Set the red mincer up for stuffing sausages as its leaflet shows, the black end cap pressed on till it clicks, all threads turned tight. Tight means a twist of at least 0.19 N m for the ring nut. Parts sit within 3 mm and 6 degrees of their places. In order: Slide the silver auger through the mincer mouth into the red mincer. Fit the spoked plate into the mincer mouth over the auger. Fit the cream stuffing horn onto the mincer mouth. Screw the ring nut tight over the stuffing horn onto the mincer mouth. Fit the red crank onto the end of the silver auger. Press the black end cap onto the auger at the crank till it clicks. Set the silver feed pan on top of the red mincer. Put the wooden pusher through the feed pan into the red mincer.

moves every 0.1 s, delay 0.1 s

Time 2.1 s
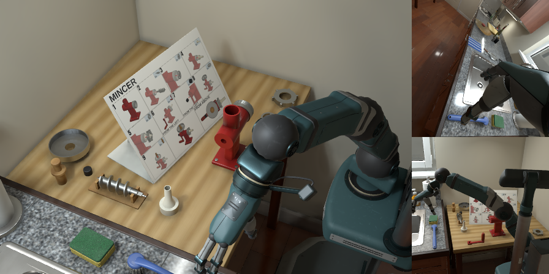C545 R510696367500600500428500431096t515488623i521606624m504606625e584686444

hold
B505500500
B517500500
B533500500
B546500500
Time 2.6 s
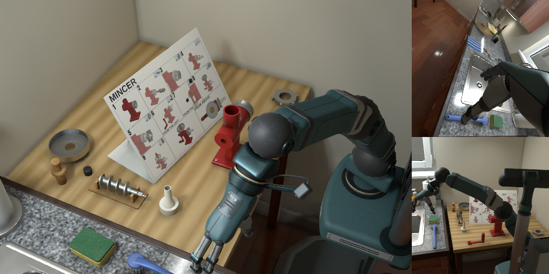C545 R506695369500600500428500431096t515488623i521606624m504606625e582686446

B553500500
B551500499
B543500499
B529500500
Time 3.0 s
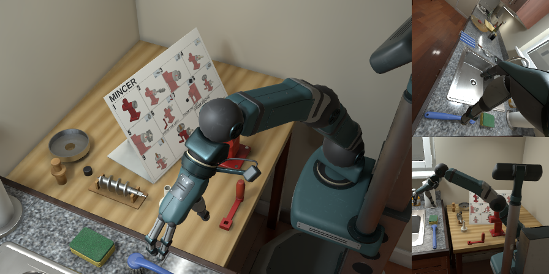C545 R486696379501600500427500431096t515488623i521606624m504606625e563686455

B513500500
hold
hold
hold
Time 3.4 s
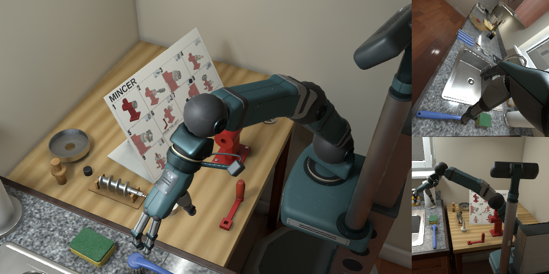C545 R482695381500600500428500431096t515488623i521606624m504606625e556686458

hold
hold
hold
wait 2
R500497500e500498500
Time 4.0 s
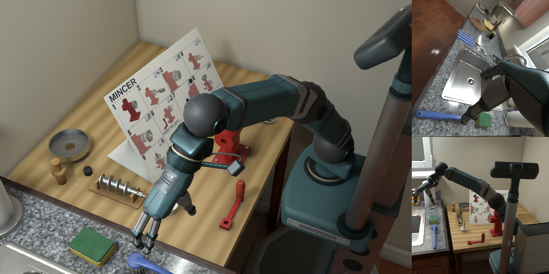C545 R482696381500600500427500431096t515488623i521606624m504606625e556686458

R500493500e500493500
R500489500e500488500
R500484500e501484500
R500480500e500480500
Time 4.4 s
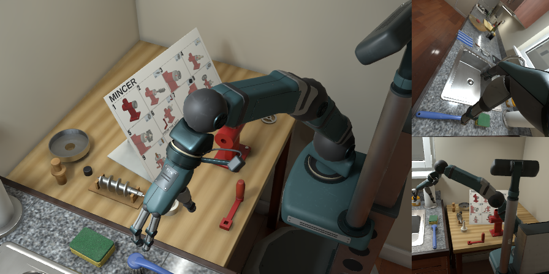C545 R482692381501600500427500431096t515488623i521606624m504606625e556683458

R500477501e499479499
R500473501e497482497
R500474500e497482497
R500477500e499480499
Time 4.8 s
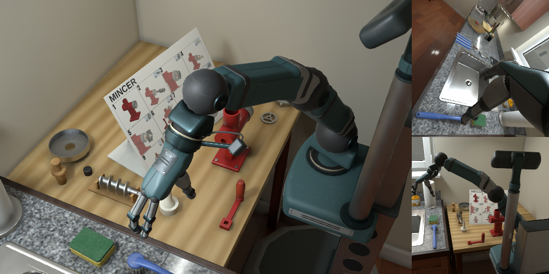C545 R482681381500600500427500431096t515488623i521606624m504606625e555675457

R501480500e500479500
R500479500e500480500
R500478500e500479500
R500480500e501478501
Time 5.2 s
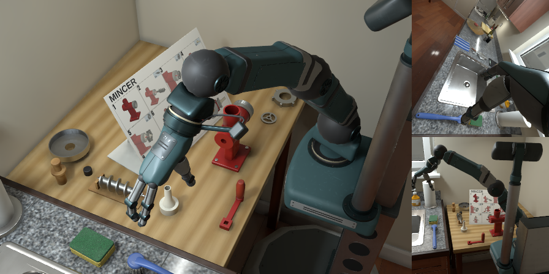C545 R482672381500600500427500431096t515488623i521606624m504606625e555666457

R500479500e500479500
R500479500e501478501
R500479500e501477501
R500478501e500478500
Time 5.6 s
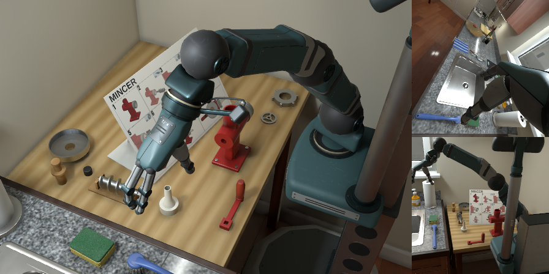C545 R482663381501600500428500431096t515488623i521606624m504606625e555657457

R500478501e499480499
R500480500e500479500
R500479500e501479500
R501478500e500479500
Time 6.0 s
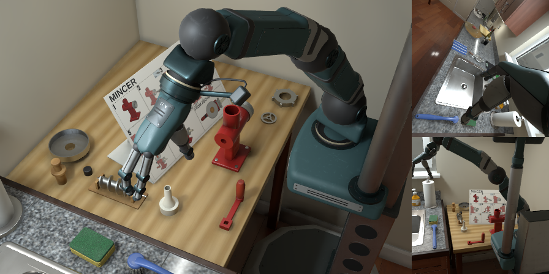C545 R482654381501600500427500431096t515488623i521606624m504606625e555648457

R500479500e500479500
R500479500e500478500
R500479501e500478501
R500479501e501478501
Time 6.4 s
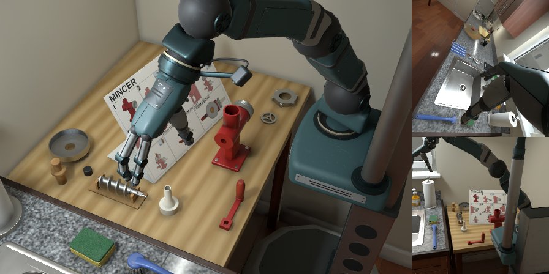C545 R482644381501600500428500431096t515488623i521606624m504606625e555639457

R500479500e500479500
R500478500e500479500
R500481500e501478501
R500484501e504476504
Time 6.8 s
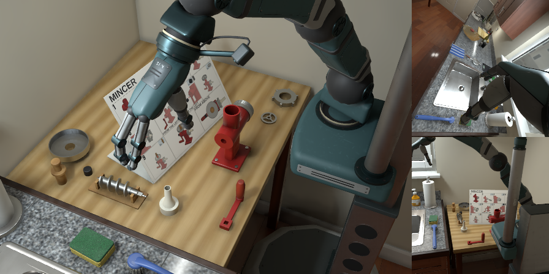C545 R482635381500600500427500431096t515488623i521606624m504606625e555629457

R500489501e504480504
R500493500e502489502
Re500498500
hold
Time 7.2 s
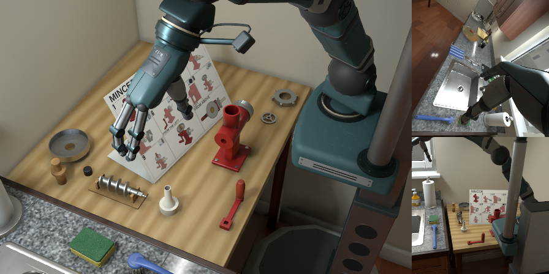C545 R482631381500600500427500431096t515488623i521606624m504606625e556621458

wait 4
Ri501500500m501500500
Ri502500500
Ri502500500m502500500
hold
hold
hold
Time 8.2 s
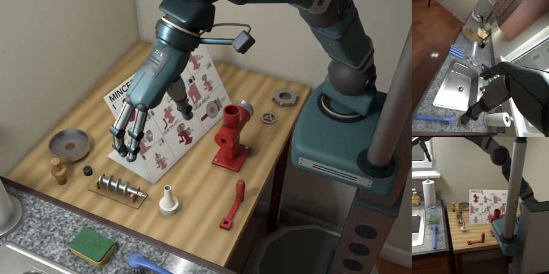C545 R481631381500600500427500431096t515488623i523605624m506606625e556622458

hold
R497508500501499499500t500504501i500494501m500495500
R493519499503499499500t500511501i500485501m500488500
R488532497505498497500t500513501i501486501m500488500
R484542497507497496500t500513500i501489500m500488500
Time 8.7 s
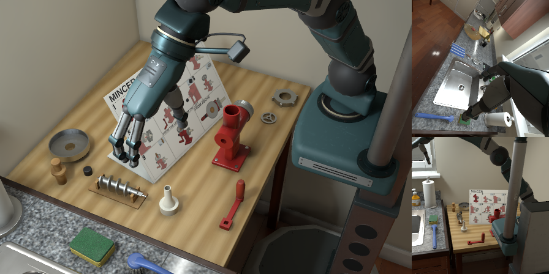C545 R480637381502600503428503430085t515496624i523594626m506598625e555622457

R479550499509497496500t500512500i500489500m500488500
R475555503509496496500t500512500i500489500m500488500
R473555509509496496500t500511500i500491500m500488500
R472554515509496496500t500509500i500498500m500497500
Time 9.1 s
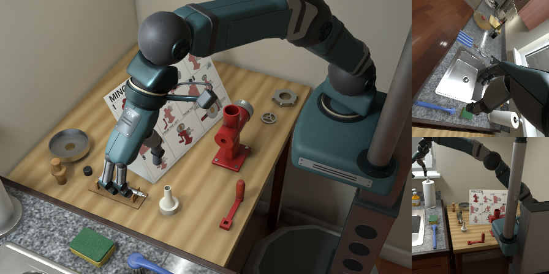C545 R471659381508598516433517428056t515511624i524581626m506583625e548629453

R471552520509496496500t500502500i500498500m500496500
R471551524509496496500t500503499i500496499m500496499
R472548529508496496500t501514498i499490499m500490498
R472546533507496496500t500505500i500497500m500498500
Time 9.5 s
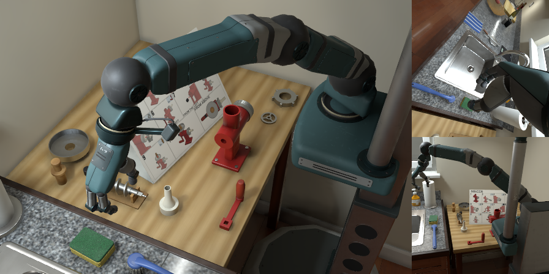C545 R459681391513595530439531427044t515517624i524576625m506577625e538639451

R473543536507497496500t500496501i500503501m500502501
R473542539506497496500t499492501i500505500
R474541541506497496500i500503500
R477539543505498496500
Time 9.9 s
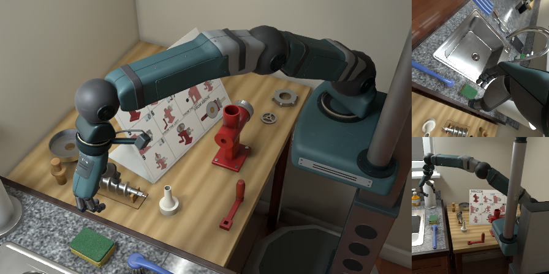C545 R447700407517590539444542428044t515517625i524576625m506576625e529647454

R478538546505498496500
R480537548504498496500
R482535549504498496500
R484534550504498495500
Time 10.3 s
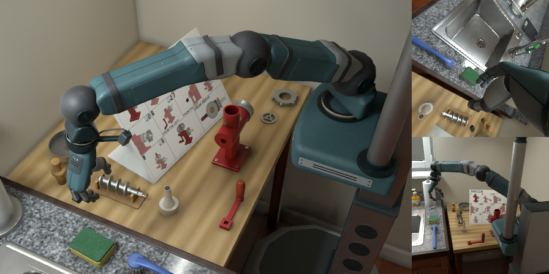C545 R439716427521586546449550430045t515516624i524577625m506577625e522653460

R486533552503498495500
R487533552502499496500
R489533553502499496500
R490534551502499495500
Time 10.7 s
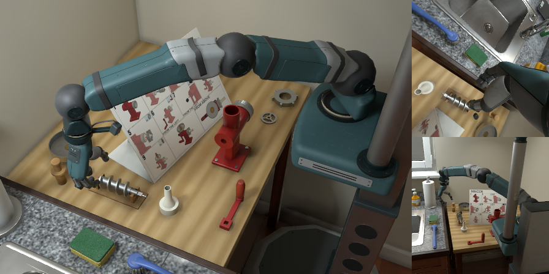C545 R433731450526583550455556431045t515516624i524577625m506577625e515660469

R491538544501499496500
R492543535501499497500
R496544521
R498543509500500499500
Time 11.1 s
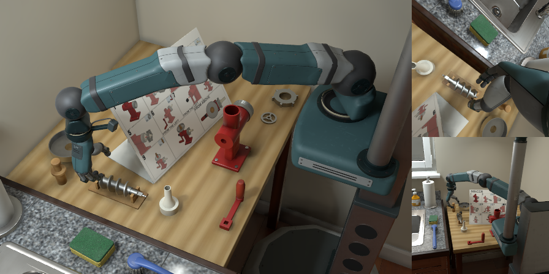C545 R430748467530580552459560431045t515516624i524577625m506577625e510671477

R500534501
R500524500
R500511500
R500503500
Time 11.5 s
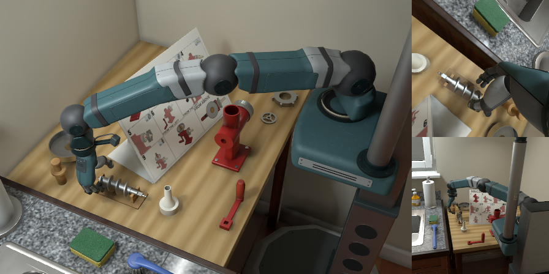C545 R430761468531580552459560431045t515516624i524577625m506577625e508680477

R500500500
hold
R500501500
R501509501
R502517503
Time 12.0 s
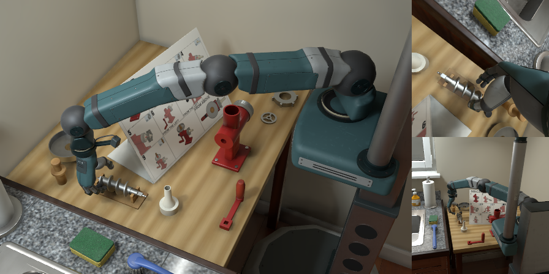C545 R430762468531580552459560431045t515516624i524577625m506577625e508681477

R502521504
R502521505500501500500
R504518506
R504514507500501501500t500506500i500495500m500495500
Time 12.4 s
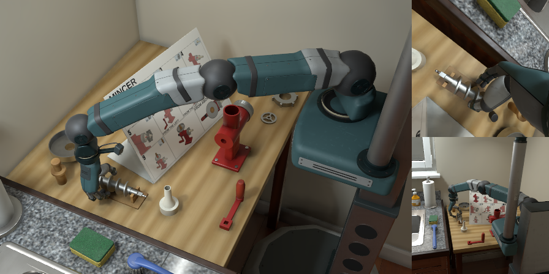C545 R431771470532580551459560432045t515516624i524577625m506577625e507685478

R504510506500501501500
R503507505t500506500i500495500m500495500
R502505503t500505500i500495500m500495500
R501503502t501507499i500496500m500496499
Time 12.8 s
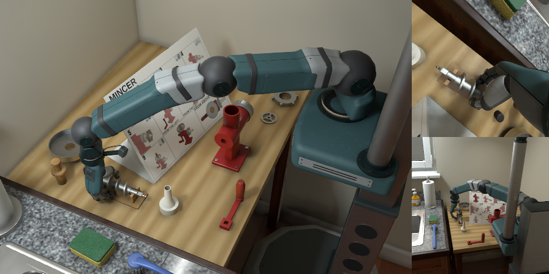C545 R433775472532580551458560432034t515523624i524572626m506571625e507683479

R501503502500501500500t501517495i499492498m500493497
R502503503t502520494i499489497m500490496
R502504503t501509498i499494499m500496499
R501505502t501499501i500500501m500502502
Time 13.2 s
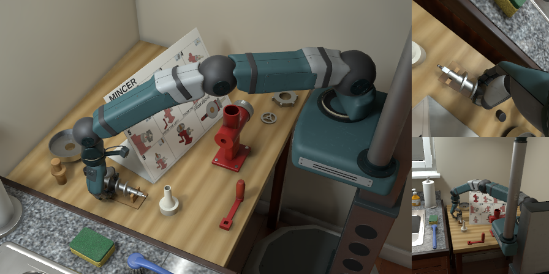C545 R433776473532580551457560432018t515532622i524565624m506564623e507683480

Ri500502501
Rt501499501
R500502502t502501500i500499500m500499500
hold
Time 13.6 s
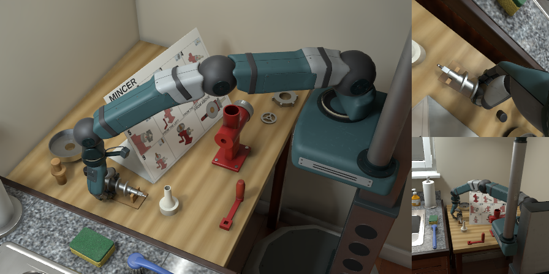C545 R434777473532580551457560432022t514529624i524566625m506565625e507683480

Rt502503500i499498500m500498500
Rt503512497i499493498m500495498
Rt504523492i498488496m500490496
Rt505528489i498485495m500488495
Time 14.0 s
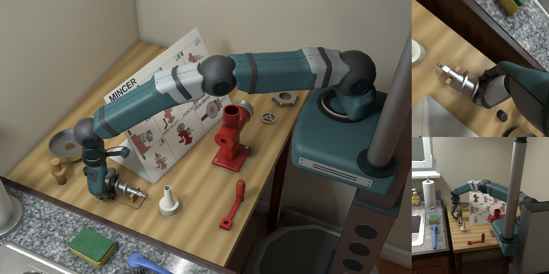C545 R434777474532580551457560432016t514532623i524564625m506561623e507683480

Rt505525490
Ri498488496m499489495
Ri497488496m499488495
Rt507520492
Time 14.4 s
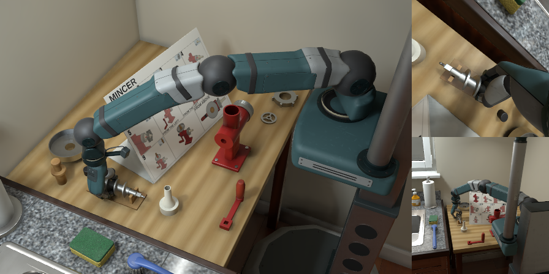C545 R434777474532580551457560433005t512540621i524560624m506559623e507683480

Ri497488496m499488495
hold
Rt507521491i497486495m499487494
R500498500
R500493500
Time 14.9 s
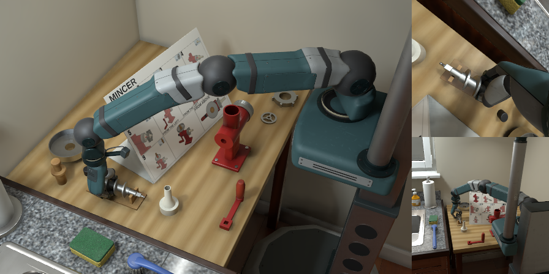C545 R434777474532580551457560433004t512540621i524559624m506557624e507683480

R500486500
R500479500
R500474500t508520492i497484495
R500468500
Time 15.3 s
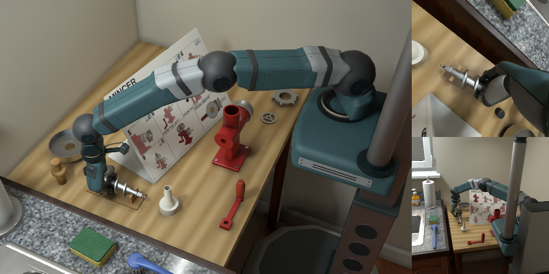C545 R434772474532580551457560433001t512541621i524560625m505555623e507679480

R500463499i497482493m500490495
R500462499
R501465500t507521491i497481492
R500472500
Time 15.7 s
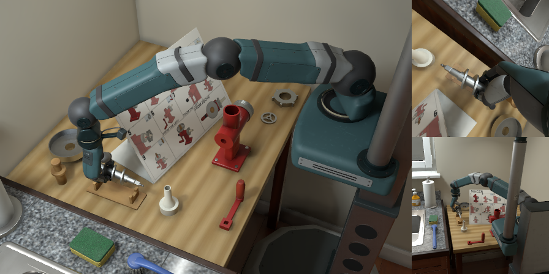C545 R433758474532580551457560432001t513541621i524560625m506555623e509670480

R500481500
R500490500m499489494
hold
hold
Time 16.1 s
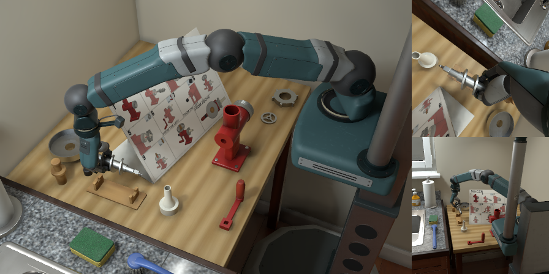C545 R433750474532580551457560432000t513542622i526560625m506554623e511665480

hold
B497500500
B488500500
B476500500
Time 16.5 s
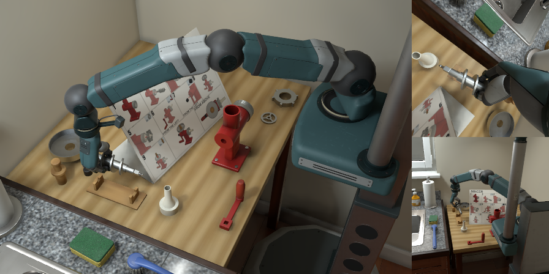C545 R434750474532580551457560432000t513542622i526560625m506554623e511666480

Ri495481492 B464500500
B453500499
B444500499
B439500499
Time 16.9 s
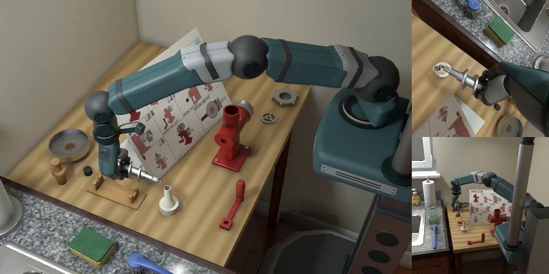C545 R449750466532580551457560433000t513542622i525560625m505554623e524666474

B436500499
B436500499
B438500499
Rt508520492i495480492 B443500500
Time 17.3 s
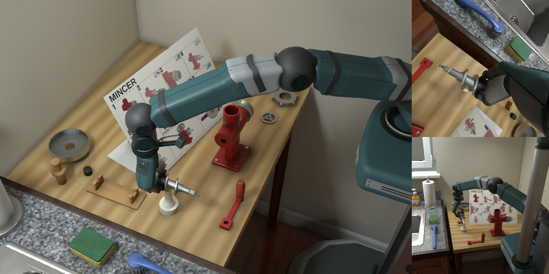C545 R474750455532580551457560433000t513542622i525560625m505554623e548666463

B450500500
B460500500
B471500499
B484500500
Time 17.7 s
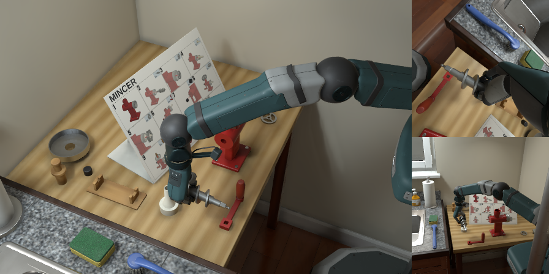C545 R493749446532580551457560433000t513542622i524561625m505554623e568666453

hold
hold
hold
hold
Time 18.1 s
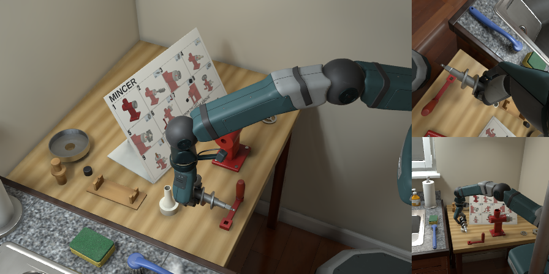C545 R494750445532580551457560433000t513542622i524561625m505554623e572665452

hold
hold
Ri496478491
hold
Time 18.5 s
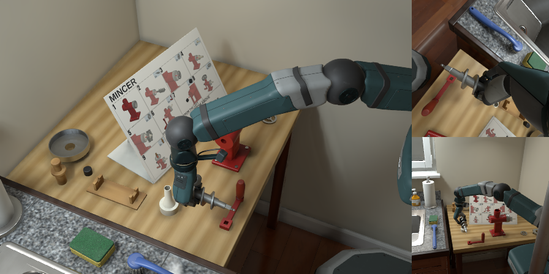C545 R494750445532580551457560433000t513542622i524561625m505554623e572666452

R501498500
hold
R504497500
R512493501
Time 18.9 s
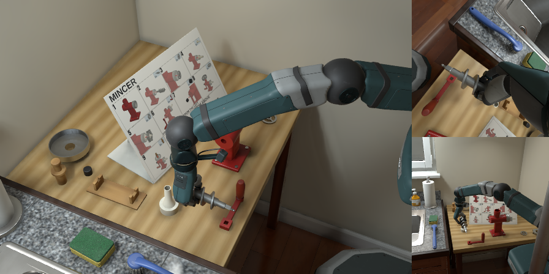C545 R495750445532580551457560433001t513542622i523561625m505554623e572665452

R522487502
R533480504
R542477507500502499500
R546476513500504499500
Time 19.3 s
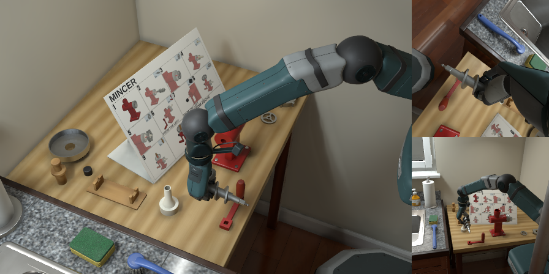C545 R506744446532580551457560433001t513542622i523561625m505554623e577652452

R544479522500508499500
R540483533500513498500
R535488541500517497500
R531492546500520497500
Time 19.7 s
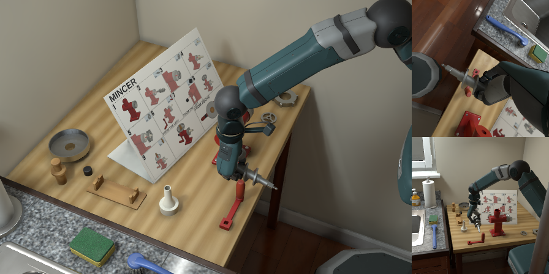C545 R524736457540579546448561440001t513542622i523561625m505554623e590633457

R528494549500522497500
R525496551500523497500
R523497553500524497500
R522498553500525497500
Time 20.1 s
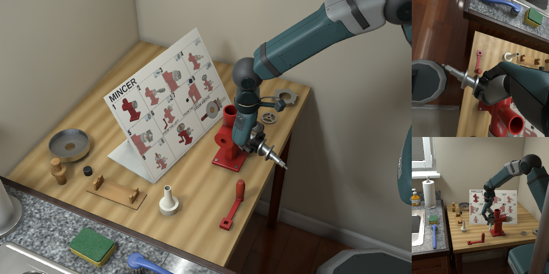C545 R537735477555578530434563459001t513542622i523561625m505554623e597626467

R522499553500526497500
R522499554500526497500t509519492i497477490
R522499554500526497500
R522499554500526497500
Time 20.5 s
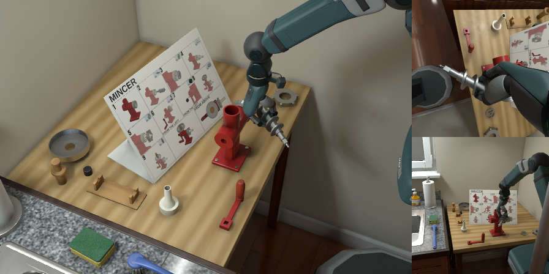C545 R548734499566575507426566486000t514542622i529558625m505553623e602624478

R522499554500526497500
R522499554500526497500t507520492i490482492m500493497
R522499555500526498500
R521500555500526497500
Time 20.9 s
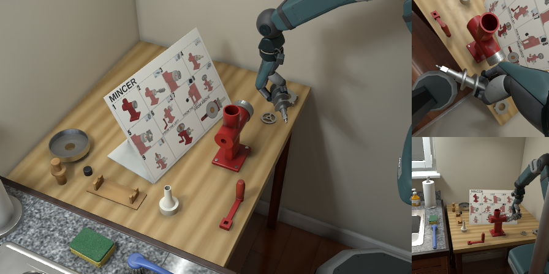C545 R558734521566572480429569515000t513543622i526557625m506550622e606626490

R518503555500525497500
R512506556500524497500t510520491i497480491m499492496
R501511551500520497500
R483518541500513498500i495479490
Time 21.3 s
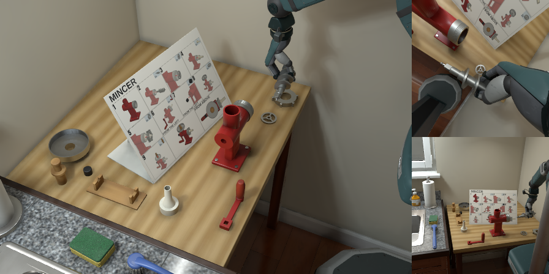C545 R565736544558569457443572539000t513543622i527556625m505550622e608631504

R468523527500506499500i491479490m500492496
R460524512500500499500
R463520503500496500500i496480491
R472515500501496501500
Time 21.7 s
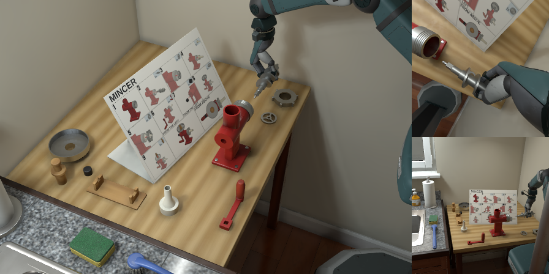C545 R552745554557567452447574542000t513543622i523557625m504549622e599648514

R482509500
Rt512521491i500480492m501493496
hold
R500499501
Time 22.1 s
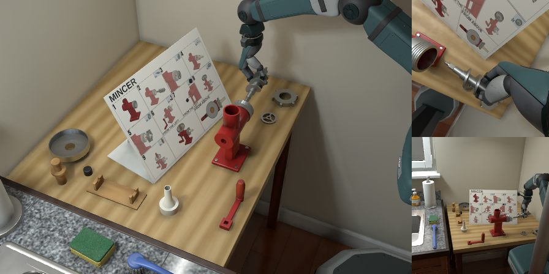C545 R545749554557568454446573541000t510542622i519559625m504549622e594656514

hold
hold
R500497499500497501500
R499495498499494501500
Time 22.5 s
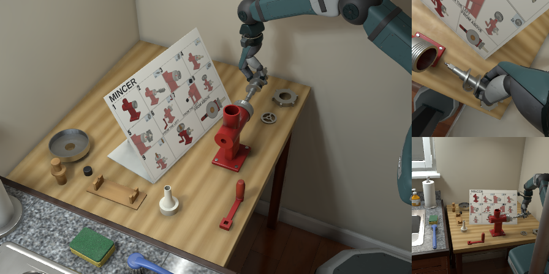C545 R545749554558568455445573541000t510542622i519559625m504549622e594656514

R498495498499493501500
R498496498499495501500
R499497499500497501500
hold
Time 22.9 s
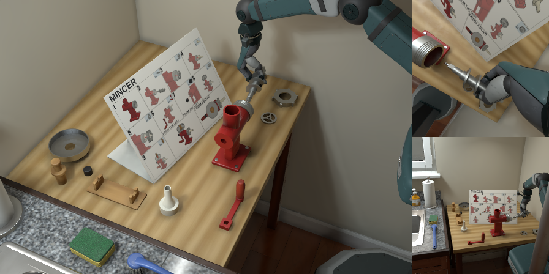C545 R545748553561568459442573535000t510542622i519559625m504549622e594656514

hold
R497499493
R494500486
R492501481500500500500
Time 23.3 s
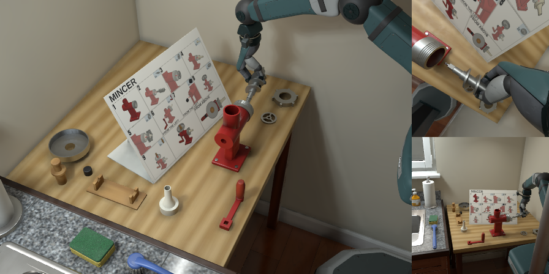C545 R544748551561568460441573535000t510542622i519559625m504549622e593655513

R491501479500500500500
R491501478500500500500
R491501478500500500500t513520492i501479491
R493501481500500500500
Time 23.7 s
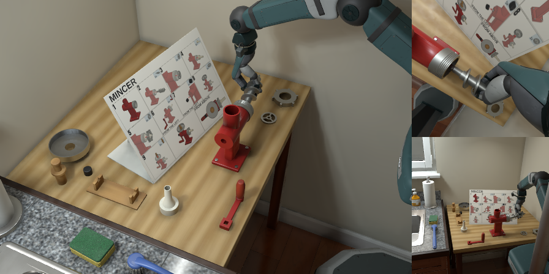C545 R540749542561568460442573536000t510542622i519559625m504549622e591653508

R494501486500500500500
R497500493
R499500498t509520491i494480491m500491495
hold
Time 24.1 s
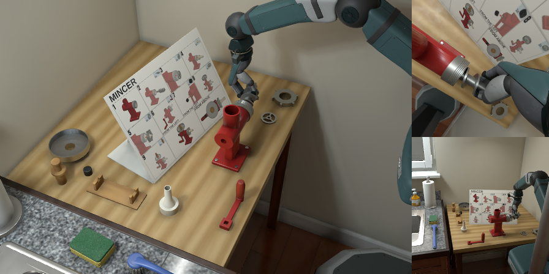C545 R537749536562568461442573536000t514543623i526557625m506550622e589652505

hold
Rm498490494
hold
R501498501
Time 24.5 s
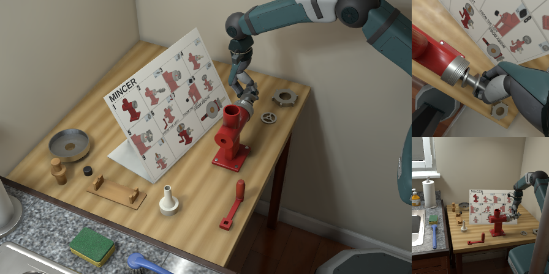C545 R537750536562568461442573536000t513543623i524557625m504548622e589653505

Rm503496498
hold
Ri496479491m502495497
Rm500491495
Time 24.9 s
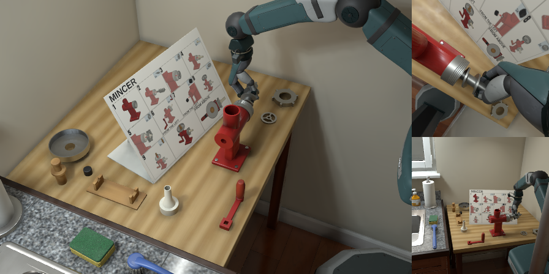C545 R537749537562568461442573536000t513543623i524558625m506550623e589652505

hold
R500499500i491480490m498490494
R499499498
R498499495
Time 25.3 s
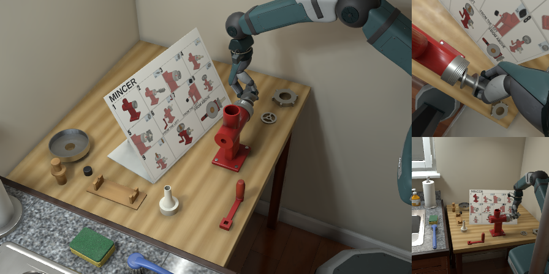C545 R537749536562568461442573536000t516542623i528555625m508549622e589652505

R498499495
R497498494
R496498492
R499498500500500500500
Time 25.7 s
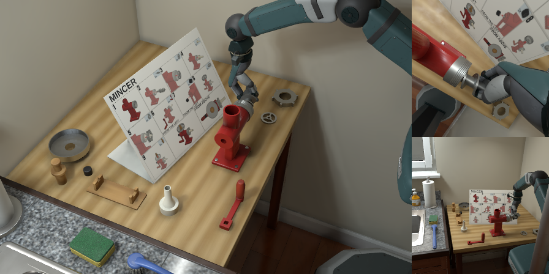C545 R537750535562568460443574536000t515542623i528555625m508549622e589652505

R499496501t504526487i493486495m498492496
R499497499500499501500
hold
Ri494483493
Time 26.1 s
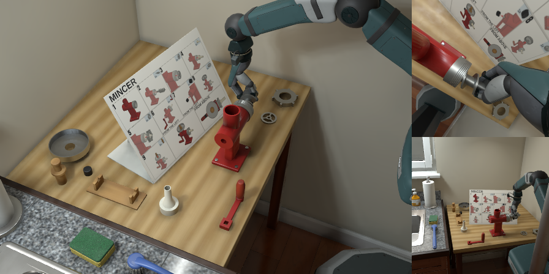C545 R537750535562568460442573536000t514543623i526558626m508549623e589652505

R500498500
R499497500
R499498501500502500500
R500500501501504500500
R501501501501505500500
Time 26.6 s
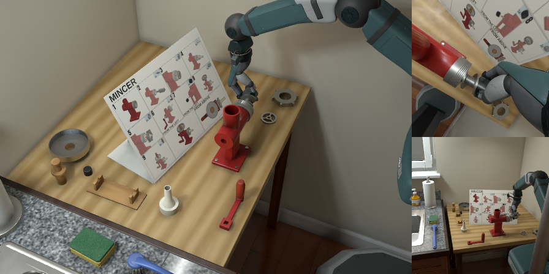C545 R537750535562568460443574536000t514543623i526558626m508549623e589652505

R501501502501504500500
R501500502500503500500
hold
hold
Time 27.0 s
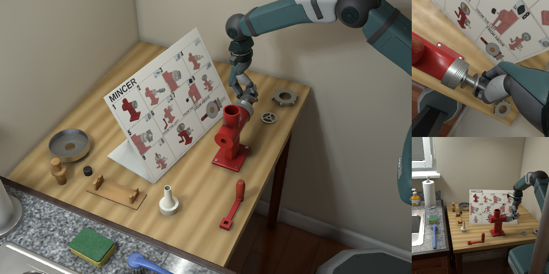C545 R537750535559568457446573541000t514543623i526558626m508549623e589652505

R500499500
R499499498
R498499496t504525488m497491495
R498499495
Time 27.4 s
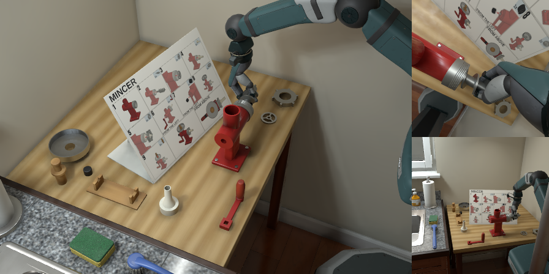C545 R537750535559568457446573541000t514543623i525558626m507549623e589653505

R498499495
R498499495t507524489i496481493
R498499495500500501500
R498499495
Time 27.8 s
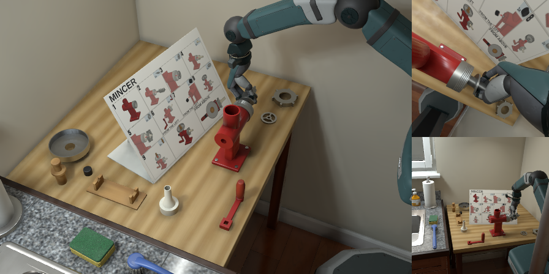C545 R536751532560568457446573541000t512544622i523558626m502549622e589652504

R498499495
R499499495500500500500
R500498495
R499498495
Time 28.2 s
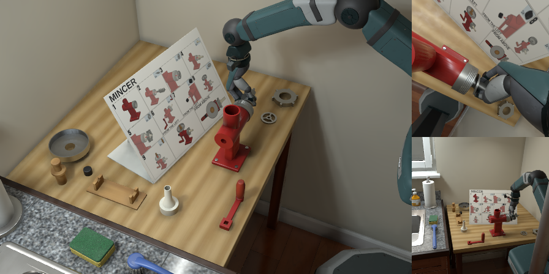C545 R535751530560568457446573541000t512543622i523558626m502549622e588652502

R498499495
R498500496t506524489i497480492m503493496
R497499496
R500499500
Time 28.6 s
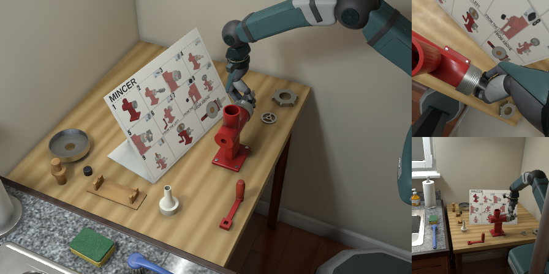C545 R534751528560568457446573542000t513543623i526558626m504549623e588651501

hold
hold
hold
hold
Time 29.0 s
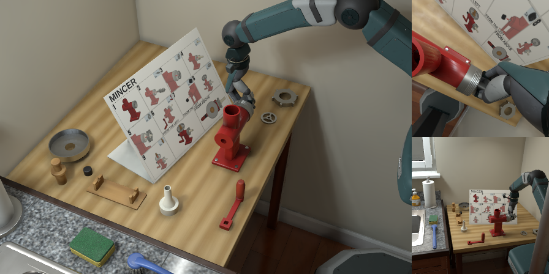C545 R534751528560568457446573541000t514543623i528556626m506550623e588651501

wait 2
R502500501500502500500
R503501501500503500500
hold
R501499501500501501500
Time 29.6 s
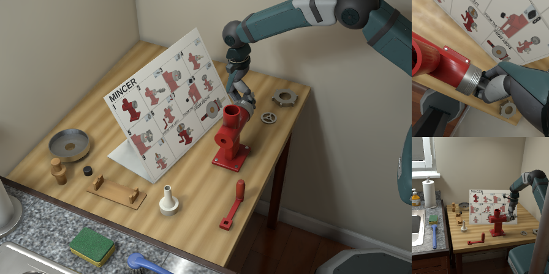C545 R535751528559568456447573543000t514543623i528556626m506550623e588651502

hold
hold
R500499500500500500500
R499500499
R498501497
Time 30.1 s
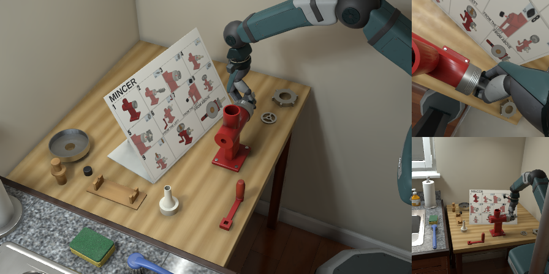C545 R535751528558568456447573543000t514543623i528556626m506550623e588651502

R498501496
R497500497t504523489i492481492m499491495
R498500497
R500499499
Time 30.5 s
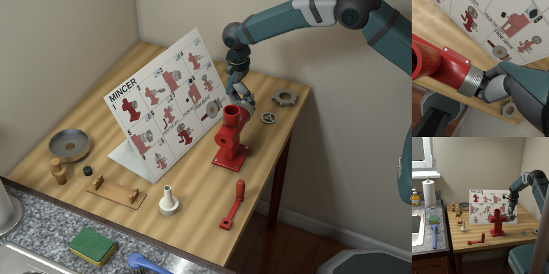C545 R534752527558568456448573543000t514543623i528555625m506550623e587651501

R500497498t505526487i491487495
hold
hold
Ri495483493
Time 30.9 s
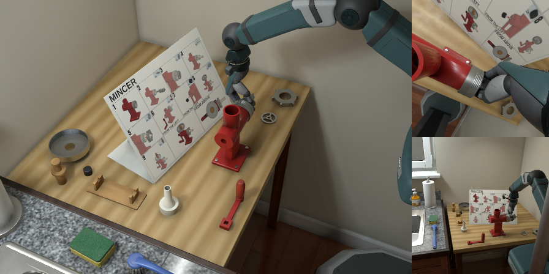C545 R534752527559568456447573543000t513543623i525557626m506550623e587651501

Ri496482493
R500500502t506523489i497484494m499492496
R500500501500501500500t503511496i498493498m499496498
R500501501t500499500i499501500m500501500
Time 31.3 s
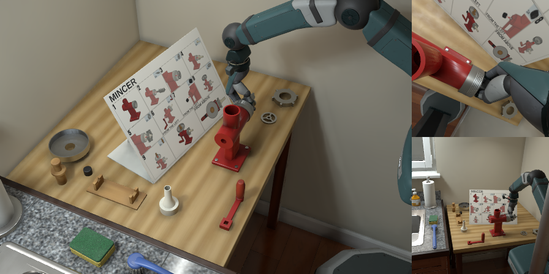C545 R534752527559568456447573543000t513543623i525557626m506550623e588651501

Rt500497500i499503500m500502500
R500501500t500496500i500504500m501504500
Rt502486500i499511499m501514500
R499501499t504471501i499520499m500529501
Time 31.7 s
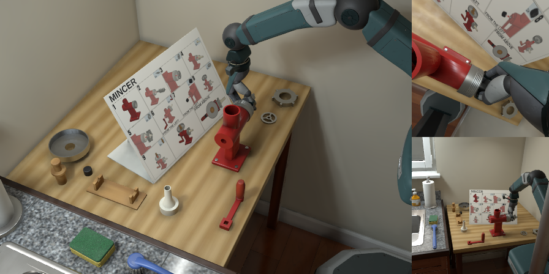C545 R534753527558568456447573544001t511540623i525561626m506553623e587651501

R499501499t506469500i499520498m500529500
R499501500t503483501i498518498m499522499
R500501500t500498500i497512498m500506500
R500502500t499504501m500496501
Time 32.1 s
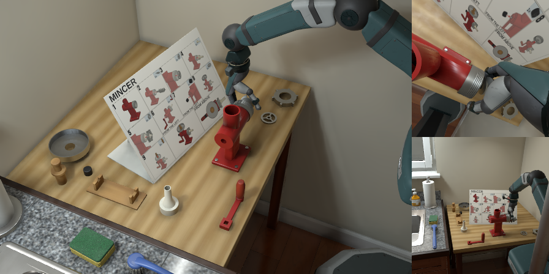C545 R534753527558568456447573544057t516511624i524582624m506584624e587652501

Ri500495501m500492501
R500501499t500502500i501491502m500494501
R499500500
R498497502i501495501
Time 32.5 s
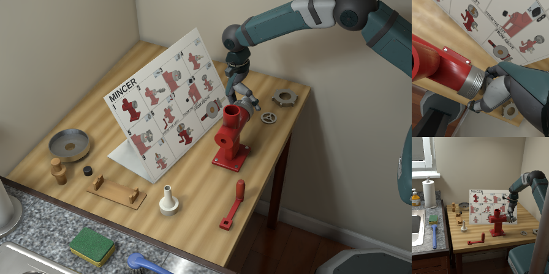C545 R534754527558568456448573544051t515515624i523583625m506579625e587652501

R496495502
R495494503
R494493503
R493492504
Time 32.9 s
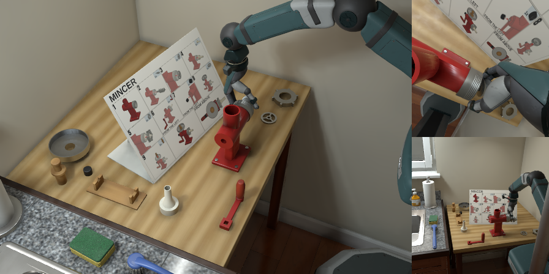C545 R533752528558568456448573544048t515515624i524578626m506579626e587653501

R490488506
R487484509m500497499
R487484511m500496499
R491487513500501500500
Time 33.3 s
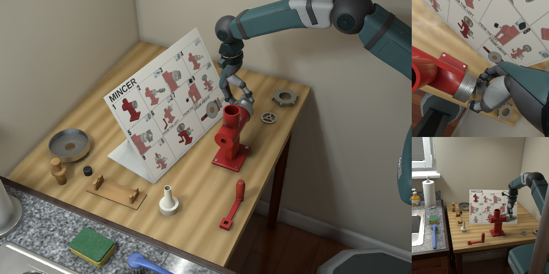C545 R528747531558568456448573544049t515515624i524577626m506581626e586655502

R495492510
R499497504m500501500
hold
hold
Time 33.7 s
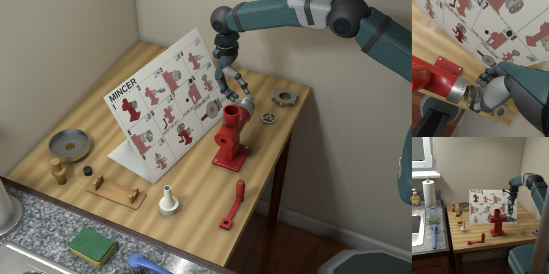C545 R526744534558568455448573544047t515515624i524578626m506578625e585659504

R501499500503501504500t500501500m500499500
R504499501506503509500
R508497500509505515500
R511497500512506521500
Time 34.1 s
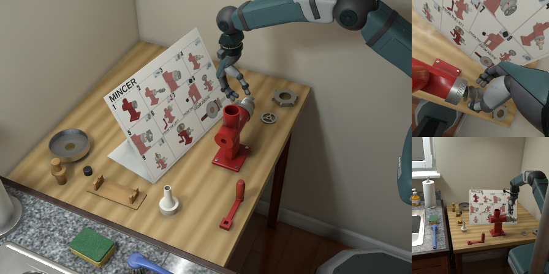C545 R527744535550576458443566550046t515516624i524578626m506577625e588653503

R513497499515506526500
R515497499517507530500i500499500
R516498499518508532500
R517499499517508533500
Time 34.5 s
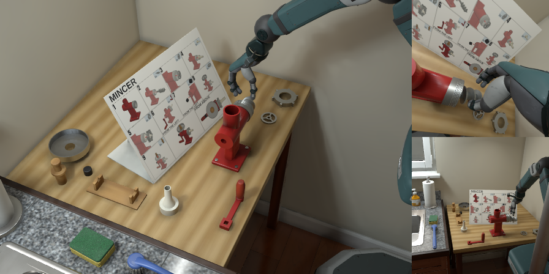C545 R531743535512596475431526567046t515516624i524577626m506577625e602631495

R517502498517507533500
R516504499516506533500
R515508499516506533500
R515512499515505533500
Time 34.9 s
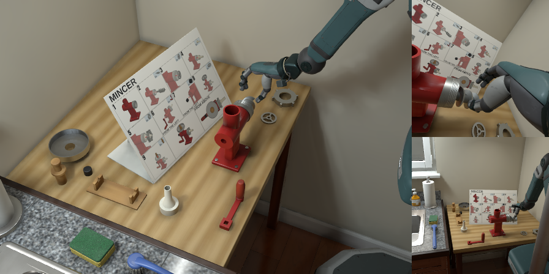C545 R536743535464593501438475574046t515516624i524577626m506577625e609624492

R513517499514504529500
R510521500512503525500
R507520500509502518500
R505516500506501512500
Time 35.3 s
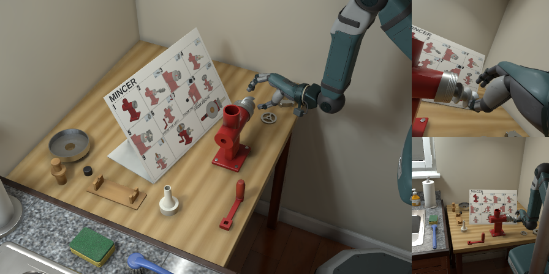C545 R540749535431570520459440569046t515516624i524577626m506577625e597640502

R503510500503501507500
hold
hold
hold
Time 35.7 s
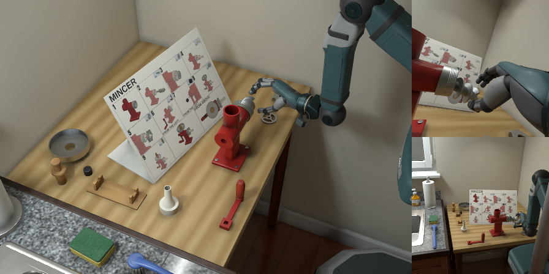C545 R540752536426563523465434566046t515516624i524577626m506577625e592651507

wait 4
R499501499500500500500
hold
R500500500
hold
R497502501
R492506502500499500500
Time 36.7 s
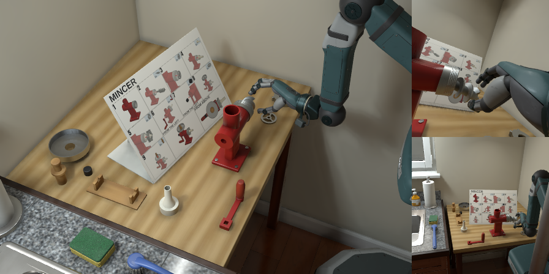C545 R540752536426563523465434566046t515516624i524577626m506577625e591651507

R488509503
R486511504500499500500
R487511503500499499500
R488510503
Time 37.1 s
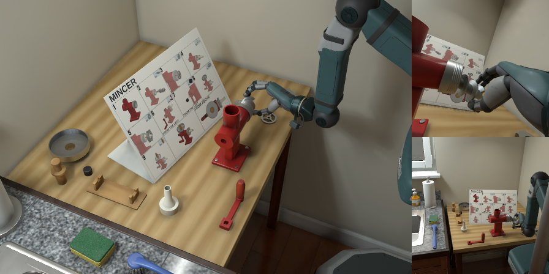C545 R536756537425563522464434566046t515516624i524577626m506577625e589655507

R491508502500499500500
R495503501
hold
hold
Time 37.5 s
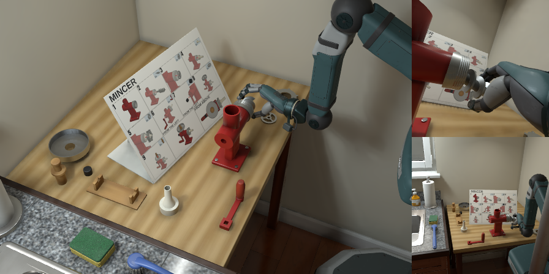C545 R532759538425563522463434566046t515516624i524577626m506577625e588658507

hold
Rt500505500i500494500m500496500
hold
Ri500494500m500496500
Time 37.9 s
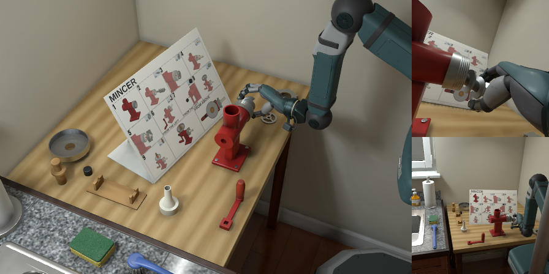C545 R532759538425563522463434566041t515518624i524574626m506575625e588658507

Rt500504500i500494500m500496500
Ri500494500m500496500
Rt500504500i500494499m500496500
Rt500499500i500494499m500496500
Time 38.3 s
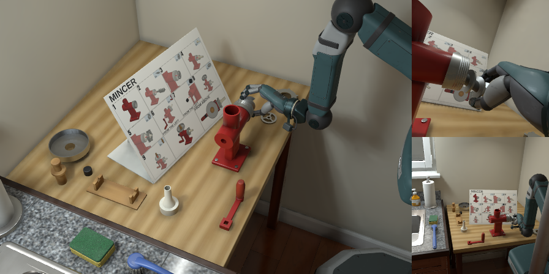C545 R532759538425563522463434566031t515522624i524566626m506570625e588658507

Ri500494500m500496500
Rm500496500
R501500501i500495500m500496500
Ri500494500m500496500
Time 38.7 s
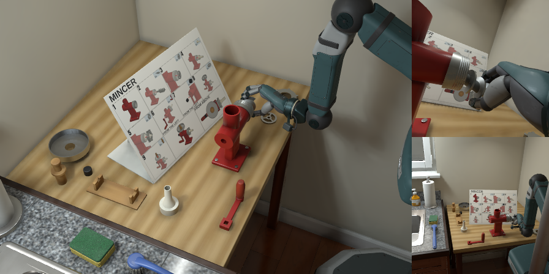C545 R532759538425563522463434566027t515521624i524561626m506565625e588658507

R500500500500500500500i500494500m500496500
R500500500i499494500m500496500
Ri499494499m500496500
R500500500m500496500
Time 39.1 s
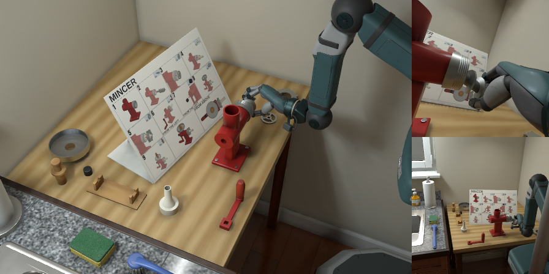C545 R532759538425563522463434566022t515520624i524554626m506560625e588658507

Rm500495500
Ri500498500m500495500
Rm500495500
Ri500499500m500497500
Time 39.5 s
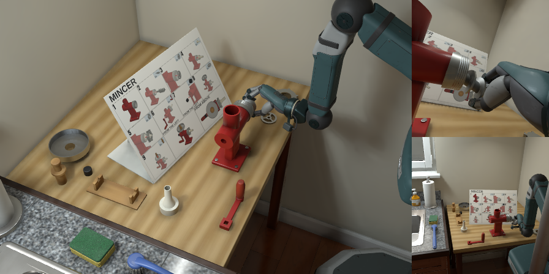C545 R532759538425563522463434566019t515519624i524552626m506556626e588658507

Rt500511499i499496498m500497498
Rt501518497i498493497m500495497
Rt501523495i497491496m500492495
hold
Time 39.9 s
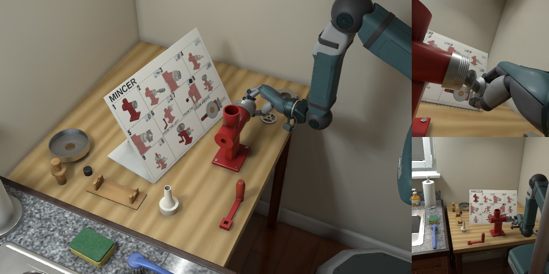C545 R532759538425563522463434566015t515522624i524551625m506555625e588658507

Rm499492496
Rt502518496
hold
hold
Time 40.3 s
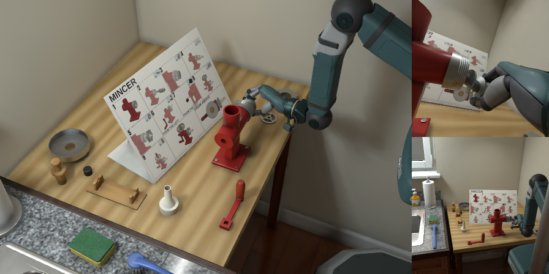C545 R532759538425563522463434566013t514524624i523550625m506553624e588658507

R500497501504499497500
R501493501509499494500i498491496m500495498
R502490502512499492500
R502488503514498491500
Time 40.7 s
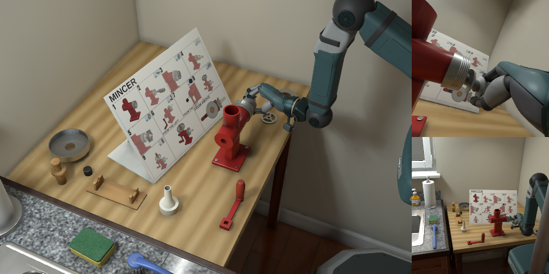C545 R532757538429565526459431560010t514526624i524550625m506551623e588656507

R502489503513498491500i497490496m500498499
R502492502510499493500
R502496501
R501498500t503515496m500500501
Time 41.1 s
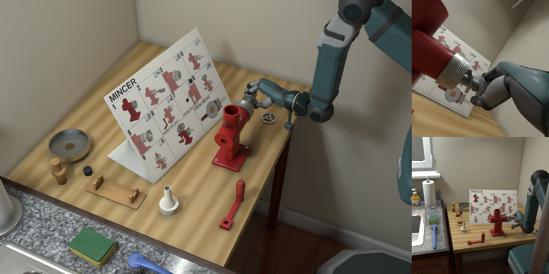C545 R533754540436568536450428547009t514527623i525551625m506550622e591651506

R500499499500500500500
Ri495488495
hold
R499499496500499500500
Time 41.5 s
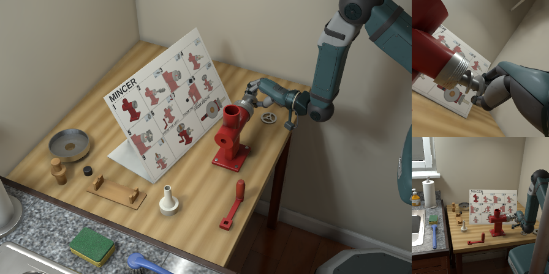C545 R533753540436568536449428547008t513528623i524552625m506550624e591651506

R498499495
R498499494500499500500t505513497i498489496m500499499
R498500493500499500500
R498501493500499500500
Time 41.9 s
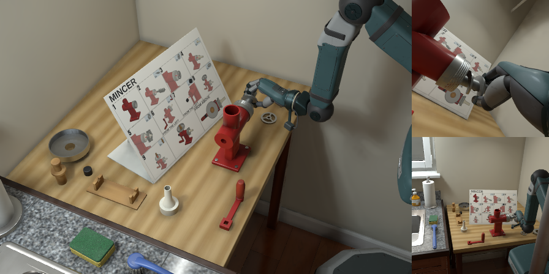C545 R533753539436568535449428546008t513528623i525552626m506551624e591650505

R498500495500499500500t505513497i496487495
Ri495486494
hold
Rt504511498i495489495m501502501
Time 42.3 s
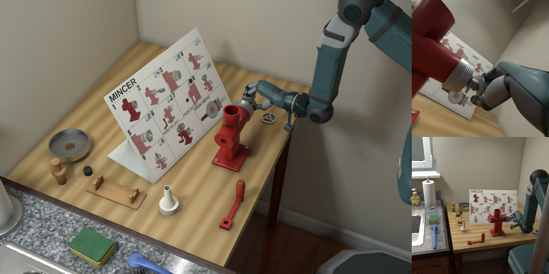C545 R532753537435568535448428546008t515527623i525552626m506550623e590650504

Rt504508499i496491496m501503502
Ri497490496
R500499500498500496500t504510498i498489496
R500499501495500491500i498490496
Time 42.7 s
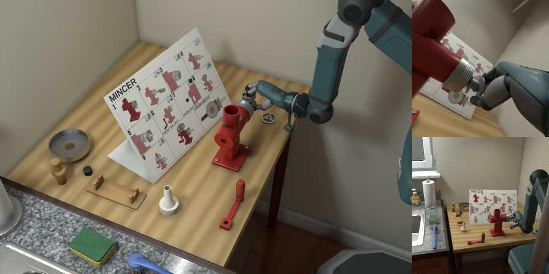C545 R532753537436569534448428546010t515526624i524551625m506552625e590651504

R501499501492500485500t503512497i496489495m500499499
R501499500490499480500t503514497i495488495m500498499
R500498500489499477500t503516496m500497498
R500497500487499477500m500498499
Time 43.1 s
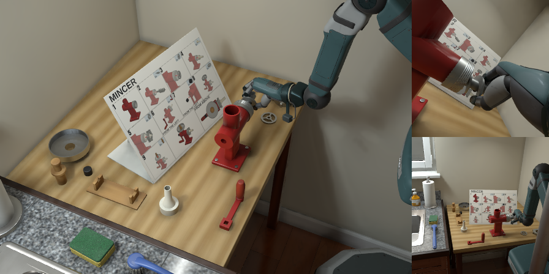C545 R533754537454585525433449553010t516526623i522551625m506552624e595640501

R500496500486499477500i499489495
R500495499486499477500
R500495499487499477500
R499496499486499477500t502514497i496488495
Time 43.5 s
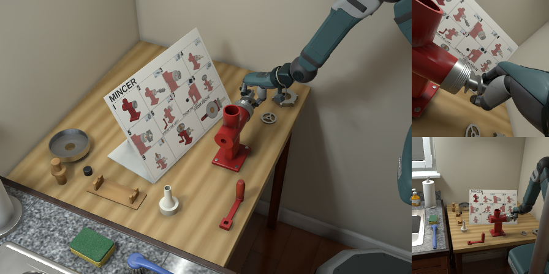C545 R534754537485599505421485559008t516528623i525550625m506551624e603630496

R498497499486499477500
R498498499486499478500i496489496m500499500
R499498499486499478500
R499498499486499478500
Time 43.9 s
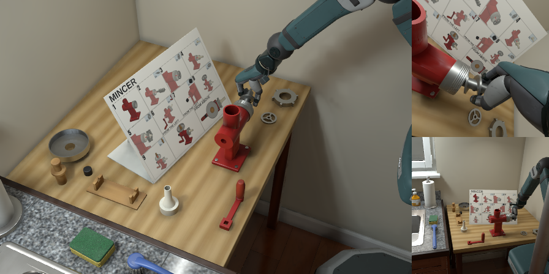C545 R534753536518597485421523557009t516527623i525552626m506551624e602631496

R498498499486499478500
R498499499486499478500
R499500499486499477500
R500500499486498478500
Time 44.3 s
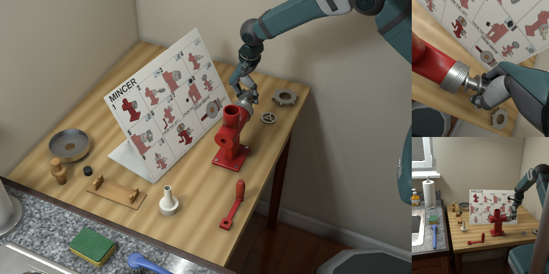C545 R535752535548581466434559547009t517528623i525552626m506551624e594642501

R500500500486498479500
R501500500487499480500t500513497i495487494m499500500
R502500501490499485500
R503499502493499490500
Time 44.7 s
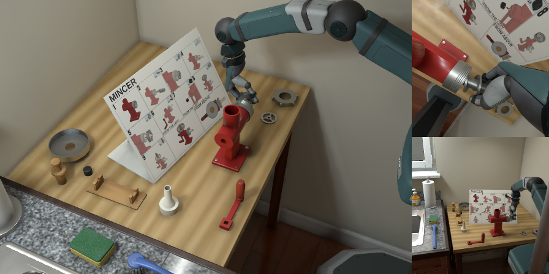C545 R536752534569555454454583531009t517528623i524552625m506551624e585663507

R503498502496500495500
hold
Rt499512497m501500500
hold
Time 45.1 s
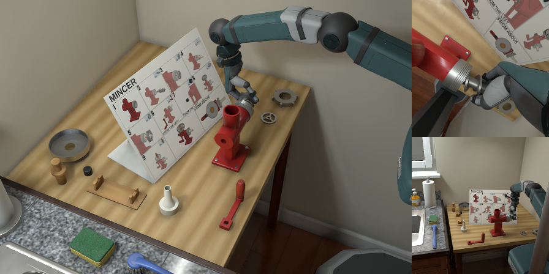C545 R536751534573548451460588527008t517528623i523552625m505551624e583672508

hold
hold
R502499501500502500500t498512497
R503499500502505499500
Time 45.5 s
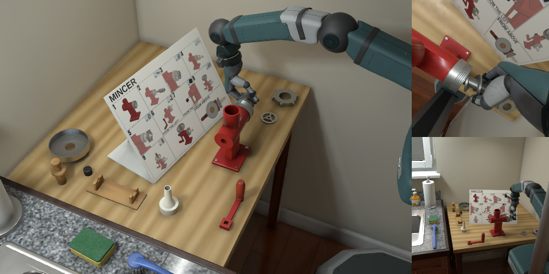C545 R536752534573548451460588528008t517529623i523552625m506552624e583672508

R504498499503508498500
R504498499503509498500
R502499498502506499500
R500499497501503500500
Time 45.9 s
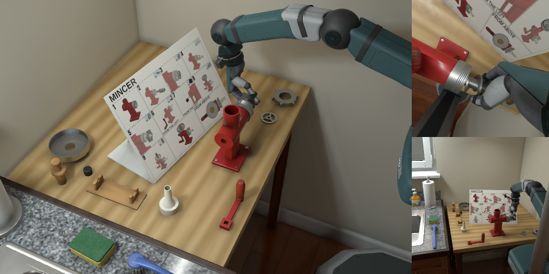C545 R537751532568548445467587535008t515529623i523552625m506552624e583670508

R498499497
R497499496
R495499495500499500500
R499499499500500500500
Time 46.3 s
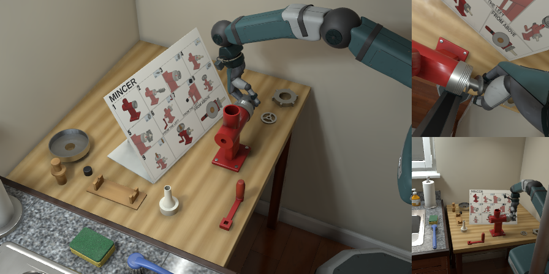C545 R537752531568548444468587537008t513529623i523552625m506553625e583669507

R501498501500500501500t504512497i499490496m500494496
hold
hold
Rt500512497m500497499
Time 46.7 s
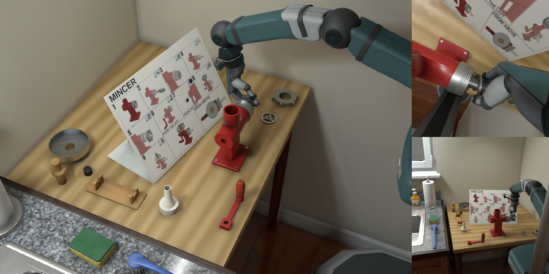C545 R536752531567549444468587537007t515530623i525553625m506551623e583669507

R501499503
hold
R502499504
R502500503500502500500
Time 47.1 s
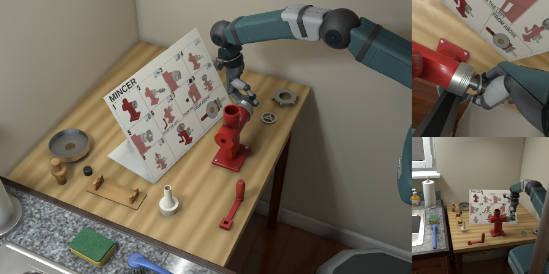C545 R536752531568549445468587537007t515530623i525553625m506551623e583669507

R501500501
R500499498
R498498496500500501500t499513496i496489496m500498499
R498498496
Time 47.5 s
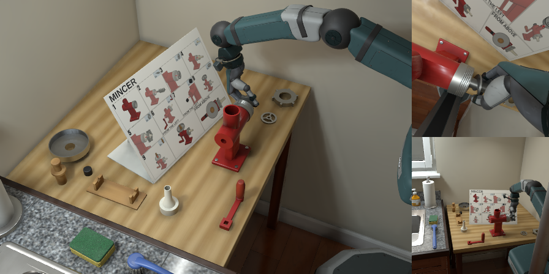C545 R536752531567549444469587538007t515530623i525553625m506551623e583669507

R498498497500500500500
R499498498
R499498497
R500498496
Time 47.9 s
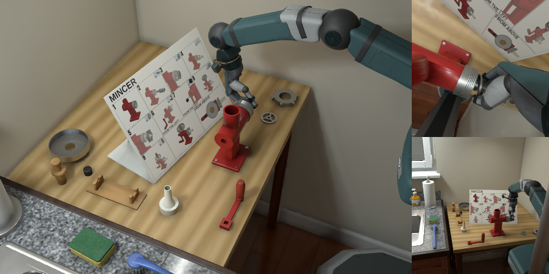C545 R535752529567549444469587538007t513531622i524554626m506551623e582669506

R501499498500500501500t501511497m500499500
hold
hold
hold
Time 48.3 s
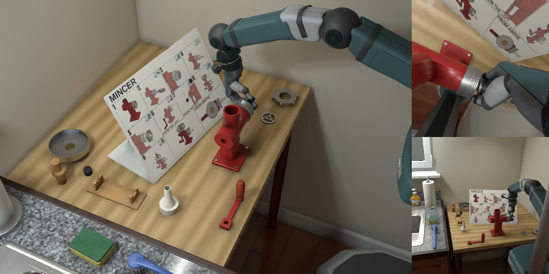C545 R535752527567549444469587539006t513531622i524553626m506551624e582667505

R500499501
Ri497487495
R501500500500500500500t501506499i499493498
R501501500t500501500i500499500m501500500
Rt500498500i499502500m500502500
Rt500497499i499503499m500505500
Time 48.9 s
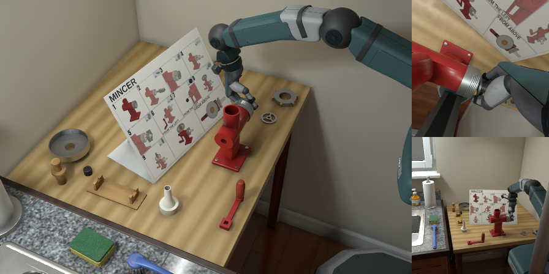C545 R535752527567549444469587539008t512530623i525554626m506551624e582667505

Rt501491500i500511499m500515500
Rt502479501i501529499m500524500
Rt502485502i501527498m500529500
R500500501t502494501i499522496m500524498
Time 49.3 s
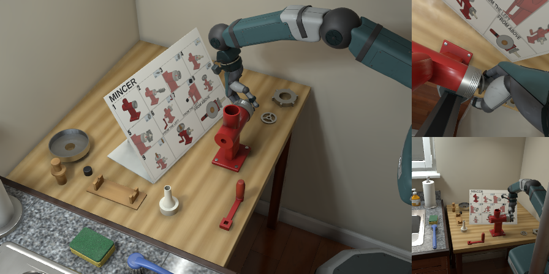C545 R535752527567549444469587539032t513520623i525568626m506567624e582667505

Ri498506499m500509500
Ri499497501m500497501
Ri500493502m500493502
R500501500
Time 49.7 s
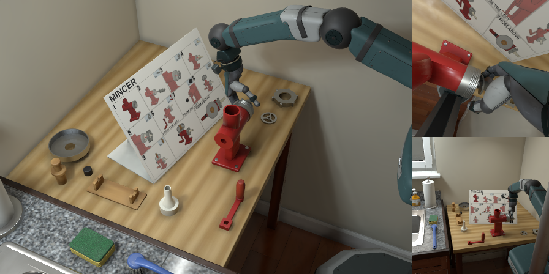C545 R535752528567549444469587539057t515514624i523586624m506586624e582667505

hold
R500501500
R500501500i500499500
hold
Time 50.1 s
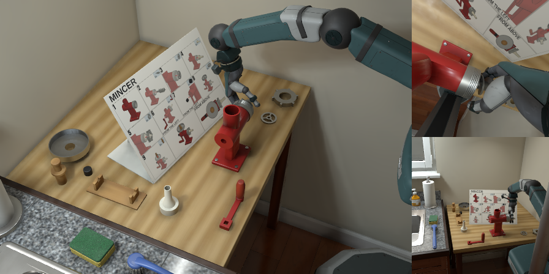C545 R535752528567549444469587539052t515514624i524581625m506581625e582668505

R500501500
R500501500t500499500
R500501500
hold
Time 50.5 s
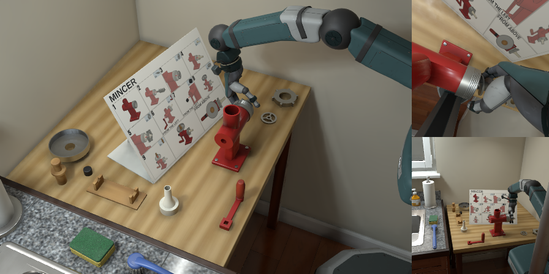C545 R535753528567549444469587539052t515514624i524580625m506581625e582668505

hold
R499500500
R497499501
R495497503
R493495504501500501500
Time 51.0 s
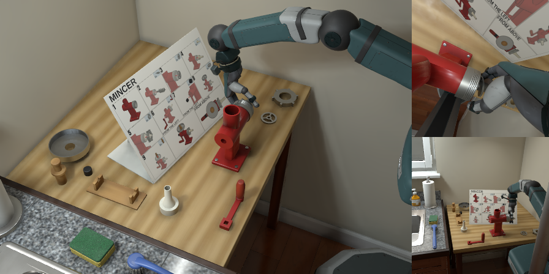C545 R534753528567549444469587539052t515513624i524580625m506581625e582669505

R492494504501500502500
R489492506502500504500
R485488510504500507500
R487487514505501509500
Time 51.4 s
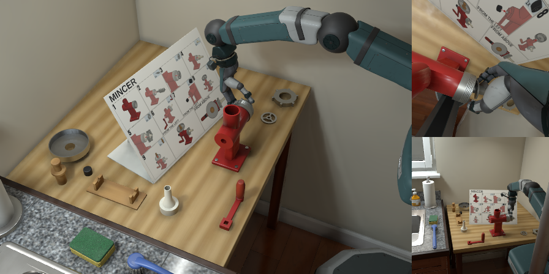C545 R530750530565554446465584541052t515513624i524580625m506581625e581671505

R493490517505502508500
R498494516504503506500
R500497509
R500499502
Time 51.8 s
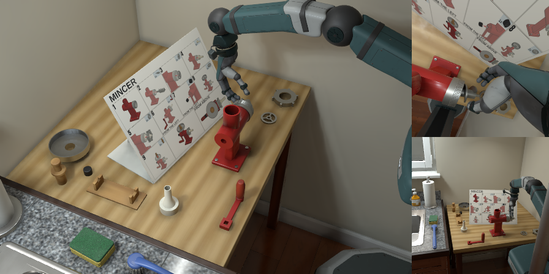C545 R527746537557563448458577548052t515513624i524580625m506581625e583667507

hold
hold
Rt503502501i500503500
Rt526513500i501513500m500509502
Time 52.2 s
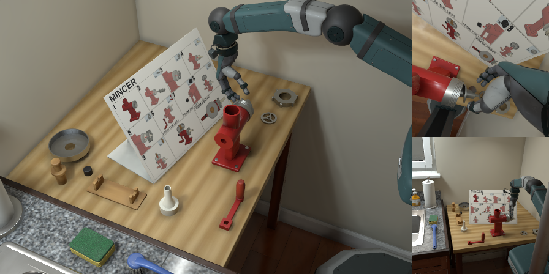C545 R527746537557563448458577548052t515513624i524580625m506581625e584666507

Rt548537489i502542489m500532501
Rt550558471i502552479m499554490
Rt525568456i501540479m498552482
Rt499558457i500519486m498533482
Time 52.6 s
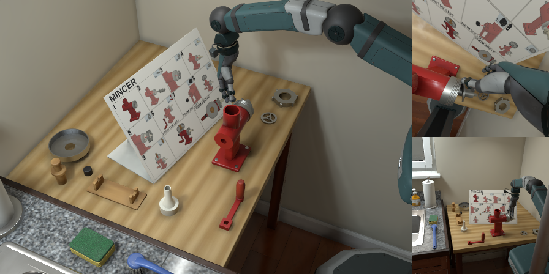C545 R527746538557563448458577547055t568557609i526628611m506625623e584666507

R499500498i500506494
Rt491513490i500503496m500508492
Rt497502500i499488507m500497501
R500500501t503497502i498464511m500473512
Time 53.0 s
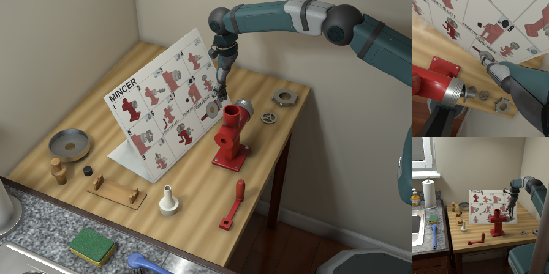C545 R527746537557563448458577548027t560602575i526639602m504648607e584666507

Rt504495504i498452506m500449510
Ri498460497m501448499
Rt504497501i499477492m501466493
Rt502499500
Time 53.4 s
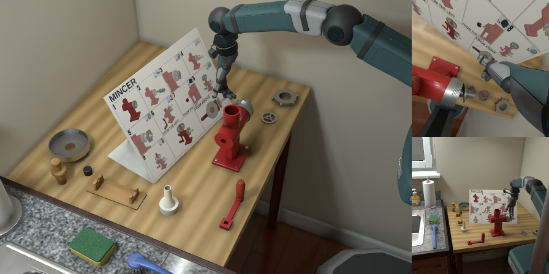C545 R527746537557563448458577548000t563597579i523586609m505592615e584666507

Rt501499501m500495498
Rt500499501
R500500500500502500500
R501501499501506499500
R502502499502511498500
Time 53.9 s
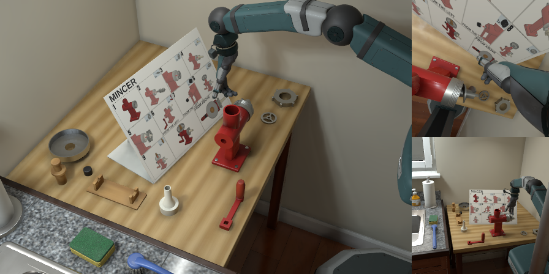C545 R527746537557563447459577548000t564596580i523581605m505584611e584666507

R503503499503517497500
R504504499504522495500
R505504499504526495500
R505505498505528494500
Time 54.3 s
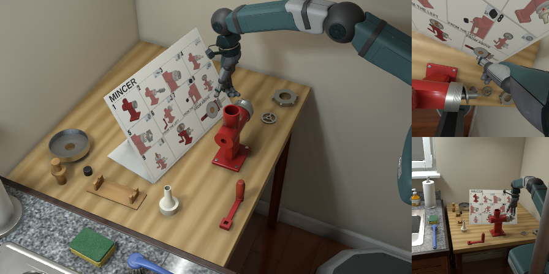C545 R527748536546563437475577559000t565596580i523581605m505584611e585664507

R505504497506529494500
R505505497506528494500
R505504497506528494500
R505504496506527494500
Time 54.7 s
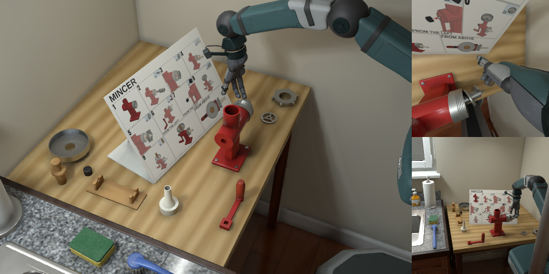C545 R529750535523566428509572569000t565596580i523581605m505584611e586660507

R504504496506526494500
R503503495505522494500
R501503494504516495500
R499501492503510497500
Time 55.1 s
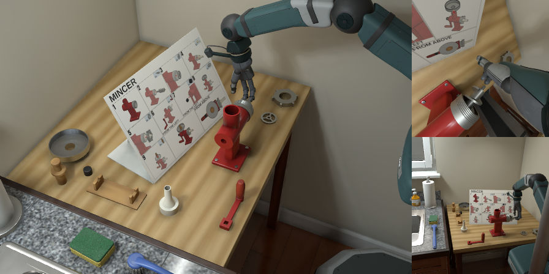C545 R530752533502571429541564565000t565596580i523581605m505584611e587657506

R496498489502505499500
R496496489
R498493493
R500491498500500500500
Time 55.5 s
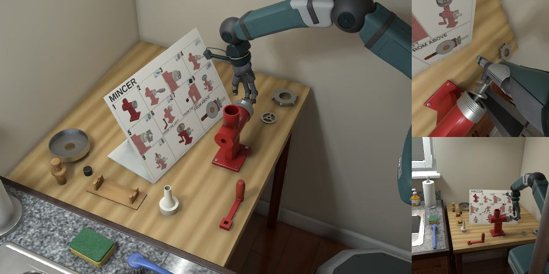C545 R528751529497573432549561563000t565596580i523581605m505584611e587655503

R501489499
R501491499m500500499
hold
hold
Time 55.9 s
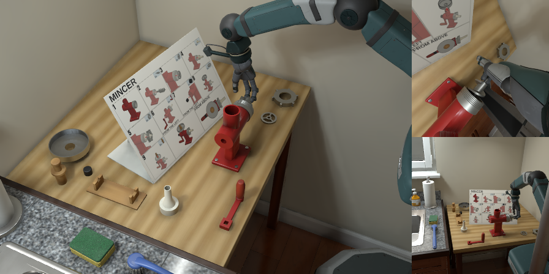C545 R529747529497573432549561563000t565596580i523580605m505585612e588652502

Rm500499499
hold
Rm500498500
hold
R501499500
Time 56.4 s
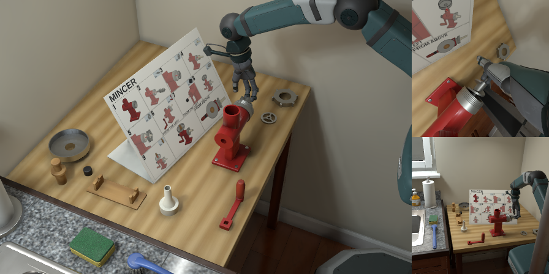C545 R529747529497573432549561563000t565596580i523580605m505585611e588652503

hold
R500499499
hold
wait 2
R499499498
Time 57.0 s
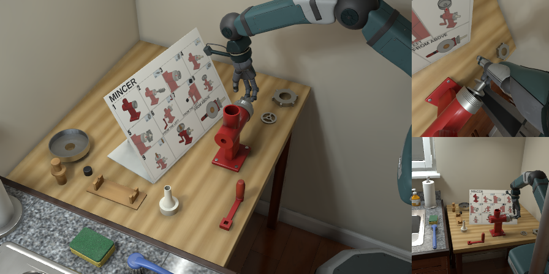C545 R529747529497573432549561563000t565596580i523580605m505584611e588652502

R498499496
R498499495
R498500495i499500499
R498500495500500499500
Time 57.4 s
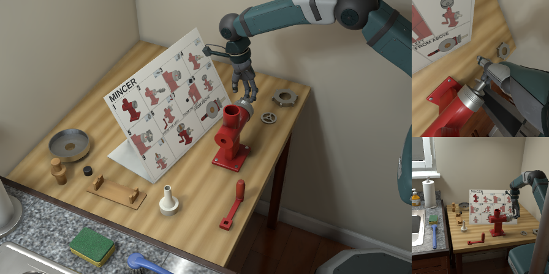C545 R528747527497573432549560563000t565596580i523581605m505585611e588652502

R498500494
R498500494
R498500495501500500500
R498500496i500499501
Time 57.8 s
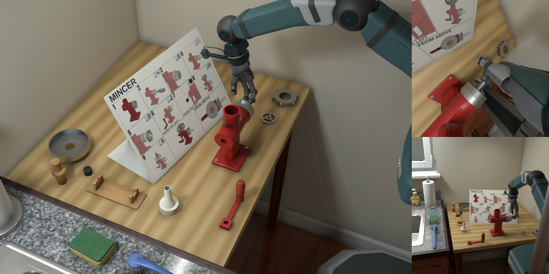C545 R527747525498573432550560563000t565596580i523581604m505585611e587652501

R498500496m500498500
R498500495
R498500495
R498500495
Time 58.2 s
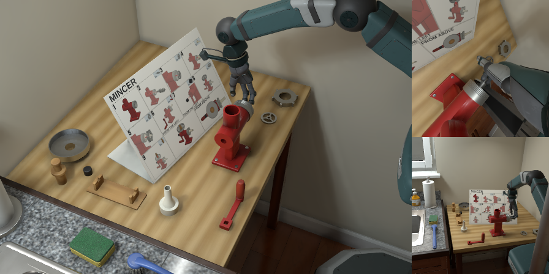C545 R526747523498574433550559563000t565596580i523580605m505584611e586652500

R498500495m500498499
Ri500501500
hold
R501500500500501500500
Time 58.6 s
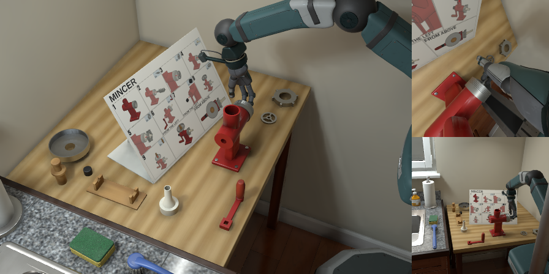C545 R525747522498574433550559564000t565596580i523580605m504584611e586651499

hold
R500499500m501498500
R500499500500500500500
R500500500
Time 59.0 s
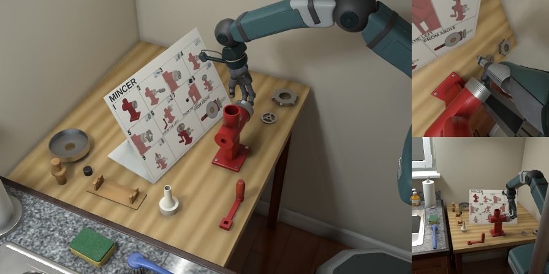C545 R526747522498574433550559563000t565596580i523580605m505583611e586651499

R502503504
R504505508
R504500509499500500500m500501500
R503494507
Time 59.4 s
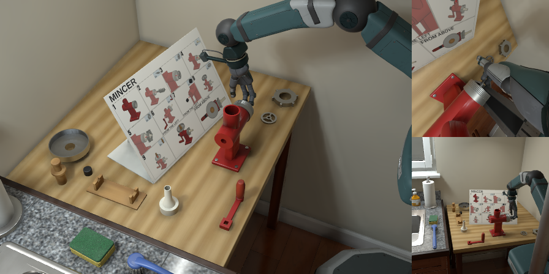C545 R527748524497574433550559563000t565596580i523580605m505582611e586652500

R500494500m500502500
R497497493501500500500
R497499493
hold
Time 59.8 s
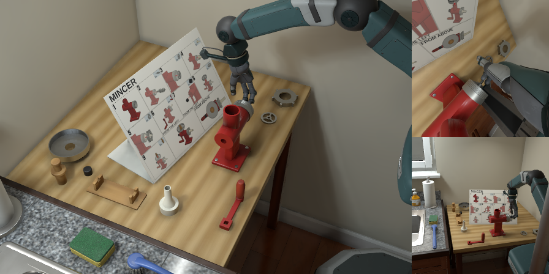C545 R526746523497574433550559563000t565596580i523581605m505584611e587651500

R500500499
hold
hold
R499500499
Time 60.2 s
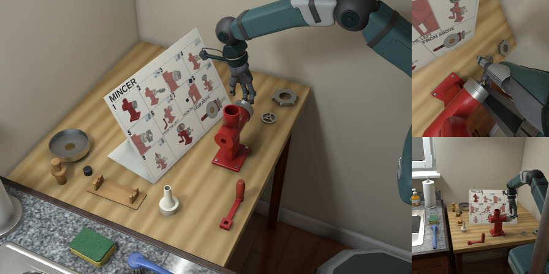C545 R526746523497574433550559563000t565596580i523581605m505584611e587651499

R499501497
R498501495
R498500495
R498500495
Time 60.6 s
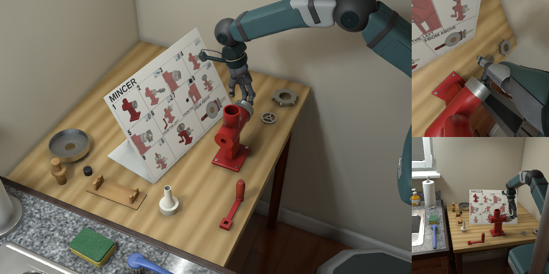C545 R525746521498574433550559564000t565596580i523581605m505584611e586651498

R498500495500500500500
R498500495
R498499495500500500500m500499501
R498498495
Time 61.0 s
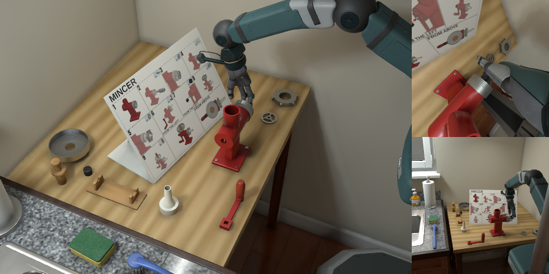C545 R524746519498575433550558564000t565596580i523581605m505585611e586651497

R498498495500500500500
R498499495m500498500
R498500495m500497500
R498500495501500500500i500499500
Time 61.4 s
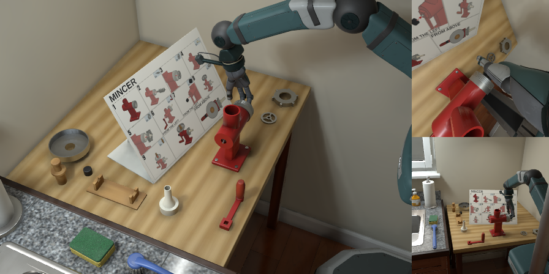C545 R523746517498575434550558564000t565596580i523581605m505586612e585650496

R498500495m499496499
R498501495
R498501495
R498500495
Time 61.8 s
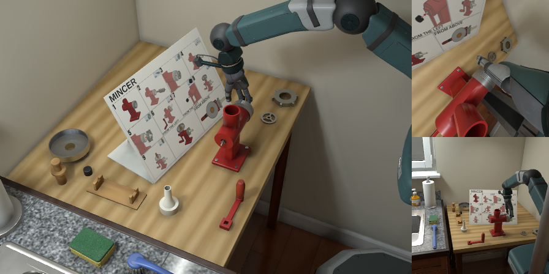C545 R522746515498575434550558565000t565596580i523580605m504584611e585650495

R498500495
R498500495m501498500
R498500496500501499500
R498500497
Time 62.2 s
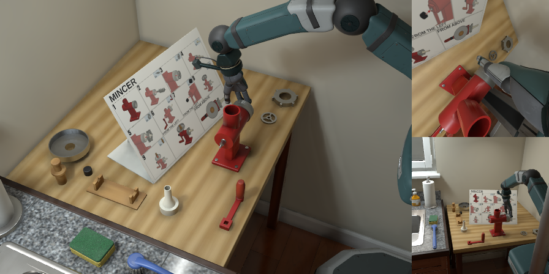C545 R522746513498576435550557565000t565596580i523580605m505584611e584650494

R499500499500500500500m500499500
hold
hold
R501500502
R502500504500501500500m501497500
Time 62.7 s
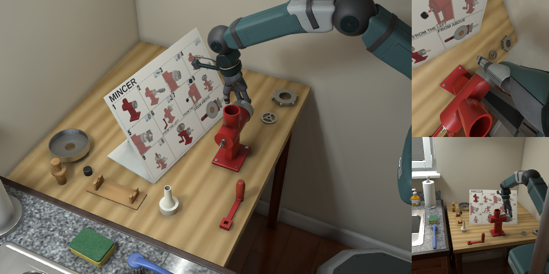C545 R521746512498576435551557565000t565596580i523580605m505585611e584650493

R505500510500502500500
R508500515500503500500m500501500
R511498521500505500500
R512495524500506500500
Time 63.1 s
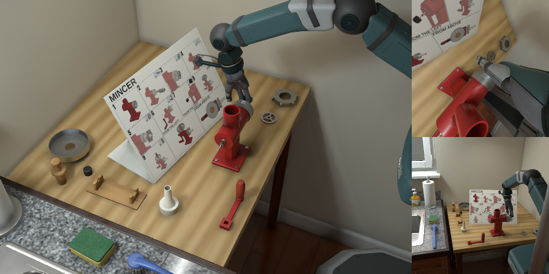C545 R523746516497576435552557563000t565596580i523580605m505582611e585650495

R515488526500506500500
R517481527500506500500
R518478526500507500500
R516479524500506500500
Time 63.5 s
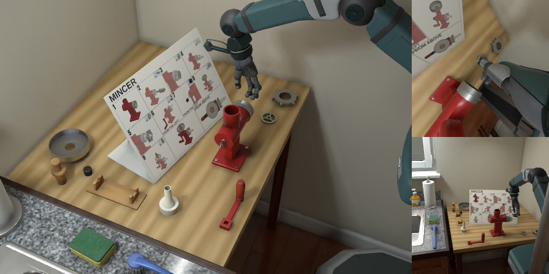C545 R529741527491576435558557558000t565596580i523580605m505584611e590647500

R512484518500505500500
R508489512500503500500
R504495506
hold
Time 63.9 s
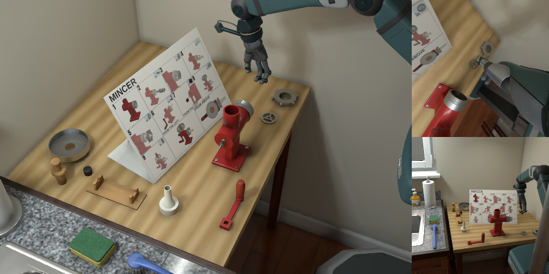C545 R535734536486576436562557554000t565596580i523580605m505584611e595643503

hold
hold
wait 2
Rt507491506i499503506m500496499
Rt511463524i497511516m500482493
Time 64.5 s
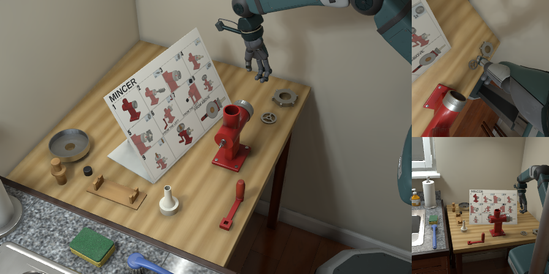C545 R535733536486576436562557554000t565596580i523580605m505584611e595643504

Rt494432540i494519518m500468481
Rt457412537i494520510m501467470
Rt443428521m501479473
Rt460457504i498504500
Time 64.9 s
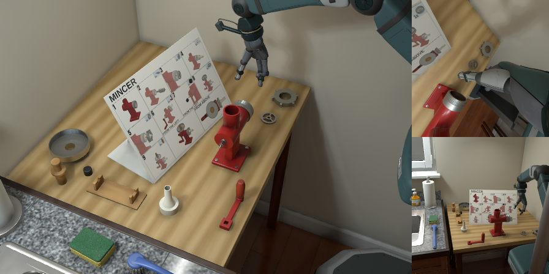C545 R535733536486576436562557554030t561532620i518601624m505552592e595643504

Rt483480496i499501500m501498493
Rt491492497m500499497
hold
Rt496499500
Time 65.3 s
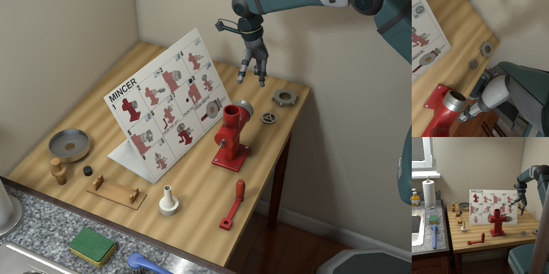C545 R535733536486576436562557554071t520489623i515606624m506544575e595643504

hold
hold
hold
R502503501501497503500t500515501i500484501
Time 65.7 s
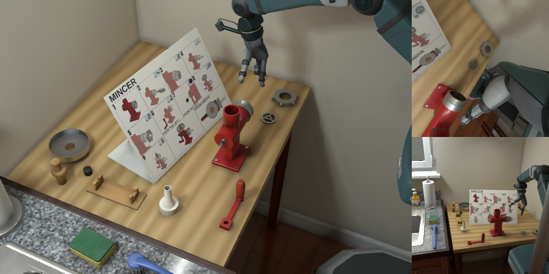C545 R535733536486576436562557554072t515488623i515606624m506543574e595643504

R504508503501492507500t500516500i500482498
R506513505502486511500t500513498i500485495
R508517506504481514500t500509493i500493493
R509520507506477516500i500496493
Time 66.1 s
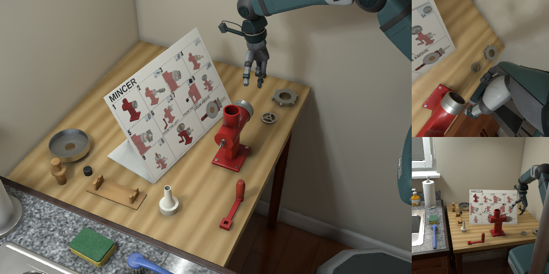C545 R537737537486576436550561561047t516503623i515587622m506543574e597640503

R510521507508475516500t500503495
R510521507510474515500t500502498i500499500
R510522506512473514500t498501497i500500499
R510522506513474512500t499501497i500500499
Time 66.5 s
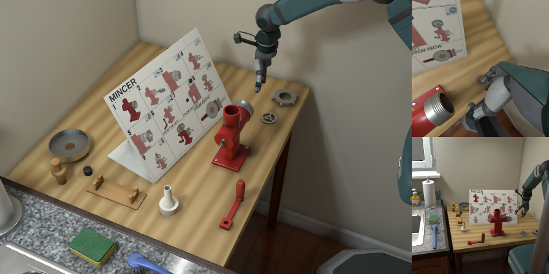C545 R541746540492580441510560580039t516509617i515583616m506543574e602635503

R511521507515474511500
R511521507516474510500
R511521506518475509500
R510521505519475507500
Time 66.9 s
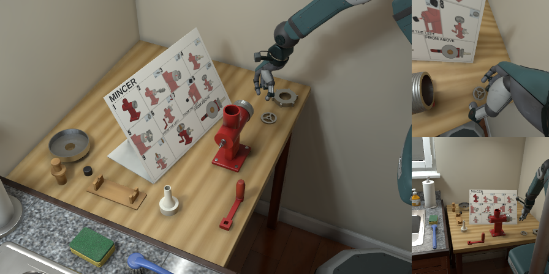C545 R546756544498590457468540586038t515510614i515583615m506543574e605633503

R510521505520476506500
R510519505519479504500
R509517504518482503500
R506513503514486502500
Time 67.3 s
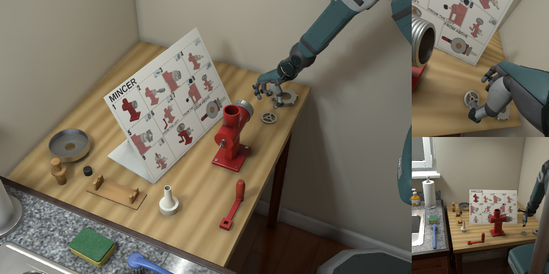C545 R550765547501599484437513576038t515510614i515583615m506543574e605634505

R504509502510491501500
R502505501505496501500
hold
R500500500500500500500
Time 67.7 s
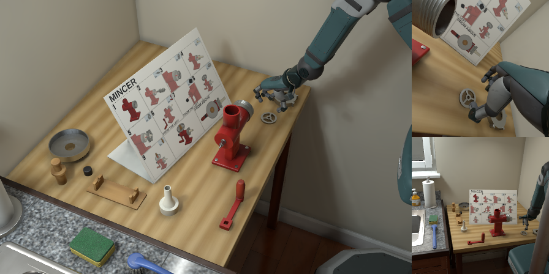C545 R552769548500600500426500567038t515510614i515583615m506543574e604637506

hold
R500501500
R500508500
R500516500
R500520501
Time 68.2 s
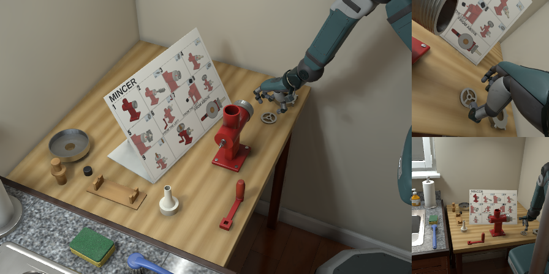C545 R552772548500600500426500567038t515510614i515583615m506543574e603638507

R499520501
R500517500
R500514500501500501500
R500512500
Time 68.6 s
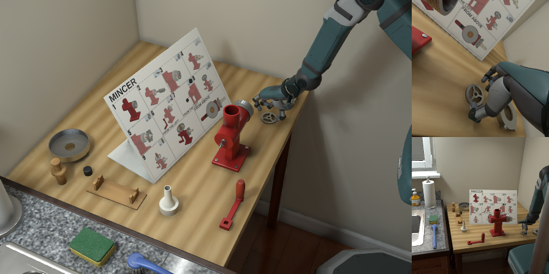C545 R552780548500600500426500567038t515510614i515583615m506543574e600644510

R500510500501500501500
R501507500
R500502500
hold
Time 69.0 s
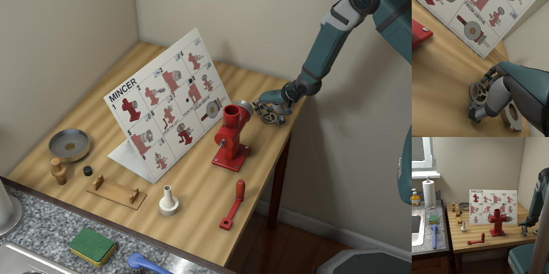C545 R552783548499600501426499567038t515510614i515583615m506543574e598647512

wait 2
R500503500t501504496i501495493
R500505500t501505493i500495493
Rt501505494i500496495
Rt500504496i500496498
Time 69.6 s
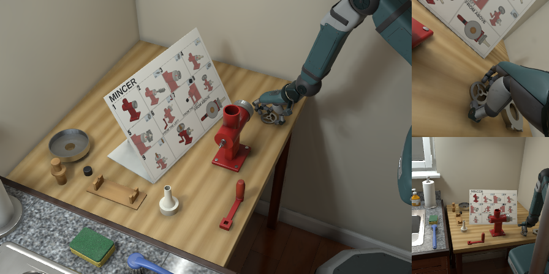C545 R552784548499600501426499567032t516514610i516578609m506543574e598648512

Rt500500499
Rt500501500i500499500
Rt500504500i500497499m500500498
Rm500500497
Rt501505499i501495498m500500497
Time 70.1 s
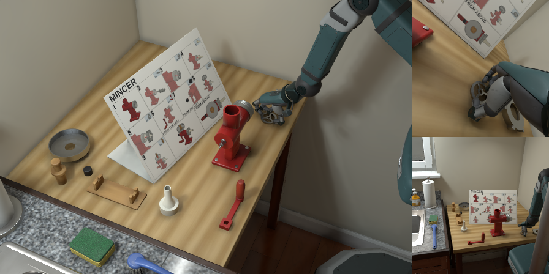C545 R552784548499600501426499567029t516516607i516577608m506543574e598649512

Rt501506498i501494498m500500497
Rm500500497
Rt500506499i501492498m500500497
hold
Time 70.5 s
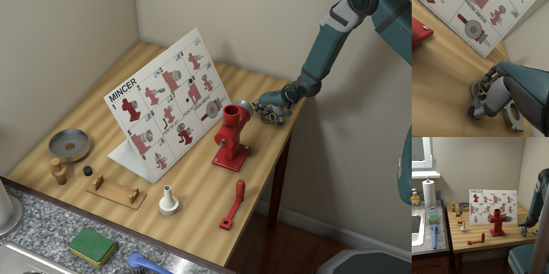C545 R552784548499600501426499567028t517517607i516578608m506544570e598649512

R500496500t499507498i501491497m500500497
R500491500
R500487500m501500497
R500484500
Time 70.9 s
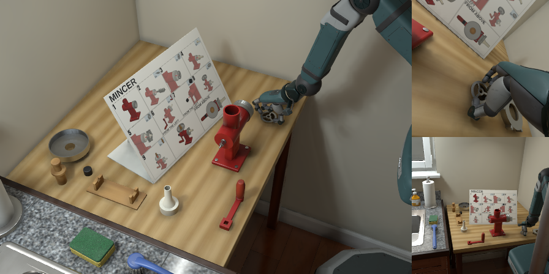C545 R552783548499600501426499567029t517517607i516578608m506544566e598647512

R500482500m500501498
R500482500
R500489500
R500496500
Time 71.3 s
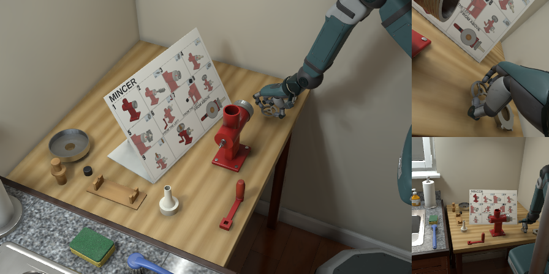C545 R552775548499600501426498567029t517517607i516578608m506544564e601641509

hold
hold
R498492497
R495482493500499500500
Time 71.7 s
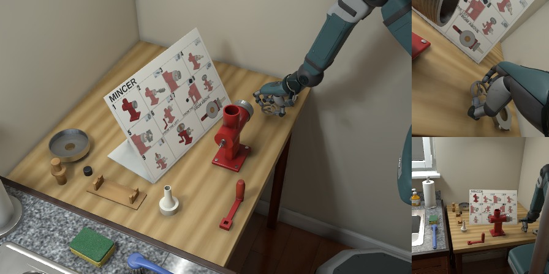C545 R552774548499600501426498567029t517517607i516578608m506545564e601641509

R492471489500497500500
R490464485500496500500
R487459480500495500500
R485457476499494500500
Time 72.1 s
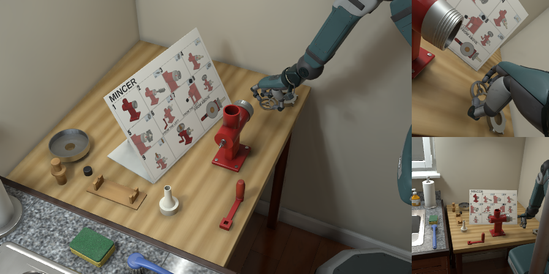C545 R549763544499600501423498564029t517517607i516578608m506545564e605632502

R482458473499494500500
R480460470499493500500
R478463468499492500500
R477465466499492500500
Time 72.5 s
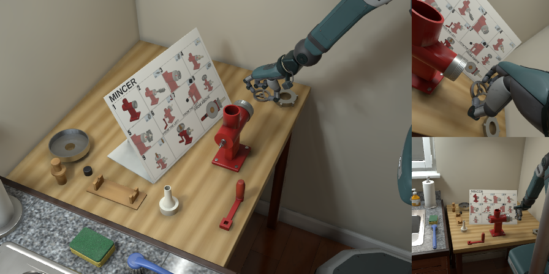C545 R542745533499600500418499557029t517517607i516578608m506545564e611622490

R477467465499492500500
R476467464499491500500
R474470462499491500500
R474475461499491500500
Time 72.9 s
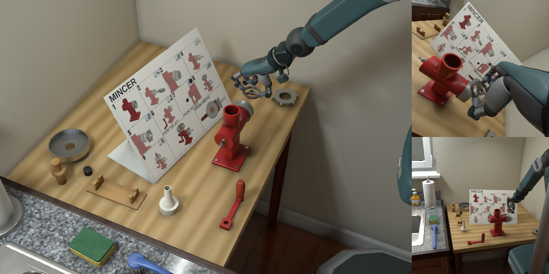C545 R532731519499600500411499546029t517517607i516578608m506545564e616616481

R475486462499492501500
R477497464499493501500
R482505472499494500500
R487507481500496500500
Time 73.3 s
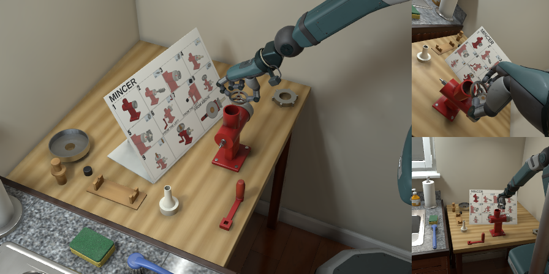C545 R521724503498600499406499535029t517517607i516578608m506545564e615616475

R494504490
hold
R500500498500500500500
R500500499
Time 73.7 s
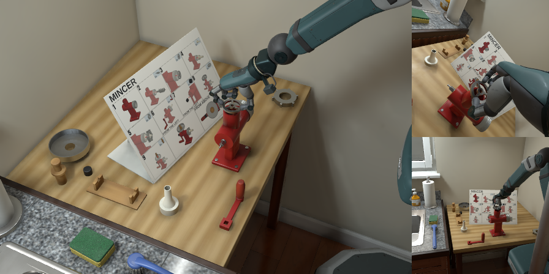C545 R518726499499600498405499531029t517517607i516578608m506545564e612617475

R500501500
R500504500
R500509499
R500511499
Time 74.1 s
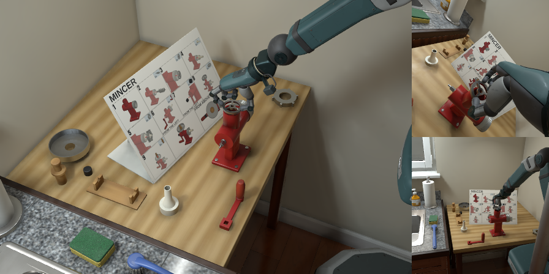C545 R518727498499600498405499531029t517517607i516578608m506545564e612617475

R501510500
R501507500t498507498m500501499
R500505500
hold
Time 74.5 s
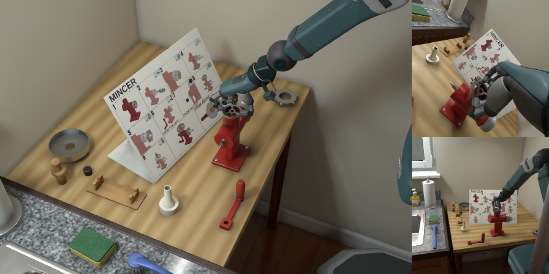C545 R518731498499600498405499531029t516517607i516578608m506545564e610619475

hold
hold
Rt500505498i502493498
Rt500502500i500498500
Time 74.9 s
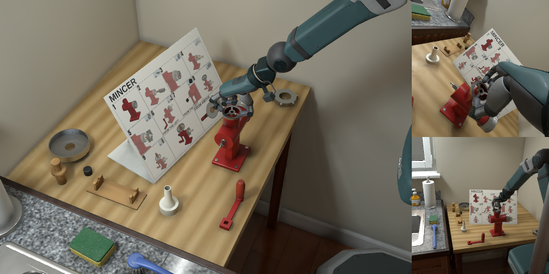C545 R518732498499600498405499531029t515517607i516578608m506545563e609619475

Rt500499500i499501502
Rt499496502i499503505
Rt499494505i500505508
Rt500494506i500505507m500499505
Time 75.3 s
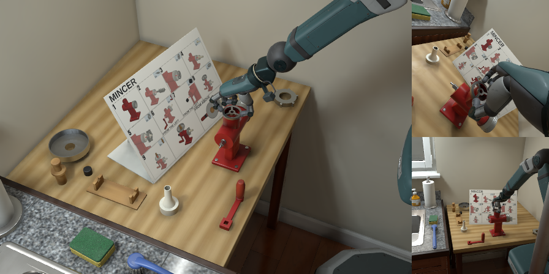C545 R518731498499600498405499531031t515516608i515580610m506546563e609619475

Rt500497504i500501502m500498507
Rt501498502m500498507
Rm500500506
R500498500m500500504
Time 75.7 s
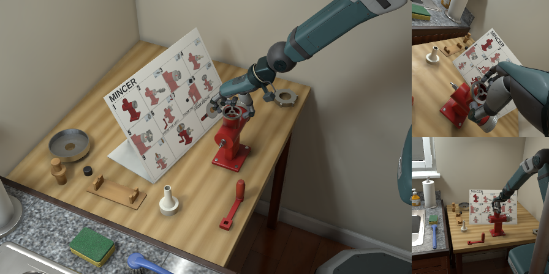C545 R518732498499600498405499531038t515511614i515583616m506543569e609619475

R500494500m500500503
R501490500
R501486498500499500500
R503481492500498500500
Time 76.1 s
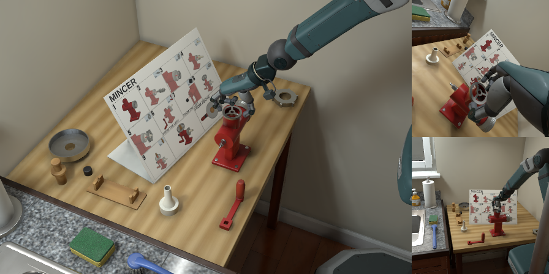C545 R518729498499600498405499531038t515510614i515583615m506543574e610618475

R505476486500497500500
R506478485
R505482487500498500500
R502490492
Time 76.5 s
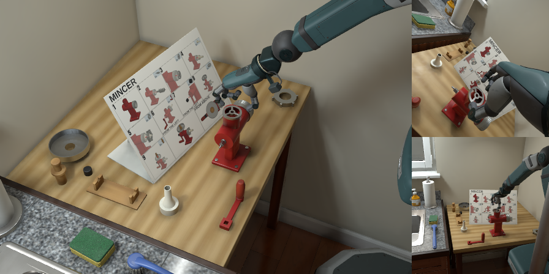C545 R520720493498600498404499528038t515510614i515583615m506543574e617614472

hold
hold
R500501500500500500500
Ri500501500
R500500500t500498503i499503503
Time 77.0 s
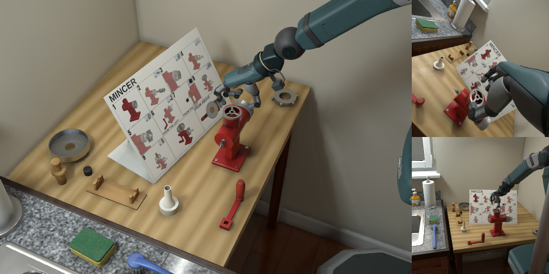C545 R521718491499600498404499527038t515510614i515583615m506543574e619613471

Rt503492508i499510508
Rt500485509i500517508
Rt499483506i501517504
Rt500487502
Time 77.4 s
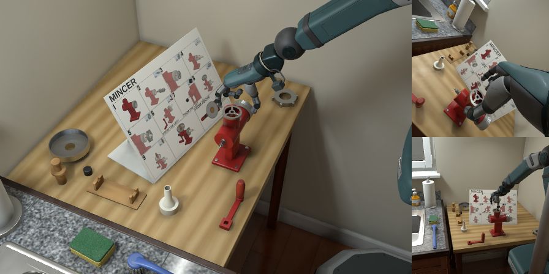C545 R520718491499600498404499527058t517498623i514599624m506543574e619613471

Rt501494500i501504500
Rt499497499i500501500
hold
R500500500500499500500t499506501i500494502
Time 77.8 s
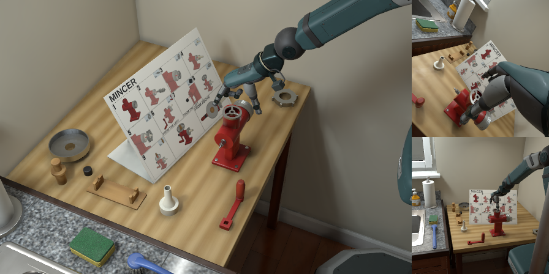C545 R520718491499600498404499527072t516488623i515606624m506543574e619613471

R500500499503496500500t500514502i500488502
R500501499506492499500t500514501i500488501
R501502498510487499500i500489500
R501504496513482499500t500505500i500490499
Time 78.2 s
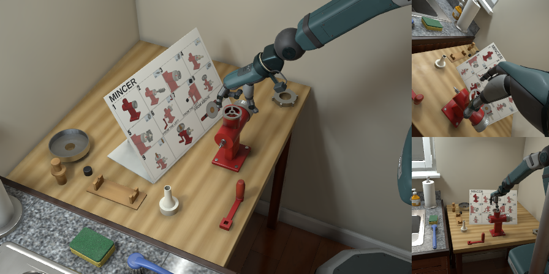C545 R521718491499600504402499519053t515500625i515593626m506543574e619613471

R501504495517476499500i500489500
R501505495521472499500t500502498i500488500
R502506495523471499500t500508499i500488500
R502507494523471499500t500511500i500488500
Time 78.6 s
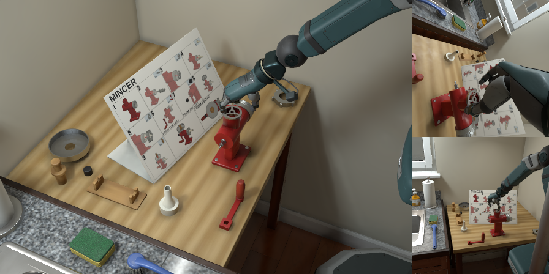C545 R521720491495595531402500481041t515505625i515579625m506543574e619613470

R502506494524470499500t500511500i500489500
R503507495525470499500t500511500i500495500
R503507496525471499500t500510500i500496500
R504508496525471499500t500510500
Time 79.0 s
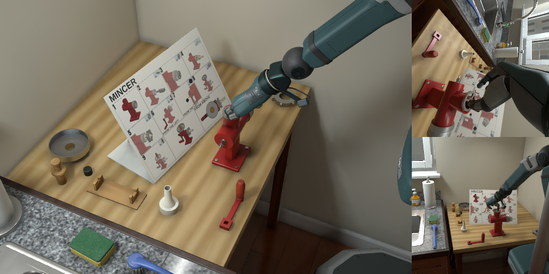C545 R521722489477579556419516444022t515519624i515568626m506543574e618613468

R504508496526472500500t500501499i500495499
R503508497526472500500t500504499i501492498m500500498
R504508497527472500500t500501500i500498500m500500501
R504508498527473500500t500507499i500496499m500500499
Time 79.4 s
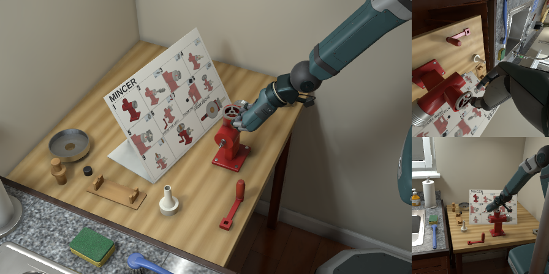C545 R522725488450555567447543426012t515525624i516561624m506543573e617614467

R504508499528474500500t501511498i501493498m500500497
R503508500529474500500t499501501i499504501m500500501
R503508500529475500500t499497501
R503508500529475500500m500500502
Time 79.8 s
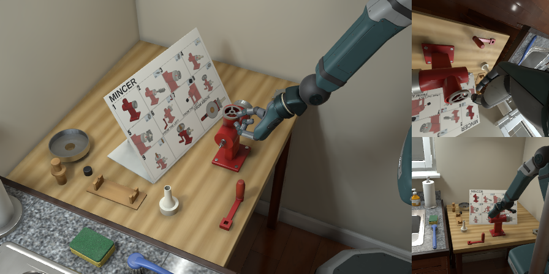C545 R522727487425528560476572435006t515531624i516561625m506543573e614615467

R503508501529476500500
R503507501528478500500
R502506501525481500500
R501505502521485500500
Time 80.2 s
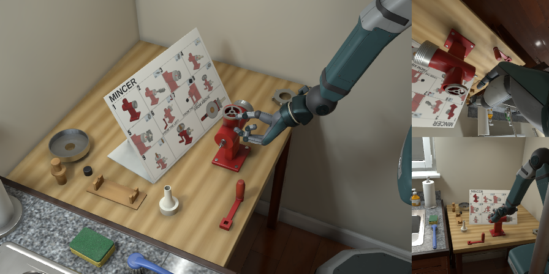C545 R523730486408508538494594466011t515528624i515565626m506543574e610618468

R499503504516489500500
R498502506511493500500
R496501509506498500500
R494500512
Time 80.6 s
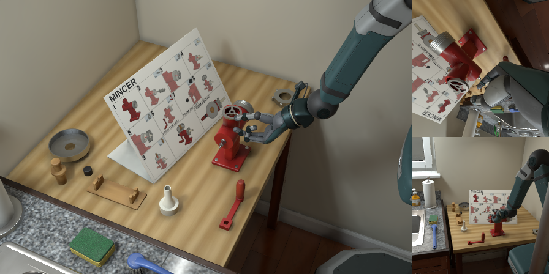C545 R522731488403501525498599486011t515528624i515565626m506543574e607620469

R494500512500502500500
R495500510500502500500
R497500507
hold
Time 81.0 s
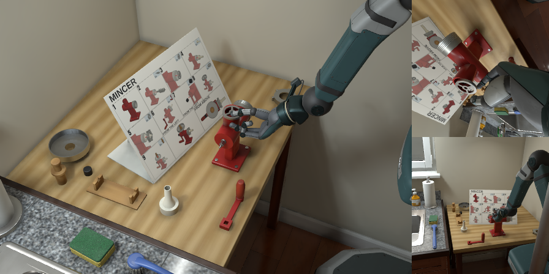C545 R519731492404501528497599487011t515528624i515565626m506543574e605621471

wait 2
Rt500505500i500494500
hold
Rt500505500i501493499
Rt500504500i501493499
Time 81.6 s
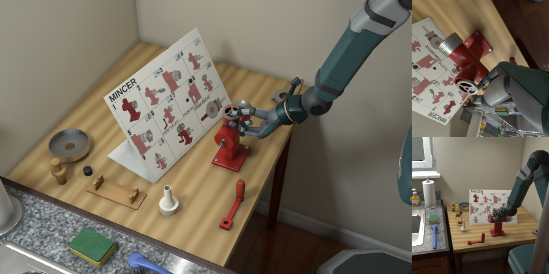C545 R519731493404501528497599487006t515531624i515561626m506543574e605621471

Rt500504500i501495500
Rt500504500i500496500
Rt500504500i500495500
Rt500504500i500499500
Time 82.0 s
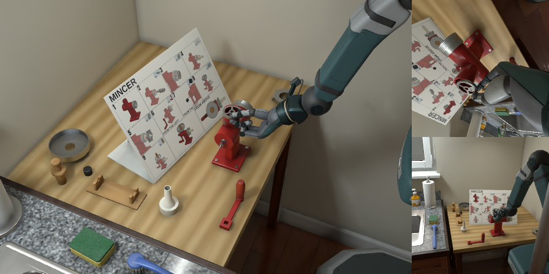C545 R520731493404501528497599487000t515536624i516555626m506543574e605621471

Rt501503499i501495498
Rt501508497i502491496m500500497
Rt501512495i502486494
Ri502488495m500500497
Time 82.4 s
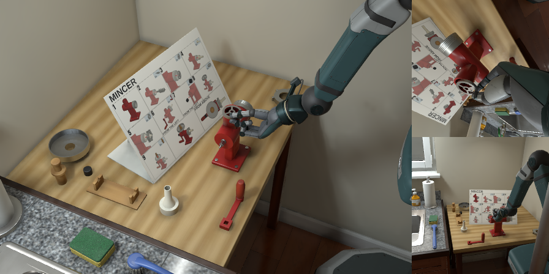C545 R519731493404501528497599487000t515537624i517554625m506543573e605621471

Rt501512496m500500497
Rm500500497
Rm500500497
hold
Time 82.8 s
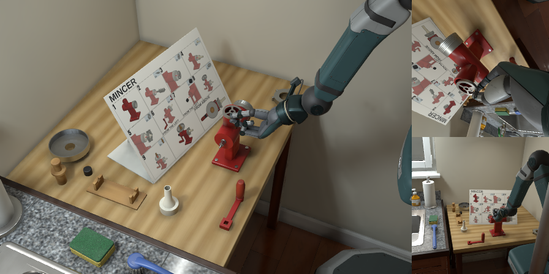C545 R519731493404501528497599487000t515537624i517553625m506543569e605621471

Rm500500497
R500496500
R500489500m500500497
R503484502498502501500
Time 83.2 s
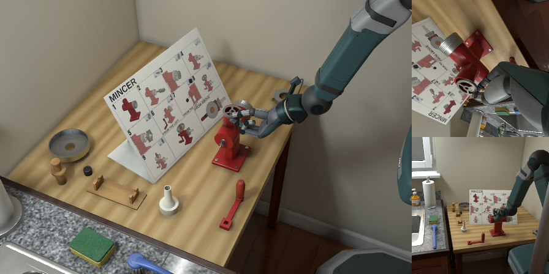C545 R519730492404501528497599487000t515537624i517553625m506543566e606620471

R507484505494505501500
R513488509490510501500m500501499
R518493513485514502500
R522495516482518502500
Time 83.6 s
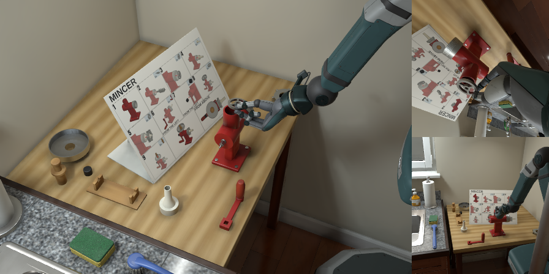C545 R524724495407503538494597477000t515537624i517553625m507544564e613616471

R523496518480520502500
R522497518479522503500
R519499517478522504500
R515500517478522504500
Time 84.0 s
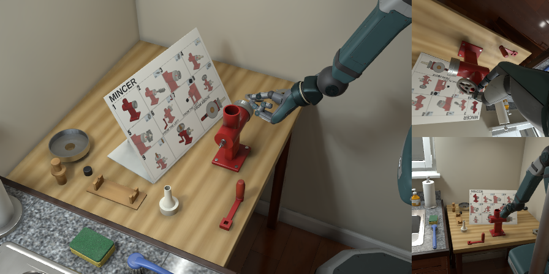C545 R534723503422514561479586453000t515537624i517553625m507544563e620613471

R512501516479522504500
R510502516479522504500
R508502515479522504500
R506503515480522505500
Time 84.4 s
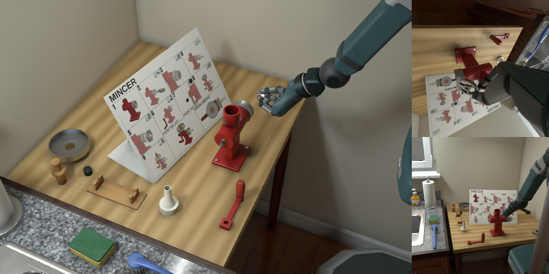C545 R540725510444532576455566439000t515537624i517553625m507544563e624612472

R506503514480523505500
R506504514480523505500
R504504514481523506500
R504504515481523506500
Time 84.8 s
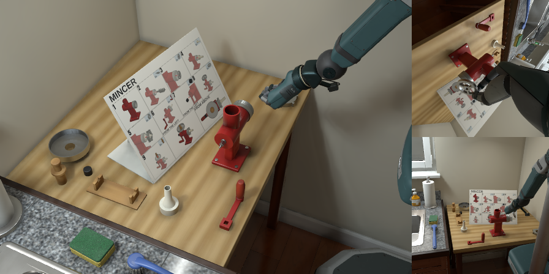C545 R543727516467552579431543442000t515537624i517553625m507544563e625612474

R503504515481523506500
R503504515481523506500
R504505514481524506500
R504505514482524507500
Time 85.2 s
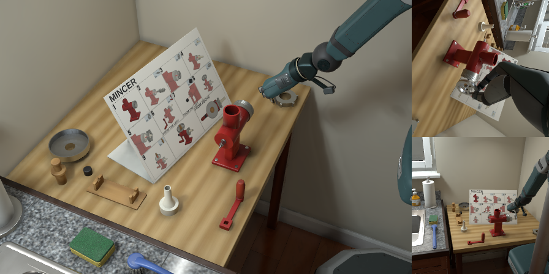C545 R545730522487571569410521461000t515537624i517553625m507544563e623612476

R503505515483524507500
R502506515483524507500
R502506515483524508500
R502506515483524508500
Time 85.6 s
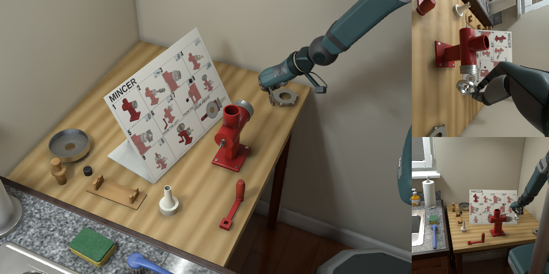C545 R547733528500587550400504492000t515537624i517553625m507544563e622614480

R502507515483524508500
R501508514483524508500
R500508514484524509500
R499510513484524509500
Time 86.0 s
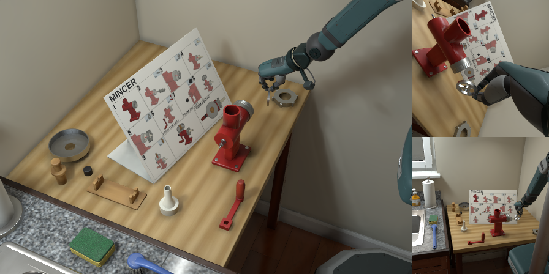C545 R547736533502597526404494529000t515537624i517553625m507544563e620616484

R497511513484524509500
R493513512483524509500
R489515510483524510500
R487516508484523510500
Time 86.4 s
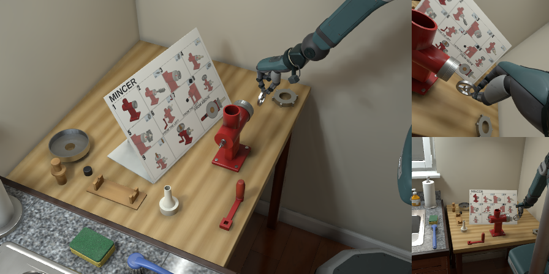C545 R545742537493600502422494562000t515537624i517553625m507544563e616619489

R486516507486520509500
R488513505489516507500t502512496m500501499
R491510503492512505500
R495505502495507503500
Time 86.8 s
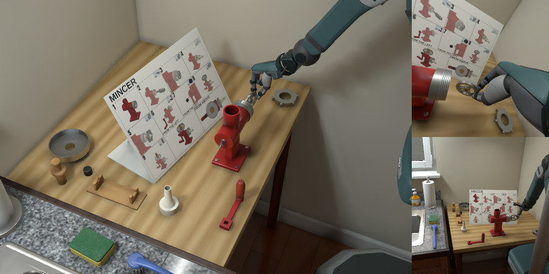C545 R539748539479597486442499582000t515537624i517553625m507545563e609625495

hold
R500500500
hold
hold
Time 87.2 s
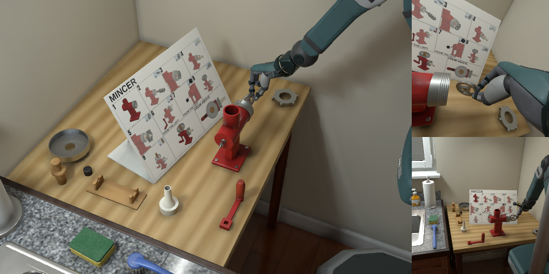C545 R538749539477596484446501584000t515537624i517553625m507545563e608626496

R500499495501501503500
R500498489502501507500
R498498486502501507500
R497499486501500506500
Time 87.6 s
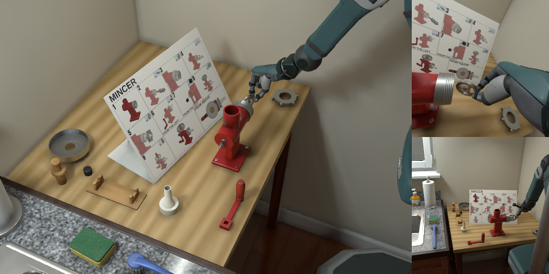C545 R538749536471595486447496584000t515537624i517553625m507545563e608626495

R495500488500500505500
R495501489499500504500
R496501491500500503500
R497501493500499503500
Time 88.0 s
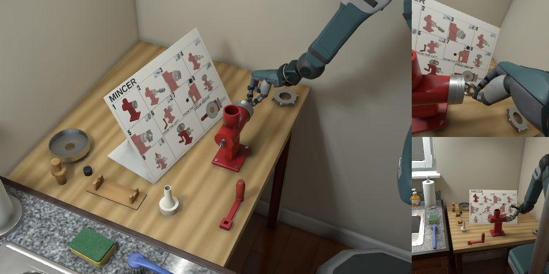C545 R535749531465593486447492585000t515537624i517553625m507545563e607626493

R498501494501500503500
R498500495501500503500
R497500495501500503500
R498500495501500503500
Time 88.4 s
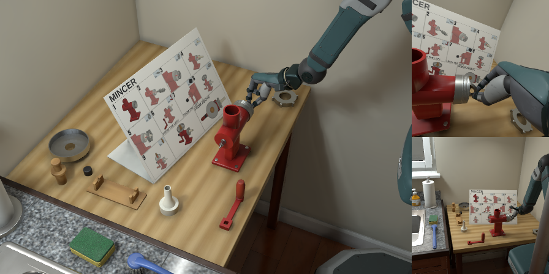C545 R534749529461591487447489584000t515537624i517553625m507545563e606626493

R499500496500500502500
R500500498500500501500
hold
R500500500
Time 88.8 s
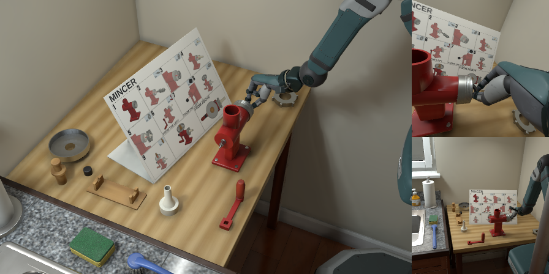C545 R534749528458590488447487584000t516537624i517553625m507545563e605627492

Rt501509497i501491497
Rt500503499i500497499
R500500500t500499500i500501500
Rt500497500i500503500
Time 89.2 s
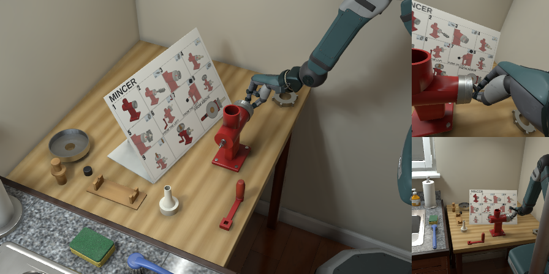C545 R534749528459590488447487584000t515537624i516554625m507545563e605627492

Rt500495500i499505500
Rt500493500i499509500m500498504
Rt500496500i499507500m500497505
Rm500499505
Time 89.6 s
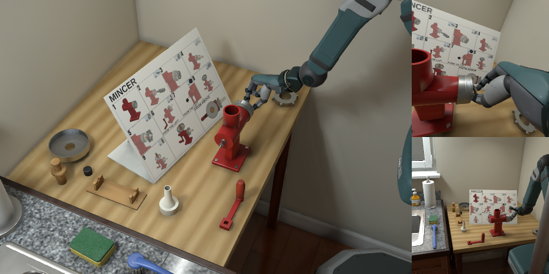C545 R534749528459590488447487584007t515531624i516561625m507544565e605627492

Rm500500503
R503500502500501500500m500500502
R505499504m500500502
R506499505500501500500m500500502
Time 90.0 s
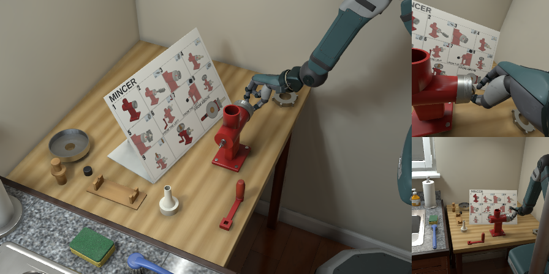C545 R535749529458590488448487584008t515530624i515564625m507543569e605627492

R506499505500502500500t500493500i500507500m500500502
R506499507500502500500t500491500i500509500m500500502
R507499510500502500500i500508500m500500502
R509499515500504500500m500500502
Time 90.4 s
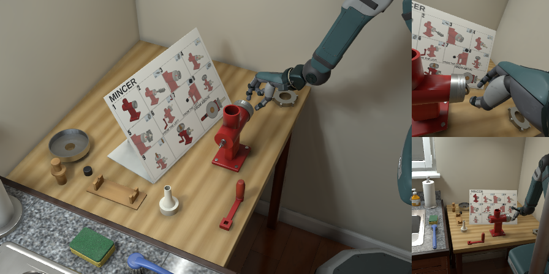C545 R537749531458590489450487586018t515523624i515570625m507543571e606626493

R510498520500505500500m499500503
R511496525500506500500
R513496528500506500500
R512496524500505500500
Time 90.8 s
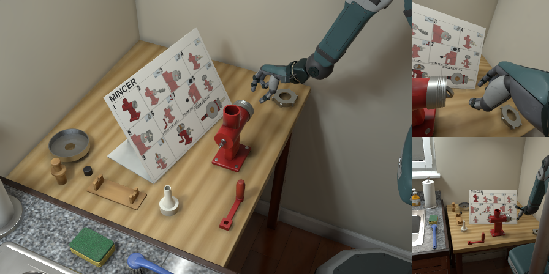C545 R541747540457590492457487589022t515521624i515573625m506543574e609626496

R509497517500504500500
R505499510
hold
hold
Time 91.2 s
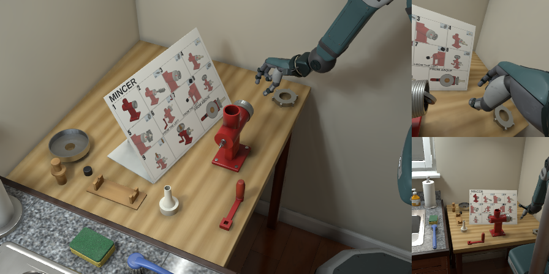C545 R544747546457590494461487591022t515521624i515573625m506543574e611626498

hold
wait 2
Rt515507501i500508500m500502504
Rt540525493i501531497m499511532
Rt550545478i507557483m498554551
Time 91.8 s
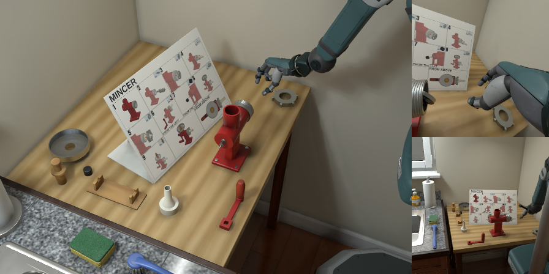C545 R545747546457590494461487591021t524524625i515578626m506544578e611626498

Rt536559462i508556474m498598527
Rt502561455i509535477m500596493
Rt485541470i506515486
Rt488518487i503503497m501515489
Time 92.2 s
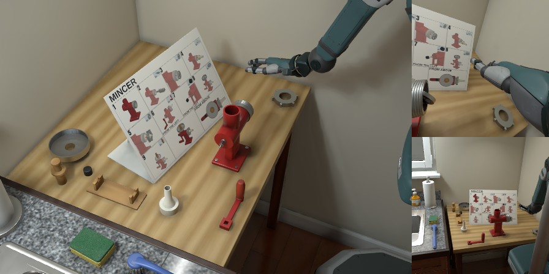C545 R545747546457590494461487591034t568593581i524639601m504644612e611626498

Rt494505497i500492506m500497502
Rt501498502i498470515m500478513
Rt502497503i497452509m500455512
Rt503496504i498454499m500446501
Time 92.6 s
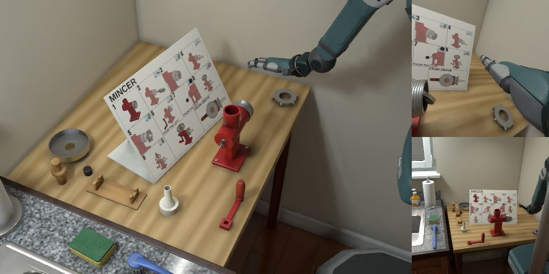C545 R545747546457590494461487591011t558601576i525620612m504635616e611626498

Rt505496502i499471491m500459492
Ri500488494
Rt503497501
hold
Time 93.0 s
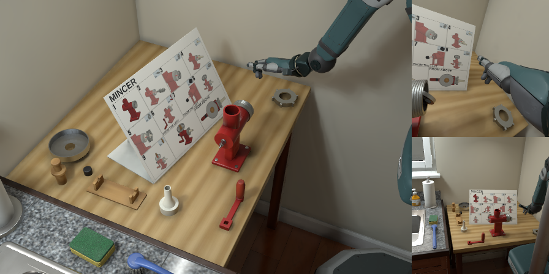C545 R545747546457590494461487591000t563597579i523581605m505585611e611626498

hold
R498500498496501498500
R494501496491503496500
R490501495485505494500
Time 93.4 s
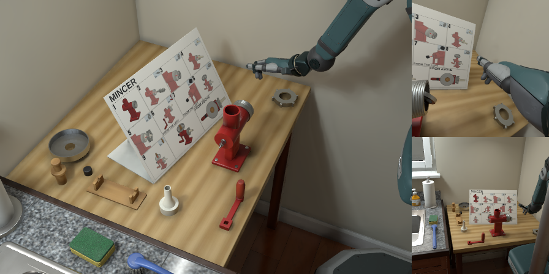C545 R544747546459591491462492592000t564596580i523581605m505584611e611626498

R486502493481508491500
R483502490477511488500
R480503488474514485500
R479503487474515482500
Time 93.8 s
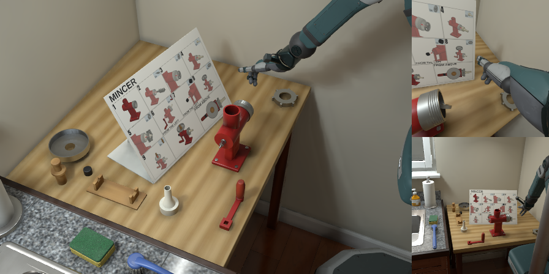C545 R538748541469589468476525594000t564596580i523581605m505584611e609626497

R479504486476516479500
R480504486478517477500
R480504486481518476500
R481504486485516477500
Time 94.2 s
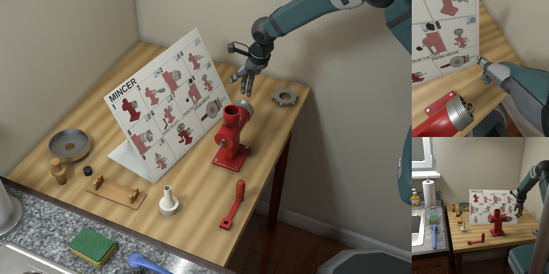C545 R529749535484581444512558581000t564596580i523581605m505584611e599636499

R483503487488514478500
R487502488492511482500
R490502489495507486500
R493501488497504491500
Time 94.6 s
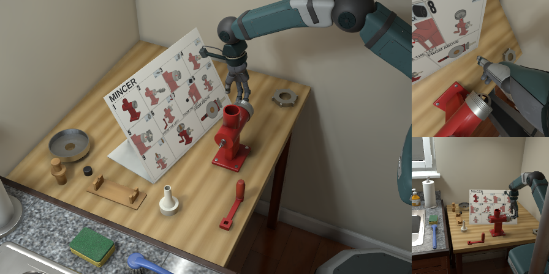C545 R523750529495575434545561565000t564596580i523581605m505584611e587654502

R496501486499502496500
R499500487
R502500490500500500500
R504500494500500500500
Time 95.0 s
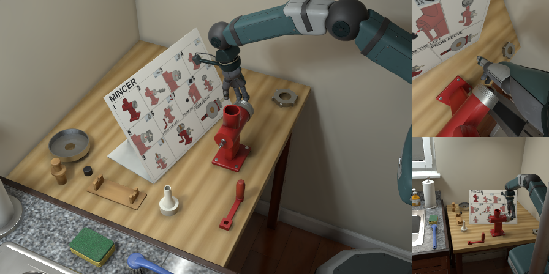C545 R521751523498574433550559564000t564596580i523581605m505584611e583658500

R505500496
R505499495500500500500
R505499495
R504500494
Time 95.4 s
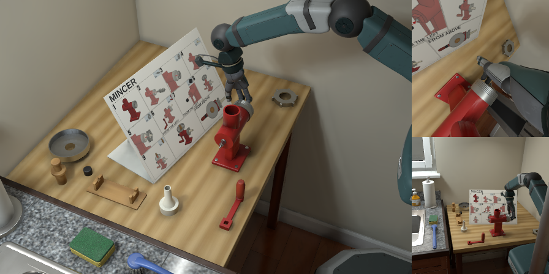C545 R523751521498574433550559564000t564596580i523581605m505584611e584655499

R503500495
R502500497500500500500
R501500499
hold
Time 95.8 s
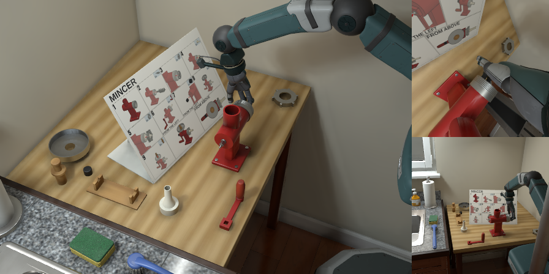C545 R524750519498575433550558564000t564596580i523581605m505584611e585653498

hold
R500501499
R499501497
R499501496m501500501
R499501497
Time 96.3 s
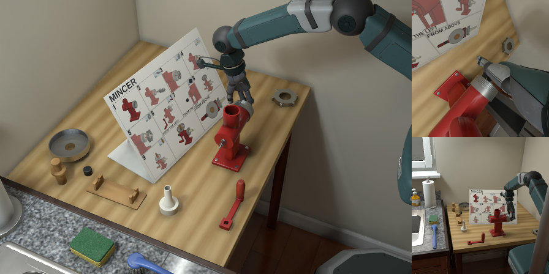C545 R524751519498575434550558564000t564596580i523581605m505584611e584653497

R499501497500500500500
R498501497
R498501496
R499501496m499500500
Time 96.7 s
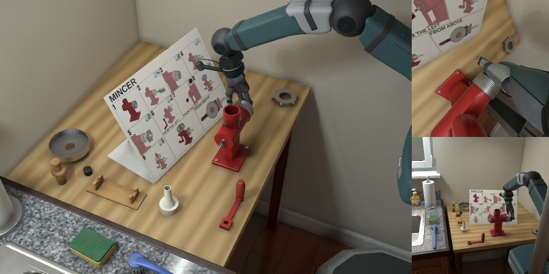C545 R523751517498575434550558564000t564596580i523581605m505584611e584653497

R499501496500500500500
R498501496
Ri500499500
R500501498500500500500
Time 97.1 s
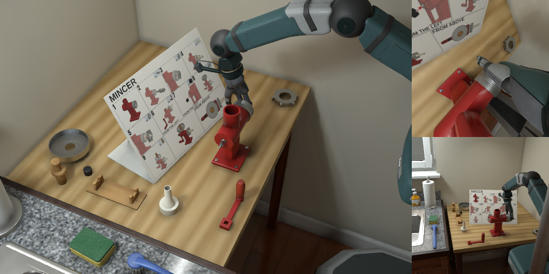C545 R523751516498575434550558564000t564596580i523581605m505585611e583653496

hold
R501502501m500498500
R500500500
R500501500m500497500
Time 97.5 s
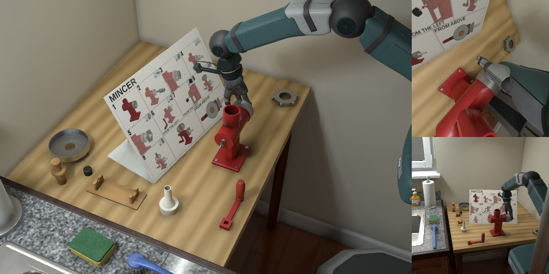C545 R522751515498575434550557564000t564596580i523581605m505586611e583653495

R501502501i501498499m499496500
Rm499495500
hold
Rm499494500
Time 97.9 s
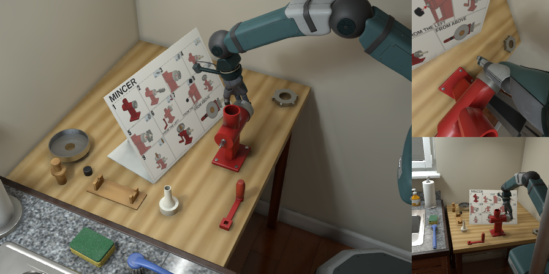C545 R522751514498575434550557565000t564596580i523581605m505587611e583653495

hold
R504504505i501498500m499493500
R506503509
R507500510m499493500
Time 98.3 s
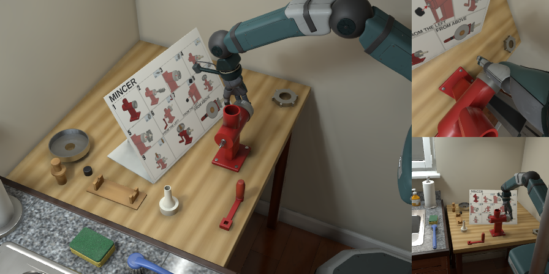C545 R522751514498575434550557565000t564596580i523580605m505586611e583653495

R507497511499501500500i501500500
R505495508
R501494503500501500500m500498499
Ri499501500m500500499
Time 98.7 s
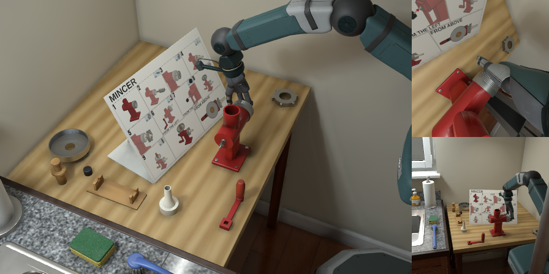C545 R523750517498575434551558564000t564596580i524579605m504580612e584652496

R500498499m501501499
hold
Rm501501499
hold
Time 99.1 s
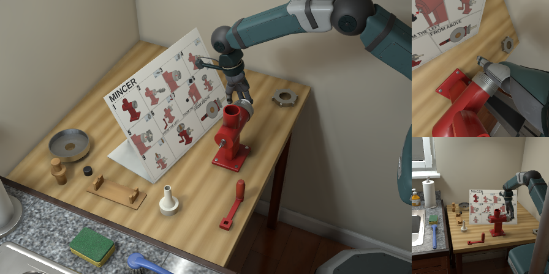C545 R523749517498575434551558564000t564596580i524580605m505582611e584652496

R500499498i499500500
hold
Rm500501500
Ri499499500
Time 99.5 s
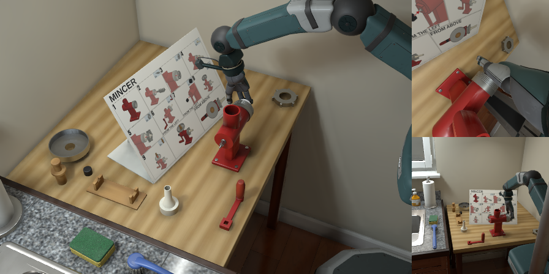C545 R523749517498575434551558564000t564596580i524581605m505583611e584652496

R500499498500500500500
R499499496
R498499495i499499500
R498499495
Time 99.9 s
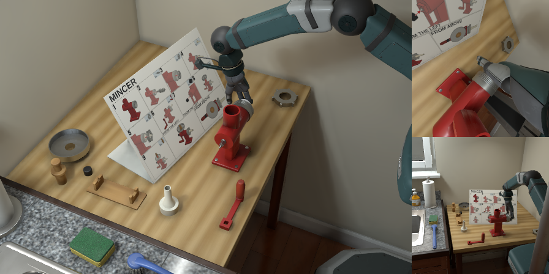C545 R523749516498575434551558564000t564596580i523581605m505584611e584652496

R498499495
R498500494501500500500m500498500
Ri499497499m500497500
R499499497
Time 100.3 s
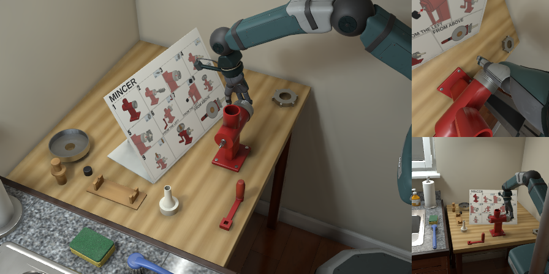C545 R523749515498575434551557564000t564596580i523582605m505586611e584652495

Ri499496499m500496499
hold
Ri500496499
R498497497m500496499
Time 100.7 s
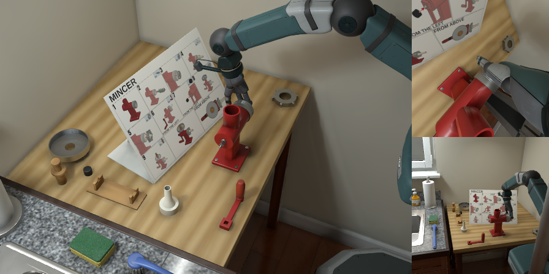C545 R522749515498575434551557564000t564596580i523582605m505585611e584652495

R498496497i500496499
R497495495i500495499
R497495494m500495499
R497496494
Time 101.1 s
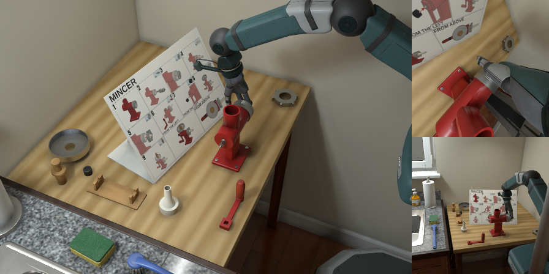C545 R522749514498575434551557564000t564596580i523582605m505586612e584652495

Ri499494499m500494498
Ri499493499
R497496495m500493498
hold
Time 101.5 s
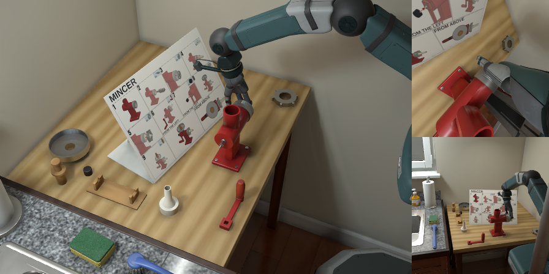C545 R522749514498575434551557564000t564596580i524582605m505586612e584652495

Ri499493499
Ri499493499m500493497
Rm500492497
R497497496i499492498
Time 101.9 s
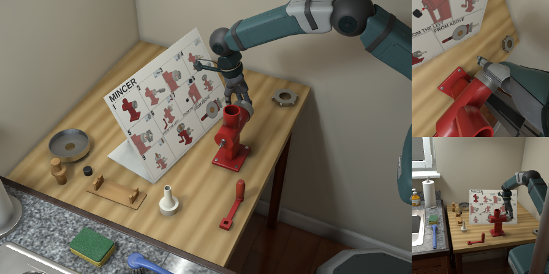C545 R522749514498575434551557564000t564596580i523582605m505586612e584652495

R498498498500500500500
R499498499
R499498500
R500498501i499496499
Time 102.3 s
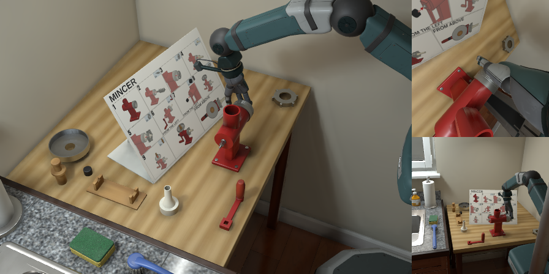C545 R523750515499575434551557564000t564596580i523578605m505583611e584652495

R500498502
R501498503i499499499m500498498
R501497504500500500500i499500500
R501496504i499501500m500499498
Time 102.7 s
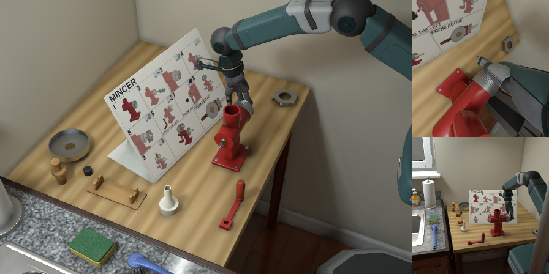C545 R523750517498575434551558564000t564596580i523576604m504581610e584652496

R501496504i499501500m501499499
Ri499501499
Ri500501499m501498499
Ri500501499
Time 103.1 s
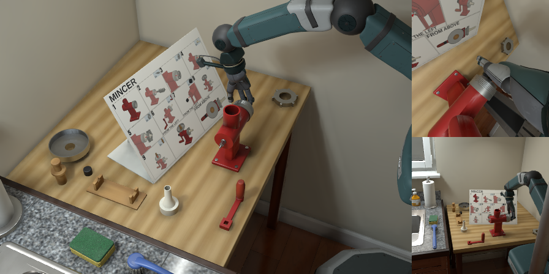C545 R524749519498574433551558564000t564596580i523578605m504583611e585652498

Ri500501499
hold
R499499498m501497499
R499501498i499500499
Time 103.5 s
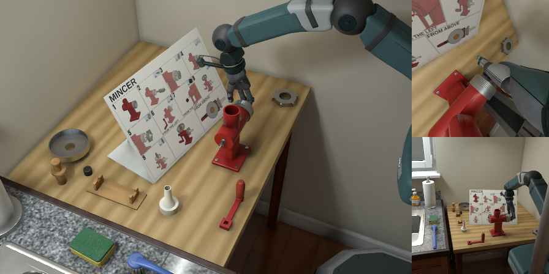C545 R524749519498574433551558564000t564596580i523580605m504584611e585652497

R499501498500500500500
R499502499
R500502498m501499500
R500501497
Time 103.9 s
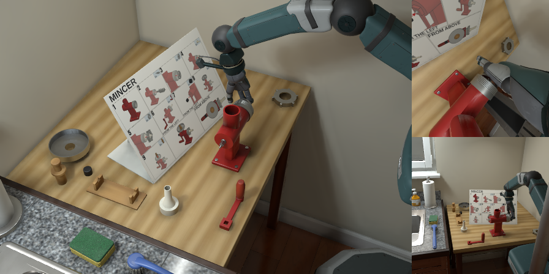C545 R524750519498575433551558564000t564596580i522580604m505582610e584653497

R499500497m500500501
R498500496i500501501m500501501
R498500496500500500500
R498500496m500501500
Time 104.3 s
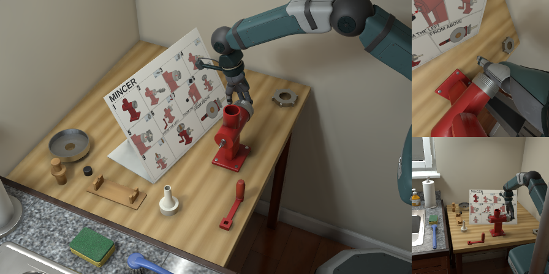C545 R523750517498575434550558564000t564596580i523581605m505583611e584653497

R499500496i501500500
R499500495501500500500
R498499495
R498499496
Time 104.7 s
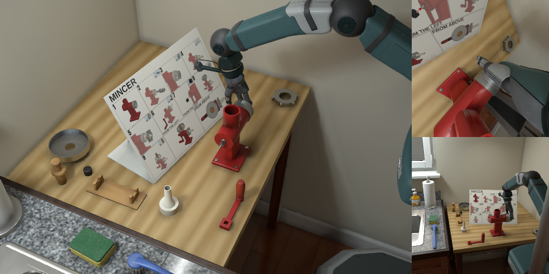C545 R523750515498575434551558564000t564596580i523581605m505584611e584653496

R499500498i500499500
Rm499500500
hold
hold
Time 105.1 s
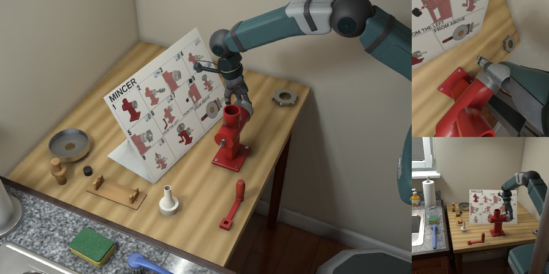C545 R522750515498575434550557564000t564596580i523581605m505584611e584652495

hold
Ri499499500
hold
R500501500
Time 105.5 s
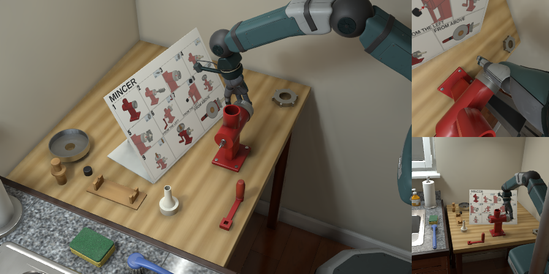C545 R522750515498575434550557564000t564596580i523580605m504584611e584652495

hold
R501501501
R501502502500500500500
R502502503m501500501
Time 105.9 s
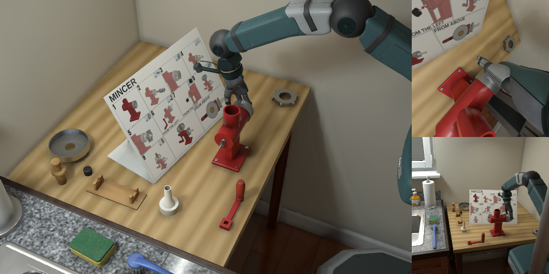C545 R522751515498575434550557564000t564596580i523580605m504584611e583653495

R502502504i501501500
R502501504
R502501504
R502500504500500500500i500501500
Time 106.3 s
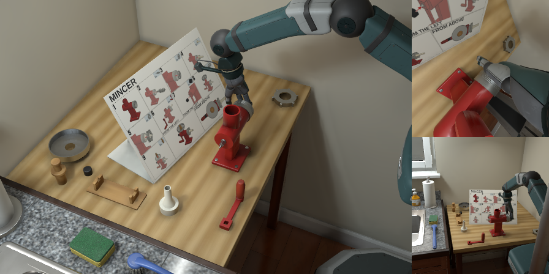C545 R523751516498575434551558564000t564596580i523580605m505584612e584653496

R501500503
R501500502m500500499
hold
R500499500500500500500
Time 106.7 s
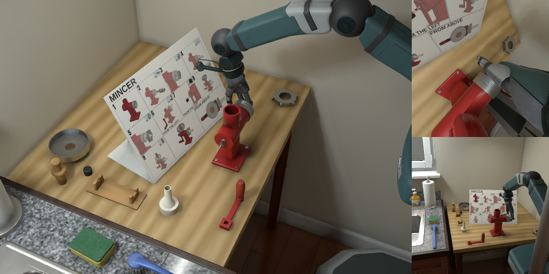C545 R523751517498575434551558564000t564596580i523581605m505584611e584653496

hold
hold
hold
hold
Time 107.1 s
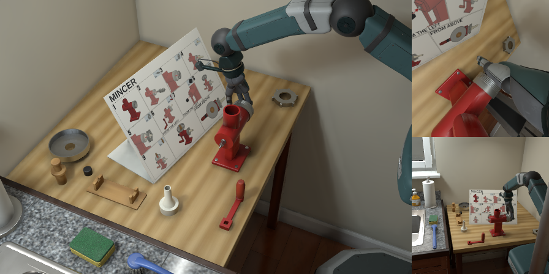C545 R523751517498575434550558564000t564596580i523581605m505584611e584653496

hold
hold
hold
R501501501
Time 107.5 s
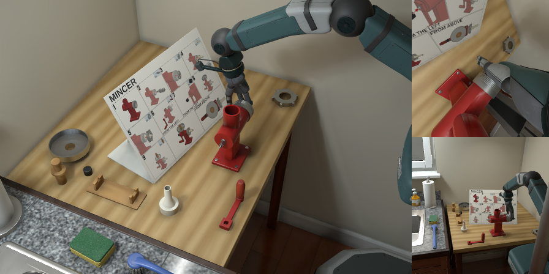C545 R523751517498575434550558564000t564596580i523581605m505584611e584653496

R501502503i500499501
R502501505
R502500505
R503499505500500500500i500500499
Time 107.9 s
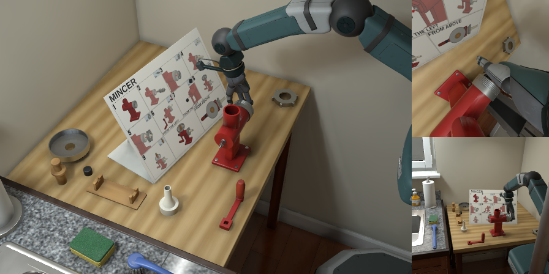C545 R524752518498575434551558564000t564596580i523580606m505584611e584653497

R503499505
R502499505
R502500505500500500500
hold
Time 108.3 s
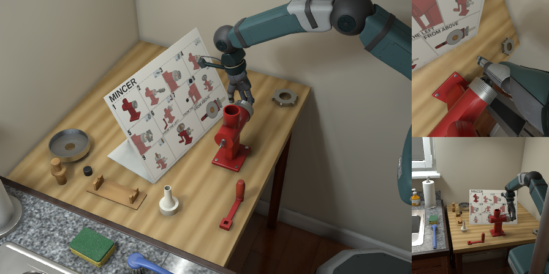C545 R525751521498574433550559563000t564596580i523580605m505584611e585653498

hold
hold
R499498499
R499496498
R499496498
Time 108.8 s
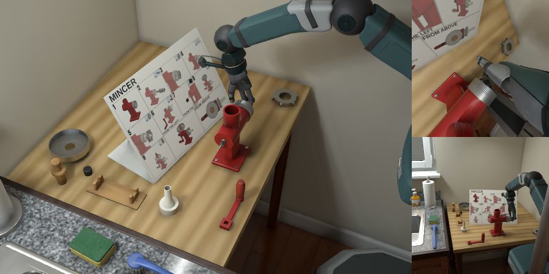C545 R525751521498574433551559563000t564596580i523580605m505584611e585653499

R500496498
R500497499
R499497499
R499497498
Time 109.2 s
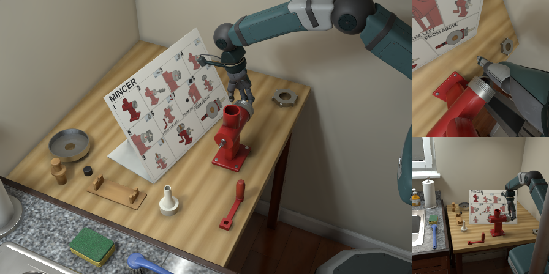C545 R525750520498574433551558563000t564596580i523580605m505584611e585652498

R499496498
hold
R499497499
R499497498
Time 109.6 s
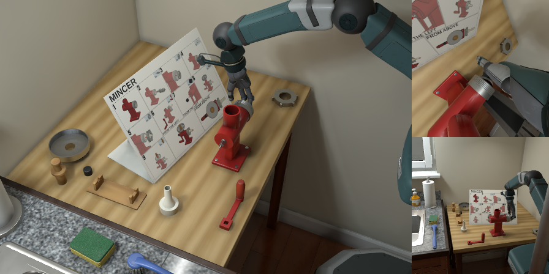C545 R525748520498575433551558564000t564596580i523580605m505584611e585652498

R499497498
R500498499
hold
hold
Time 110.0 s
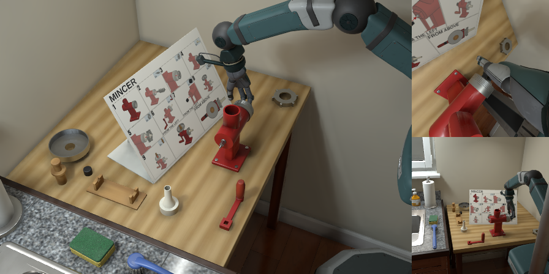C545 R524747519498575433551558564000t564596580i523580605m505584611e585651497

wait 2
R500500499
R499500498
R499500497
R499500497500500500500
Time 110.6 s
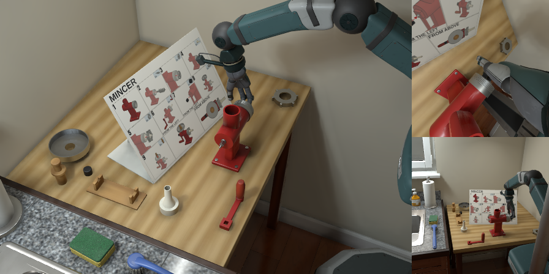C545 R524747518498575434551558564000t564596580i523580605m505584611e585651497

R499500497
R499501497
R499501497
R499501497500500500500
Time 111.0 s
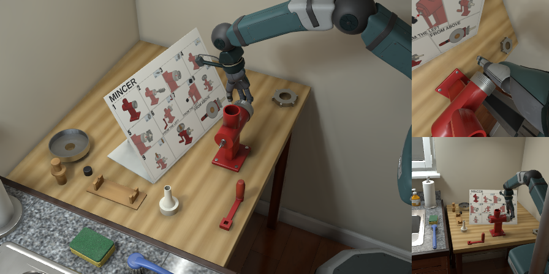C545 R524747517498575434551558564000t564596580i523580605m505584611e585651496

R499500497
R499500497i500500501m499500501
R499500497
R499501498500500500500
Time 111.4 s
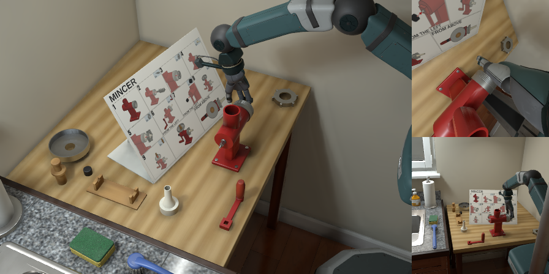C545 R523747516498575434551558564000t564596580i523581605m505585611e585651496

R498501498m500499500
R498500497
R499500497i500500499
R499500497
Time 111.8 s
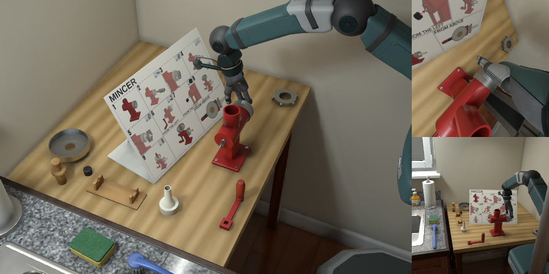C545 R522748515499575434551557564000t564596580i523581605m504584612e584651495

R499500497500500500500
R499500497
hold
Rm501499499
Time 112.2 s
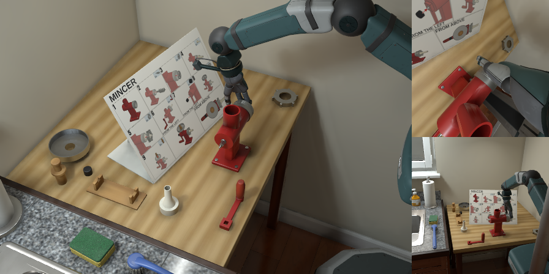C545 R522748514499575434551557565000t564596580i523582604m504585611e584651494

Ri500498501
hold
Ri500497501
Ri499497501
Ri499496501m500498500
hold
Rm500497500
hold
R500501499500500500500i500495500m500497499
R501501502500501500500
R503500506500502500500
R506500512500503500500
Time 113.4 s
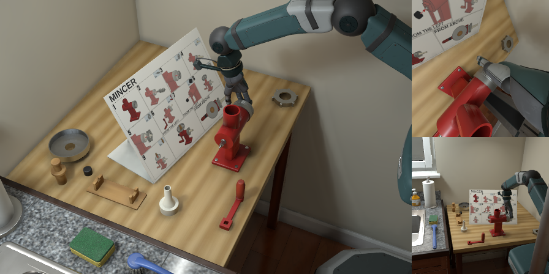C545 R522748514498576434551557564000t564596580i523579605m505583611e584651494

R509499519500504501500i499500500m501500500
R512496522500505501500i500502500m500502500
R514491522500505500500i500503500
R515484521500505500500
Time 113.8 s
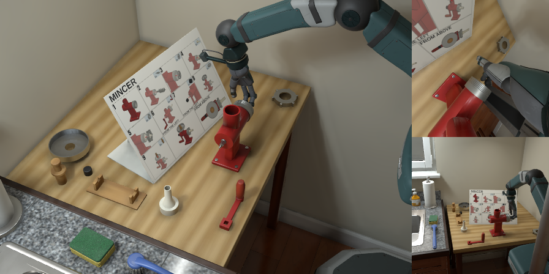C545 R526747522493576435555557561000t564596580i523579605m505583610e587650498

R515479519500505500500
R512481515500504500500m500500501
R508486510500503499500
R504493504
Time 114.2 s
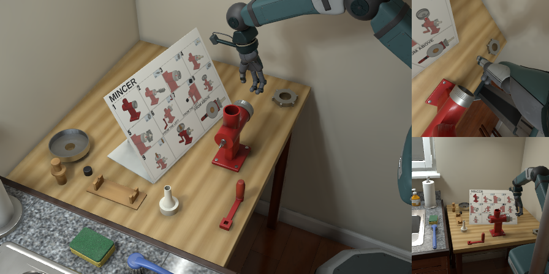C545 R532739530489576436559557557000t564596580i523580605m505584611e592645501

R501498500500500500500
R500500499
hold
hold
Rt507491506i500503506m500501501
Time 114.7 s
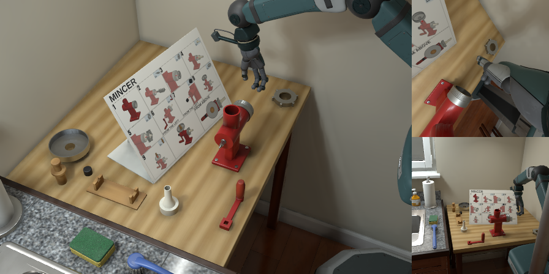C545 R533738531489576436559557557000t564596580i523580605m505584611e593644501

Rt512463524i500511516m500505505
Rt495432540i501521518m501512510
Rt457412537i501518511m502518511
Rt443429521i501511503m502516508
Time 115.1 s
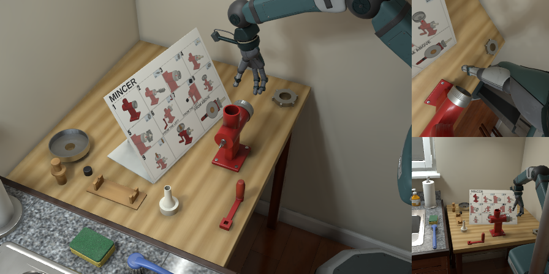C545 R533738531489576436559557557034t571547612i523599624m505594620e593644501

Rt459457504
Rt483480497i500502500m500503501
Rt491492497
R499499499t494506500i500492501m500494500
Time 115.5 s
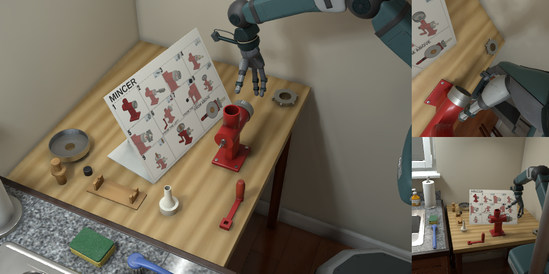C545 R533738531489576436559557557096t521489624i524606624m507606625e593644501

R496493496500497502500t496516501i500487501m500488500
R492484491501494504500t498516501m500488500
R487474484502490507500t499512500i500494498m500488500
R483466478503486509500t500512500i500493499m500488500
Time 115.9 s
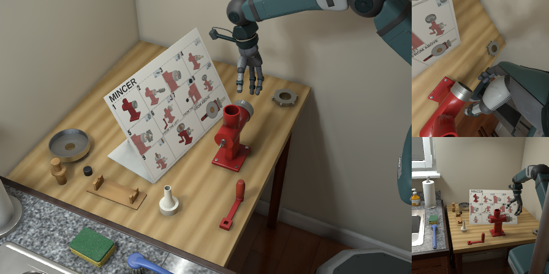C545 R530733528490576436553559561074t515504625i524592626m506594625e593642500

R477466471503481512500t500514500i500489500m500488500
R473470466504478513500i500488500m500488500
R470478463505476515500t500503500i500488500m500490500
R468486461506474516500t500502500i500495500m500495500
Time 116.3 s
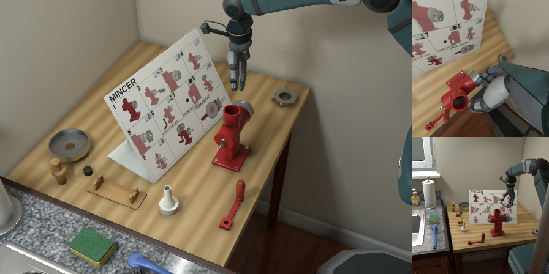C545 R520720515494578438522562576046t515518625i524580625m506579625e596633490

R467493460506474516500t500499500i500499500m500499500
R467499460507474516500t500505499i500499499m500498499
R467503459507474516500t500502500i500498500m500498500
R467506458508475516500t500504500i500497500m500498500
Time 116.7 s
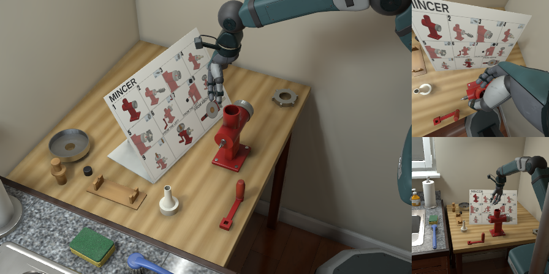C545 R506718498499583445477554581040t515520624i524575625m506575625e597629481

R466510456508475517500t500499500i500501500m500501500
R466514456509475517500i501500500m500500501
R468520458509477516500i500500501m500500501
R470525460509479516500i500499500m500499500
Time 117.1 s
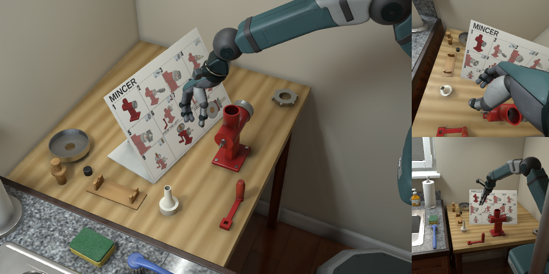C545 R491723481498589455437533570040t515520624i524575625m506575626e594630473

R473532463508481515500
R476538467508484513500
R480541473506487511500
R483539478505490509500
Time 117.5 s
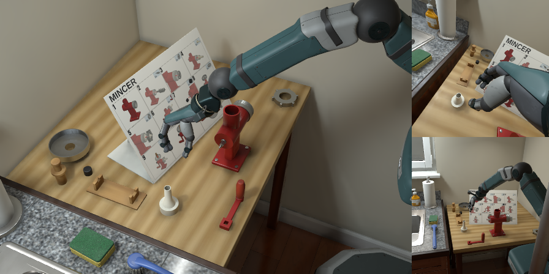C545 R479736466490593465416511553039t515519624i524574625m506574625e586637468

R488531484504493507500
R493521489503495505500
R497511495
hold
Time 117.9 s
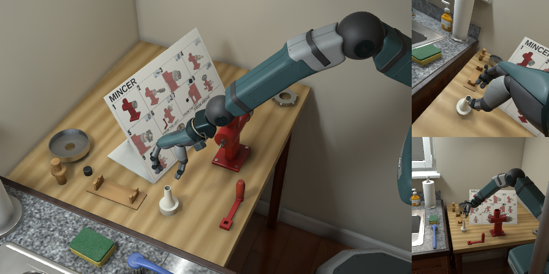C545 R475748460486594469410501544039t515519624i524574625m506574625e580646465

hold
hold
R500500500
hold
hold
R500500501
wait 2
R500500500
R500502500
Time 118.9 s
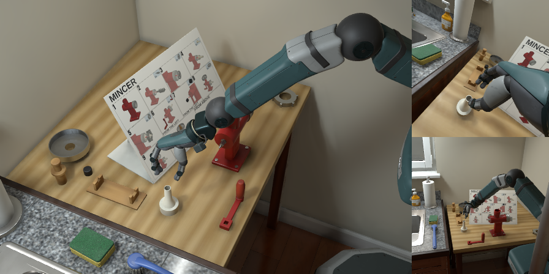C545 R474748460485594469410501544039t515519624i524574625m506574625e580647465

R499509498500500501500
R499516497500499501500
R499521496
R499522496
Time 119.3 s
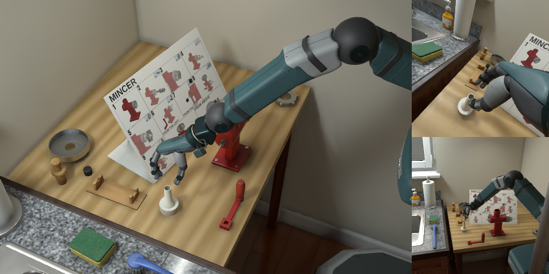C545 R474753460485594469410500543039t515519624i524574625m506574625e578649465

R499520497
R499517498
R499515498500499500500
R499512498
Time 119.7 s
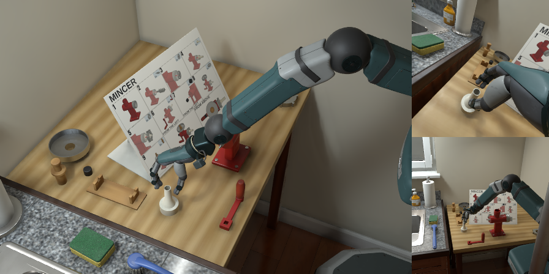C545 R473761458485594469410500543039t515519624i524574625m506574625e575654464

R500508499
hold
hold
hold
Rt500505500i500496500m500495500
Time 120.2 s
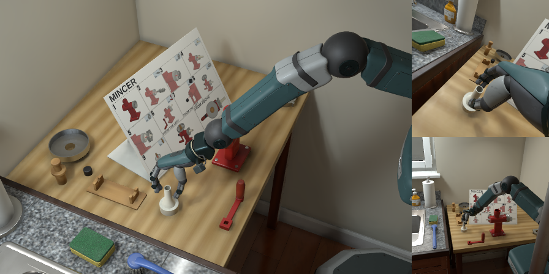C545 R473764458485594469410500543039t515519624i524574625m506574625e574657464

hold
Ri500496500m500495500
Rt500504500i500496500m500495500
Ri500496500m500495500
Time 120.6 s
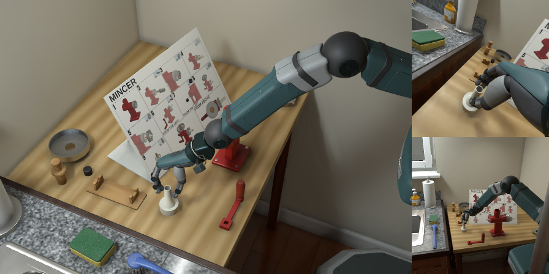C545 R473764458485594469410500543030t515524624i524569625m506568625e574657464

Rt500504500i500496500m500495500
Rt500504500i500496500m500495500
Rt500504500i500496500m500495500
Rt500504500i500496500m500495500
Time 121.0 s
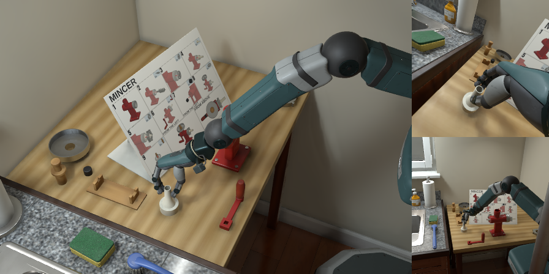C545 R473764458485594469410500543019t515529624i524564625m506562625e574657464

Rt500504500i500496500m500495500
Rt500499500i500495500m500500499
Ri500495500m500501499
Ri500495500
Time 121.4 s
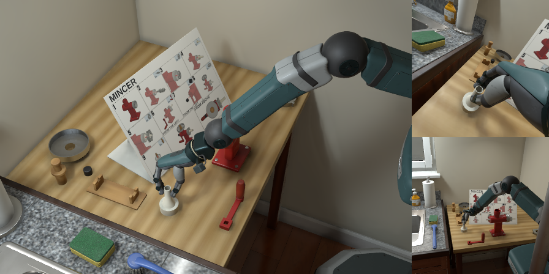C545 R473764458485594469410500543015t515529625i524559625m506560625e574657464

hold
Rt500507498i499499499m500498499
Rt501510498i499499499m500496499
R500496500m500497499
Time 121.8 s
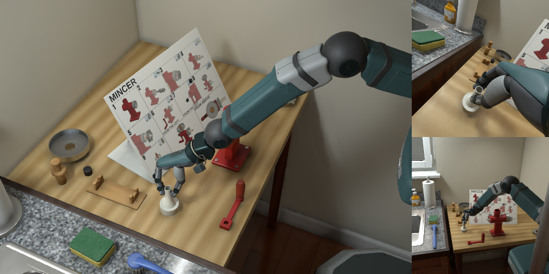C545 R473764458485594469410500543013t515530624i524557625m506560625e574657464

R500489500i499496499m500496499
R500482500t501509498i499495498m499495498
R500477500
R500477500t501510497i499494498m500494498
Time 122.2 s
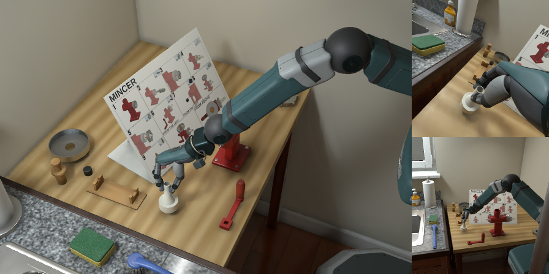C545 R473759458485594469410500543011t515532624i523557625m506560625e575654464

R500480500m500494498
R500487500i499495499
R501494500
R500498500
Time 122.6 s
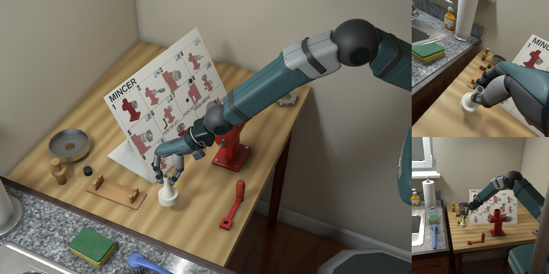C545 R473752458485594469410500543011t516532624i524556625m506559625e578649464

hold
hold
R504494504500500500500
R509486508500501500500
R516477513501501500500
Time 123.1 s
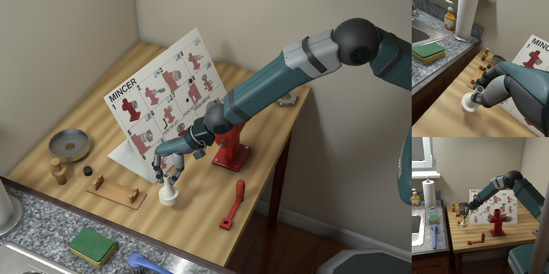C545 R474751458485594469410500543011t516532624i524556625m506559625e579648464

R521471517501502501500
R524466520501502501500
R526463521501502500500t500511497i499495498m500494497
R526461522501503499500t500512497i499494498m500493497
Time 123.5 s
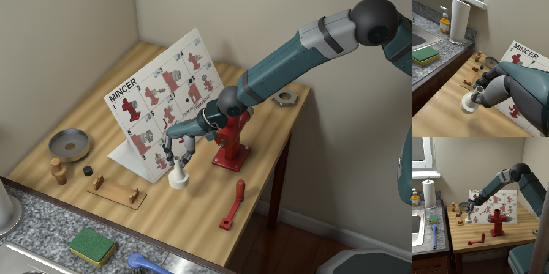C545 R482739465483594471411498545011t516532624i524556626m506559625e587636466

R526462522501503499500t500514496i499493497m499492496
R527463524501503500500
R528464525501503500500
R529466527501504500500t501515495i499495498
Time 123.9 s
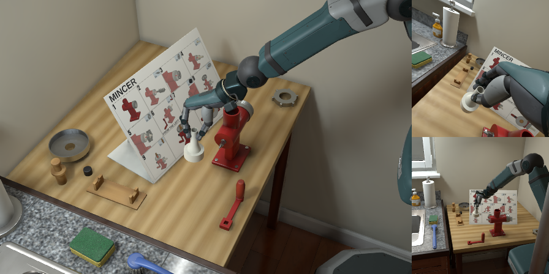C545 R493723474482595473413497549010t515532624i524555625m506559625e601623469

R529469530501505500500
R529475534501506499500
R529481536501506499500
R527489536501507500500
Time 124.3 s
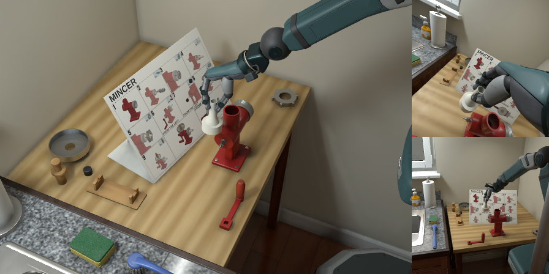C545 R506710487479595476417496555009t515533624i524555624m505559625e616615470

R524495534501507500500
R518498527501505499500t501510497i499497499
R512499520501504499500t501509498
R507499511t500508498i499498499m500493497
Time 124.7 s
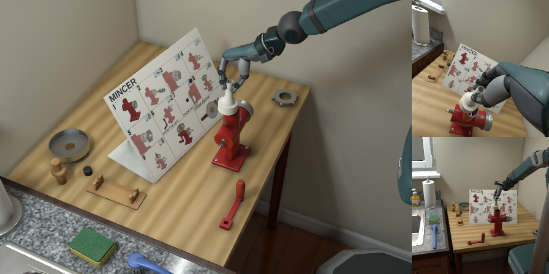C545 R516707500477595479422495563009t515533624i524555625m505559625e623612472

R502499504500501500500
hold
hold
R500505500502498498500
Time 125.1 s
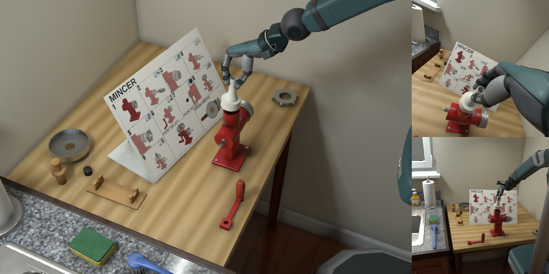C545 R518706502477595480424495564010t515532624i524555625m505559625e624611472

R500509500503496497500
R499510500503495496500
R499509500503496497500
R499508500
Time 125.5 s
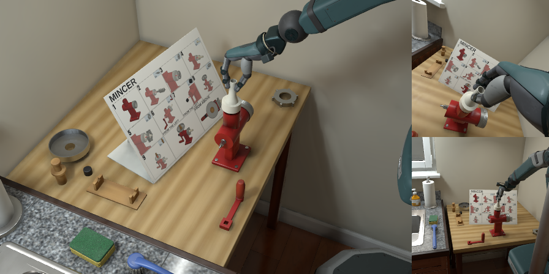C545 R518709503482597482420496560010t515532624i524555625m505559625e622612473

R500506500501499499500
hold
hold
hold
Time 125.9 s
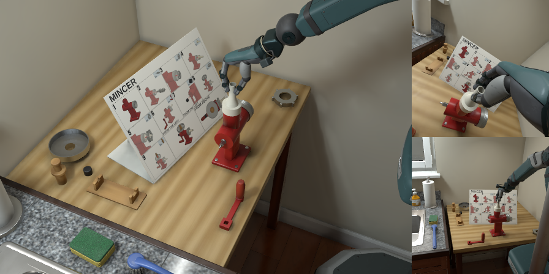C545 R518712503484597483419497558010t515532624i524555625m505559625e621613474

Rt500505499i500499500m500496499
Rt500501500i500499500m500499500
Rt500498500i500502500m500502500
Rt500496500i500504500m500504500
Rt500490500i500514500m500511500
Rt500488500i500518500m500514500
Rt500492500i500513500m501510500
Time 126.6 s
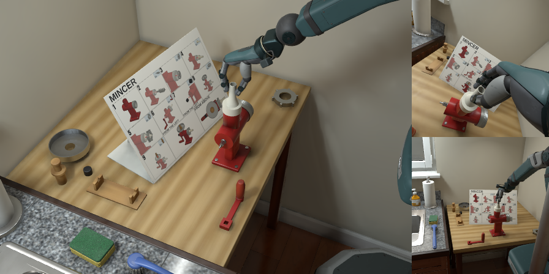C545 R518712503484597483419497558021t515527624i524561625m505565625e621613474

Rt500497500m501504500
hold
hold
R500497500
R502491501
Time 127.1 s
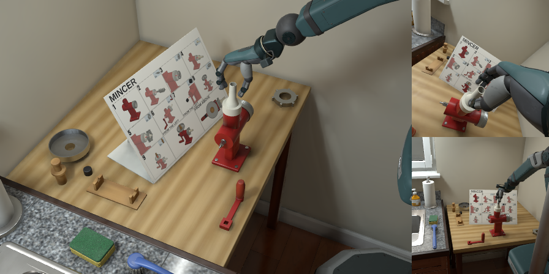C545 R518712503484597483419497558040t515519624i524574625m506574625e621613474

R506484501
R511478499
R514479496504496502500t500499500i500501500m500501500
R512485494511489504500
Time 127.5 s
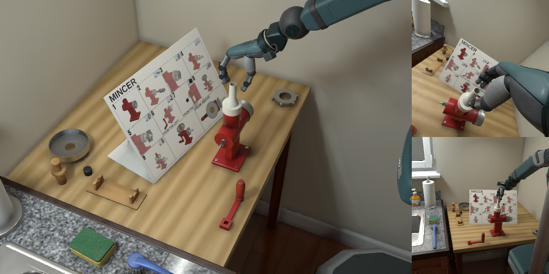C545 R520706503484597483419497559039t515519624i524574625m506574625e625611472

R507493494517483505500
R503499494522480506500
R502502494525479507500
R502504493526480508500
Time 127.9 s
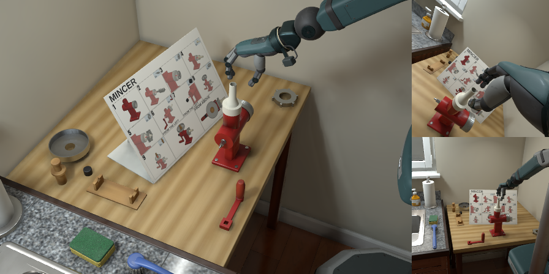C545 R523702501479598503409479536041t515519624i524575625m506575625e632609469

R502505493528481508500
R501505494529482507500
R502506494529484507500
R502507494530485508500
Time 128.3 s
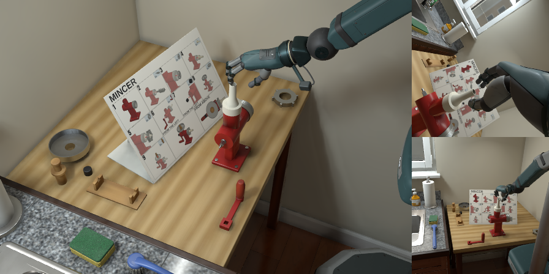C545 R524703500463587534407462497041t515519624i524575625m506575625e633609468

R502508494531487508500
R501509494531488508500
R501510495532490508500
R501512496532492509500
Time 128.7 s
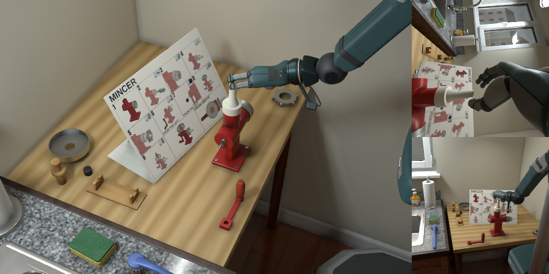C545 R524705498446560559416462461041t515519624i524575625m506575625e627610469

R501514496532494509500
R501517496532496509500
R501519497530498508500
R500521498526499507500
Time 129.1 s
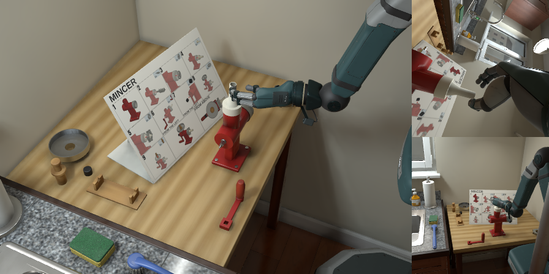C545 R524710497434521573425478438041t515519624i524575625m506575625e609618472

R500518498520500506500
R500514499514500505500
R500508500508500503500
R501503500503500501500
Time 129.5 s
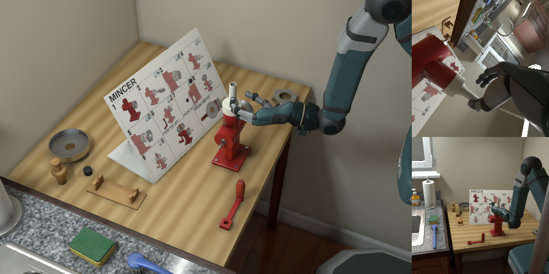C545 R524717496433492574426492433041t515519624i524575625m506575625e593631474

hold
R500500500500500500500
hold
R498500503
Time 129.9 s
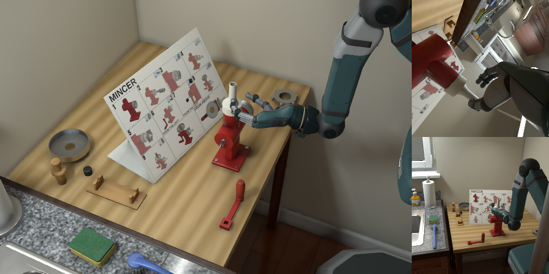C545 R524717496434490574426493433041t515519624i524575625m506575625e592633474

R495500506500501500500
R493501509500502500500
R491501510
R491501510499502500500
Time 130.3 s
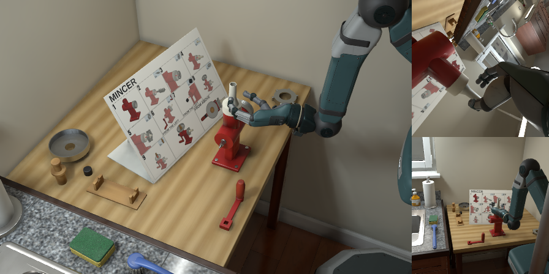C545 R522717498435489575425493434041t515519624i524575625m506575625e591633475

R492501509
R495501507
hold
R500500501500500500500
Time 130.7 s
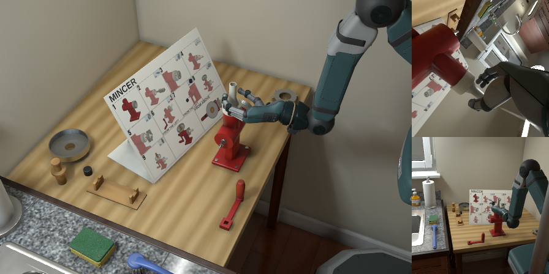C545 R519718502436490577424492436041t515519624i524575625m506575625e591634477

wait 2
Rt500505500i500496500m500495500
hold
Rt500505500m500495500
Rt500504500i500496501m500495500
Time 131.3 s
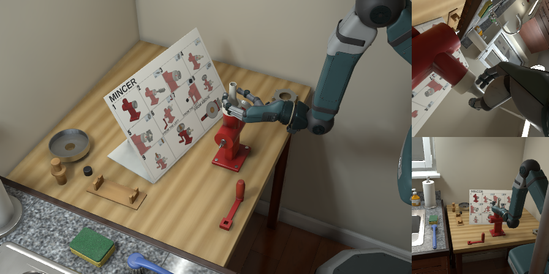C545 R519718502437490577424492436035t515522624i524572625m506571625e591634477

Rt500504500m500495500
Rt500504500i500495500m500495500
Rt500504500i500493500m500495500
Rt500504500i500494500m500495500
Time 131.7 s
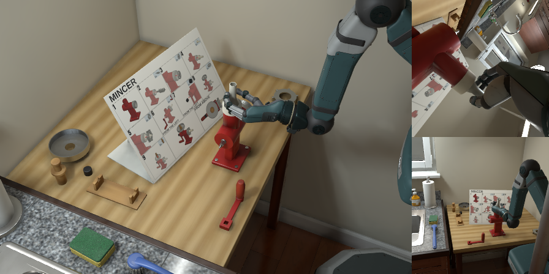C545 R519718502437490577424492436025t515527624i524568626m506565625e591634477

Rt500504500i500494500m500495500
Rt500502500i500493500m500499500
Rt500499500i500494500
Rt500504499i499498499m500497499
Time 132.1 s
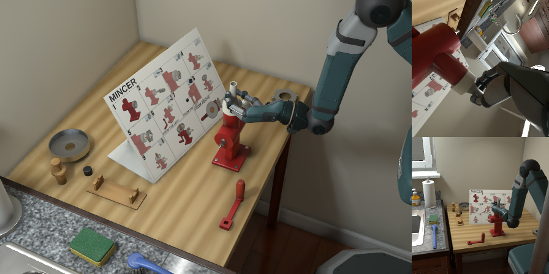C545 R519718502437490577424492436017t516529625i524560626m506562626e591634477

Rt501513497i498496498m500494498
Rt501520494i498494497m499492497
Rt502521493i498491497m499491496
Rm499490496
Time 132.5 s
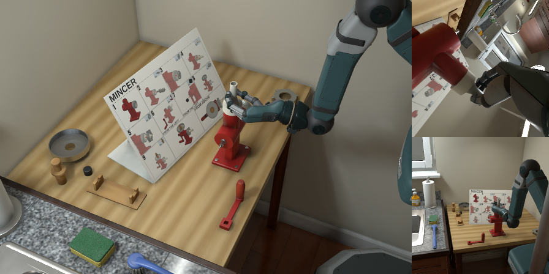C545 R519718502437490577424492436014t515530625i524559626m506560625e591634477

Rt502519494
Ri499490496
hold
R500496500
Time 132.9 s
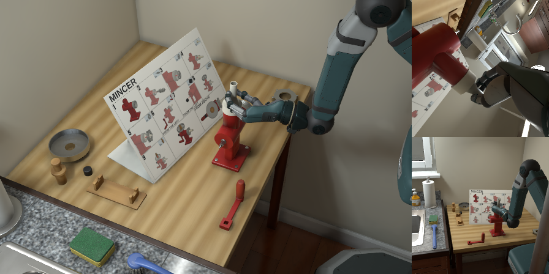C545 R519718502437490577424492436014t515531624i523559626m506560625e591634477

R500488501
R503485506496501501500
R507489514489502501500
R510495523482504501500
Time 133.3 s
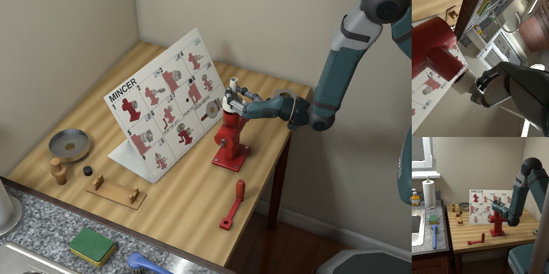C545 R519714503437491577423491436014t515531624i524559625m506560625e594631477

R514499531477506502500
R517501535473507504500
R517503537471508505500
R516506537471509506500
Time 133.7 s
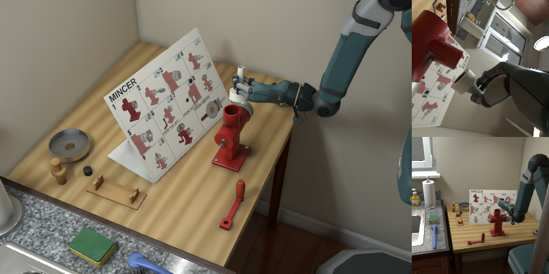C545 R525714515443515581420469449014t515531624i524559625m506560625e601626481

R516510535472509507500
R514514531472509507500
R513519528471508508500
R512524525471508509500
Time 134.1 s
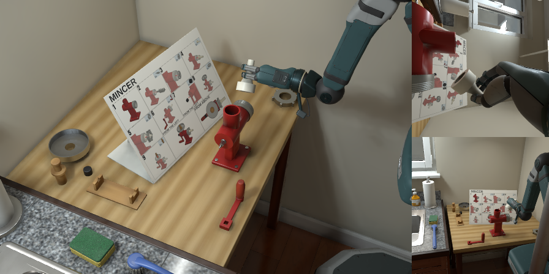C545 R532719529449543575420444478014t515531624i524559625m506560625e605625487

R510530522472508510500
R508534519473508511500
R507538516473508511500
R507538513474508511500
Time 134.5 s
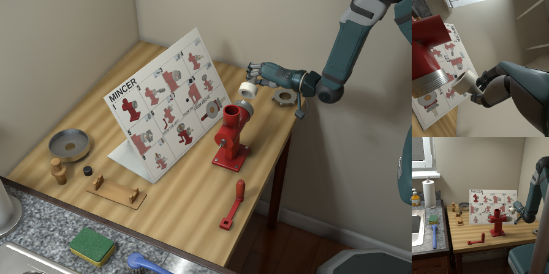C545 R536733537449564558429431514014t515531624i524559625m506560625e601631496

R507535512477507510500
R505528509482506509500
R504520507487505506500
R503512504492503503500
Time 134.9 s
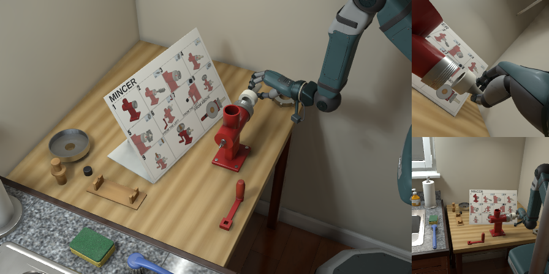C545 R539748542443572540443430544014t515531624i524559625m506560625e596642504

hold
hold
hold
hold
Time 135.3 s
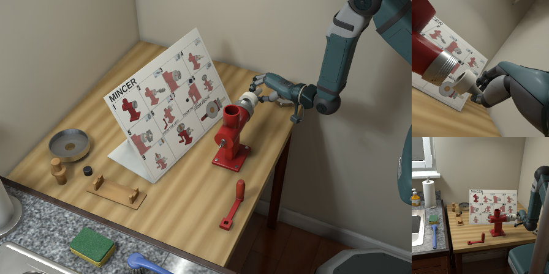C545 R539751542442573537447432550014t515531624i524559625m506560625e595645506

hold
R499500498499500501500
R498500496
R497500495499499501500
R497500495498499501500
R497500495498499501500
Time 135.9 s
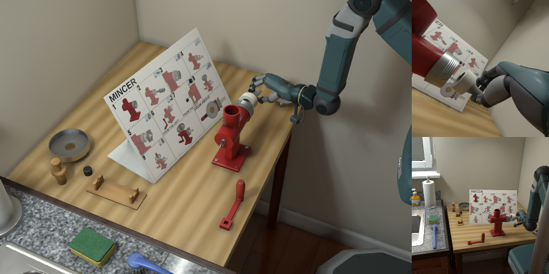C545 R538751541441573535447432551014t515531624i524559625m506560625e595645505

R497500495499499501500
R497501495499499501500
R497501495499499501500
R497500495t500519494i498491497
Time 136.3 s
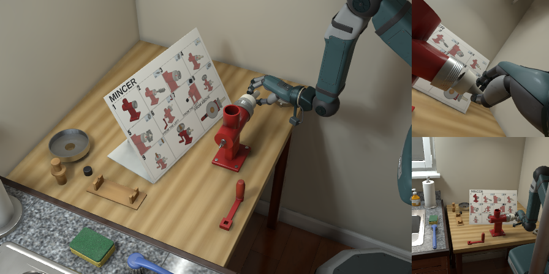C545 R537751539439572533447432552014t515531624i524559625m506560625e594645504

R498500495500499500500
R498501496501499499500
R498502497502499499500
R498502498503499498500
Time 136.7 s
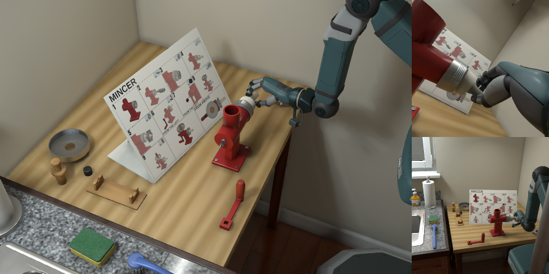C545 R536752537439572532446432551014t515531624i524559625m506560625e593645503

R498499499504498497500
R498497498505498496500
R499497497506498496500
R498496497505498497500
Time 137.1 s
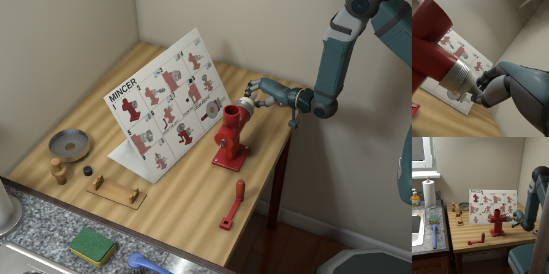C545 R535751537441573535443432545014t515531624i524559625m506560625e593645503

R497496497505498497500
R497497496504498498500
R497498495503498498500
R497498495503498498500
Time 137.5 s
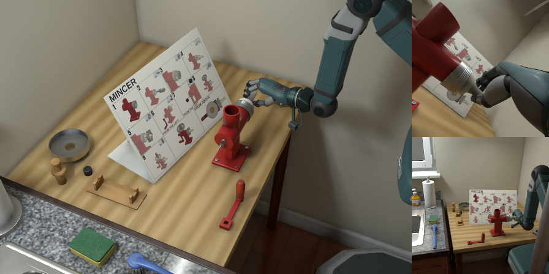C545 R534750535443573538438431539014t515531624i524559625m506560625e593643501

R497498496
R497499496501499500500
R497500495500499500500
R497500495500499500500
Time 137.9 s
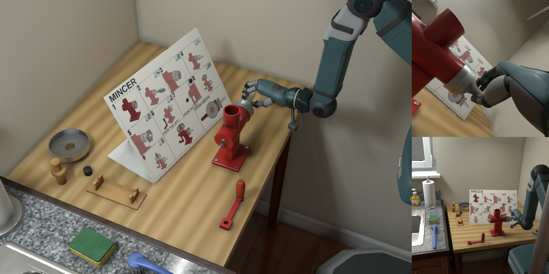C545 R533749534444573539436432535014t514531624i524559625m506560625e593643500

R498500497
hold
hold
hold
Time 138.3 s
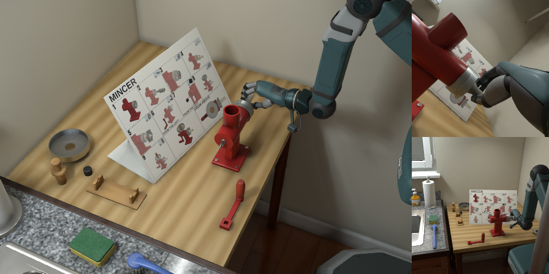C545 R532749532443573539436432535014t514531624i524559625m506560625e592643499

Rt502516495i499493498m500492496
Rt501507498i500497499m500496498
Rt500499500i500501500m500501500
Rt500497500i500503500m500503500
Rt500496500i500505500m500505500
Rt500487500i500514500m500515500
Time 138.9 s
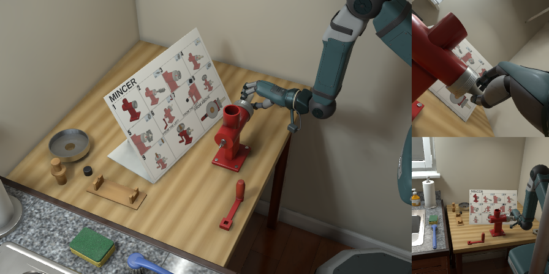C545 R532749532443573538436432535018t515528625i524561625m506562625e592643499

Ri500514500
Rt500493500m500509500
hold
Rt501500500
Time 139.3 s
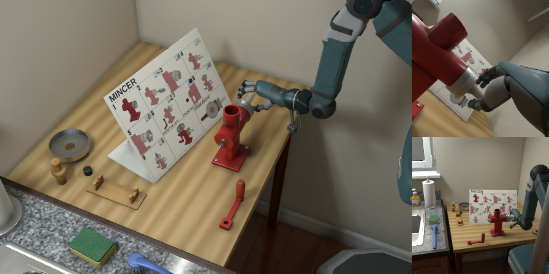C545 R532749532443573538436432535043t514517625i524575625m506576625e592643499

hold
R503496498
R506492496
R508489494
R509488494
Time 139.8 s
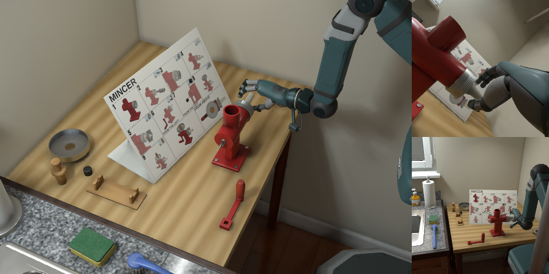C545 R533748531443573538436432535044t515517625i524576625m506576625e593641499

R510484494500500500500
R510480493
R509480494
R507484496
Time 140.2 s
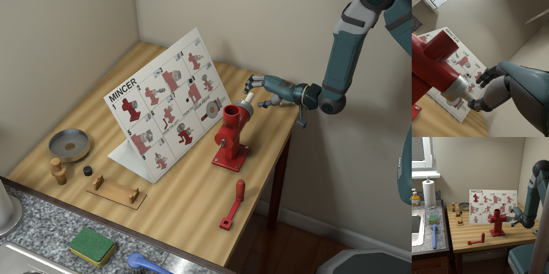C545 R538741529443573538436431534044t515517625i524576625m506576625e598634496

R503492498
R501497499
hold
R500500500
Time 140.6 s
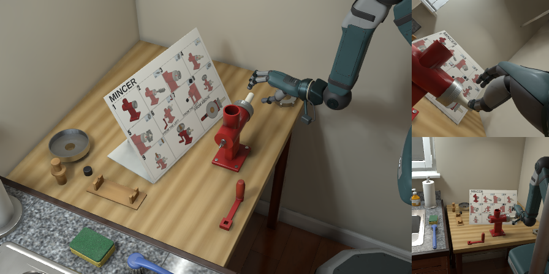C545 R539737527443573538436432534044t515517625i524576625m506576625e601630494

Rt500497500i500503500m500503500
R502503505500501497500t500485500i500515500m500515500
R506507511500502494500t500477500i500520500m500523500
R512512519500503489500
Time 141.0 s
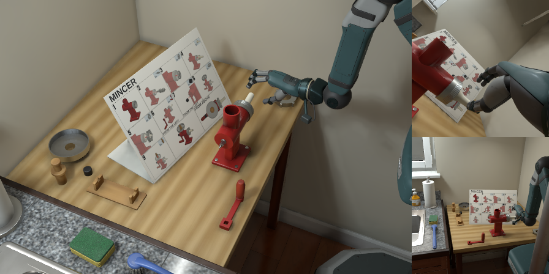C545 R540738529446574539434433535062t515508625i524586626m506586626e602630494

R516517526500504485500i500510499
R519520532500504482500i500505500
R521522537500504481500
R522523538499504480500
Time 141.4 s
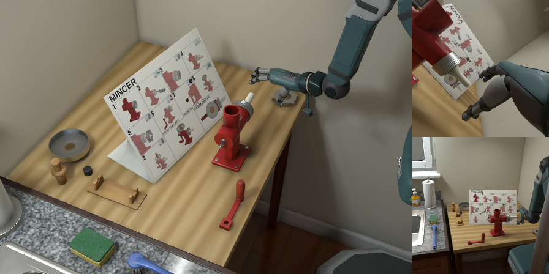C545 R549747542469586542422453540091t515493625i524600625m506600625e607629499

R523524538497503480500
R523524539496503480500
R523524539496502480500
R522522537495501482500
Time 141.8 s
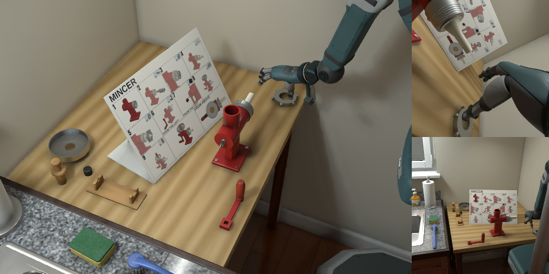C545 R558757556494592538414476544091t515493625i524600626m506600625e609630504

R520520533495500485500
R515515525496500489500
R511511518497500492500
R507506510
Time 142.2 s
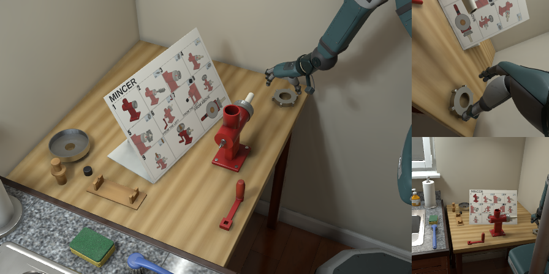C545 R566765568513594531411497545091t515493625i524600626m506600625e611635512

R503502504499500498500
hold
R500499500
hold
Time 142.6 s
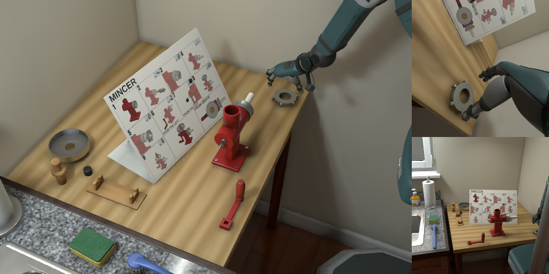C545 R568766570516594530411500545091t515493625i524600626m506600625e612636513

hold
R501508502
R502516504501501501500
R502520505
R502520504500501500500
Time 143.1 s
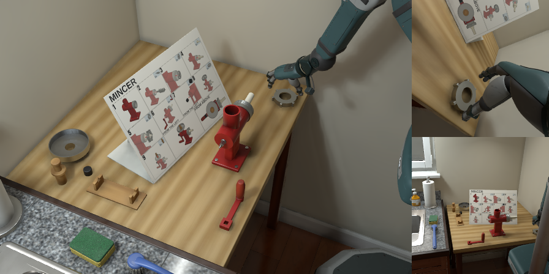C545 R568770571515594531411499546091t515493625i524600626m506600625e611638515

R502518503
R501515502
R501513501
R501512501
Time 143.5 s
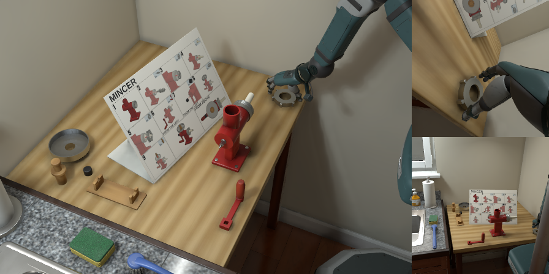C545 R569777572516594530412500547091t515493625i524600626m506600625e609645519

R500508501
hold
hold
hold
hold
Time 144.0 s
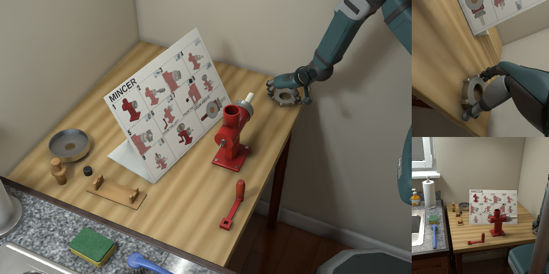C545 R569780572516594530412500547091t515493625i524600626m506600625e608647520

Rt500504500i500496500m500495500
hold
Ri500496500m500495500
Rt500503500i500496500m500495500
Rt500504500i500496500m500495500
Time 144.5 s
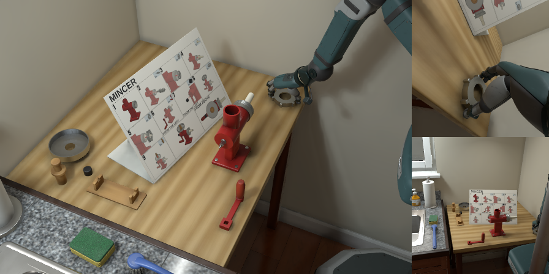C545 R569780572516594530412500547082t515498625i524595626m506594625e608647520

Ri500496500m500495500
Rt500503500i500496500m500495500
Rt500503500i500496500m501500500
Rt500498500i500496500m500501500
Rt500502500i500499500m500498500
Rt500511500i500496500m500493499
Rt501520500i499492500m500490499
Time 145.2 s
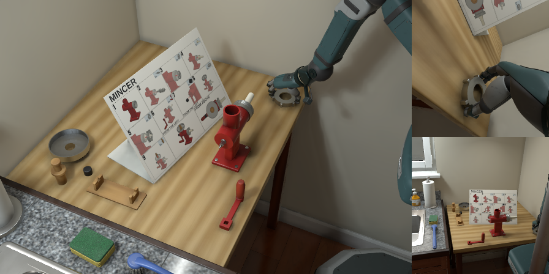C545 R569780572516594530412500547074t515501625i524589626m506590626e608647520

R501499500t501522500i499490500m500489499
R500493500t500522499i499488500m500488499
R500486500
R500479500
R501475500
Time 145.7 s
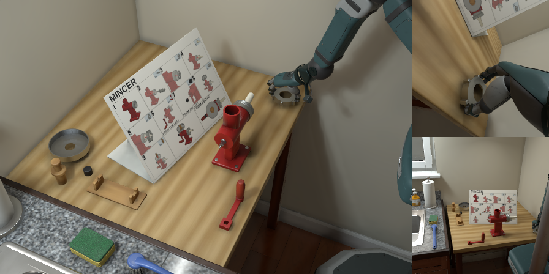C545 R569777572516594530412500547070t516503625i524588626m506589625e608645519

R500477500
R500482500
R500490501
hold
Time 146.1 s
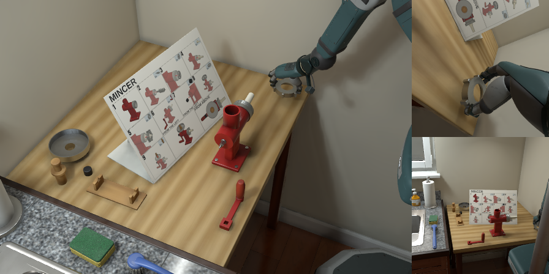C545 R569768572516594531412500547070t515503625i524588626m506588625e611638515

R500499500
hold
R500498499
R498494493500499500500
R494487486500497500500
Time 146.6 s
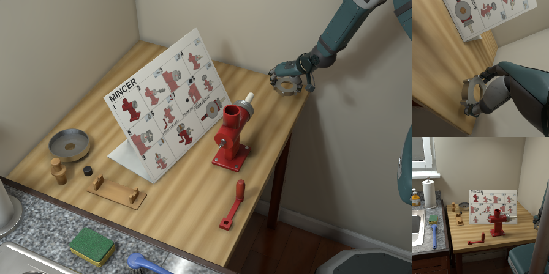C545 R569767572516594530412500547070t515503625i524588626m506588625e612637515

R489479476501495500500
R485472468501493500500
R483467462500492500500
R482465460500491500500
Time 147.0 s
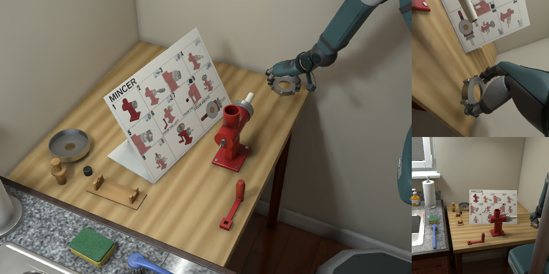C545 R565759563513594532408499540070t515503625i524588626m506588625e613630507

R481465459500490500500
R481465459500490500500
R480466459500490500500
R479467458500489500500
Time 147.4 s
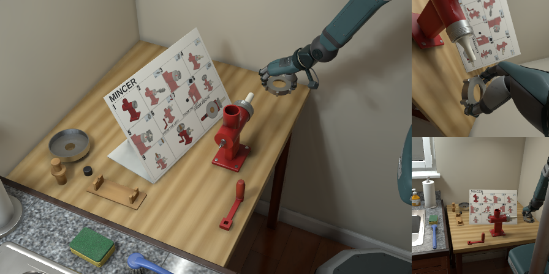C545 R557744546509593534404499527070t515503625i524588626m506588625e617620493

R476468458500489500500
R474470457500489500500
R472472458500488500500
R469476458500488500500
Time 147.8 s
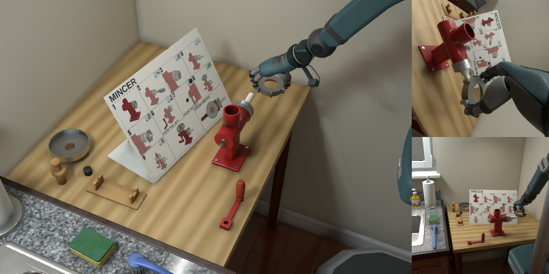C545 R547731529503593536401499511070t515503625i524588626m506588625e623613481

R464482459500488500500
R459488461500489500500
R459493464500490500500
R462496468500491501500
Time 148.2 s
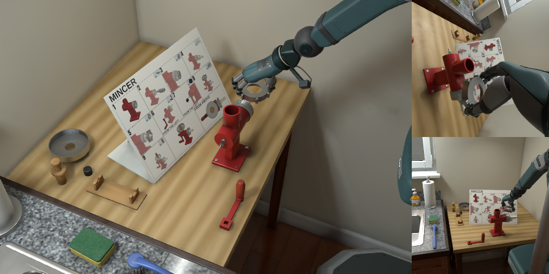C545 R532723513497593536400499494070t515503625i524588626m506588625e622613475

R471497475500494501500
R480498483500496501500
R489499490
hold
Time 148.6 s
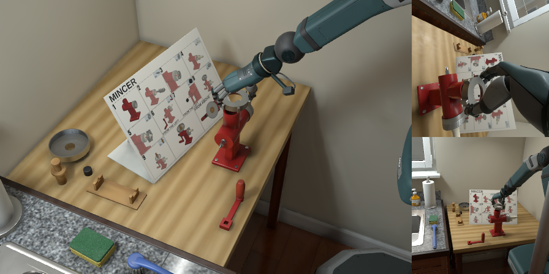C545 R519722503493593536401499484070t515503625i524588626m506588625e616615473

R500500499500500500500
hold
hold
R500499500
R500502500
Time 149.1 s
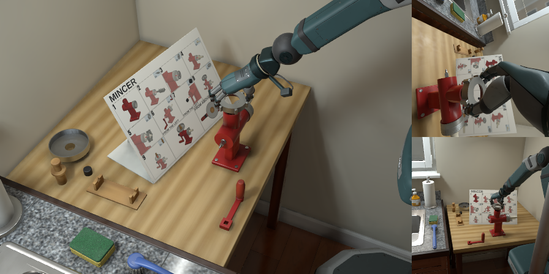C545 R518722502492593536401498483070t515503625i524588626m506588625e615615473

R500507500
R501511500
R501513500
R501513499
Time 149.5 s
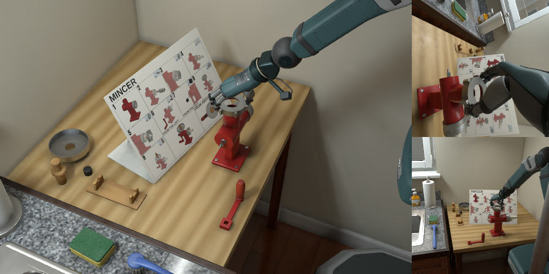C545 R518725502493593536401499483070t515503625i524588626m506588625e613616474

R500511499
R500508500
R500506500
R500504500
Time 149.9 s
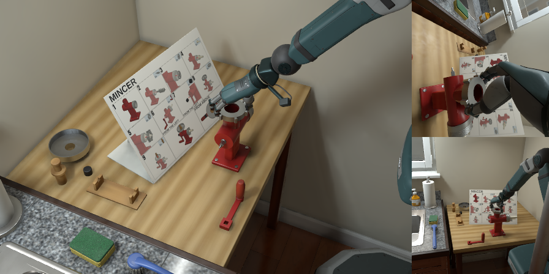C545 R518730502492593536401498483070t515503625i524588626m506588625e611618474

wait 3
Rt501511500i499495500m500494499
Rt499500500i500499500m500499500
Rt500498500i500502500m500502500
Rt500497500i500504500m500504500
Rt500491500i500512500m500513500
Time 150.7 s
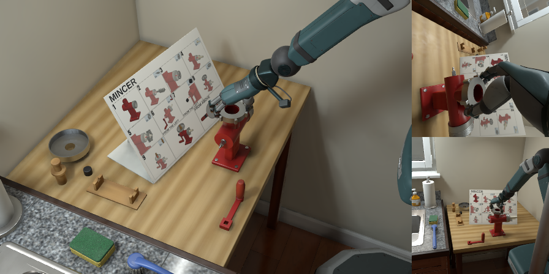C545 R518731502492593536401498483074t515500624i524589626m506589625e610618475

Rt500490499i500508501m500512500
Rt500494500i500506500
Rt500499500i500503500
R501497499
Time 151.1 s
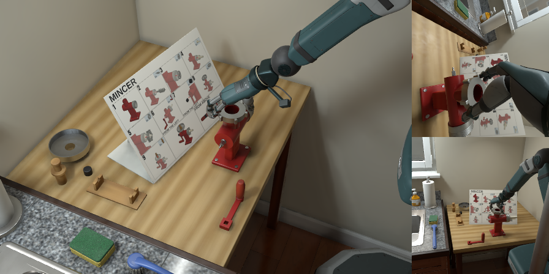C545 R518731502492593536401498483094t515491624i524599626m506602626e610618475

R502491496500499500500
R506483493501498500500
R512477490502497501500
R514480490506494504500t500497499i500505499m500503500
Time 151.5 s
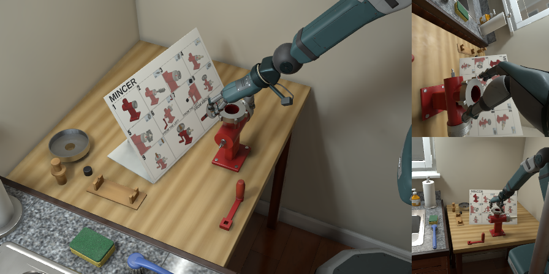C545 R519727500492593536402498482095t515491624i524600626m506602625e613616473

R511489492513488510500
R506499496520485514500
R503505499524484517500
R501508500527485518500
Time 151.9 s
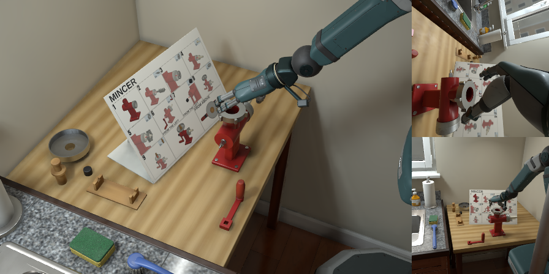C545 R523721497474583550407491466096t515489623i524605625m506605626e620613470

R501510500529487519500
R500510500530489519500
R500510501531491518500
R500509502530494517500
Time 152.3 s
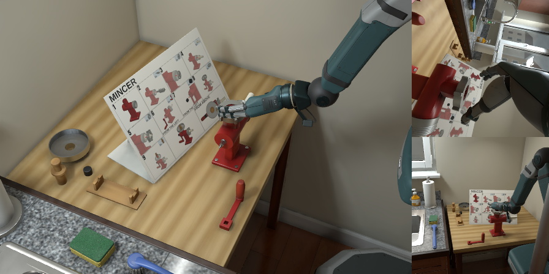C545 R522723498444546569419487443096t515489623i524605624m506605625e609619472

R499509502526497516500
R499507502520499513500
R499505501515500509500
R500503501509500505500
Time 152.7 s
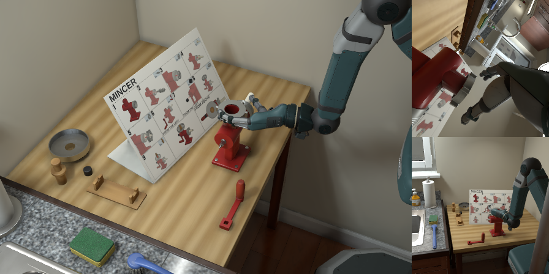C545 R522725499434505575425494435096t515489623i524605624m506605625e592633475

hold
R500500500501500501500
hold
hold
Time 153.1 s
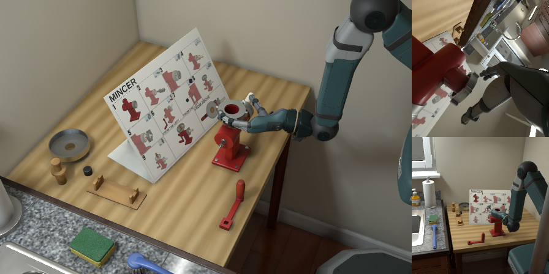C545 R522725499434495575425496434096t515489623i524605624m506605625e588637476

R497505503
R495510506500501500500
R494512508
R495512507500501499500
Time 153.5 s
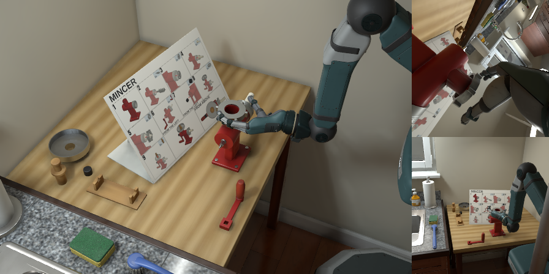C545 R521727500435495576424496435096t515489623i524605624m506605625e586639477

R497511504
R499511501
hold
R500502500
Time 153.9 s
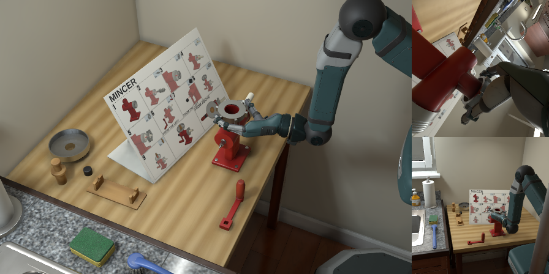C545 R519732502436495577424497436096t515489623i524605624m506605625e583643478

hold
hold
Rt500509501i500493501m500496500
Ri500492501
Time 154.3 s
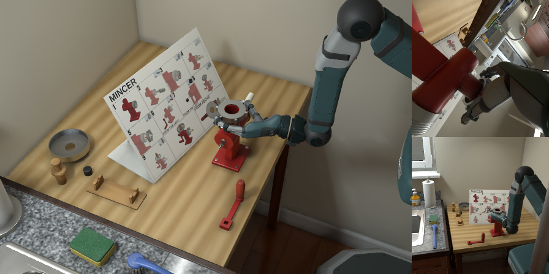C545 R519733502436495577424497436096t515489623i524605624m506605625e583644478

Rt500507501i500493501m500495500
Rt500501500i499500500m500495500
Rm500495500
Rt500503501i500498501m500501500
Rt500512502i500494501m500497500
Rt500520502i500490501m500493500
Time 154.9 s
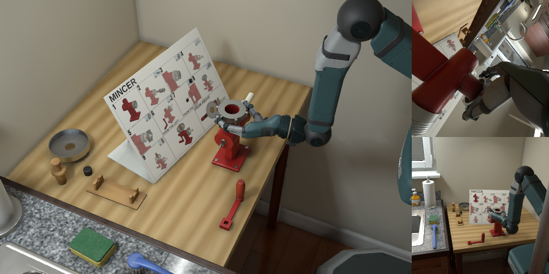C545 R519733502436495577424497436089t515495624i524599625m506600625e583644478

Rt501525501i499487501m500489500
hold
Ri499487502m500489500
R500500500500500500500
hold
R500499500
R500493500
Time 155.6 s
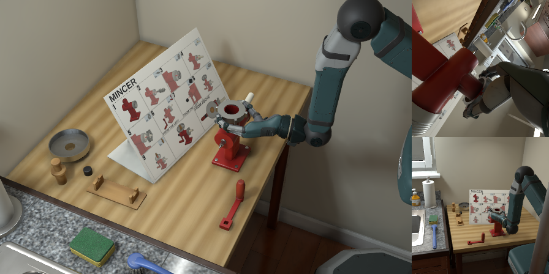C545 R519733502436495577424496436085t515498625i524599625m505597625e583644478

R500486501i498484502m502496501
R503482506497501501500
R507482514494503502500
R511486526489506502500
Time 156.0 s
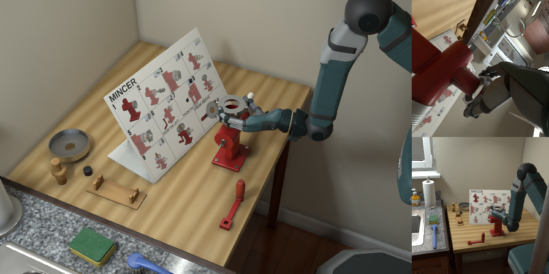C545 R520727503437497577423494437082t515500625i526601625m506592626e586639478

R515490536483508504500i496482502
R519496541478509506500
R519501542475510508500
R517505540473509509500
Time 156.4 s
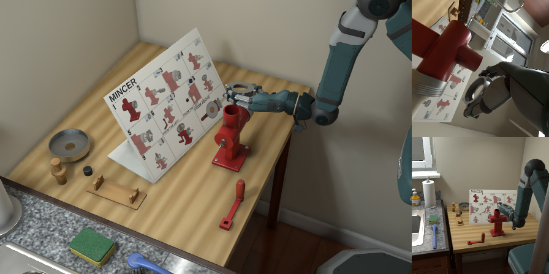C545 R527725519446515583417473450082t515499625i526600625m506592626e593634484

R516508536473509510500
R515510533473508511500
R514512531474508512500
R513514529474508513500
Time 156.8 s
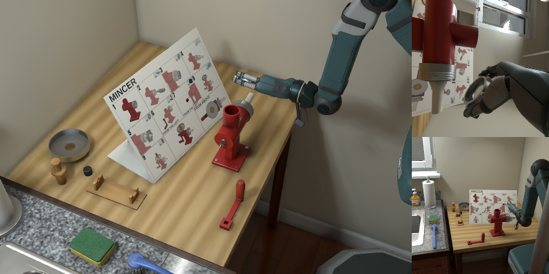C545 R534730533451539578420445478082t515499625i526600625m506592626e597634493

R513515527474508513500
R512517525475507514500
R510520521475507515500t502521501i495482502m502499499
R506525513476505515500
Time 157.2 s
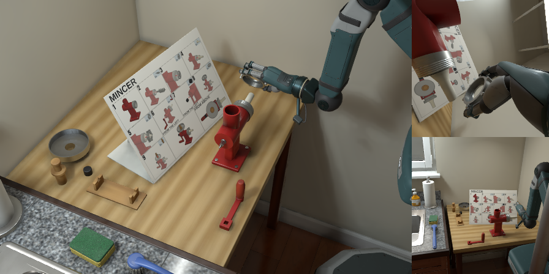C545 R539738543449556565433427511082t515499625i525600625m506591626e597639501

R502527504478503514500
R498523492483500511500
R494516484489498507500
R490508477495496503500
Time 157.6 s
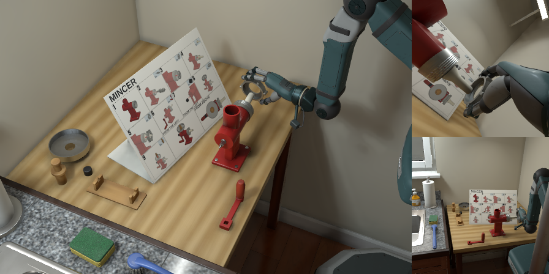C545 R539748543439563549447422534082t515499625i525600625m506591625e593648507

R488502475498494501500
R489500477499495500500
R492500482500496500500
R496500489
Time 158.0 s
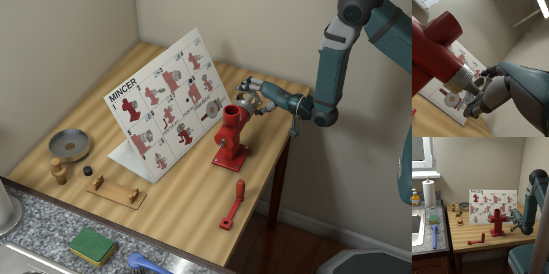C545 R534750533435563542446422533082t515499625i525600625m506591625e589650503

R499499496500499500500
hold
hold
R500500499
R499500497499499501500
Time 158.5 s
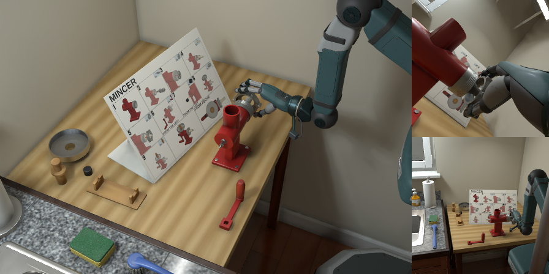C545 R533750531434563541446422532082t515499625i525600625m506591625e589650502

R498500496
R498500495499499501500
R498500495499499501500
R498500495499499500500
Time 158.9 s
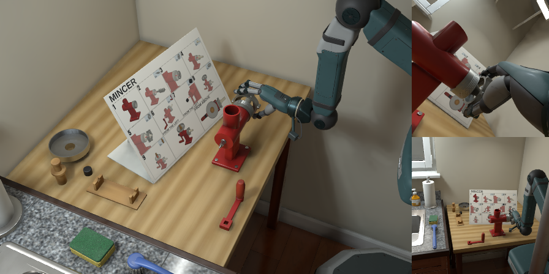C545 R532750530433563539446422533082t515499625i525600625m506591625e588651501

R498500495499499500500i495481502m503500500
R498500495499499501500
R498500495499499501500
R498500495499499501500
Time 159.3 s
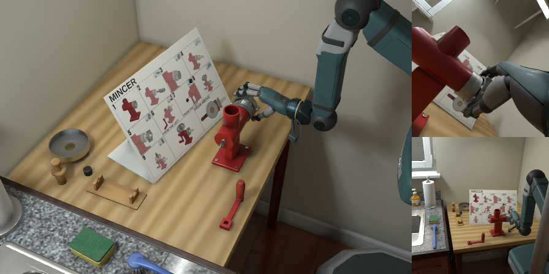C545 R531750527432563537446422533082t515499625i524600625m506592625e587651500

R498499495499499500500
R498499496
hold
hold
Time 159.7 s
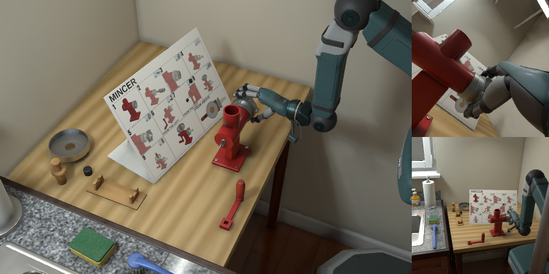C545 R531750526431563536446423534082t514499625i522600625m506592625e587651499

R499499498498500496500
R498498499496500491500
R497497500493499485500
R497496500491499480500
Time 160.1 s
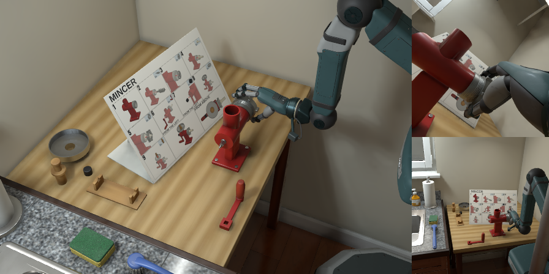C545 R531750526435568533442427536082t514499625i522600625m506592625e589647498

R496496501490499478500
R496496501489499477500
R495496501489499476500
R495497501488499476500
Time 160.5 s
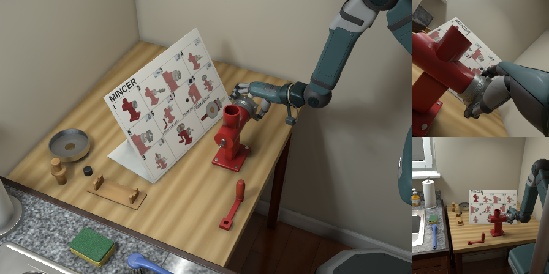C545 R530750526459588521424453545082t514499625i522600625m506592625e598632493

R495497501488499476500
R495497501488499477500
R495498501488500477500
R495498502488500477500
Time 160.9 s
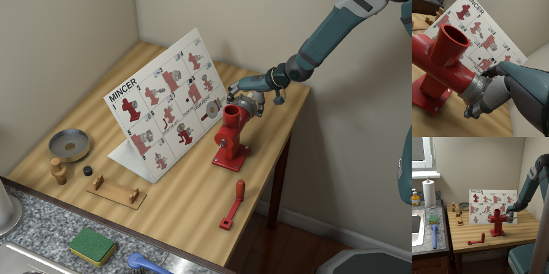C545 R530750526491600504413490549083t514499625i522600625m506593625e604626489

R495499502488500477500t504521501i498482502m502497500
R494499502488500477500
R494500502487500477500
R495500502487501477500
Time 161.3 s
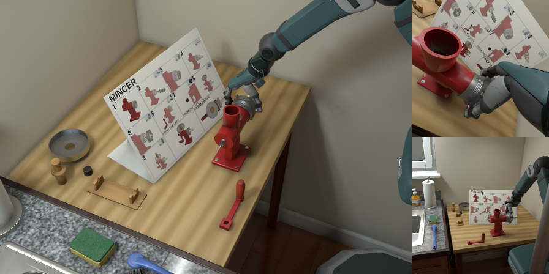C545 R529749526524596486417528547083t514498625i522600625m506593625e599631492

R495501502488501477500
R495501502488501477500
R495501502488501478500
R496501501489501480500
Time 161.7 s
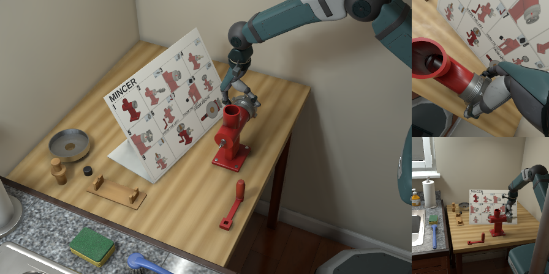C545 R529749526554578468433562540083t514498625i522600625m506593625e589646498

R497501501492501484500
R498500500494501489500
R499499500497500494500
R499499500
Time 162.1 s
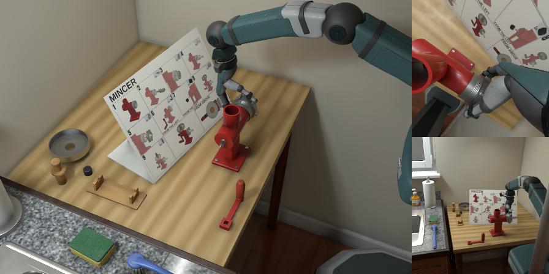C545 R529749527569559459450581532082t514499625i522600625m506593625e582663502

hold
hold
R500499500500500500500
hold
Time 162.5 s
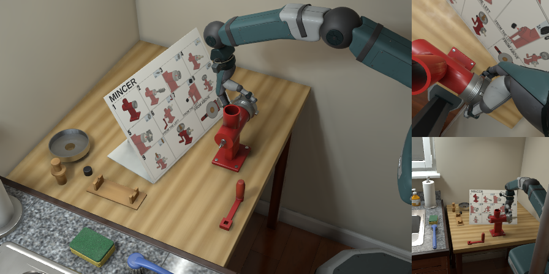C545 R529749527570557458451582531082t514499625i522600625m505593625e581665502

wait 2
R500500499t502512501i499489502m501499500
Rt500502500i500498500m501500500
Rt500498500i500502500m500502500
Rt501496500i500503500m501504500
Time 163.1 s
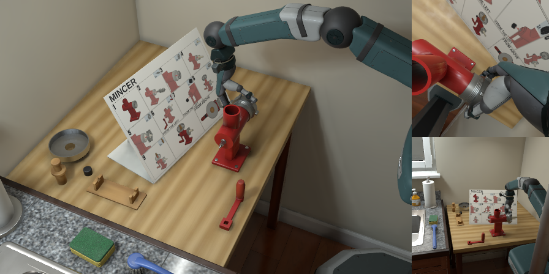C545 R529749526570558458451582531084t513498624i522601625m504593625e581665502

Rt501494500i500505500m501511500
Rt502495500i501503500m503512500
R500500501i501500500m503512499
Rt501498500i501498501m504507499
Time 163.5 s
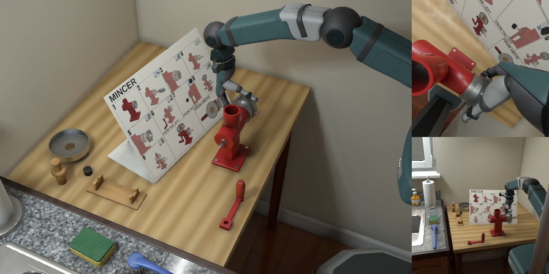C545 R528749526570558458451582531096t514492624i522606624m505604626e581665502

Rm501500500
Rm500497500
R501500501m499496500
hold
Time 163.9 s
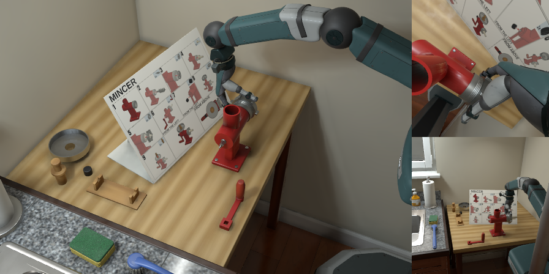C545 R529749526570558458451582531096t515490624i523605625m507605625e581665502

hold
R499496507501499503500
R498490515502498507500i501499500
R499477517506500512500
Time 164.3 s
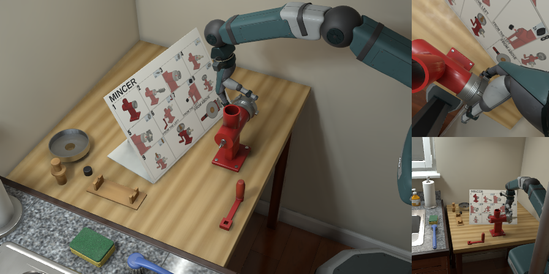C545 R528748529569560459449580531096t515490624i523604625m506604625e582664502

R503468514509502517500
R513472503512502520500
R522483492513501522500
R528490487515500524500
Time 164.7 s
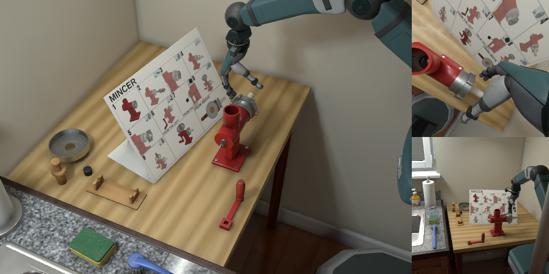C545 R531738533550581469432559543096t515490624i524603625m506604625e592644500

R533493484517500528500
R535500483518501530500
R533517484518501530500
R529531485517501528500
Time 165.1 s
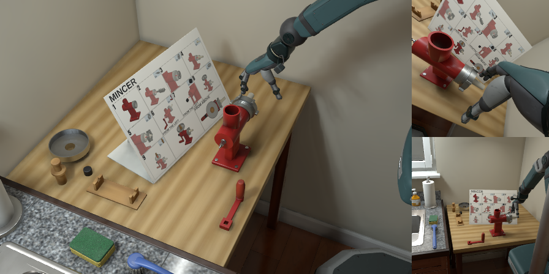C545 R543738527512599492416514553096t515490624i524604625m506604625e613620487

R525537487516500526500
R523536488515500524500
R519538488515500524500
R514541488515499525500
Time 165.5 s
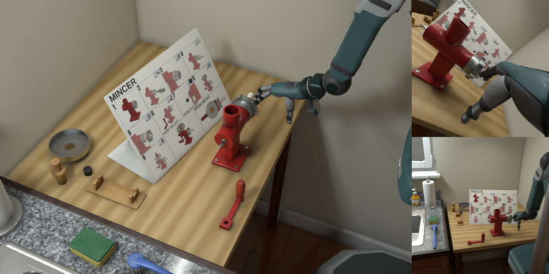C545 R552752522474595516420470551096t515490624i524604625m506604625e610623490

R504539489513498521500
R492530490508497514500
R488511492503497506500
R496487494498498497500
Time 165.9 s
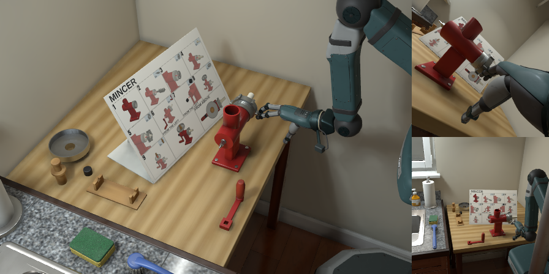C545 R551766518451582529429443542096t515490624i524604625m506604625e588650501

R503470496495499492500
R502464498496500494500
R497465501496500492500
R493468504491500484500i500502500
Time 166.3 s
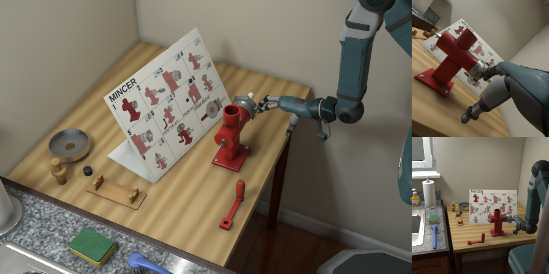C545 R551754516458587524425451544096t515490624i524602625m506604625e596636495

R489469505487500477500i500504499
R482469508485500473500i500505498
R475471512485499472500i500505498
R469476516484499471500i500506498
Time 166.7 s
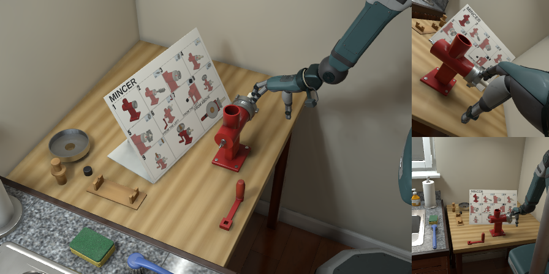C545 R547741518489599506414488550096t515490624i524601625m506604625e616617483

R466483517483500470500i500504499
R465492517483500469500i500501500
R467501517484499470500i500501500
R471510515485500472500
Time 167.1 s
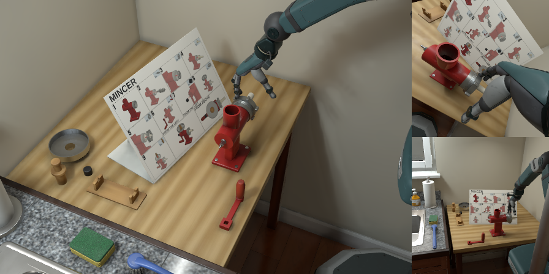C545 R535735525533593481419538546096t515490624i524604625m506604625e609622487

R476515512486500474500
R484518509487500475500
R490518506488500478500i500501500
R495515503491500484500i500500499
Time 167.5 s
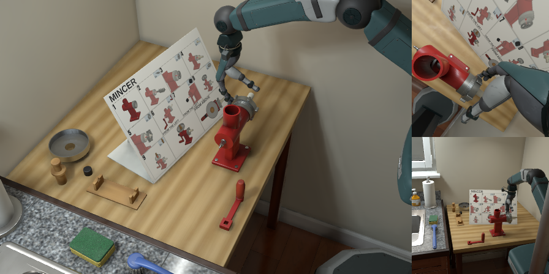C545 R527740529564568464441573533096t515490624i524604625m506604625e587649499

R498511501494500489500
hold
hold
Ri500503499
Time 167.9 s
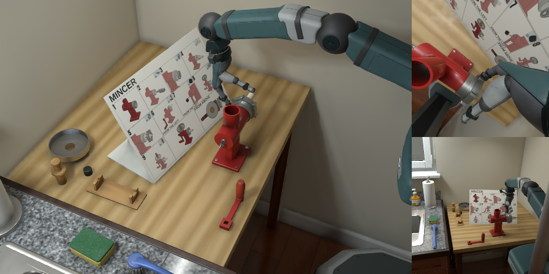C545 R526743529572556459451583528096t515490624i524601626m506604625e580670503

R500500500
R499500501
R498497506502501504500
R498492510505502509500
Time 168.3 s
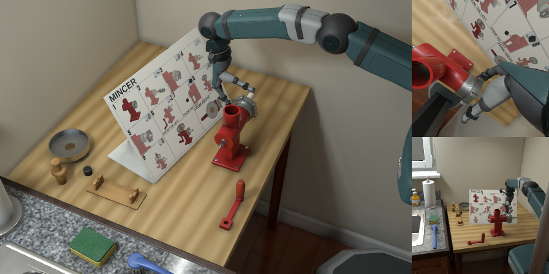C545 R526743530572557459451582528096t515490624i523601626m506604625e580670503

R505487509508502514500
R513486505510502518500
R520486498512502521500
R526489491513501523500
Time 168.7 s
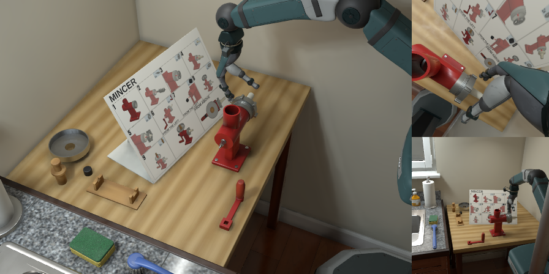C545 R528739533556576466435565539096t515490624i523601626m506604625e588650501

R530492486514500524500
R534495484517501528500
R535502484518501530500
R532517484517501529500
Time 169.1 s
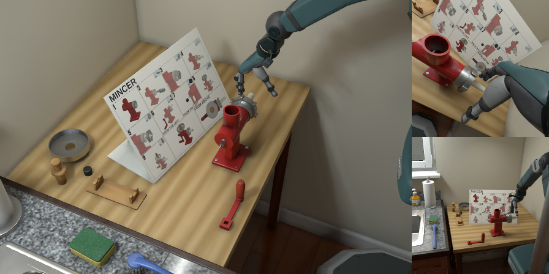C545 R540737528521597487418525551096t515490624i523602626m506604625e609623490

R527531485516500527500
R524537487516500526500
R523537489515500525500
R520538489515500524500
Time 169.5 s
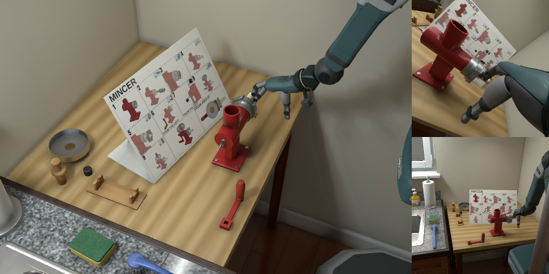C545 R550749522482598511418478552096t515490624i523602626m506604625e613620487

R511541488514499524500
R502539488512498521500
R492527490508497514500
R490508492503497505500
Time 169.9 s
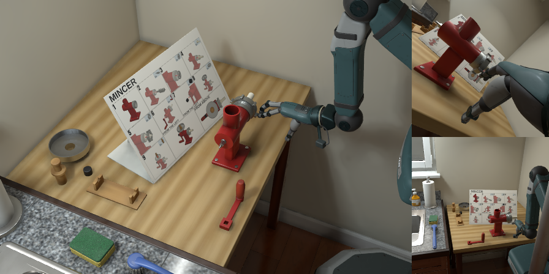C545 R553764518453584528429445544096t515490624i523602626m506604625e591645500

R497485494498498496500
R503470496495499492500
R502466499497500494500
R496468502497500494500
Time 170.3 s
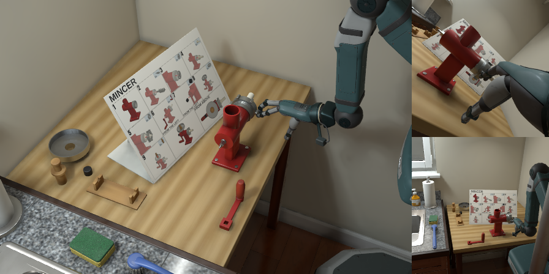C545 R552757516456586525425450543096t515490624i523600626m506604625e593640497

R492470503492500485500i501505498
R490469505487500477500i501506498
R484468508485500473500i501509497
R476470511484500472500i501509497
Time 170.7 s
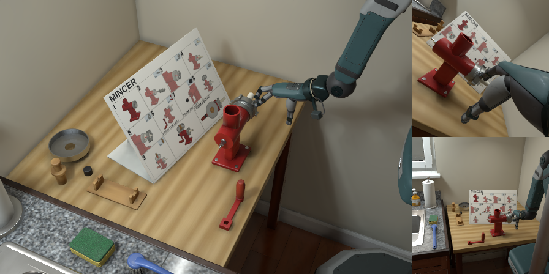C545 R549745517478597512416475548096t515490624i524600626m506604625e611620486

R469475515484500471500i501508497
R466482517484499470500
R465491517484499470500
R467501517484500470500
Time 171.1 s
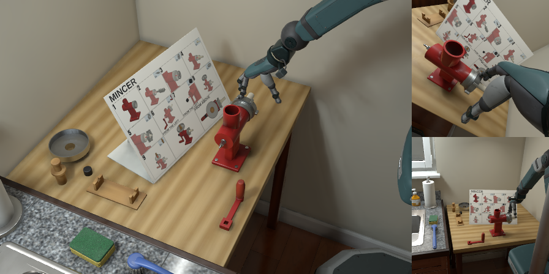C545 R538735523521597488415524548096t515490624i524603625m506604625e614618484

R471510515484500471500
R475515513485500473500
R482517509487500475500
R489518506488500478500i500504498
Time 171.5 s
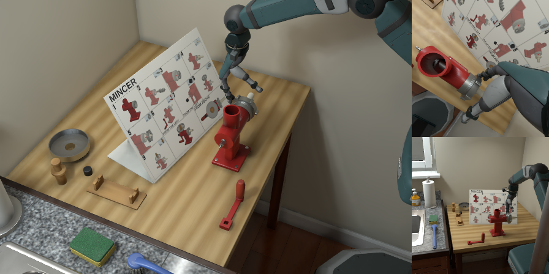C545 R528738528558575468434566537096t515490624i524603625m506604625e592641496

R495516503491500484500
R498512501494500489500
R500505500497500494500i500504498
R500502500
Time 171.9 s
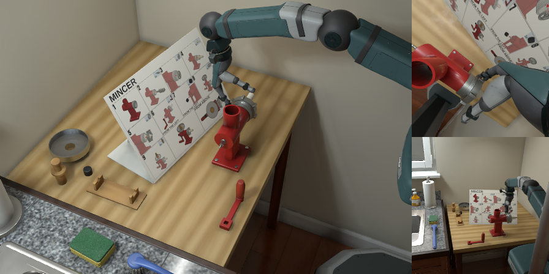C545 R526743529572557460451582528096t515490624i524603625m506604625e581667503

hold
hold
R498497505502501504500i500505497
R497493510504501508500i500505497
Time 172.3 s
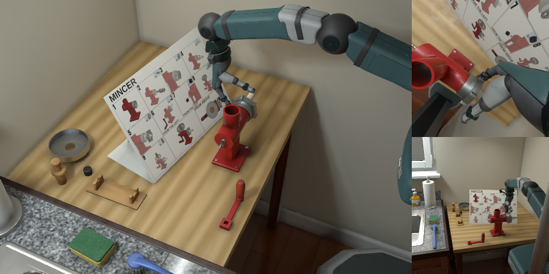C545 R526743529572556460451583528096t515490624i524602625m506604625e580670503

R504488510507502513500i500503499
R512486506510502518500i500501500
R520485499512502521500
R526488491513501523500
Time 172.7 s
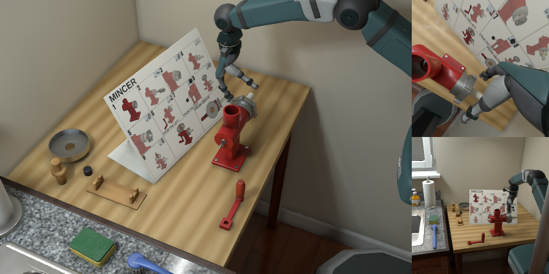C545 R528739533557575466436566539096t515490624i524604625m506604625e587651501

R529492487514501525500
R533494484516501528500
R535500483518501530500
R533516484518500529500
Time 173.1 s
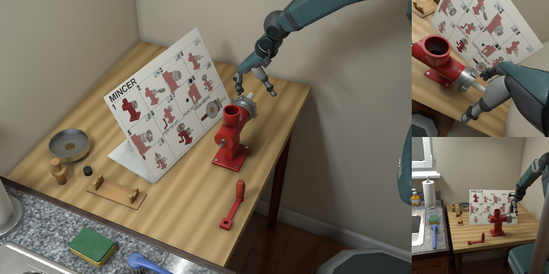C545 R539737528522596486418527551096t515490624i524604625m506604625e608624490

R528531486516500527500
R524537487515501526500
R523537488515501525500
R520537488515500524500
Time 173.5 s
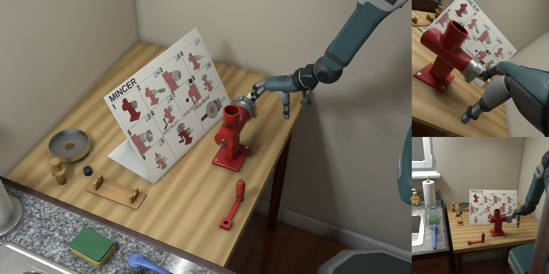C545 R549749522483598510417480552096t515490624i524604625m506604625e613620487

R512541488515499524500
R504540488513498522500
R494529490508497514500
R489511492503497506500
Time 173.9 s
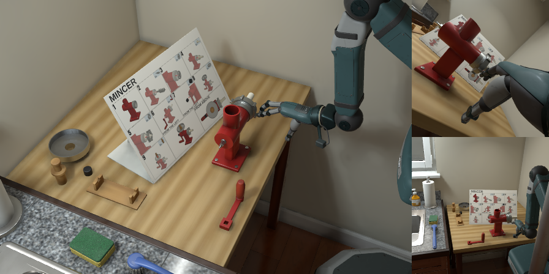C545 R553764518453584528428445543096t515490624i523604625m506604625e591644499

R495487494498498497500
R502471496496499492500
R502465498497500494500
R497468501497500494500i501504499
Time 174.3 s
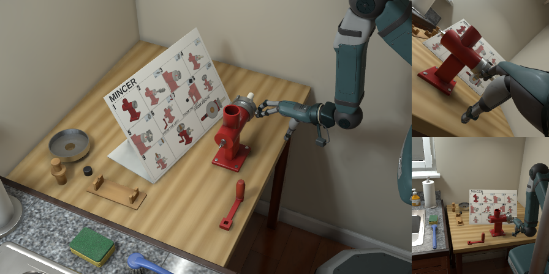C545 R551757516456586525425449543096t515490624i523601626m506604625e593641497

R493470503492500486500i501503499
R490470505487500477500
R483468508485500473500i501506498
R476470511485499472500i501506498
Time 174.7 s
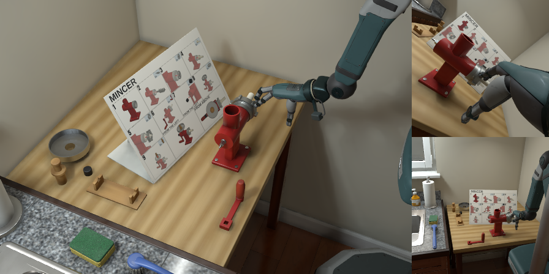C545 R549745517477597512416474548096t515490624i524600626m506604625e611621486

R470475515484499471500i501507498
R467481517484500470500i501506498
R465491518484500470500
R465500517484499470500
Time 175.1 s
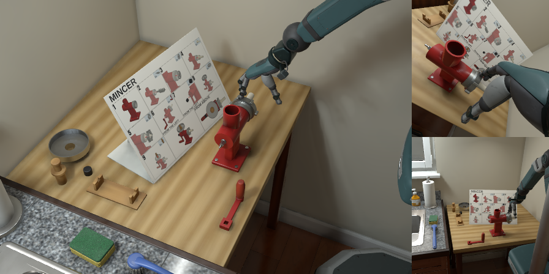C545 R538735522519597489415522548096t515490624i524605625m506604625e614618484

R470508515484499470500
R475514513485500472500i499500500
R482517510487500475500
R489518506488500478500i499499500
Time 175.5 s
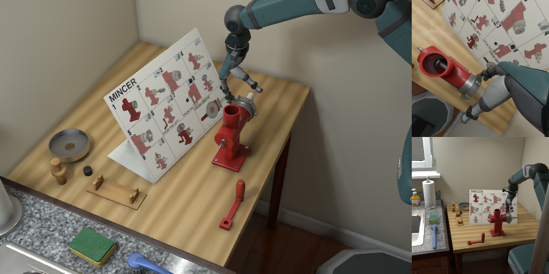C545 R528738527557576468434565537096t515490624i524606624m506604625e592640496

R495515503491500483500
R498512502494500488500i500499500
R500506501497500494500i500499501
hold
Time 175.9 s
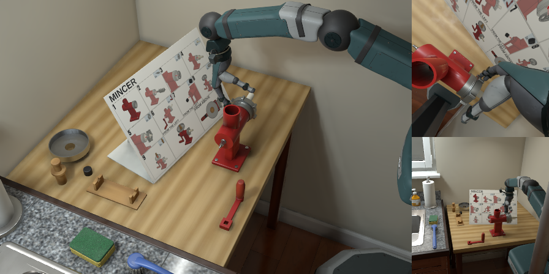C545 R526743528572557460450582527096t515490624i524605624m506604625e581667502

Ri500498501
hold
hold
R498497504502501503500
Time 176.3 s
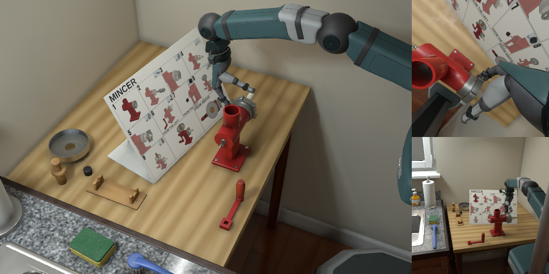C545 R526743529572556460451583527096t515490624i524604625m506604625e580669503

R496493509504502507500
R503489510507502512500
R511487506510502517500
R520485499512502521500
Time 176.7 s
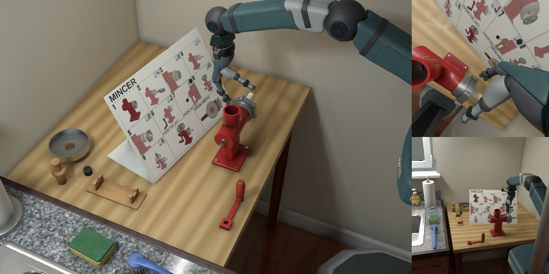C545 R526741532563568463441573534096t515490624i524603625m506604625e583660502

R525488492513501523500i500501500
R529491488514501524500
R532494485516501527500
R535499483518501530500
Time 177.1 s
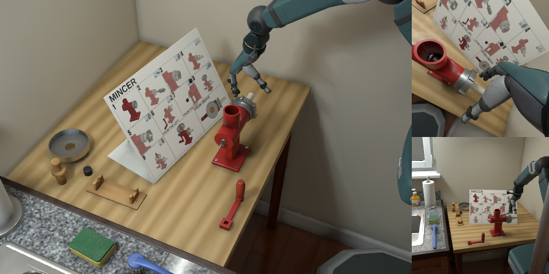C545 R535737529534591479422540548096t515490624i524603625m506604625e601630493

R534514483517500529500
R529530485517500527500
R524538487516500526500
R523537488515501525500
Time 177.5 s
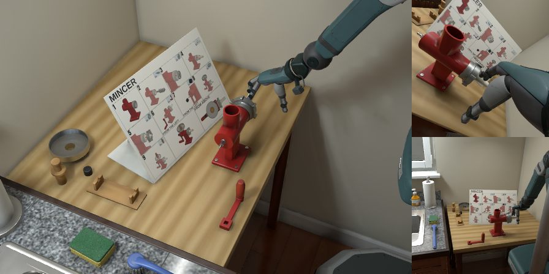C545 R547745523493600504415492552096t515490624i524602625m506604625e615618485

R521536488514500525500
R513540488514499524500
R504541489513498522500
R494530490509497515500
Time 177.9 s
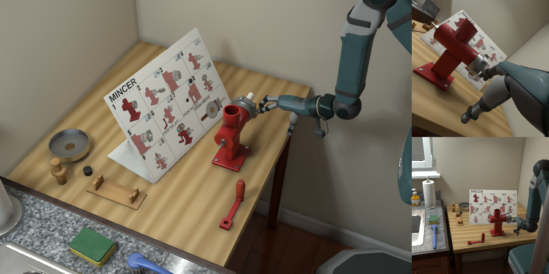C545 R553760519459588525425452546096t515490624i524602625m506604625e598635496

R489513492504497507500
R495490494498498498500
R503472495495499492500
R503465498497500493500
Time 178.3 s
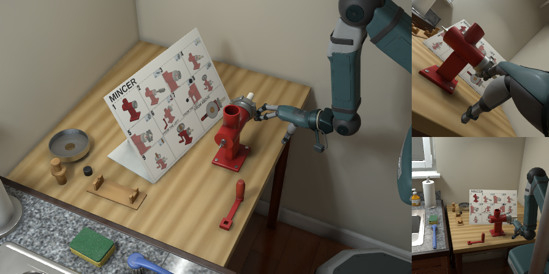C545 R550762516453584526427446542096t515490624i523600626m506604625e589647499

R497467501497500495500
R493471503493500487500i500504499
R491471504488500478500i500504498
R485469507486500474500i501507498
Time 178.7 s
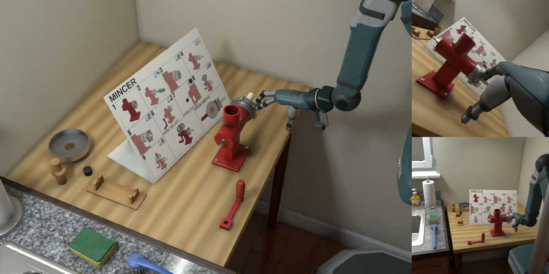C545 R550748516467593518419463546096t515490624i523600626m506604625e604626490

R477469511485500472500i501507498
R470474514484499471500i501507498
R466480516484499470500i500502499
R465489517484500470500
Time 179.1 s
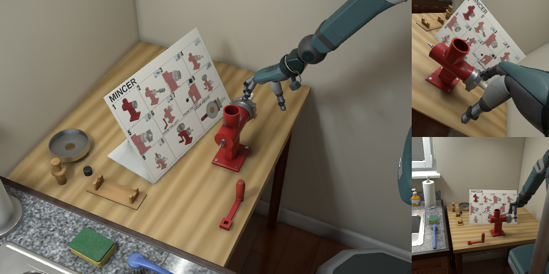C545 R542737520508600496413509549096t515490624i524605624m506604625e617616482

R466499517484500470500
R470508516484500470500
R475513514485500472500
R482517510487500475500i501506498
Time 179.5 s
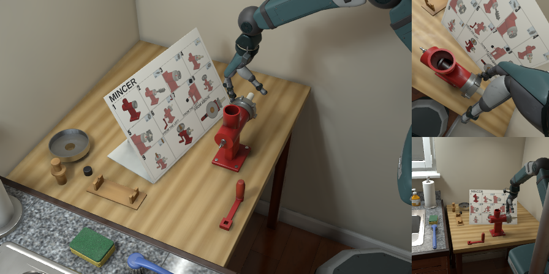C545 R530736526549583473427556540096t515490624i524601626m506604625e599632492

R488519507488500477500i500505498
R493517504490500482500i500505498
R497513502493500488500i500504498
R500507500496500493500
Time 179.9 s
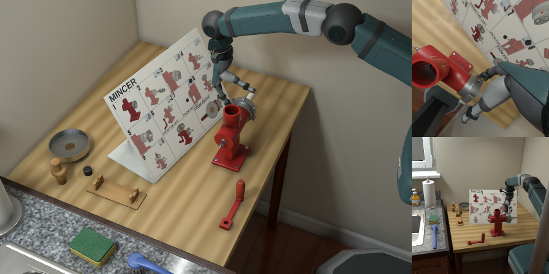C545 R526743528570559461448580529096t515490624i524602626m506604625e582662501

Ri501506498
R500500500500500500500
Ri501505498
Ri500502499
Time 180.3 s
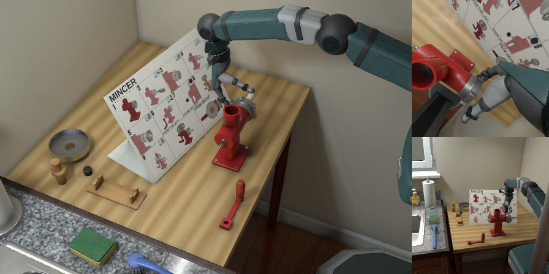C545 R526743528573556460451583527096t515490624i524606624m506604625e580670503

R498497503502500503500i500498500
R495494506504500507500i500499500
R499488504507501513500
R506484498510501518500i500502499
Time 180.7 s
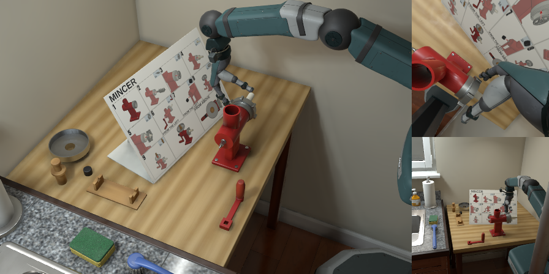C545 R524742530568562462446578530096t515490624i524601626m506604625e581666502

R514481492512500522500
R520482487513499525500
R522485485513499524500
R520490486511500520500i500504499
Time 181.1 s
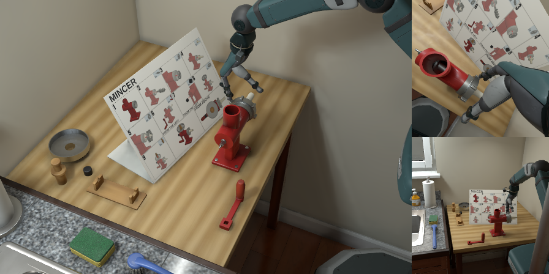C545 R529736526543587476424549542096t515490624i524600626m506604625e596636494

R511497491506500511500
R497507500498500495500i500504499
R487513506492500485500
R487512507492500485500
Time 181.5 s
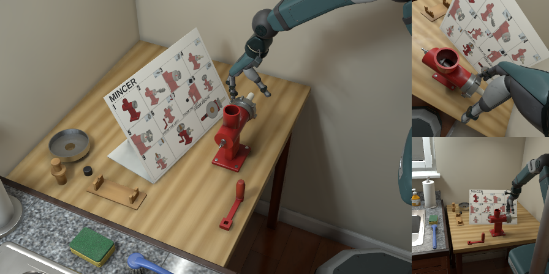C545 R532735524537591479421542544096t515490624i524604625m506604625e604626489

R493507504495499490500
hold
R500503500
hold
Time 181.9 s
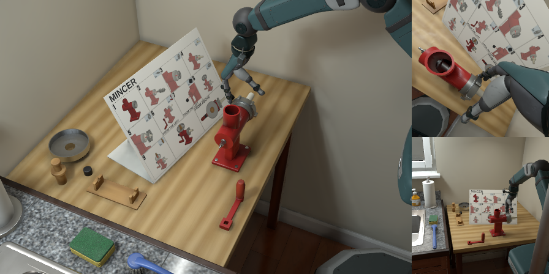C545 R529737526547584474426554540096t515490624i524603625m506604625e596635493

hold
R501502500i501502499
R500502500499501498500i501503499
R499503501498501495500
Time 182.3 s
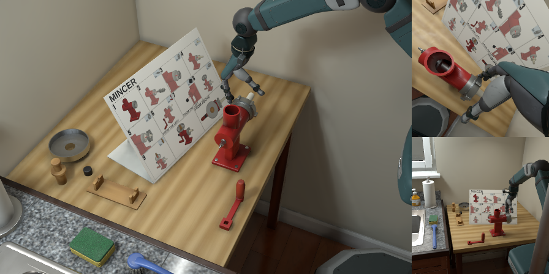C545 R529737526547584474426554540096t515490624i524603625m506604625e596635493

R498503502496500493500
R497503502496500492500
R497504502496500492500
R497504502496500492500i500503499
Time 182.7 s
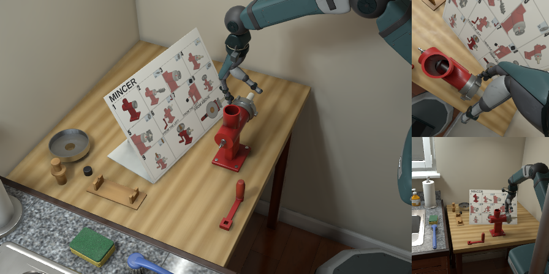C545 R528737526554579470431562538096t515490624i524603625m506604625e593640495

R497504502496500492500
R497504502496500492500i500504499
R498504501496500492500
R498505501496500492500
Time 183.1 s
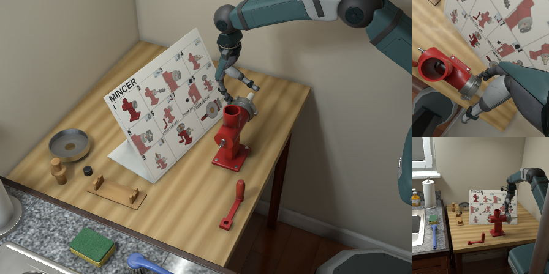C545 R527737527561571466438570534096t515490624i524602626m506604625e588648498

R498505501496500492500i500505498
R498505501496500492500
R498505501496500492500i499506498
R498505501496500492500
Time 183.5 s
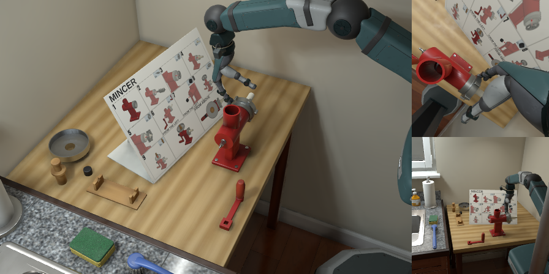C545 R525738528568563463444577530096t515490624i524601626m506604625e584657500

R499506500496500493500i499507497
R501508499i499508497
R502509498498501496500i498509497
R500500500500500500500
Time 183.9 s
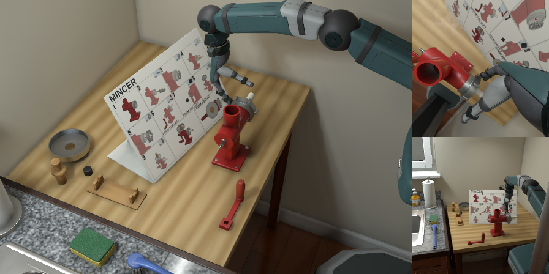C545 R524738529571559461448581528096t515490624i525599626m506604625e581667502

Ri497511496
hold
Ri500498501
Ri501494502
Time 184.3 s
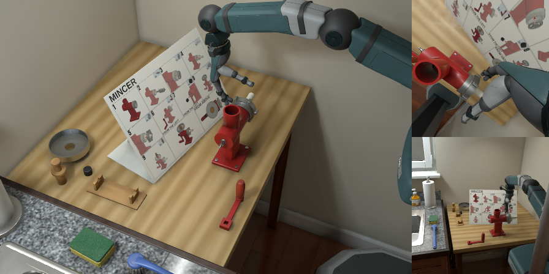C545 R525738529571559462448581528096t515490624i523610623m506604625e581666502

hold
R500497500500500501500
R500492500502501503500i500498501
R500487502504502506500
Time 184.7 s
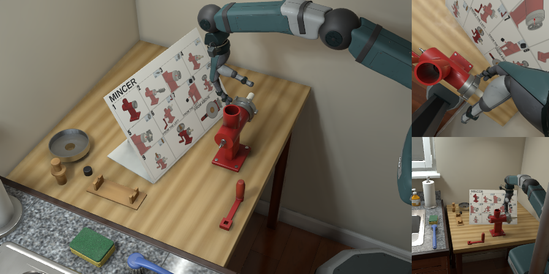C545 R524737529571560462447580528096t515490624i524604625m506604625e581666502

R501482505506502510500
R501480506507501514500
R503479504508501515500
R505481502508501514500
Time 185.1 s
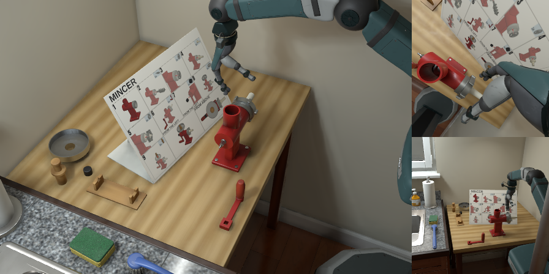C545 R524730531559573466436568536096t515490624i524603625m506604625e587651499

R504486502506500511500
R502491502504500507500
R500497501502500503500
R500499500
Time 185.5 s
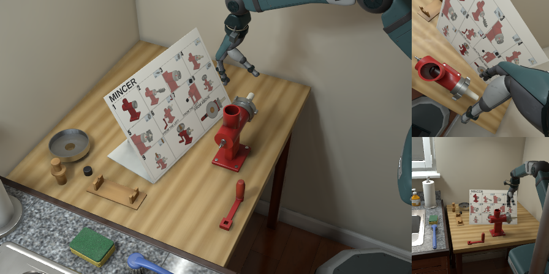C545 R525725532548584472428555542096t515490624i524603625m506604625e595637495

R500500500500500500500
hold
R502499497500500501500t500512501i500492500m500490500
R507497489501501502500t500514501i500489500m500487500
R512494479502501504500t500512500i500490499m500487500
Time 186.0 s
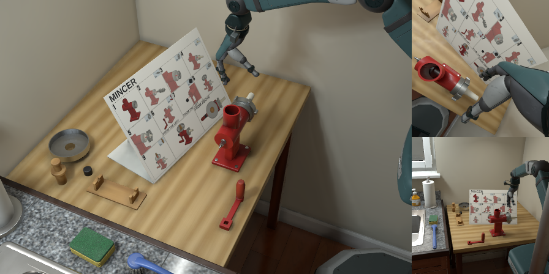C545 R525725531547584473427554542093t515493624i523600626m506601625e596636495

R518491468503502506500t500509499i500490499m500488500
R523489460503502508500t500511499i500488500m500488500
R526487454503502510500t500505500i500496500m500497500
R526488451503502511500t500503500i500497500m500498500
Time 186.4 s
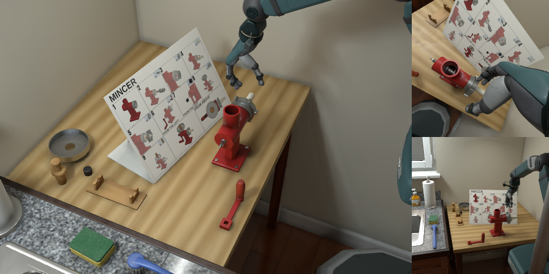C545 R532722519539589475424546546061t515509624i523585625m506584625e607623486

R524493449502502511500t500504500i500497500m500498500
R519501448501501512500t500512499i500493500m500493499
R510512448500500513500t500501500i500499500m500499500
R500523451499500514500t500508500i500495500m500496500
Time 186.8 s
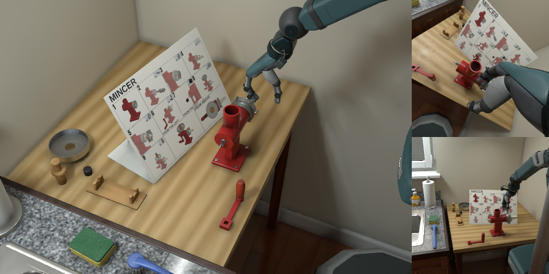C545 R541719498522595478418530549049t515516624i523580625m506580625e624612473

R490533457498501514500t500496500i500501500m500501500
R483539464497501513500t500497500
R479543470497501512500i500502500m500501500
R477544473497501511500
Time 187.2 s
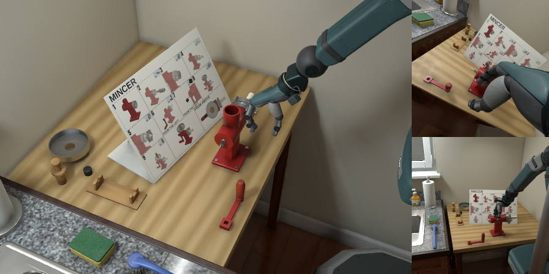C545 R537732480502597476414514549047t515516624i523579625m506579625e621612469

R477541476496501511500
R481535480497501509500
R486527486497501507500
R491517491498501505500
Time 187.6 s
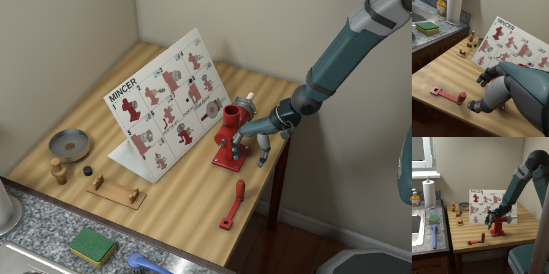C545 R528748470487595472413503550049t515515624i523579625m506579625e604621468

R496508496
hold
R500500500
hold
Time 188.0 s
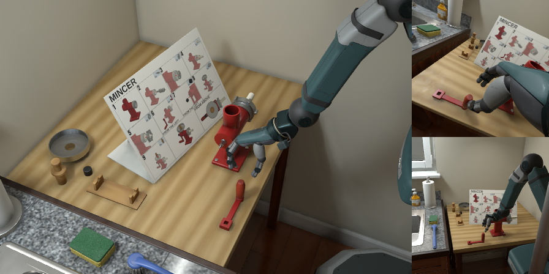C545 R525753467483594470414500550049t515515624i523579625m506579625e599625468

R499503499
R499510499500499500500
R498517498
R497521497500499500500
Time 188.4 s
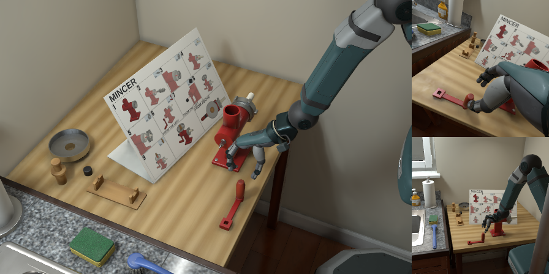C545 R525756467483594470413500550049t515515624i523579625m506579625e597626468

R498521497
R499518498500499500500
R499515498
R499513498
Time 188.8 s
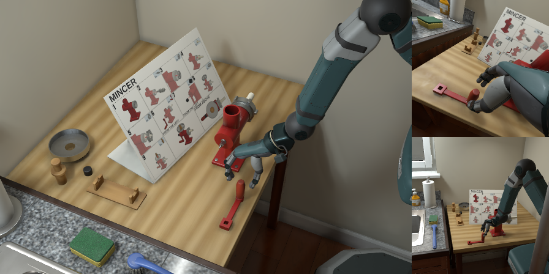C545 R524764466484594470413500549049t515515624i523579625m506579625e591633468

R500511499
hold
R500501500
hold
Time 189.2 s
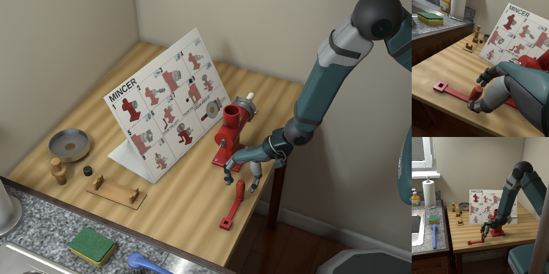C545 R524768465483594470413500549049t515515624i523579625m506579625e588636468

hold
Rt500505500i500495500m500496500
hold
Rt500505500i500495500m500496500
Rt500504500i500495500m500496500
Rt500503500i500496500m500496500
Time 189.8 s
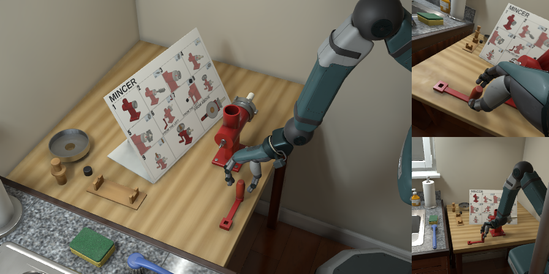C545 R524768465483594470413500549041t515519624i523575625m506575625e588636468

Rt500503500i500496500m500496500
Rt500503500i500496500m500496500
Rt500503500i500496500m500496500
Rt500504500i500496500m500496500
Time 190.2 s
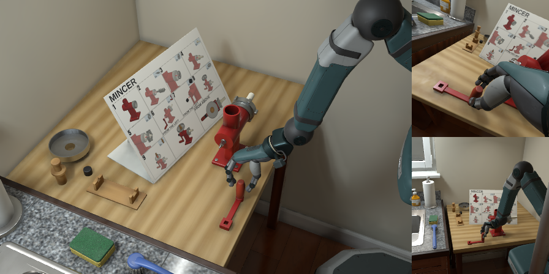C545 R524768465483594470413500549032t515523624i523569625m506570625e588636468

Rt500504500i500496500m500496500
Rt500504500i500496500m500496500
Rt500504500i500496500m500496500
Rt500504500i500496500m500496500
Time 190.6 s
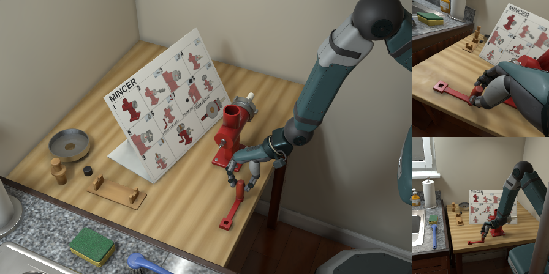C545 R524768465483594470413500549023t515527624i523564625m506565625e588636468

Rt500502500i500499500m500499500
Rt501514496i499494498m500495498
Rt502525491i498489496m500490495
Rt503530488i498486495m499487494
hold
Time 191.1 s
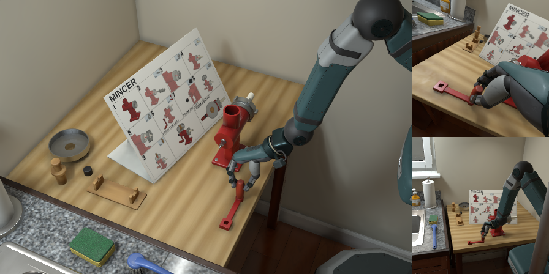C545 R524768465484594470413500549018t516529624i523562625m506563625e588636468

Rt502529489i498484495m499486494
Ri498484494
hold
R500497500
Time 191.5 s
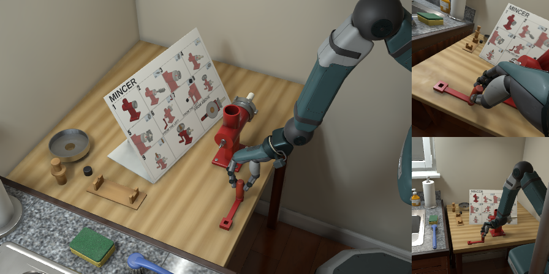C545 R524768465483594470413500549017t515530624i524562625m506563625e588636468

R500490500
R500481500
R500473500
R500471500
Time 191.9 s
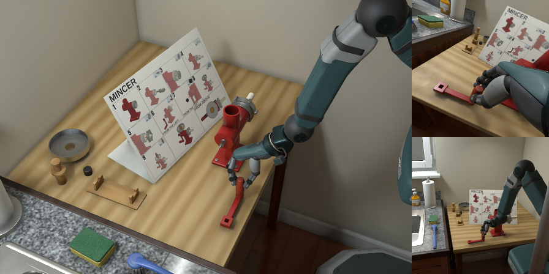C545 R524764465483594470413500549017t515530624i525561625m506563625e590633468

R500474499
R500481499
hold
Rt504529488
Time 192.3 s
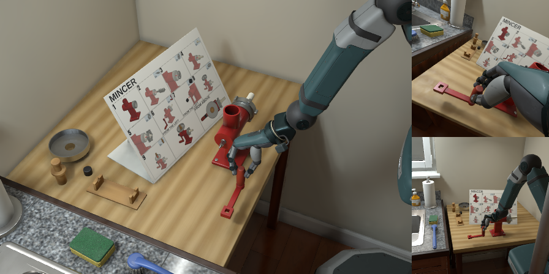C545 R524753465483594470413500549017t515530624i525561625m506563625e598626467

hold
hold
R501499500
R500499499
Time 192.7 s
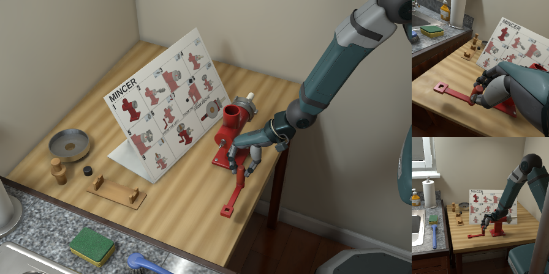C545 R524753465484594470413500549017t515530624i525561625m506563625e598625467

R498501495500499500500
R494504489500497500500
R490507480499496501500
R487509473499495501500
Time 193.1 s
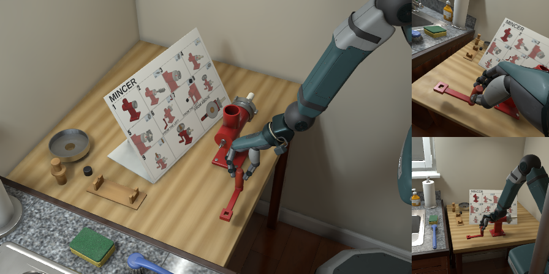C545 R522754462484594470411500546017t515530624i525561625m506563625e597626466

R485511470499495501500
R485510471499495501500
R488508476499496500500
R492506482499497500500
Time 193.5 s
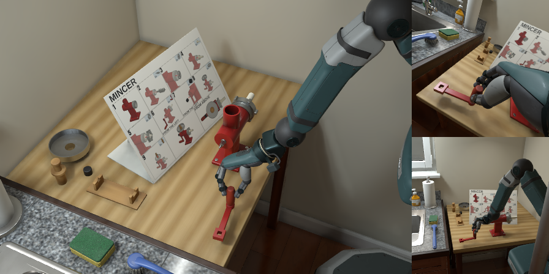C545 R516759450486594468408500539017t515530624i525561625m506563625e591632461

R496503490
hold
hold
hold
hold
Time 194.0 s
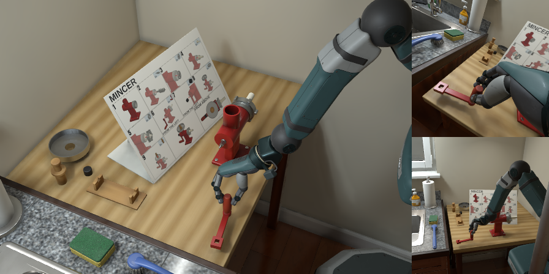C545 R514760447486593467407500538017t515530624i525561625m506563625e589634459

Rt505529488i496484494
R501499499
hold
R500499499
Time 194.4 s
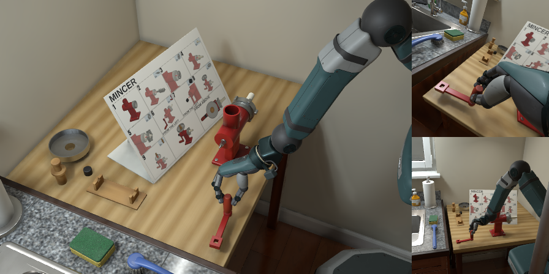C545 R514760447486593467407500538017t516530624i524562625m505563625e589634459

hold
hold
R501506500500500501500
R501513501500500502500
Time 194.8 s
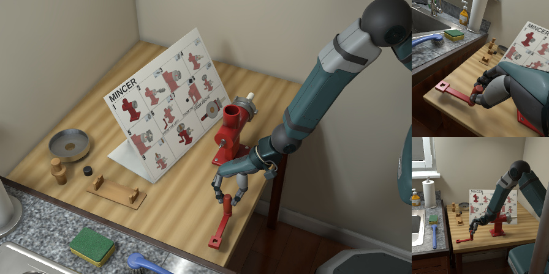C545 R514760447486593467407500538017t517530624i523562625m505563625e590634459

R500515501500500502500
R500513500500500502500
R501509500
R501506500t502529488
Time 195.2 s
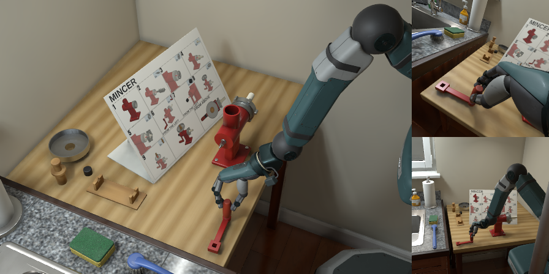C545 R514766447484593467407497538017t517530624i523562625m505562625e586638459

R500503500
R500501500
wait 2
Rt501515495i499491497m500493497
Rt501500500i500499500m500499500
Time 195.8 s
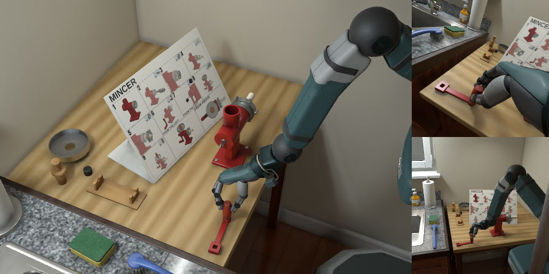C545 R514767447484593467407497538017t516530624i523562625m505563625e585639459

Rt500498500i500502500m500502500
Rt500497500i500505500m500504500
Rt500491500i500512500m500511500
Rt499484499i500516499m500517500
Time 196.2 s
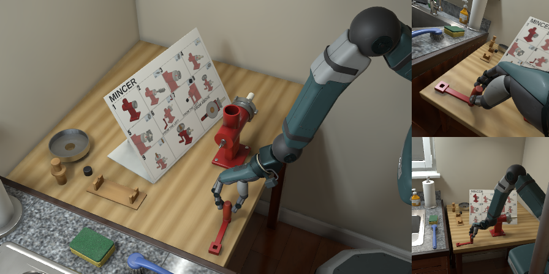C545 R514767447484593467407497538023t516527624i524564626m505565625e585639459

Rt499488500i500512500m501512500
Rt499494500m501505500
Ri500501500
Rt500501500
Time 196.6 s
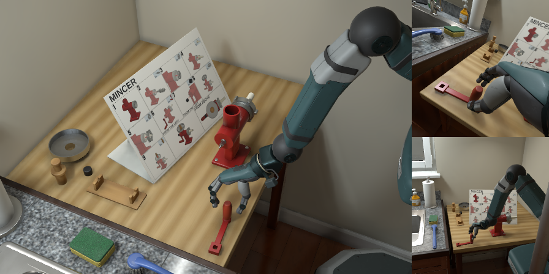C545 R514767447484593467407497538051t515513624i524580625m506579625e585639459

R501497501
R502490504500501500500
R503481506
R503475506500501500500
R503474505500501500500
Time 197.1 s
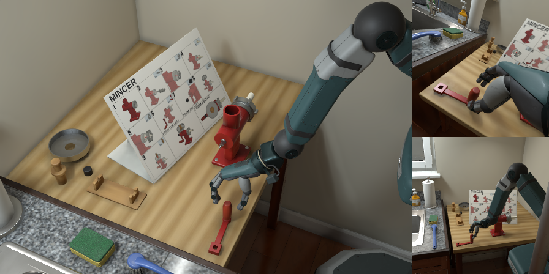C545 R515763448483593467408497539050t515514624i524579625m506579625e587636460

R502476505500501500500
R501483503
hold
R500499500
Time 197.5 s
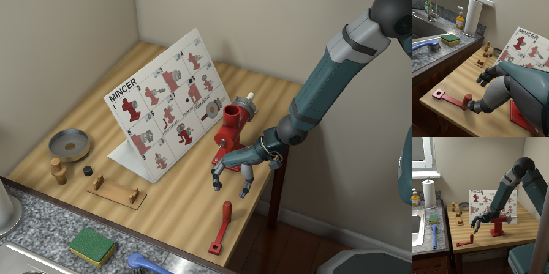C545 R516753450483593467408497540050t515514624i524579625m506579625e594629461

hold
hold
Rt500499501i500502501
Rt500494501i498508501m499490497
Rt500485501i495517501m499472479
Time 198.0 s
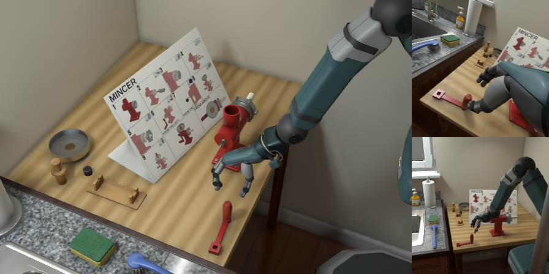C545 R516753450483593467408497540051t515513625i524581626m506579625e594629461

Rt500478499i494520499m500467460
Rt500480498i494517497m500479461
Ri498509498m500493476
Ri498504499m501497491
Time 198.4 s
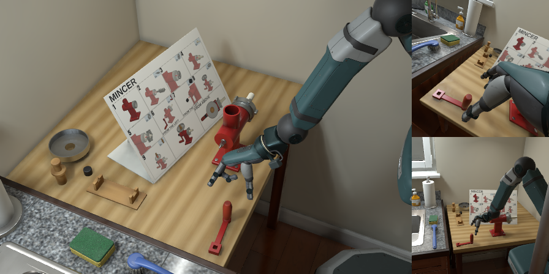C545 R516753450483593467408497540069t515490624i517604625m506545583e594629461

Rm501499494
Rm501500495
R500501497501498499500t500516501i499489501
R501504492503495497500i499487501
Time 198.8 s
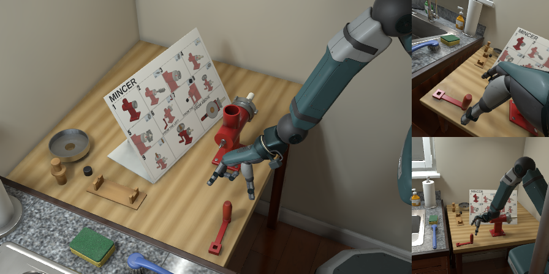C545 R516753450483593467408497539070t515489623i516604624m506544575e594629461

R501508484506490494500t500514500i499487500
R501512476510484491500t500512500i500488500
R502515469512479489500t500514500i500487500
R502517465513476488500t500507500i500488500
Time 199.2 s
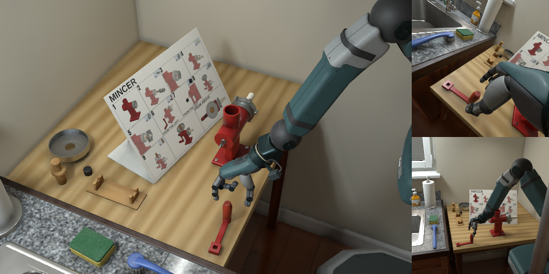C545 R517757443498597476403504522041t515509624i515586625m507544574e593631458

R503518463512475488500t500504500i500495500
R503518463512475489500t500502500i500497500
R503518467510477490500
R502520474508482492500t500501500i500497500
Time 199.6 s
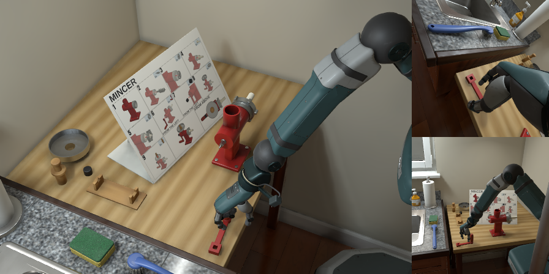C545 R518765428520598498403520488030t515515624i515577625m507544574e588637449

R501523483505488495500t501509499i501489499m500500498
R500526491t500503500i500496500m499500500
R495522498t500499500i500503500
R489514501500501500500t500497500m500500501
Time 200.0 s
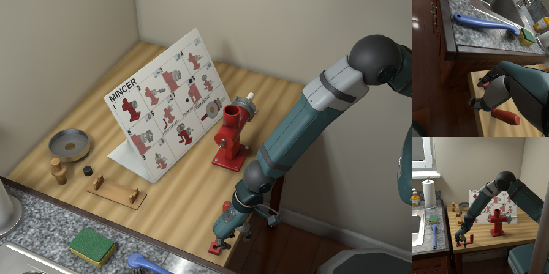C545 R519776423527596507407528475022t515520624i515571625m506544574e583646444

R481506504500502500500t500498500
R474502507500503500500
R471500512500504501500
R471500516500505501500
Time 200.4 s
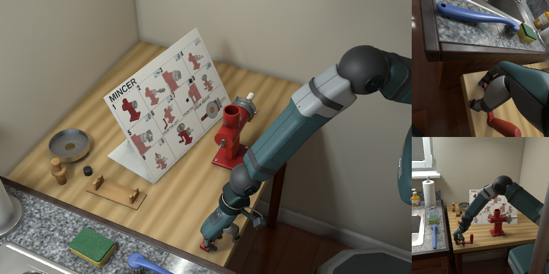C545 R509778425527596507407528478027t515518624i515576625m506544574e578652445

R473500520500505500500
R476500524500505500500
R480499528500505501500
R484500532500506501500
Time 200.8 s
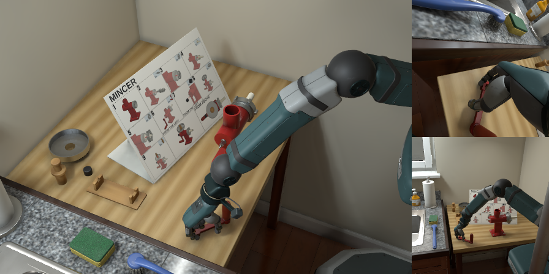C545 R499778434528596504405528485027t515518624i515576625m506544574e575658449

R489500534500506500500
R494500534500506500500
R500500534500506500500
R505499535500506500500
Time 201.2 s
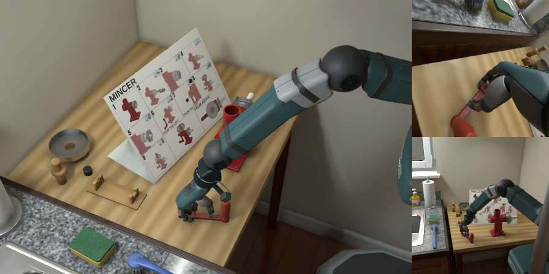C545 R495778448528596502404528494027t515518624i515576625m506544574e573660456

R508499532500506500500
R510500527500505500500
R511500521500503500500
R512500517500503500500
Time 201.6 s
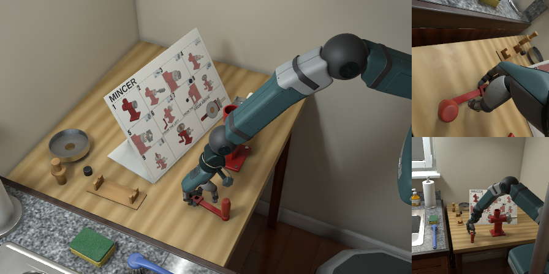C545 R499778461528596499404528502027t515518624i515576625m506544574e574657464

R511500514
R510500512500502500500
R510500510500502500500
R510498509
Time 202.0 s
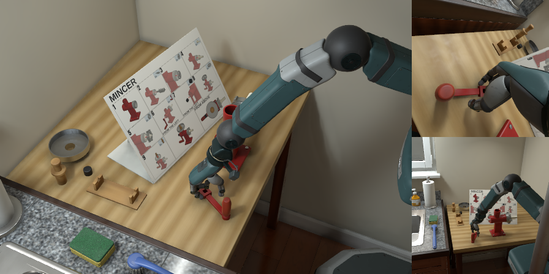C545 R503778465528596499404528505027t515518624i515576625m506544574e575654466

R508493506500501500500
R503484503
R500478501
R501478501
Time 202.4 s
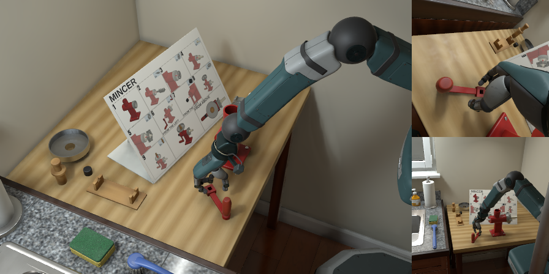C545 R505773467527596498404527506027t515518624i515576625m506544574e578650467

R501484501
R500492501
hold
hold
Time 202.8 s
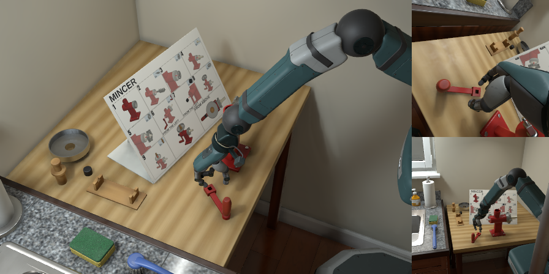C545 R506768468527596498404527506027t515518624i515576625m506544574e580646467

R500501500501497502500
R499502501503492504500
R499502501506487507500
R499503501508484510500
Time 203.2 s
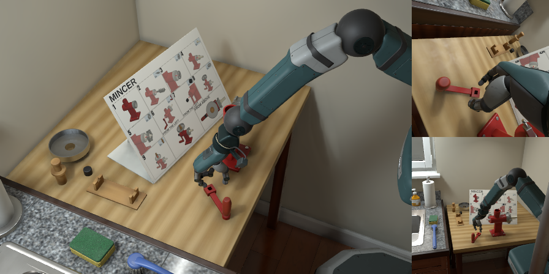C545 R505769468523597504403523499027t515518624i515576625m506544574e580645467

R499504502510481513500
R499505502513479514500
R498505502514479514500
R498506502514481513500
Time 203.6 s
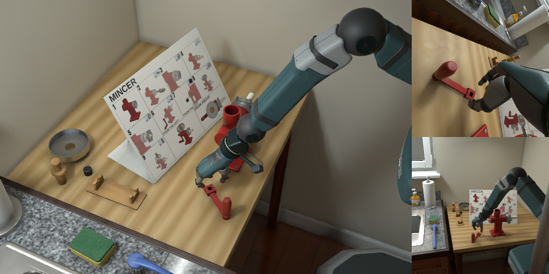C545 R504770470501597524404508473027t515518624i515576625m506544574e581644466

R499510503512485511500
R498514504509490508500
R498516505505495504500
R498515505
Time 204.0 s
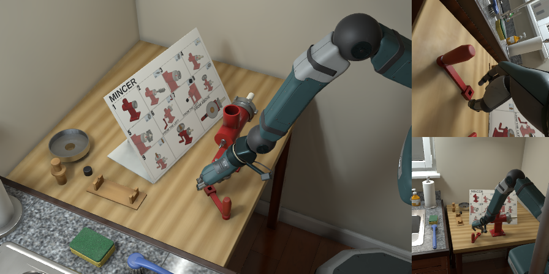C545 R502775472482591537410500455027t515518624i515576625m506544574e579647466

R498514504500501500500
R498512503
R499507502
hold
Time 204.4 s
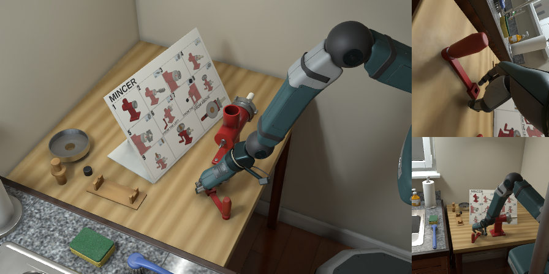C545 R501780473482591538410500456027t515518624i515576625m506544574e576652467

R501500500
hold
Rt500505500i500495500
hold
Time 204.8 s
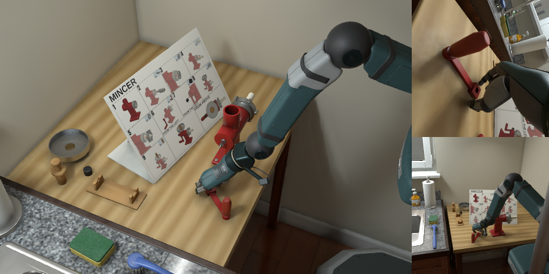C545 R502781473482591538410500456027t515518624i515576625m506544574e576653467

Rt500505500
Rt500504500i500496500
Rt500503500i500496500
Rt500503500i500496500
Rt500503500i500496500
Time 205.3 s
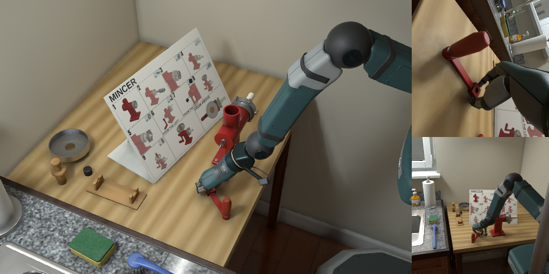C545 R502781473482591538410500456018t515524624i515570625m506544574e576653467

Rt500504500i500496500
Rt500504500i500495500
Ri500496499
Rt501511497i502488496m500500498
Rt502520493i503480493m500500497
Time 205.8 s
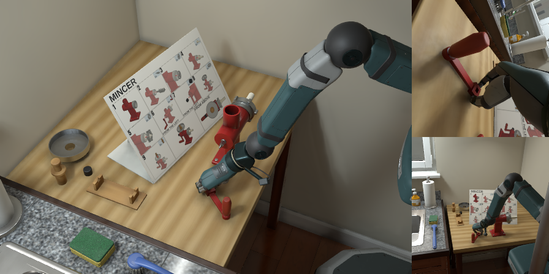C545 R502781473482591538410500456013t515527625i515566626m506544574e576653467

Rt502523492i503479492m500500497
Rt502523492i503478492m500500497
Rt502522493m500500497
Rm500500497
Rm500500497
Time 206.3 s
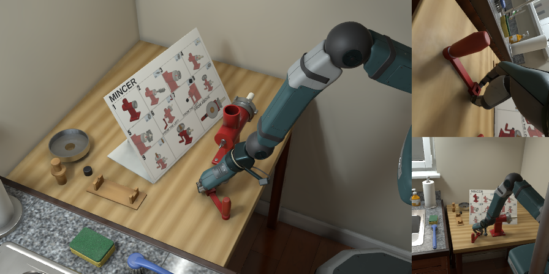C545 R502781473482591538410500456011t515528624i515565625m507544569e576653467

R500498500
R501492499m500500497
R502484498499501500500
R505478497497503499500m500500497
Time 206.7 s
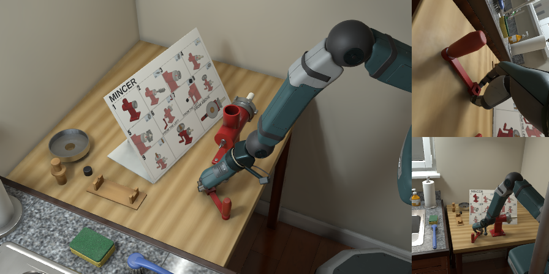C545 R502779473482591538410500456011t515528624i515565625m507544566e577652467

R507476496494506498500
R508476495493508497500
R509477494492508496500m500501499
R509478492492509496500
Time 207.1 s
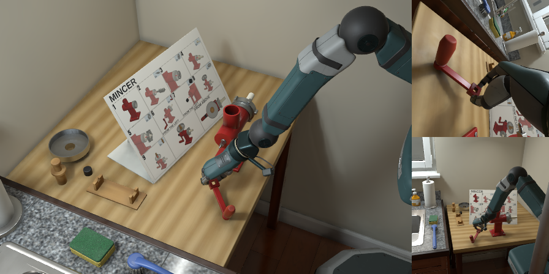C545 R505769471488594531407500464011t515528624i515565625m507544564e582643466

R510479489491509497500
R509480487491509497500
R509482485491509497500
R508484483491509498500
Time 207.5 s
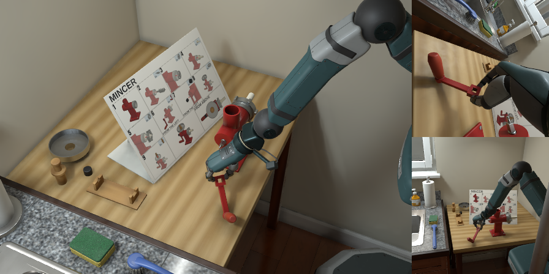C545 R509760465495598519403500477012t515528624i515565625m507545563e588636465

R508486481490509498500
R506488478490509498500
R505490478491508499500
R504493477492507499500
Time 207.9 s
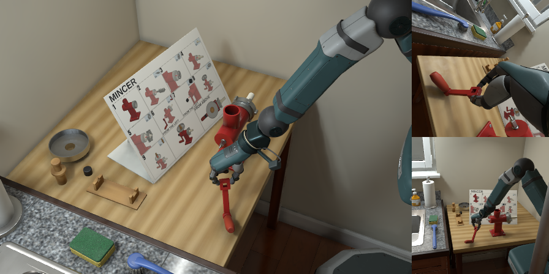C545 R512754457499600506400500490012t515528624i515565625m507545563e592631462

R502494477493505499500
R501496478495502500500
R501497481497500500500
R502494486499499500500
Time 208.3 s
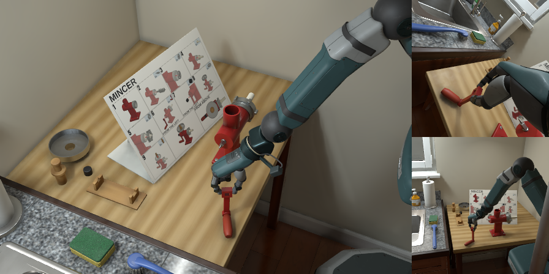C545 R513752447500600497400500496012t515528624i515565625m507545563e594629458

R501489490499498500500
R500485495
R500485498
R501490500
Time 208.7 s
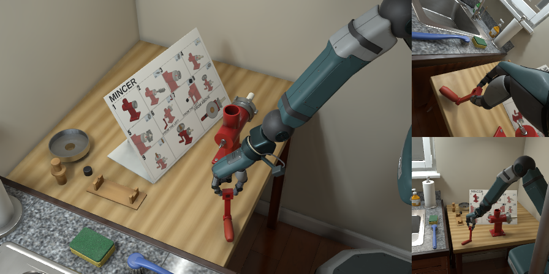C545 R513748444500600497400500494012t515528624i515565625m507545563e596627457

hold
hold
hold
R499500506499502503500
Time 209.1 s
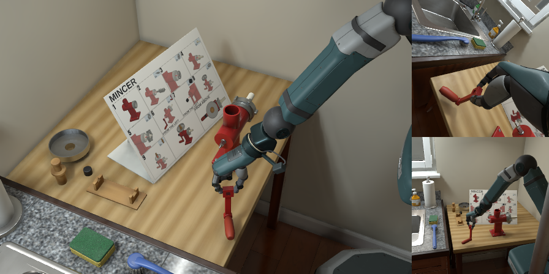C545 R514746444500600497400500494012t515528624i515565625m507545563e598626457

R498500515497505507500
R498500525495509512500
R497501532494512516500
R496502539493514520500
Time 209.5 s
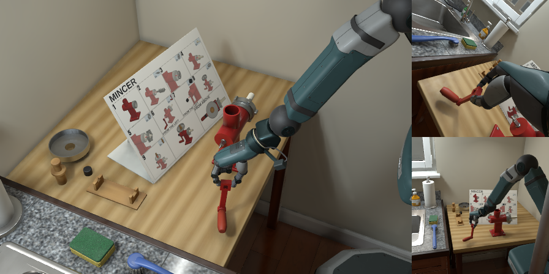C545 R512746451487599493401487505012t515528624i515565625m507545563e598626459

R496503544493515522500
R496502544493514522500
R496502540494512521500
R498502533496509517500
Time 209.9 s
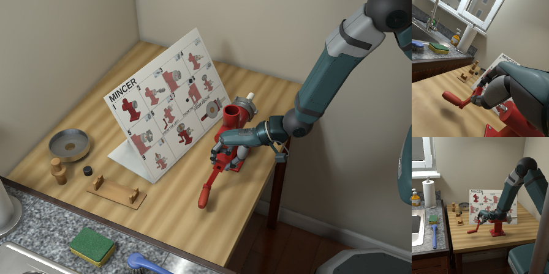C545 R509747471452587489415456529012t515528624i515565625m507545563e591632469

R500501526498507512500
R502500521499505507500
R504500516499504503500
R503500509
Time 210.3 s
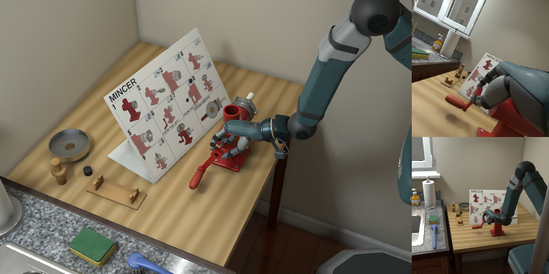C545 R509747479441580491423448536012t515528624i515565625m507545563e588636472

hold
hold
hold
R501499501501500501500
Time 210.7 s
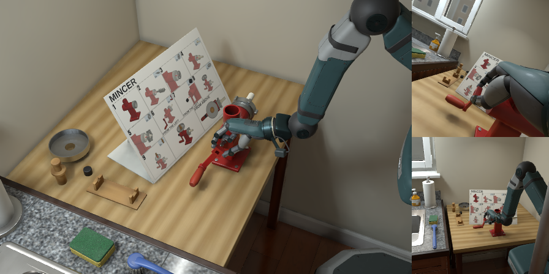C545 R510748481441580492423448538012t515528624i515565625m507545563e588637474

R502499503502500502500
R502500505502500502500
R503501506502501502500
R503501506502501502500
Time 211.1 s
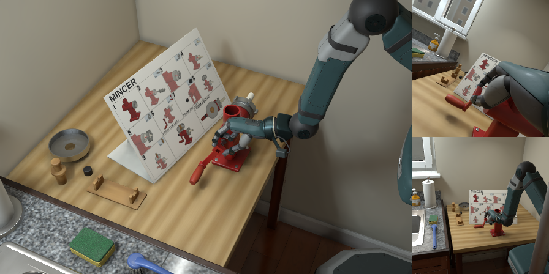C545 R510748482439579494425445536012t515528624i515565625m507545563e587637474

R503500505
R502499505502501501500
R502499505
R502500505
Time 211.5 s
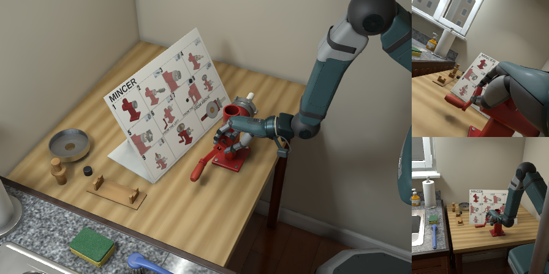C545 R511748485438578497426443536012t515528624i515565625m507545563e587638475

R502500505501501500500
R503500505502501500500
R503499505
R502499505501501500500
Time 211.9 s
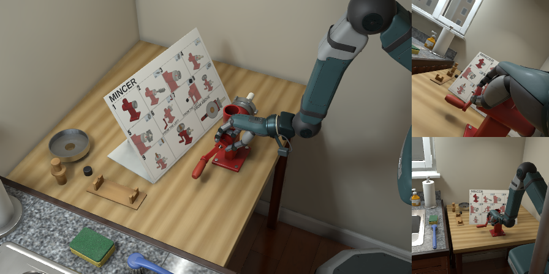C545 R512748487438579499426443535012t515528624i515565625m507545563e587638476

R501499504
hold
hold
hold
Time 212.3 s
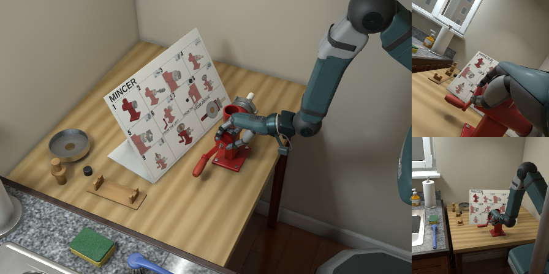C545 R513748488439579499426443535012t515528624i515565625m507545563e587638477

R500499500499500496500
R499498501498500491500
R497497501496500487500
R496497501495501485500
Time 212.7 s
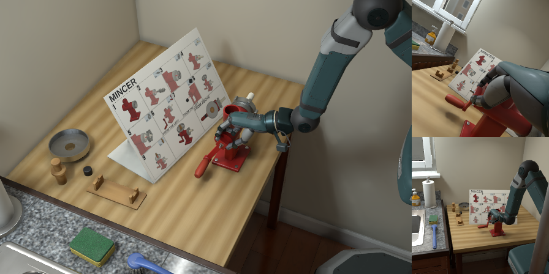C545 R513748488446584498421450537012t515528624i515565625m507545563e589635477

R496497501495501484500
R496497502496500483500
R496498502496500483500
R496499502496500483500
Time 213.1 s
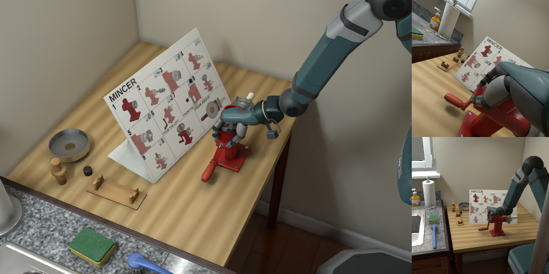C545 R512748488468594492412473540012t515528624i515565625m507545563e595629475

R496499501496500483500
R496499501496500483500t502523492i504479493
R496499501497500486500
R497499501498500490500
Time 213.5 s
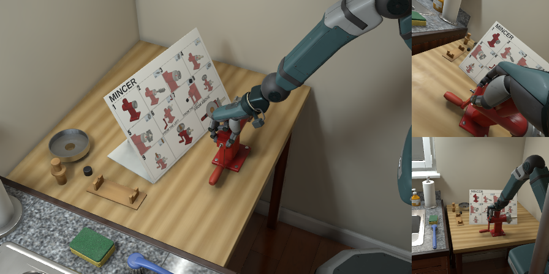C545 R511747489492599486409498542012t515528624i516565625m507545563e597628475

R499499501499500494500
hold
hold
hold
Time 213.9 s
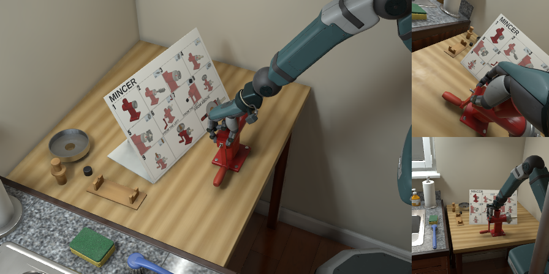C545 R511747489499599484409506542012t515528624i517565625m507545563e596628475

hold
Rt501512497i501489497
Rt500499500i500499500
Rt500498500i500502500
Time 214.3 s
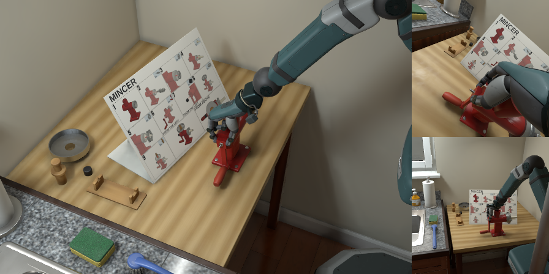C545 R511747489499599485409506542012t515528624i517565625m507545563e596628475

Rt500496500i500504500
R500500499t500491500i500510500m500499503
Rt500490500m500499507
Rt500494500i499506500m500498507
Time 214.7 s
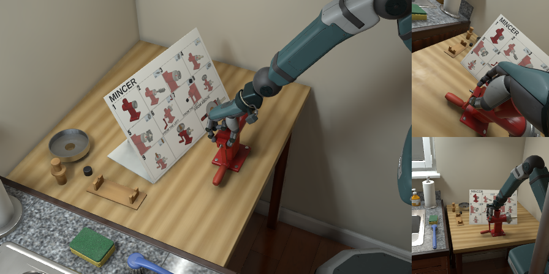C545 R511747489499599484409506542023t515521624i516573626m507544565e596628475

Rt500499500m500500506
Rm500500505
hold
R500497500
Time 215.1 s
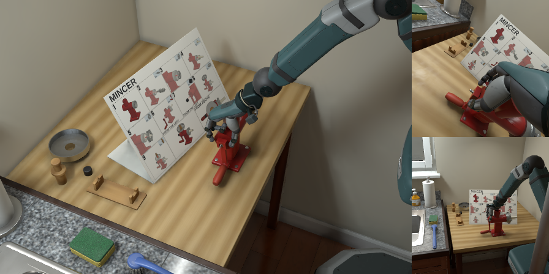C545 R511747489499599484409506542027t515517624i516576626m507543573e596628475

R499492499
R498488498
R497486496500499500500
R495484492500498500500
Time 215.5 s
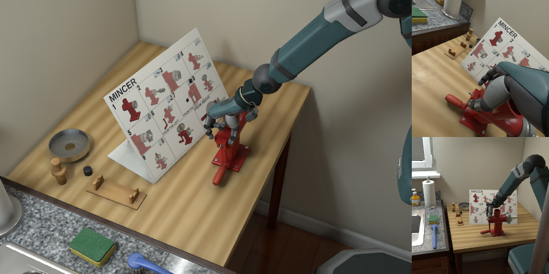C545 R510744488499599484409506541027t515518624i516576626m507543574e598627475

R493482487500497500500
R493483486500497500500
R494486488500498500500
R496491492500499500500
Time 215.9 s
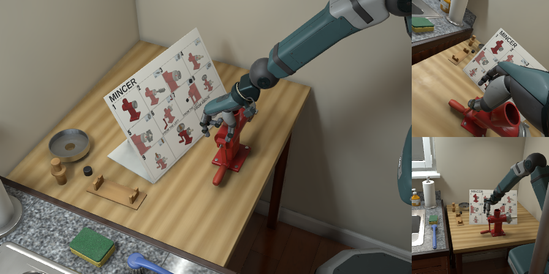C545 R507736483499599485408505538027t515518624i516576626m507543574e600625472

hold
hold
R500500499500500500500
hold
B502500503
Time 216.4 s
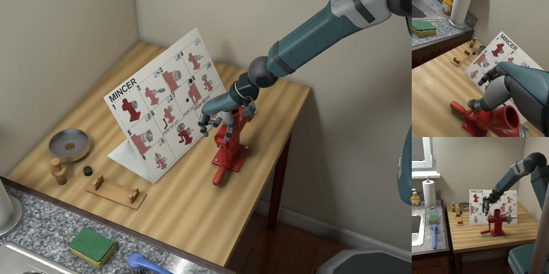C545 R507735482500599484407506537027t515518624i516576626m507543574e601624471

B509500512
B519500526
R498501500 B529501540
R498502499 B538502552
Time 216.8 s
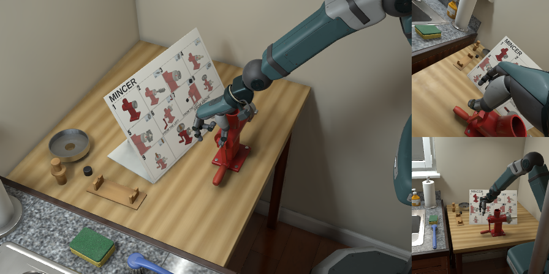C545 R501735476500599484406505532027t515518624i516576626m507543574e597624471

R499501499 B545502561
B550503567
R499500500 B554504573
B556504576
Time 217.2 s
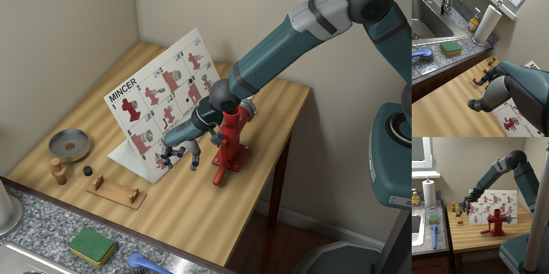C545 R482735451503599484401506514027t515518624i516576626m507543574e578624465

B556504574
B553504571
B550503566
B544503558
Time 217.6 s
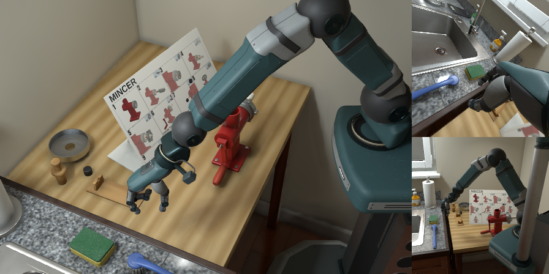C545 R465735418507599486401506491027t515518624i516576626m507543574e556624453

B537502549
B528501538
R501499501 B519501524
B509501512
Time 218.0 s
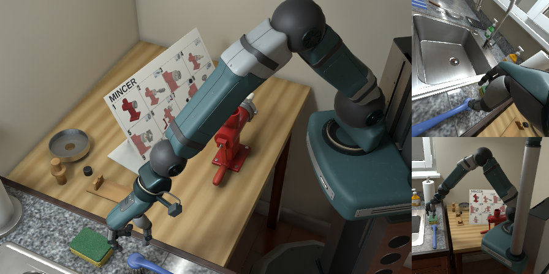C545 R458735396509599487403506478027t515518624i516576626m507543574e542624442

R501499501
R501499501
hold
hold
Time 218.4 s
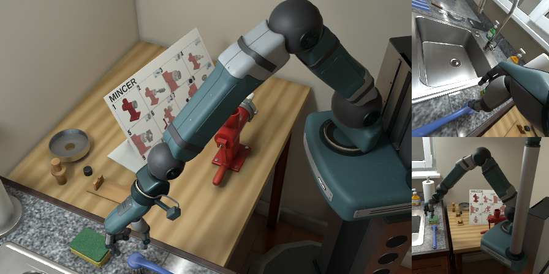C545 R458735395509599487403505477027t515518624i516576626m507543574e540624441

R497501508501499501500t500502500i500498500 B500500500
R495502518503498502500t500505499i500495499
R492503530505497502500t500501500i500499500
R489505539507496503500t500506499i500494499m500500499
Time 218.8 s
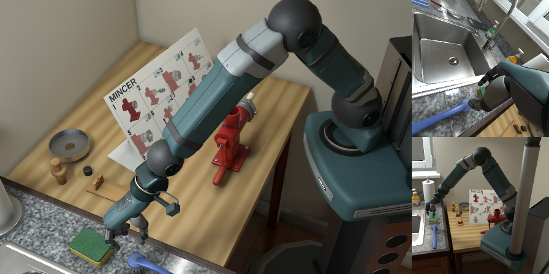C545 R456736400507599490403504475023t515520624i516573625m507543574e540624442

R486506545509495503500t500499500i500501500m499500500
R485506548510495504500
R485506549510495504500t500497501m500500501
R485506550510495503500
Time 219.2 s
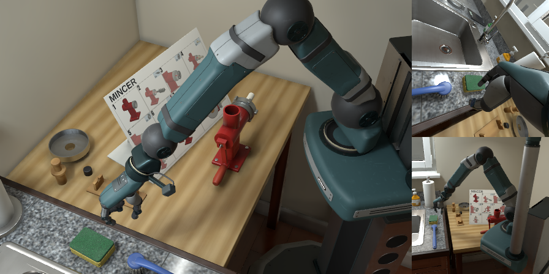C545 R450738420502600503405503469023t515520624i516573625m506543574e537624447

R485506551510495503500
R484506551510495503500
R484507550510495502500
R483508550510495501500
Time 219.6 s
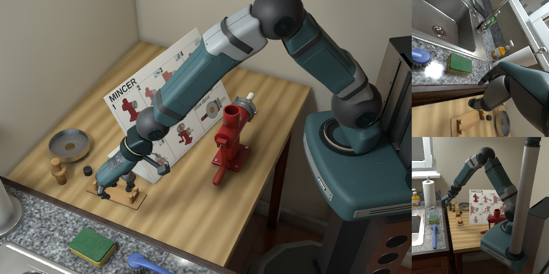C545 R444741441498598518407505462024t515519625i516574625m506543574e534626454

R481511548510495501500
R479513546509495501500
R478515541508495501500
R478516536508496501500
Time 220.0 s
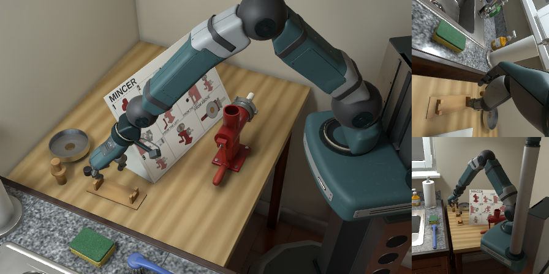C545 R436746461495595531410510457024t515519625i516574625m506543574e528631461

R476518532507496501500
R474520529506497501500
R473522526505497500500
R472523524505497500500
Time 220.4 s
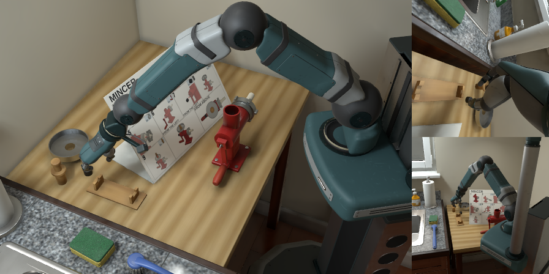C545 R425754475493592540413514453024t515519625i516574625m506543574e519640466

R472523521504497501500
R474522520504497501500
R480518516503498500500
R486512510502499500500
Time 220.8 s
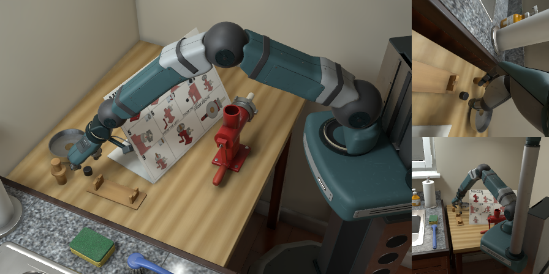C545 R414764484492589545415517450024t515519625i516574625m506543574e511655470

R493506505
hold
hold
hold
R499507503
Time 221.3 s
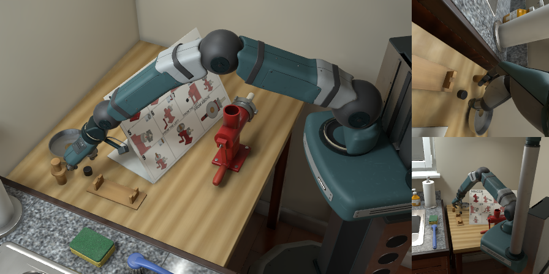C545 R411766486491588546415518450024t515519625i516574625m506543574e509660472

R499514505
R499519507500501501500
R499519507
R500517505
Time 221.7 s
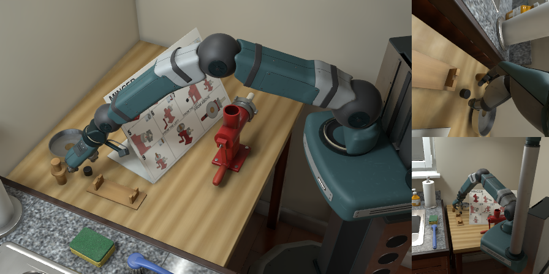C545 R411771488491588546415517451024t515519625i516574625m506543574e507664473

R500515503500500500500
R499513503
R499512503
R500507502
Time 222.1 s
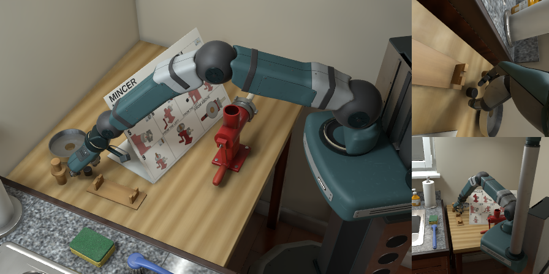C545 R411778490491588546414517451024t515519625i516574625m506543574e506669474

hold
hold
R500500500500500500500
hold
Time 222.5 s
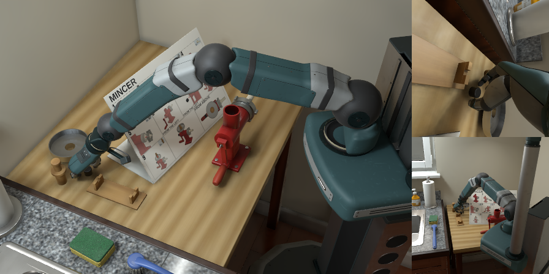C545 R411780490491588546414517451024t515519625i516574625m506543574e505671474

hold
Rt500506500i500496501
hold
Rt500506500i500495500
R500500500t500505500i500493500
Rt500505500i500493500
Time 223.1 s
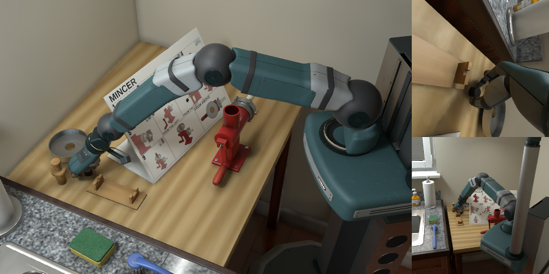C545 R410779490491588546414517451017t515525625i516570626m506543574e505671474

Rt500505500i500494500
Rt500502499i500496499
Rt500507498i501492497m500500498
Rt501512496i502488496m500500497
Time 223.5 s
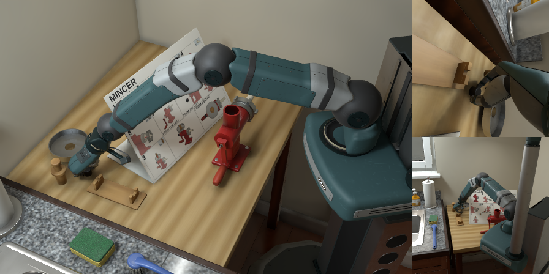C545 R410779490491588546414517451012t515527625i515566626m506543574e505671474

Rt501514496i502487496m500500497
R500496500m500500497
R500489500m500500497
R500480498m500500497
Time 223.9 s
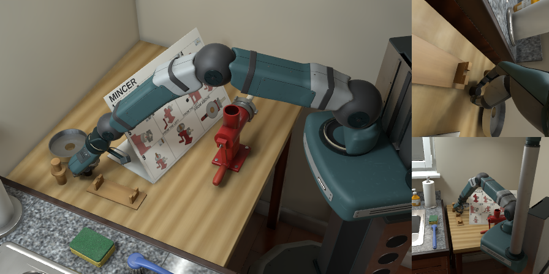C545 R410779490491588546414517451010t515529624i516564625m507544571e506670474

R501472495m500500497
R505469491500499500500
R510469486500498500500t502513497m500500497
R517471481500497500500
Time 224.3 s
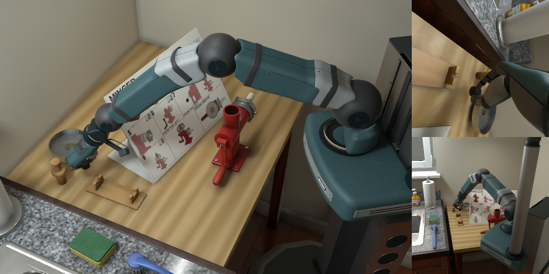C545 R411768488491588546415517451010t515529624i516564625m507544567e508662473

R524473476500496500500m500500497
R529477471500495499500
R531482468500495499500
R533487466500494499500m500501499
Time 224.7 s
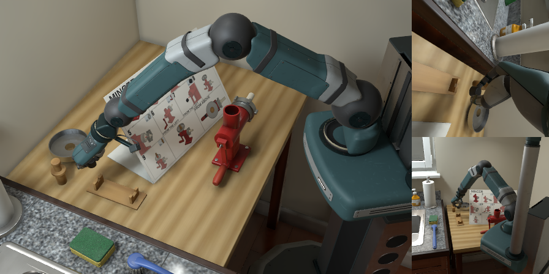C545 R420757478488588546418517446010t515529624i516564625m507544564e515646468

R535491465501493500500
R536493463501492500500
R536495463500492499500
R536496463500492499500
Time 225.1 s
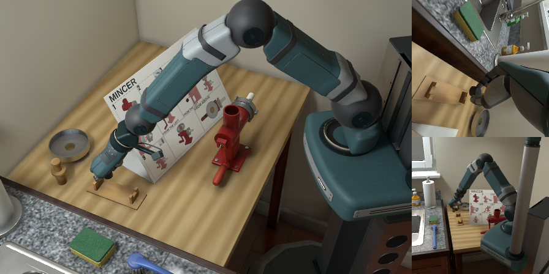C545 R435752463483587545424517437011t515529624i516564625m507545563e524635461

R536496463501491499500
R536496462501490500500
R537496462500490500500
R536496462500490499500
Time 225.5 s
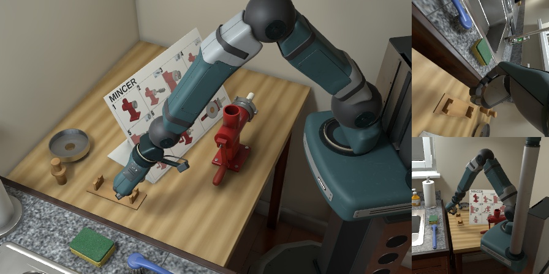C545 R450750447477587544433518428011t515529624i516564625m507545563e532627455

R536496462500490499500
R536496463500489500500
R537496462501488500500
R536496463501488499500
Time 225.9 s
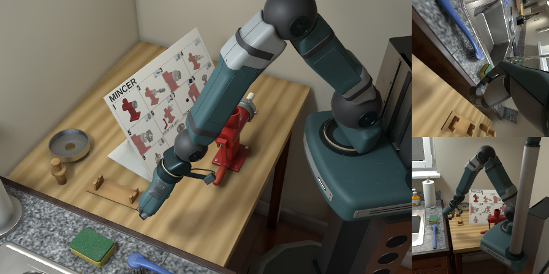C545 R465748431470587540445519419011t515529624i516564625m507545563e540622449

R533496466500489500500
R527497472500491500500
R520498479500494499500
R512499487500496499500
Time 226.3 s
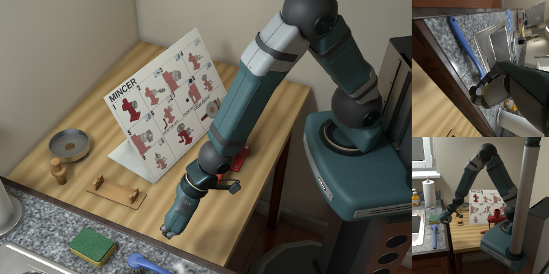C545 R479747417464586536459520411011t515529624i516564625m507545563e547619444

R505500493
hold
hold
hold
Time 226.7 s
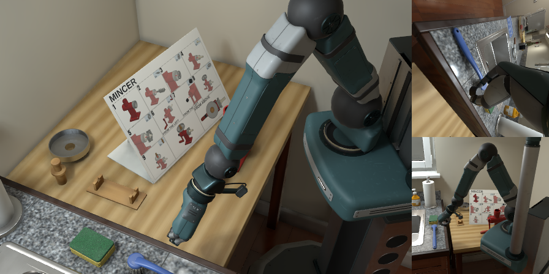C545 R481747414463586535462520410011t515529624i516564625m507545563e549618443

Rt503513496 B498500497
B491500488
B481500474
R502499502 B471501461
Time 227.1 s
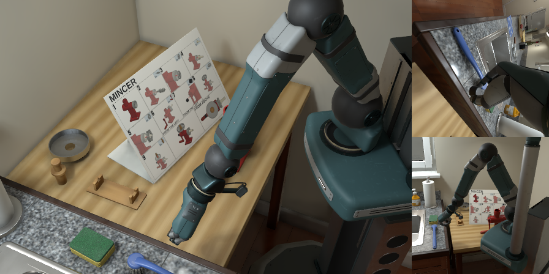C545 R482747415464586535461520410011t516529624i516564625m507545563e550618444

B462502449
R501499501 B456502440
B450503433
B446504428
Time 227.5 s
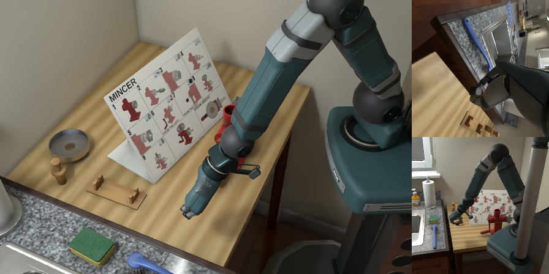C545 R491747435469586540448520417011t516529624i516564625m507545563e563618453

R500500501 B444504425
B444504426
B447504429
B450503433
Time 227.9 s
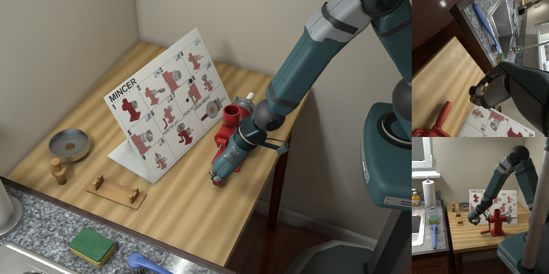C545 R511747462479586546431520430011t516529624i516564625m507545563e585618464

R500500500 B456503441
B462502450
R499500500 B471502462
R499500500500500500500 B480501475
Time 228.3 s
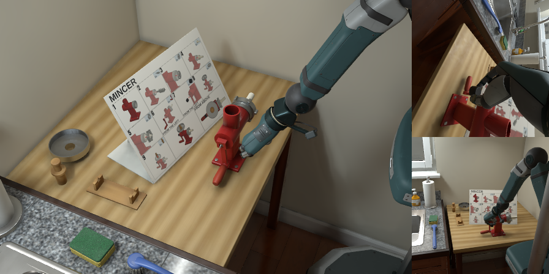C545 R532746480488586549419520444011t516529624i516564625m507545563e604618468

B491501488
R499501500
R498501500
hold
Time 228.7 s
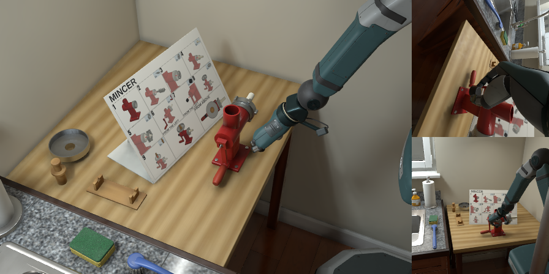C545 R538746483490586550417520448011t516529624i516564625m507545563e610618469

hold
hold
R500500500t500513497
hold
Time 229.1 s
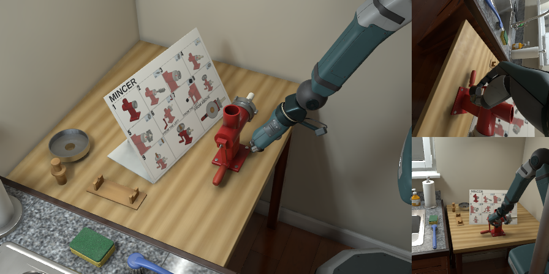C545 R537747483490586549417520448011t516529624i516564625m507545563e609618469

hold
R499508500 B500500500
R498517499499501500500
R496528499
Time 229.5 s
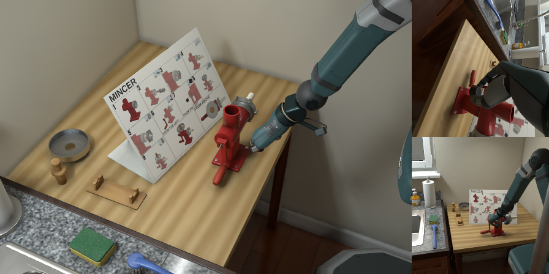C545 R537748483490586549417520448011t515529624i516564625m507545563e608619469

R496536499499501501500
R496542498498502501500
R496543497498502501500
R496536498499501501500
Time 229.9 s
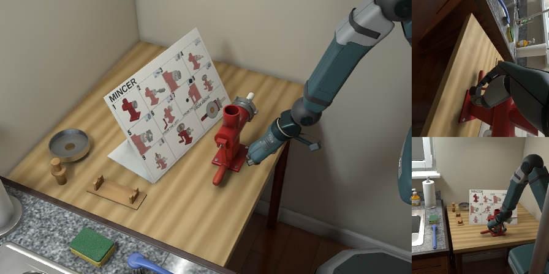C545 R536763483491587548416518450011t515529624i516564625m507545563e596628470

R497528498499501501500
R499522499
R500517499
R500511499t503513496
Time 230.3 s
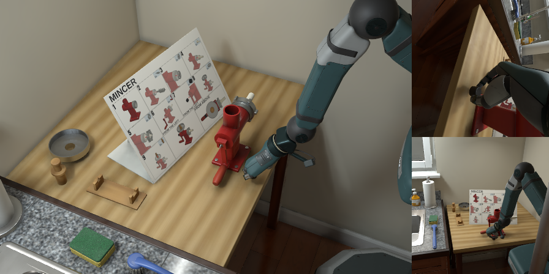C545 R534776482491588547415517451011t515529624i516564625m507545563e586638472

R500507499
R500503500
hold
hold
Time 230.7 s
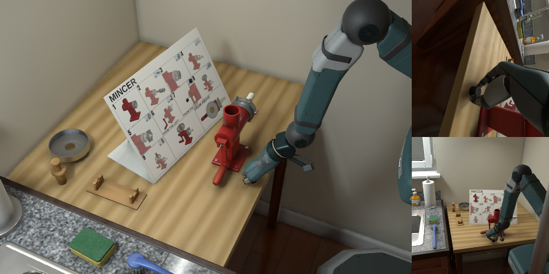C545 R534779482490588547415517451011t516529624i516564625m507545563e584641472

R500500500t501510498i501491498
Rt500503499i500497499
Rt500499500i500501500
Rt500497500i500503500
Rt500495500i500505500
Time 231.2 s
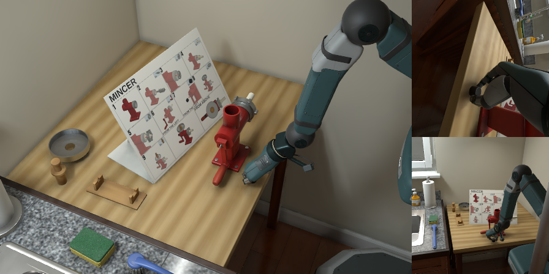C545 R534779482490588547415517451012t516528624i516566625m507545563e584641472

Rt500489500i500511500m500499505
Rt499492500i500508500m500500506
Rm500500506
Rm500500506
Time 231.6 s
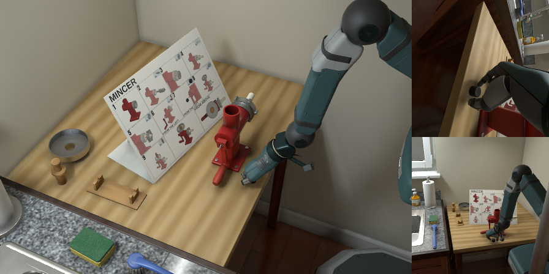C545 R534779482490588547415517451025t516519624i516575625m507544567e584641472

Ri500502500m500499505
hold
R501500500501499504500i499502500
R502500500503498508500
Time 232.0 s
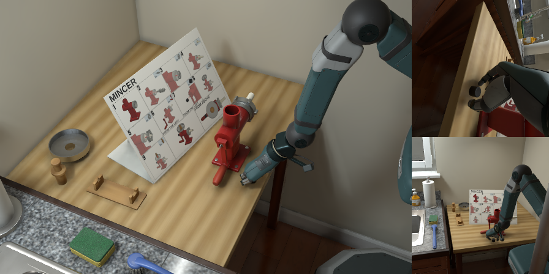C545 R534779482490588547415517451027t515517624i515576625m507543573e584641472

R503500499505496514500i499500500
R503499499507494518500i500499500
R504500499512491519500
R504502499517488519500
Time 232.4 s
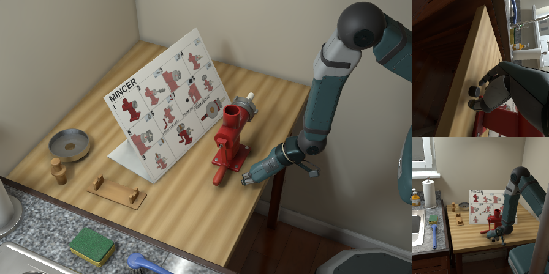C545 R534779482472581552415504447028t515517624i515577625m507543574e581645472

R504504499521487519500
R503504499522488519500
R503505499521490520500
R502507499520493520500
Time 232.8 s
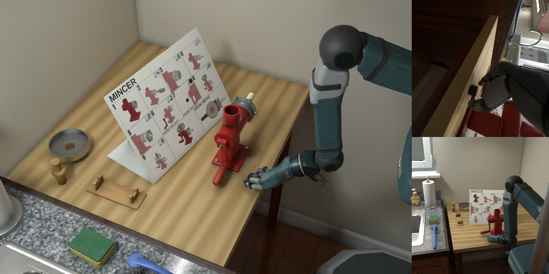C545 R535779482443553563426500433027t515517624i515576625m507543574e573660471

R502507500518495519500
R502506500516497516500
R501505500512498512500
R500504500507499509500
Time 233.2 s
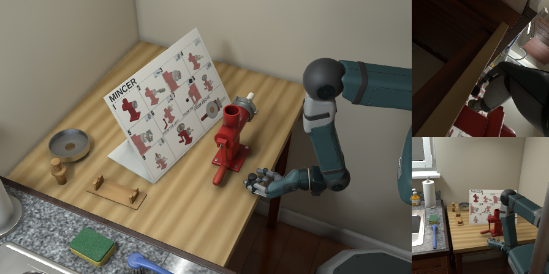C545 R535780482428518567432500427027t515517624i515576625m507543574e568681471

hold
R501500500501500501500
hold
R500500500
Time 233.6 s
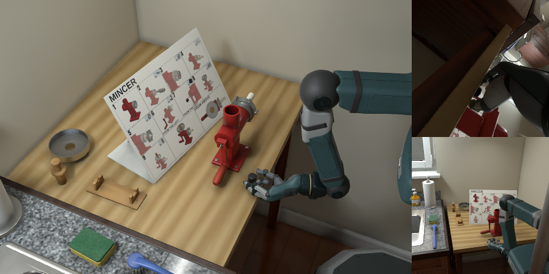C545 R535781482426507567433500426027t515517624i515576625m507543574e567687471

Rt500505500i500495500
hold
Ri500495500
Rt500504500i500494500
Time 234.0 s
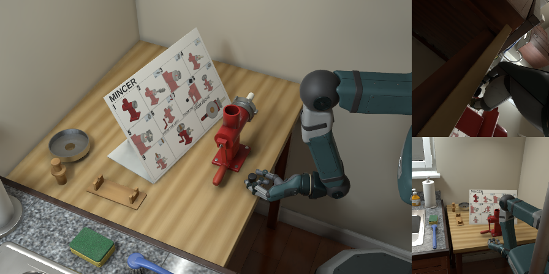C545 R535781482426507567433500426021t515521624i515572625m507543574e567687471

hold
Rt500503500i500494500
Rt500504500i501494500
Ri501494500
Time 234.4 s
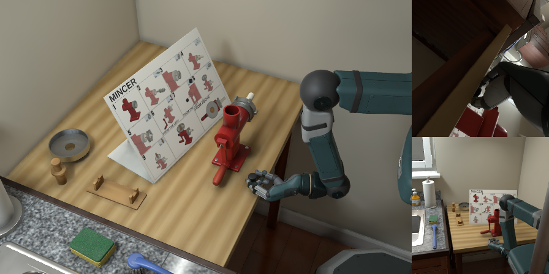C545 R535781482426507567433500426015t515525624i515566626m507543574e567687471

Rt500504500i501494500
Rt500504499i500495498
Rt501512497i502488496m500500498
Rt502520494i503481493m500500497
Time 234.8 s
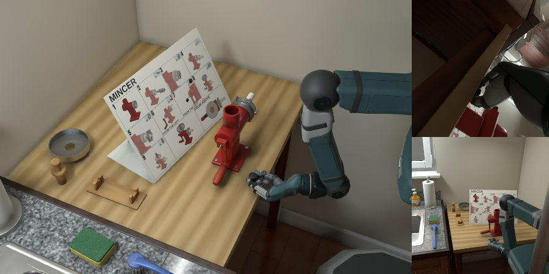C545 R535781482426507567433500426012t515526624i515562626m507543574e567687471

R500499500t502521494i503481493m500500497
R500494500t502521494i503480493m500500497
R501487499m500500497
R503481498m500500497
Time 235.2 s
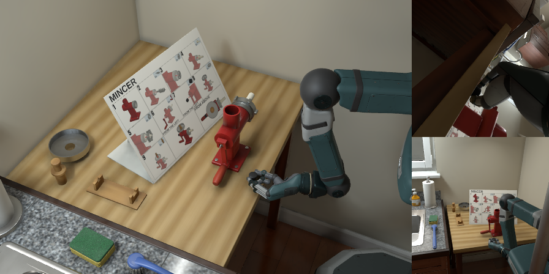C545 R535779482426507567433500426010t516527624i516562625m507543570e568686471

R504478497500499500500m500500497
R504481496
R503485497m500500497
R502492499
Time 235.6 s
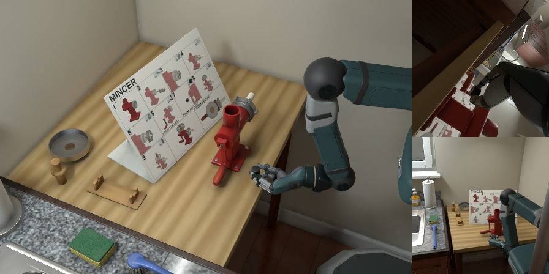C545 R537771480426508566433500425011t516527624i516562625m507543566e568678470

hold
R500500500501500501500m500501498
hold
R500500500500500500500
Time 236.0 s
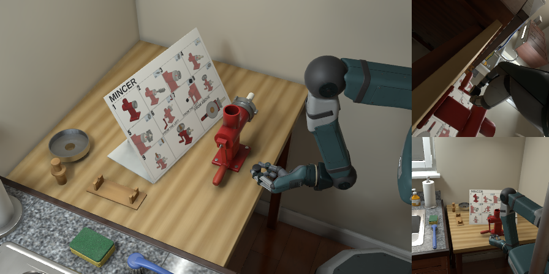C545 R537769480425507566434500425011t516527624i516562625m507544564e569676469

R500499500500500499500t502524492i504478491
R498498499502499496500t502526491i504476490
R494496499505499491500
R490493499509498485500t504525491i501475489
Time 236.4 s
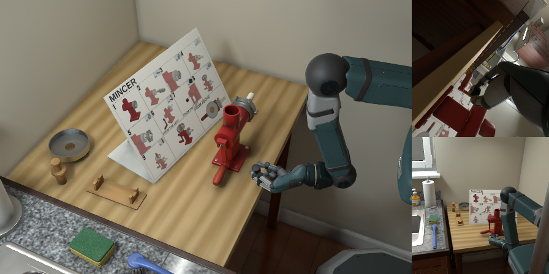C545 R536769480425509566434505425010t514528624i520562626m507545563e569675469

R488491498512496480500
R486489497514494477500t507525491
R484488497515493475500
R484487498515491473500
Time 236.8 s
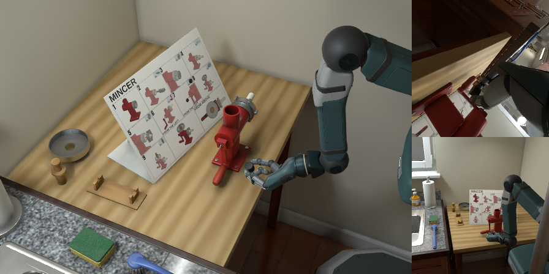C545 R530765479425519564446537425010t517527624i515562625m507544563e575656467

R484487498514490473500
R484488497513488473500t501525491
R484488497512487473500
R484488497511486473500
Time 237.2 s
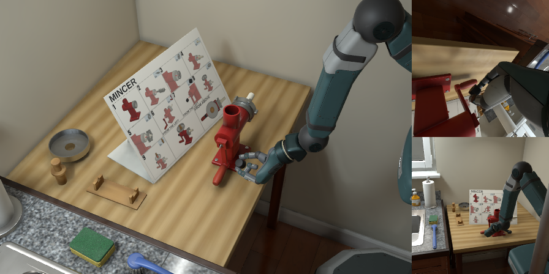C545 R523760478426535557478568430010t518528624i515562625m507544563e588636466

R484488498510485473500
R483488498508485474500t500525491
R483488498507484474500
R483488498506483473500
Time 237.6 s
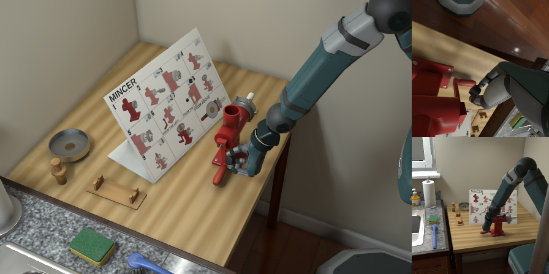C545 R516756477431556547522577440010t518528624i515562625m507544563e593630465

R483487499504482473500
R483488499502483474500
R484490499501484476500
R487492501500487480500
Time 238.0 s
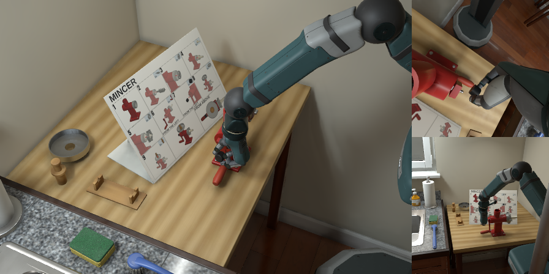C545 R509751475447577534563563455010t517528624i515562625m507544563e588636465

R492494504499491485500t500525491
R499497509499496492500
R503500511500500497500
R503501508
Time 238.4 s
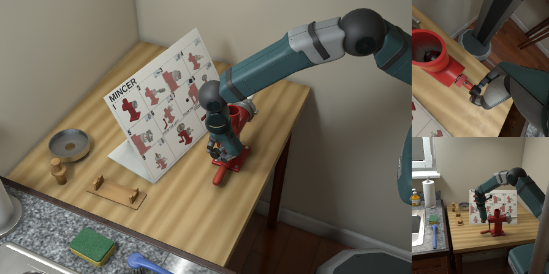C545 R507749478458587527579549463010t516528624i515562625m507544563e581645466

hold
hold
hold
R501499500t501529489i505472487
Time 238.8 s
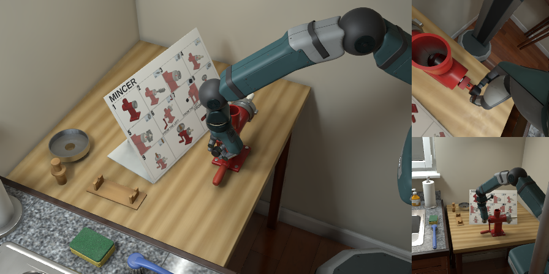C545 R508750479459587527578549462010t516528624i515562625m507544563e581645467

R502499502500498500500t502531488i506469485
R503500504499496500500t502532487
R504500505
R503500505500498500500t504532487
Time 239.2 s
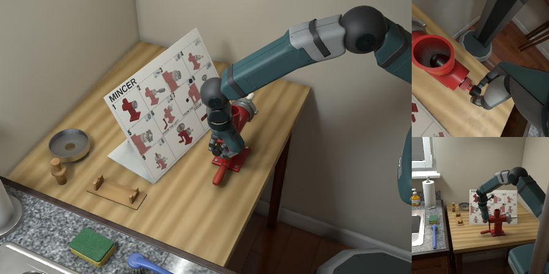C545 R508750480458587525580549464010t514528624i516562625m507544563e582644468

R502500504
R502501504
R502500505500500500500
R502500505
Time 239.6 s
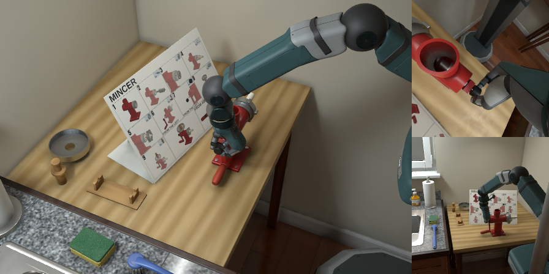C545 R510750482458587525580549465010t514528624i516562625m507544563e582643469

R502500504
R502500504
R502499504
R502499504
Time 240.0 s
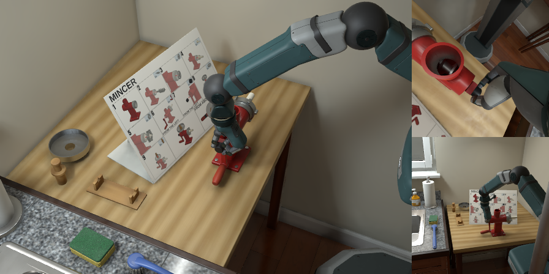C545 R510750483457587524580549465010t514528624i515562625m507544563e583643470

R502500504
R502500505
R502499504500500500500t506532487
hold
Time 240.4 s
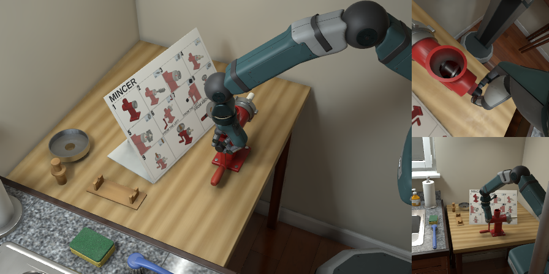C545 R511750485457587524580549465010t513528624i515562625m507544563e583643470

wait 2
R501500500t507529489i506471487
R500500499t506526491i505475489
R499500498t505523493i504478491
R499500497t505521493i504480492
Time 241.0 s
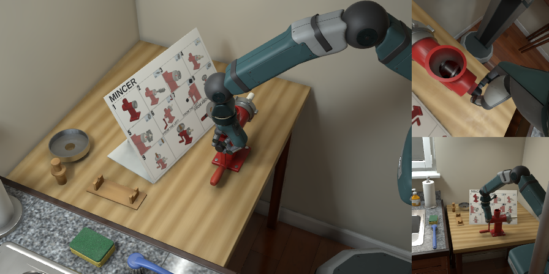C545 R511750484457587524580549465010t515528624i515562625m507544563e583643470

Rt504519494i504481493
Rt502518495i503482494
Rt501517495
R500500499i501483494
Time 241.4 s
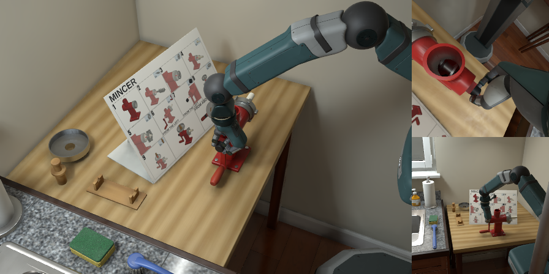C545 R510750484457587525580549465011t517528624i517562626m507544563e583643470

Rt502516495
R499499498500501500500i502484494
R499499498501503500500
R499499498t501516496
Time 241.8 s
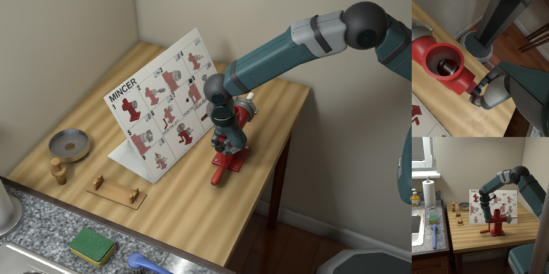C545 R510750483458587525580549465011t517527624i515562626m507544563e582643470

hold
hold
R500500499500500502500i502485495
R500500499500500504500
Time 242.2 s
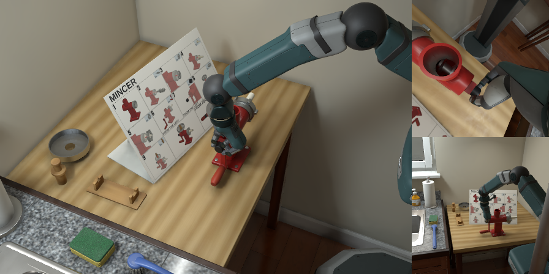C545 R510750483458587526579549463011t516527624i515562625m507544563e582643469

hold
hold
hold
R500500500500500500500
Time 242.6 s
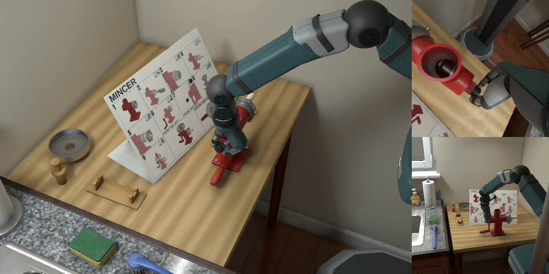C545 R510750483455586526577552463011t516527624i515562625m507544563e583642469

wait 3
Rt501510498i502491498
Rt500502500i500498500
Rt500498500i500502500
Rt500496500i499503500
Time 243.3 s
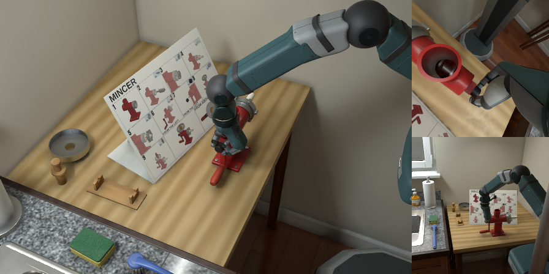C545 R510750483455586526578551463013t516526625i516563626m507544563e583642469

Rt500493499i500509499m500500502
Rt500490500i500513500m500498504
Rt499495500i500510500m500498507
Rm499499507
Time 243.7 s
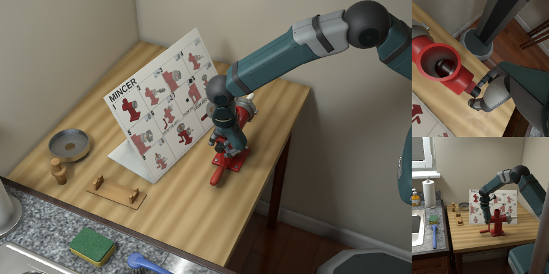C545 R510750483455586526578552463026t516518624i515574625m507543566e583642469

Rm499501506
hold
R500498498500499501500m500501502
R500495492500498503500
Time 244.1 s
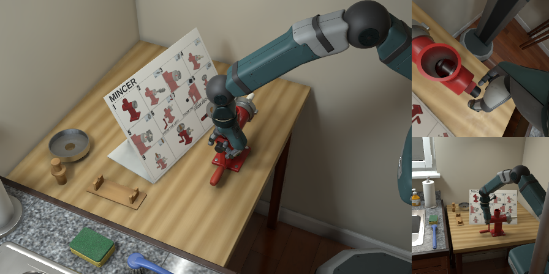C545 R510750483455586526577552464028t515517624i515576626m506543573e583642469

R501491487500499506500m500500501
R503486484501501508500
R505481483501505510500
R508475481500511513500
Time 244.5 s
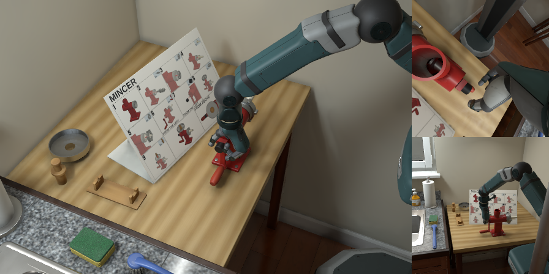C545 R510745477447581527572559464028t515517624i515576626m506544574e587637467

R511472483499517515500
R512472492497524515500
R512476503495529513500
R511480511493533510500
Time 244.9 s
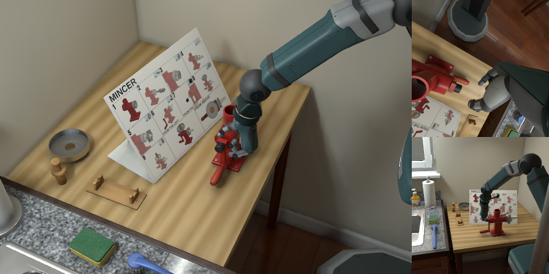C545 R514733473441569542544571445028t515517624i515576626m506544574e599625463

R510482516492534509500
R509483518491534509500
R509483519490534509500
R509483519489534509500
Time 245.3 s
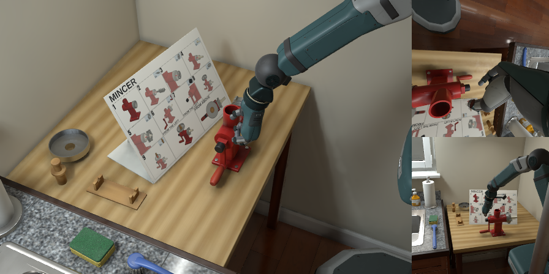C545 R519725480457568559500566425028t515517624i515576626m506544574e609618465

R509483519488534509500
R509483519488534509500
R509483520488533509500
R509484520488531509500
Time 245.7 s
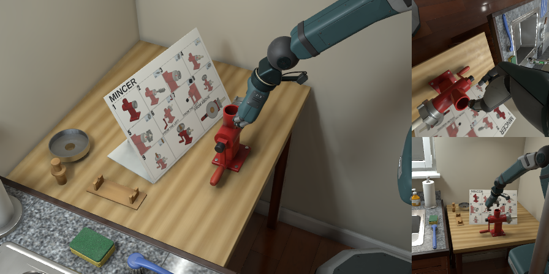C545 R524718488479575563453549426028t515517624i515576626m506544574e617614467

R508485518488528509500
R508487516490524508500
R506490513492519507500
R504493509494513505500
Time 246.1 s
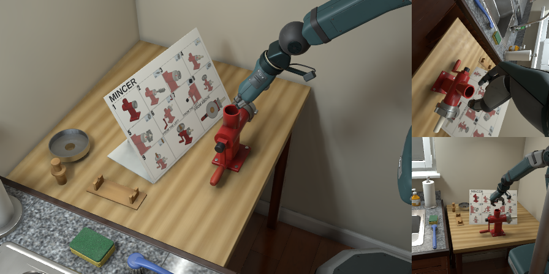C545 R528713495493583556422530445028t515517624i515576626m506544574e624611468

R503495506496508503500
hold
R500500502500501500500
hold
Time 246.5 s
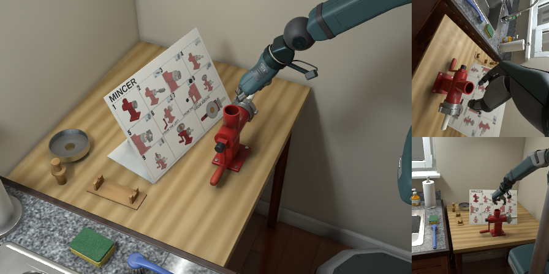C545 R529711497495585552416525452028t515517624i515576626m506544574e627610469

hold
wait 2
Rt500498501i500503501m500500503
Rt500490501i501512501m499501516
Rt500480501i505520501m498519539
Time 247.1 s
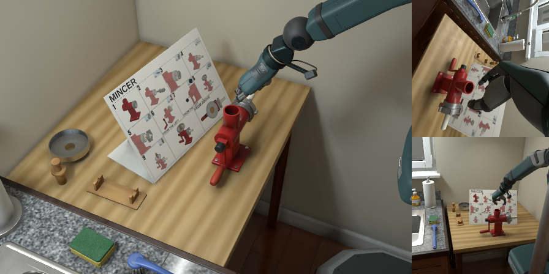C545 R529711497495585552416525452030t515516625i515579626m506543576e627610469

Rt500476499i505522499m498552546
Rt500481497i506516497m500555532
Ri505508498m502537512
Rm502520500
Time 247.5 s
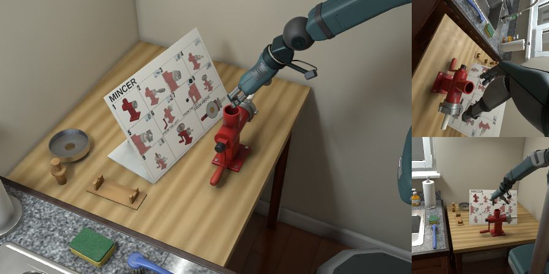C545 R529711497495585552416525452091t515491624i521601626m504593626e627610469

hold
hold
hold
hold
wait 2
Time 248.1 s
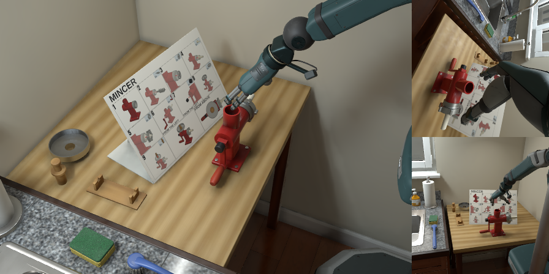C545 R529711497495585552416525452096t515488623i524605624m506606625e627610469

hold
B502500502
B506500509
R500500500 B513500520
B520501532
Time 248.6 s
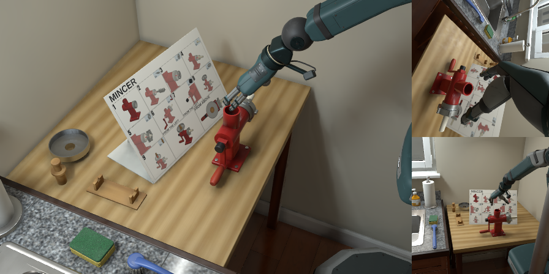C545 R527711495494585552417525451096t515488623i524605624m506606625e626610469

R499501499 B527501542
B533501550
B538502558
R499500500500500500500 B542503566
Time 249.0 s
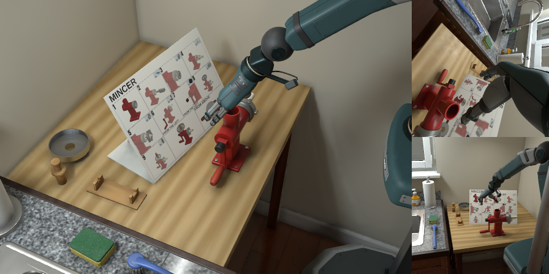C545 R512711481487585551424525440096t515488623i524605624m506606625e614610468

B547503571
R499500499 B550503573
B551504578
B552504580
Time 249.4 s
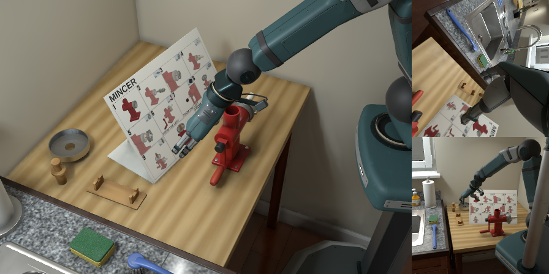C545 R491711454477585547439525425096t515488623i524605624m506606625e595610464

B552504579
B551504577
B548504574
B546503569
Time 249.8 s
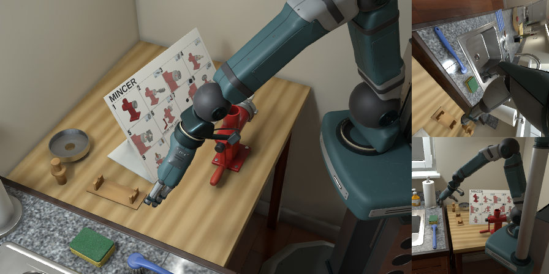C545 R475711420466585540459525412096t515488623i524605624m506606625e574610454

B543503564
B538503558
B533502550
B527502539
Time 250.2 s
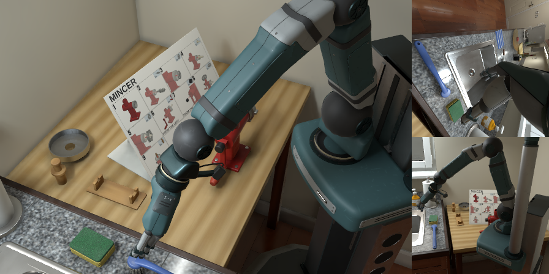C545 R469711390459585533476525406096t515488623i524605624m506606625e558610442

R501499501 B520501530
R500500501 B513501520
B507501510
R501499501
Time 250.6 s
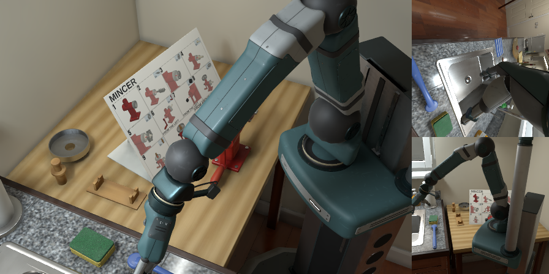C545 R467711378457585530483525405096t515488623i524605624m506606625e552610436

R500500501
R500500501
hold
hold
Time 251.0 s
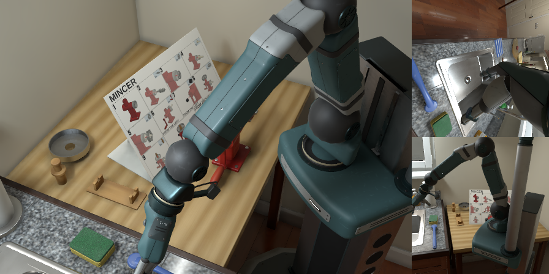C545 R467711378456585530483525405096t515488623i524605624m506606625e551610435

hold
hold
hold
hold
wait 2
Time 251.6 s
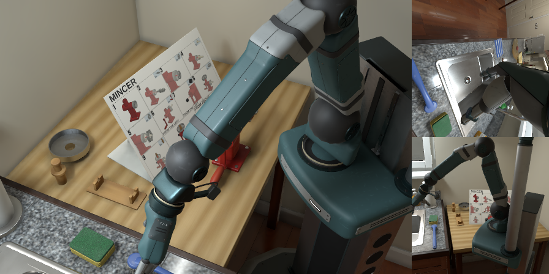C545 R468711378456585530483525405096t515488623i524605624m506606625e551610435

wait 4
R499500501t500502501i500499501m500499500
R495502507500502500500t500517501i500488501m500488500
R490503516500504500500t500516501i500487501
R483506526500507500500t500512500i500488500m501488500
R477507535500509501500i500490500m501488500
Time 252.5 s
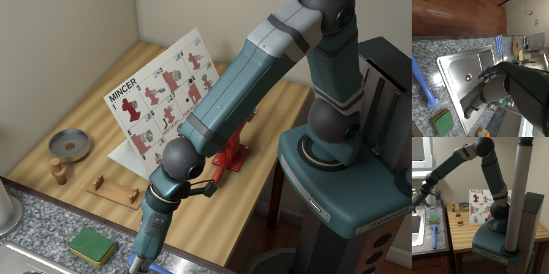C545 R465712382458585531480525405078t515501625i524593626m506595625e551610436

R473509541500511501500i500489500m500488500
R471509544500512501500t500501498i500489500m500488500
R471509545500512501500t500509500i500489500m500488500
R471509545500511501500t500512500i500488500m500488500
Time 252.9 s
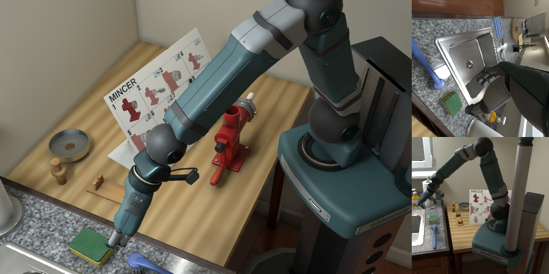C545 R454716400463585537464524410060t515505624i524579626m507581625e546611438

R470509545500511501500t500511500i500494500m500493500
R470510546500511501500t500510500i500495500m500495500
R470509547500511502500t500502500m500499500
R471509547500510502500t500503499i500495499m500496499
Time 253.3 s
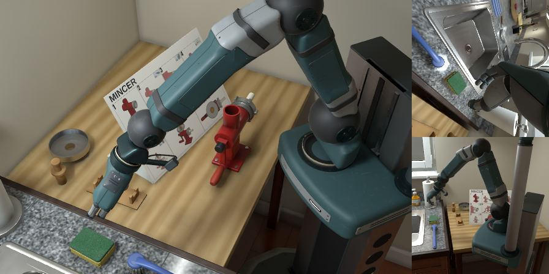C545 R442720419469585543449523417037t515519625i524570626m507571625e539614441

R471509546500510501500t500504500i500499500m500498500
R471510546500510501500t500505500
R471510546500510501500t500504500
R471509546500509501500t500505499i500498499m500498499
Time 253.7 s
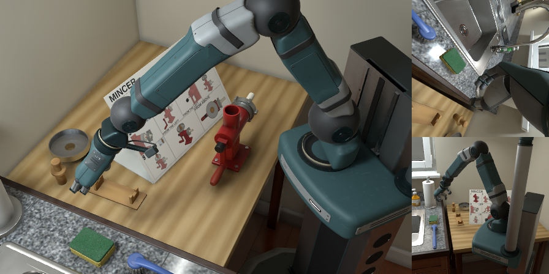C545 R430725438474584547437522426031t515523624i524568626m507569625e530618445

R471509545500509501500t500501500i500501500m500501500
R471509545500508501500i500501500m500501500
R472509545501508502500
R472510545500508502500
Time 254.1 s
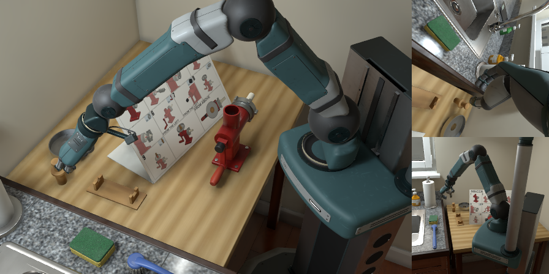C545 R418728457480584550428522435029t515525624i524569625m507569625e520624451

R471513543500507501500
R471515541501506501500
R473517538501506501500
R476517534500505501500
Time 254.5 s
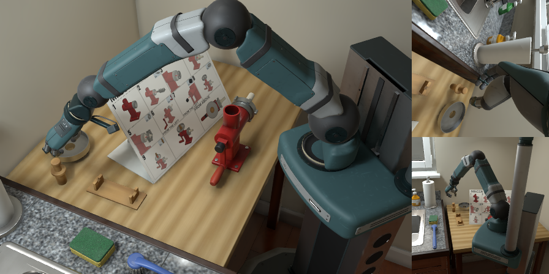C545 R406734475484584552421521443030t515524624i524569625m507569625e510633458

R477519529500504501500
R478521525500503501500
R478523524500503501500
R479524522500503501500
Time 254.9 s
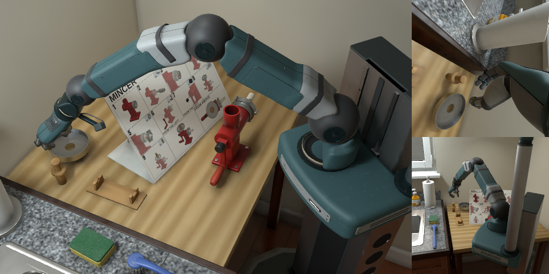C545 R397743488488584553417521448030t515524624i524569625m507569625e501645463

R479526521500502501500
R479527520501502501500
R479527519500502501500
R481525518500502501500
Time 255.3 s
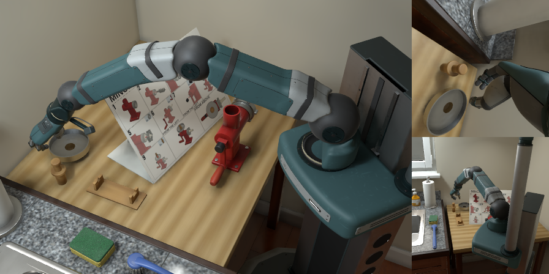C545 R388754497489584554415520451030t515524624i524569625m507569625e494662468

R485521515
R489515510
R494508505500500500500
hold
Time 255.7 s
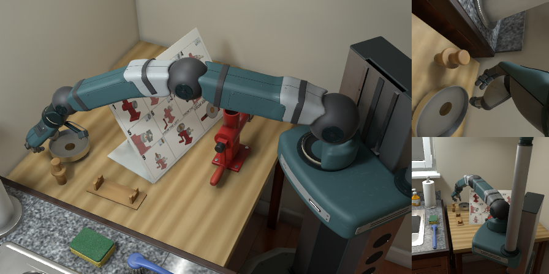C545 R382763503490584554414520453030t515524624i524569625m507569625e490678471

hold
hold
R499506500
R498513501500500501500
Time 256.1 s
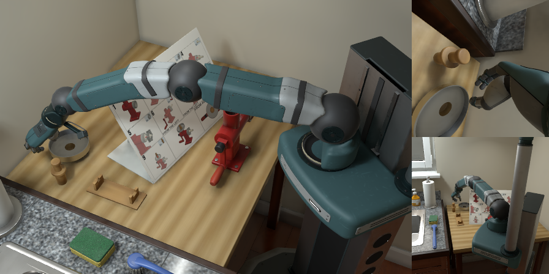C545 R382763503490584554414520453030t515524624i524569625m507569625e490680471

R499517502
R499517502
R500516501
R500514500
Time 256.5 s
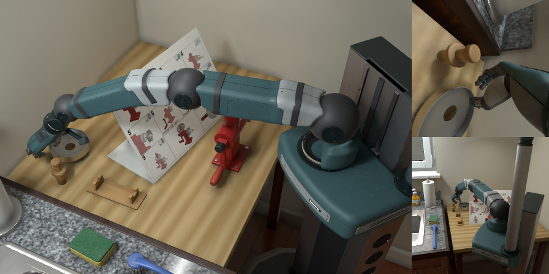C545 R381770504490583554414520453030t515524624i524569625m507569625e489686472

R500512500
R500510500
R500506500
hold
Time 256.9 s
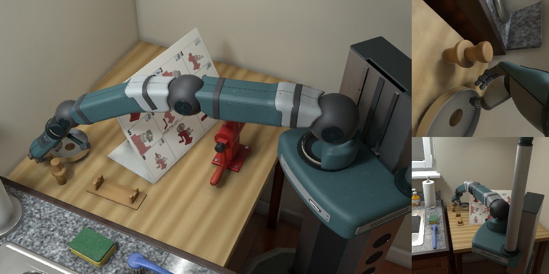C545 R381775504490583554414520453030t515524624i524569625m507569625e489691472

R500500500
hold
Rt500505500i500495500m500495500
hold
Rt500505500i500495500m500495500
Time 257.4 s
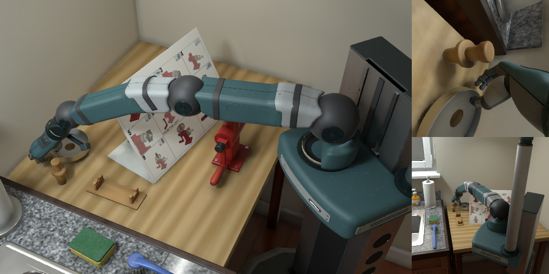C545 R381775504490583554414520453025t515527624i524566626m507567625e489691472

Rt500504500i500495500m500495500
Rt500504500i500495500m500495500
Rt500504500i500494500m500495500
Rt500504500i500494500m500495500
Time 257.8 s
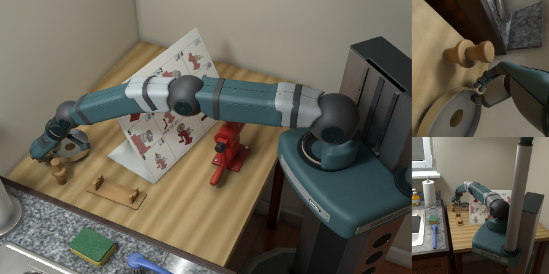C545 R381775504490583554414520453013t515532624i524560626m507560625e489691472

Rt500504500i500494500m500495500
Rt500504500i500494500m500495500
Rt500505500i500495500m500495500
Rt500505500m500495500
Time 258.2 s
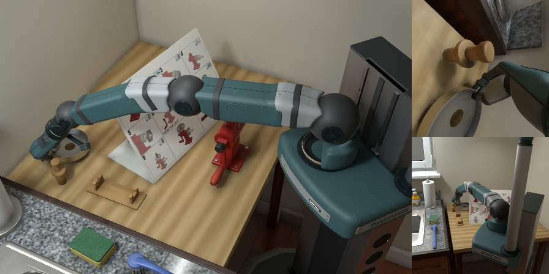C545 R381775504490583554414520453002t515536625i524553626m507554625e489691472

Rt500505498i499496498m500498499
Rt501514494i497492496m499495496
Rt503523489i496488494m499492494
R500499500t503523489m499492495
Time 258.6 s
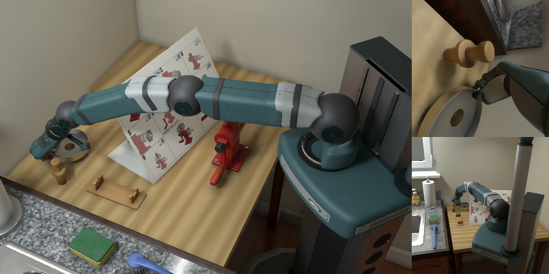C545 R381775504490583554414520453000t515539624i524552625m506551624e489691472

R500495500t503523490i497487494m499492496
R500490500i497486494
R500486500
R500484501
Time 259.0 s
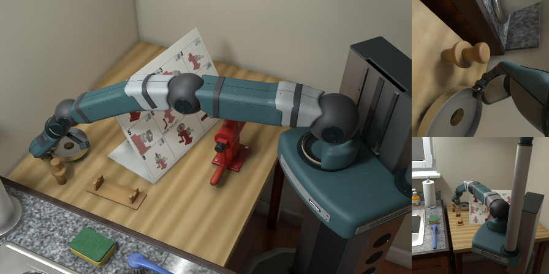C545 R381773503490583554414520453000t515540623i524551625m506550624e489690472

R501484501
R501485501
R501491500
hold
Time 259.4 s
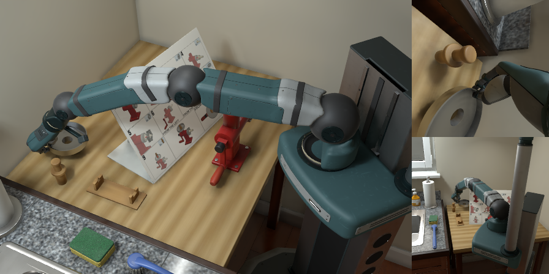C545 R381766504489583554414520453000t515540624i524551625m506550624e490684471

hold
hold
hold
hold
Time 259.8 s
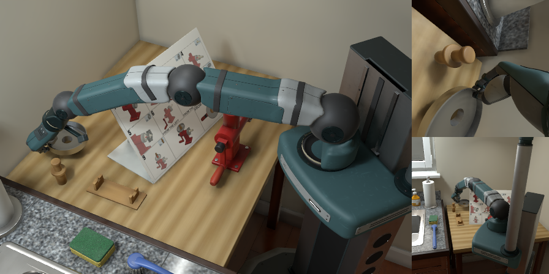C545 R381766503489583554414520453000t515540624i524551625m506550624e490683471

R500500502
hold
R501499502
R501499501500500500500
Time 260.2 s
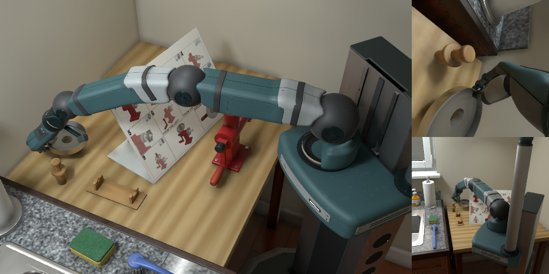C545 R381766504490583554414520453000t515540624i524551625m506550624e490684472

hold
hold
R500491501
R501481501
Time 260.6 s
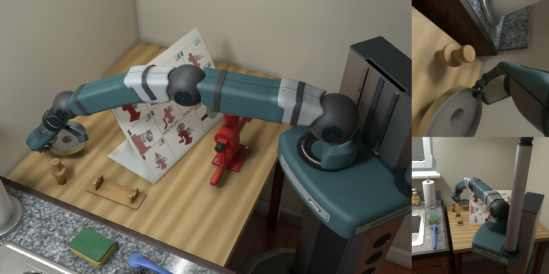C545 R381766504490583554414520453000t515540624i524551625m506550624e490683472

R501472500500500499500
R502468498t502523490m500494497
R504467494
R508468489500499500500
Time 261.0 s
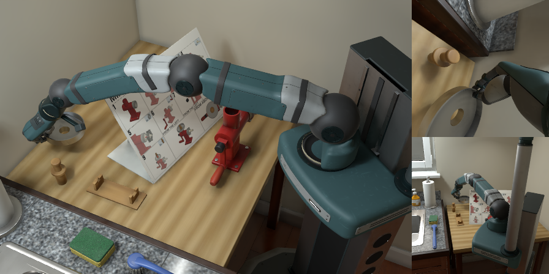C545 R381754503490584554414520453000t515540624i524551625m506550624e491676471

R513468481500498500500
R517470474500497499500
R520474471500496499500
R523478470500496499500
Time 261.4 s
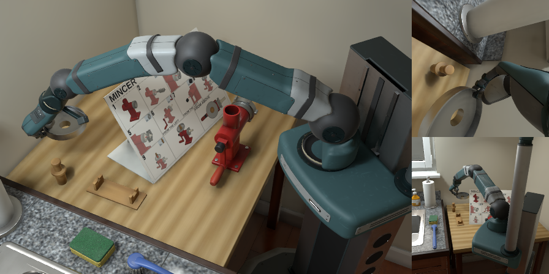C545 R387741494488584553416520450000t515540624i524551625m506550624e495659467

R526481469500496499500
R529483467500495499500
R531485466500495499500
R533487466500495499500
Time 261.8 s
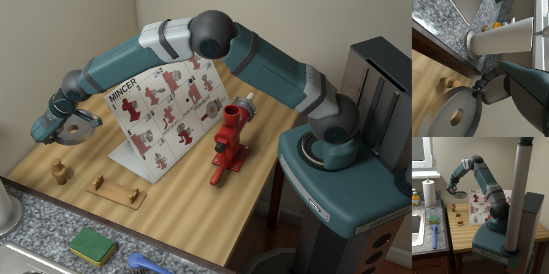C545 R398734480484584553419520444000t515540624i524551625m506550624e503642461

R533488467500495499500
R533489466500495498500
R533489466500495498500
R533489466500494499500
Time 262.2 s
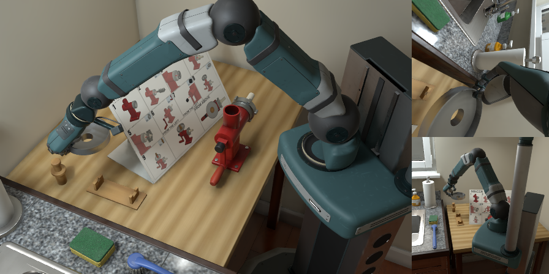C545 R412729465481584551424520438000t515540624i524551625m506550624e514629455

R533489466500494499500
R533489467500494499500
R533489466500493499500
R533489466500493499500
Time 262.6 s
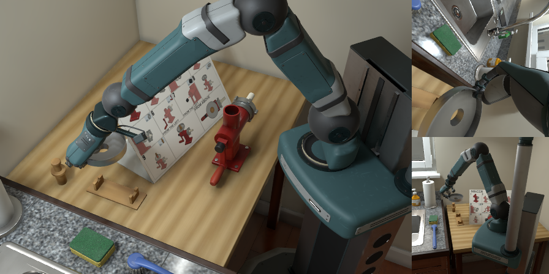C545 R426724450476584549431521431000t515540624i524551625m506550624e525620450

R533489466500493498500
R533489466500492498500
R533489465500492499500
R533489465500492499500
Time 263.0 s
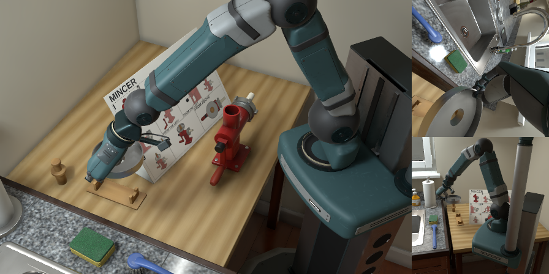C545 R440719435472584546439521424000t515540624i524551625m506550624e537614446

R533489466500491499500
R533489466500491499500
R531489467500491499500
R529490469500491499500
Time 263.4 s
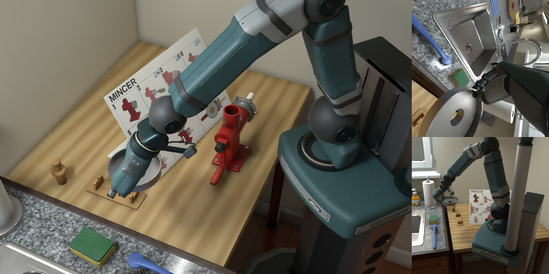C545 R454715421466584542450521416000t515540624i524551625m506550624e549610445

R523492476500493499500
R515495483500495499500
R507497490
hold
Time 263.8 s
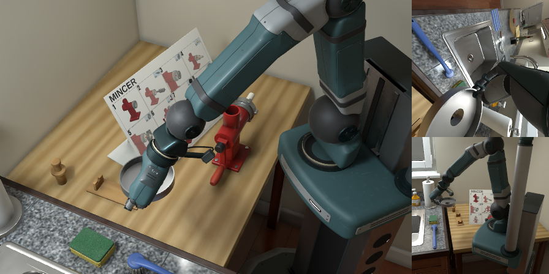C545 R462712412463584539458522412000t515540624i524551625m506550624e557608445

hold
R500500500
Rt501523490i496485494m499495498
hold
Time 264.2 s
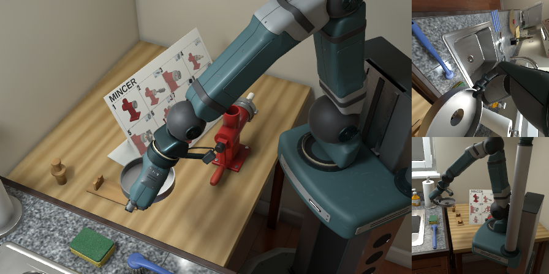C545 R463712411463585538458522412000t515540624i524551625m506550624e557608445

hold
Ri493490495m500493496
R499499501
hold
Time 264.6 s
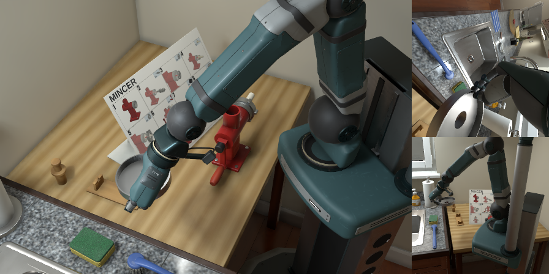C545 R463712411463585538458522412000t513539624i524549625m506551624e557608445

Rt504523489i497487493
hold
B497500496
B491500486
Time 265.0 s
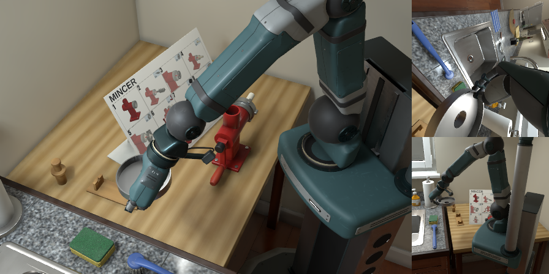C545 R462712411463585538458522412000t513540623i525549624m506551624e557608445

B481500474
R501499502 B471501464
Rt505523490i495489495m499493497 B463501456
B457501448
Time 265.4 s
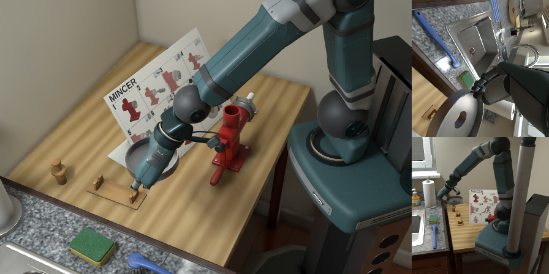C545 R466712429468585542448522417000t513540623i525549624m506551624e563608450

R500499501 B453501440
R500499502 B451502433
B451502431
B454502435
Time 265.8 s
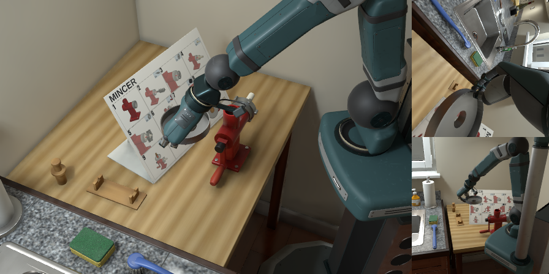C545 R483712460477585548433522429000t514539623i525549625m506551624e581608461

Rt506524489i494488494 B458501440
B464501448
B471500458
B481500471
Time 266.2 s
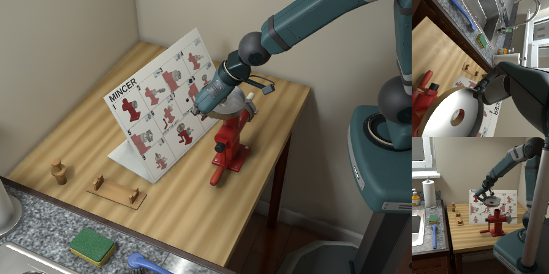C545 R502712484486585551421522442000t514539623i519551625m506550624e599608468

R499501500 B490499485
R498501500i501485493m500496498
hold
Rt503523489i502484493m500497498
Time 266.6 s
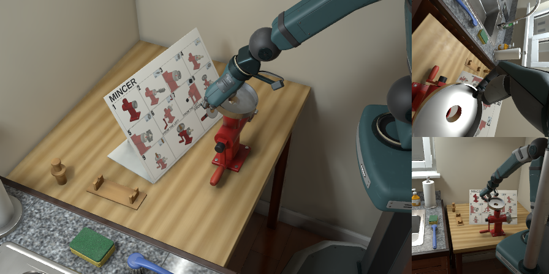C545 R506712487487585552419522445000t516540623i517551625m506549624e605608469

R501499501t502523490m499493496
hold
hold
Rt500522490
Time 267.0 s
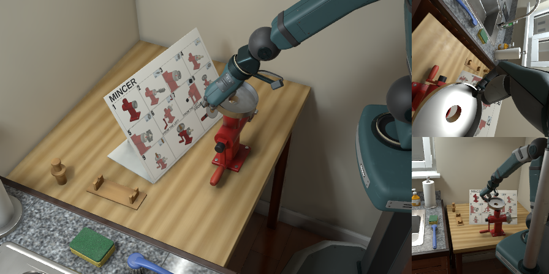C545 R506712488488585552419522445000t517540623i521552625m505548623e605608469

hold
hold
R499501504499503498500t498522490i499485493 B500500500
R497503508497506496500
R496504511496508495500
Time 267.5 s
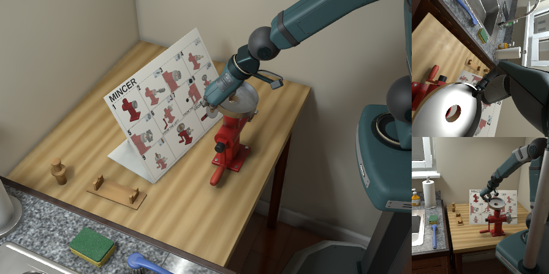C545 R506712488489585551419522446000t517540623i521552625m505548623e604608469

R496504512496508495500
R496504513496508495500
R496505513496509494500
R496505513496509494500t497522490
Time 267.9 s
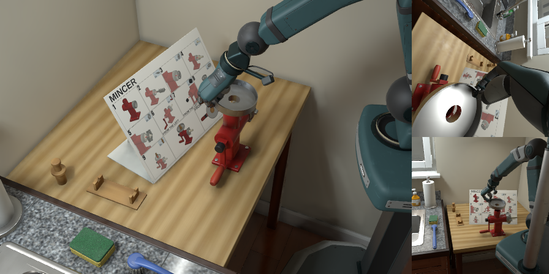C545 R505714493501589546414525455000t517540623i521552625m505548623e599609471

R496506513496508495500
R497507511497507495500
R497508508498505496500
R497509505499503497500t496522490m501494496
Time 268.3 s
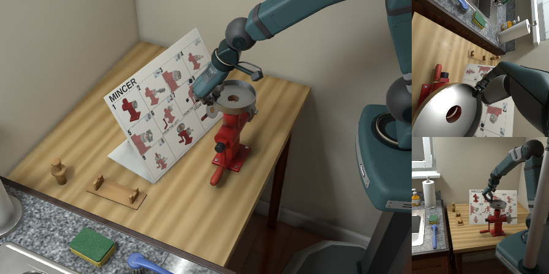C545 R504717497514591540411529464000t516540623i521551625m505548623e592611474

R498509503499502497500
hold
R500501501
hold
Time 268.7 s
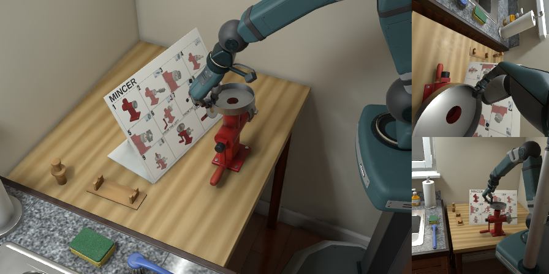C545 R503721499518591537411532466000t516539624i521551625m507549623e588613475

Rt495522490i499487494m498492495
hold
R501502499501498499500
R501504497501496499500
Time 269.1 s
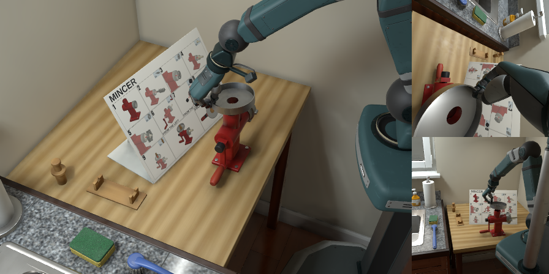C545 R503721499518591537411532466000t515539624i521551625m507549623e588613475

R501504496502495499500
R501504497502496499500
R501504497501496499500
R500504498501497500500
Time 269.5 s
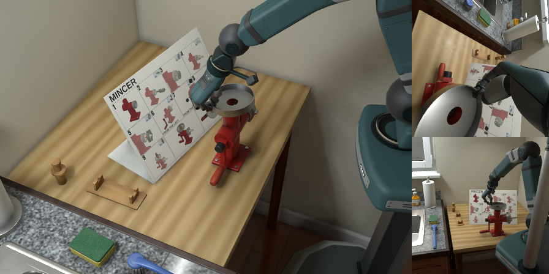C545 R503723497517590540414533461000t515539624i521551625m507549623e588613474

R498504500501498501500
R499502501501499502500
R501501499502498504500
R503501498502497506500t494522490i500487495m498491494
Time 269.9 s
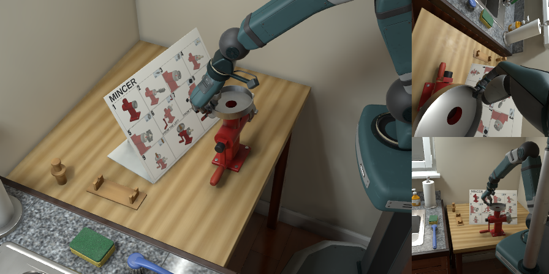C545 R503724497514590542415533459000t515539624i521551625m507549623e587614474

R504502498503497505500
R503502499502498504500i499489496
Ri497493497m500493496
R501500501
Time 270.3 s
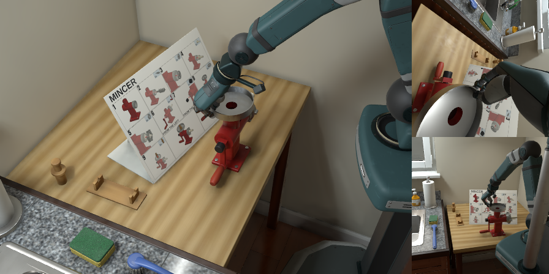C545 R503725496505589545414527457000t514539624i526550625m504548622e590612474

hold
Rt496521490i497491496
R500501501500501501500
R501502502499503503500
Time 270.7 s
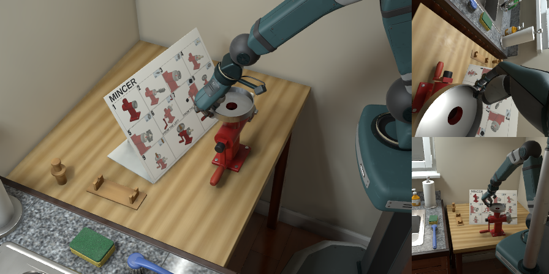C545 R503725496505589545414527457000t514540623i525551626m504548623e590612473

R501503502499504503500
R500505502499503502500
R500505502500501501500
hold
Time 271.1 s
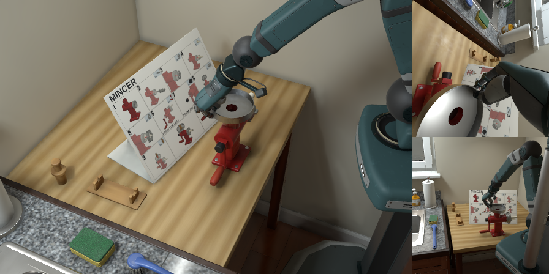C545 R504727496504590544411523460000t514540623i525551625m504548623e590613474

Rt497521491i497490496
hold
hold
R500500500500500500500t498512496i498494498m501496498
Rt500501500i499500500m500499500
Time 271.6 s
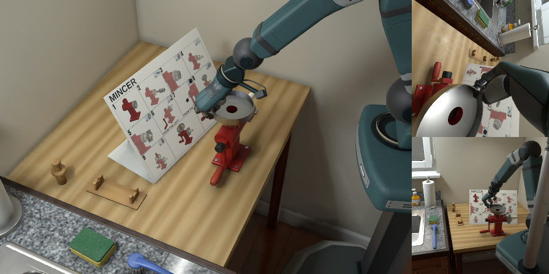C545 R504728496503590544411522461000t514540624i525551626m504548623e589613474

Rt500498500i500502500m499502500
Rt500497499i500504500m499504500
Rt500491499i501511500m499511500
Rt500483500i501518500m501518502
Rt501488501i500514500
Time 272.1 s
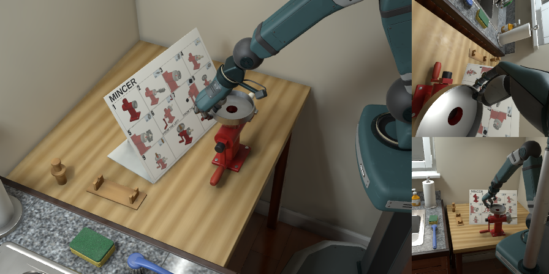C545 R504727496503590544411523461005t514535623i525556626m504554623e589613474

Ri498508500m502509502
Rm502504501
hold
hold
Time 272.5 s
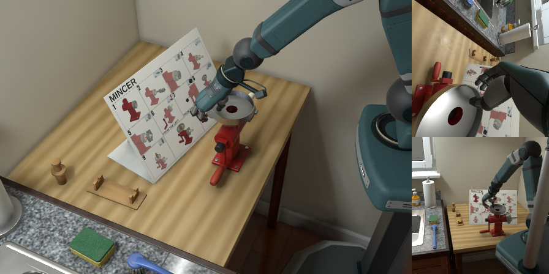C545 R504728497503590544411523460031t515523624i524570626m505569625e589613474

hold
R500497500
R500491500
R500485500t500494500i500506500m500507500
R499483498
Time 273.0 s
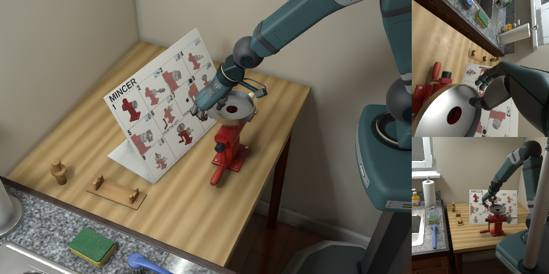C545 R504726496503590544411522460032t515523624i524570626m506570625e590612474

R495482493500498500500
R489480486500496500500
R481484479500495501500
R472494475499496502500
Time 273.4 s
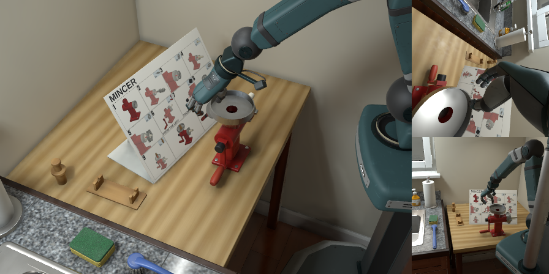C545 R501718493502590544412522458044t515518624i524576626m506576625e594611472

R464505472498497503500
R460512472498497503500
R459515472498498503500
R459516473497499504500
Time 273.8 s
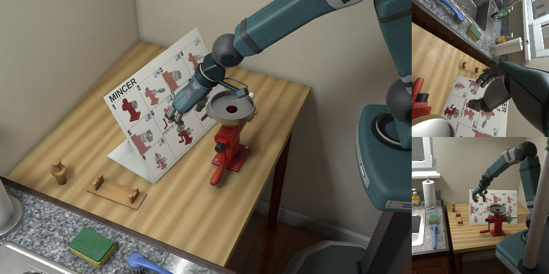C545 R487718483497591542414519453044t515517624i524576626m506576625e584615470

R457517476497500504500
R456518481497500504500
R456519485497501504500
R456519491497502504500
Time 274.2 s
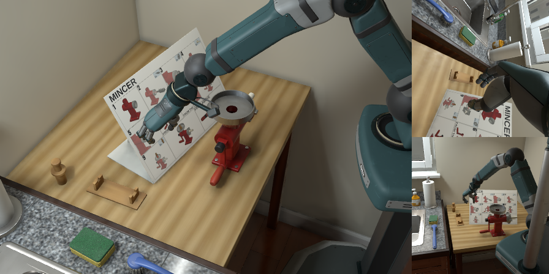C545 R468726473492592539414513452044t515517624i524576626m506576625e569624468

R456519495497503503500
R457519499497503503500
R457519502498504504500
R457520504498504504500
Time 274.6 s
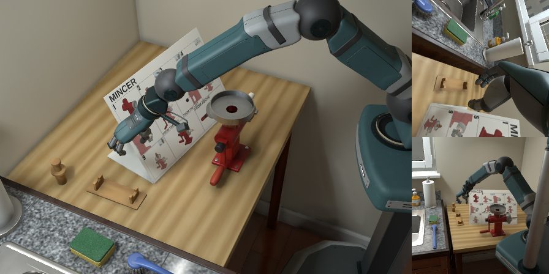C545 R449734471490593535411508455044t515517624i524576626m506576625e555637468

R458520505498504504500
R459519505498504503500
R465515505498503503500
R474511504499502503500
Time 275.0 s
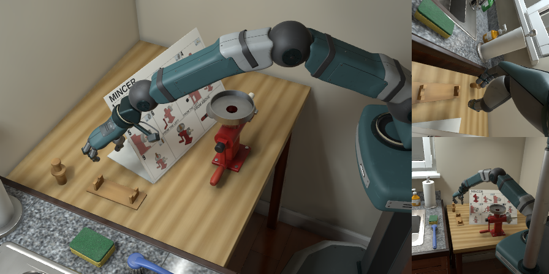C545 R431742473489594533409503460044t515517624i524576626m506576625e544656469

R484507503499501502500
hold
hold
hold
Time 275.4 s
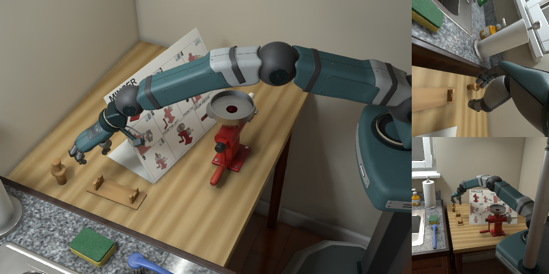C545 R424745474488594532408501461044t515517624i524576626m506576625e539667469

R500500500
hold
hold
R499500499
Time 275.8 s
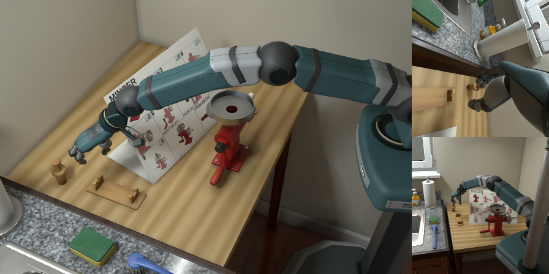C545 R424745474487594532408500461044t515517624i524576626m506576625e540667469

hold
hold
hold
B503500500
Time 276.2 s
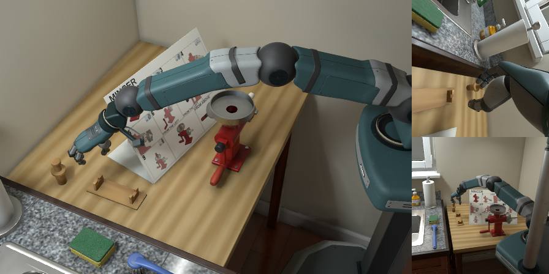C545 R423745474487594532408500461044t515517624i524576626m506576625e539667469

B514500500
B530500500
B545500500
B552500501
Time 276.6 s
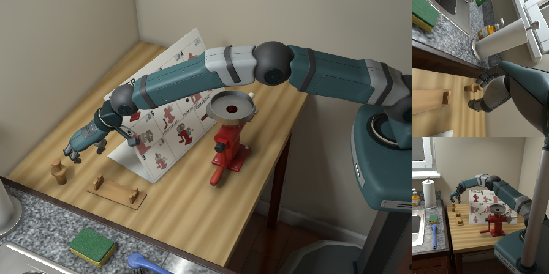C545 R418745474487594532408500461044t515517624i524576626m506576625e533667470

B552500501
B544500501
B532500500
B516500500
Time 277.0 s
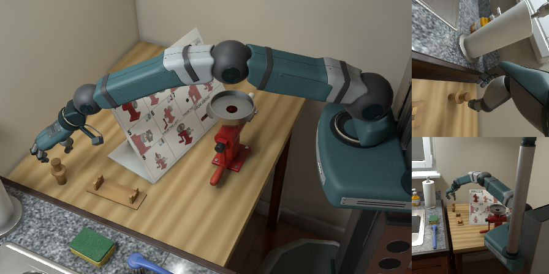C545 R396746476487594532408500461044t515517624i524576626m506576625e512667472

hold
hold
hold
hold
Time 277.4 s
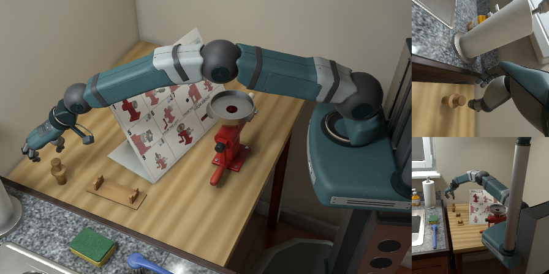C545 R392745477487594532408500461044t515517624i524576626m506576625e508667472

hold
hold
R503505504500501500500
R504513509
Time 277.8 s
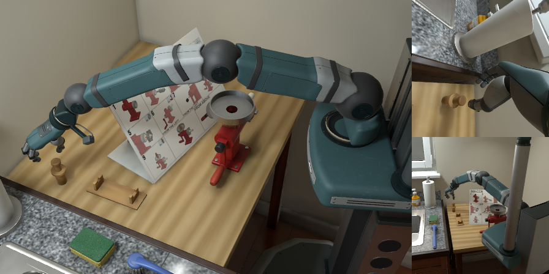C545 R392745477487594532408500461044t515517624i524576626m506576625e508667472

R502521510500501500500
R500526508500501500500
R499525506500501500500
R499521504
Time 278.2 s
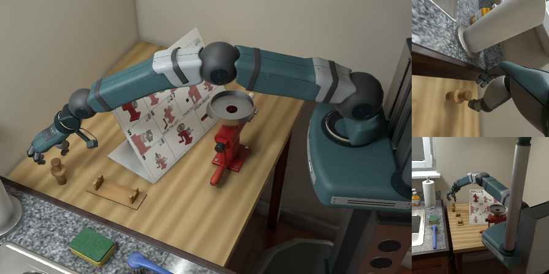C545 R393754480488594532407500463044t515517624i524576626m506576625e507671474

R499516503
R500515502
R499513502
R500511502
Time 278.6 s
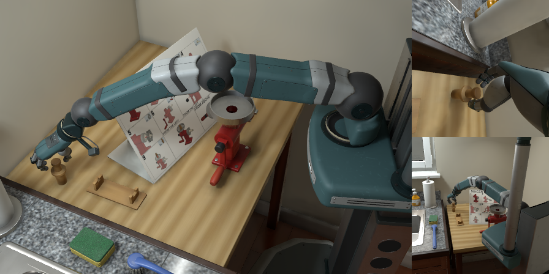C545 R393761482488594532407500463044t515517624i524576626m506576625e506676474

R500507501
hold
hold
hold
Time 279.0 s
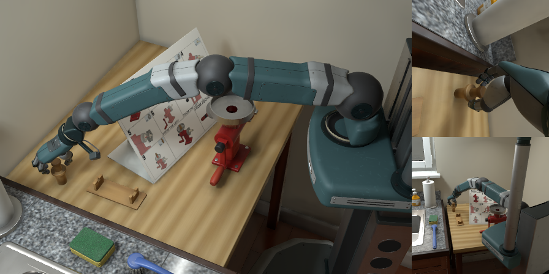C545 R393765482488594532407500464044t515517624i524576626m506576625e506679475

hold
hold
R500499500
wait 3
Rt500507500i500494500m500495500
hold
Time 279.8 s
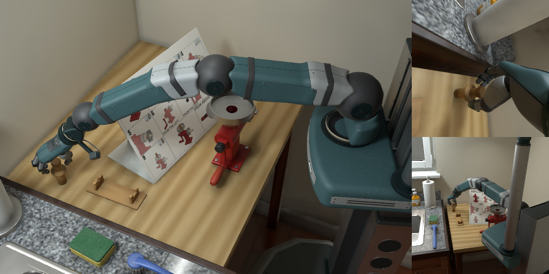C545 R393765482488594532407500463044t515517624i524576626m506576625e506679475

Rt500506500i500494500m500495500
Rt500505500i500494500m500495500
Rt500504500i500494500m500495500
Rt500504500i500494500m500495500
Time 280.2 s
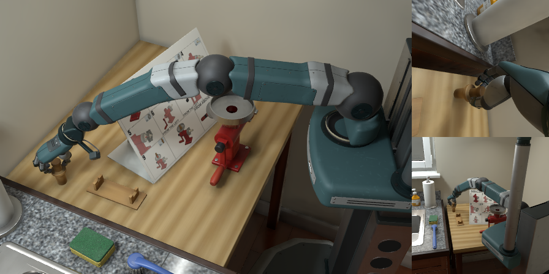C545 R393765482488594532407500463030t515525624i524569626m506570626e506679475

Rt500505500i500494500m500495500
Rt500505500i500494500m500495500
Rt500505500i500493500m500495500
Rt500499500i500498500m500494500
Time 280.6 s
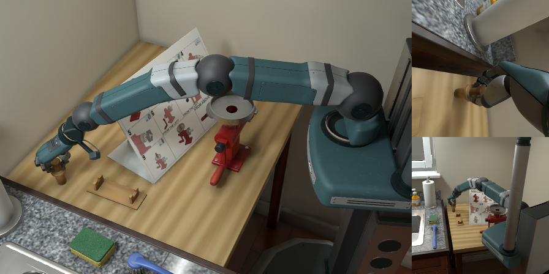C545 R393765482488594532407500463018t515529625i524562626m506564626e506679475

Ri499499499m500494500
Rt501510498i499494498m500498499
Rt502518495i499491497m500497497
Rt502518495m500497497
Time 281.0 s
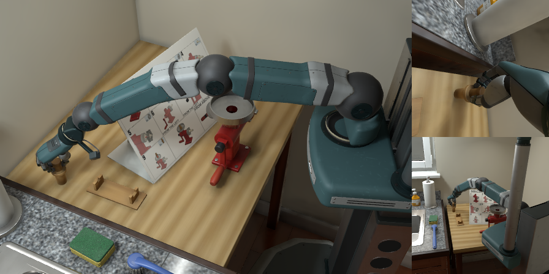C545 R393764482488594532407500463016t515528625i524559626m506560626e506679475

R501496500i498491497m500494497
R501488500
R502480500
R504474499i498490497m499493497
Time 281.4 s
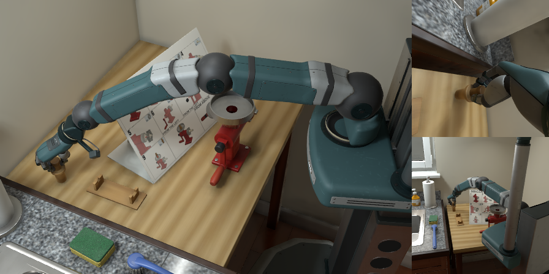C545 R393762482488594532407500463014t515531624i525559626m507561625e506677475

R507469497t502516495
R509464496
R509466496t502517495i497490497m500492497
R507474497
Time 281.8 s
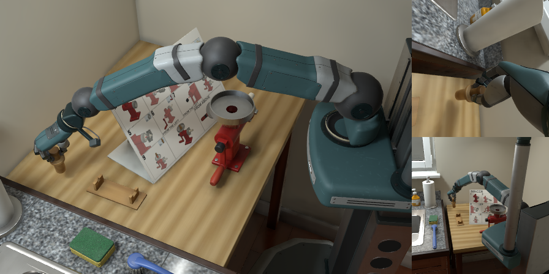C545 R395750481487594532407500463014t514531624i525559626m506561625e509665474

R504484498t503518494
R501493499500500500500
hold
Rt503519494i498489496m500491496
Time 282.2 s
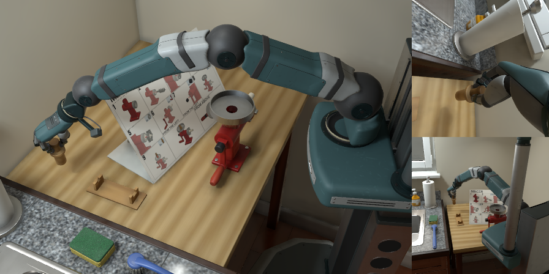C545 R397742480487594532407500463014t514531624i524559626m506561625e511658474

hold
Rt503520494i497489496 B496500500
B485500500
B469500500
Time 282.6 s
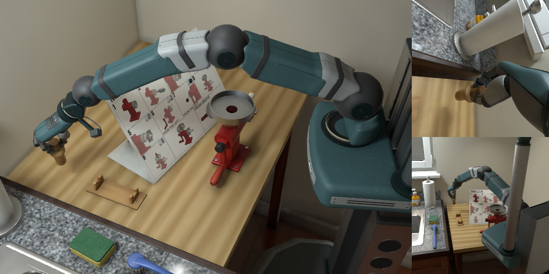C545 R398742480487594532407500463013t514531624i525558626m507561625e512658474

B455500501
B447500501
B446500501
B450500501
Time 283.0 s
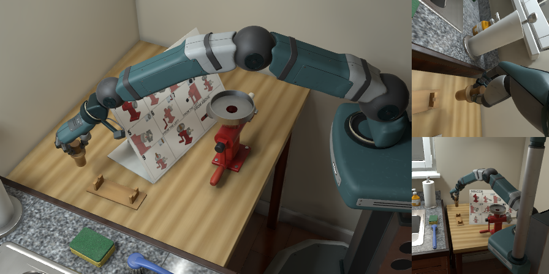C545 R415742478487594532407500463013t514531625i524558626m507561625e529658472

B460500501
B473500500
hold
Rt504520493
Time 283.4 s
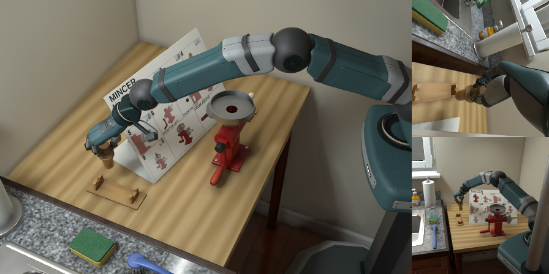C545 R433741476487594532407499463013t514531625i524558626m507561625e547658470

hold
hold
R502498500
hold
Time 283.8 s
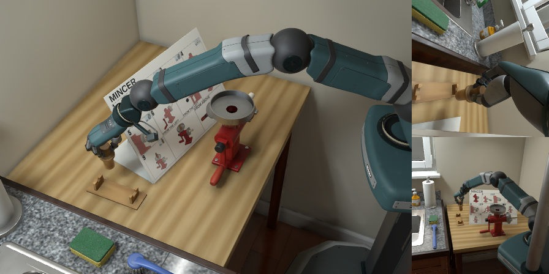C545 R432742476487594532407500463013t515531625i524559626m507561625e547658470

hold
hold
hold
R507494501500501500500
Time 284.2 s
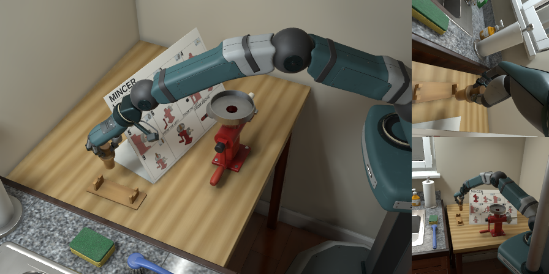C545 R433742476487594532407500463013t515531625i524559626m507561625e547658470

R514488502499502499500
R523479503498503498500
R530473504498503498500
R535468504497504498500
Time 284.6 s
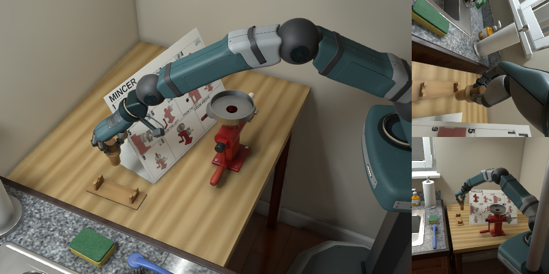C545 R438737476489595530406500465013t515531625i524559626m507561625e551650470

R538466505497505497500
R539466505497505497500
R539466506497505497500
R539466506497505497500
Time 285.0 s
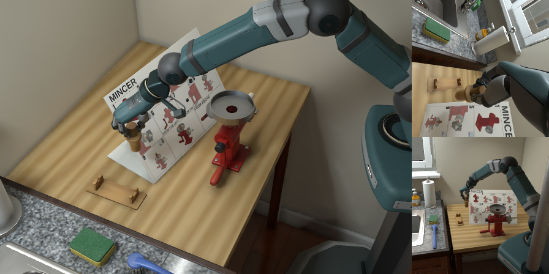C545 R454723478493596527404501471013t515531625i524559626m507561625e563633470

R540467507497506497500
R542469509497506497500
R542472511498506497500
R541476513498506497500
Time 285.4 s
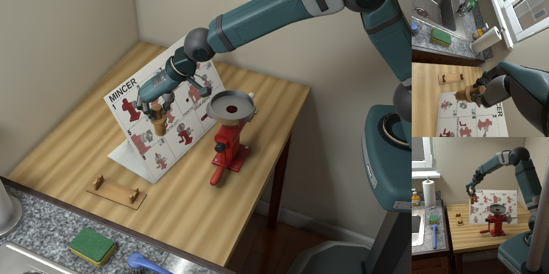C545 R471710480498597523402503479013t515531625i524559626m507561625e580619471

R539481515498506498500
R538486517499506498500
R538489519499506498500
R537493521499506499500
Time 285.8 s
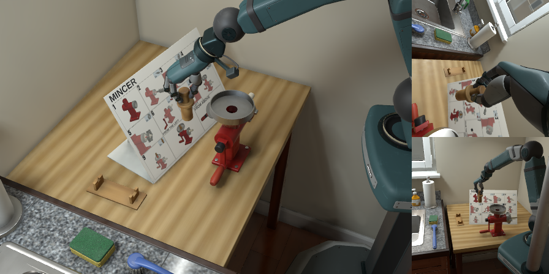C545 R489701485502598520401505487013t515531625i524559626m507561625e596612471

R536497524500507499500
R536501525500507499500
R536502525500507499500
R532503523500507499500
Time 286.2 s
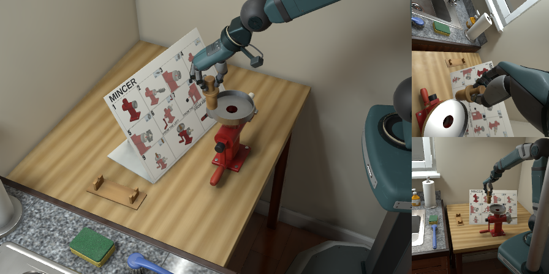C545 R505700494504598519400505497013t515531625i524559626m507561625e609608470

R527505521500506499500
R517511515500505498500t505520494m499490496
R508517510499503497500
R501518506499502497500
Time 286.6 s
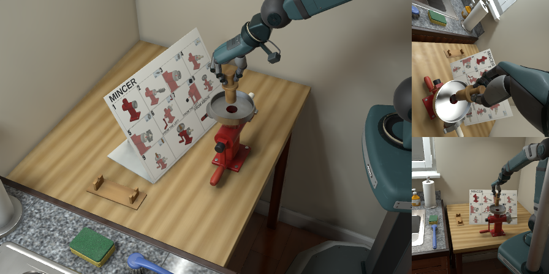C545 R516702502507598518400506506013t515531625i524559626m507561625e615607470

R499516503499501497500
R499509501
R500503500
Rt502520493m499492496
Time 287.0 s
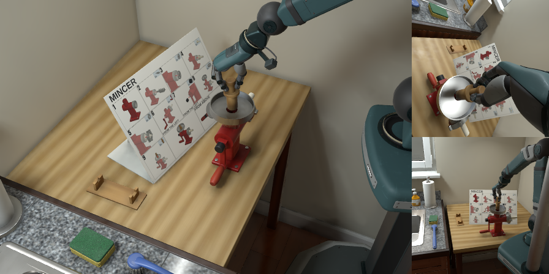C545 R517709503511598516401510507013t517531625i524559626m506560625e611608471

hold
R500500501
R499502501500500498500
R499504501499500497500
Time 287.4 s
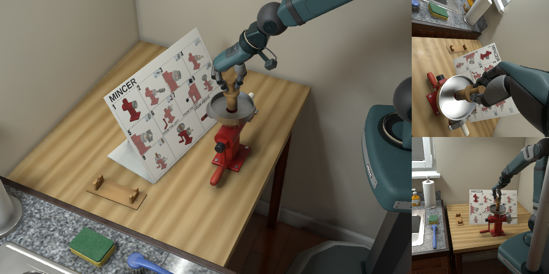C545 R517709503512598516401510507013t517531625i524559626m505560625e611608471

R498505501t501520493
R498504502
R500503501501500502500
R502502499502499504500
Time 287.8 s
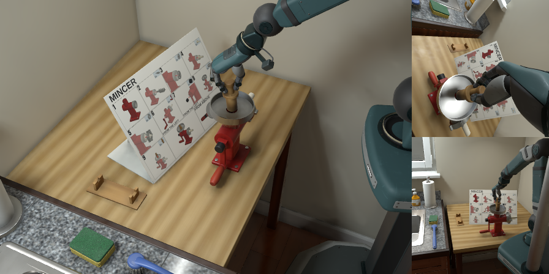C545 R516711504514598516401513507013t516531625i524559626m505560625e608608472

R504502498502499505500
R505502498502499506500
R505503498502499506500
R505503498502499504500
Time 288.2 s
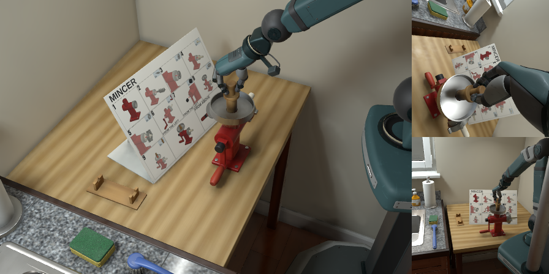C545 R517712503506598519400505506013t516531625i524559626m505560625e611608471

R503501499501499502500
Rt501520494i498489496
hold
R500500500500500500500
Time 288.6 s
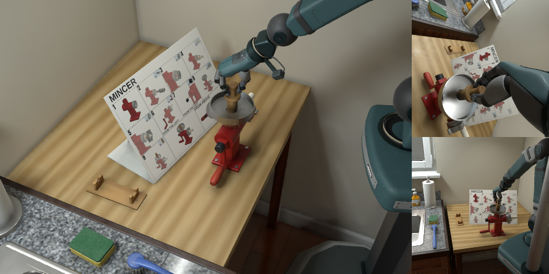C545 R518713503503598521400502506013t515531625i524559626m505560625e613607471

R500501500
R500506500
R500512500501499500500
R500515499
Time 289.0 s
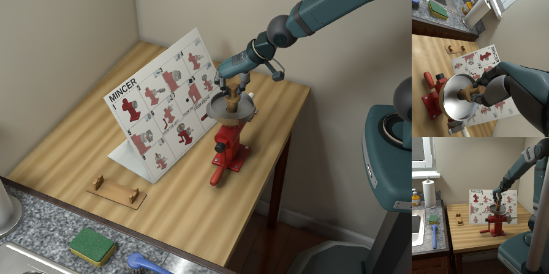C545 R518714503503598521400502505013t515531625i524559626m505561625e612607471

R500515499501499501500
R500514499
R500513499
R500511500500499500500
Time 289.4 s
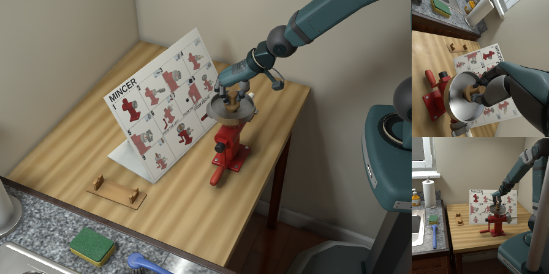C545 R518721502502598522400501504013t515531625i524559626m505561625e608608472

R500507500
R501503500
R501501500500500500500
hold
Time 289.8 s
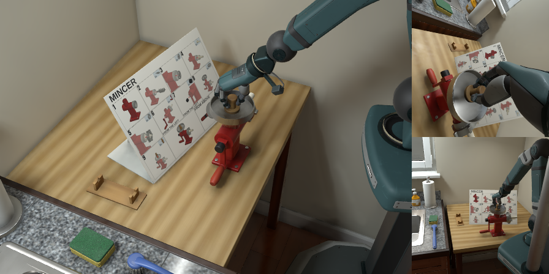C545 R518723502502597522400501503013t515531625i524558626m505561625e605609473

hold
Rt500510497i499495498m500496498
Rt501500500i500499500m500499500
Rt500498500i500502500m500502500
Rt500496500i500504500m500504500
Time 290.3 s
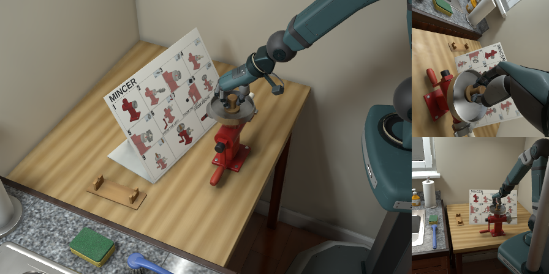C545 R518724502502597522400501503015t515530625i525559626m505561625e605609473

Rt500491499i500513499m500511499
Rt500486499i499518499m500516500
Rt500490499i499513499m501510500
Rt500496500i499505500
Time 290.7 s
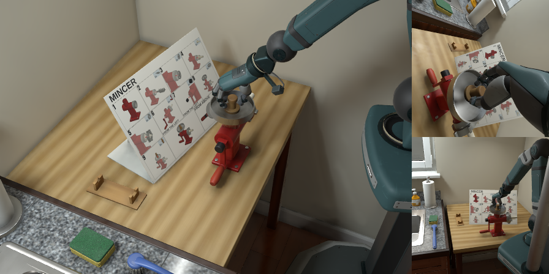C545 R518723502502597522400501503035t515521624i525571626m505572625e605609473

hold
hold
R500496499
R499490498500499500500
R500483496
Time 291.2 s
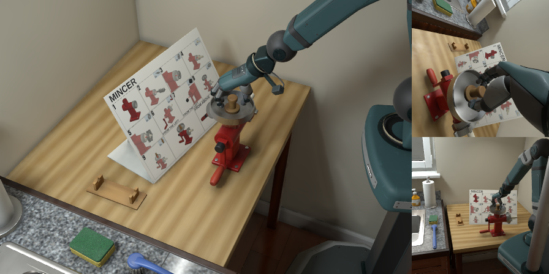C545 R518723502502597522400501503044t515517624i524576626m506576625e606609473

R501479495500499499500
R503474495499499497500
R505467494498499495500
R509462493498499494500
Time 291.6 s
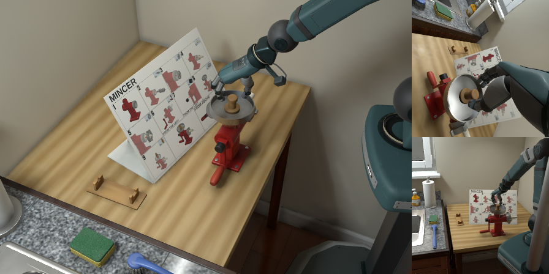C545 R519714500503597522400503502044t515517624i524576626m506576625e612607471

R515461493498499492500
R519464494497500491500
R522467495497501490500
R520473496497501491500
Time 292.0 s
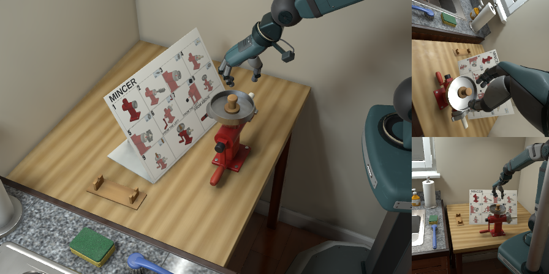C545 R525698497513597519401513500044t515517624i524576626m506576625e624606467

R516480497498500493500
R510488498499500495500
hold
hold
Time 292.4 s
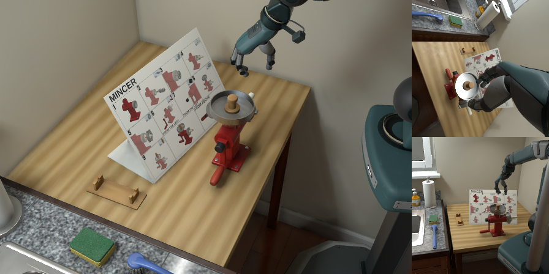C545 R532689495523596516403523500044t515517624i524576626m506576625e629606465

hold
hold
hold
hold
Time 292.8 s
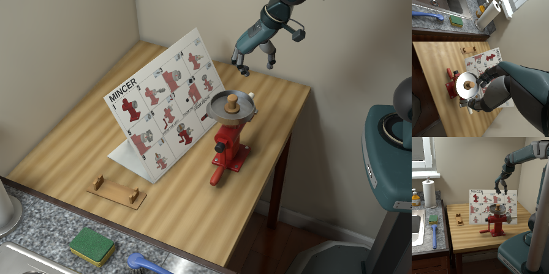C545 R533689495524596515403524500044t515517624i524576626m506576625e629606465

hold
hold
hold
hold
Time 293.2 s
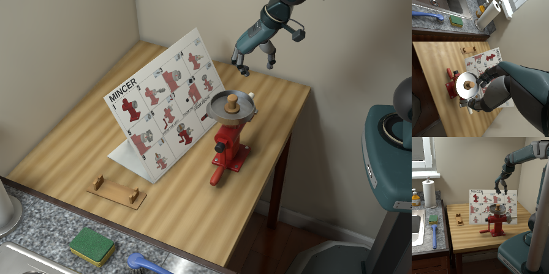C545 R533689495524596515403524500044t515517624i524576626m506576625e629606465

hold
hold
hold
hold
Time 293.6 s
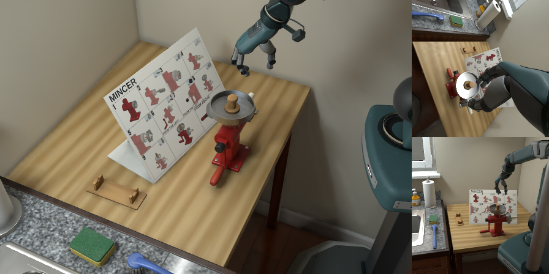C545 R533689495524596515403524500044t515517624i524576626m506576625e629606465

done
